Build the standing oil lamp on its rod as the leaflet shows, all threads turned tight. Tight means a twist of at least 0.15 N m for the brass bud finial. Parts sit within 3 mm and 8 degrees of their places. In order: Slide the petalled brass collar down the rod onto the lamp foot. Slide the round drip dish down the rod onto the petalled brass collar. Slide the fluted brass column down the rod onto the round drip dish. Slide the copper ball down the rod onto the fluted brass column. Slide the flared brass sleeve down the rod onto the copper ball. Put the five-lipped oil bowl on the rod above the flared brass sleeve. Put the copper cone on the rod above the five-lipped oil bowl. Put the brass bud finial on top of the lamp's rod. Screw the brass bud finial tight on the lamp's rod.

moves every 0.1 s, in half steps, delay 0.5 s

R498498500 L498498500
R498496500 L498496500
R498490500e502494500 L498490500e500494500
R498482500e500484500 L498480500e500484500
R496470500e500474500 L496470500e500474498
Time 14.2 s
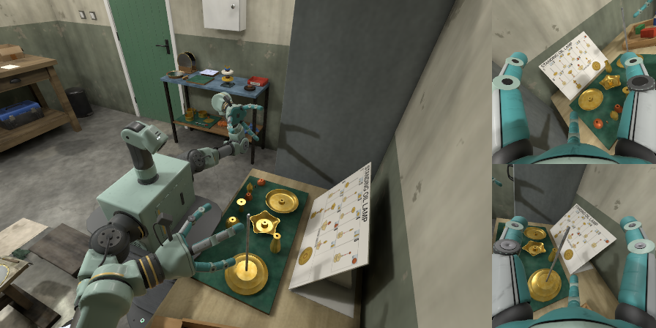C538 R487614333580507559558512420142t500418647i571541647m429541647e414661259 L503615463554507416416498445142t500582647i571459647m429459647e490677524

R496462500e500464500 L496460500e502464498
R496452500e500454500 L496452500e502456498
R498444500e502448500 L498444500e500448500
R498434500e504440500 L498436500e498438502
R498426500e508434500 L498428500e498430504
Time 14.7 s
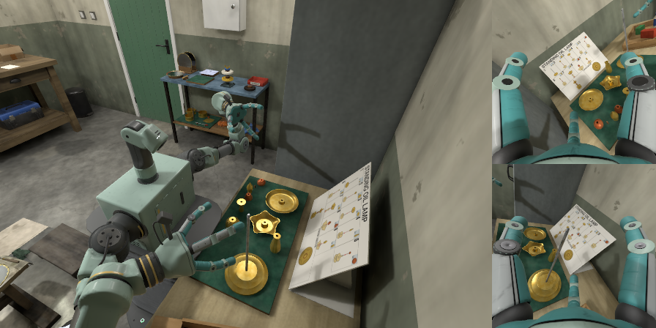C538 R487612333580507559558512420142t500418647i571541647m429541647e414659259 L503613463554507416416497445142t500582647i571459647m429459647e490674525

R498432500e504436500 L498432500e498434502
R498436500e502440500 L498434500e500438502
R498442500e502444500 L498440500e500444500
R496442500e502446500 L496442500e500444500
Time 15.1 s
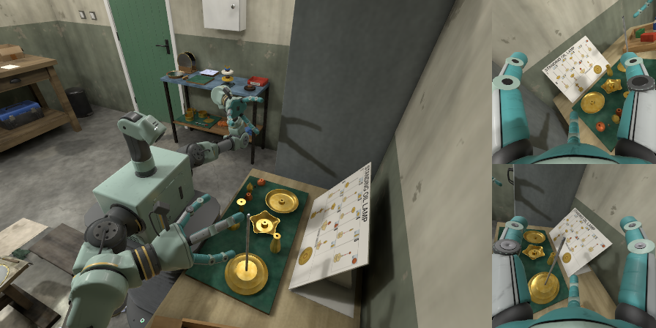C538 R487603333580507559558512420142t500418647i571541647m429541647e414651259 L503604463554507416416497445142t500582647i571459647m429459647e490666525

R496444500e502448500 L496444500e500448500
R496446500e500450500 L496448500e500450498
R498444500e500448500 L498446500e500450498
R498442500e500446500 L498442500e502446498
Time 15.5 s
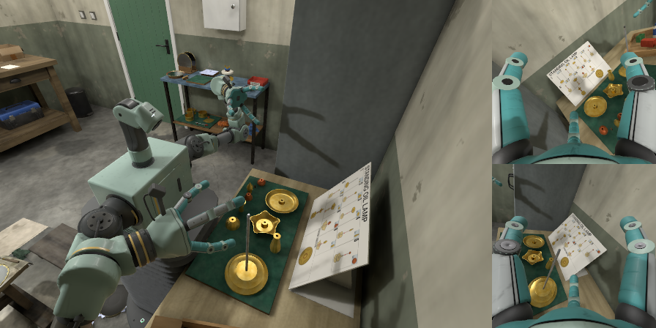C538 R487593333580507559558512420142t500418647i571541647m429541647e415640259 L503593463554507416416497445142t500582647i571459647m429459647e490655525

R498440500e502442500 L498438500e500442500
R496442500e500446500 L496440500e502444500
R496444500e500448500 L496444498e500446500
R496446500e500450500 L496446498e502450498
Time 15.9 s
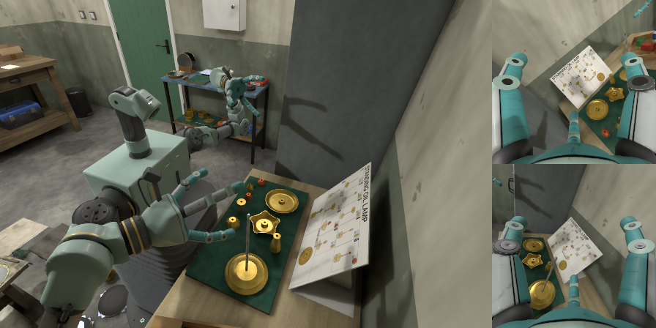C538 R487584333580507559558512420142t500418647i571541647m429541647e415631259 L503585463554507416416497445142t500582647i571459647m429459647e489646525

R498442500e500446500 L498444500e500448498
R498440500e502444500 L498440500e500444498
R498438500e502442500 L498438500e500442500
R496438500e502442500 L496438500e500440500
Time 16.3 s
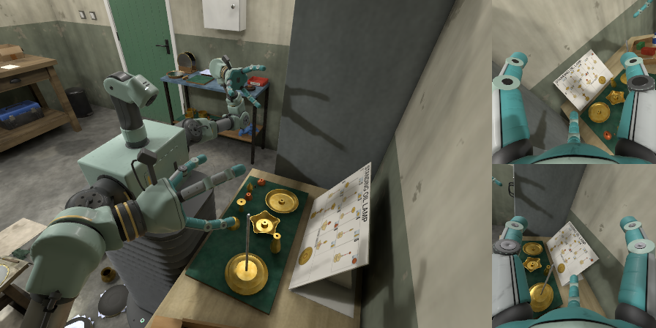C538 R487576334580507559558512420142t500418647i571541647m429541647e415624259 L503576463554507416416497445142t500582647i571459647m429459647e489639525

R496442500e500444500 L496442500e502444498
R496442500e500446500 L496442500e502446498
R498440500e500442500 L498440500e500444500
R498442500e500446500 L498442500e500446500
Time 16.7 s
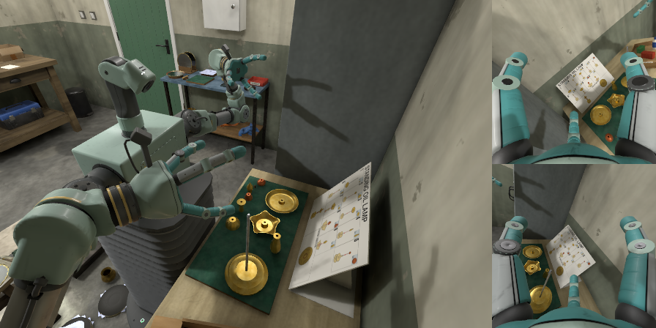C538 R487566333580507559558512420142t500418647i571541647m429541647e415615259 L503567463554507416416497445142t500582647i571459647m429459647e489630525

R498442500e502446500 L498440500e500444500
R496442500e502446500 L496442500e500444500
R496442500e502448500 L496444500e500446500
R496448500e500452500 L496448500e502452498
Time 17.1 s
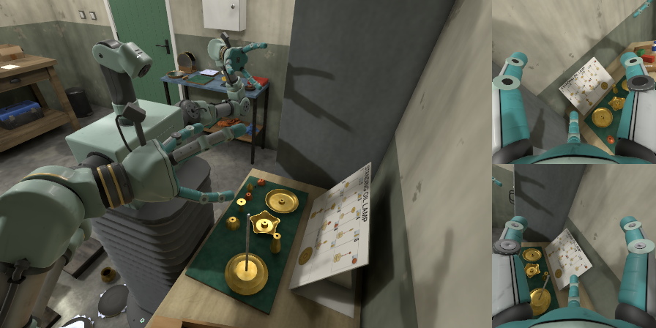C538 R487556334580507559558512420142t500418647i571541647m429541647e415603259 L503557463554507416416497445142t500582647i571459647m429459647e490618525

R498446498e500450500 L496446500e500450498
R498444500e500446500 L498442500e502446498
R498442500e500446500 L498444500e500446498
R496450500e496450500 L498450500e502454496
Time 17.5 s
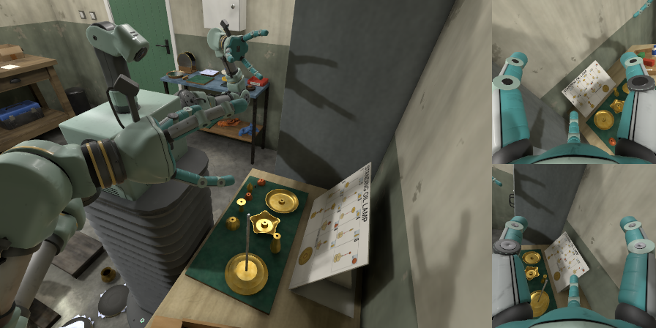C538 R487547334580507559558512420142t500418647i571541647m429541647e415594259 L503548463554507416416497445142t500582647i571459647m429459647e489609525

R496458500e494458500 L496458500e504462494
R496468500e494468500 L496468500e504472494
R496478500 L496478500
hold
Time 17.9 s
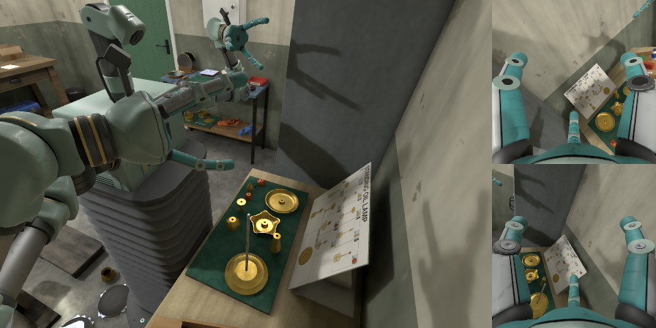C538 R487538333580507559558512420142t500418647i571541647m429541647e415585259 L503539463554507416416497445142t500582647i571459647m429459647e490600525

hold
hold
hold
hold
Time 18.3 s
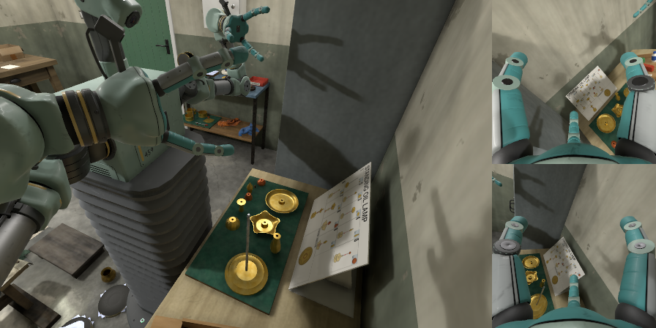C538 R487532333580507559558512420142t500418647i571541647m429541647e414580259 L503534463554507416416498445142t500582647i571459647m429459647e490595525

B499500498
B495501488
B488503472
B480506455
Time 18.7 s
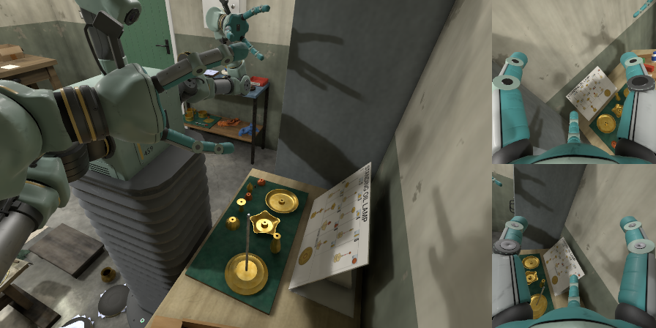C538 R487532333580507559558512420142t500418647i571541647m429541647e413579259 L503533463554507416416497445142t500582647i571459647m429459647e490595524

B473508442
B470508433
B469509430
B470509433
B473508441
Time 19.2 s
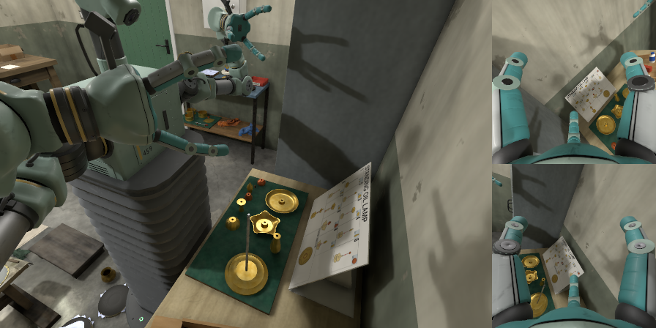C538 R482532331583507555554513417142t500418647i571541647m429541647e399579262 L505533459550507414414497450142t500582647i571459647m429459647e495594521

B480505454
B488503470
hold
hold
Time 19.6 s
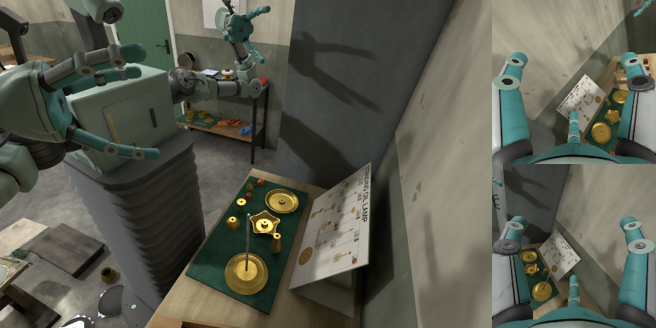C538 R454531328592507538537512408142t500418647i571541647m429541647e362579276 L501532450533507406406498467142t500582647i571459647m429459647e506594511

hold
L498496498
hold
hold
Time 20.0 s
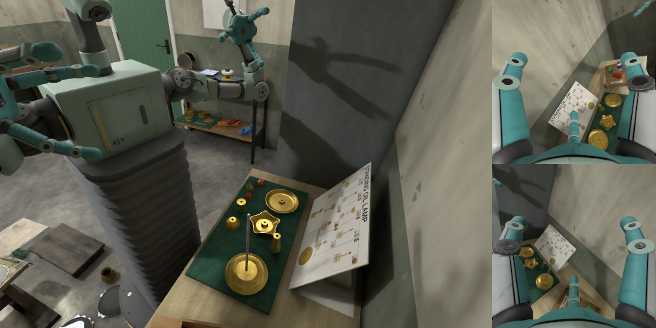C538 R440531329596507527526512404142t500418647i571541647m429541647e345579285 L501533444521507402402498479142t500582647i571459647m429459647e511595505

hold
hold
hold
hold
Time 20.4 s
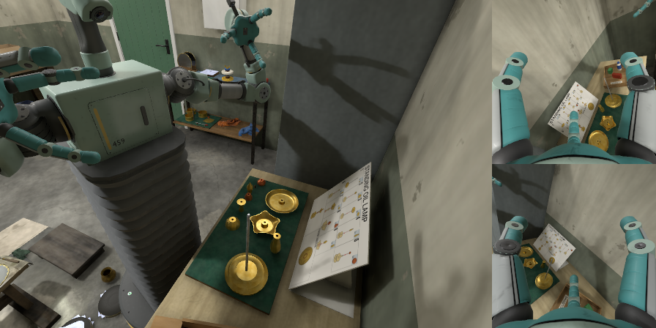C538 R441532327596507527526512404142t500418647i571541647m429541647e346579284 L502533442521507403402497478142t500582647i571459647m429459647e511594505

hold
hold
hold
R504512502502498500500 L498512498
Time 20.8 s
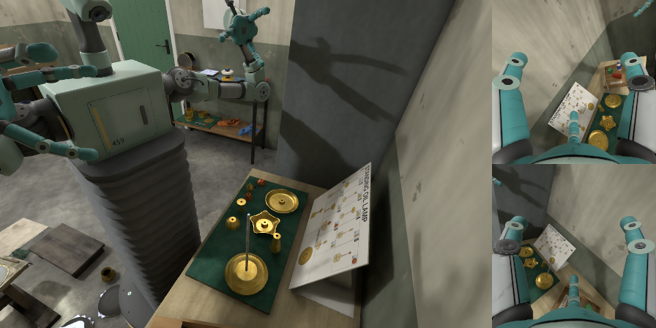C538 R440532328596507527526512404142t500418647i571541647m429541647e345579284 L501533443521507403402498478142t500582647i571459647m429459647e510594506

R516526499504496500500 L500530490500500504500t500499500i499501500m501501500
R526544495510492500500 L503554482501500512500t500494502i492505503m508505503
R534552492516486497500 L505568478501500520500t500497500i497502500m503502500
R534556492526478499500 L505574476503500530500t500493502i491505503m509505503
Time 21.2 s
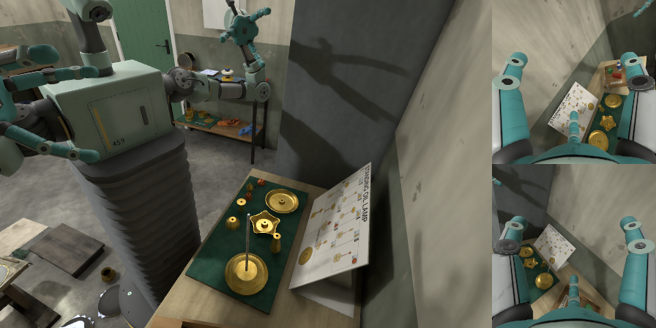C538 R441532328596507527526512404142t500418647i571541647m429541647e345579284 L501533443521507403402497478142t500582647i571459647m429459647e510594506

R534556494532474498500 L505572478504498536500t500483503i478512504m522512504
R528550497536472498500 L503568480506498542500t500498499i500500499m500500499
R526546497540472498500 L503562482506498548500t500495501i492504501m508504501
R524540497542470498500 L503556484506496550500t500506497i509495496m491495496
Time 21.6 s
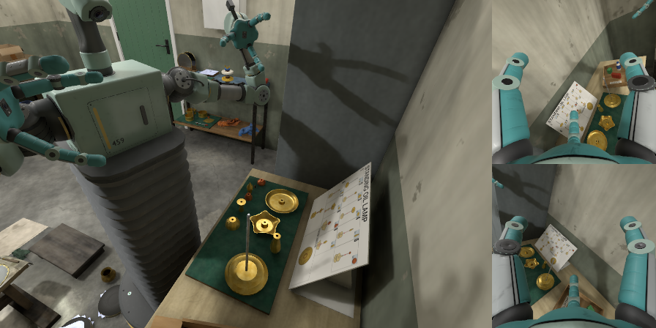C538 R443536328595506530529515405142t500418647i571541647m429541647e347585285 L502538441521508403403494478140t500579648i567461648m433461648e510601502

R522538497542470498500 L503550484506496550500t500498499i499501499m501501499
R520534495542472498500 L501546486506494550500t500484500i482511500m518511500
R520532497544474500500 L501540486506494550500t500497499i501500498m499500498e494518492
R518530497544474502500 L501538488508494550500t500497499i501499499m499499499e496514492
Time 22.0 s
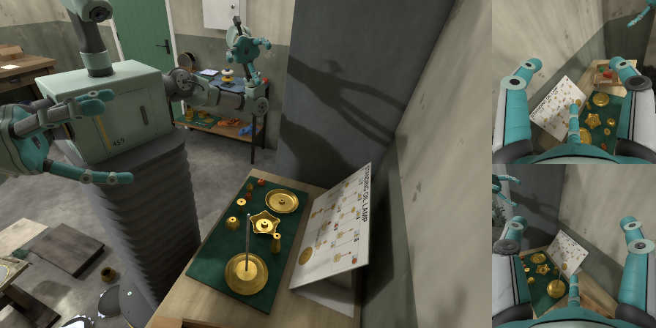C538 R449545327590499544542531415142t500418647i571541647m429541647e352599287 L503551437520513403406475478118t500570649i557467650m443467650e508611498

R518530499544474502500 L501536488508492550500t500505498i507495497m493495497
R516530499544476502500 L501536488510492550500i504498498m496498498
R516530499546476502500 L501536488510490550500t500500499i501500499m499500499
R516528499546476504500 L499538488510490548500t500499500
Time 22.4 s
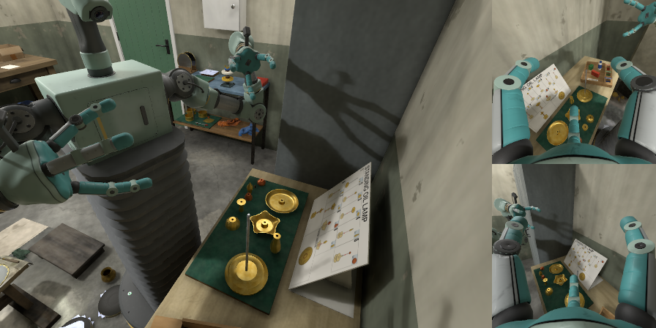C538 R453551326581486556555549432142t500418647i571541647m429541647e359613292 L504560435517522404417450474100t500561648i549472650m451472650e506615497

R516528499546478504500 L499536488510490548500t500497500i497501500m503501500
R516528499546478506500 L499538488512488547500t500491501i492504501m508504501
R516528499546480506500 L499536486512488547500t500497500i498501500m502501500
R516528499546480506500 L499536486514486547500t500495500i493504500m507504500
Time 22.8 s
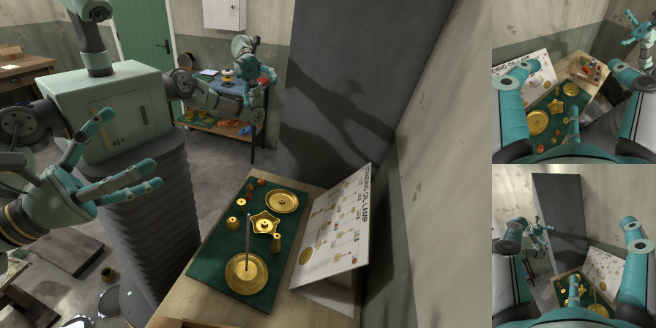C538 R456556326573472562562564455142t500418647i571541647m429541647e366625299 L505566432514530406436430468113t500565646i556468647m444468647e505617497

R514528499546482508500 L499536486514486545500t500486499i480512498m520512498
R514528499546482508500 L499536486516484545500t500499500i499501500m501501500e500502500
R514528499548482508500 L497538486516484545500t500494500i491505499m509505499e502502496
R514530501548482508500 L497536486516482543500t500504500i507496500m493496500e502502494
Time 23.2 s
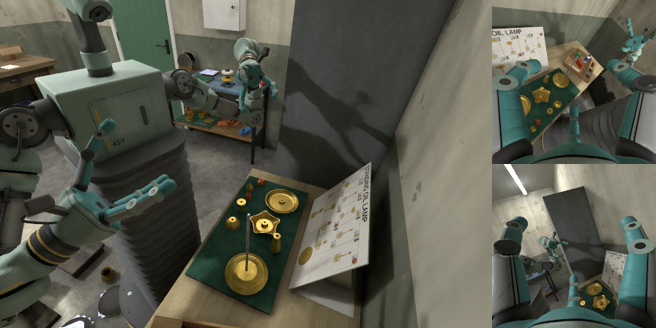C538 R459561326566458562564575482142t500418647i571541647m429541647e371634306 L505573430510539408459417461103t500559647i551470647m449470647e504618497

R514528501549484510500 L497538486516480543500t500501500i503498500m497498500
R514528501547484510500 L497536484518480541500t500501500
R514528501547486512500 L495538484520480541500i499500500m501500500
R514528501549486512500 L495538484520478541500t500494500i492505499m508505499
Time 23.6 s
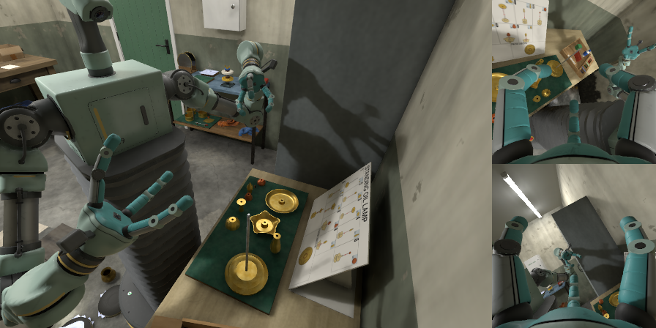C538 R462566326562445556561579509142t500418647i571541647m429541647e374642315 L506580428505548412486413452084t500552647i542476647m458476647e504619497

R514526501549486512500 L495538484520476541500t500497500i498502500m502502500
R514528501549488512500 L495536484522476539500t500492499i491505499m509505499
R512526501549488512500 L493536484522476539500t500485498i483510497m517510497
R512526499549488514500 L493536484524474537500t500497500i497502500m503502500e513494489
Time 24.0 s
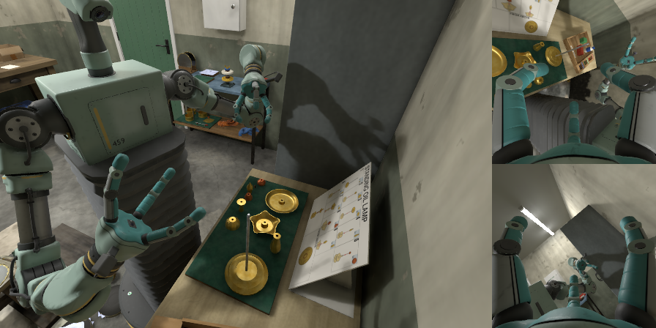C538 R464570326561435546554576536142t500418647i571541647m429541647e376648324 L506587426502556417513418444089t500553647i545474647m455474647e504619497

R512526499549490514500 L493538484524472535500t500502501i504497501m496497501
R512526499547490516500 L493538482524472533500
R512526501547492516500 L493538482524472533500t500499500i503498500m498498500
R512526501547492516500 L493538482526470531500t500498500
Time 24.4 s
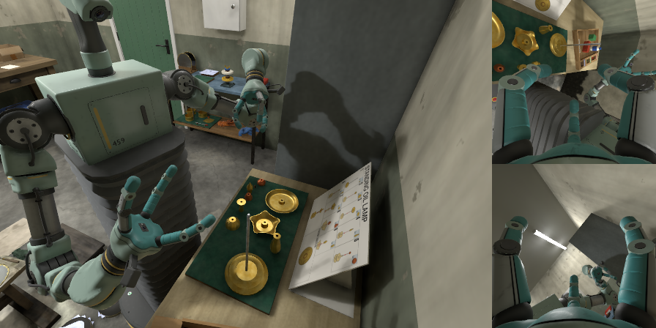C538 R468575325563429531545566560142t500418647i571541647m429541647e375653333 L505594423497565424538431439072t500546646i537479646m463479646e505618497

R512526501547492518500 L493538484526468531500t500497500i498501500m502501500
R512524501547492518500 L491538484527468529500t500493499i491506499m509506499
R512524501547494520500 L489538485527466527500t500497500i498502500m502502500e516482491
R512524501547494520500 L489538483527466525500t500494499i493504499m507504499e517480489
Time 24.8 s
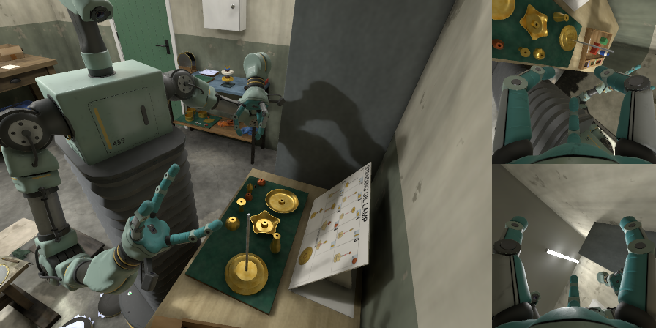C538 R470579325567428518537553576142t500418647i571541647m429541647e374656339 L505600421494573432558447438070t500544647i536479647m464479647e506617495

R512524499547496522500 L489538483527464523500t500500501i501499501m498499501e517478489
R512524501547496522500 L489538483529464521500e521478485
R512522499545498524500 L489538483529464519500m498499501e523472485
R512522499545498524500 L489538485529462517500e523468485
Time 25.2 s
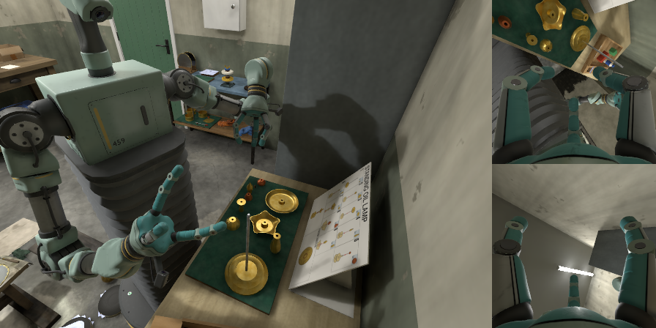C538 R473584325574433500528532591142t500418647i571541647m429541647e370658343 L504607418491582443578470445060t500538646i533481646m468481646e509615493

R510522500545498526500 L487538485529462515500e523472479
R510522502543498526500 L487538483529460513500e525472473
R510522502543500528500 L485540483529460511500e524474467
R510522502542500530500 L485542483528458507500e526474465
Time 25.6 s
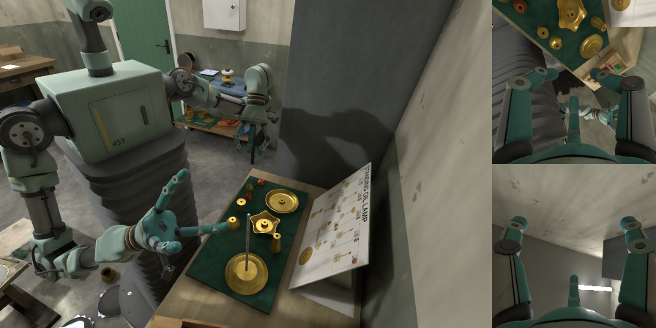C538 R476589324582445486523509597142t500418647i571541647m429541647e367657340 L503614416490588454590489459059t500538647i532481647m467481647e512611491

R510522502542502532500 L483546481528458505500e526476459
R508522502540502532500 L483548481528458503500e526478455
R508522502540502534500 L481554479528458501500e523484447
R508522504538502534500 L479560477528458499500e521490439
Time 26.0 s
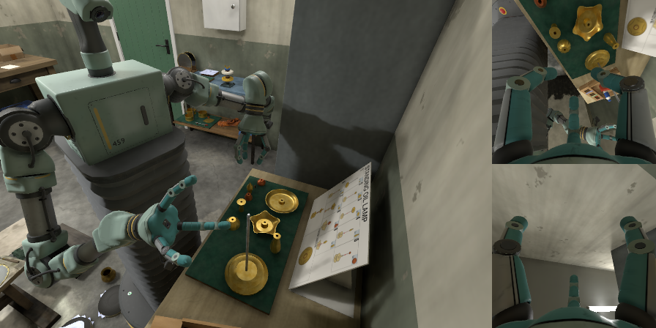C538 R478593324589460476522490597142t500418647i571541647m429541647e368655336 L502620414490593466597501476060t500538647i533481647m468481647e515608489

R508524504536502536500 L475570473526458497500e517500433
R508526504534502538500 L470580469524462495500e513508431
R508530504534504538500 L466592466520466493500e507518430
R508534506532504538500 L464602464514476493500e499526436
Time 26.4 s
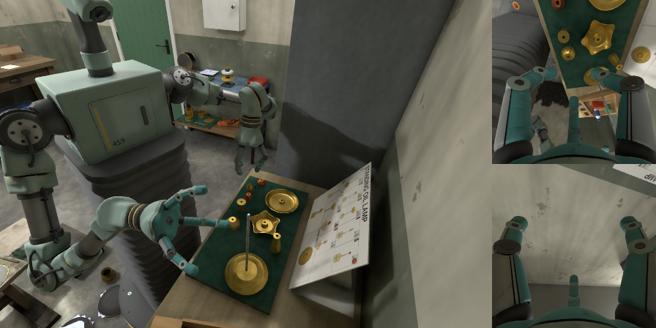C538 R481598324594485469526470592142t500418647i571541647m429541647e376653333 L499629410493598481600507503060t500538647i533481647m468481647e520603481

R508536506528504539500 L462610462508484496500e495530444
R504538510522502535500 L464604466504492498500e494526454
R503542512515500529500 L468592470e494522460
R499552516511500519500 L475570477e493520470
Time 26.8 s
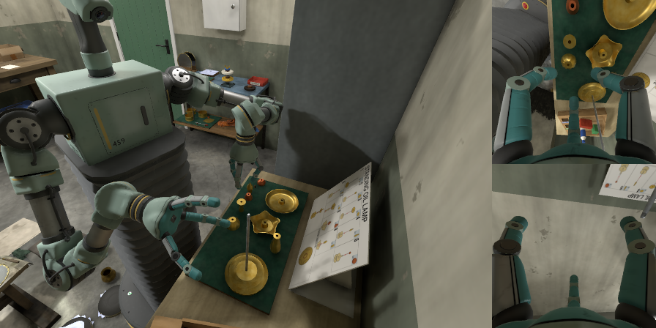C538 R483603325594511467534458584142t500418647i571541647m429541647e388651334 L496642406498600495596504527060t500538647i533481647m468481647e523603470

R497560518 L479550483
R495558518 L488528491
R493548516
R494528510
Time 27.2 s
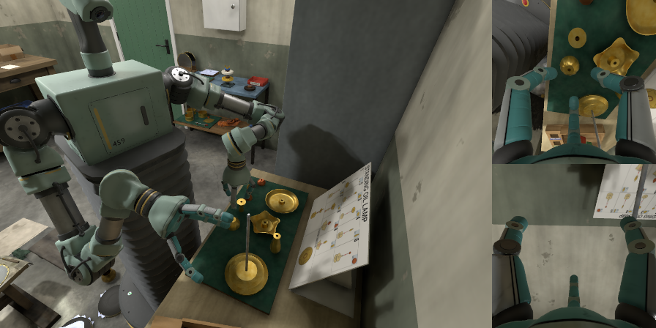C538 R484610326588535469545454577142t500418647i571541647m429541647e398650337 L491659400500600500593500536060t500538647i533481647m468481647e522608461

hold
hold
hold
hold
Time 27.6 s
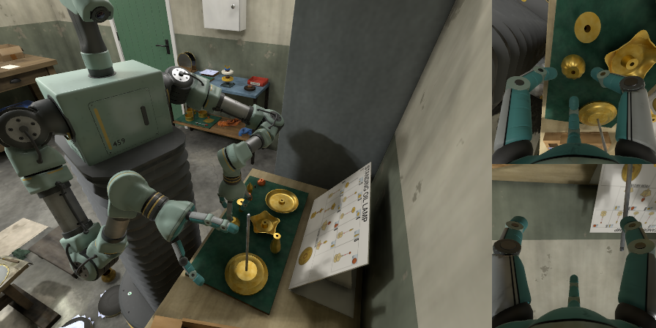C538 R484620329586542471548455575142t500418647i571541647m429541647e393653341 L488668397500600500593500536060t500538647i533481647m468481647e521610459

hold
hold
L496496500
R494496502 L494496500
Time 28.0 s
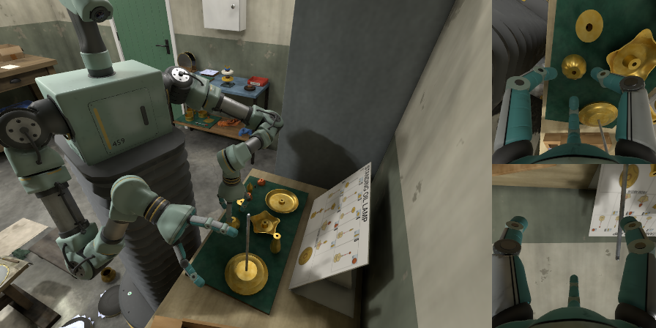C538 R484623330586542471548455575142t500418647i571541647m429541647e392654341 L488668397500600500593500536060t500538647i533481647m468481647e521611459

R494494502 L494494500
hold
R496496500
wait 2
L498510500
L498524500
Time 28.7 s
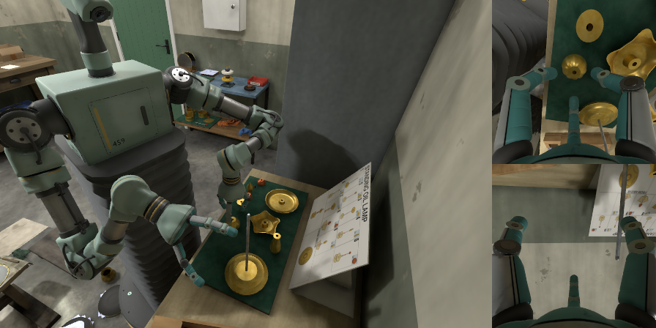C538 R484622330586542471548455575142t500418647i571541647m429541647e392654341 L488668397500600500593500536060t500538647i533481647m468481647e521610459

L500544498
L500556498e490520502
L500562498e492516500
L498560500e492516500
L498552500
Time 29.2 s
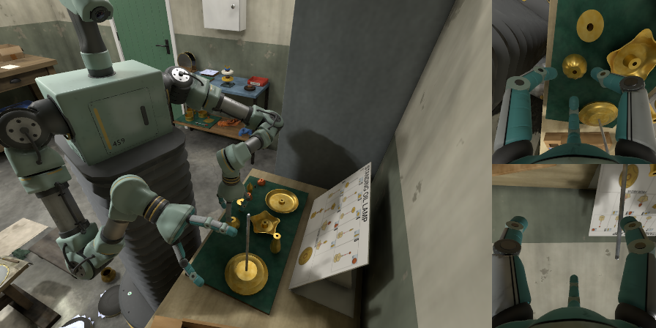C538 R484622330586542471548455575142t500418647i571541647m429541647e392654341 L488668397500600500593500536060t500538647i533481647m468481647e521611459

L496538500
L498522500
hold
hold
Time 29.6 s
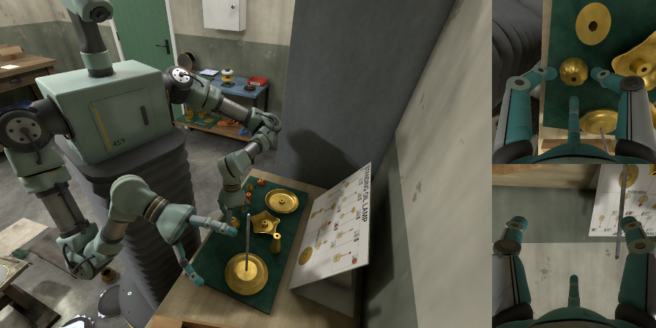C538 R484622330586542471548455575142t500418647i571541647m429541647e392654341 L488678397500600500593500536060t500538647i533481647m468481647e519614459

hold
Lm499499500
hold
Lt500494500i495503500m504502500
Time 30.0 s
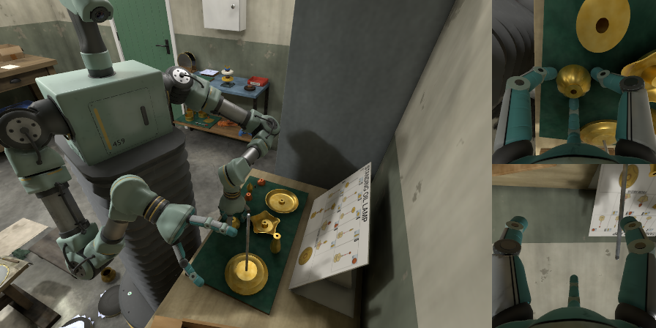C538 R484622330586542471548455575142t500418647i571541647m429541647e392654341 L488684397500600500593500536060t500538647i533481647m468481647e518616460

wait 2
Lt500493500m505503500
Lt500498499m501501499
Li495503500
Lt500491497i492505497m509506497
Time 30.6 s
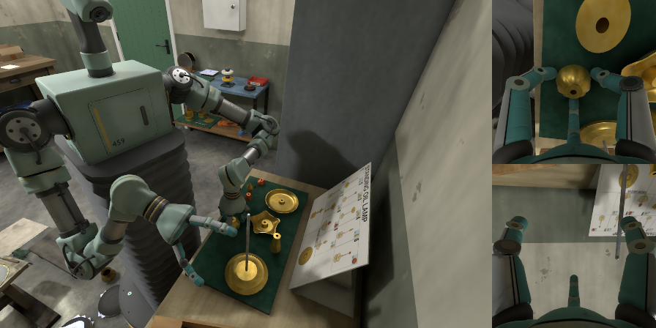C538 R484622330586542471548455575142t500418647i571541647m429541647e392654341 L488684397500600500593500536057t500535647i533481647m469482647e518616460

Lt500480494i479512492m522513492
Lt500471488i468519483m533519483
Lt500469486i466520481m535521480
hold
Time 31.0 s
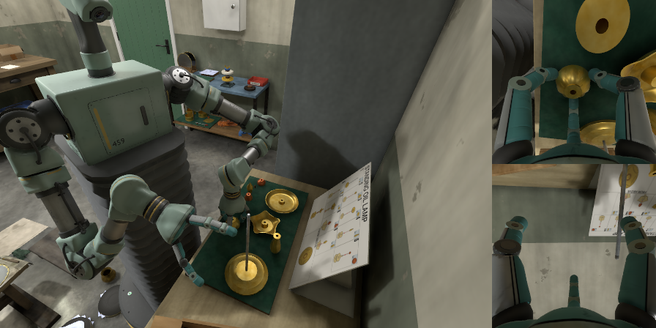C538 R484622330586542471548455575142t500418647i571541647m429541647e392654341 L488684397500600500593500536055t500534647i531482647m469482647e518616460

Lt500471487m534521481
hold
hold
L496498500
L496494500
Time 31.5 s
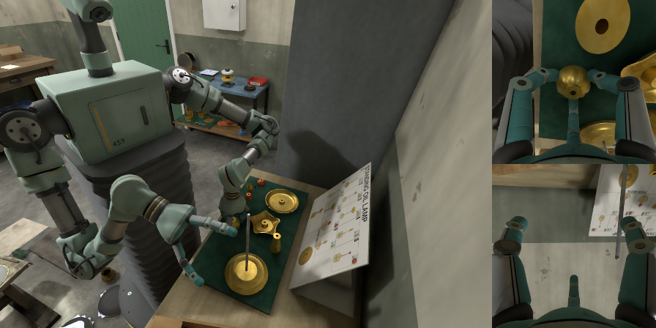C538 R484622330586542471548455575142t500418647i571541647m429541647e392654341 L488684397500600500593500536050t500532646i529483646m472482646e518616460

L496490500
L496486500
L496482500
L496480500
L498482500
L498480500m533522481
L498480500
L498480500
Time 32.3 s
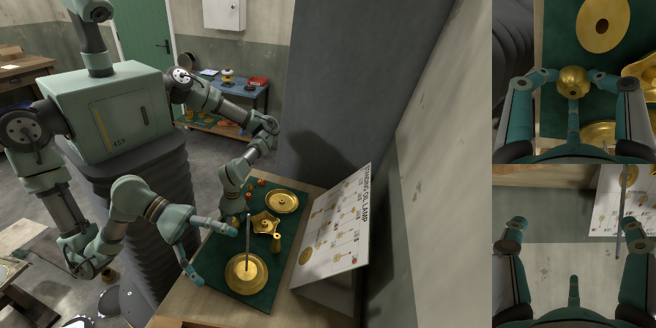C538 R484622330586542471548455575142t500418647i571541647m429541647e392654341 L488683397500600500593500536050t500532646i529483646m472482646e518616460

L498482500
L498482500
hold
L496490500
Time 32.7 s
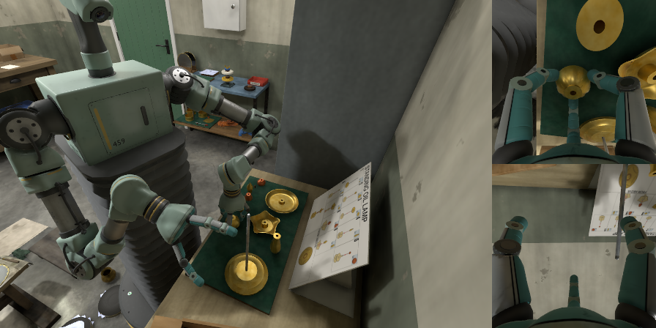C538 R484622330586542471548455575142t500418647i571541647m429541647e392654341 L488681397500600500593500536050t500532646i529483646m471482646e519615460

hold
hold
L498480498
L498466498
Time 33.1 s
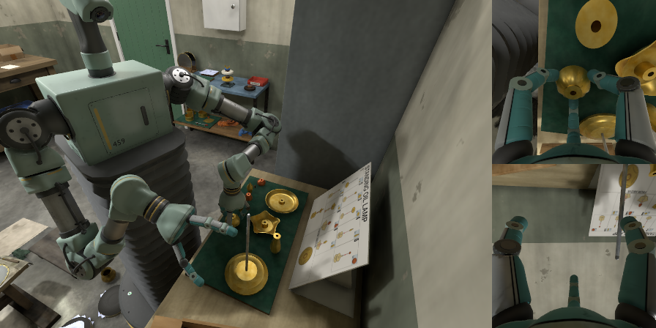C538 R484622330586542471548455575142t500418647i571541647m429541647e392654341 L488678397500600500593500536050t500532646i528483646m471483646e519614459

L500446492
L499434486
L503416476
L504404466500504500500
L508392456500506500500
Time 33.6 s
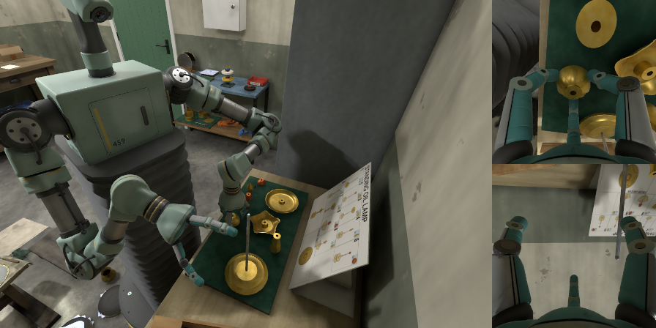C538 R484622330586542471548455575142t500418647i571541647m429541647e392654341 L488677397500600500593500536050t500532646i528483646m471483646e520613459

L508388450500510500500
L508386450500514500500
L507386448500516500500
L510386449500518500500i467519481m533523480
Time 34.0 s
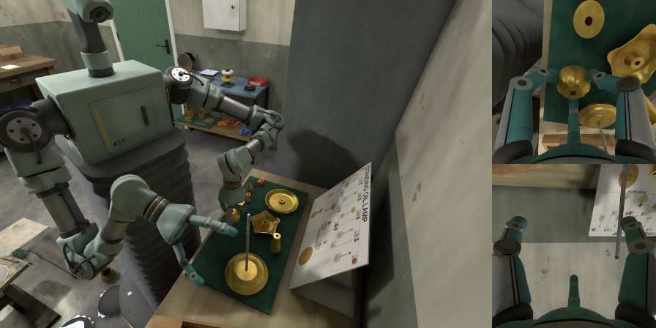C538 R484622330586542471548455575142t500418647i571541647m429541647e392654341 L489667395500600500593500536050t500532646i528483646m471483646e523607455

L509386447500518500500
L509388447500520500500
L509388445500520500500
L509388445500520500500
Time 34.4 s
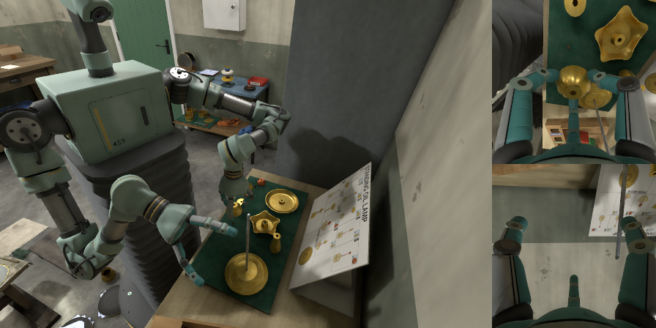C538 R484622330586542470548455575142t500418647i571541647m429541647e392654341 L491650387500600500595500530050t500532646i528483646m471483646e526596445

L511388445500520498500
L511390441500518498500
L511394439500518498500
L513406437500516500500
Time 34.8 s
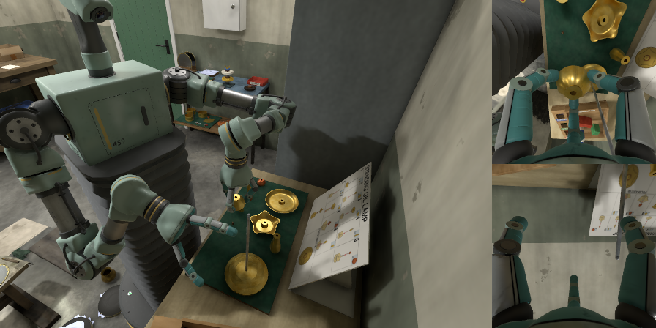C538 R484622330586542471548455575142t500418647i571541647m429541647e392654341 L493632378500600500598500520050t500532646i528483646m471483646e527583437

L513424437500512500500
L515450437500508500500
L515474439
L515502443
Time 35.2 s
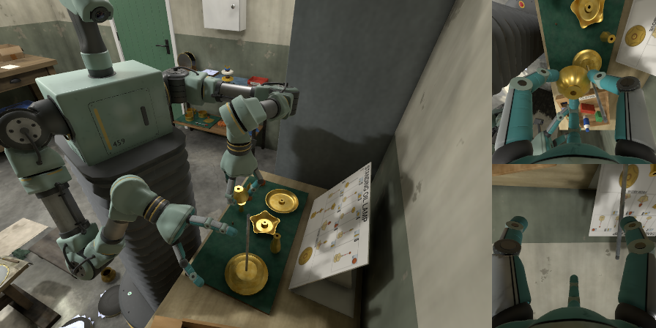C538 R484622330586542471548455575142t500418647i571541647m429541647e392654341 L496615369500600500600500509050t500532646i528483646m471483646e526568428

L513520447
L512530459
L507528472
L503518486
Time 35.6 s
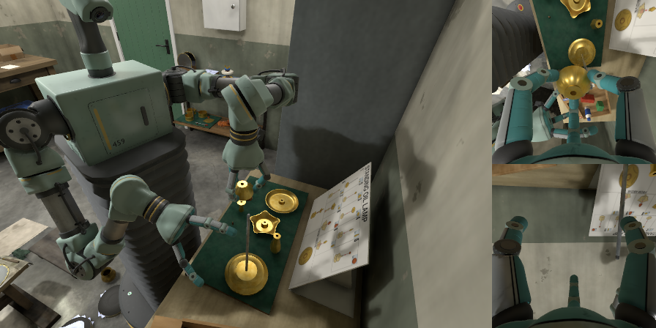C538 R484622330586542471548455575142t500418647i571541647m429541647e392654341 L498603358500600501600500502050t500532646i528483646m471483646e523560421

hold
hold
hold
hold
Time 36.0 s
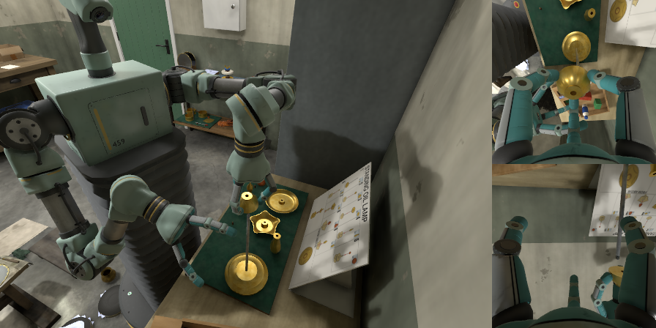C538 R484622330586542471548455575142t500418647i571541647m429541647e392654341 L501607350500600501600500502050t500532646i528483646m471483646e521562415

L498498500
L498502500
L498506500i468520482m534522480
L498510500
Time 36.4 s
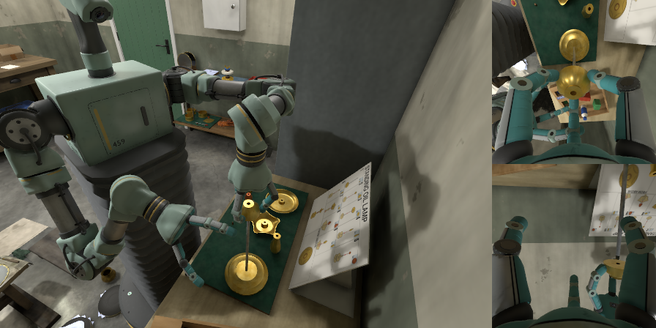C538 R484622330586542471548455575142t500418647i571541647m429541647e392654341 L502609348500600500600500502050t500532646i528483646m471483646e520563415

L498510500
L498510502
L498508502
L498506502
L498504502
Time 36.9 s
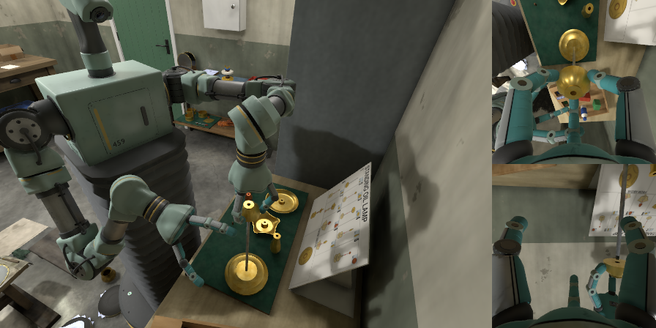C538 R484622330586542471548455575142t500418647i571541647m429541647e392654341 L502610348500600500600500502050t500532646i528483646m471483646e521564415

hold
L498498502
hold
L498496500
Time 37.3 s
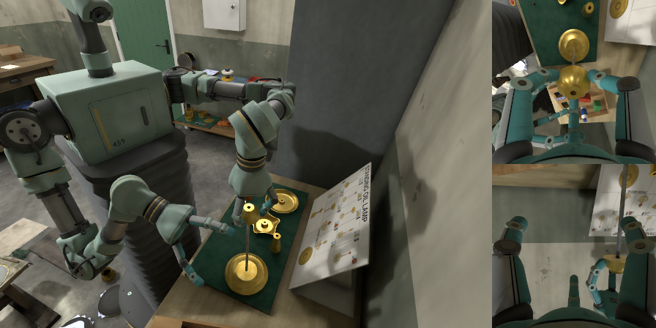C538 R484622330586542471548455575142t500418647i571541647m429541647e392654341 L502612348500600500600500502050t500532646i528483646m471483646e521565415

hold
L496498500
hold
hold
L496498502
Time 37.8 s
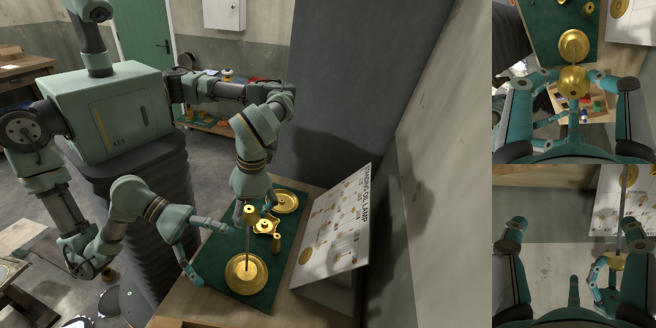C538 R484622330586542471548455575142t500418647i571541647m429541647e392654341 L502614348500600500600500502050t500532646i528483646m471483646e521566415

L496498504
hold
L498502504
L498504502
L498502500
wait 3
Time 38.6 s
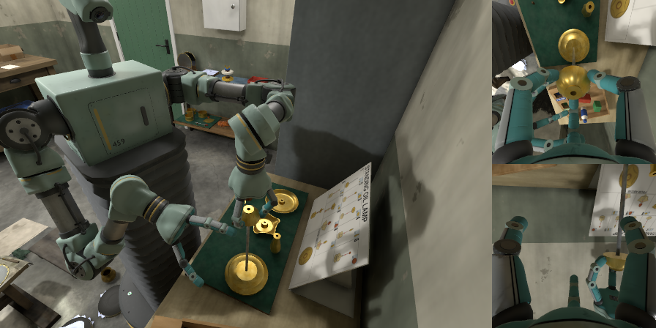C538 R484622330586542471548455575142t500418647i571541647m429541647e392654341 L502614348500600500600500502050t500532646i528483646m471483646e521566415

R506500502504502500500 L498508502
R516504499510506498500 L498524502
R530508499516508495500 L498542502
R536510498518510493500 L498552502t499478492i475516488m527518487
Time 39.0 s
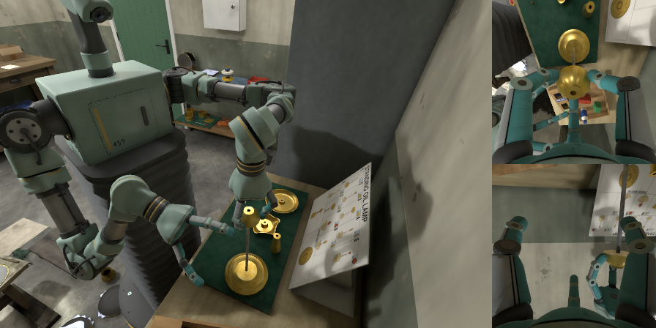C538 R484622330586542471548455575142t500418647i571541647m429541647e392654341 L502615348500600500600500502050t500532646i528483646m471483646e521567415

R534510498518508493500 L498548502t500492498i491506497m510506497
R526508499514508495500 L498540502t500501500i501500500m499500500
R514504499 Lt500502500i502499500m498499500
R506500502504502498500 L496508502t500503500i502499500m498499500
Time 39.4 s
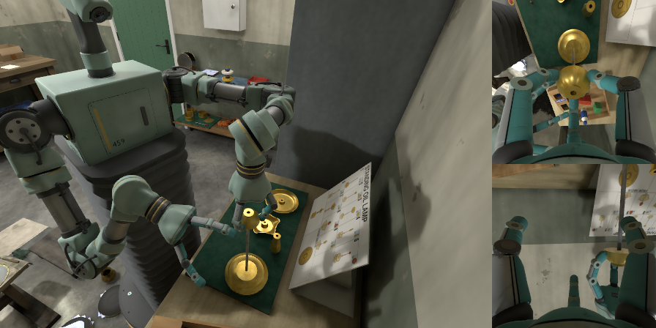C538 R486623329586543470549451572142t500418647i571541647m429541647e393654343 L502619348500600500600500502050t500532646i528483646m471483646e521569415

Lt500505500i503497500m496498500
Ri497503500 Lt500505500i504498500
Lt500504500
Ri496504501
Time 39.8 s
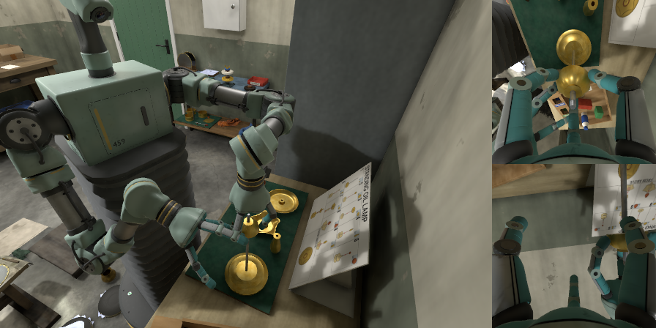C538 R491625329585543470551444565142t500418647i572539646m429541647e396654346 L502626348500600500600500502052t500533647i529483646m470482646e521574415

Ri496505501
Ri495505501 Lm499500500
Ri494505501 L498498502
Ri493505501
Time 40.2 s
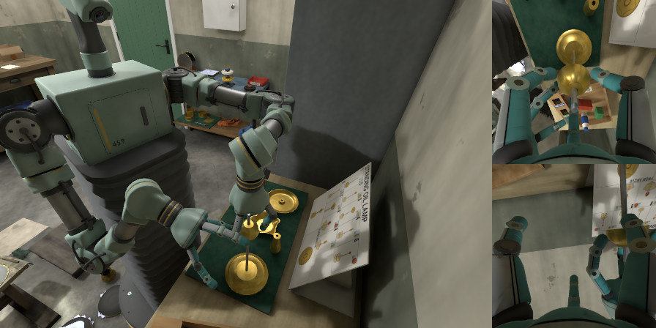C538 R491625329586543471550444565142t500418647i573539646m429541647e396654346 L502626348500600500600500502062t500539647i533481646m466480646e521575415

hold
Ri493505501
hold
Ri493505502
Ri492505502
Ri492505502 L498492502
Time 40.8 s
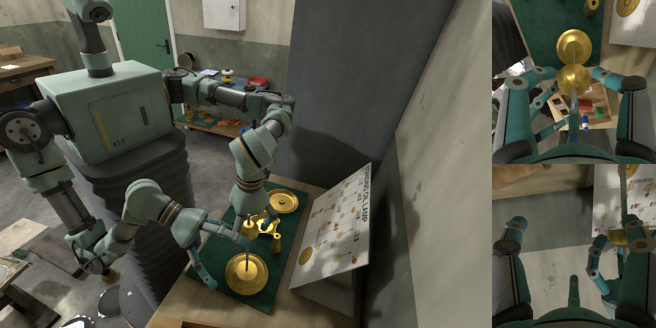C538 R491625329586543471550444566142t500418647i573540646m429541647e396654345 L502627348500600500600500502063t500540647i534480646m466480646e521575415

L498482504
R500502500i493505501 L496472508
R500518500 L493466512
R500538502 L489462521
R502554504500500500500 L483460531
R502558506494498502500i497502500 L482462545
R504554506488496505500 L483470561
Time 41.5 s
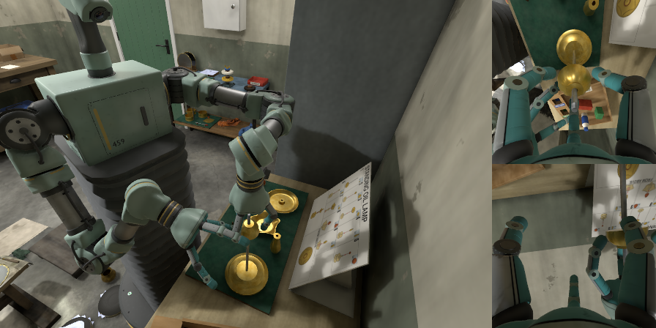C538 R491625329586543471550444566142t500418647i571541647m429541647e396654345 L502625348500600500600500502063t500540647i534480646m466480646e521573415

R506548508482492505500i499501500 L490484575e523506555
R510548509476488507500 L502500586
R513552511472486509500i500501500 L517520595t500499500m501500500
R515554511471486511500i500499500 L531542603
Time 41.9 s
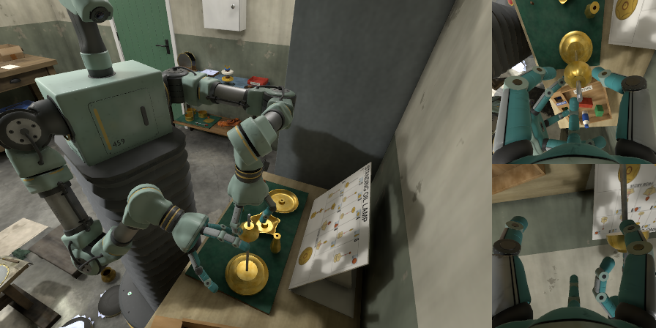C538 R492632329586543471550444566142t500418647i567544647m429541647e390656345 L500620351500600500600500502063t500540647i534480646m466480646e522570418

R513554511471486511500i500499500 L543558604t500497500i497502500m503502500
R511548511474488509500i500499500 L553572602t500488497i486508496m514508496
R509550512478490507500 L559578595500502500500t500495500i496502500m504502500
R506556510484492505500 L563582593t500500501
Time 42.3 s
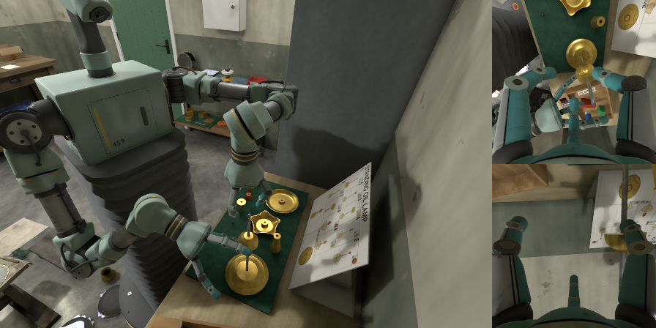C538 R493641330586542470549453574142t500418647i568544647m429541647e385656343 L499618363500600500600500502063t500540647i534480646m466480646e526571429

R502562506490494502500i498500501 L563582591t500494499i493504499m507504499
R500564504 L563582591500500500500t500498500i499501501m501501501
R498556502 L562582589t500492498i491505498m509505498
R494542500500500500500i497500501 L564582589t500484494i481511491m519511491
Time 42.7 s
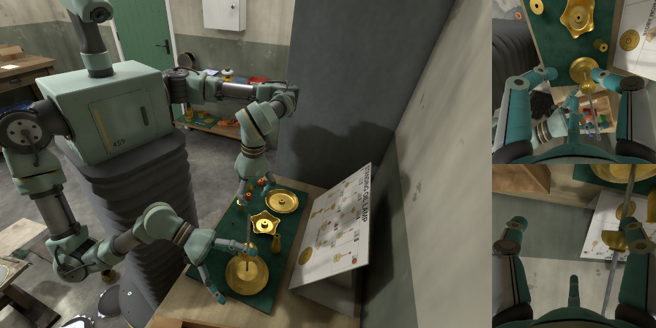C538 R495650332585542470545469584142t500418647i571541646m429541647e382656340 L506627380500600500600500502047t500532645i527485645m473485645e529578448

R482524499 L564582589t500502501i503498501m497499501
R466510500 L562582589
R454504500i497500501 L562582587i512493505m488493505
R450498498 L560580585
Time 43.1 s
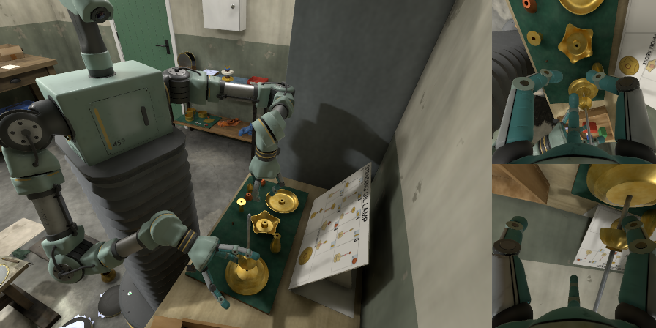C538 R496660333586542470542475587142t500418647i572541646m429541647e379656340 L517641395500600500600500501041t500529646i524486646m476486646e528585466

R458498498 L556572577
Ri501500500 L547562568
R488498499 L539548554
L528536541
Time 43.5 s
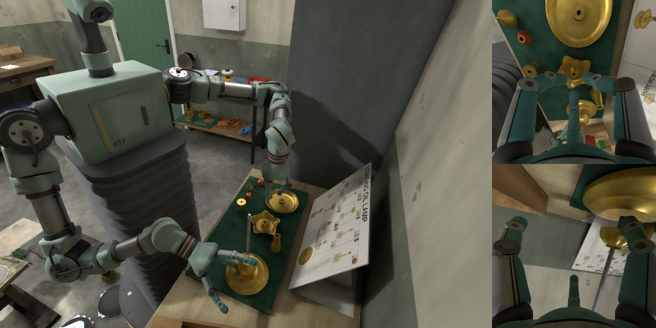C538 R494665333586542470542476587142t500418647i572541646m429541647e374657341 L527655410500600500600500501039t500528646i523486646m477487646e524589481

L517522525
L507510514
hold
hold
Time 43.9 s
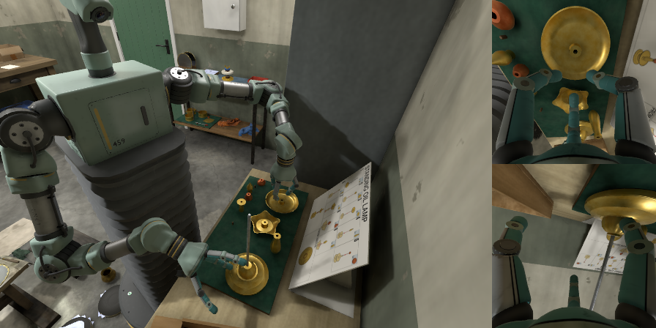C538 R488665333586542470542475587142t500418647i569541647m429541647e370657340 L535666421500600500600500501044t500530647i526485646m474485647e521590488

hold
hold
hold
R498498500
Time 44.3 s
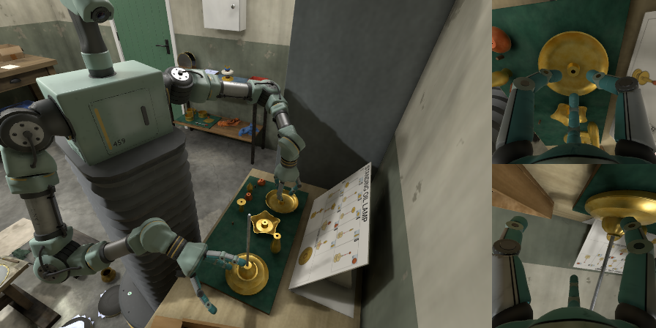C538 R488665333586542470543475587142t500418647i571541647m429541647e369657340 L540672427500600500600500501044t500530647i526485646m474485647e520591491

L496496498
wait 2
R494484496 L496510498
R492468494502500500500 L496524498
R490442491506502498500 L496542500
R490422493510504496500 L496552500500498500500
R490398493516508493500 L496548500
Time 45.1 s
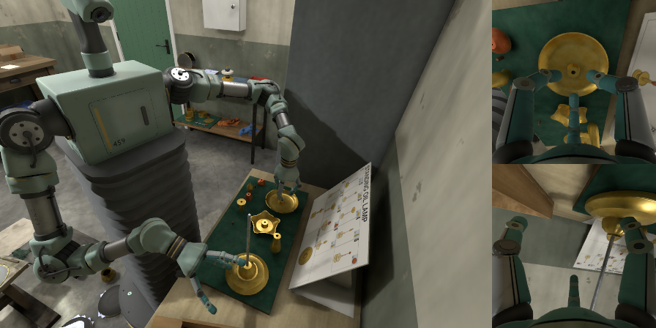C538 R488665333586542470543475587142t500418647i571541647m429541647e369657340 L539672427500600500600500501044t500530647i526485646m474485647e520591491

R490380493518510493500 L496538498t500496500i497502500m504502500
R490370493520510493500 L496522500t500495500i496502500
R488370495518508493500 Lt500495500i496502500m504503500
R490382494516508493500 Lt500495500i496502500m504503500
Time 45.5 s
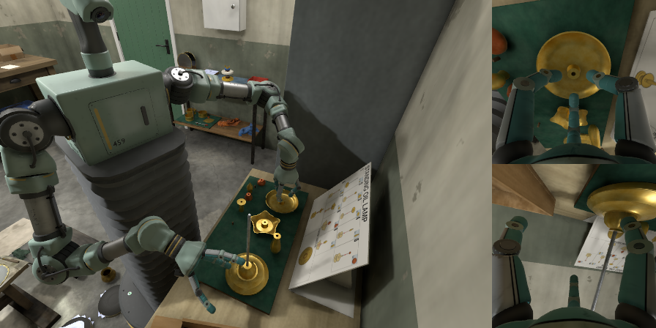C538 R487660332586542470543474586142t500418647i571541647m429541647e370657338 L539676426500600500600500501044t500530647i526485646m474485647e520594490

R490400494514506495500 Lt500495500i496502500m504503500
R492424496512506495500 L498498500t500495500i496502500m505502500
R494444496 Lt500495500i496502500m505502500
R494466498 Lt500495500i496503500m504502500
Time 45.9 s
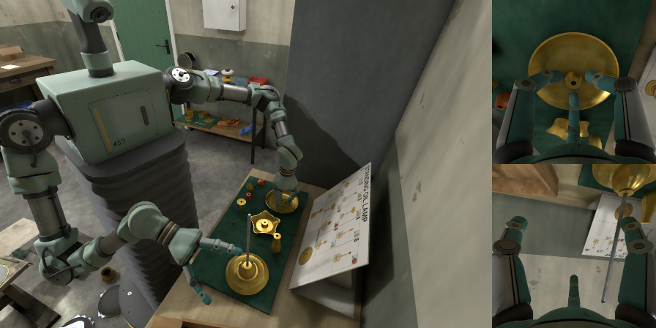C538 R486641330586542470546463581142t500418647i571541647m429541647e379656339 L539683426500600500600500502037t500526647i523487646m477487647e519597488

Lt500501500i500501500m504503500
Lt500501500m504503500
Li501500500m505503500
Lt500493498i492504497m506503497
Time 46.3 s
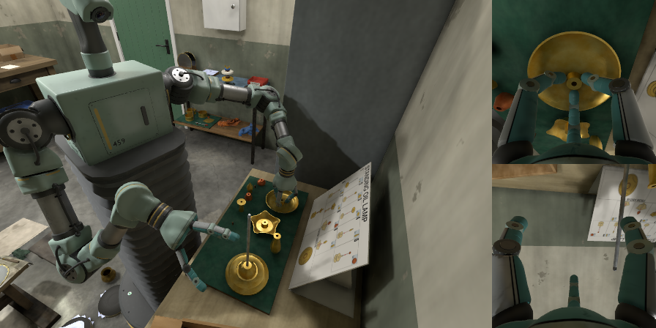C538 R484625330586542471548456576142t500418647i571541647m429541647e390654339 L539683426500600500600500502026t500520647i519489646m482490647e519597488

Lt500482492i479512489m517510489
Lt500475486i470518479m526515479
Lt500474485i469519477m528516477
L496494500t500475485
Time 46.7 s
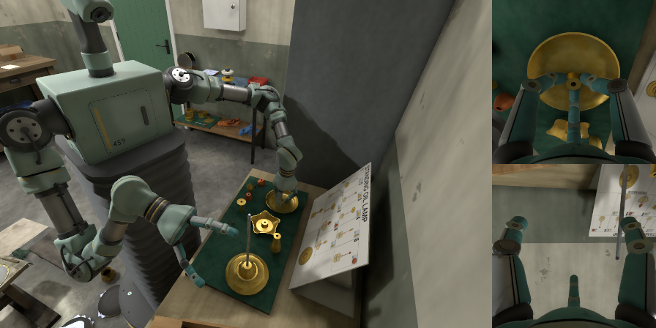C538 R484622329586542471548455575142t500418647i571541647m429541647e391653339 L539683426500600500600500502023t500520647i518489647m486492647e519597488

L496488500i470520477
L498482500
L498476500
L498474498t500475484i469521475m528516477
L496474498
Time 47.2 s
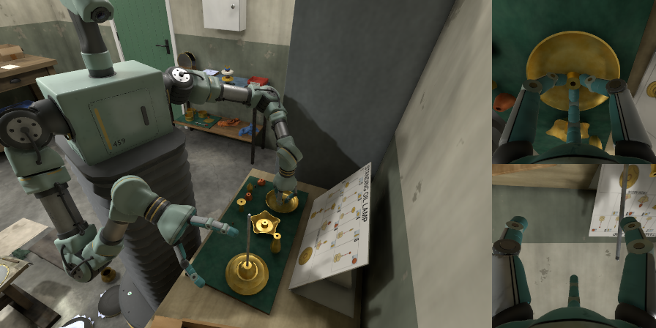C538 R484622330586542471548455575142t500418647i571541647m429541647e391653339 L539683426500600500600500502017t500517646i516489646m489493645e519597488

L498466498
L498458500
L494442494
L487426481
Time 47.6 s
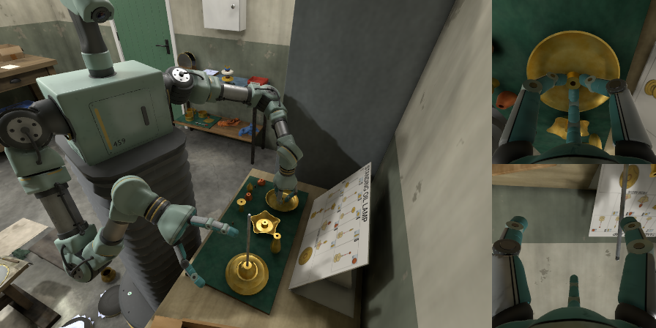C538 R484623330586542471548455575142t500418647i571541647m429541647e391653339 L539681426500600500600500502017t500517646i516489646m489493645e519596489

L476408463
L467394442
L460386426
L456384418i469522475m528516478
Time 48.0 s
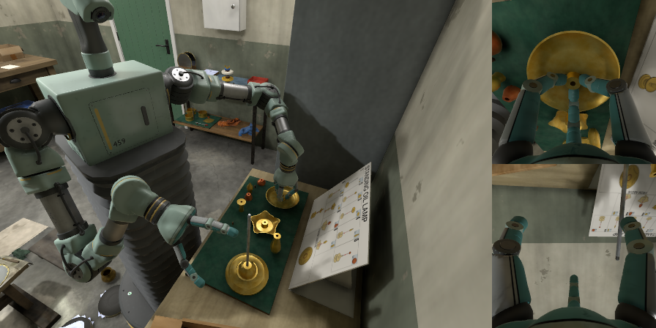C538 R484623330586542471548455575142t500418647i571541647m429541647e391653339 L539675426500600500600500502017t500517645i516489646m489493645e520593490

L454384414
L452384414
L452384412
L452386412
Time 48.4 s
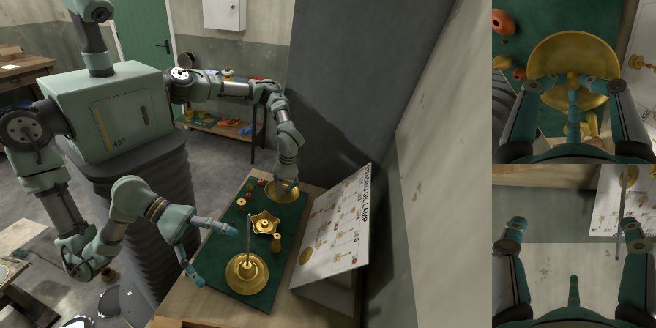C538 R484622330586542470548455575142t500418647i571541647m429541647e391653339 L536662420500600500600500502017t500517645i516489646m489493645e521590489

L450386410500502500500
L450388410
L450388410
L449388408t501475485i469523474m527516478
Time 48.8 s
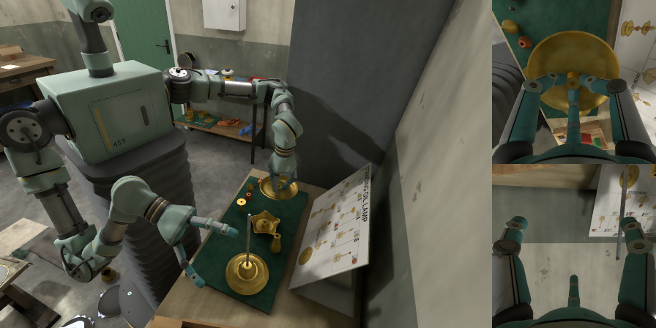C538 R484623329586542470548455575142t500418647i571541647m429541647e391653339 L528642404500600500600500502017t500517645i516489646m489493645e527583474

L447390406
L447394404
L445406403
L445424401
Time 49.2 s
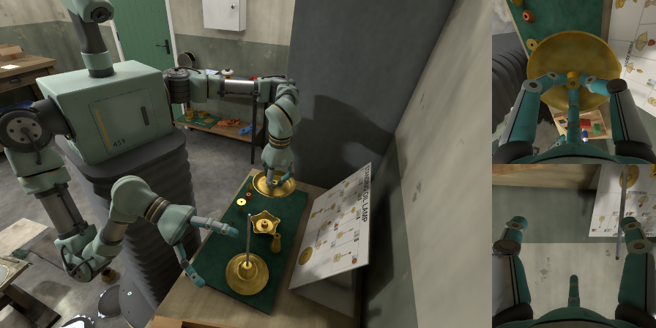C538 R484623329586542470548455575142t500418647i571541647m429541647e391653339 L521624389500600500600500501017t500517645i516489646m489493645e530575458

L445448403
L449474404
L454500412
L460522420
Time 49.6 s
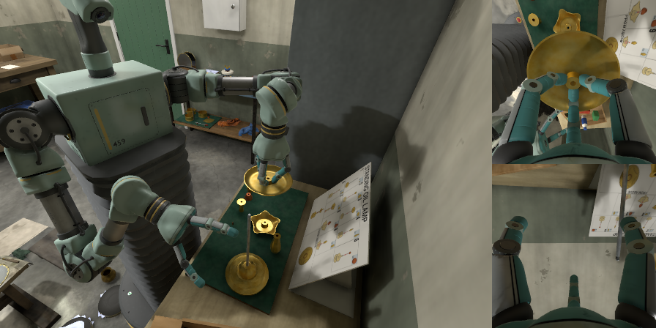C538 R484623329586542470548455575142t500418647i571541647m429541647e391653339 L514607373500600500600500501017t500517646i516490646m489493645e528564440

L467534436
L476534453
L485524473
L491512486
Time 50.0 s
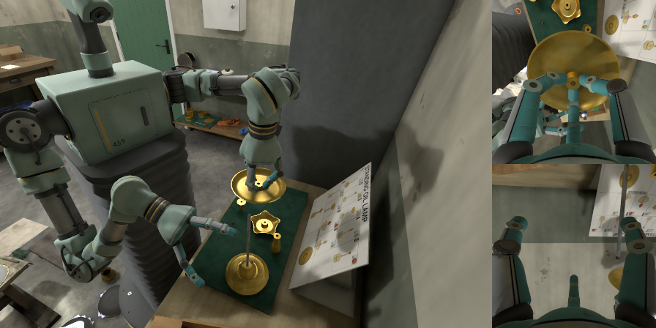C538 R484623329586542471548455575142t500418647i571541647m429541647e391653339 L506601357500600500600500501017t500517646i516490646m489493645e524559423

Lt501475485m526516479
hold
L496496502
hold
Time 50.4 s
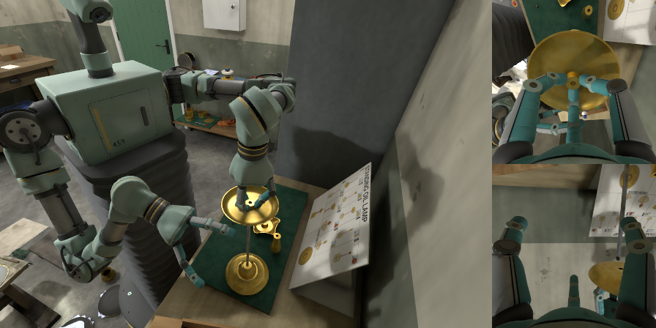C538 R484623329586542471548455575142t500418647i571541647m429541647e391653339 L502607348500600500600500501017t500517646i516490646m489493645e521562415

hold
L498500502
L500506502t501475485i468523473m526516480
L500510502
L500512502
L498510502
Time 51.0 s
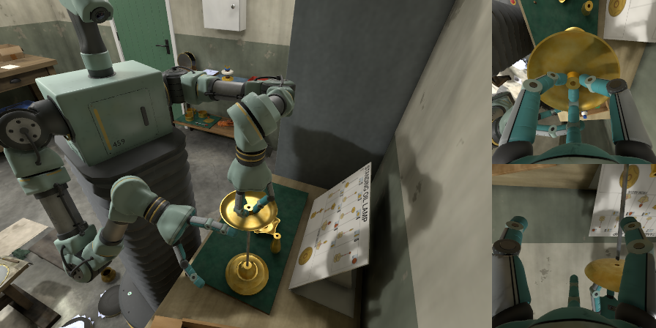C538 R484623329586542471548455575142t500418647i571541647m429541647e391653339 L501608347500600500600500501017t500517646i516490646m489493645e520563413

L498510502
L498508502
L498508502t501475486m525516481
L498506502t501475486
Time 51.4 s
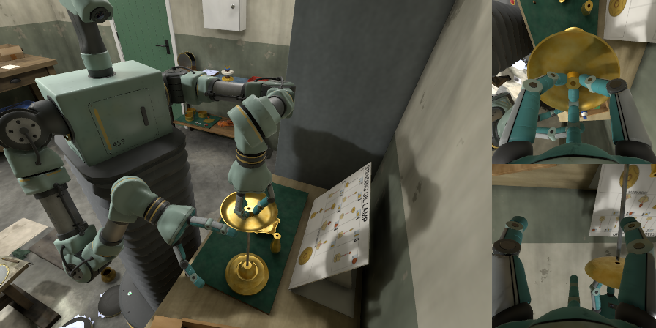C538 R484623329586542471548455575142t500418647i571541647m429541647e391653339 L502610347500600500600500501017t500517646i516490646m489493645e520564414

Lt501474485i468523472
L498500502t501474484m525515481
Lt501474484
L498498500t501474484
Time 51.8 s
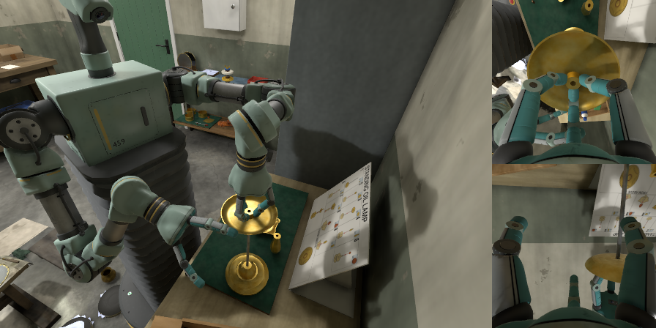C538 R484623329586542471548455575142t500418647i571541647m429541647e391653339 L502612347500600500600500501017t500517646i516490646m489493645e520566414

Lt501474484
Lt501474484
L496496500t501474484
L494498502t501474485
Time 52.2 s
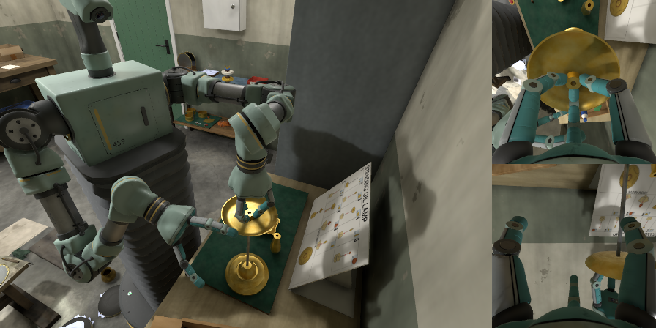C538 R484623329586542471548455575142t500418647i571541647m429541647e391653339 L502613347500600500600500501017t500517646i516490646m489494645e520567414

Lt501474485m524515482
Lt501474485
Lt501474485i468523472
L498498502t501474485m524514482
L498500502t501474485
L498502502t501474485
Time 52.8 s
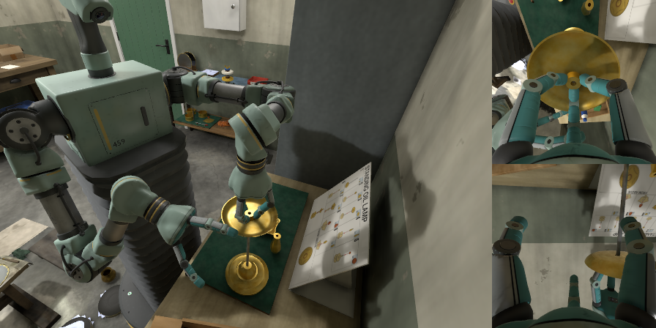C538 R484623329586542471548455575142t500418647i571541647m429541647e391653339 L502613347500600500600500501017t500517646i516490646m489494645e520567414

Lt502474485
Lt502474484
Lt502474484m524514483
Lt502474484
Lt502474484
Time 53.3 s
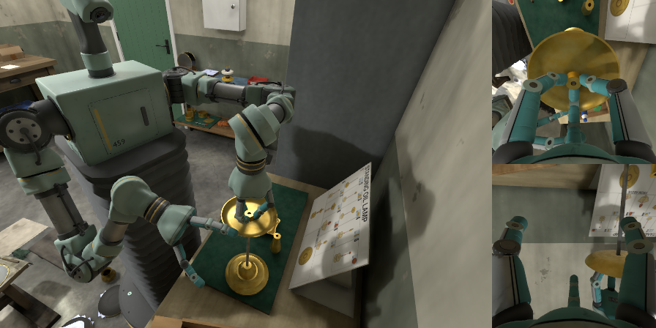C538 R484623329586542471548455575142t500418647i571541647m429541647e391653339 L502614347500600500600500501017t500517646i516490646m489494645e520567414

Lt502474484
Lt502474484
L498496502t502474484
Lt502474484m523514483
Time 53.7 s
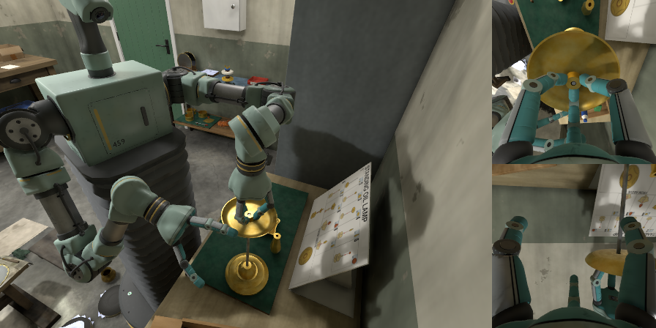C538 R484623329586542471548455575142t500418647i571541647m429541647e391653339 L502614347500600500600500501017t500517646i516490646m489494645e521568414

Lt502474484
Lt502474484i469524472
Lt502474484
Lt502474484
Lt502474484
L498498502t502474484
R500496502502502500500 L498508502t502474484
R502496502 L498522502t502474484
L498538502t502474484m523514484
L498552502t501477488i471519478m520512487
L498554504t501490496i487510493m509505496
L498546502t500501500i501500500m500500499
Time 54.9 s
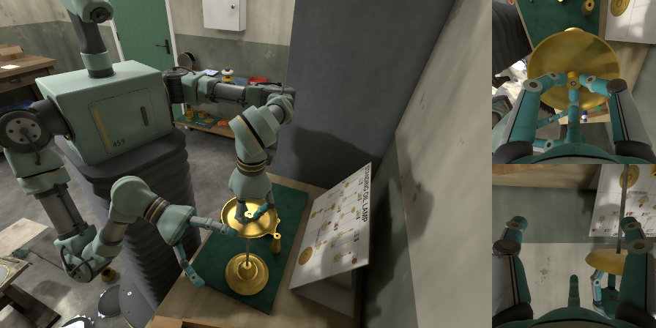C538 R484623329586542471548455575142t500418647i571541647m429541647e392653340 L502615347500600500600500501017t500517646i516490646m489494645e521568414

L496526502t500502500i502500500m499499500
L498512502t500503499i503499499m498499499
Lt500504500i503499500m496498500
Lt500502500
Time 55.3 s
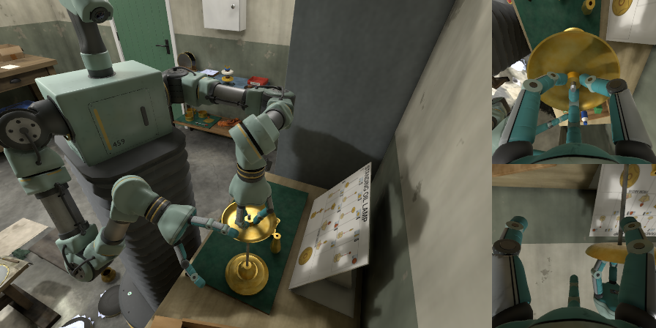C538 R485622329586542470549454575142t500418647i571541647m429541647e392653340 L502621347500600500600500501017t500517646i516490646m488493646e521573414

Lt500502500m494497500
Lm495497500
L500496502
Ri500500499 L510492504t500501501m498498501
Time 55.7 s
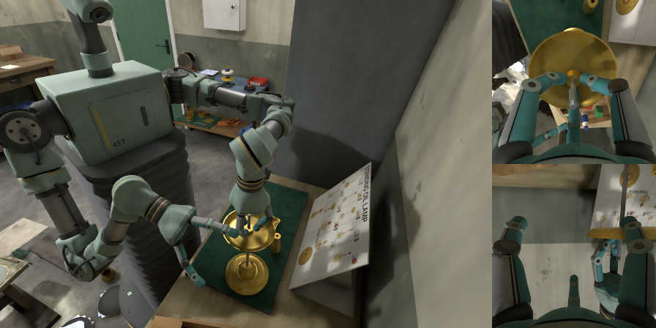C538 R485622329586542470549454575142t500418647i571541647m429541647e392653340 L502626347500600500600500501022t500521646i518489646m486492646e521576415

R498502502 L522488505m499499501
R498516502 L532486506
R500536504 L534484506
R500556502498498500500 L536484506
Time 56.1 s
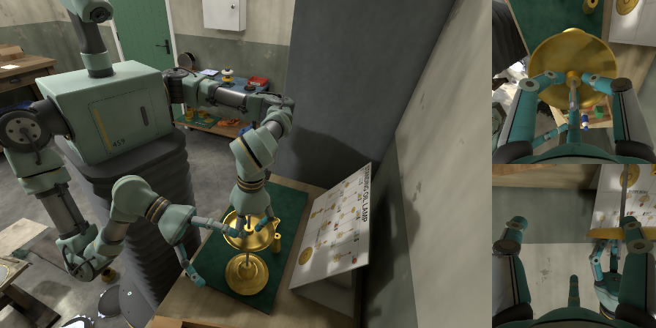C538 R485622329586542470549455575142t500418647i571541647m429541647e392653340 L502626347500600500600500501030t500523646i520488646m480489646e521576415

R500566504494498502500i499501501 L536482508
R500566504490494504500 L543480512
R502566506486492505500 L551478518t500501500i502499500m499500500
R506572510480490507500 L565476523
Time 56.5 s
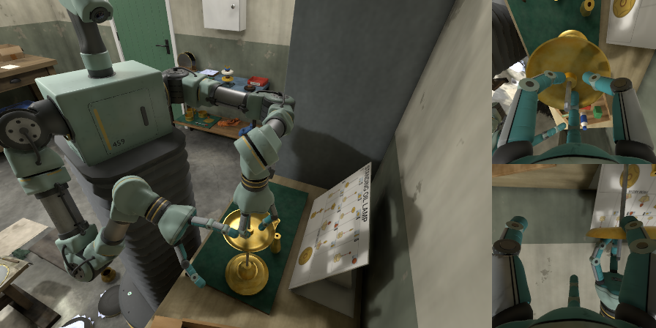C538 R485624329586542470549454575142t500418647i571540646m429541647e390654340 L506625348500600500600500501032t500524647i520488646m479488647e522574416

R509580512476488509500 L576478530t500502500i502499500m499499500
R511582513474488509500 L578488536m499499500
R509582512478488507500 L570508541t500502500i501499500m499499500
R504582510484492505500i499500500 L562530543
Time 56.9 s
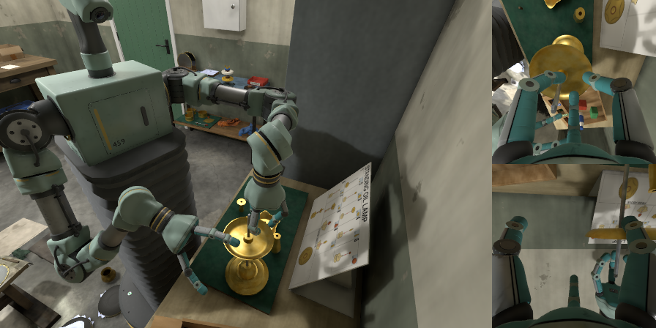C538 R485634330585543470548458577142t500418647i571541646m429541647e382656339 L512623349500600500600500501032t500524647i520488646m479488647e523572419

R500578506490494502500 L550556546
R498564504 L539584550i501500500
R494546500 L525606551
R488528501 L508614550
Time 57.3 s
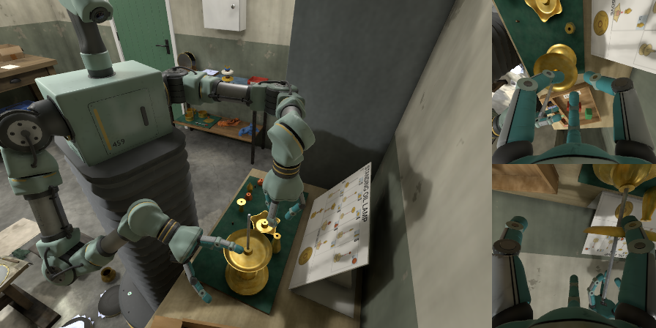C538 R487647331585542470544470585142t500418647i572541647m429541647e375656338 L524620354500600500600500501036t500526647i522487646m478487647e525569425

R478512499 L490608543
R460504500 L472594533
R448500499 L461576524
R446498499 L459554514
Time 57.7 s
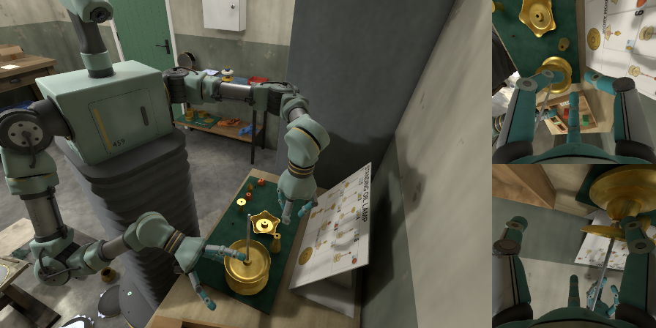C538 R487660332586542471542476588142t500418647i571541646m429541647e370657339 L533630362500600500600500501038t500527647i523486646m477487647e527576433

R456498498 L466534508
R472498499 Le494524498
L490506502
hold
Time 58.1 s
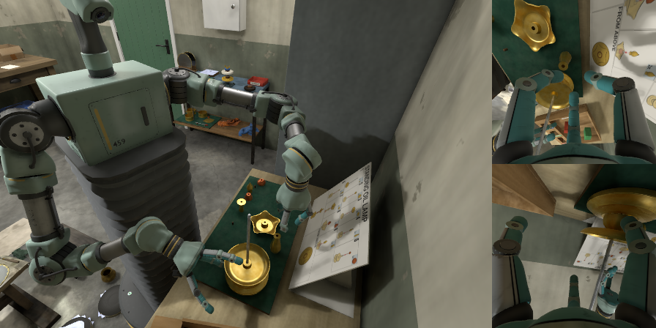C538 R485663332586542471542476588142t500418647i571541646m429541647e367657339 L533646368500600500600500501038t500527647i523487646m477487647e528585438

hold
hold
R496480500502502500500 L496512500
R492462496506504500500 L496530500
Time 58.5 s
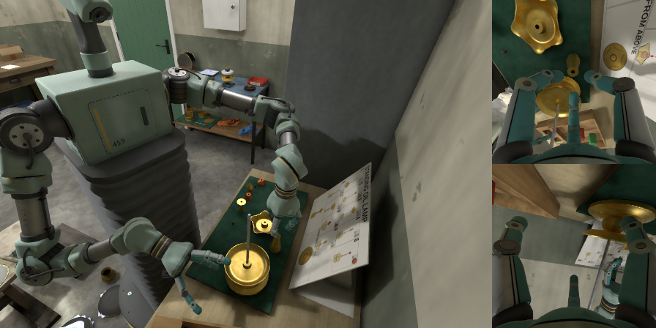C538 R477663332586542471542476588142t500418647i571541646m429541647e359656338 L527654370500600500600500501038t500527647i523487646m477487647e527591440

R492434494512506497500 L498552500
R490416493516508495500 L498562500
R490394493520510493500 L498558500
R490380493522512491500 L498546500t500495500i497502500m504502500
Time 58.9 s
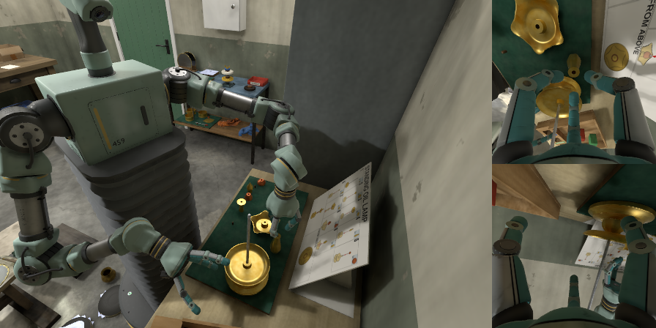C538 R477663332586542471542476588142t500418647i571541646m429541647e359656338 L527654370500600500600500501038t500527647i523487646m477487647e527592440

R490382493522512491500 L498528502t500494500i496502500m505503500
R490396494518510493500 Lt500494500i496502500
R492420496514508493500 Lt500494500i496502500m505503500
R494440496510504496500 Lt500494500i496502500m505503500
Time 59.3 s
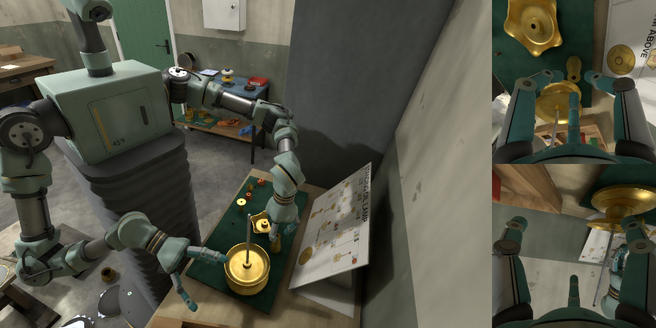C538 R476653331585543470544470584142t500418647i571541646m429541647e363656337 L527663370500600500600500501038t500527647i523487646m477487647e525597440

R494466498 Lt500494500i496502500m505503500
R496480498 Lt500494500i496502500m505503500
Lt500499499i496503500m501501499
Li496503500
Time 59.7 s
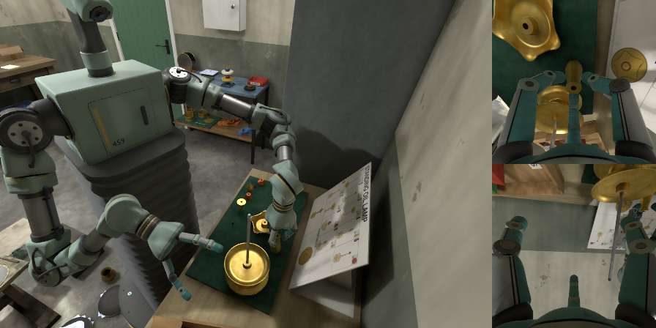C538 R475635329585543470548458577142t500418647i571541646m429541647e373656338 L527668370500600500600500501027t500521647i520489646m482489647e524600440

Lt500493497i496502498m507504497
Lt500487495i490505494m514508493
Lt500485494i487507492m517509491
Lm516510491
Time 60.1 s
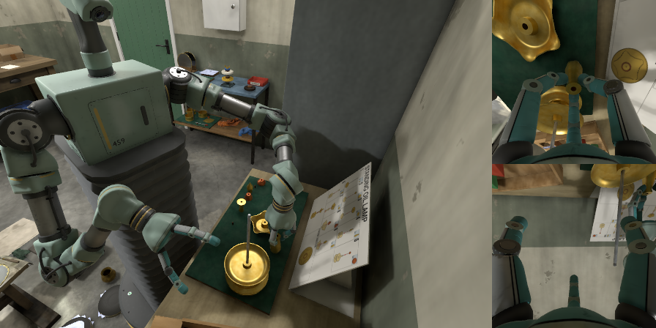C538 R474629329586543471548455575142t500418647i571541646m429541647e376655337 L527668370500600500600500501018t500515648i516491647m486491648e524599440

L496494500i487508492
L496488500
L498482500
L498476500i486508492m517511490
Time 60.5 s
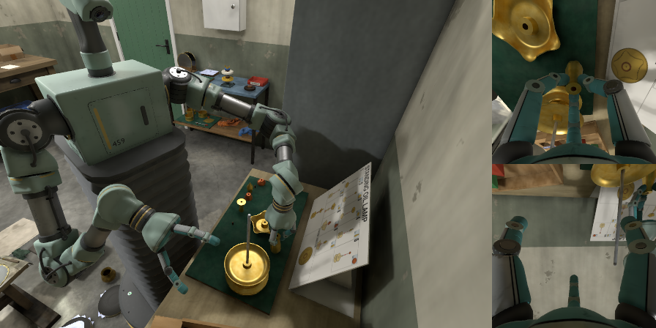C538 R474629329586543471548455575142t500418647i571541646m429541647e376655337 L527668370500600500600500501015t500514647i514491646m487492647e524599440

L498474500t500486492i484509490m519512488
L496472500t500484492i482510489m521513487
L498466500t500483491i481510488m521514486
L498458500
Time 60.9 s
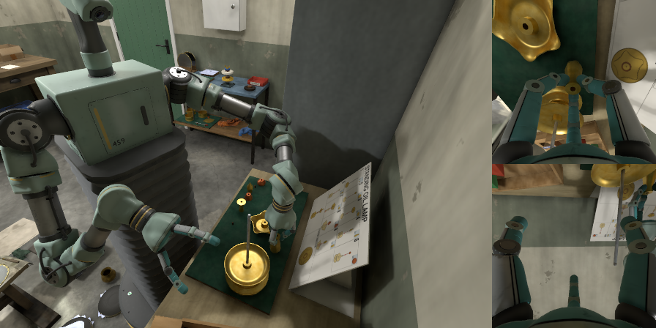C538 R474629329586543471548455575142t500418647i571541646m429541647e376655337 L527667370500600500600500501014t500513647i514492646m487492647e524599440

L496442498
L490424496
L486400491
L479382487
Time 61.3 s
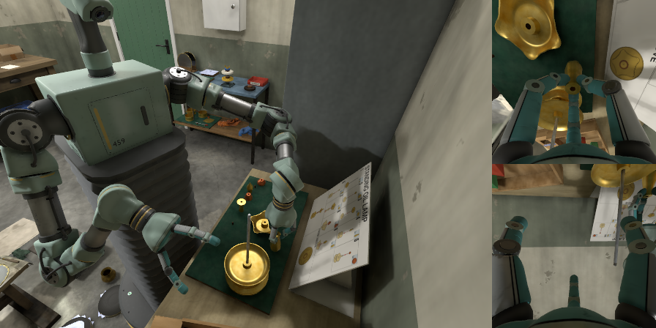C538 R474629329586543471548455575142t500418647i571541646m429541647e376655337 L527665370500600500600500501014t500513647i514492646m487492647e525598440

L473366481
L469358478
L467354476
L467354476
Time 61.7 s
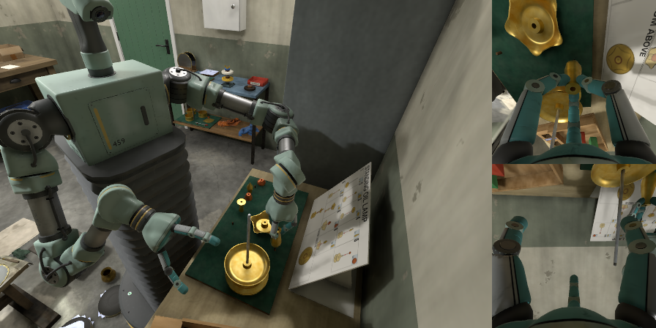C538 R474629329586543471548455575142t500418647i571541646m429541647e376655337 L526655369500600500600500501013t500513647i514492646m487492647e527591440

L465356476
L465356476
L465358476
L463360474
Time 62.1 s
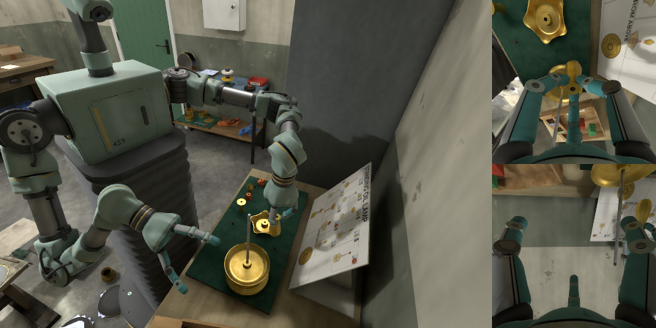C538 R474629329586543471548455575142t500418647i571541646m429541647e376655337 L523635366500600500600500501013t500513647i514492646m487492647e528578436

L461370472
L458388470
L458414468i481509489m522513486
L458444468500498500500
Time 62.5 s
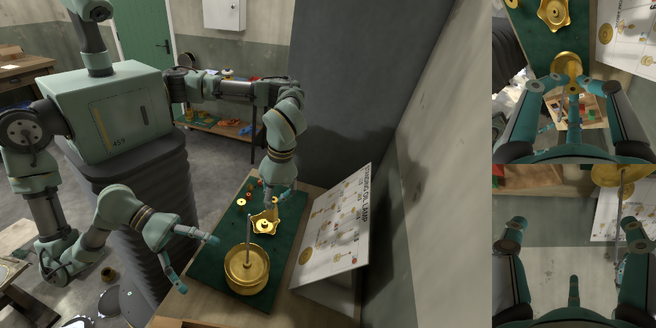C538 R474629329586543471548455575142t500418647i571541646m429541647e376655337 L518612362500600500600500501013t500513647i513492646m487492647e526563430

R498498502 L458476468
L458504468
L460522470
L467528476
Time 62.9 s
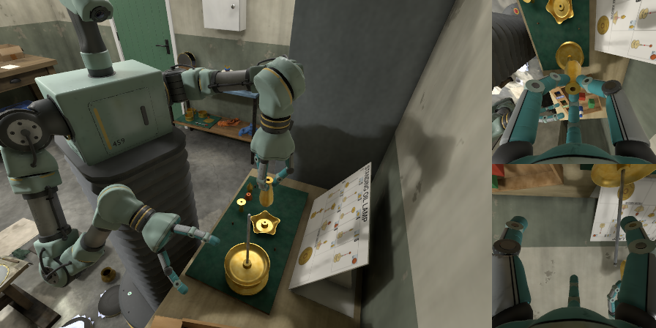C538 R474629329586543471548455575142t500418647i571541646m429541647e376655337 L512592357500600500600500501013t500513647i513492646m487492647e522549423

L477524485
hold
hold
L496496502
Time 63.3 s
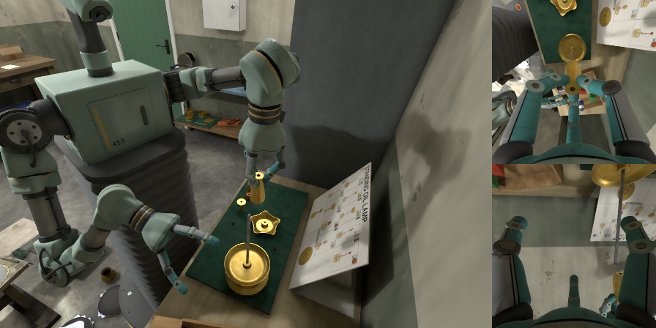C538 R474629329586543471548455575142t500418647i571541646m429541647e376655337 L506589351500600500600500502013t500512647i513492646m487492647e519548417

hold
hold
L496496502t499485492m523513485
L498500500
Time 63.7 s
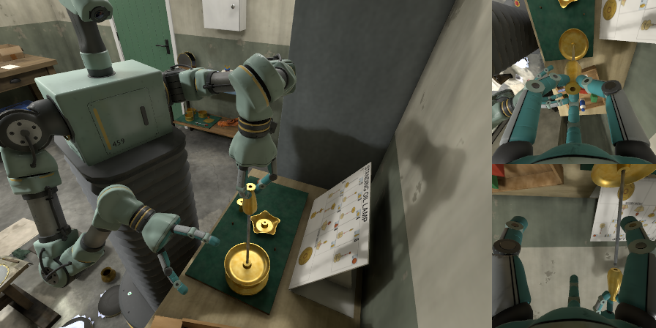C538 R474630329586543471548455575142t500418647i571541646m429541647e376655337 L502593348500600500600500502013t500512647i513492646m487492647e518551414

L498504500
L498508500
L498510500e500518490
L498510502
L496508502
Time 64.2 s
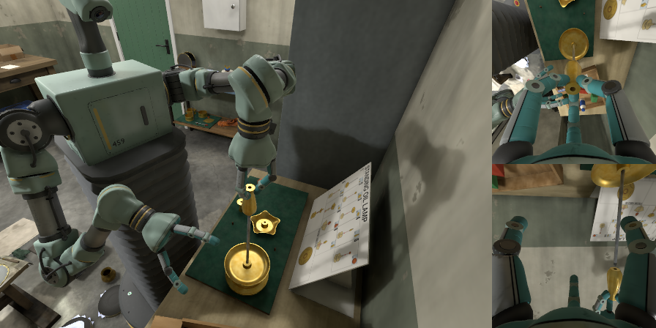C538 R474629329586543471548455575142t500418647i571541646m429541647e376655337 L502593348500600500600500502013t500513647i513492646m487492647e518551414

L496506502
L498506502
hold
hold
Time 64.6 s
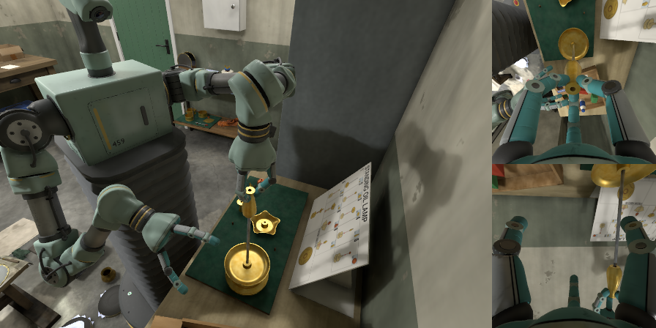C538 R474630329586543471548455575142t500418647i571541646m429541647e376655337 L502595347500600500600500502013t500513647i513492646m487492647e518553414

L498498502
hold
hold
hold
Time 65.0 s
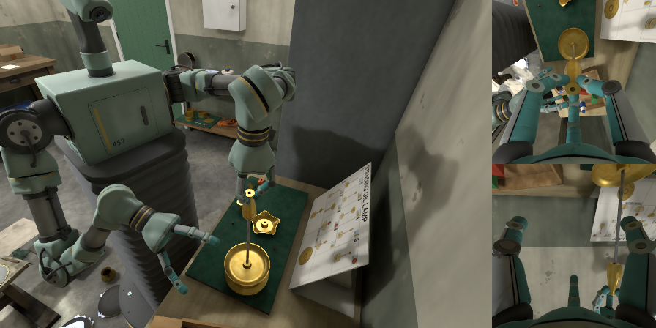C538 R474629329586543471548455575142t500418647i571541646m429541647e376655337 L502597347500600500600500502013t500513647i513492646m487492647e519555414

L496496502
hold
L496498502
hold
hold
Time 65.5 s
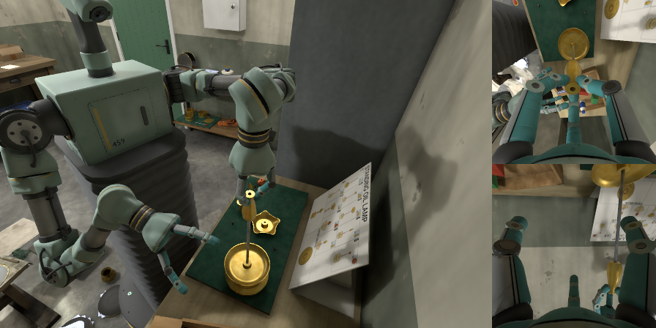C538 R474629329586543471548455575142t500418647i571541646m429541647e376655337 L502598347500600500600500502013t500513647i513492646m487492647e519555414

L498496504t499485492i480509488
L498500504
L498502502
hold
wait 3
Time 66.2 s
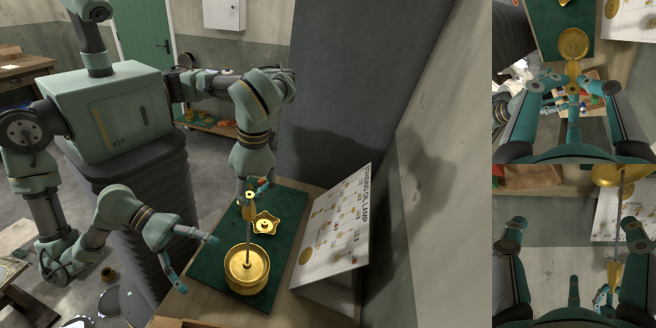C538 R474629329586543471548455575142t500418647i571541646m429541647e376655337 L502598348500600500600500502013t500512647i513491646m487492647e519556414

L496512502t499487493i482508490m521511487
L498528502t499489495i485506492m519510489
L498550502t499491496i487505494m517509491
L498560502t499492496i489505494m516508491
L498564502498502498500t499493496i490504495m515507492
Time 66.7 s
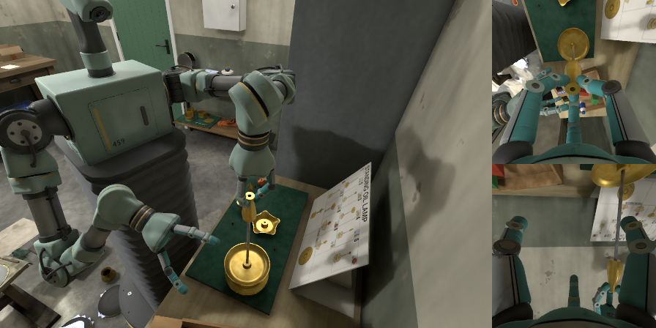C538 R474629329586543471548455575142t500418647i571541646m429541647e376655337 L502599347500600500600500502013t500512647i513491646m487492647e519556414

L498560502t499493497i491504496m514507493
L496546502492504494500t499493497i491503496m513507493
L496534504488506493500t499494498
L496524506479510489500m512506494
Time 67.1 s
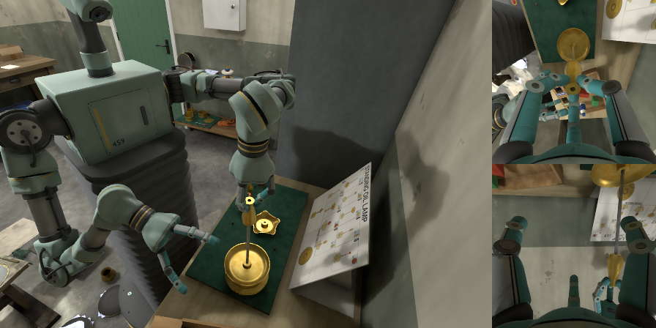C538 R474629329586543471548455575142t500418647i571541646m429541647e376655337 L502604348500600500600500502014t500513647i513491646m486492647e520559414

L494522508473512487500m511506494
L494522508469514485500t499494497
L494524508469516485500t499494497i491503496
L496526508469516485500
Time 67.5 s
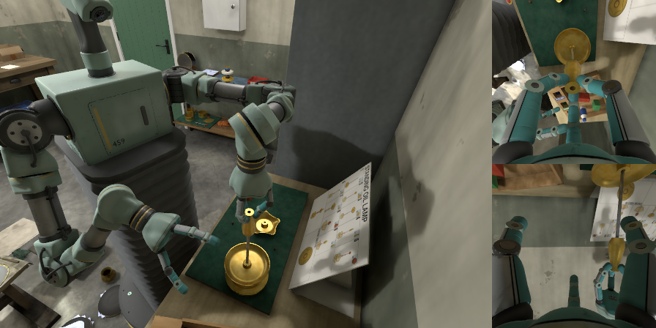C538 R474630329586543471548455575142t500418647i571541646m429541647e376655337 L502615348502600497600498500014t500513647i515491646m487492647e521568416

L496528506467516486500
L496528506467514488500
L496526506465514488500t499493497i493504497m514503493
L496526508465514488500
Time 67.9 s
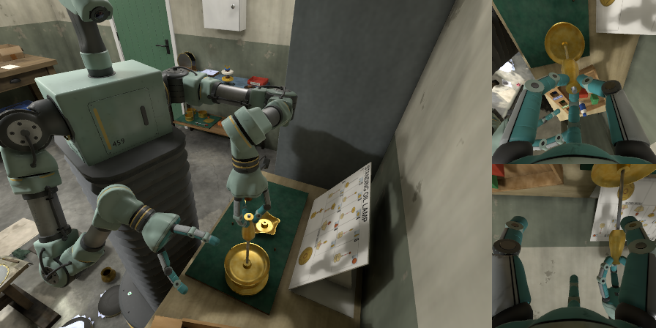C538 R474629329586543471548455575142t500418647i571541646m429541647e376655337 L502619348509598481599489494015t500514647i514491646m486493647e524575422

L496528506467514490500
L496528506472514491500
L496530504476512493500
L496540502t499493496i492507497m516503492
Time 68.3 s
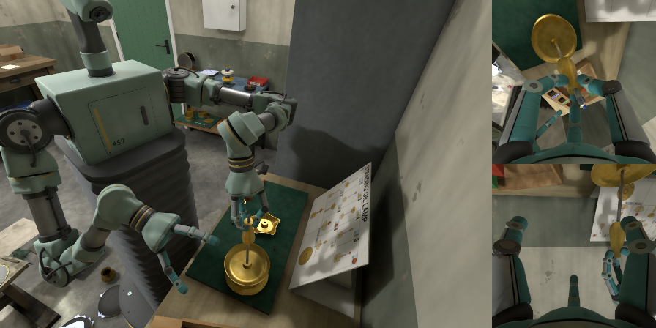C538 R474629329586543471548455575142t500418647i571541646m429541647e376655337 L502624349514592464597480488017t500514647i515489646m485493648e526583431

L498550500
L498562500t499491496m512508493
L500570500
L500572500t499490496i493505498m510510494
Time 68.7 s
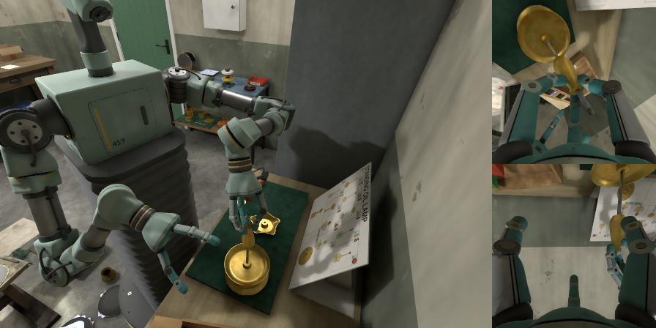C538 R474629329586543471548455575142t500418647i571541646m429541647e376655337 L502629349515584449595473484018t500515648i515489646m486489648e526591439

L500574500t499492497i495504499m507508496
L498562500t500497499i498501500m502503499
L498548498t500501500i501500500m499500500
L498528498t500502500i502499500m498499500
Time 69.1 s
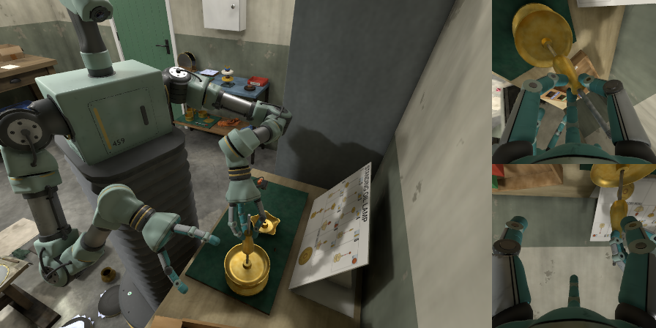C538 R474629329586543471548455575142t500418647i571541646m429541647e376655337 L502638349515583446595472484018t500516648i515490645m489488647e525599443

L498510500498500498500t500503499i503498499m497499499
Lt500504499i504498499m496499499
L498500502t500512499i512494500m489497500
Lt500512499m488498500
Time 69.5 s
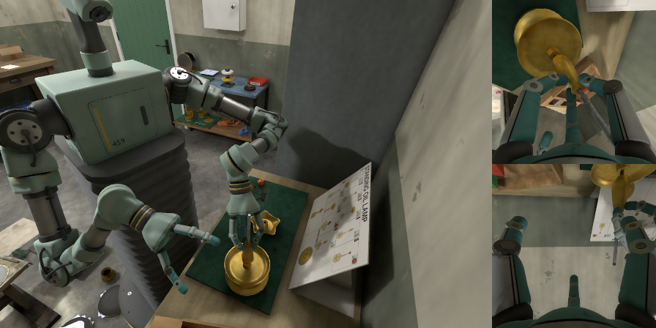C538 R474629329586543471548455575142t500418647i571541646m429541647e376655337 L502650349515583446595472484020t500517649i515489646m488486647e522607444

Lt500508499i507497501
Lt500502499i501500501m495500500
hold
Li499501500
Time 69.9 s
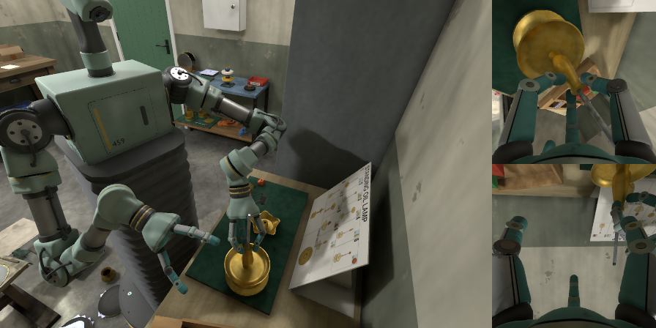C538 R474629329586543471548455575142t500418647i571541646m429541647e376655337 L502651349516582445594471484028t500522648i519487645m485485646e522608445

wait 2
L493492514e506486506
L489486529e511476515
L486480549e516468531
L485480565e518462547
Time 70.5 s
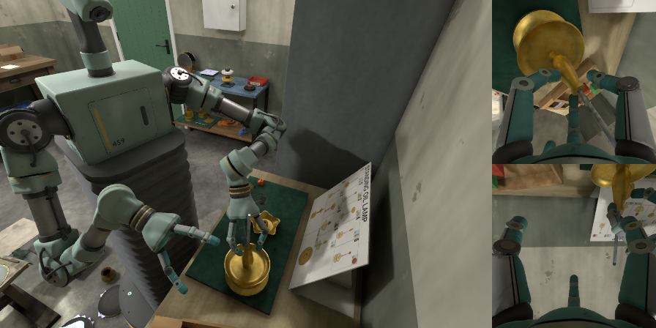C538 R474629329586543471548455575142t500418647i571541646m429541647e376655337 L502651349516582445594471484046t500531646i527484646m474484647e522608445

L488484589e519454569
L493490608t500501500i501500500m499500500e518442589
L502498626502498502500e511444612
L509504634506496504500t500501500m498500500
L515512637514492507500t500501500
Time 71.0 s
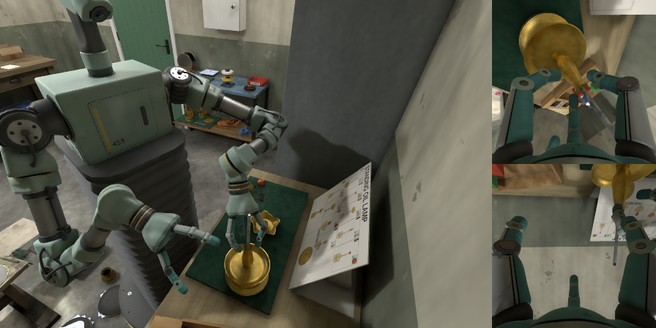C538 R474629329586543471548455575142t500418647i571541646m429541647e376655337 L501649354516582445594471484046t500531646i527484646m474484647e524603449

L519516635523488511500t500501500i501499500m499499500
L523520635531482515500t500501500m499499500
L525522633535478516500
L526524631539476516500
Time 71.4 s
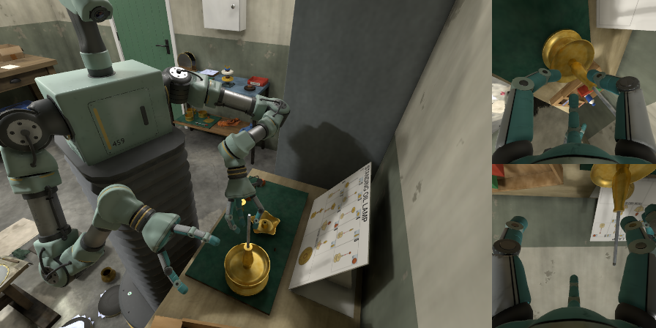C538 R474629329586543471548455575142t500418647i571541646m429541647e376655337 L500648371516582445594471485047t500532646i527484646m473484647e526595466

L530528629539476518500e477464569
L532530627541476518500e479466563
L534532626539476518500e477468557
L536532626537478518500
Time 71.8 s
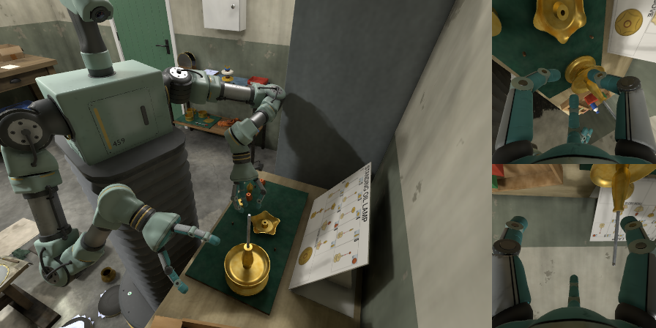C538 R474629329586543471548455575142t500418647i571541646m429541647e377655337 L503651391515588454597477488049t500533646i528484647m472484647e524591481

L536534626535480516500
L536534624527484513500
L534532620518490507500
L529528609510494504500
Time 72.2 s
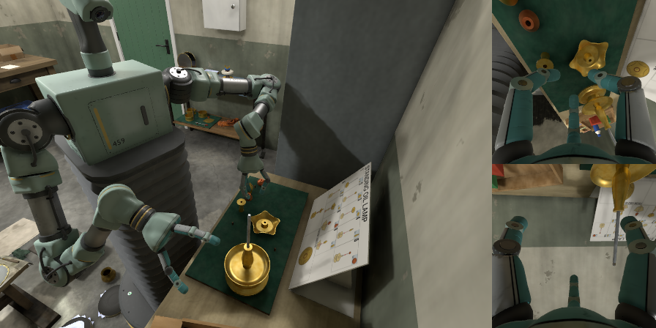C538 R474629329586543471548455575142t500418647i571541646m429541647e377655337 L508657416509597479600490499050t500533646i528483647m471483647e519584496

L525524595
L518518571
L513512551
hold
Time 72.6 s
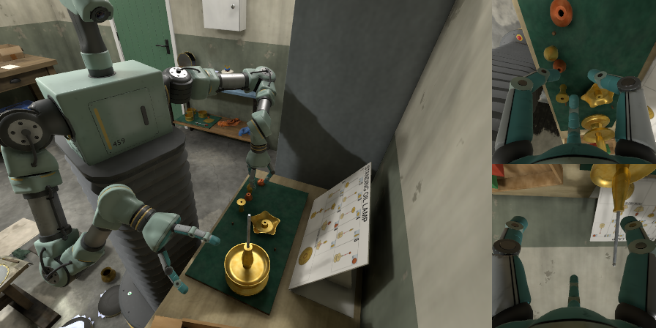C538 R474629329585543471548455575142t500418647i571541646m429541647e377655337 L514663437501600497600499509050t500533646i528483647m471483647e512581507

L503500512
hold
hold
hold
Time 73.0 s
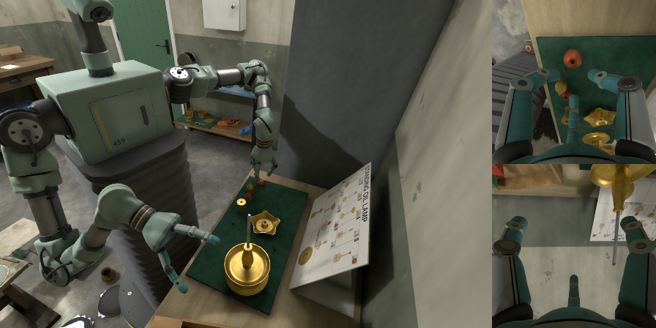C538 R474629329586543471548455575142t500418647i571541646m429541647e377655337 L518667452500600500599500511050t500533646i528483647m471483647e506577515

hold
hold
hold
L496498498
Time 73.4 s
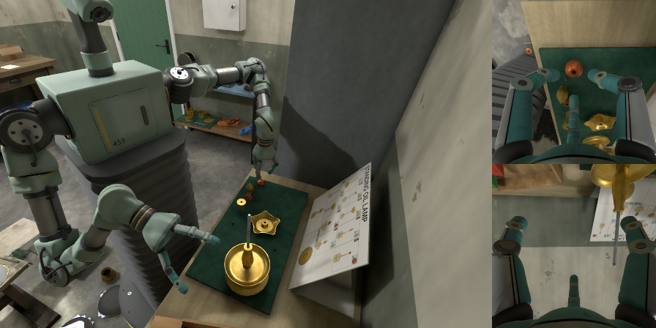C538 R474629329586543471548455575142t500418647i571541646m429541647e377655337 L519668455500600500599500510050t500533646i528483647m471483647e505577516

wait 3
L496514498
L498532498
L498554498
L498564500
L498562500
L498550500
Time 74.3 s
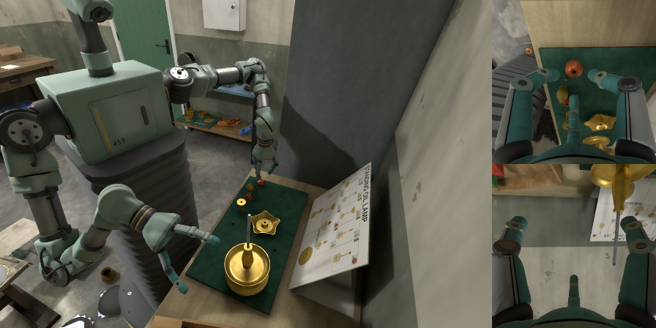C538 R474629329586543471548455575142t500418647i571541646m429541647e377655337 L519668455500600500599500510050t500533646i528483647m471483647e506577516

L496530500
hold
L496502500
Lt500496500i497502500m504502500
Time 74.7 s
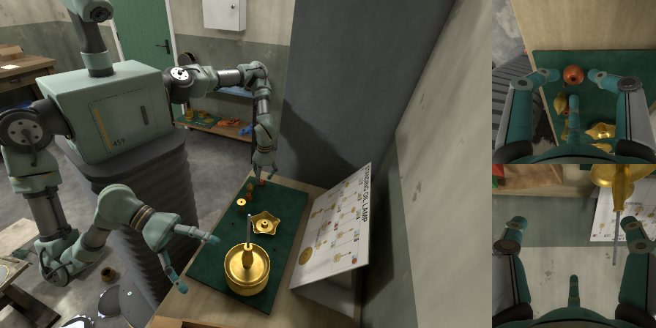C538 R474629329585543471548455575142t500418647i571541646m429541647e377655337 L519678454500600500599500510050t500533646i528483647m471483647e508581512

Lt500495500i496503500
Li496503500m504503500
Lt500495500i496503500m504503500
Lt500496500i496502500m504503500
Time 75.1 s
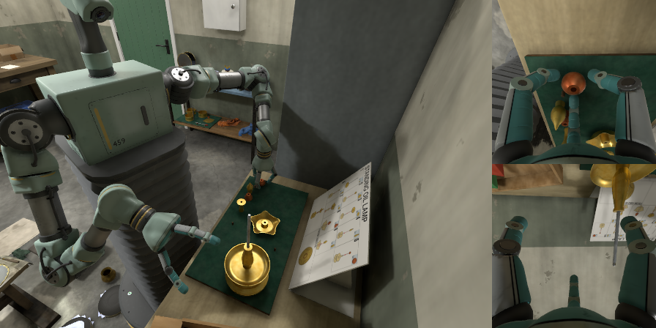C538 R474629329586543471548455575142t500418647i571541646m429541647e377655337 L519682454500600500599500510050t500533646i528483647m471483647e509583511

Lt500495500i496502500m505502500
Lt500501500i500500499m505502500
Lt500499499i498502499m502501499
Lt500495498i493504497m505503497
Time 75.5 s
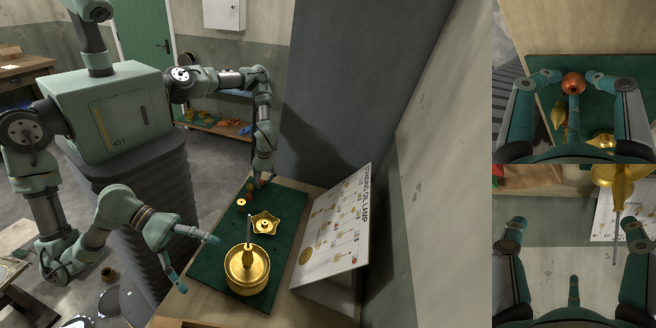C538 R474629329586543471548455575142t500418647i571541646m429541647e377655337 L519682454500600500599500510039t500527646i524486647m476486647e509583511

Lt500492498i490505497m507504497
Lt500493498i491505497
Lm507504497
Li492506497
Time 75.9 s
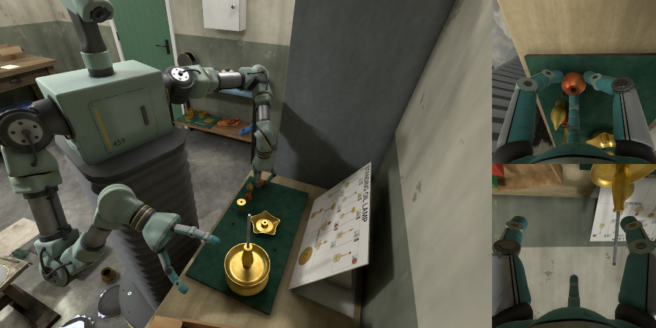C538 R474629329586543471548455575142t500418647i571541646m429541647e377655337 L519682454500600500599500510036t500526647i523487647m479488647e509583511

hold
hold
L498490500
L498484500
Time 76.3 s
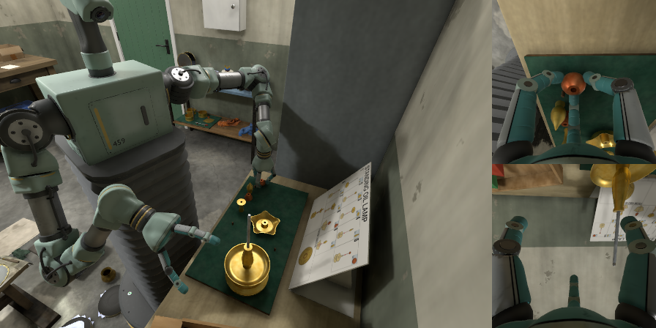C538 R474629329585543471548455575142t500418647i571541646m429541647e377655337 L519682454500600500599500510033t500524646i522487646m479488646e509583511

L498478500
L496476500i492507497m508504497
L496476500t500493498
L498474500i491507496m508505497
L498466498t500492497i489507495m509506496
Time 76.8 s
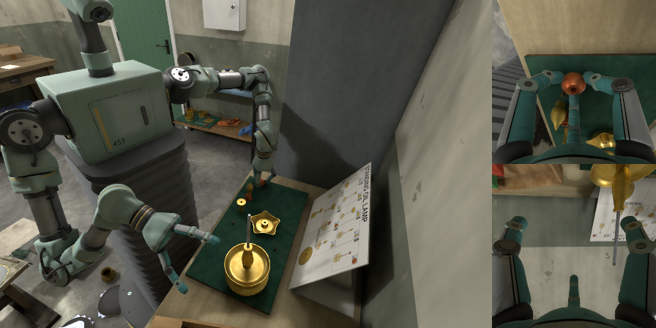C538 R474629329585543471548455575142t500418647i571541646m429541647e377655337 L519682454500600500599500510033t500525646i522487647m479488646e509582511

L496456498t500491497
L490436496t500491496
L484416497i489508495
L475392489
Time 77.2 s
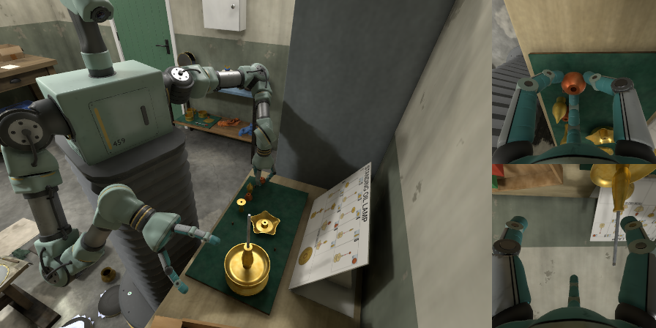C538 R474629329586543471548455575142t500418647i571541646m429541647e377655337 L519678454500600500599500510033t500525647i522487647m480488646e508581512

L467378484
L464368470500502500500
L464366460
L465368444500504500500
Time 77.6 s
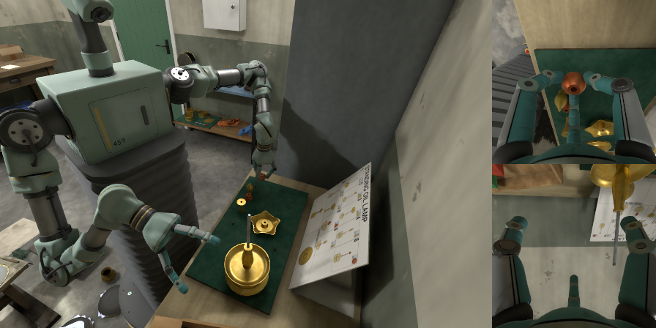C538 R474629329585543471548455575142t500418647i571541646m429541647e377655337 L518672454500600500599500510033t500525646i522487647m480489646e507579514

L468376429
L472386415500504500500e564496419
L473396401e577490392
L477408389502504500500
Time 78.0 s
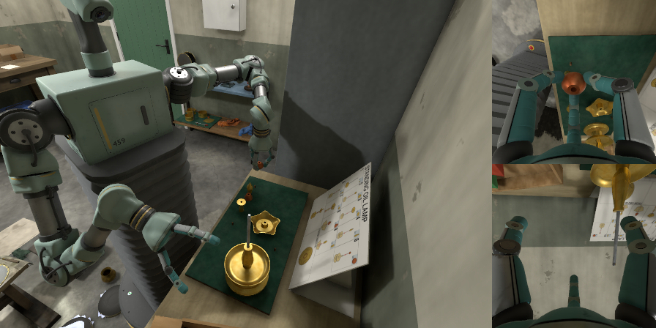C538 R474629329586543470548455575142t500418647i571541646m429541647e377655337 L513650450500600500599500510033t500525646i522487647m480489646e504574518

L478420381502504500500
L480430373500504500500
L480434369500504500500
L481438367500504500500
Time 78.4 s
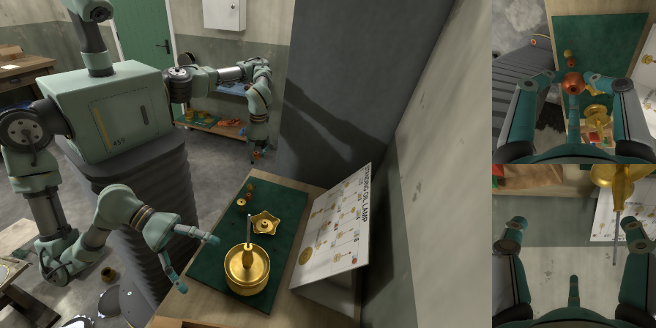C538 R474629329586543470548455575142t500418647i571541646m429541647e376655337 L509631437500600499600500508033t500525646i522487647m480489646e513573507

L481442367500504500500
L481444367498504500500
L483444365498504500500
L483446365
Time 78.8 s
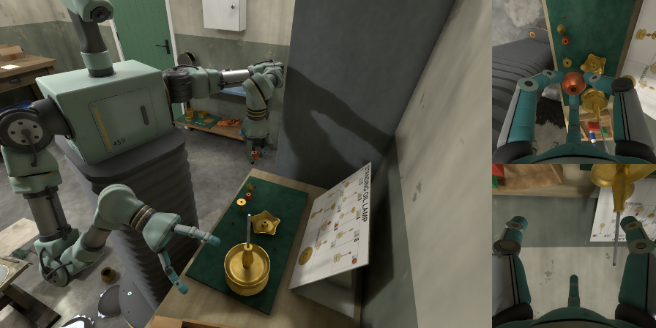C538 R474630329585543470548455575142t500418647i571541646m429541647e376655337 L507620419500600500600499506033t500525646i522487647m480489646e523571489

L483448365500504500500
L483452363
L485460363
L485474367
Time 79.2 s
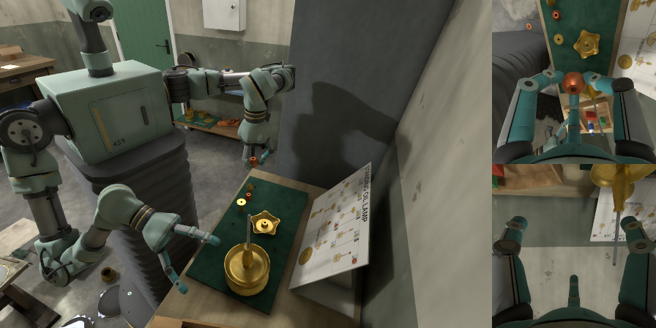C538 R474629329585543470548455575142t500418647i571541646m429541647e377655337 L505610395500600500600500504033t500525646i522487647m480489646e530565458

L488490374
L491508392
L494522412
L497530438
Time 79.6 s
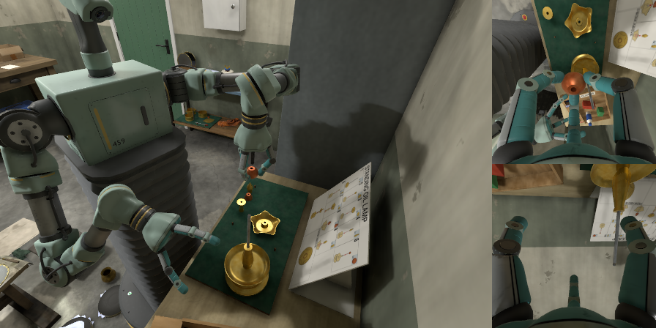C538 R474629329585543470548455575142t500418647i571541646m429541647e377655337 L503603372500600501600500502033t500525646i522487647m480489646e527559436

L498528460
L499518480
hold
L498500500
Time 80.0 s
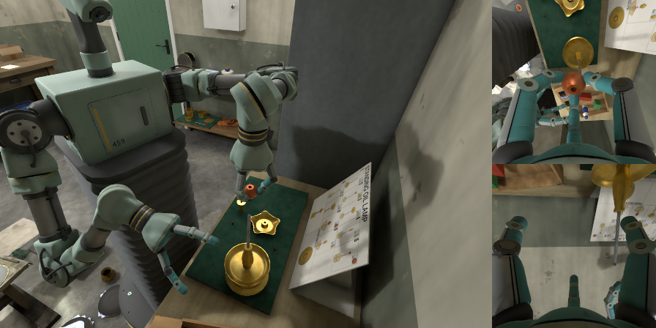C538 R474629329586543470548455575142t500418647i571541646m429541647e377655337 L502603355500600501600500502033t500525646i522487647m480489646e523557422

hold
hold
Li489509495
hold
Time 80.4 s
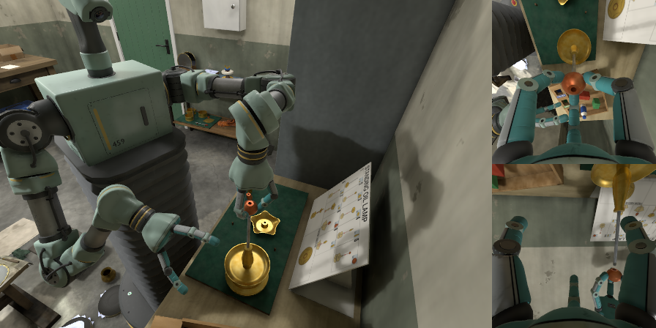C538 R474629329586543471548455575142t500418647i571541646m429541647e377655337 L502607347500600501600500502033t500525646i522487647m480489646e520560414

L498496504
hold
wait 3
L498500502
L498506502
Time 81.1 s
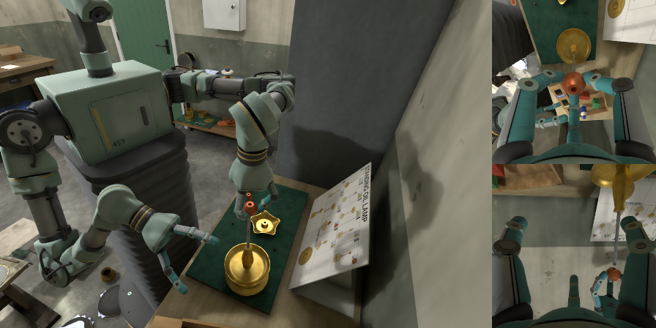C538 R474629329586543471548455575142t500418647i571541646m429541647e377655337 L502608347500600500600500502033t500525646i522488647m480489646e520560414

L498510502
L498512502
L498510502
L496510502
L496508502
L498508502m508505497
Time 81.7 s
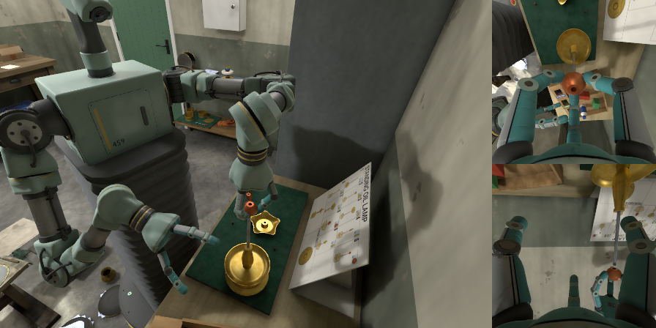C538 R474629329586543471548455575142t500418647i571541646m429541647e377655337 L502608348500600500600500502033t500525646i522488647m480489646e520561415

hold
L500502504
hold
L498498502
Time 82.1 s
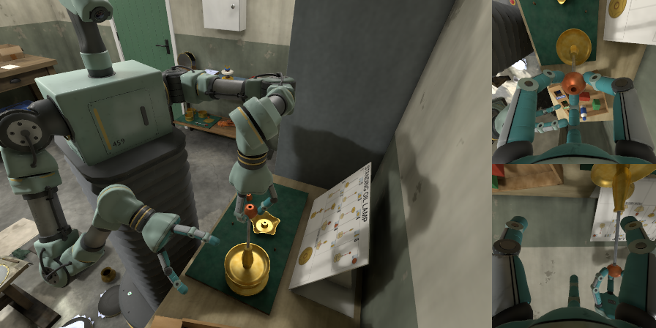C538 R474629329586543471548455575142t500418647i571541646m429541647e377655337 L502610348500600500600500502033t500525646i522488647m480489646e520562415

L498498500
hold
L496498500
hold
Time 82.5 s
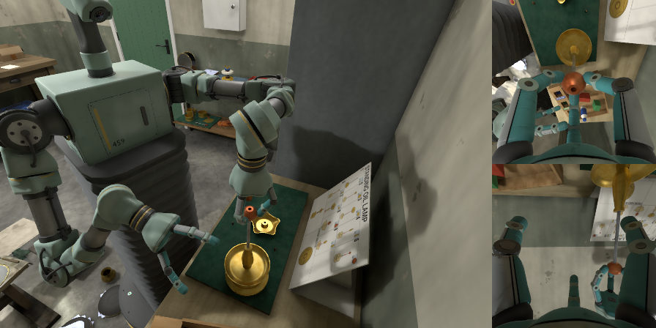C538 R474629329586543471548455575142t500418647i571541646m429541647e377655337 L502612348500600500600500502033t500525646i522488647m479489646e521563415

L496500502
hold
L496500504
L498498504
L498498504
L500502502
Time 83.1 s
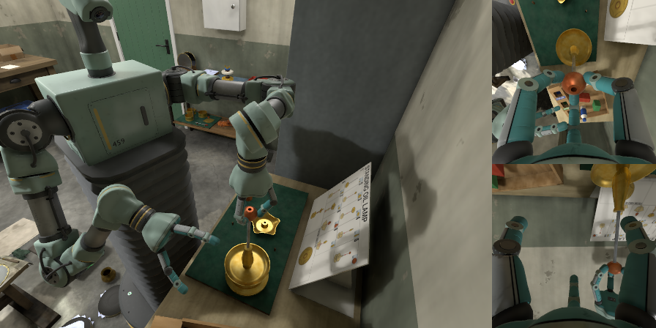C538 R474629329586543471548455575142t500418647i571541646m429541647e377655337 L502612347500600500600500502033t500525646i522488647m480489646e520563414

hold
hold
L498498502
hold
hold
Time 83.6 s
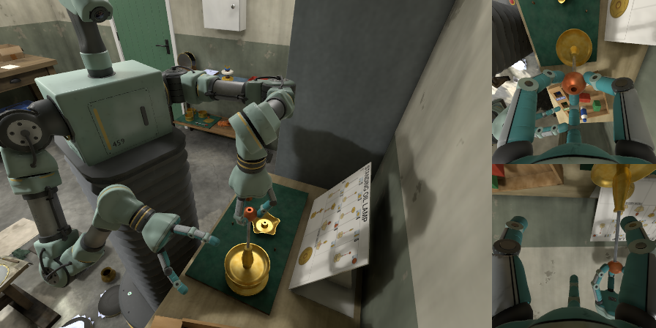C538 R474629329586543471548455575142t500418647i571541646m429541647e377655337 L502613348500600500600500502033t500525646i522488647m480489646e521564415

L498512502t501492497i490508495m506505497
L498526502t501492497i491507495m505504497
L498536502498502498500t501493498i492507496m505503498
L498536502m505503498
L498528502494504496500
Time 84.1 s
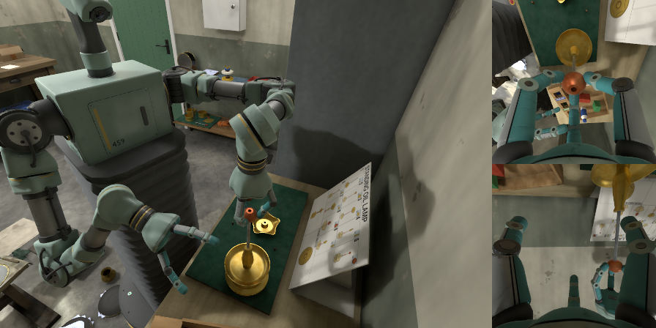C538 R474629329586543471548455575142t500418647i571541646m429541647e377655337 L502614348500600500600500502033t500525646i522488647m480489646e521564415

L498522504490506494500t500494498i493506497m504503499
L496516506482510491500
L496516506475512487500m504503498
L496516506473514485500i494506497
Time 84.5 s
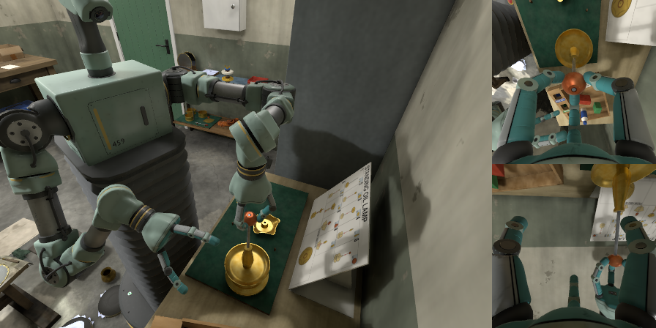C538 R474629329586543471548455575142t500418647i571541646m429541647e377655337 L502619348500600500600500501033t500525647i522488646m479489646e521567415

L496518506471514485500
L498520506471514487500
L498522506469514487500
L498520506469514487500
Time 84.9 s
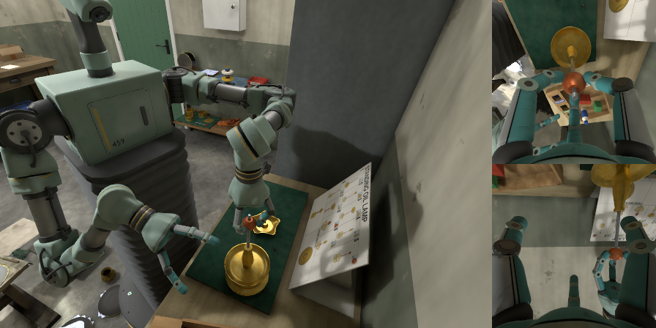C538 R474629329586543471548455575142t500418647i571541646m429541647e377655337 L502622348505600491600495497034t500525647i522488646m479489647e523572419

L496518506469516487500
L496518508469516489500
L496518508470514491500
L496518506474512493500
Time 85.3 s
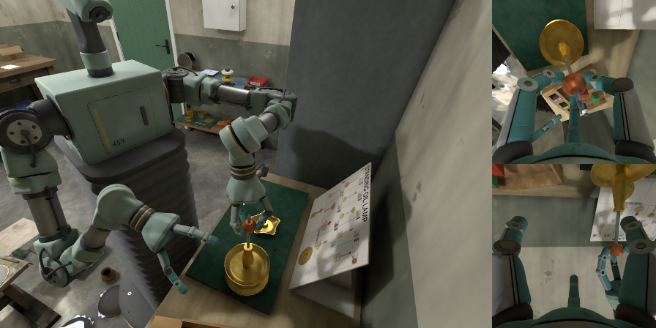C538 R474629329586543471548455575142t500418647i571541646m429541647e377655337 L502626348511596475599486491034t500525647i522488646m478489646e525577425

L496516506478510493500
L496520504484508495500t500494498i495502499m506502498
L496528504
L496542502
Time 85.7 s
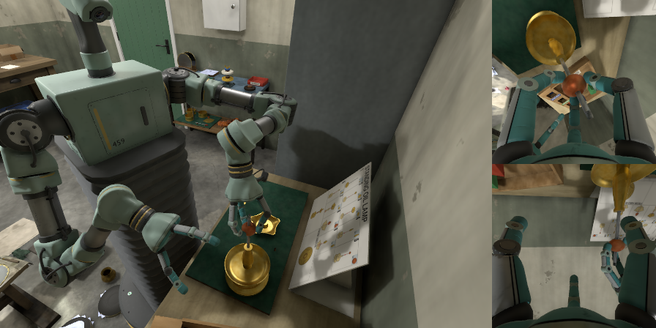C538 R474629329586543471548455575142t500418647i571541646m429541647e377655337 L502629348515590460597478486033t500525647i521489646m478489646e526582432

L496554502t500496498i497500499m505503498
L496554502t500499500i499500500m502501500
L496544502t500501500i501500500m499500500
L496526502t500502500i502499500m498499500
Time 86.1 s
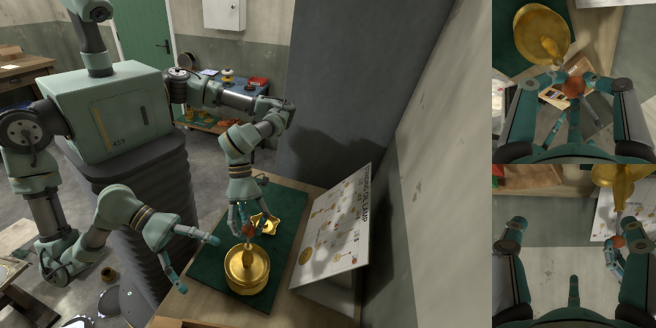C538 R474629329586543471548455575142t500418647i571541646m429541647e377655337 L502632348515584448595473484032t500524646i520491645m478489647e527589439

L498512502t500503500i503498500m497498500
Lt500504500i504498500m496498500
Lt500507500i506495500m495496500
L498496500i506494500
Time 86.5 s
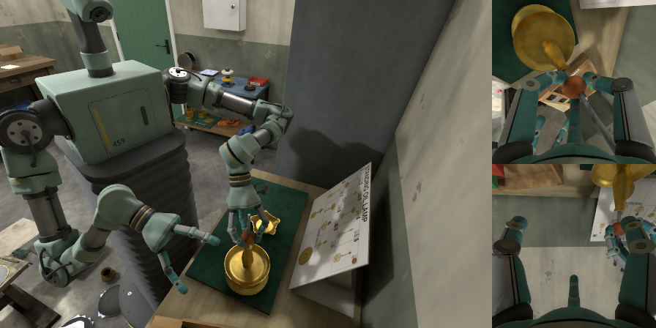C538 R474629329586543471548455575142t500418647i571541646m429541647e377655337 L502640348515584447595472483032t500525647i520491646m477489647e526595441

Li504495500m498497500
Li501498500
hold
L496492506
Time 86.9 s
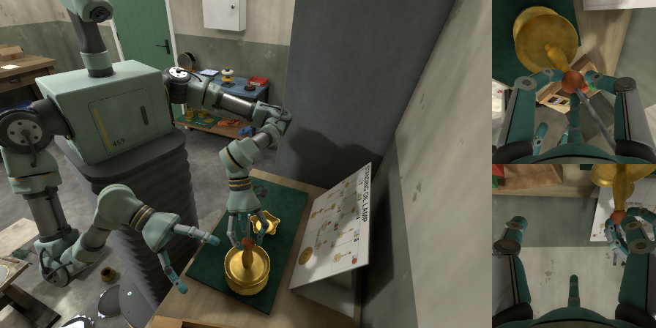C538 R474629329586543471548455575142t500418647i571541646m429541647e377655337 L502643349515584448595472483042t500529647i526488646m474487647e525598441

L495484514
L491478526
L490476539
L487482555
L487492569
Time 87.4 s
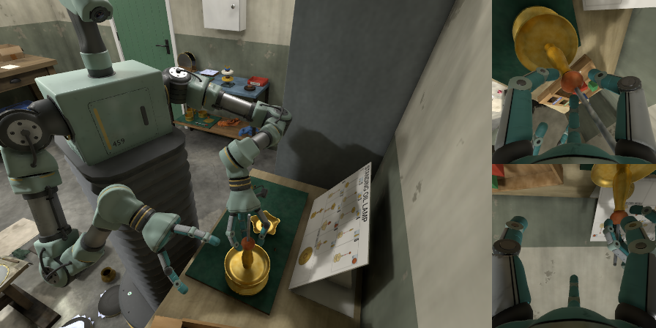C538 R474629329586543471548455575142t500418647i571541646m429541647e377655337 L502643349515584448595472483052t500534647i530483646m471483647e525597441

L488506581504498502500
L490520587510496506500
L492528588518492509500i499500500
L494532584527488511500
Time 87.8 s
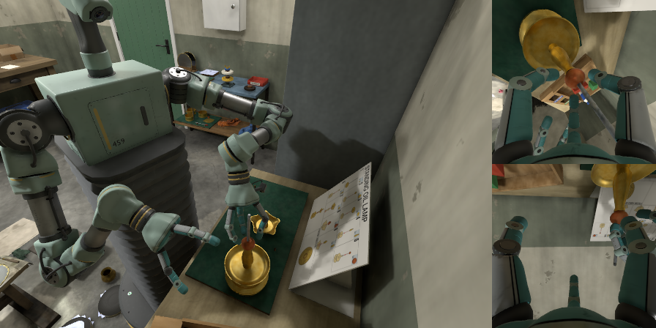C538 R474629329586543471548455575142t500418647i571541646m429541647e377655337 L501640354515584448595472483052t500534647i530483646m471483647e526596445

L494532582533484512500t500499500i499501500m501500500
L494534584537482514500
L494536588539482516500t500498500i498501500m503502499
L495538592541482516500t500499500i499500500m501501500
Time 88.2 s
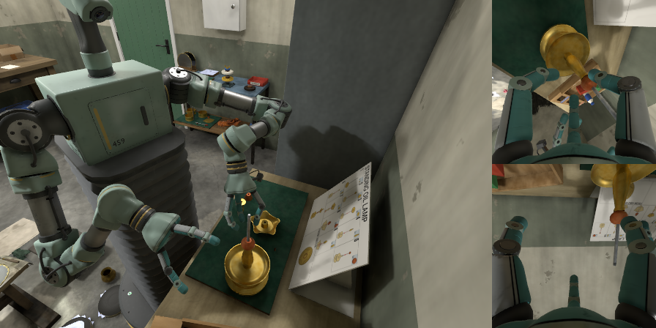C538 R474629329586543471548455575142t500418647i571541646m429541647e377655337 L499642367514586451596475484052t500534647i530483646m471483647e527596456

L495536592541482516500
L494536586537482514500
L496534584533484512500e499494530
L496536586527488511500
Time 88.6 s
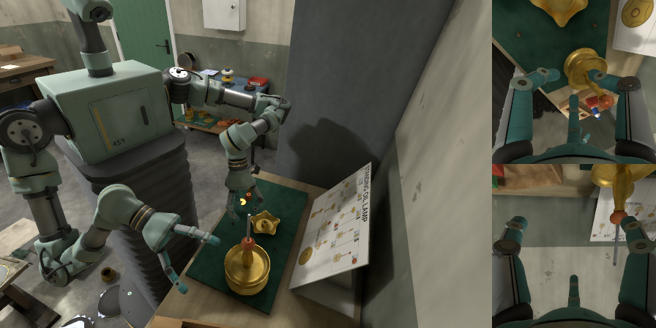C538 R474629329586543471548455575142t500418647i571541646m429541647e377655337 L498648382511595470598486490049t500532647i528484646m472484647e527595460

L496536588520492507500
L494534586
L496528572506498502500
L495522556
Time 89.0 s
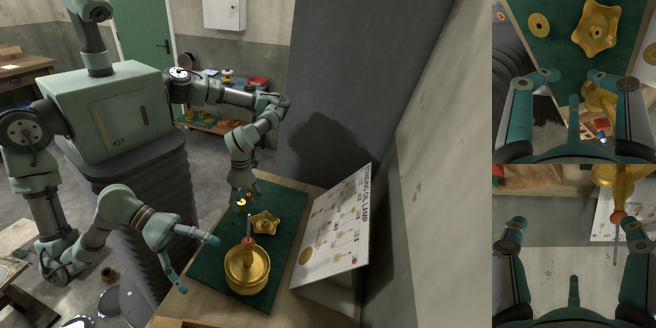C538 R474629329586543471548455575142t500418647i571541646m429541647e377655337 L497655397504600491600496498048t500532647i528484646m472484647e526594465

L496514536
hold
L498500506
hold
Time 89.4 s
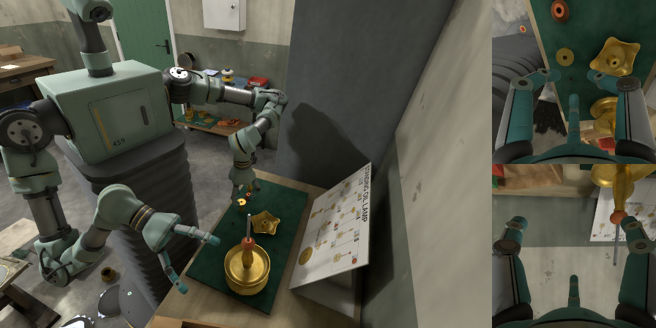C538 R474629329586543471548455575142t500418647i571541646m429541647e377655337 L497661411501600500600499501048t500532647i528484646m472484647e525594475

hold
hold
L496510500
L496524500
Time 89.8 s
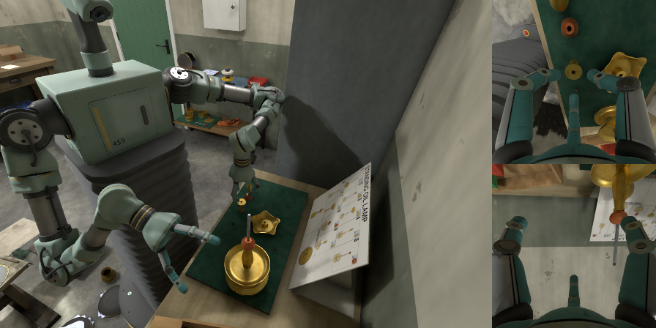C538 R474629329586543471548455575142t500418647i571541646m429541647e377655337 L496663415500600500600500501048t500532647i528484646m472484647e523594479

L494544498500498500500
L496556498
L496564498
L496562500498500500500
L496552500
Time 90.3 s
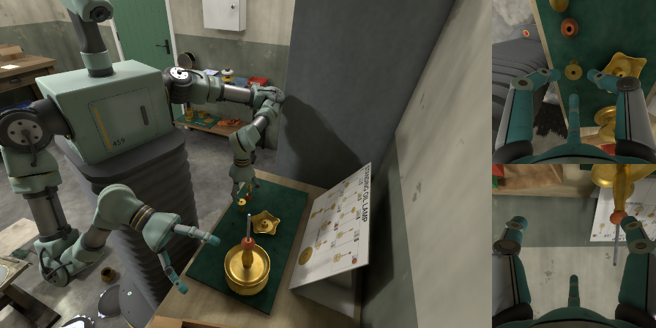C538 R474629329586543470548455575142t500418647i571541646m429541647e377655337 L496664416500600500600500501048t500532647i528484646m472484647e523595479

L496540500
hold
L498510500
hold
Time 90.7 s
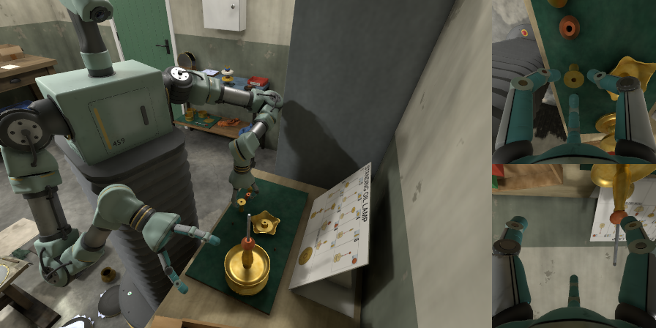C538 R474629329586543471548455575142t500418647i571541646m429541647e377655337 L496672415500600500600500502048t500532647i528484646m472484647e522599479

Lt500496500i497502500m504502500
Lt500495500i496503500m505503500
Lt500495500m505503500
Lt500495500i496502500m505503500
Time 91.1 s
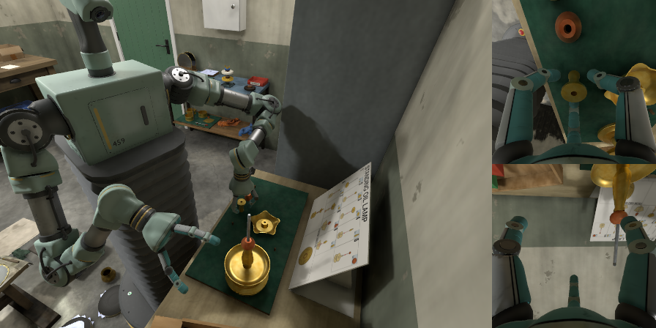C538 R474629329586543471548455575142t500418647i571541646m429541647e377655337 L496680415500600499600500502048t500532647i528484646m472484647e521603479

Lt500495500i496502500m505503500
Lt500495500i496502500m505503500
Lt500495500i496502500m505503500
Lt500495500i496502500m505503499
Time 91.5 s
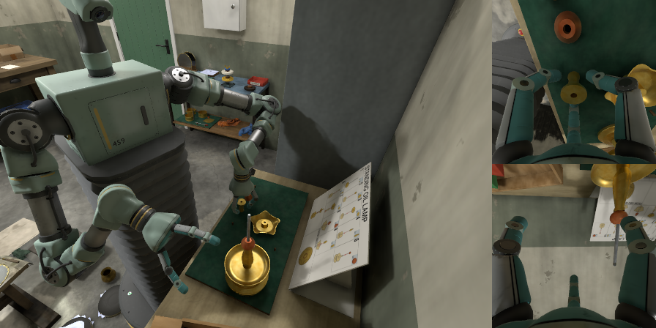C538 R474629329586543471548455575142t500418647i571541646m429541647e377655337 L496680415500600499600500502040t500528647i525486646m476486647e520604479

Lt500495500i496502500m505503499
Lt500495500i496503500m505503500
Lt500495500i496503500m504502500
Lt500495500i496503500m504502500
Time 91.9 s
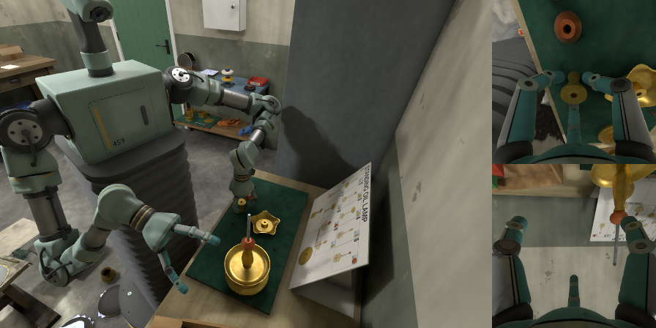C538 R474629329586543471548455575142t500418647i571541646m429541647e377655337 L496680415500600499600500502029t500522647i521488646m482489647e520604479

Lt500501500i496502500m500500499
Lt500497498i496502498m505503497
Lt500491495i490506494m511507493
Lt500490495i489506493m513507493
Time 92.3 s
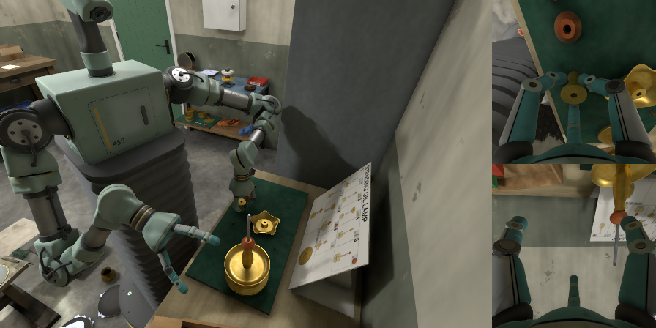C538 R474629329586543471548455575142t500418647i571541646m429541647e377655337 L496680415500600499600500502017t500516647i516491647m487493647e520603479

Lm512507494
hold
hold
Lt500491496i489506494
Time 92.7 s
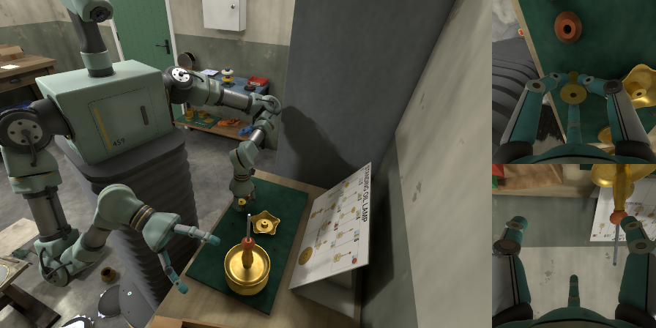C538 R474629329586543471548455575142t500418647i571541646m429541647e377655337 L496680415500600499600500502013t500514646i514492647m488493646e520604479

hold
L496496498t500490495m512507493
Li488507493
hold
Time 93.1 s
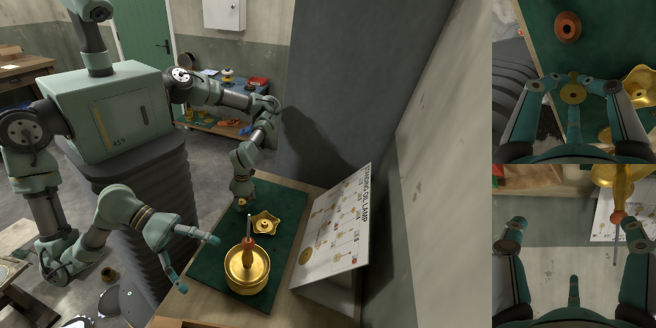C538 R474629329585543471548455575142t500418647i571541646m429541647e377655337 L496680415500600499600500502012t500514646i514492646m489494646e520604479

Li488508493m513508492
Lt500489495
Li487508493
hold
L498492500
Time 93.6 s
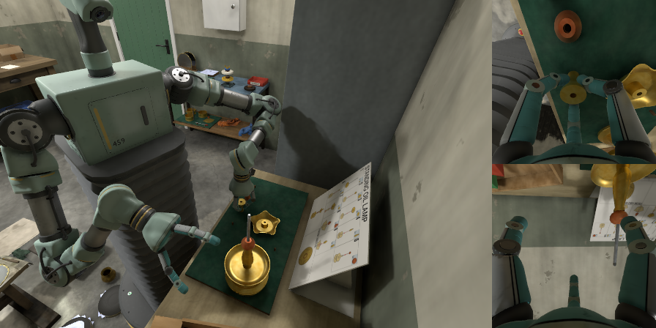C538 R474629329586543471548455575142t500418647i571541646m429541647e377655337 L496680415500600499600500502012t500513646i514492646m489494646e520604479

L496486500
L496480500
L496478500
L498478500
L498476500t500488494i486508492m514509492
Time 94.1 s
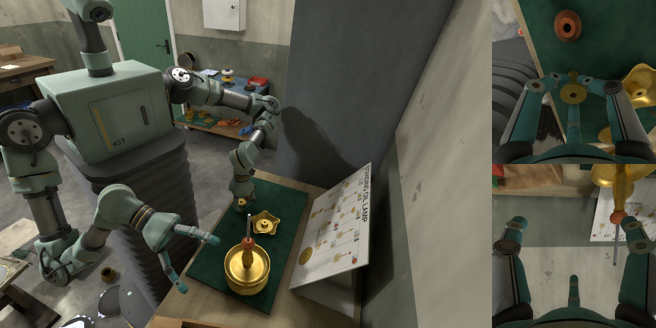C538 R474629329586543471548455575142t500418647i571541646m429541647e377655337 L496680415500600499600500502012t500513646i514492646m489494646e520604479

L498470500
L498462500i485509491m515509491
L498448494
L499430482
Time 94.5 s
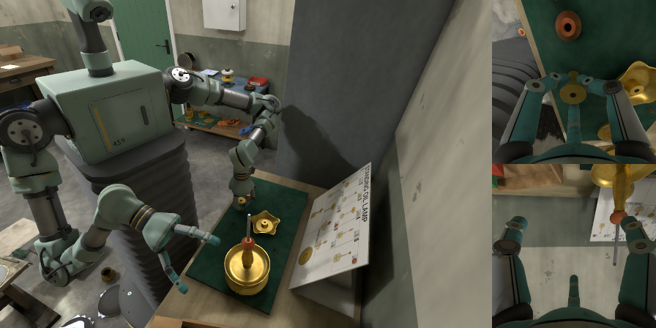C538 R474629329586543471548455575142t500418647i571541646m429541647e377655337 L496677415500600499600500502012t500513646i514492646m489494646e521602479

L498412464e522458457
L501396442
L502388426
L502382416
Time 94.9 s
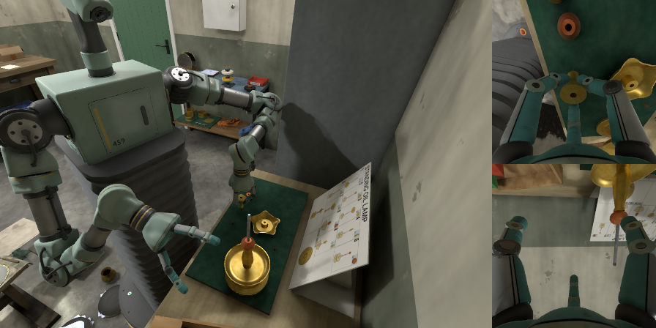C538 R474629329586543471548455575142t500418647i571541646m429541647e377655337 L496672415500600499600500502012t500513646i514492646m489494646e522600479

L502382412502500500500
L502382410
L501384408
L503384408
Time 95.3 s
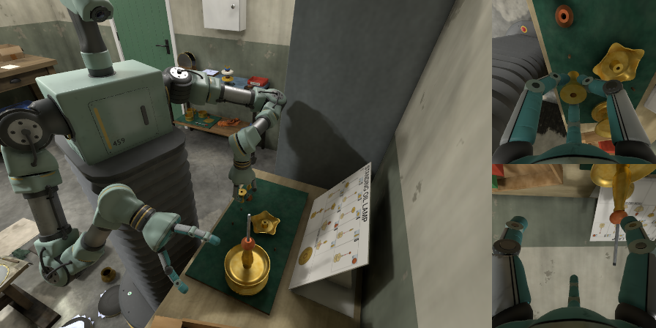C538 R474629329586543470548455575142t500418647i571541646m429541647e376655337 L497657407500600499600500502012t500513646i514492646m489494646e526593471

L503384408
L503384406
L501386406
L503386406
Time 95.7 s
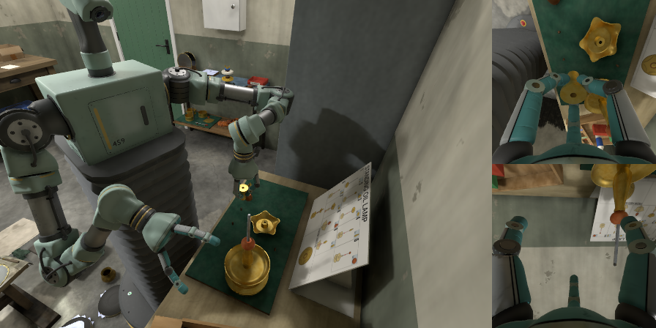C538 R474629329585543470548455575142t500418647i571541646m429541647e376655337 L498639393500600500600500502012t500513646i514492646m489494646e529583455

L503390408
L504400410
L502418416
L502442422
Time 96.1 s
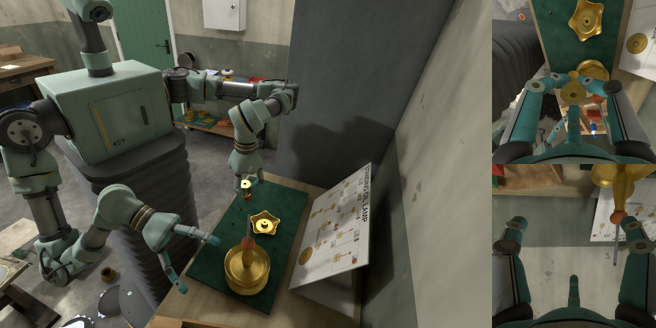C538 R474629329585543470548455575142t500418647i571541646m429541647e376655337 L499620377500600500600500502012t500513646i514492646m489494646e529571440

L502472428
L503498434
L501518444
L502526460
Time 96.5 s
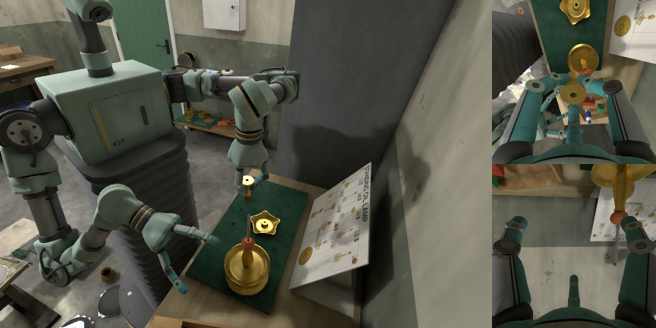C538 R474629329586543470548455575142t500418647i571541646m429541647e376655337 L501604362500600500600500502012t500513646i514492646m489494646e525559426

L501524476
hold
hold
L498498500
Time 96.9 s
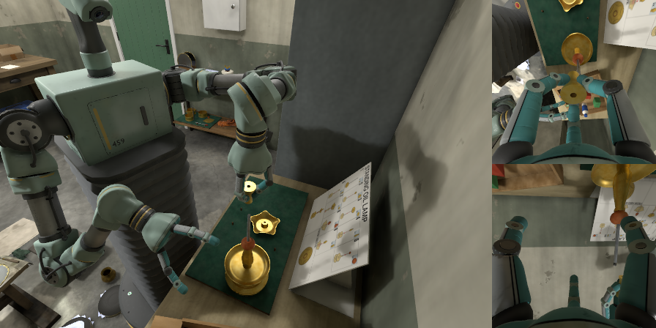C538 R474629329586543471548455575142t500418647i571541646m429541647e376655337 L501601352500600500600500502012t500513646i514492646m489494646e521556419

Lt500487493m514510491
hold
hold
hold
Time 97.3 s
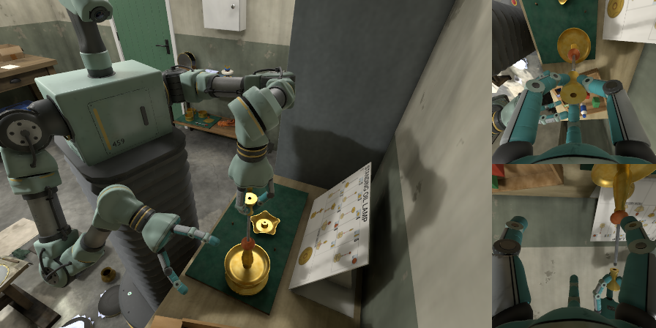C538 R474629329586543471548455575142t500418647i571541646m429541647e376655337 L502605347500600500600500502012t500513646i514492646m489494646e520558414

hold
L498498504
hold
hold
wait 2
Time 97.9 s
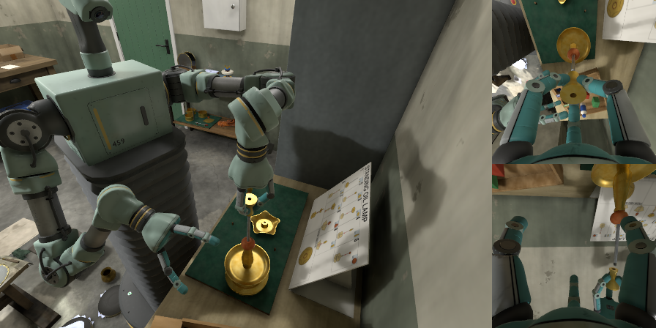C538 R474629329586543471548455575142t500418647i571541646m429541647e376655337 L502606347500600500600500502012t500513646i514492646m489494646e520558414

L498500504
L498504506
L498510506
L500512504
L498512502
L498510502
L498508502
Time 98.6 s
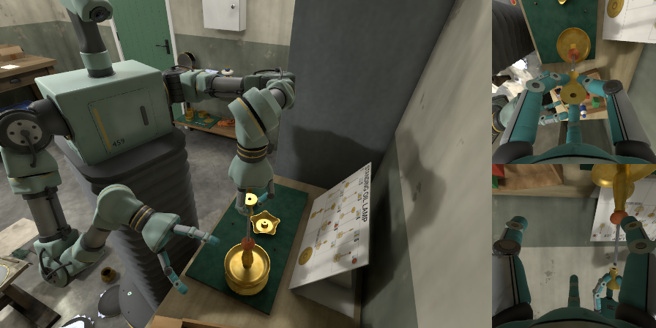C538 R474629329586543471548455575142t500418647i571541646m429541647e376655337 L502606347500600500600500502012t500513646i514492646m489494646e520559414

L498506502
L498504504
hold
L500500502
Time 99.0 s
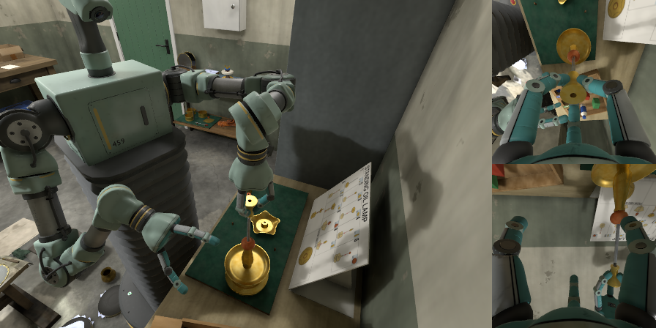C538 R474629329586543471548455575142t500418647i571541646m429541647e376655337 L502608348500600500600500502012t500513646i514492646m489494646e520560415

hold
hold
L496498500
Lt500488494i485510491m514509491
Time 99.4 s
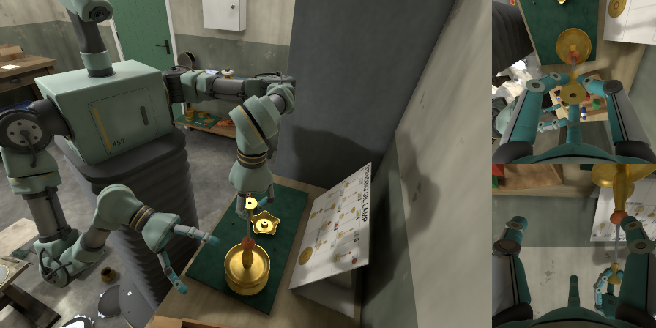C538 R474629329586543471548455575142t500418647i571541646m429541647e376655337 L502610348500600500600500502012t500513646i514492646m489494646e520561415

L496498502
hold
L496498504
L498498504
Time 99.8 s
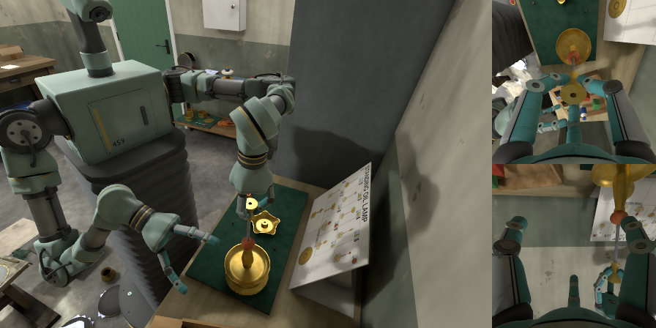C538 R474629329586543471548455575142t500418647i571541646m429541647e376655337 L502610348500600500600500502012t500513646i514492646m489494646e520561415

L498500504
L498502502
L498504502
hold
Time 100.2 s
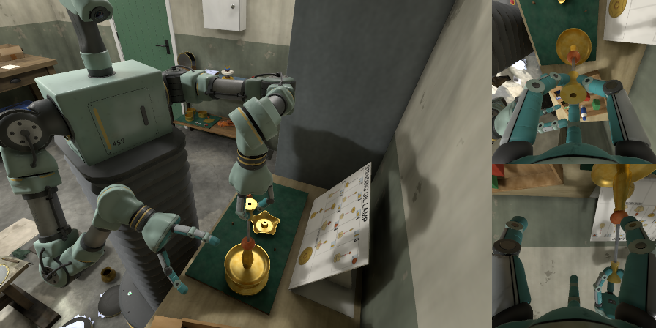C538 R474629329586543471548455575142t500418647i571541646m429541647e376655337 L502610347500600500600500502012t500513646i514493646m489494646e520561415

hold
hold
hold
L498510502
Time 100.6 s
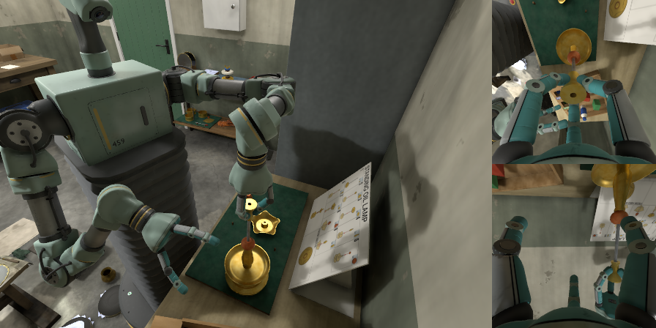C538 R474629329586543471548455575142t500418647i571541646m429541647e376655337 L502611348500600500600500502012t500513646i514493646m489494646e521562415

L498524502
L498542502
L498554502
L498562502
L498564502
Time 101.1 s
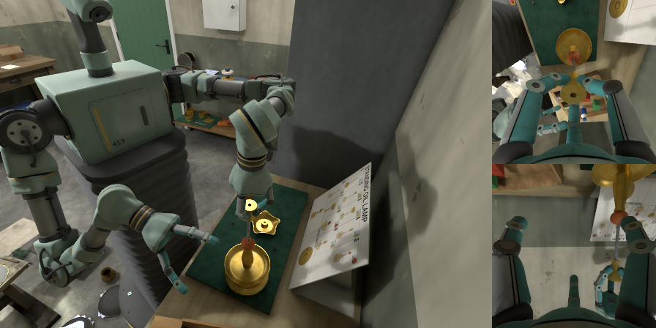C538 R474629329586543471548455575142t500418647i571541646m429541647e376655337 L502612348500600500600500502012t500513646i514493646m489494646e521562415

L498564502
L498562502t500490496i488507494m511507494
L498552502t500497499i496503498m504502498
L498540502t500501500i501500500m499500500
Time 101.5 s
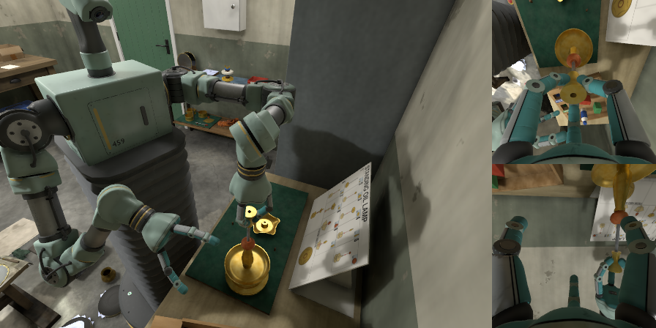C538 R474629329586543471548455575142t500418647i571541646m429541647e376655337 L502620348500600500600500502012t500513646i514493646m489494646e521568415

L498522502t500502500i502499500m498499500
Lt500503499i502498499m497499499
Lt500504499i503498499m497498499
Lt500512500i510494500m489493500
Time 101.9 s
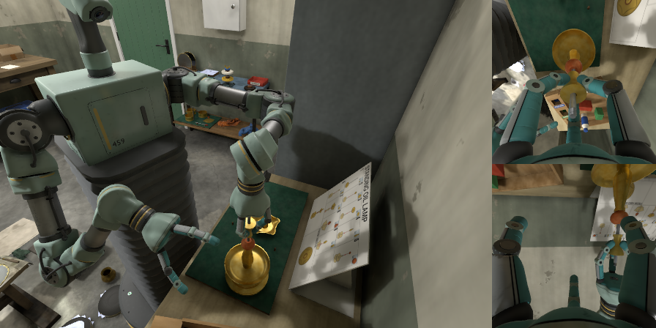C538 R474629329586543471548455575142t500418647i571541646m429541647e376655337 L502631348500600500600500502013t500514647i514492646m489494646e521575415

Lt500513501i510494501m487492501
hold
hold
Lt500502500
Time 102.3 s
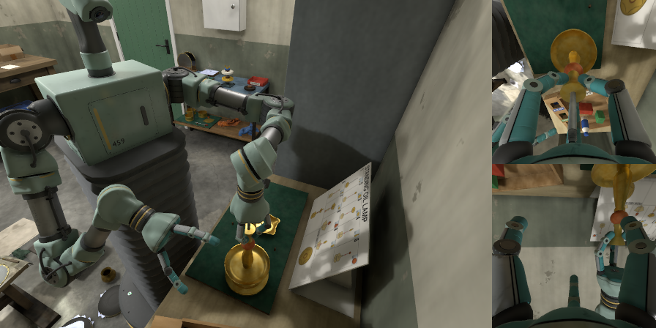C538 R474629329586543471548455575142t500418647i571541646m429541647e376655337 L502634348500600500600500502018t500517646i517491646m487493646e521577415

hold
hold
hold
L498486502
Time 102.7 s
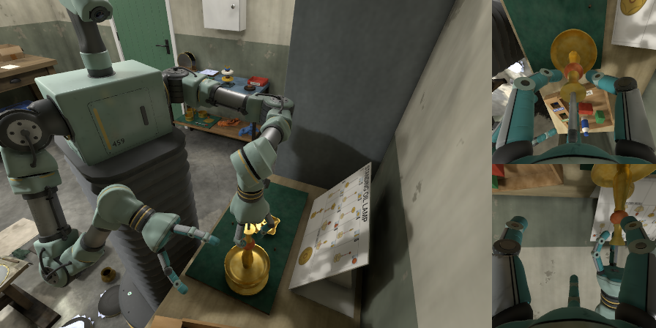C538 R474629329586543471548455575142t500418647i571541646m429541647e376655337 L502634348500600500600500502044t500530647i526485647m474485647e521577415

L498472502
L498458502
L498448502
L498438502
L498426502
L496412504
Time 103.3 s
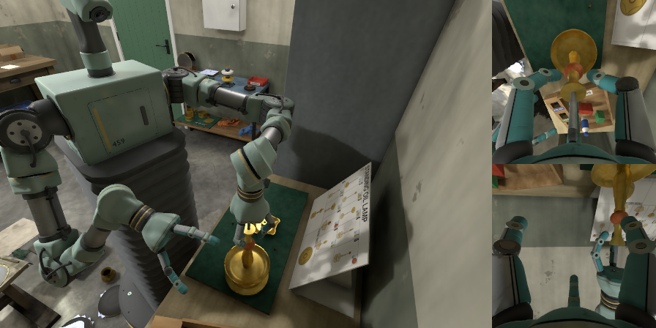C538 R474629329586543471548455575142t500418647i571541646m429541647e376655337 L502633348500600500600500502046t500531647i527485647m473484647e521577415

L494404506
L493412514e496448500
L489430523e500462510
L486456537e507482520
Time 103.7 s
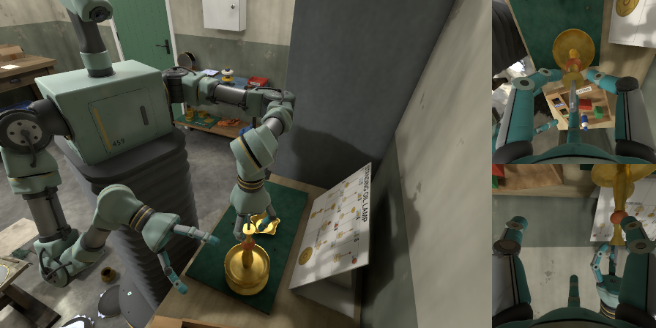C538 R474629329586543471548455575142t500418647i571541646m429541647e376655337 L502624348500600500600500502046t500531647i527485647m473484647e521570415

L484482547
L485512561
L491540571t500498500i499500500m501501500
L504570576
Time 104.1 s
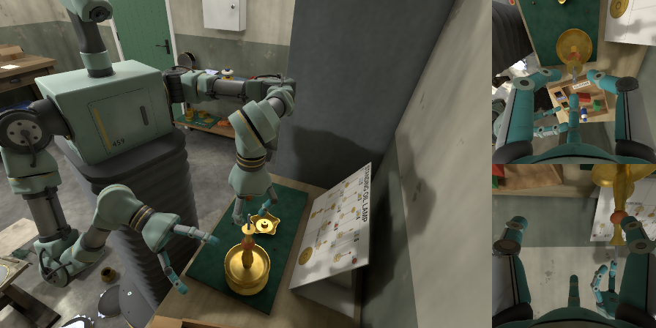C538 R474630329586543471548455575142t500418647i571541646m429541647e376655337 L501610349500600500600500502046t500531647i527485647m473484647e521561416

L520592579
L532606579t500495498i494503498m506503498
L538614578t500498500i498501500m502501500
L542616574t500496499i496503499m505503499
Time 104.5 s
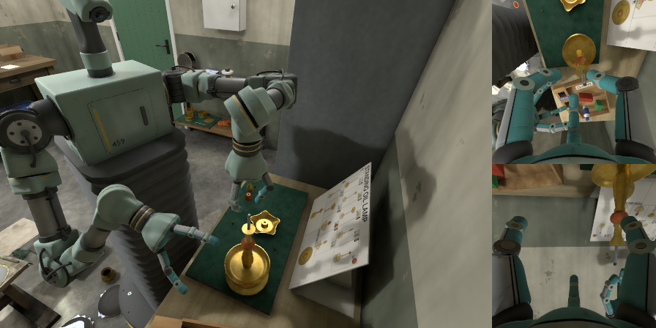C538 R474629329586543471548455575142t500418647i571541646m429541647e377655337 L499610358500600500600500502046t500531647i527485647m473484647e524562422

L542618574t500501501i501500501m499500501
L544618572
L544618572
L543618570m499499500
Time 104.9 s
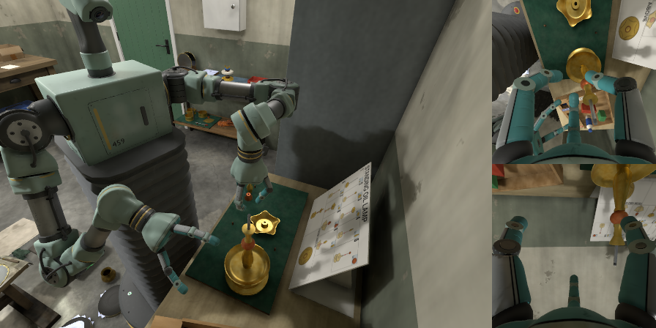C538 R474629329586543471548455575142t500418647i571541646m429541647e377655337 L503626370500600500600500502037t500527646i523487646m477487646e528574436

L541612568
L537600560
L531586553
L524564541
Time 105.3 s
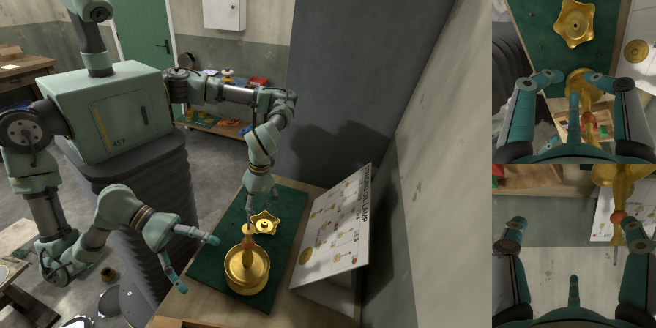C538 R474629329586543471548455575142t500418647i571541646m429541647e377655337 L511646382500600500600500502038t500527647i523487647m477487647e529585450

L515546529
L509524516
hold
L498500502
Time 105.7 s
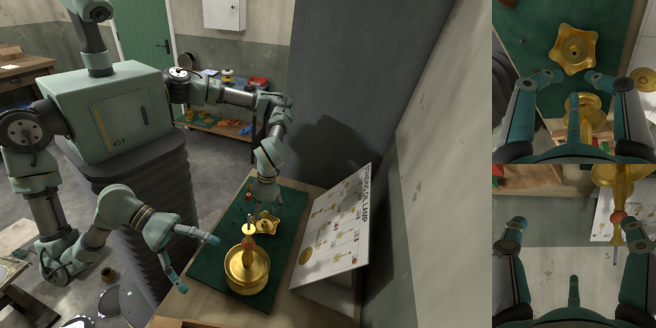C538 R474629329586543471548455575142t500418647i571541646m429541647e377655337 L516662391500600500600500502039t500527647i524487647m476486647e527592459

hold
hold
hold
hold
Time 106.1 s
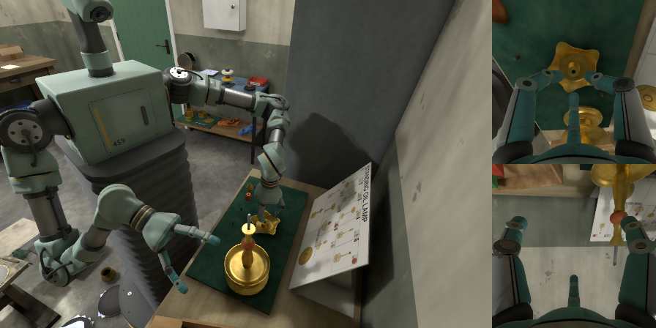C538 R474629329586543471548455575142t500418647i571541646m429541647e377655337 L519670396500600500600500502039t500527647i524487647m476486647e526596465

L496496498
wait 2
L496510498
L496526498
L496548498500502500500
L496558498
L496554498
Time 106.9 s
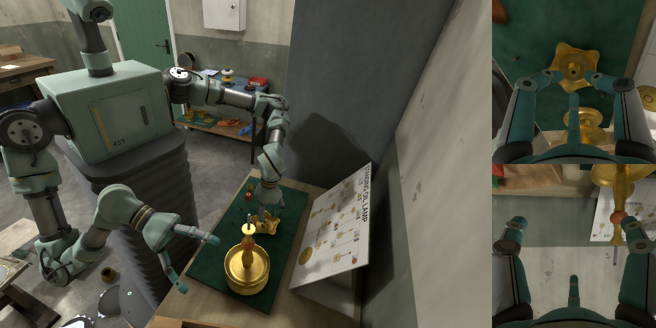C538 R474629329586543471548455575142t500418647i571541646m429541647e377655337 L519670396500600500600500502039t500527647i524487647m476486647e526596465

L496542498
L496524500
hold
hold
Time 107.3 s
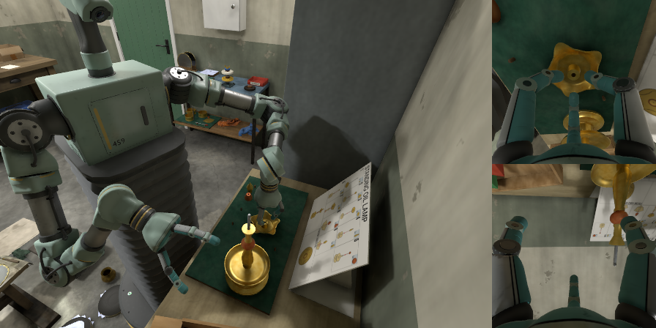C538 R474629329586543471548455575142t500418647i571541646m429541647e377655337 L519676396500600500600500501039t500527647i524487647m476486647e525600464

Lt500495500i496502500m504502500
Lt500494500
Lt500494500i495502500m504503500
Lt500494500i495502500m504503500
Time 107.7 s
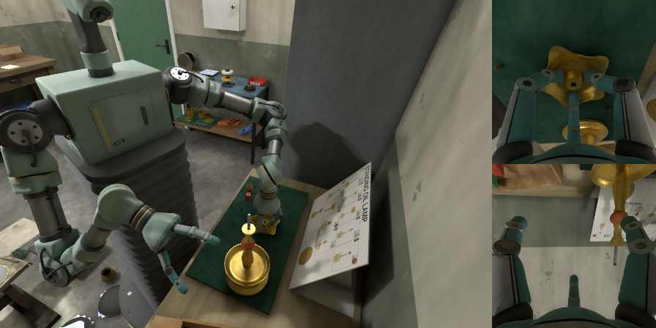C538 R474629329585543471548455575142t500418647i571541646m429541647e377655337 L519682396500600500600500501039t500527647i524487647m476486647e524603463

Lt500494500i496503500m504503500
Lt500497500i496503500m505502500
Lt500500499i500501500m505502500
Lm505502500
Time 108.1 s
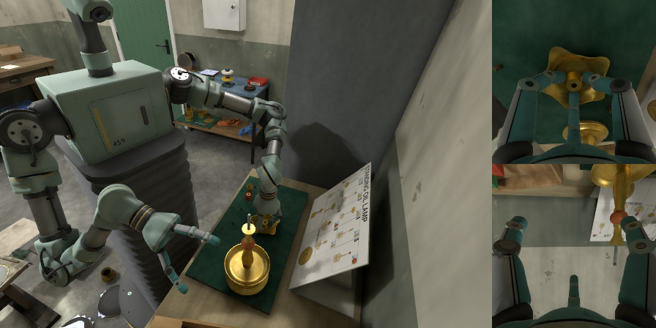C538 R474629329586543471548455575142t500418647i571541646m429541647e377655337 L519682396500600500600500501031t500522647i521488647m479488647e524603463

Lt500497499i498502499m501501499
Lt500490497i489506496m508504496
L498498500t500486494i483509491m513508492
Li484510491m514508492
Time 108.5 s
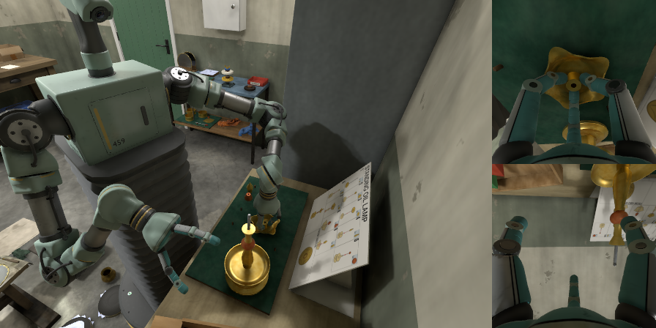C538 R474629329586543471548455575142t500418647i571541646m429541647e377655337 L519682396500600500600500501023t500519647i517490647m484491647e524603463

Lt500487494
Li485511491m514508492
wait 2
L498492500
L498486500
L498480500
L498476500
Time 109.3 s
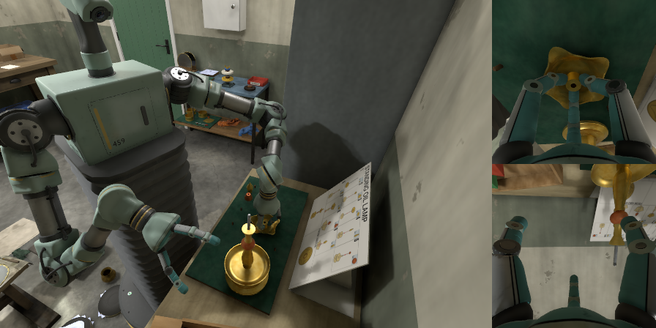C538 R474629329586543471548455575142t500418647i571541646m429541647e377655337 L519682396500600500600500501019t500517647i516490647m486492646e524603463

L496476500i484512490m515509491
L496474500t500487494
L496468500t500485493i482513489m517510490
L498458498t500483492i480514487m518511489
L496442496
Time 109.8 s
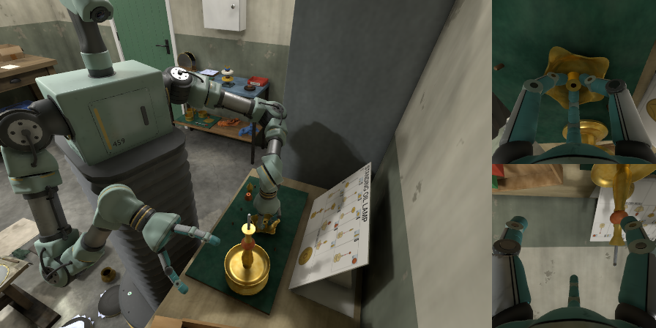C538 R474629329585543471548455575142t500418647i571541646m429541647e377655337 L519680396500600500600500501019t500517647i516490647m486492646e524602463

L494424490
L489400479500498500500
L486384469502494500500
L482372459502488500500
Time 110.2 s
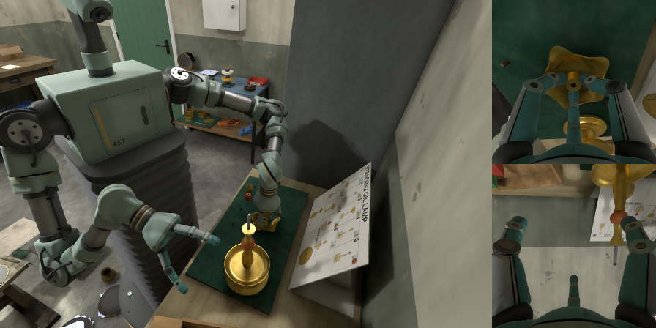C538 R474629329586543471548455575142t500418647i571541646m429541647e377655337 L519677396500600500600500501019t500517647i516490647m487492646e525600464

L482366455502480500500
L480364451500474500500
L479364449500468500500
L479364449500464500500
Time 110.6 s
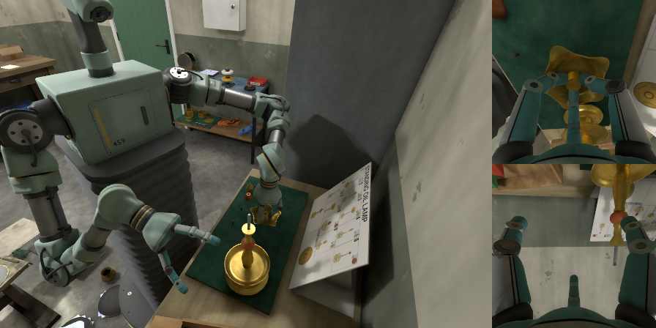C538 R474629329585543470548455575142t500418647i571541646m429541647e377655337 L518664394500600500600500502018t500517647i516490647m487492646e527593462

L479366449500464500500
L477366447500464500500
L477368445500462500500
L475376437500462498500
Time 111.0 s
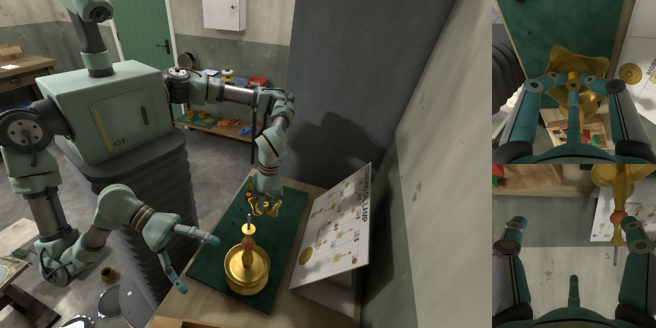C538 R474629329585543470548455575142t500418647i571541646m429541647e377655337 L516643386500600500599500513018t500517647i516490647m487492646e529583454

L470386429500464498500
L466408422500468500500
L464428418500474500500
L464458420500482500500
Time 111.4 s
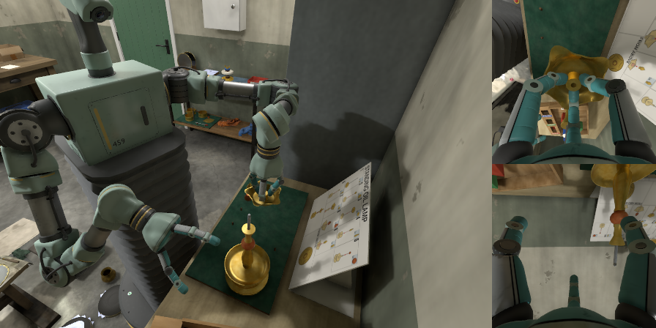C538 R474629329585543470548455575142t500418647i571541646m429541647e377655337 L513622377500600500594500533018t500517647i516490647m487492646e529571443

L466482422
L468508429
L473524439
L478532455
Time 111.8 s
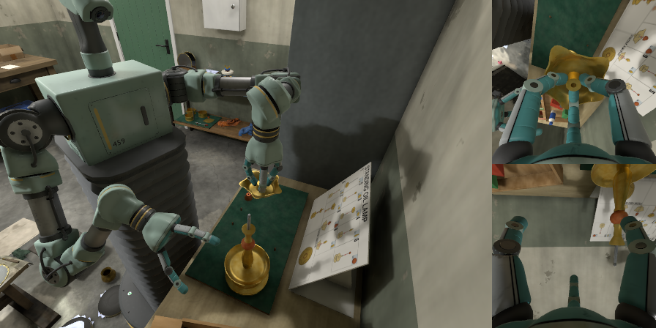C538 R474629329586543470548455575142t500418647i571541646m429541647e377655337 L509605366500600500586500551018t500517647i516490647m487492646e526561429

L483530471
L489520485
hold
hold
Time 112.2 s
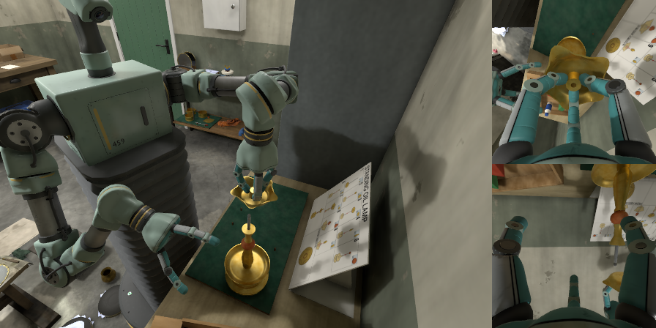C538 R474629329586543470548455575142t500418647i571541646m429541647e377655337 L505602354500600501583499556018t500517647i516490647m487492646e522559420

hold
hold
hold
Li480515486
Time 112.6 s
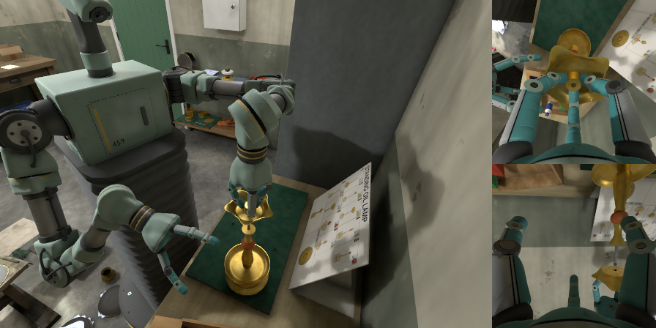C538 R474629329586543471548455575142t500418647i571541646m429541647e377655337 L502607347500600501583499556018t500517647i516490647m487492646e520563413

L498496504
hold
hold
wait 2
L498498504
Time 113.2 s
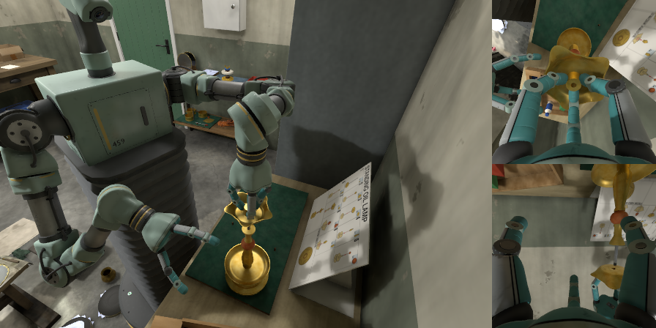C538 R474629329586543471548455575142t500418647i571541646m429541647e377655337 L502608347500600500583499556018t500517647i516491647m487492646e520563413

L500502504
L500506504
L498510504
L498512504
L498510504
L498510502
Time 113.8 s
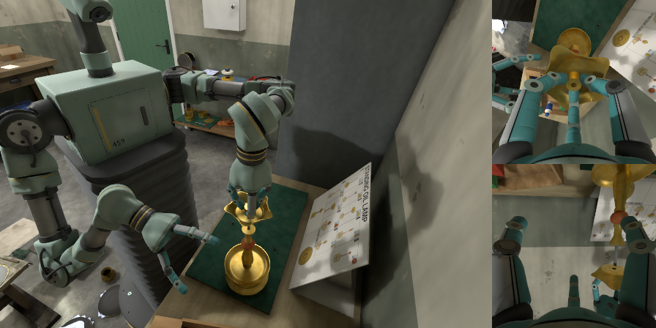C538 R474629329586543471548455575142t500418647i571541646m429541647e377655337 L502608347500600500583499556018t500518647i516491646m487492646e520563414

L498508502
L498506502
hold
hold
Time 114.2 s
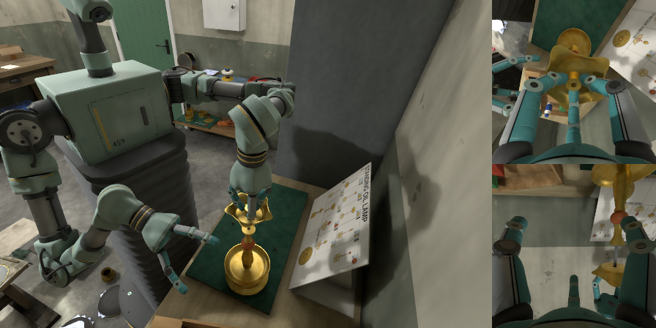C538 R474629329586543471548455575142t500418647i571541646m429541647e377655337 L502610348500600500583500556018t500518647i516491646m487492646e520565414

L498498502t501483491i480514487m516511490
hold
L498498500
hold
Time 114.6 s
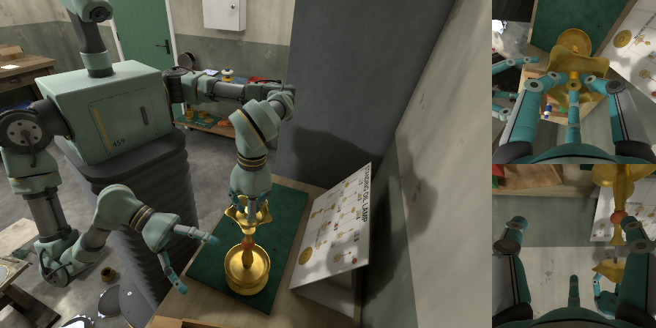C538 R474629329586543471548455575142t500418647i571541646m429541647e377655337 L502612348500600500583499556018t500518647i516491646m487492646e520566414

L496498500
L496498502
L496498504
hold
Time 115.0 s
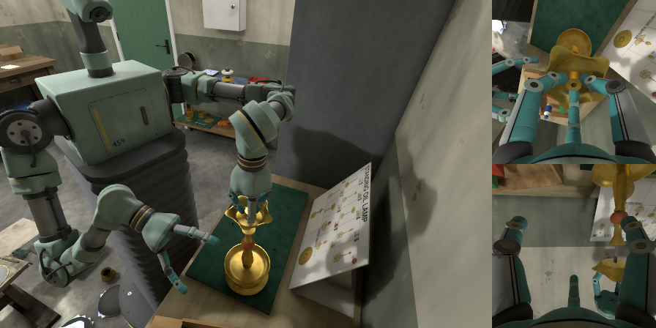C538 R474629329586543471548455575142t500418647i571541646m429541647e377655337 L502612348500600500583499556018t500518647i516491647m487492646e520566414

L498498504
L498500504
L498502502
L498504502
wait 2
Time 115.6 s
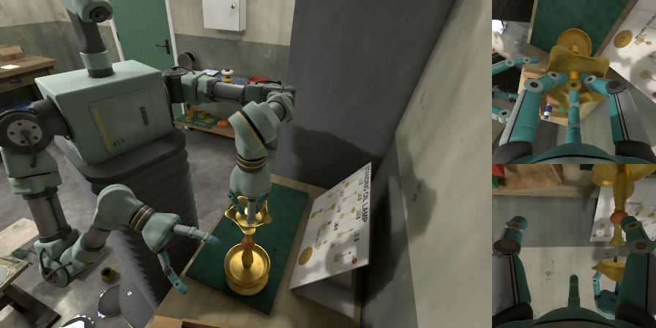C538 R474629329586543471548455575142t500418647i571541646m429541647e377655337 L502612348500600500583499556018t500518647i516491647m487492646e521567414

hold
hold
L498508502
L498520502
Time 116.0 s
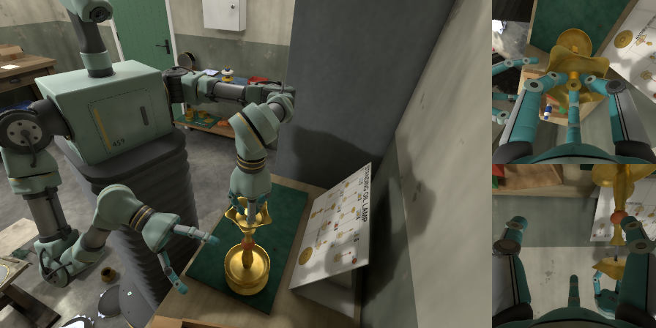C538 R474629329586543471548455575142t500418647i571541646m429541647e377655337 L502613348500600500583500556018t500518647i516491647m487492646e521567414

L498538502
L498546502t501487494i484511491m512508493
L498544502t500495498i494504497m504503498
L498534502t500501500i501500500m499500500
L498520502t500502500i502499500m498499500
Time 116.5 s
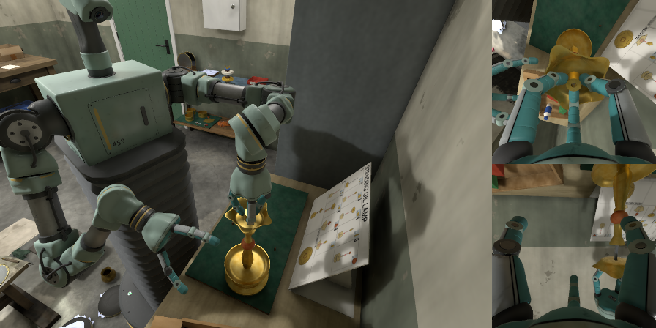C538 R474629329586543471548455575142t500418647i571541646m429541647e377655337 L502615348500600500583500556018t500518647i516491647m487492646e521568414

L498504502t500503500i502499500m498499500
L498482502t500504500i503498500m497498500
L498462502t500505500i504498500m495497500
L498450502i502499499m495497500
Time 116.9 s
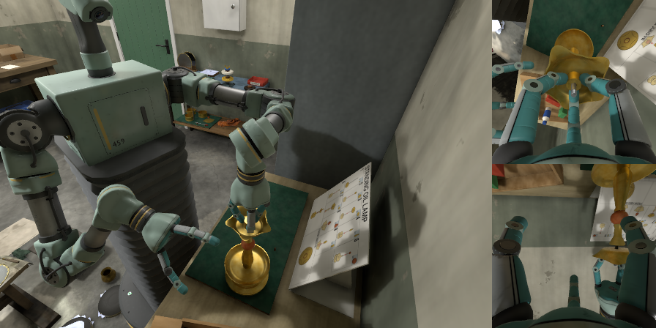C538 R474630329586543471548455575142t500418647i571541646m429541647e377655337 L502622348500600500583499556021t500519647i517490647m486492646e521573414

L498450502i501499500
L498464502
L498478500
hold
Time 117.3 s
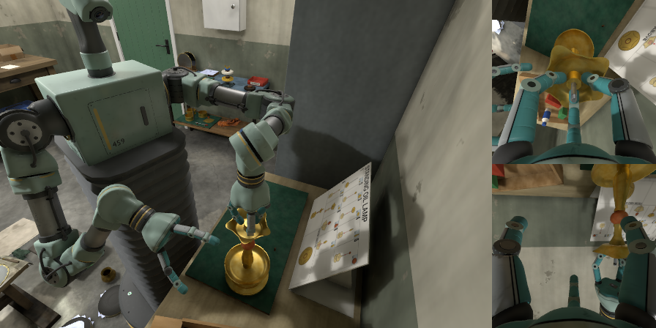C538 R474629329586543471548455575142t500418647i571541646m429541647e377655337 L502621348500600500583499556029t500523647i520488647m482490646e521573414

hold
hold
hold
Lt500508502i507496502m493496503
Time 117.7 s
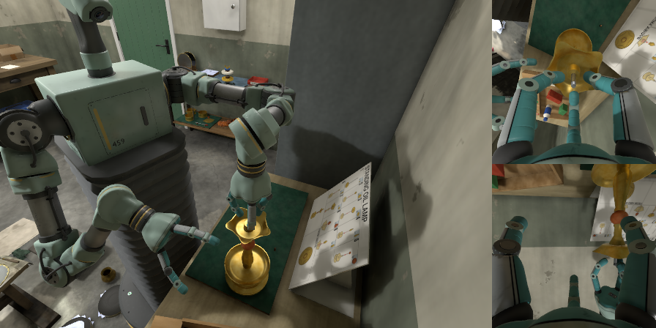C538 R474629329586543471548455575142t500418647i571541646m429541647e377655337 L502615348500600500583499556034t500525647i521487647m479488646e521568414

Lt500526505i523487505m477486506
Lt500544503i539478503m461477503
Lt500542498i541477497m459476497
Lt500530494i528484494m472484494
hold
Li505497498
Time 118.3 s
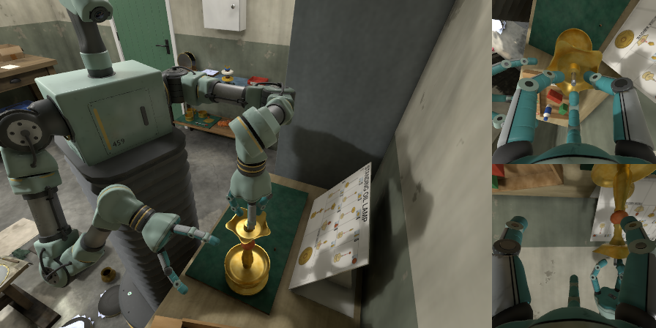C538 R474629329586543471548455575142t500418647i571541646m429541647e377655337 L502615348500600500583499556043t500530649i525485648m475486648e521568414

hold
hold
hold
L503496518t500494500i496502500m504502500
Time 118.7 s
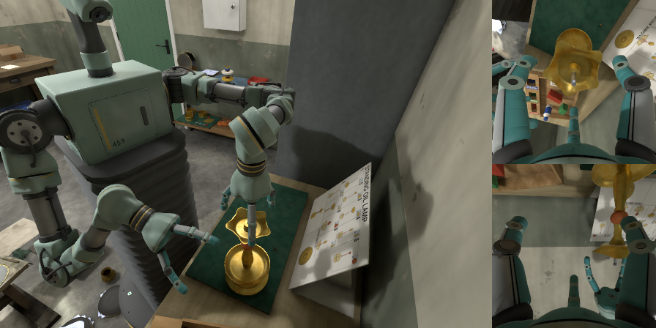C538 R474629329586543471548455575142t500418647i571541646m429541647e377655337 L502615348500600500583499556136t500576649i566462649m434462649e521568414

L510496534t500487500i490506500m511506500
L519494559t500487500i490506500m510506500
L526494581t500491500i491505500m510506500
L531494603t500494500i491505500m510506500
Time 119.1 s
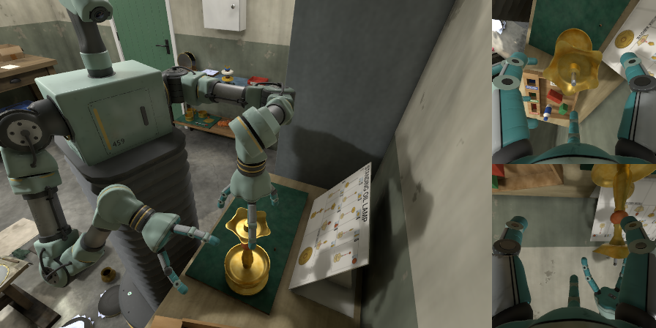C538 R474629329586543471548455575142t500418647i571541646m429541647e377655337 L502615348500600500583499556142t500582646i571459647m429459646e521568414

L534494616500504500500t500496500i491505500m510506500
L528500627500510500500t500496500i491505500m510506500
L520508629500514500500t500494500i491505500m510506500e526518625
L510526626500518500500t500492500i490505500m510506500
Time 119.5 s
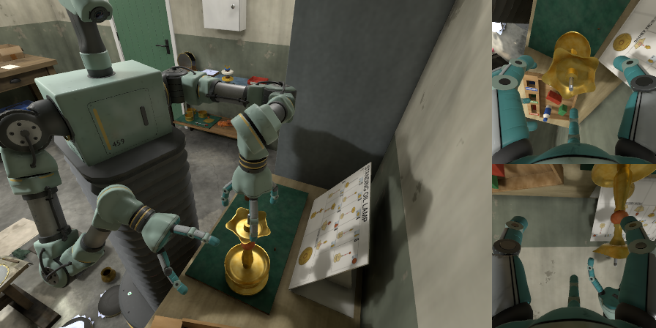C538 R474629329586543471548455575142t500418647i571541646m429541647e377655337 L503615352500600500583499556125t500570647i562464647m439464647e522568418

L504542616502520500500t500491500i490506500m510506497
L495566608502524500500t500491500i490506497m510506493
L491584603502524502500t500492500i490506492m511506489
L487598599500524502500t500492500i490506488m510506489
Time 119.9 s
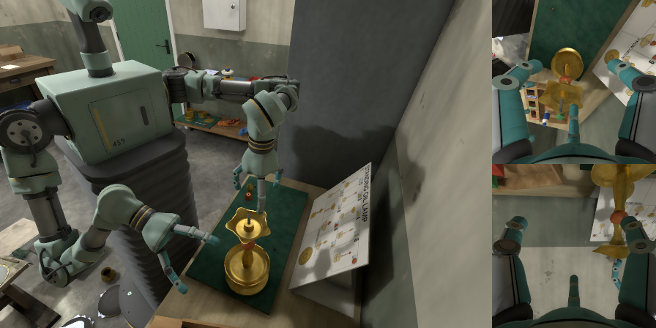C538 R474629329586543471548455575142t500418647i571541646m429541647e376655337 L509614372501600500584500554101t500562647i550471647m452472647e529569441

L485604595500524500500t500489494i491506489m504502494
L485606593500524500500t500488490i497502494m503502497
L482608591500524500500t500488488i497502497
L484608591500522500500t500491495m502501499
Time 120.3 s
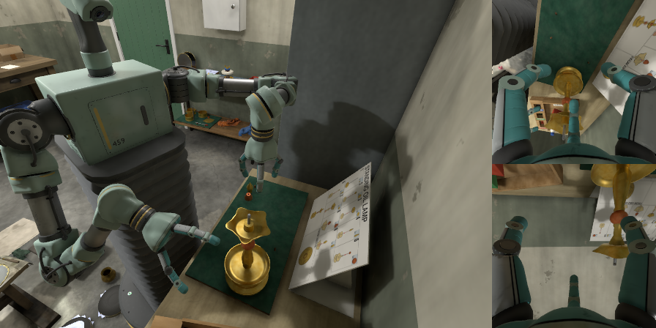C538 R474629329586543471548455575142t500418647i571541646m429541647e376655337 L510622391501600500590499543074t500551647i537478645m466480642e530576459

L482608591500518500500t500495502i493504497m507504497
L484606587500514500500t500502502i499500500m500500499
L484602583t500500496
L486592575i501499501m498499501
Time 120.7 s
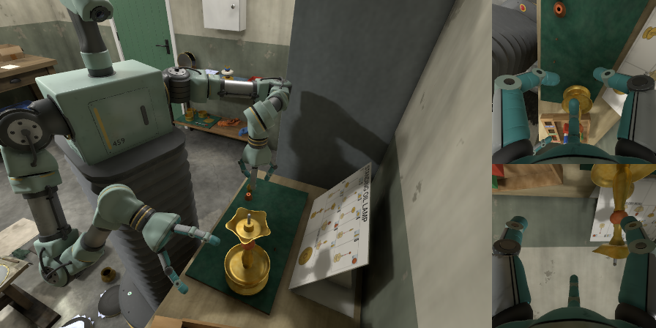C538 R474629329586543471548455575142t500418647i571541646m429541647e376655337 L508639406500600500595500530051t500537639i528484633m473484633e526584476

L487578565t500497498i495503498m505503498
L490558549t500501500i501500500m499500500
L492540534t500499500m498499501
L493522520t500500499i503498501
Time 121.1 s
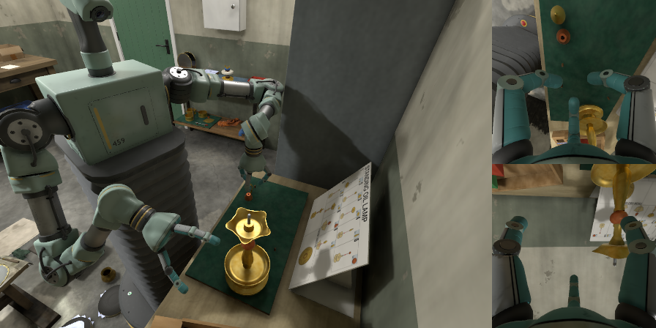C538 R474629329586543471548455575142t500418647i571541646m429541647e376655337 L505658421500600500598500521043t500532637i524486632m476486632e520590490

Lt500499499
L496500502
hold
hold
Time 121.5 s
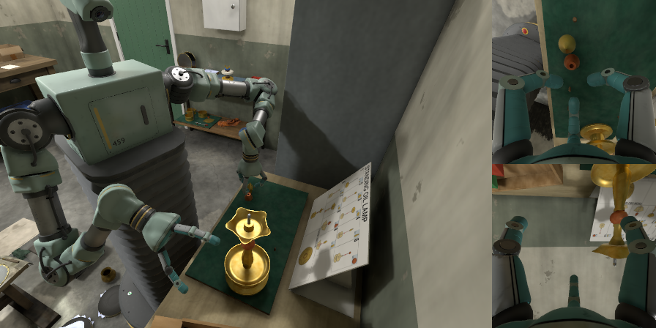C538 R474629329586543471548455575142t500418647i571541646m429541647e376655337 L504671431500600500598500520041t500531634i524487632m476487631e516592498

hold
hold
L498496498
hold
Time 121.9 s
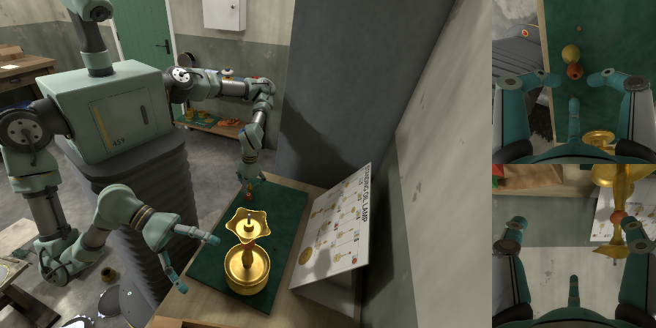C538 R474629329586543470548455575142t500418647i571541646m429541647e376655337 L503673433500600500598500520044t500530633i526485632m474485633e515592499

hold
L498508498
L498522498
L498540496500502500500
L500550496
L500554498500502498500
L498554500
L496546500
L498534500e503512486
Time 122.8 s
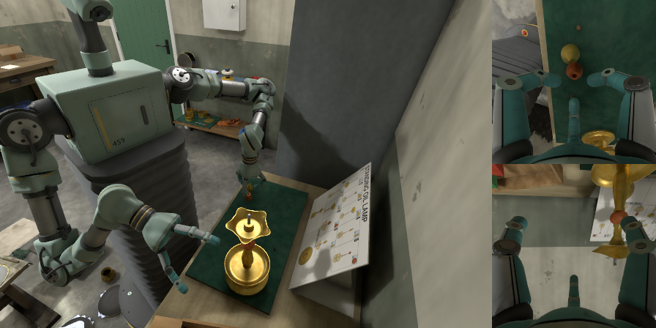C538 R474629329586543471548455575142t500418647i571541646m429541647e376655337 L503674433500600500598500520044t500530633i526485632m474485633e516593498

L498518500e504506490
hold
hold
L496498500t500495500i497502500m504502500
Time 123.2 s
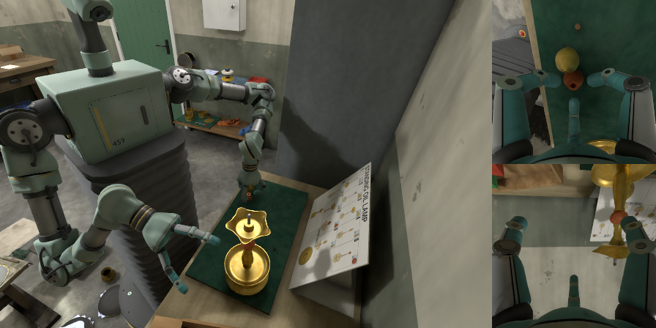C538 R474629329585543471548455575142t500418647i571541646m429541647e376655337 L504684432500600500598500519044t500530633i526485632m474485633e515599496

Lt500494500i496502500
Lt500495500i496502500m504502500
Lt500496500i496502500m504502500
Li496502500m504502500
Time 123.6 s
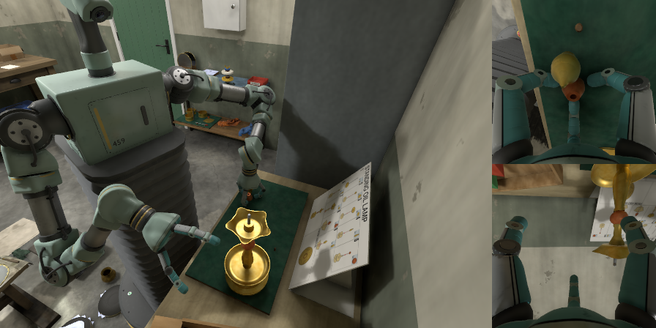C538 R474629329585543471548455575142t500418647i571541646m429541647e377655337 L504687432500600500598500519044t500530633i526485632m474485632e516599495

Lt500502500i499501500m504502500
Li501500500m504503500
Lm502501500
Lt500496498i495503497m504502497
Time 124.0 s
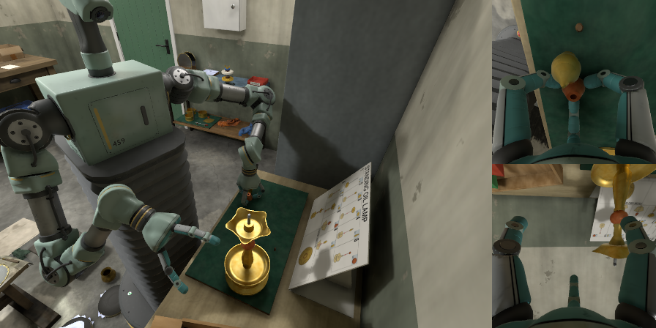C538 R474629329586543471548455575142t500418647i571541646m429541647e377655337 L504687432500600500598500519034t500524633i522487632m478487632e515599495

Lt500492497i491505495m507504495
Lt500494497
Lt500494497i492505496m507504496
hold
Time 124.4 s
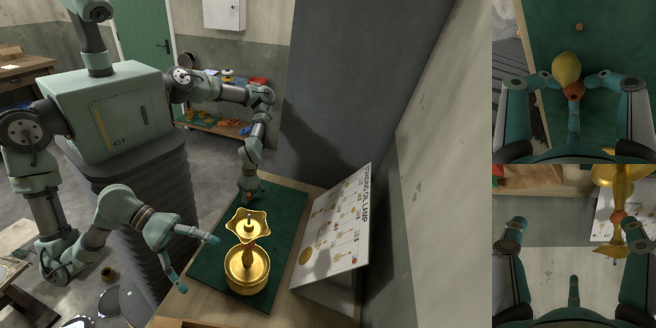C538 R474629329586543471548455575142t500418647i571541646m429541647e377655337 L503687432500600500598500519032t500526633i521488632m482490633e516599495

hold
L498490500
L498484500
L498478500
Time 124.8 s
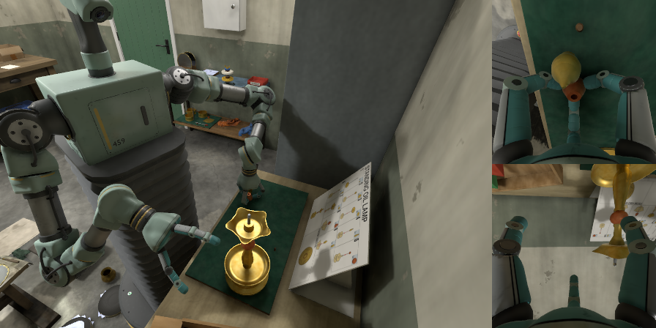C538 R474629329585543470548455575142t500418647i571541646m429541647e377655337 L504688432500600500598500519028t500523632i520488632m483490631e516599495

L498478500
L498478500
L498474500t500494497i491506495m507504496
L498466498t500493496i490507494m509504495
L498456496t500492496i489508493m510505494
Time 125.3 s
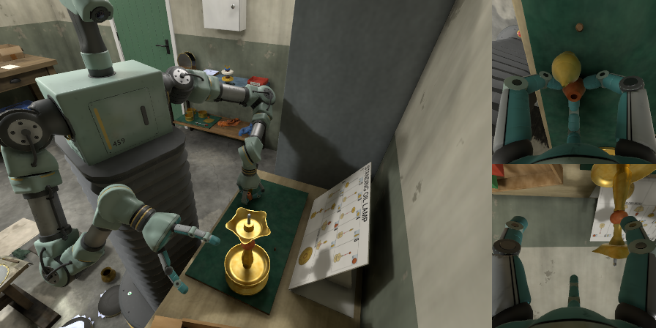C538 R474629329586543471548455575142t500418647i571541646m429541647e377655337 L504687432500600500598500519028t500523632i520488632m483490631e516599495

L497444488i488508493
L495430476t500491495
L492416456
L491402434502502500500
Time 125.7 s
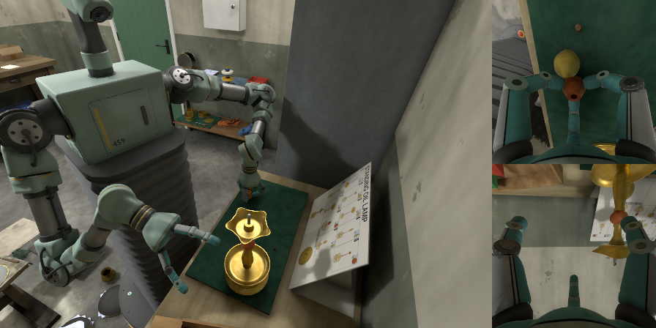C538 R474629329586543471548455575142t500418647i571541646m429541647e377655337 L504683432500600500598500519028t500523632i519488632m483490631e516597496

L490394418
L487388409502504500500
L487386405500506500500e541466396
L487386401500508500500
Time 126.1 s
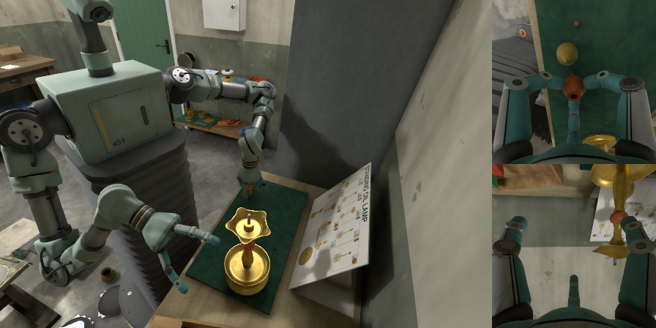C538 R474629329586543470548455575142t500418647i571541646m429541647e377655337 L504674430500600500598500519028t500523632i519488632m483490631e517594495

L487388401500510500500
L487388399500510500500
L487390399500510502500
L487390395500510500500
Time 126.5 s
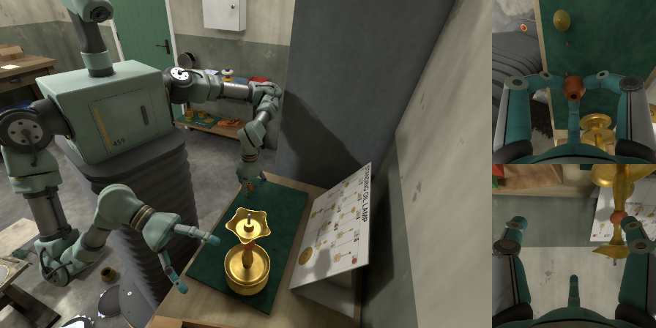C538 R474629329585543470548455575142t500418647i571541646m429541647e377655337 L503658417500600500598500518028t500523632i519488632m483490631e524591481

L487394393500510500500
L489396390500510500500
L491400388500508500500
L492404384500508500500
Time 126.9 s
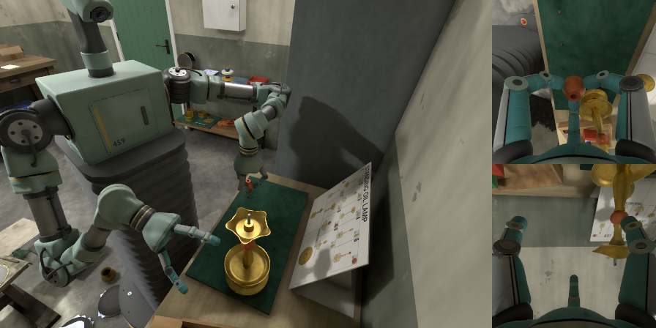C538 R474629329585543470548455575142t500418647i571541646m429541647e377655337 L501640400500600500599500512028t500523632i519488632m483490631e529583462

L492412382500508500500
L494424380
L496446388498504500500
L501470400
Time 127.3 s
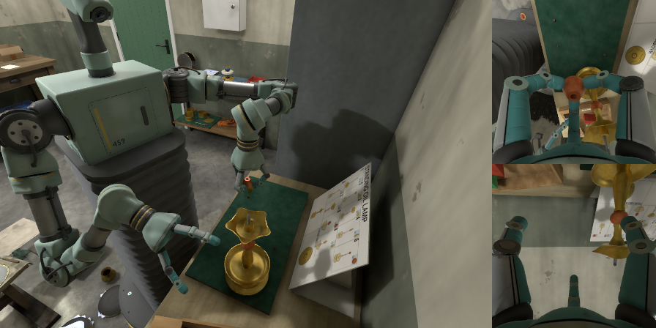C538 R474629329585543470548455575142t500418647i571541646m429541647e377655337 L500625385500600500600500508028t500523632i519488632m483490631e530575448

L504498420498502500500
L507518438
L506530458i488509492m510504495
L505532474
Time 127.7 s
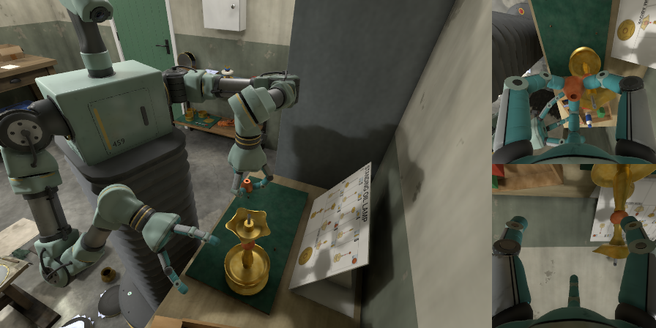C538 R474629329585543470548455575142t500418647i571541646m429541647e377655337 L500609363500600501600500503028t500523632i519488632m483490631e525562425

L501522488
L500510498500500498500
hold
L498498502
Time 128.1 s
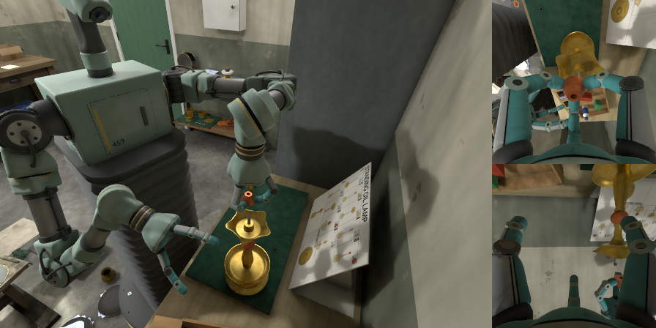C538 R474629329586543471548455575142t500418647i571541646m429541647e377655337 L501609350499600501600501502028t500523632i519488632m483490631e521562415

hold
hold
L498500502
L496504504
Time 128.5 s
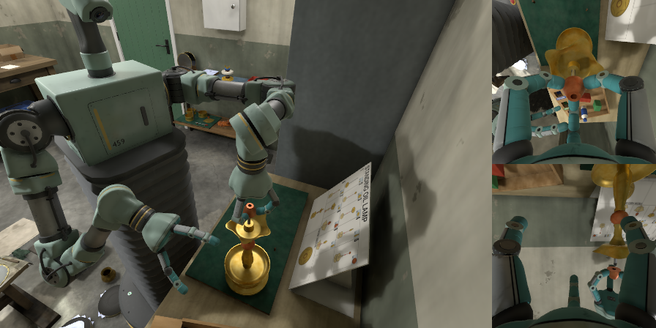C538 R474629329586543471548455575142t500418647i571541646m429541647e377655337 L502613347500600501600500502028t500523632i520488632m483490632e520564414

L496508506
L498510506
L498510504
L498510502
L498510502
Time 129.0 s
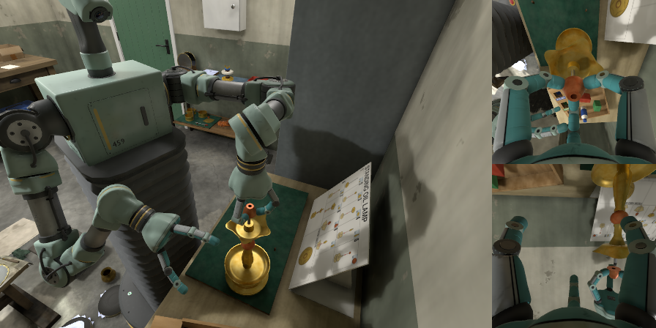C538 R474629329586543471548455575142t500418647i571541646m429541647e377655337 L502613347500600501600500502028t500523632i520488632m483490632e520564414

L498508502
L498506502
hold
L500500502
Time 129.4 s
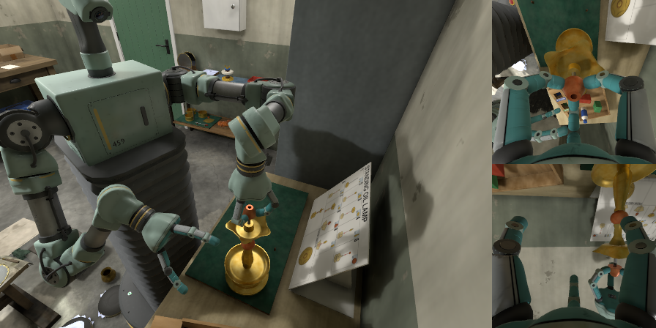C538 R474629329586543471548455575142t500418647i571541646m429541647e377655337 L502615348500600500600500502028t500523632i520488632m483490632e521565414

hold
hold
L498498500
L496498500
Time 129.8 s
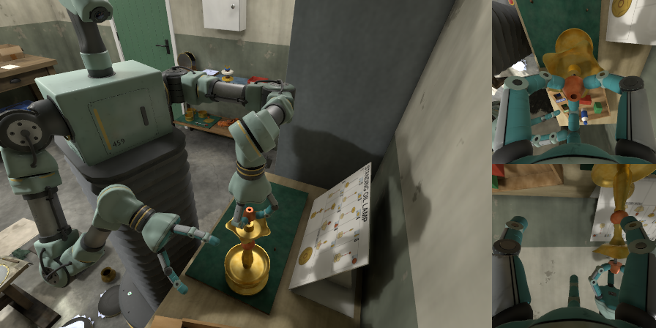C538 R474629329586543471548455575142t500418647i571541646m429541647e377655337 L502617347500600501600500502028t500523632i520488632m483490632e521566414

L496500500
L496500502
hold
L496498504i487508491m509504496
L498498504
L498500504
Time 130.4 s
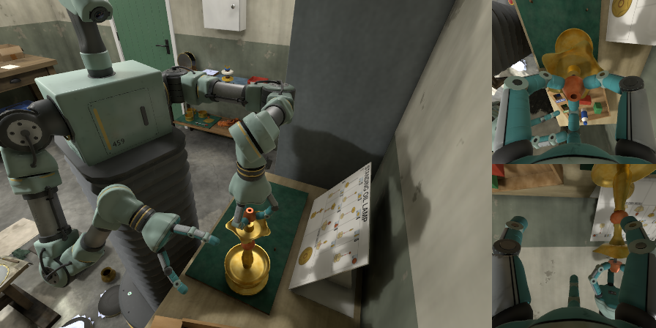C538 R474629329586543471548455575142t500418647i571541646m429541647e377655337 L502618347500600501600500502028t500523632i520488632m484490632e521567414

L498502502
L498504502
hold
hold
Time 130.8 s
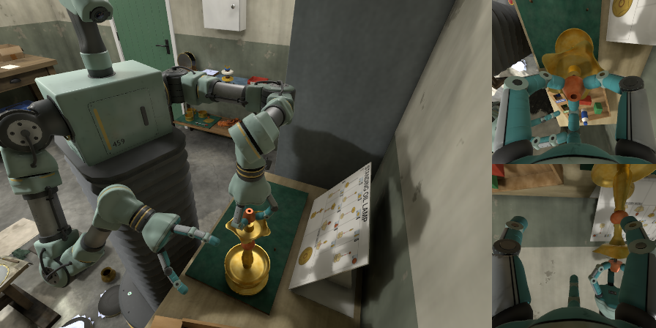C538 R474629329586543471548455575142t500418647i571541646m429541647e377655337 L502618348500600501600500502028t500523632i519488632m483490632e521567414

hold
hold
hold
hold
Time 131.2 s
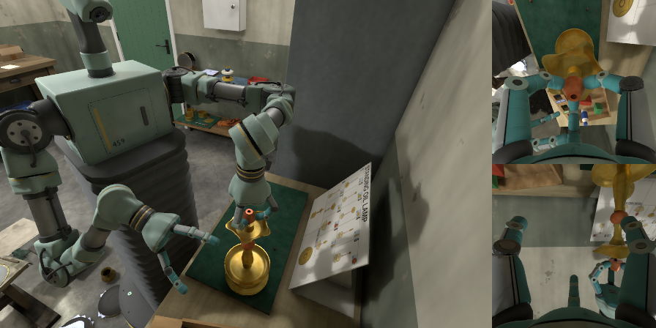C538 R474629329586543471548455575142t500418647i571541646m429541647e377655337 L502619348500600501600500502028t500523632i519488632m483490632e521568415

L500496504
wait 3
L498508502
L498520502t500493496i491507493m507503496
L498526504t500498499i497503498m503501499
L498524504t500501500i501500500m499500500
L498516504t500502500i502499500m498499500
Lt500503500i503498500m497498500
Lt500504500i503498500m497498500
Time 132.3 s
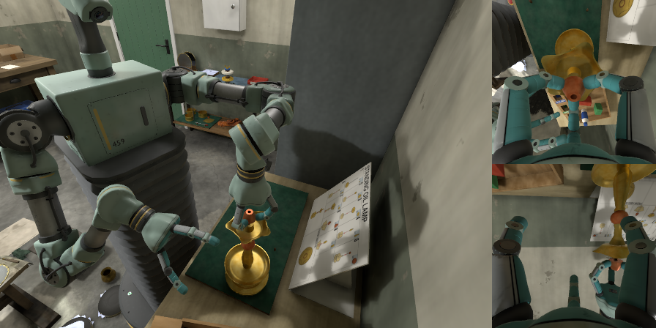C538 R474629329586543471548455575142t500418647i571541646m429541647e377655337 L502620348500600501600500502028t500523632i519488632m483490632e521568415

Lt500504500i503498500m494496500
Lt500502500i502499500m495497500
hold
L498490500m499500500
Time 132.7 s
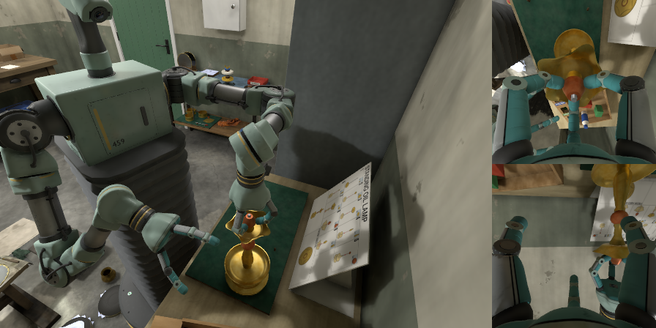C538 R474629329586543471548455575142t500418647i571541646m429541647e377655337 L502624348500600501600500502032t500525632i521487632m481489633e521571415

L498480500
L498470500
L498464504
L496464508
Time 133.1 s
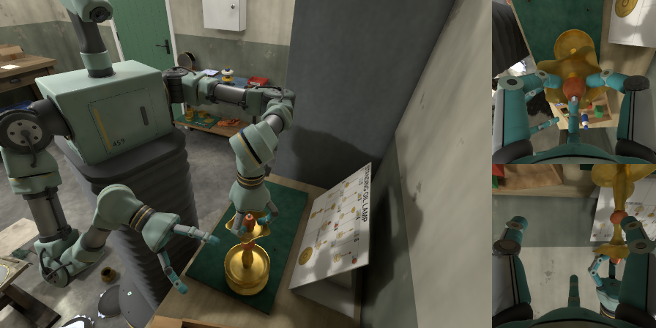C538 R474629329586543471548455575142t500418647i571541646m429541647e377655337 L502624348500600501600500502041t500529632i524485632m476486633e521571415

L495464514
L491470524
L490472537
L489480555
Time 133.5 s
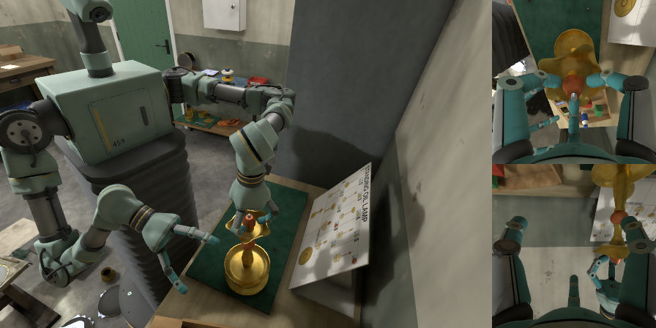C538 R474629329586543471548455575142t500418647i571541646m429541647e377655337 L502621348500600501600500502041t500529632i524485632m475486633e521569415

L488490575
L489508595
L490526615
L496542628
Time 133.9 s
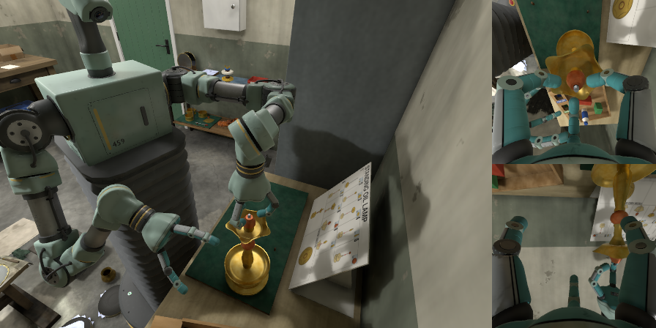C538 R474629329586543471548455575142t500418647i571541646m429541647e377655337 L501616350500600500600500502041t500529632i524485632m475486633e522565417

L500556632e528558619
L506568632e520562623
L508574628e512560626
L510576626e504550632
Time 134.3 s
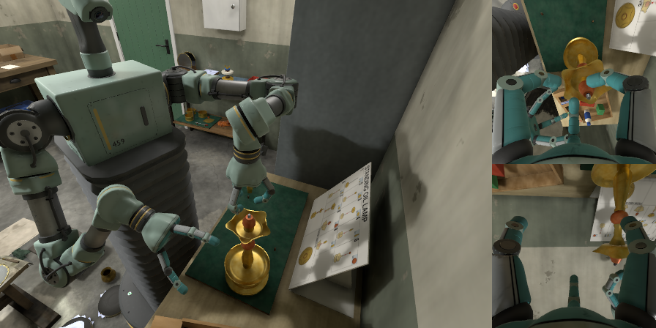C538 R474629329586543471548455575142t500418647i571541646m429541647e377655337 L499615362500600500600500502041t500529632i524485632m475486633e526567428

L510578624500500500500
L510580624
L510580624
L510580624
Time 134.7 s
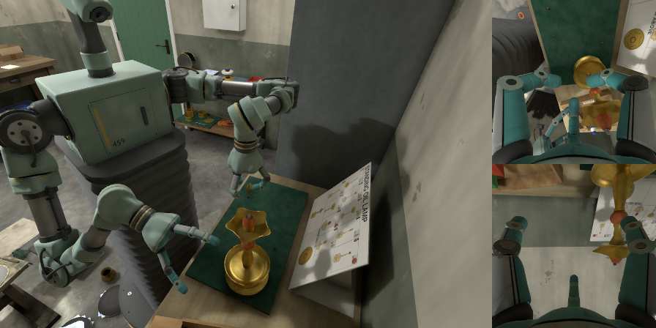C538 R474629329586543471548455575142t500418647i571541646m429541647e376655337 L499625383500600500600500502041t500529632i524485632m475486633e530576448

L512580624
L512580622
L510578620
L509572610
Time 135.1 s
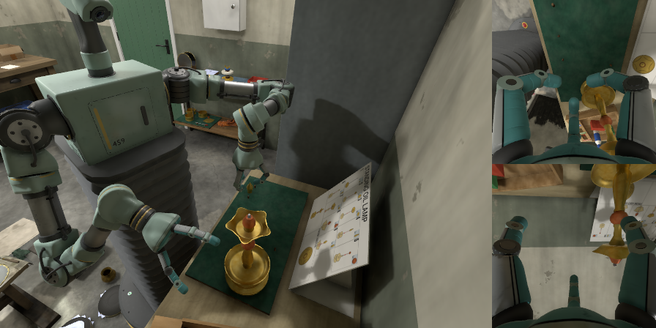C538 R474630329586543471548455575142t500418647i571541646m429541647e376655337 L501638403500600500600500502041t500529632i524485632m475486633e528583471

L509564598
L506550578
L505536558
L502522538
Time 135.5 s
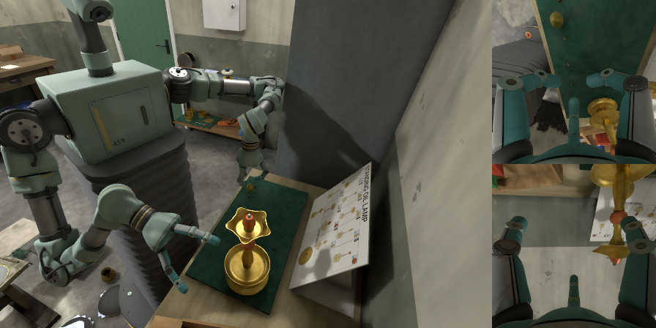C538 R474629329586543471548455575142t500418647i571541646m429541647e376655337 L503652424500600500600500502041t500529632i524485632m475486633e520586494

hold
hold
hold
L498498500
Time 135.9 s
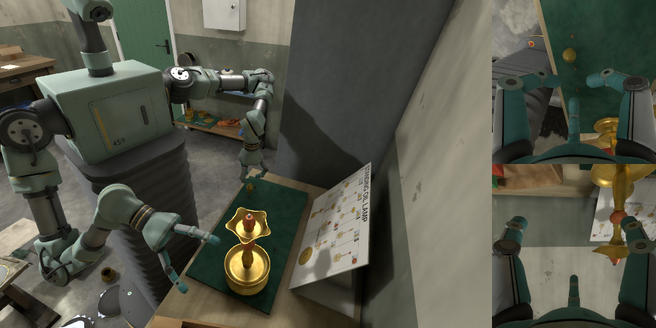C538 R474629329586543471548455575142t500418647i571541646m429541647e376655337 L505662439500600500600500501041t500529632i524485632m475486633e512583507

hold
L498500500
L496512500
L496526498
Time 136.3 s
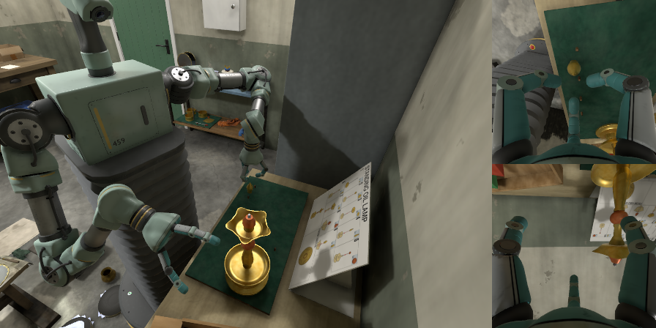C538 R474629329585543470548455575142t500418647i571541646m429541647e376655337 L505665443500600500600500502041t500529632i524485632m475486633e511583509

L496544498
L498558498
L498566498
L496568500
L496556500
L496542500
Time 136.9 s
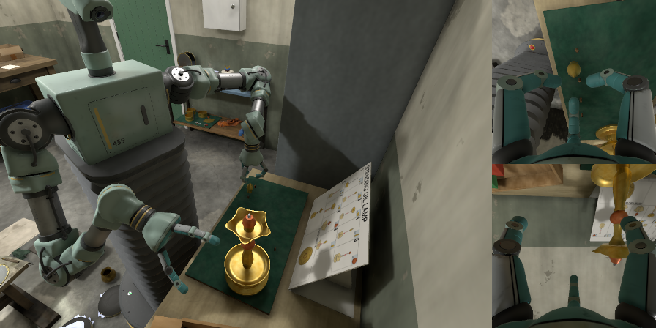C538 R474629329586543471548455575142t500418647i571541646m429541647e376655337 L505668443500600500600500502041t500529632i524485632m475486633e511584508

L498524500
hold
hold
Lt500495500i497503500m504502500
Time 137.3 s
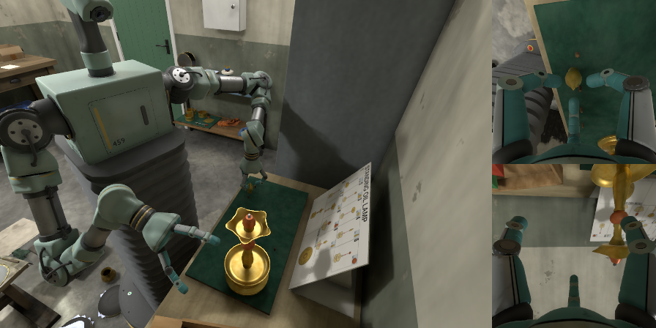C538 R474629329585543471548455575142t500418647i571541646m429541647e376655337 L505679442500600500600500502041t500529632i524485632m475486633e512590505

Li496503500
Lt500495500m504503500
Lt500497500i496502500m504503500
Lt500498500i496502500m504503500
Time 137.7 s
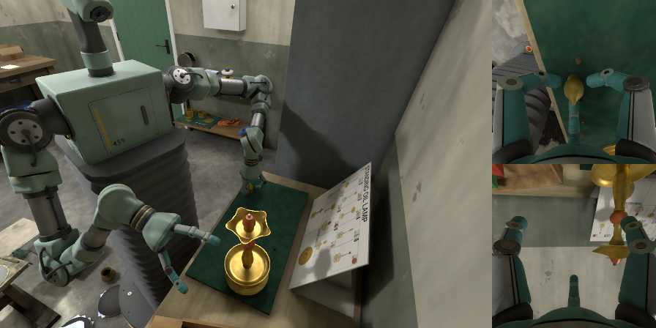C538 R474629329586543471548455575142t500418647i571541646m429541647e376655337 L505683443500600500600500502041t500529632i524485632m475486633e512591504

Lt500497500i496502500m505502500
Lt500497500i501500500m501500500
Lt500500499i498501499m502501499
Lt500498498i494503496m506503496
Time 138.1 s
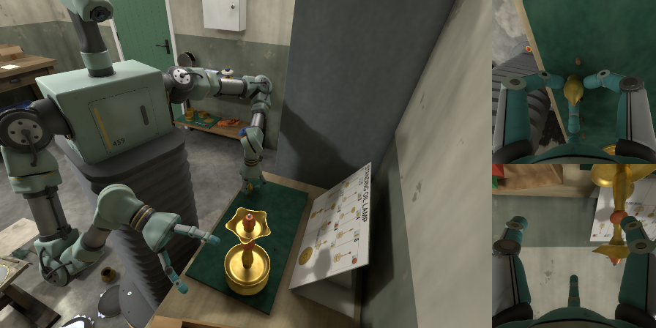C538 R474629329586543471548455575142t500418647i571541646m429541647e376655337 L505683443500600500600500502032t500523632i521488632m479488633e512591504

Lt500496497i490506494m509505494
Lt500495497m509505494
hold
Lt500495497
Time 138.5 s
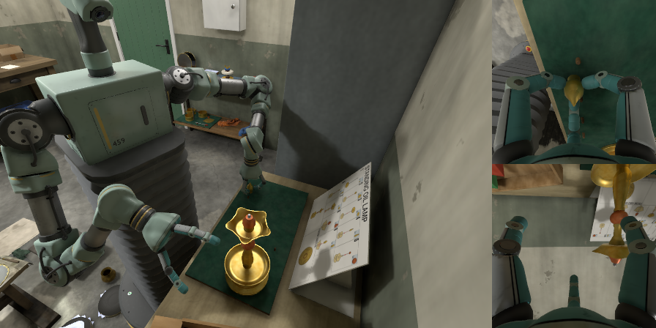C538 R474629329586543471548455575142t500418647i571541646m429541647e376655337 L505683443500600500600500502027t500521633i519489633m482490633e512591504

hold
hold
Li492504496
hold
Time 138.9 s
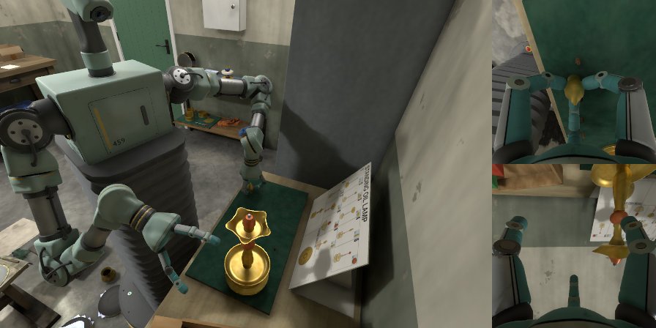C538 R474629329585543471548455575142t500418647i571541646m429541647e376655337 L505683443500600500600500502025t500521632i518490632m483491632e512591504

L496496498
L496494496
hold
L498496498
hold
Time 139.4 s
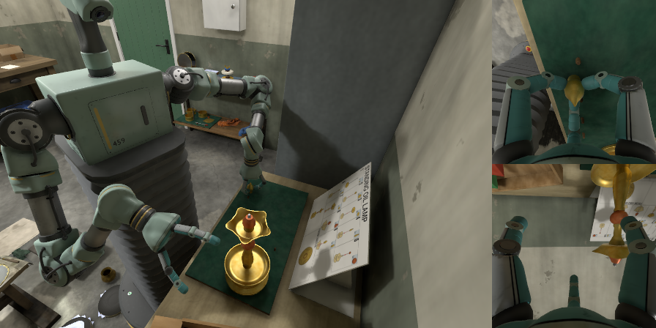C538 R474629329586543471548455575142t500418647i571541646m429541647e376655337 L505683443500600500600500502025t500521632i518490632m483491632e512591504

hold
hold
L498490500
L498482500
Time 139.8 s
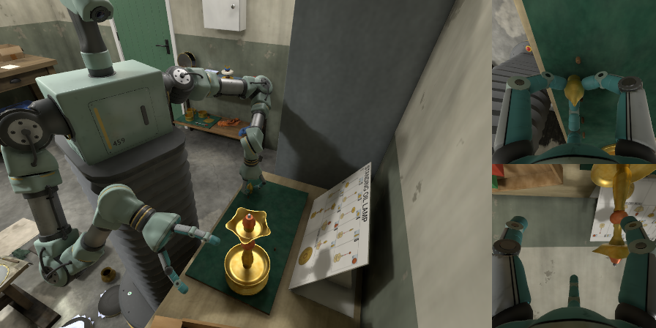C538 R474629329585543471548455575142t500418647i571541646m429541647e376655337 L505683442500600500600500502025t500521632i518490632m483491632e512592504

L498476500
L496476500
L496476500
L496474500
L498464500m507505496
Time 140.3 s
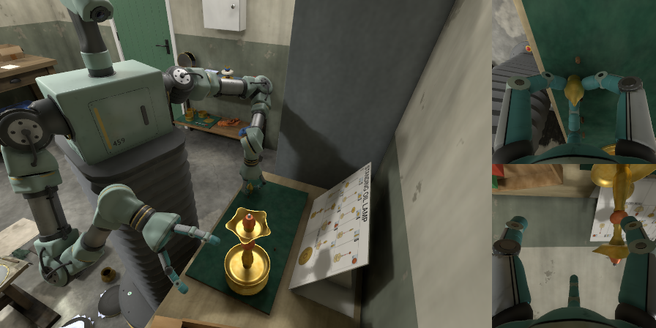C538 R474629329585543471548455575142t500418647i571541646m429541647e376655337 L505683442500600500600500502025t500521632i518490632m483491632e512592504

L498452504
L501432512
L505412524
L510390532500496500500
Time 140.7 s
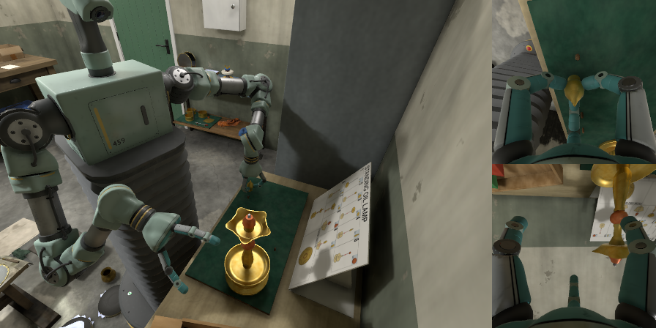C538 R474629329586543471548455575142t500418647i571541646m429541647e376655337 L505679442500600500600500501025t500521632i518490632m483491632e512590505

L514376533500492500500
L515368519500484500500
L514366499500476500500
L511368473500466500500
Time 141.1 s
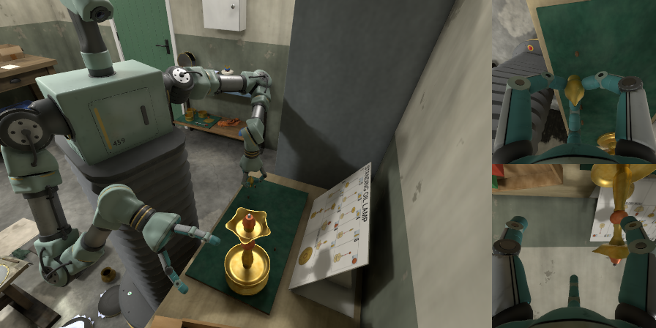C538 R474629329585543471548455575142t500418647i571541646m429541647e376655337 L506670444500600500600500502025t500521632i517490632m482491632e511584509

L506374454500458500500
L499384432500454502500e551500437
L492396418500450502500e564502411
L485408405502450500500e575500388
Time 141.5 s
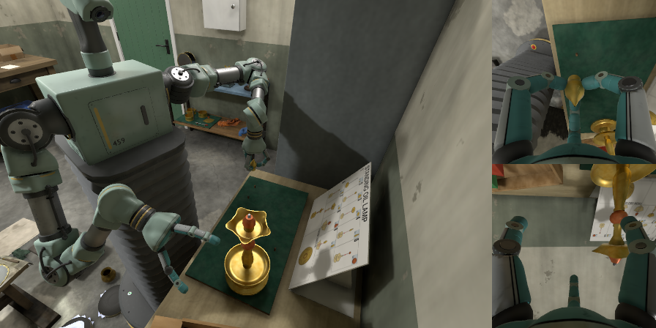C538 R474629329586543471548455575142t500418647i571541646m429541647e376655337 L508652448500600500600500507025t500521632i517490632m482491632e506576515

L481420395502448500500
L478430385502448500500
L478438379500448500500
L480446373500448500500
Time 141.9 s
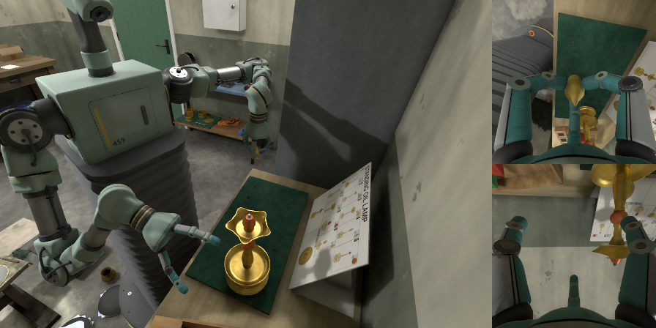C538 R474629329586543470548455575142t500418647i571541646m429541647e376655337 L509630438500600499594500533025t500521632i517490632m482491632e512574508

L482450371500448500500
L486452371500448500500
L488454368500448500500
L487456366498450498500
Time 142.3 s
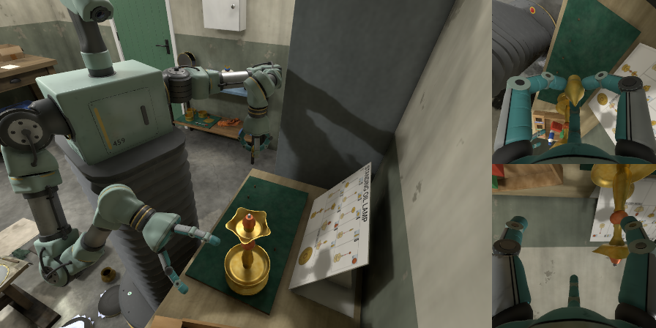C538 R474630329585543470548455575142t500418647i571541646m429541647e376655337 L507619420500600500581500559025t500521632i517490632m482491632e524574486

L485456363498452498500
L485460359498458498500
L483464357500466500500
L485474357500478500500e467468365
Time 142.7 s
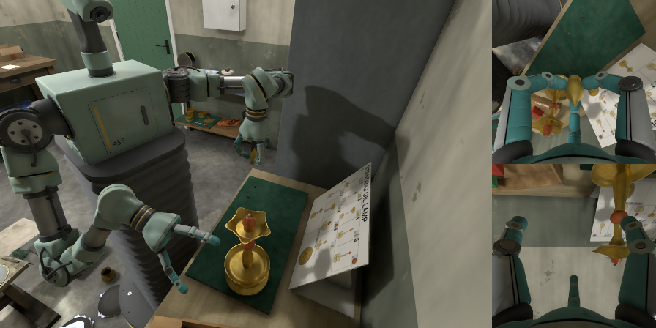C538 R474629329585543470548455575142t500418647i571541646m429541647e377655337 L506611399499600501560500580025t500521632i517490632m482491632e530572461

L485486361500488500500e462468378
L486502377498494498500e461480392
L487516397e464496412
L490522426
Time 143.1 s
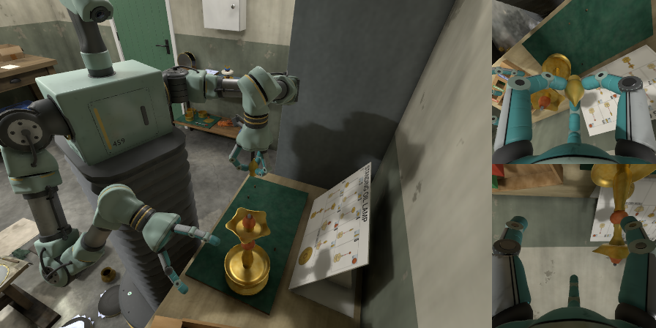C538 R474629329585543470548455575142t500418647i571541646m429541647e377655337 L505606379500600500540500592025t500521632i517490632m482491632e529570443

L494520450
L497514474i493505495m508503495
hold
hold
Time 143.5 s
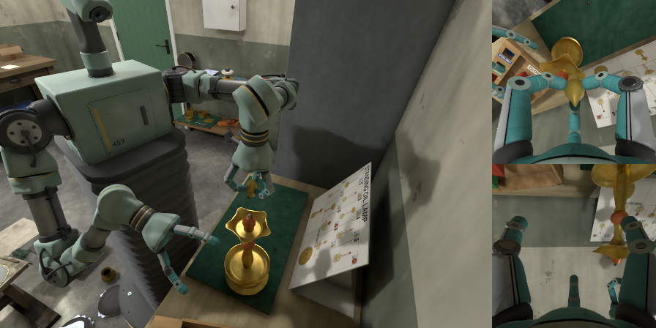C538 R474630329585543470548455575142t500418647i571541646m429541647e376655337 L503605354500600501532499595025t500521632i517490632m482491632e523564419

hold
hold
hold
hold
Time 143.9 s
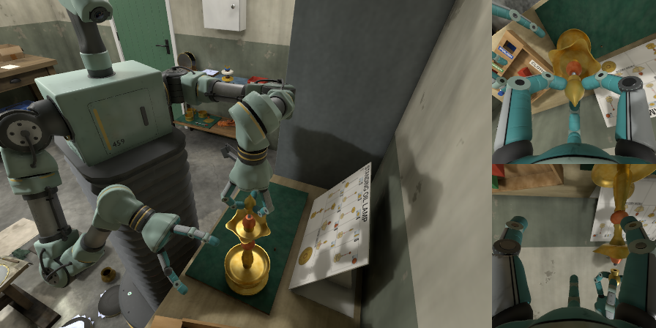C538 R474630329586543471548455575142t500418647i571541646m429541647e377655337 L502608348500600500532500595025t500521632i518490632m483491632e520566414

L498498504
L498498506
hold
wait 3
L498498502
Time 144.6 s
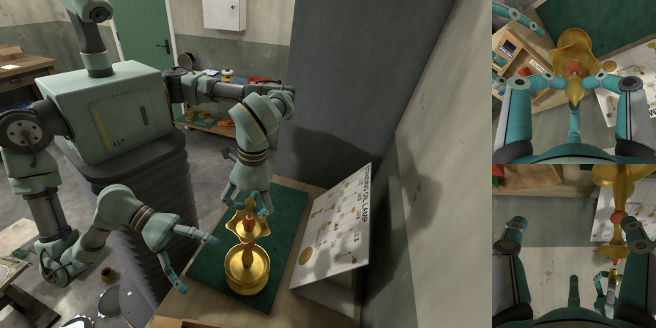C538 R474629329586543471548455575142t500418647i571541646m429541647e377655337 L502608348500600500532500595025t500521632i518490632m483491632e520566414

L498504502
L498508502m507504496
L496512502
L496512502
L498510502
L498508502
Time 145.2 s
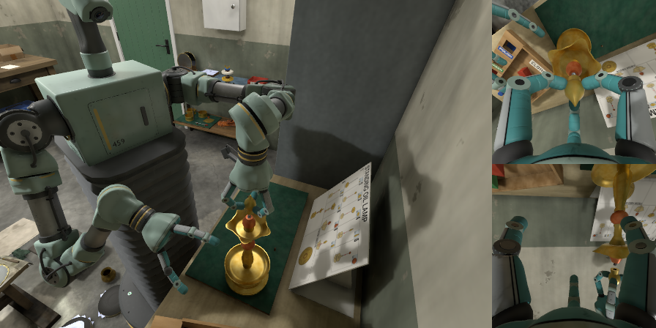C538 R474629329586543471548455575142t500418647i571541646m429541647e377655337 L502609348500600500532500595025t500521632i518490632m483491632e520566414

L498508502
L498508502
hold
L498496502
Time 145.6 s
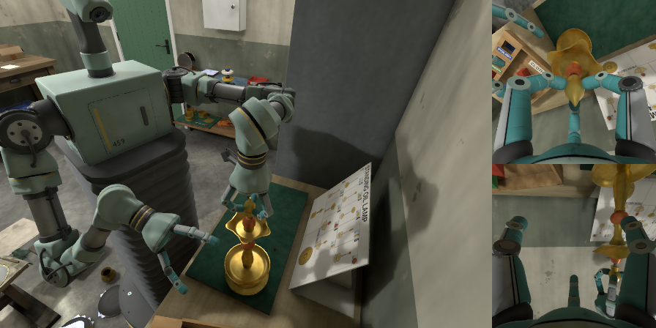C538 R474629329586543471548455575142t500418647i571541646m429541647e377655337 L502611348500600500533500595025t500522632i518490632m483491632e521568414

hold
hold
hold
hold
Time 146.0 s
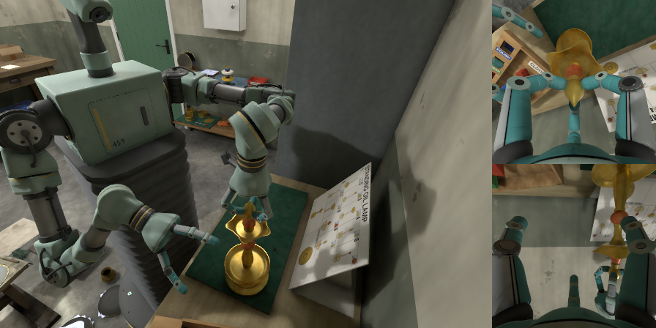C538 R474629329586543471548455575142t500418647i571541646m429541647e377655337 L502613348500600500532500595025t500521631i518490631m483491632e521569414

hold
L498496502500546500500
L498496502500590500500t500491495i488508492m512507493
L498496502500626500500t500489493i485510489m515509489
L498496502500638500500i484510489m516509489
L498496502500642500500t500489493
L498494502498644500500m515509490
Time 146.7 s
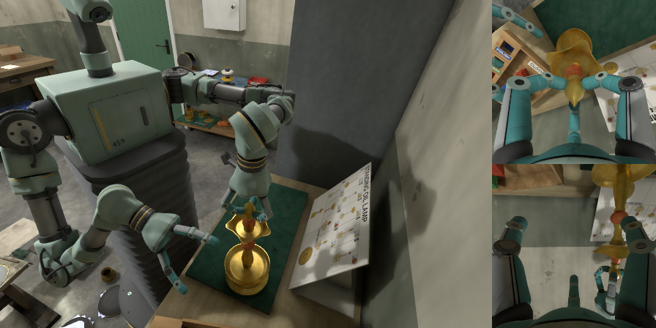C538 R474629329586543471548455575142t500418647i571541646m429541647e377655337 L502613348500600500533500594025t500521631i518490631m483491632e521569414

L498494502498644500500
L496494502500644500500
L496494502500644500500
L496496502500644500500
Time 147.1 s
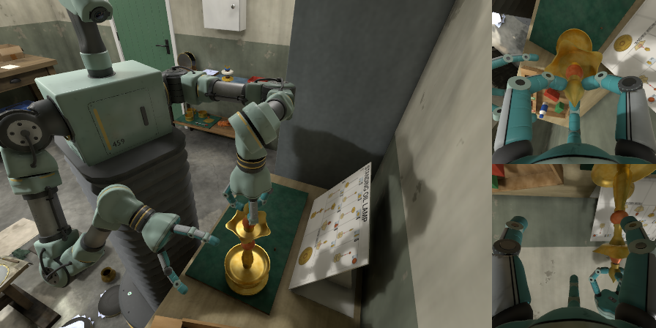C538 R474629329586543471548455575142t500418647i571541646m429541647e377655337 L502613348500600500589500545024t500521631i517490631m483492631e521564415

L496496502500644500500e496480500
L496496502500644500500
L496496502500644500500
L496494502500644500500
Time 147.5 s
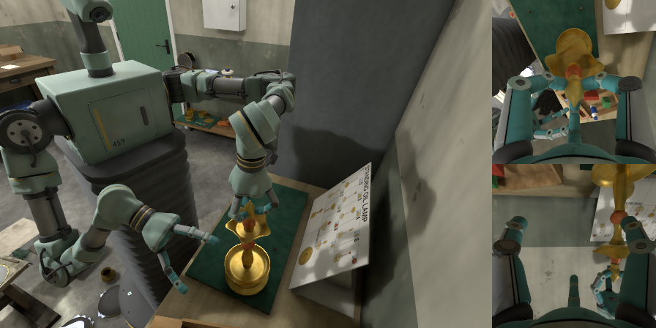C538 R474629329586543471548455575142t500418647i571541646m429541647e377655337 L502613348500600500594500466024t500521631i517490631m483492632e520558416

L496494504500644500500
L496496502498644500500
L496496504498644500500
L496496504498644500500
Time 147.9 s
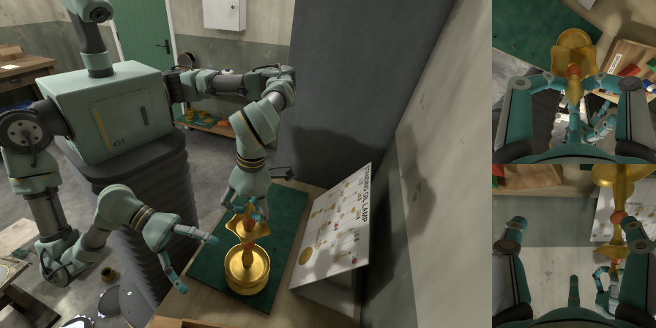C538 R474630329586543471548455575142t500418647i571541646m429541647e377655337 L502613348500600500540500409024t500521631i517490631m483492632e520555416

L496496504500646500500
L496496502500646498500
L496494502500644500500
L496496502500644500500
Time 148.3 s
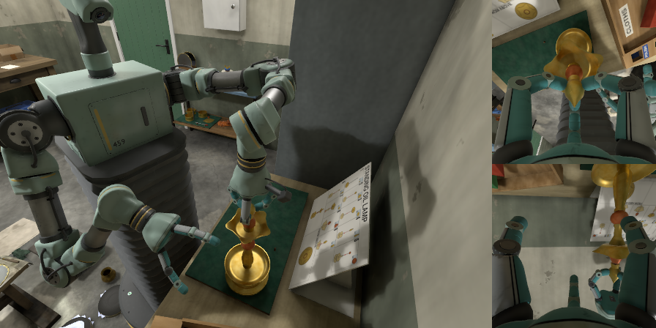C538 R474629329586543471548455575142t500418647i571541646m429541647e377655337 L502613348500600500471500404024t500521631i517490631m483492632e519552417

L498494504500644500500
L498496504500644500500
L498496504500644500500
L498496504500636500500t500491495i488508492m512507492
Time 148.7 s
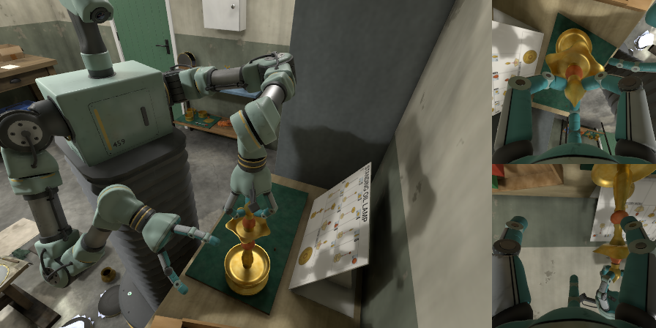C538 R474630329586543471548455575142t500418647i571541646m429541647e377656337 L502613348500600500406500465024t500521631i517490631m483492632e518547417

L498496504500600500500t500497499i496503498m504502498
Lt500501500i501500500m499500500
Lt500502500i501499500m499499500
L498498504t500503499i502499499m498499499
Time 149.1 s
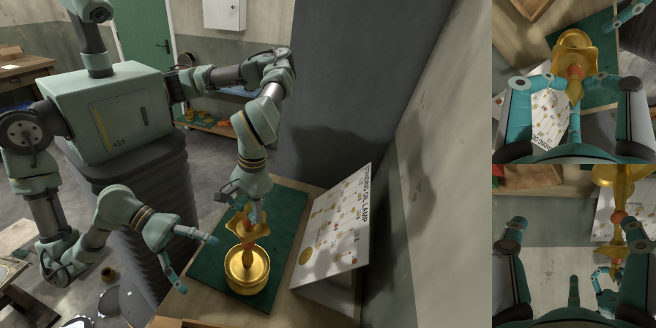C538 R474630329586543471548455575142t500418647i571541646m429541647e377656337 L502613348500600500410500543024t500521631i517490631m483492632e517545417

Lt500504499i502499499m498499499
Lt500502500m498499500
hold
L498498502500492500500m499500500
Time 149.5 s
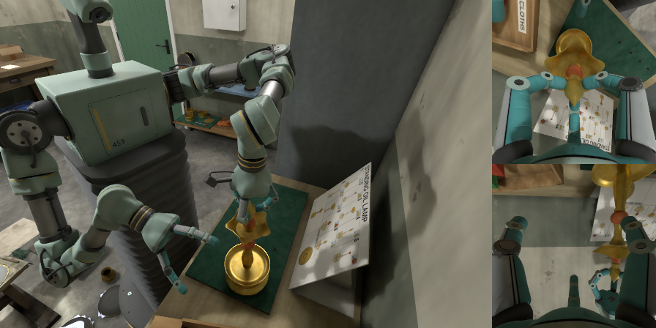C538 R474629329586543471548455575142t500418647i571541646m429541647e377656337 L502613348500600500436500577028t500522632i519489633m482490633e517544417

L498498502500454500500
L496498502500410500500e506518498
L496498502500376500500i501500500m498499500
L496498504500360500500t500500501i501500501
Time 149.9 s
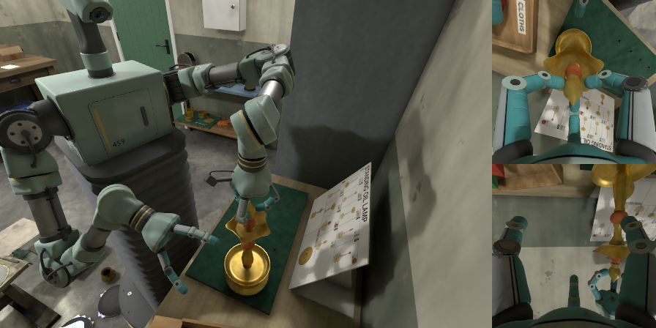C538 R474629329586543471548455575142t500418647i571541646m429541647e377655337 L502613348500600500437500577033t500525631i521488632m480489632e517544417

L498498504500356498500m499498501
L498498504500354498500
L496496502500354500500
L496496502500354500500t500501500
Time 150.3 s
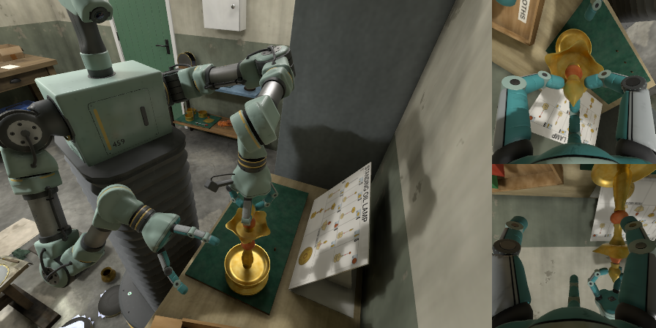C538 R474629329586543471548455575142t500418647i571541646m429541647e377655337 L502613348500600500412499548033t500525631i521488632m479489632e518545417

L496498502500354500500
L496498500500354500500
L496498500500354500500
L496496500500354500500e504528494
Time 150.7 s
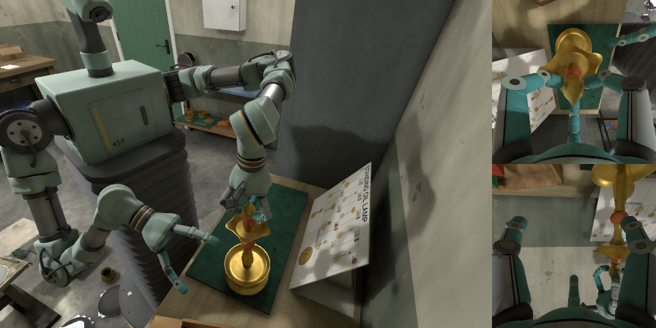C538 R474629329586543471548455575142t500418647i571541646m429541647e376655337 L502613349500600500402500479035t500525632i522487633m478487633e518547417

L498498500500354500500
L498498500500354500500
L498498500500354500500
L498498500500354500500
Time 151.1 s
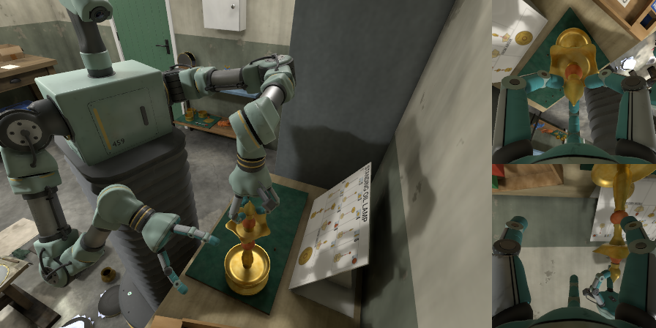C538 R474629329586543471548455575142t500418647i571541646m429541647e376655337 L502613348500600500458500409036t500526632i522487633m478487633e519550417

L498496500500354500500
L498498500502354500500
L500498502502354500500
L500498502500354500500
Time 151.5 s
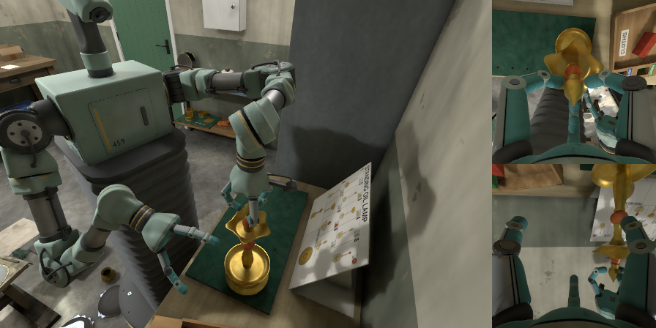C538 R474629329586543471548455575142t500418647i571541646m429541647e377655337 L502613348500600500538500407036t500526632i522487633m478487633e520555416

L500498502500354500500e502536492
L500496502500352500500
L498498502500354500500
L500498502500354500500
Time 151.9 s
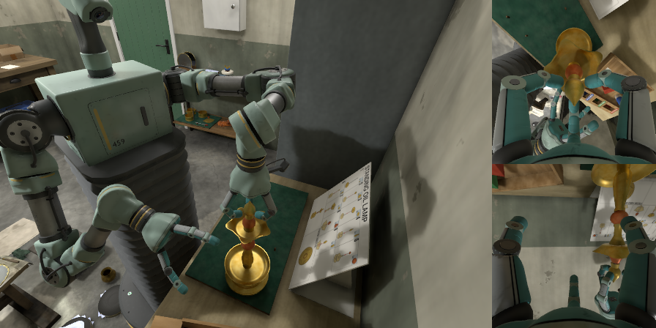C538 R474629329586543471548455575142t500418647i571541646m429541647e377655337 L502613348500600500593500464036t500526632i522487633m478487633e520558416

L500498502500354500500
L500498502500354500500
L498498502500354500500
L498498504500362500500
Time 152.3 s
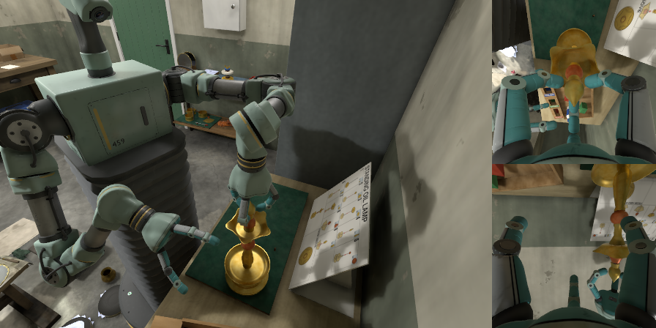C538 R474629329586543471548455575142t500418647i571541646m429541647e376655337 L502613348500600500589500545036t500526632i522487633m478487633e521564415

L498498504500400500500
L498498502500444500500
L498496502
Lt500496500i496502500m504502500
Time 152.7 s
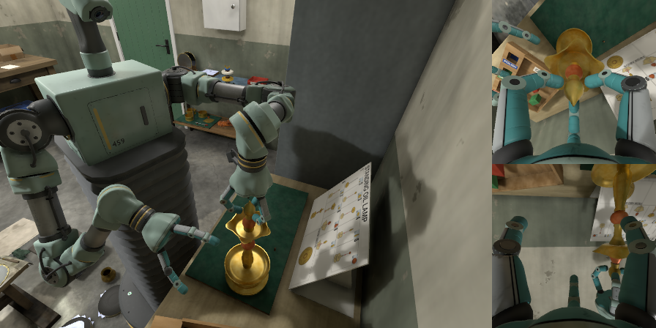C538 R474629329586543471548455575142t500418647i571541646m429541647e376655337 L502613348500600500528500596036t500526632i522487633m478487633e521569414

Lt500495501m505503500
L498498502500500500500i496502500
Lt500496500i500500499m505503500
Lt500499500m501500500
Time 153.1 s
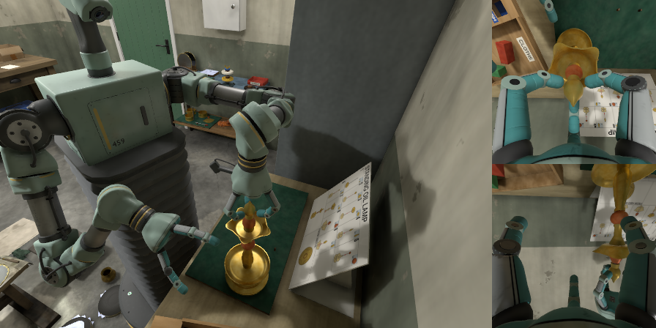C538 R474629329586543471548455575142t500418647i571541646m429541647e376655337 L502613348500600500485500599036t500526632i522488633m478487633e521571414

Lt500497497i493504496m507504495
Lt500493494i487508492m512507491
Lt500492495i486508492m512507491
L498496502500508500500t500493496
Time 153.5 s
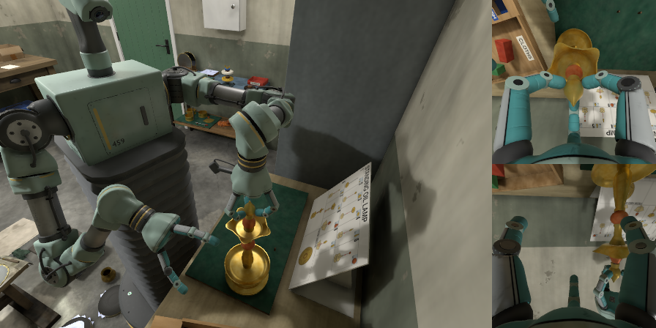C538 R474629329586543471548455575142t500418647i571541646m429541647e376655337 L502613348500600500484500599027t500521633i520489633m482490633e521571414

L498494502500546500500
L498496502500590500500e500484502
L498496502500624500500i488507493
L496496502500640500500
L496494502500644500500t500492495i487508492m514506491
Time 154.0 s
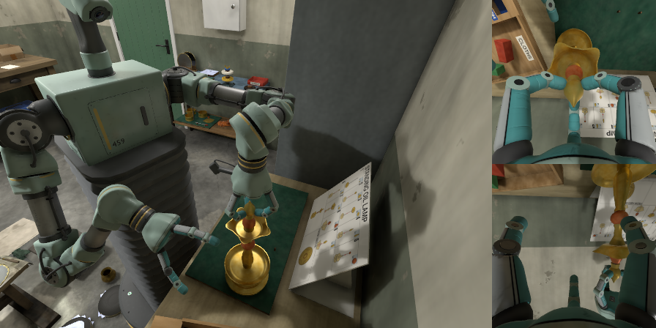C538 R474630329586543471548455575142t500418647i571541646m429541647e376655337 L502613348500600500484500599024t500520631i518490631m483491632e521572414

L496494502498646500500t500491495i485509491m515507490
L496496502498646500500t500489493i484510489m517508488
L496496502498646500500
L496496502500646500500
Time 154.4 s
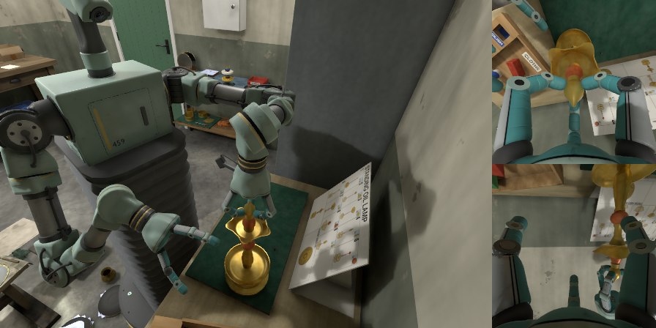C538 R474630329586543471548455575142t500418647i571541646m429541647e377656337 L502613348500600500532500595024t500520632i518490631m483491632e521568414

L496496502500646500500
L496494502500646500500
L496494504498646500500
L496494504498646500500e498482502
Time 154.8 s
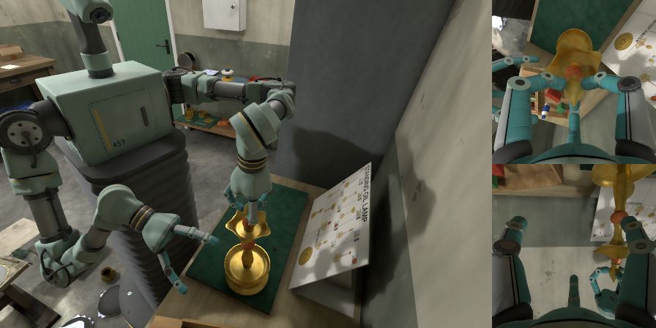C538 R474629329586543471548455575142t500418647i571541646m429541647e377656337 L502613348500600500591500541023t500520631i517490632m483491632e521562415

L496494504498646500500
L496496504498646500500
L496496504498646500500
L496494504500646500500
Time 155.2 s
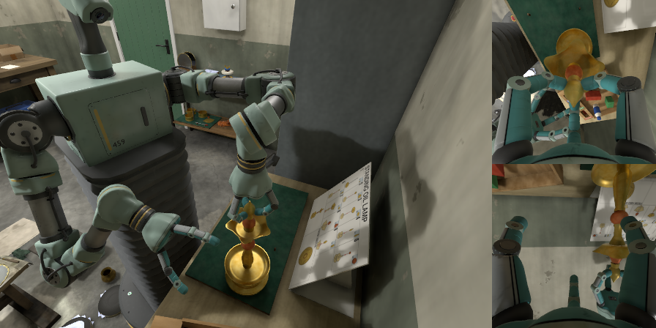C538 R474629329586543471548455575142t500418647i571541646m429541647e377656337 L502613348500600501592501462023t500520631i518490632m483491632e520557416

L498494504500646498500
L498496504500646500500
L498494504498640500500
L498494504498602500500
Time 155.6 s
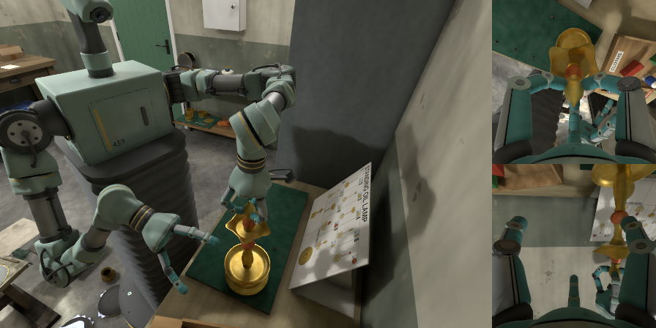C538 R474629329586543471548455575142t500418647i571541646m429541647e377655337 L502613348500600500535500406023t500520631i518490632m484491632e520554416

hold
L496494504500522500500t500491495i486508491m515506491
Lt500493496i488507492m513505492
Lt500491495i486508491m514506491
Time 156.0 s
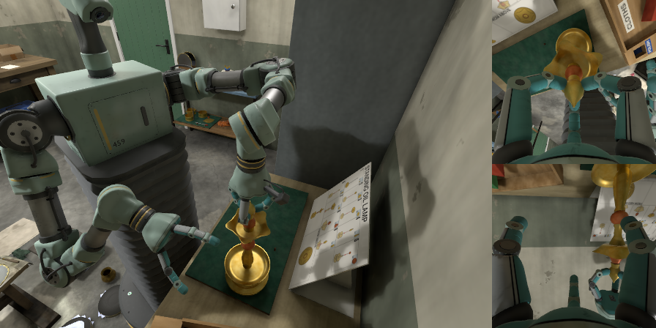C538 R474630329586543471548455575142t500418647i571541646m429541647e377655337 L502613348500600500455500411023t500520631i518490632m484491632e519550417

Lt500490494i484509489m516507489
L498496502500520500500t500489493i483509488m516508488
L498496502500560500500
L498496502500598500500
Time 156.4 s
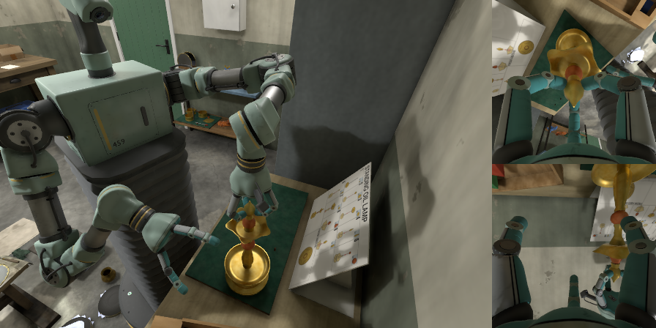C538 R474630329586543471548455575142t500418647i571541646m429541647e377655337 L502613348500600500428500431023t500520631i518490632m484491632e519549417

L498496502500622500500t500493496i488507492m512505492
L498494502500632500500i488507493m512504493
L498496502500634500500
L498496502498634500500t500492495i486508491m513506491
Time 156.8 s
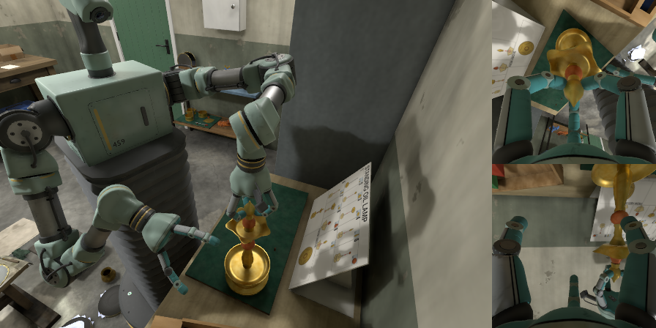C538 R474630329586543471548455575142t500418647i571541646m429541647e377655337 L502613348500600500424500435023t500520632i518490632m484491632e519549417

L498496502498634500500t500491494i484509489m515507489
L498496502500634500500t500489494i483510488m516508488
L498496502500634500500
L498496502500612500500t500495497i491505495m509504495
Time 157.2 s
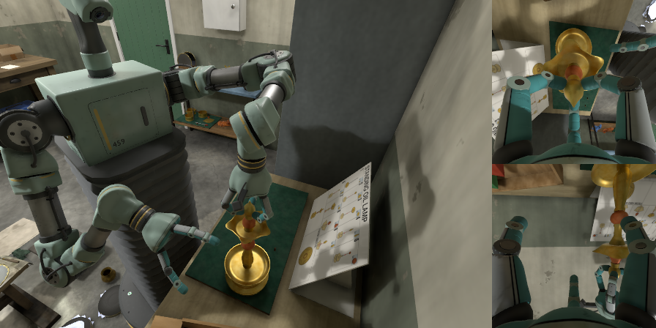C538 R474629329586543471548455575142t500418647i571541646m429541647e377655337 L502613348500600500400500496024t500520632i518490632m484491632e518546417

L498496502500572500500t500501500i499500500m501500500
Lt500502500i501500500m499499500
L498496502t500503500i502499500m498499500
Lt500503499i503499499m498498499
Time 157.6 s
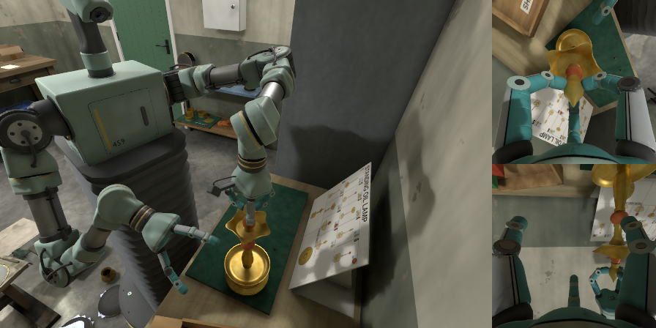C538 R474630329586543471548455575142t500418647i571541646m429541647e377655337 L502613348500600500424500565023t500520631i518490632m484491632e517544417

Lm498499499
Lt500502500i502499500
Lm497499500
L498498502500474500500t500501501
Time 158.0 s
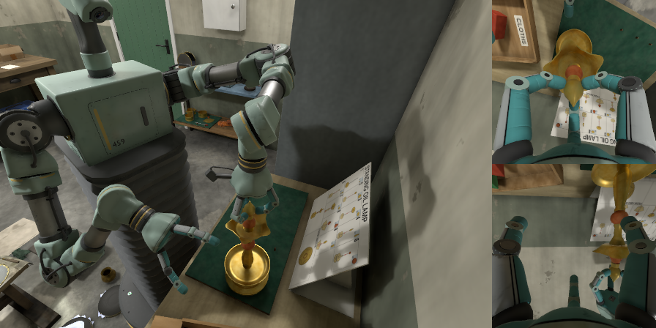C538 R474629329586543471548455575142t500418647i571541646m429541647e377655337 L502613348500600500456500590028t500522632i520489632m482490633e517543417

L498498502500432500500m498499501
L498498504500390500500m499499501e506518498
L496498504500366500500
L496498504500358500500
L496498504500354498500
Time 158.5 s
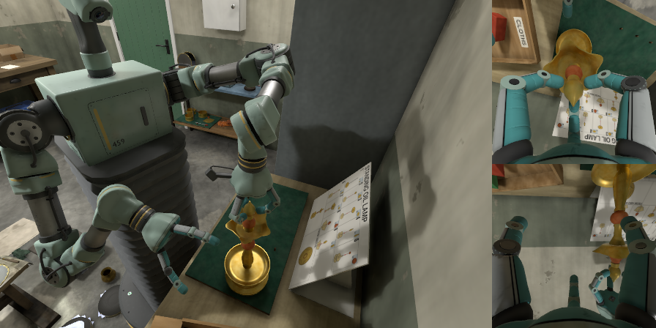C538 R474629329586543471548455575142t500418647i571541646m429541647e377655337 L502613348500600500456500590034t500525632i522488632m479488632e517543416

L496498502500354500500
L496498502500354500500
L496496502500354500500
L498496502500354500500
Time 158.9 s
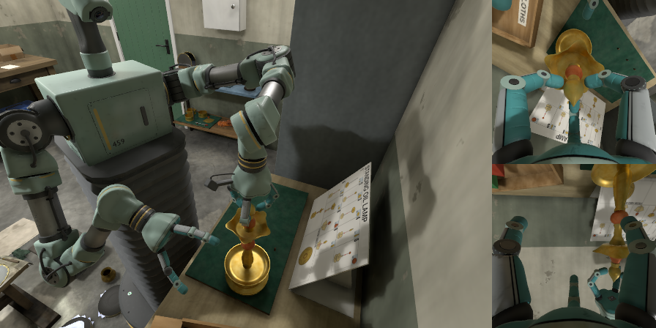C538 R474629329586543471548455575142t500418647i571541646m429541647e377655337 L502613348500600500414499551035t500526632i522488632m478487633e518545417

L498498502500354500500
L496498502500354500500e504524494
L496498500500354500500
L496496500500352500500
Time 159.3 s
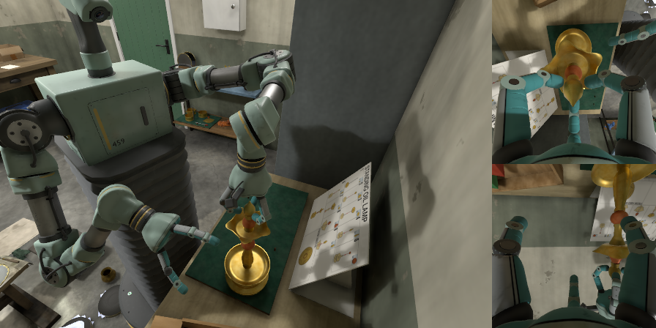C538 R474629329586543471548455575142t500418647i571541646m429541647e377655337 L502613348500600500404500472035t500526632i522488632m478487633e518548417

L498498500500352500500
L498498500500354500500
L498498500500354500500
L498498500500354500500e502528490
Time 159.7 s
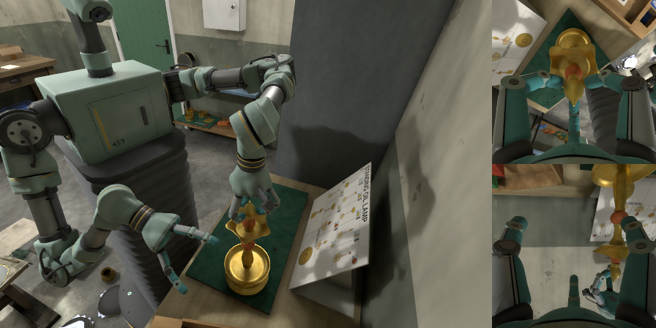C538 R474630329586543471548455575142t500418647i571541646m429541647e377655337 L502613348500600500455500411035t500526632i522488632m478487633e519551417

L498496500502354500500
L498498502502354500500
L500498500500354500500
L500498500500354500500
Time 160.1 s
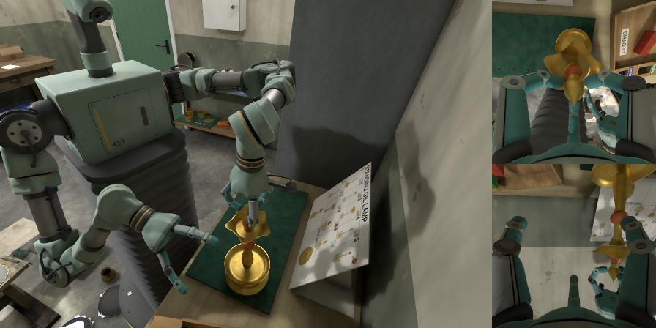C538 R474629329586543471548455575142t500418647i571541646m429541647e377655337 L502613348500600500535500406035t500526632i522488632m478487633e520554416

L500498502500354500500e502536494
L500498502500354500500
L498498502500354500500
L500498502500354500500
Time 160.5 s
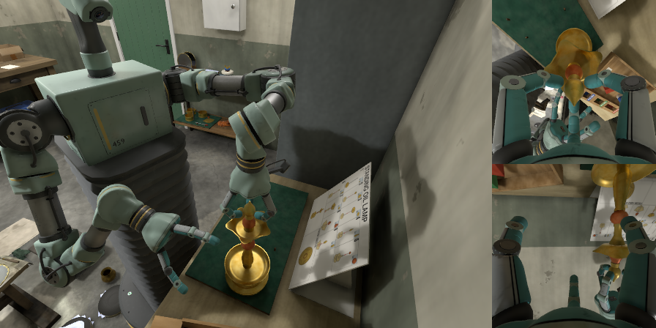C538 R474629329586543471548455575142t500418647i571541646m429541647e377655337 L502613348500600500592500462035t500526632i522488632m478487633e520558416

L500496502500354500500
L500498504500354500500
L498498504500378500500
L498498504500422500500
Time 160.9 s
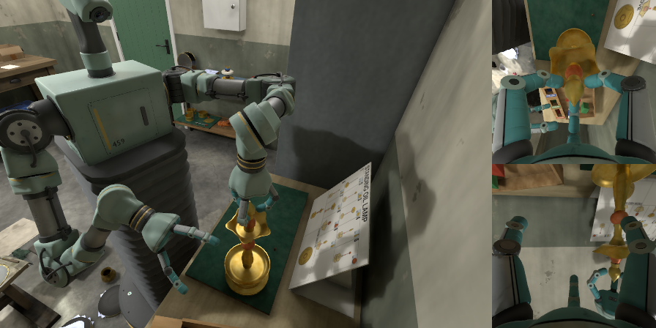C538 R474630329586543471548455575142t500418647i571541646m429541647e377655337 L502613348500600500591500542035t500526632i522488632m478487633e521564415

hold
L498496502500488500500
Lt500495501i496502501m505502500
hold
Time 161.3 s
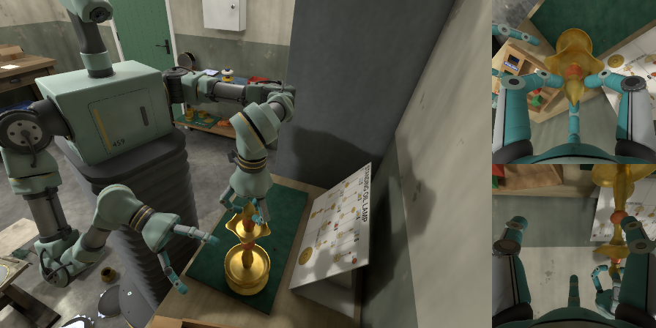C538 R474629329586543471548455575142t500418647i571541646m429541647e377655337 L502613348500600500531500595035t500526632i522488632m478487633e521569414

Lt500496500i496502500m505503500
L498498502t500496500i495502500m504503500
Lt500499498i496502498m503502498
Lt500494495i490506493m509505493
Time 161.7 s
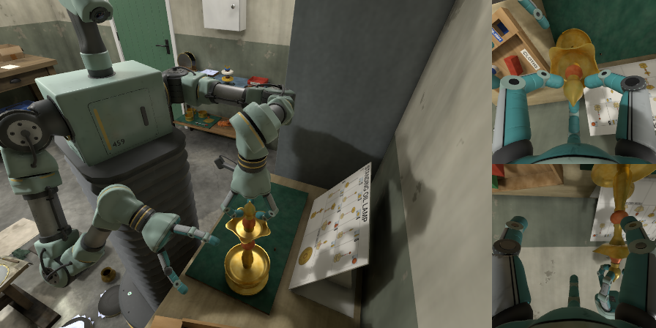C538 R474629329586543471548455575142t500418647i571541646m429541647e377655337 L502613348500600500507500600035t500525632i522488632m478487633e521569414

Lt500490492i484509488m515509488
Lt500488493i483510487m517510487
L498496502500524500500m516509489
L498494502500568500500
L496494502500610500500
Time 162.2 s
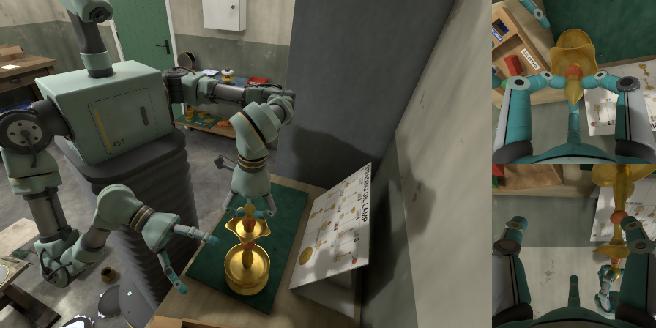C538 R474629329586543471548455575142t500418647i571541646m429541647e377655337 L502613348500600500507500600026t500521633i519489633m482490633e521570414

L496494500500634500500e498474498
L496494500498644500500
L496494502498646500500
L496496502498646500500
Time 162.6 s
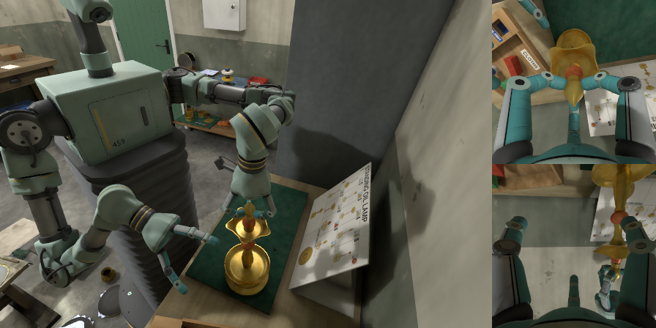C538 R474629329586543471548455575142t500418647i571541646m429541647e377655337 L502613348500600500513500599023t500520631i518490632m484491631e521569414

L496496502500646500500
L496494502500646500500
L496496502500646500500
L496494502498646500500
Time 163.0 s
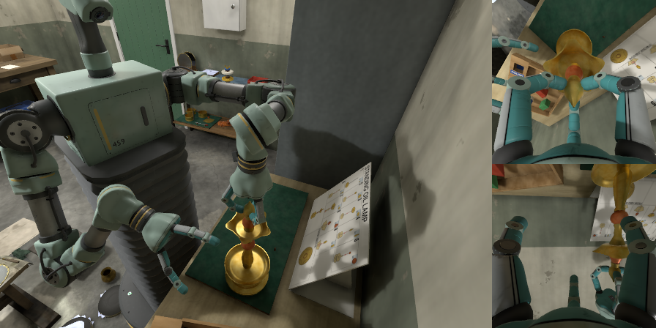C538 R474629329586543471548455575142t500418647i571541646m429541647e377655337 L502613348500600500576500565023t500520632i518490632m483491631e521564415

L496494504498646500500
L496496504498646500500
L496496504500646500500
L496496504500646500500
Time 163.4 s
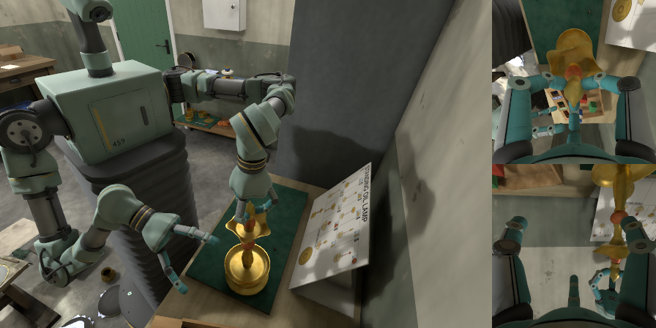C538 R474629329586543471548455575142t500418647i571541646m429541647e376655337 L502613348500600500600500499023t500520631i518490632m483491632e521560415

L496496504500646500500
L496496504500646500500
L496494504498646500500
L498494504498648500500
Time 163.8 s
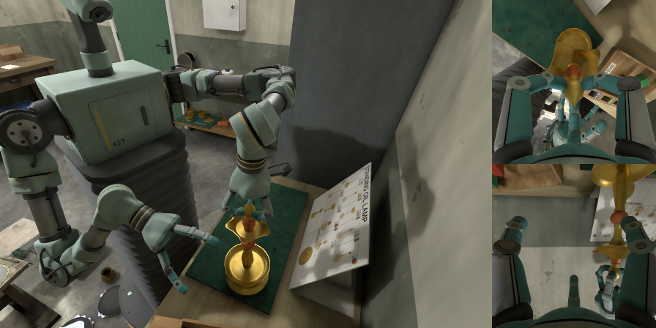C538 R474630329586543471548455575142t500418647i571541646m429541647e376655337 L502613348500600500559500420023t500520632i518490632m483491632e520554416

L498496504498648500500e496488498
L498494504500646498500
L498496504500646498500
L498494504500646500500
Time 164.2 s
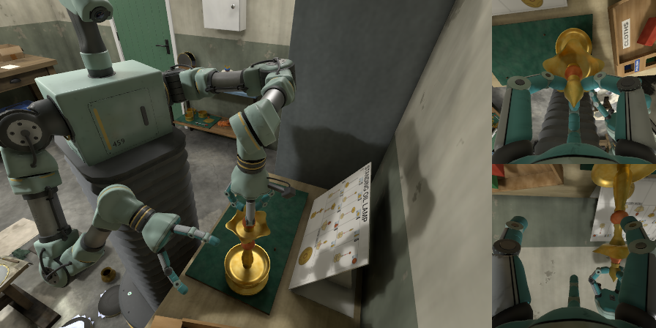C538 R474629329586543471548455575142t500418647i571541646m429541647e376655337 L502613348500600500482500402023t500520632i518490632m484491631e519550416

L498496504500646500500
L500494502500646500500
L498496502498646500500
L498496502500646500500
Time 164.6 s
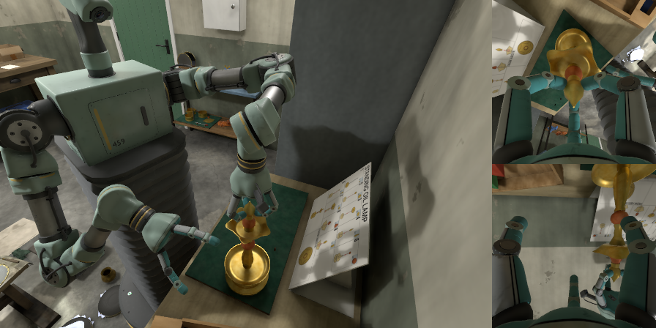C538 R474630329586543471548455575142t500418647i571541646m429541647e377655337 L502613348500600500415500447023t500520632i518490632m484491631e518548417

L498496502500646500500
L498496502500622500500t500495497i491506495m509504495
L498494502500580500500t500501500i500501500m501500500
Lt500502500i501500500m499500500
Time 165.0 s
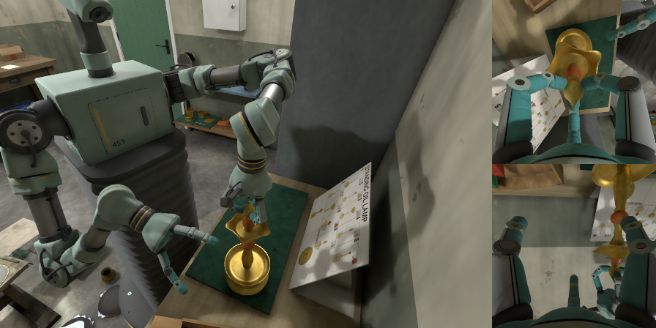C538 R474630329586543471548455575142t500418647i571541646m429541647e377655337 L502613348500600500403500526023t500520632i518490632m484491632e518545417

Lt500502500i502499500m498499500
Lt500503499i502499499m498499499
L498498502t500503500i502499499m498499499
Lt500502500m498499499
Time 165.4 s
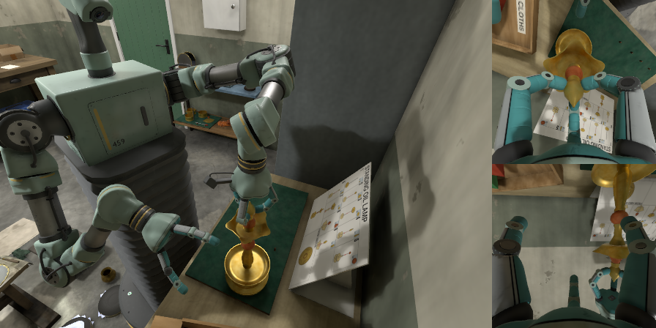C538 R474629329586543471548455575142t500418647i571541646m429541647e377655337 L502614348500600500442500582024t500520632i518490632m483491632e517544416

Lm498499500
L498498502498476500500m498498501
L498498502500434500500t500501501i501499501
L498498504500394500500
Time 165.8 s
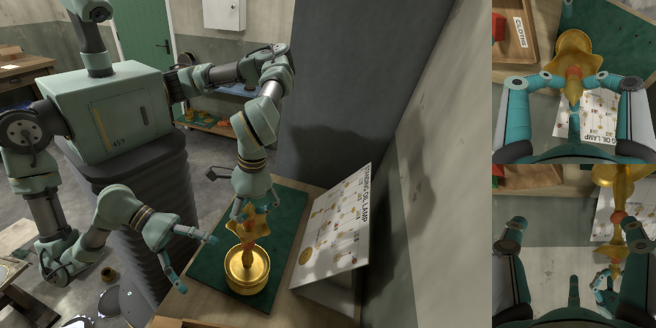C538 R474629329586543471548455575142t500418647i571541646m429541647e377655337 L502613348500600500457500590030t500524632i521488632m480489632e517543416

L498498504500370500500e506520498
L498498504500362500500
L496498502500360500500
L496496502500360500500
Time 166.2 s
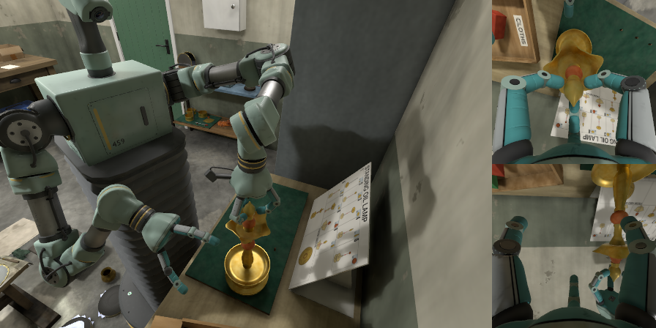C538 R474629329586543471548455575142t500418647i571541646m429541647e377655337 L502613348500600500446500584034t500525632i522488632m478488632e517543417

L496498502500360500500
L496498502500384500500
L498498502500424500500
hold
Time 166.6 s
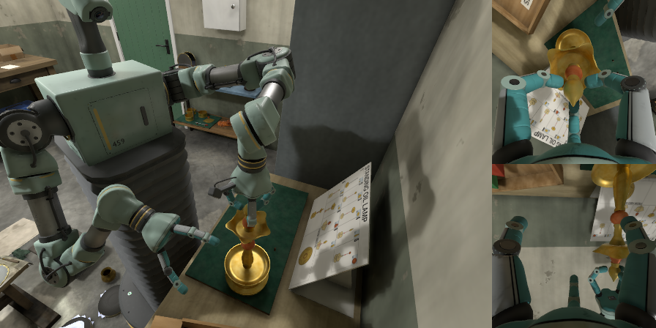C538 R474629329586543471548455575142t500418647i571541646m429541647e377655337 L502613348500600500403500526036t500526633i522487633m478487632e518546417

hold
hold
hold
L496496502500456500500
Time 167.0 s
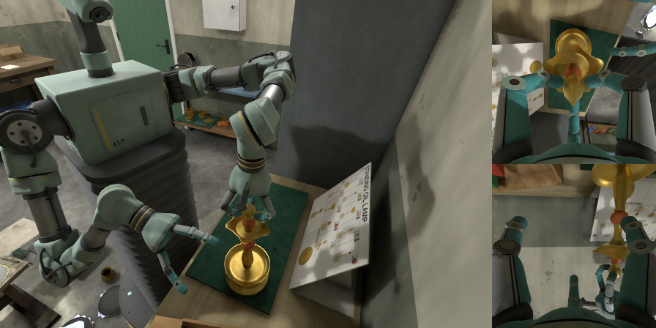C538 R474629329586543471548455575142t500418647i571541646m429541647e377655337 L502613348500600500407500464036t500526633i522487633m478487632e518547417

L496496502500414500500
L496498502500378500500
L496498502500366500500
L498498502500360500500
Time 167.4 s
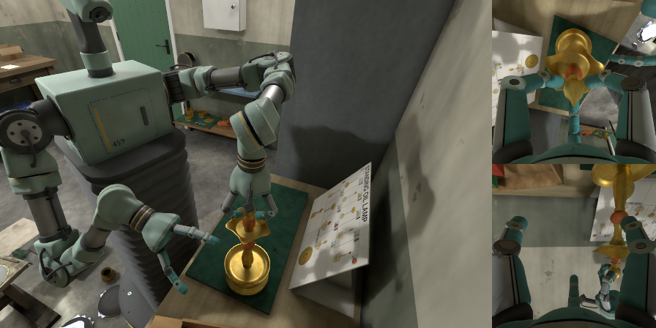C538 R474629329586543471548455575142t500418647i571541646m429541647e377655337 L502613348500600500411500455036t500526633i522487633m478487632e518548417

L496496500500360500500e504526494
L498498500500360500500
L496498500502360500500
L498498500502358500500
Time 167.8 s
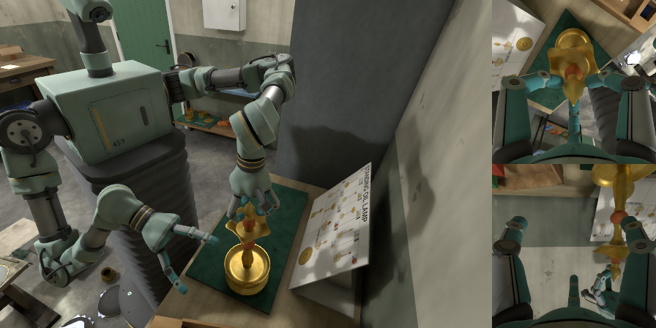C538 R474629329586543471548455575142t500418647i571541646m429541647e377655337 L502613348500600500448500415036t500526633i522487633m478487632e519550417

L498498500500358500500
L498498500500360500500
L500498502500360500500
L500498502500360500500
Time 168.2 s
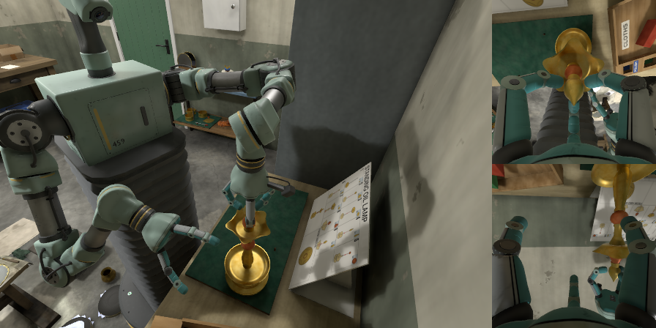C538 R474629329586543471548455575142t500418647i571541646m429541647e377655337 L502613348500600500514500401036t500526633i522487633m478487632e520552417

L500496502500360500500
L500498500500360500500e502534494
L500498500500360500500
L498498502502360500500
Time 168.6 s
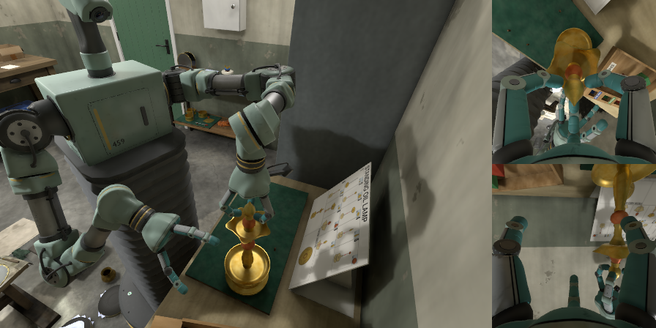C538 R474629329586543471548455575142t500418647i571541646m429541647e377655337 L502613348500600500586500449036t500526633i522487633m478487632e520557416

L498498502502366500500
L498498502500404500500
L498498502500446500500
hold
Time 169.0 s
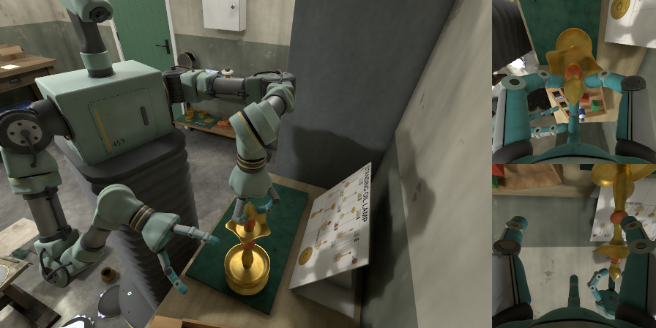C538 R474629329586543471548455575142t500418647i571541646m429541647e377655337 L502613348500600500597500525036t500526633i522487633m478487632e521562416

Lt500495500i496502500m503502500
Lt500494500i496503500m504502500
Li496503500m504502500
Lt500501500i496503500m504502500
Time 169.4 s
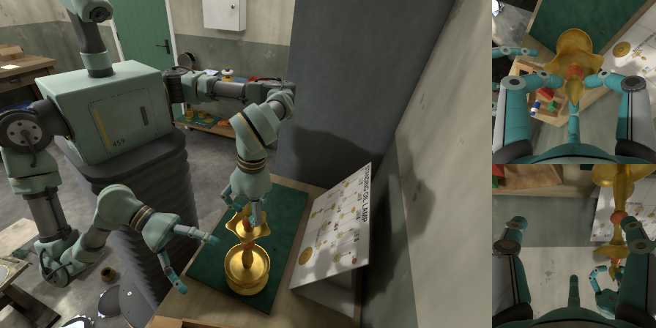C538 R474629329586543471548455575142t500418647i571541646m429541647e377655337 L502613348500600500566500575036t500526633i522487633m478487632e521565415

Li499500500m504503500
Lt500498498i496502497m504502498
Lt500491495i488506492m511506492
Lt500489494i486508490m513507490
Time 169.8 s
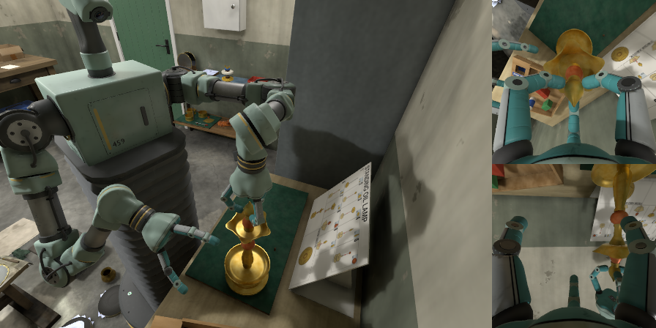C538 R474629329586543471548455575142t500418647i571541646m429541647e377655337 L502613348500600500564500577027t500521633i519489633m481489633e521565415

L500496502500506500500t500491495
L498494502498540500500m512507492
L498494502498578500500i487507492
L498494502498610500500
L498494502500622500500
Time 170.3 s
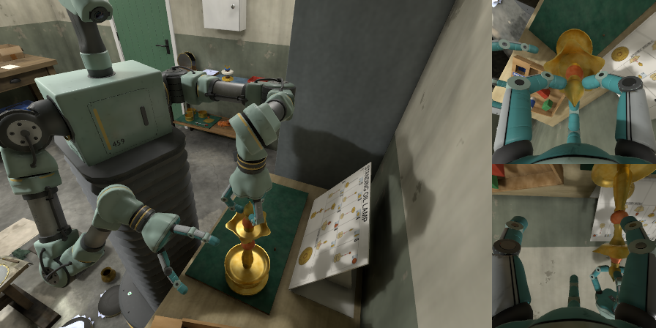C538 R474629329586543471548455575142t500418647i571541646m429541647e377655337 L502613348500600500564500577025t500521632i518490632m483490632e521565415

L496494500500626498500
L496494500500628500500t500491495i486508491m513507491
L496494502498628500500t500492496i487508492m512507492
L496496502500628500500t500490494i485508490m514508490
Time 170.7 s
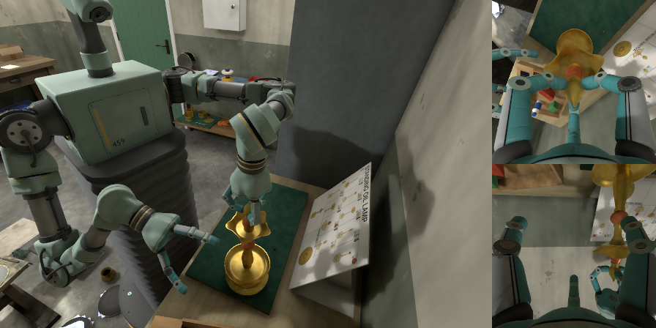C538 R474629329586543471548455575142t500418647i571541646m429541647e377655337 L502614348500600500581500558024t500520632i517490632m483490632e521563415

L496494502498628500500t500489493i484509488m516508488e498484502
L496494502500628500500t500490494i485509489m515508489
L496494502500630500500t500489493i484509488m516508488
L496494502500630500500t500488492i482510487m518509487
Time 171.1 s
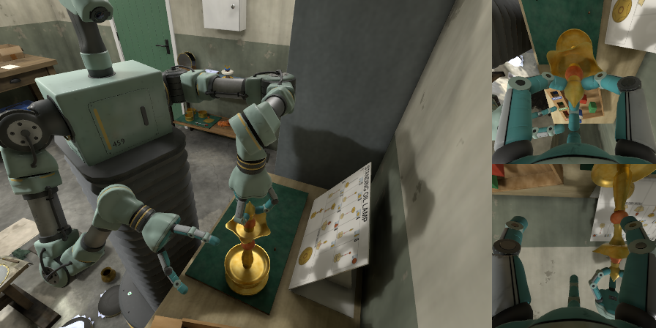C538 R474629329586543471548455575142t500418647i571541646m429541647e377655337 L502614348500600500600500491024t500520632i517490632m483490632e520558416

L494494502498628500500
L494494502498622500500t500489494i484509489m516508489
L496494504500588500500t500491495i487508491m513507491
L496494504500550500500t500490494i485509489m515508490
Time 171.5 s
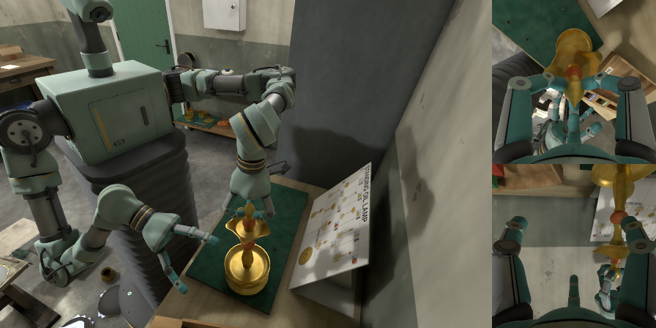C538 R474629329586543471548455575142t500418647i571541646m429541647e377655337 L502614348500600500569500428024t500520632i517490632m483491632e520555416

Lt500488493i483509488m517509488
Lt500487492i482510487m518509487
hold
hold
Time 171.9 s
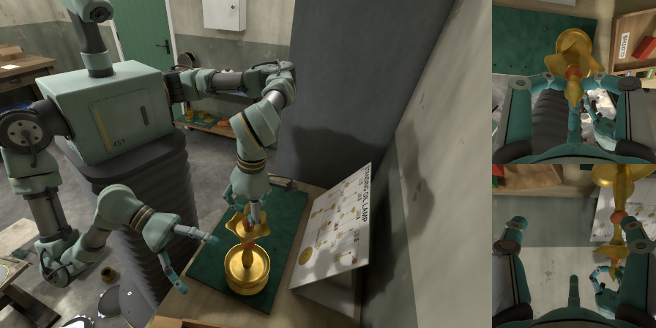C538 R474630329586543471548455575142t500418647i571541646m429541647e377655337 L502614348500600500506500400023t500520632i517490632m483490632e520552417

L494494502500526500500
L496494504500556500500
L496494504500578500500
L496494504500588500500
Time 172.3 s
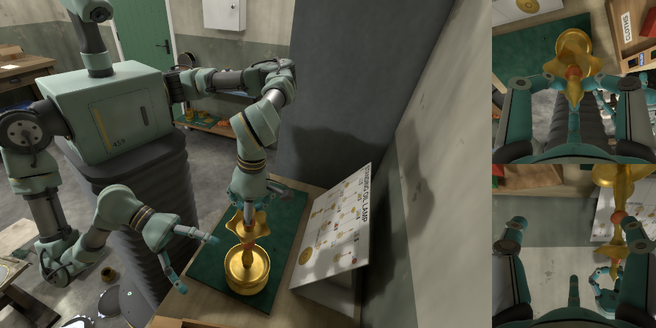C538 R474630329586543471548455575142t500418647i571541646m429541647e377655337 L502614348500600500491500400023t500520632i517490632m483491632e519552417

L496494504500590500500
L496494504500586500500
L496494504500562500500
hold
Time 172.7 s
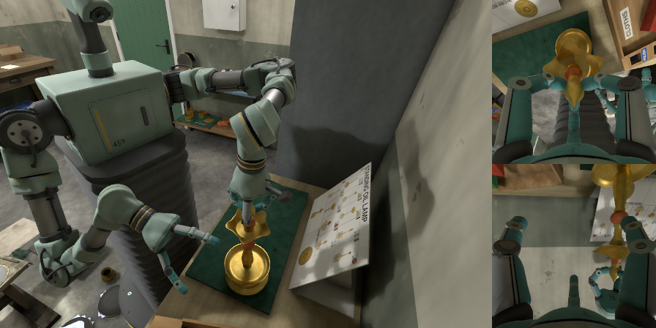C538 R474630329586543471548455575142t500418647i571541646m429541647e377655337 L502614348500600500474500403023t500520632i517490632m483491632e519551417

hold
hold
Lt500488492i484512487m519506487
hold
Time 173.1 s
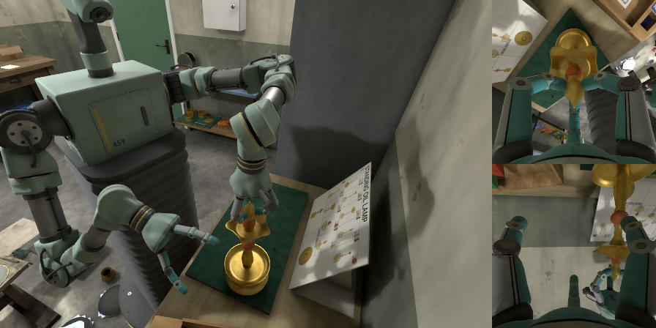C538 R474630329586543471548455575142t500418647i571541646m429541647e377655337 L502614348500600500432500427023t500520632i516489632m483491632e519549417

L496494504500512500500
L496494504500534500500
L496494504500554500500
L496494504500566500500
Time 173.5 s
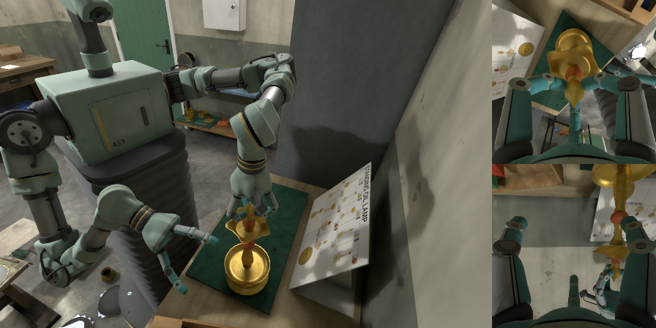C538 R474630329586543471548455575142t500418647i571541646m429541647e377655337 L502614348500600500425500433023t500520632i516489632m483492632e519548417

L496494504500560500500
hold
Li485514487m520505487
hold
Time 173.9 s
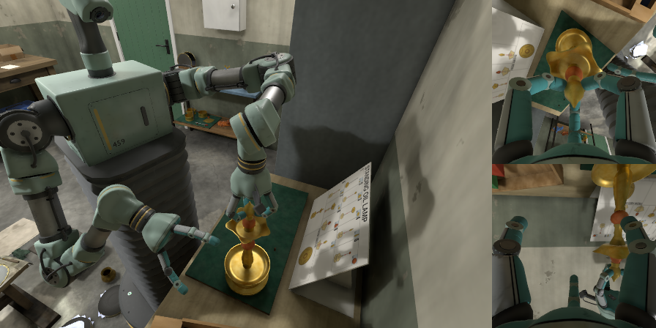C538 R474630329586543471548455575142t500418647i571541646m429541647e377655337 L502614348500600500419500441023t500520631i516489632m483492632e518548417

hold
L496494504500502500500
hold
Li485515487m521503487
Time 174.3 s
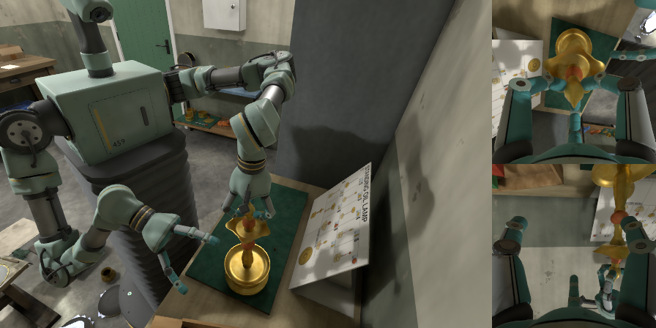C538 R474630329586543471548455575142t500418647i571541646m429541647e377655337 L502614348500600500406500467023t500520631i515488632m482492632e518547417

R496496500 Lt500491495i488510491m515505491
R490496494 Lt500497498i496504497m506501497
R481496485 L496490504t500501500i500499500m499500500
R471498477 L496474504t500502500i501499500m498499500
R467498472 L498456504t500500499i499501500m500500499
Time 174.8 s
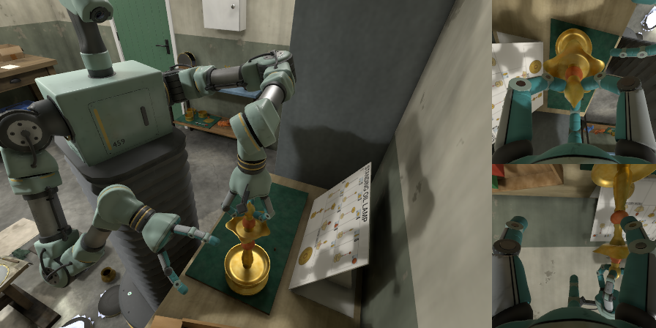C538 R474630329586543471548455575142t500418647i571541646m429541647e377655337 L502614348500600500405500468023t500520631i516488632m483492632e518547417

R462498468 L498436504t500501500i500501499m499499500
R464496466 L498430504t500504500i502499499m497498500
R464496466 L496432506t500511502i512495502m489493503
R466496468 L493440512t500505502i505499500m497497500
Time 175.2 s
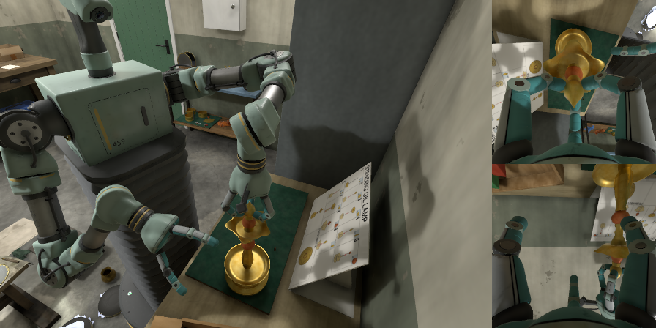C538 R473629327585543470548455575142t500418647i571541646m429541647e374655335 L502613348500600500405500469027t500521632i517486633m481492632e518546417

R469498472 L487452521498500498500t500507502i509497503m492494503
R475498477 L483460531496500498500t500505502m496496502
R483498489 L478472539490500494500t500508508i512494512m489492512
L476480545486500493500t500508507i505498504m496497504
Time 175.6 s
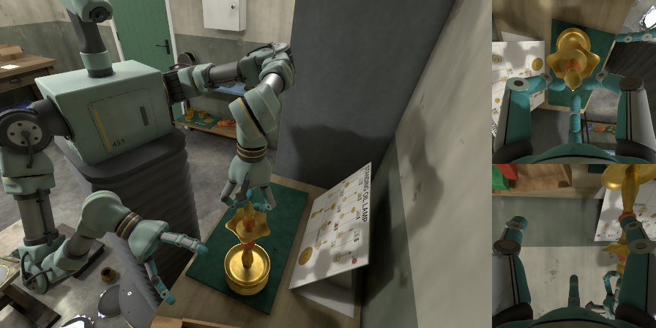C538 R468629323586543471548455575142t500418647i571541646m429541647e368653331 L502605349500600500405500469029t500523632i518487632m480491632e517542417

R496496502 L474490549479500487500t500511510i509495508m491495508
L473496553473500485500t500511506i508495505m491495505
L467498560467500482500t500508504e528514571
L463498566463500480500
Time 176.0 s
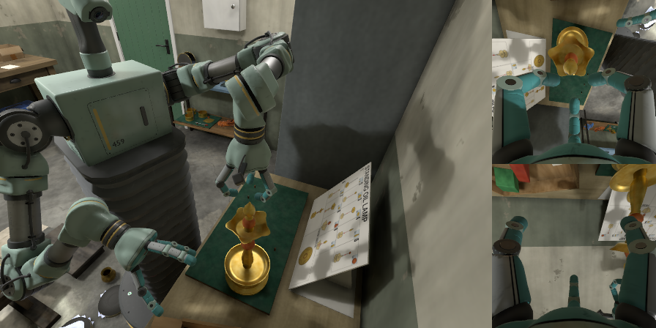C538 R462630317586543471548455575142t500418647i571541646m429541647e359650326 L500596352501600499405500469051t500534635i529483636m471484636e516536422

L461498566461500480500
L461500564463500480500
L465500558469500481500
L468500552475500485500
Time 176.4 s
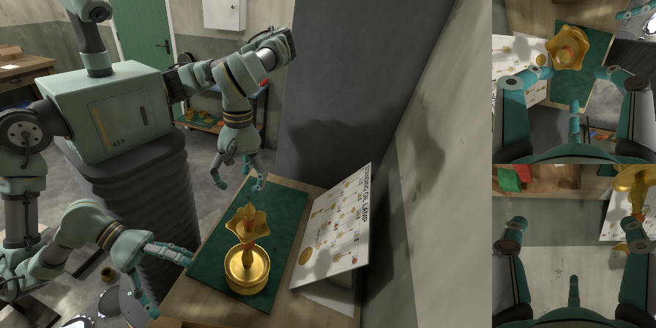C538 R462629316586543471548455575142t500418647i571541646m429541647e359650326 L496595359508599487405504469078t500547646i541476646m459477646e520536433

L472498545482500491500
L476498539490500494500
L483498529
hold
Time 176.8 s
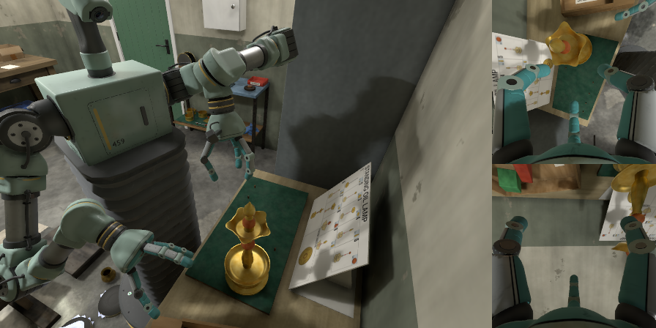C538 R462629317586543471548455575142t500418647i571541646m429541647e359650326 L490595368520592467406508467082t500549647i542475647m457476647e522537443

L496498506500500500500
hold
hold
hold
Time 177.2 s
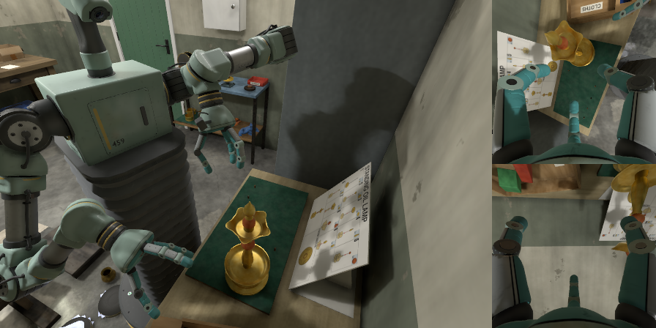C538 R462629316586543471548455575142t500418647i571541646m429541647e359650326 L486595375525587458406510466082t500549647i542475647m457476647e523537447

hold
hold
hold
hold
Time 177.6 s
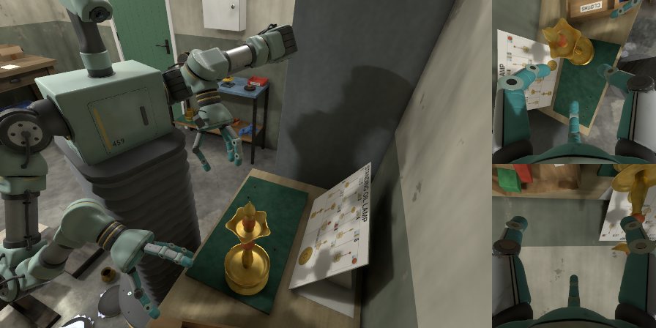C538 R462629316586543471548455575142t500418647i571541646m429541647e359650326 L485595376525587457406511466082t500549647i542475647m457476647e523536447

hold
hold
hold
hold
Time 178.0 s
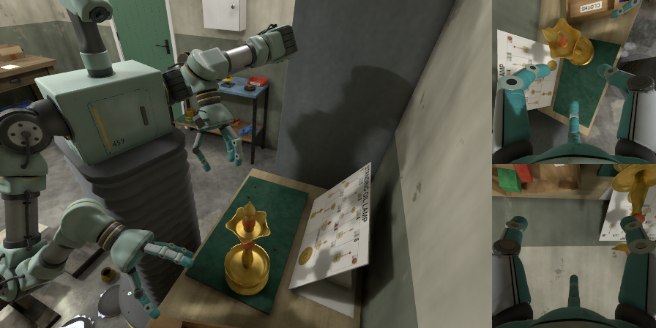C538 R462629316586543471548455575142t500418647i571541646m429541647e359650326 L485595376525587457406511466082t500549647i542475647m457476647e523536447

hold
hold
hold
hold
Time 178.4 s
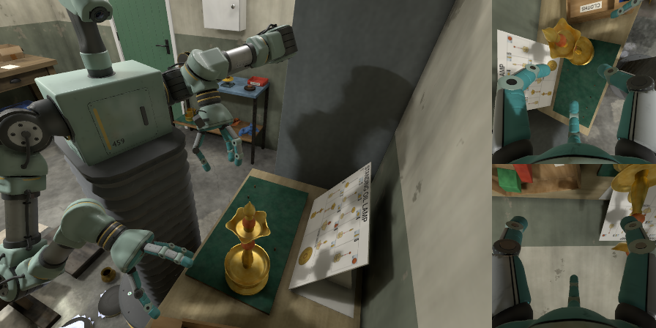C538 R462629316586543471548455575142t500418647i571541646m429541647e359650326 L485595376525587457406511466082t500549647i542475647m457476647e523536447

done
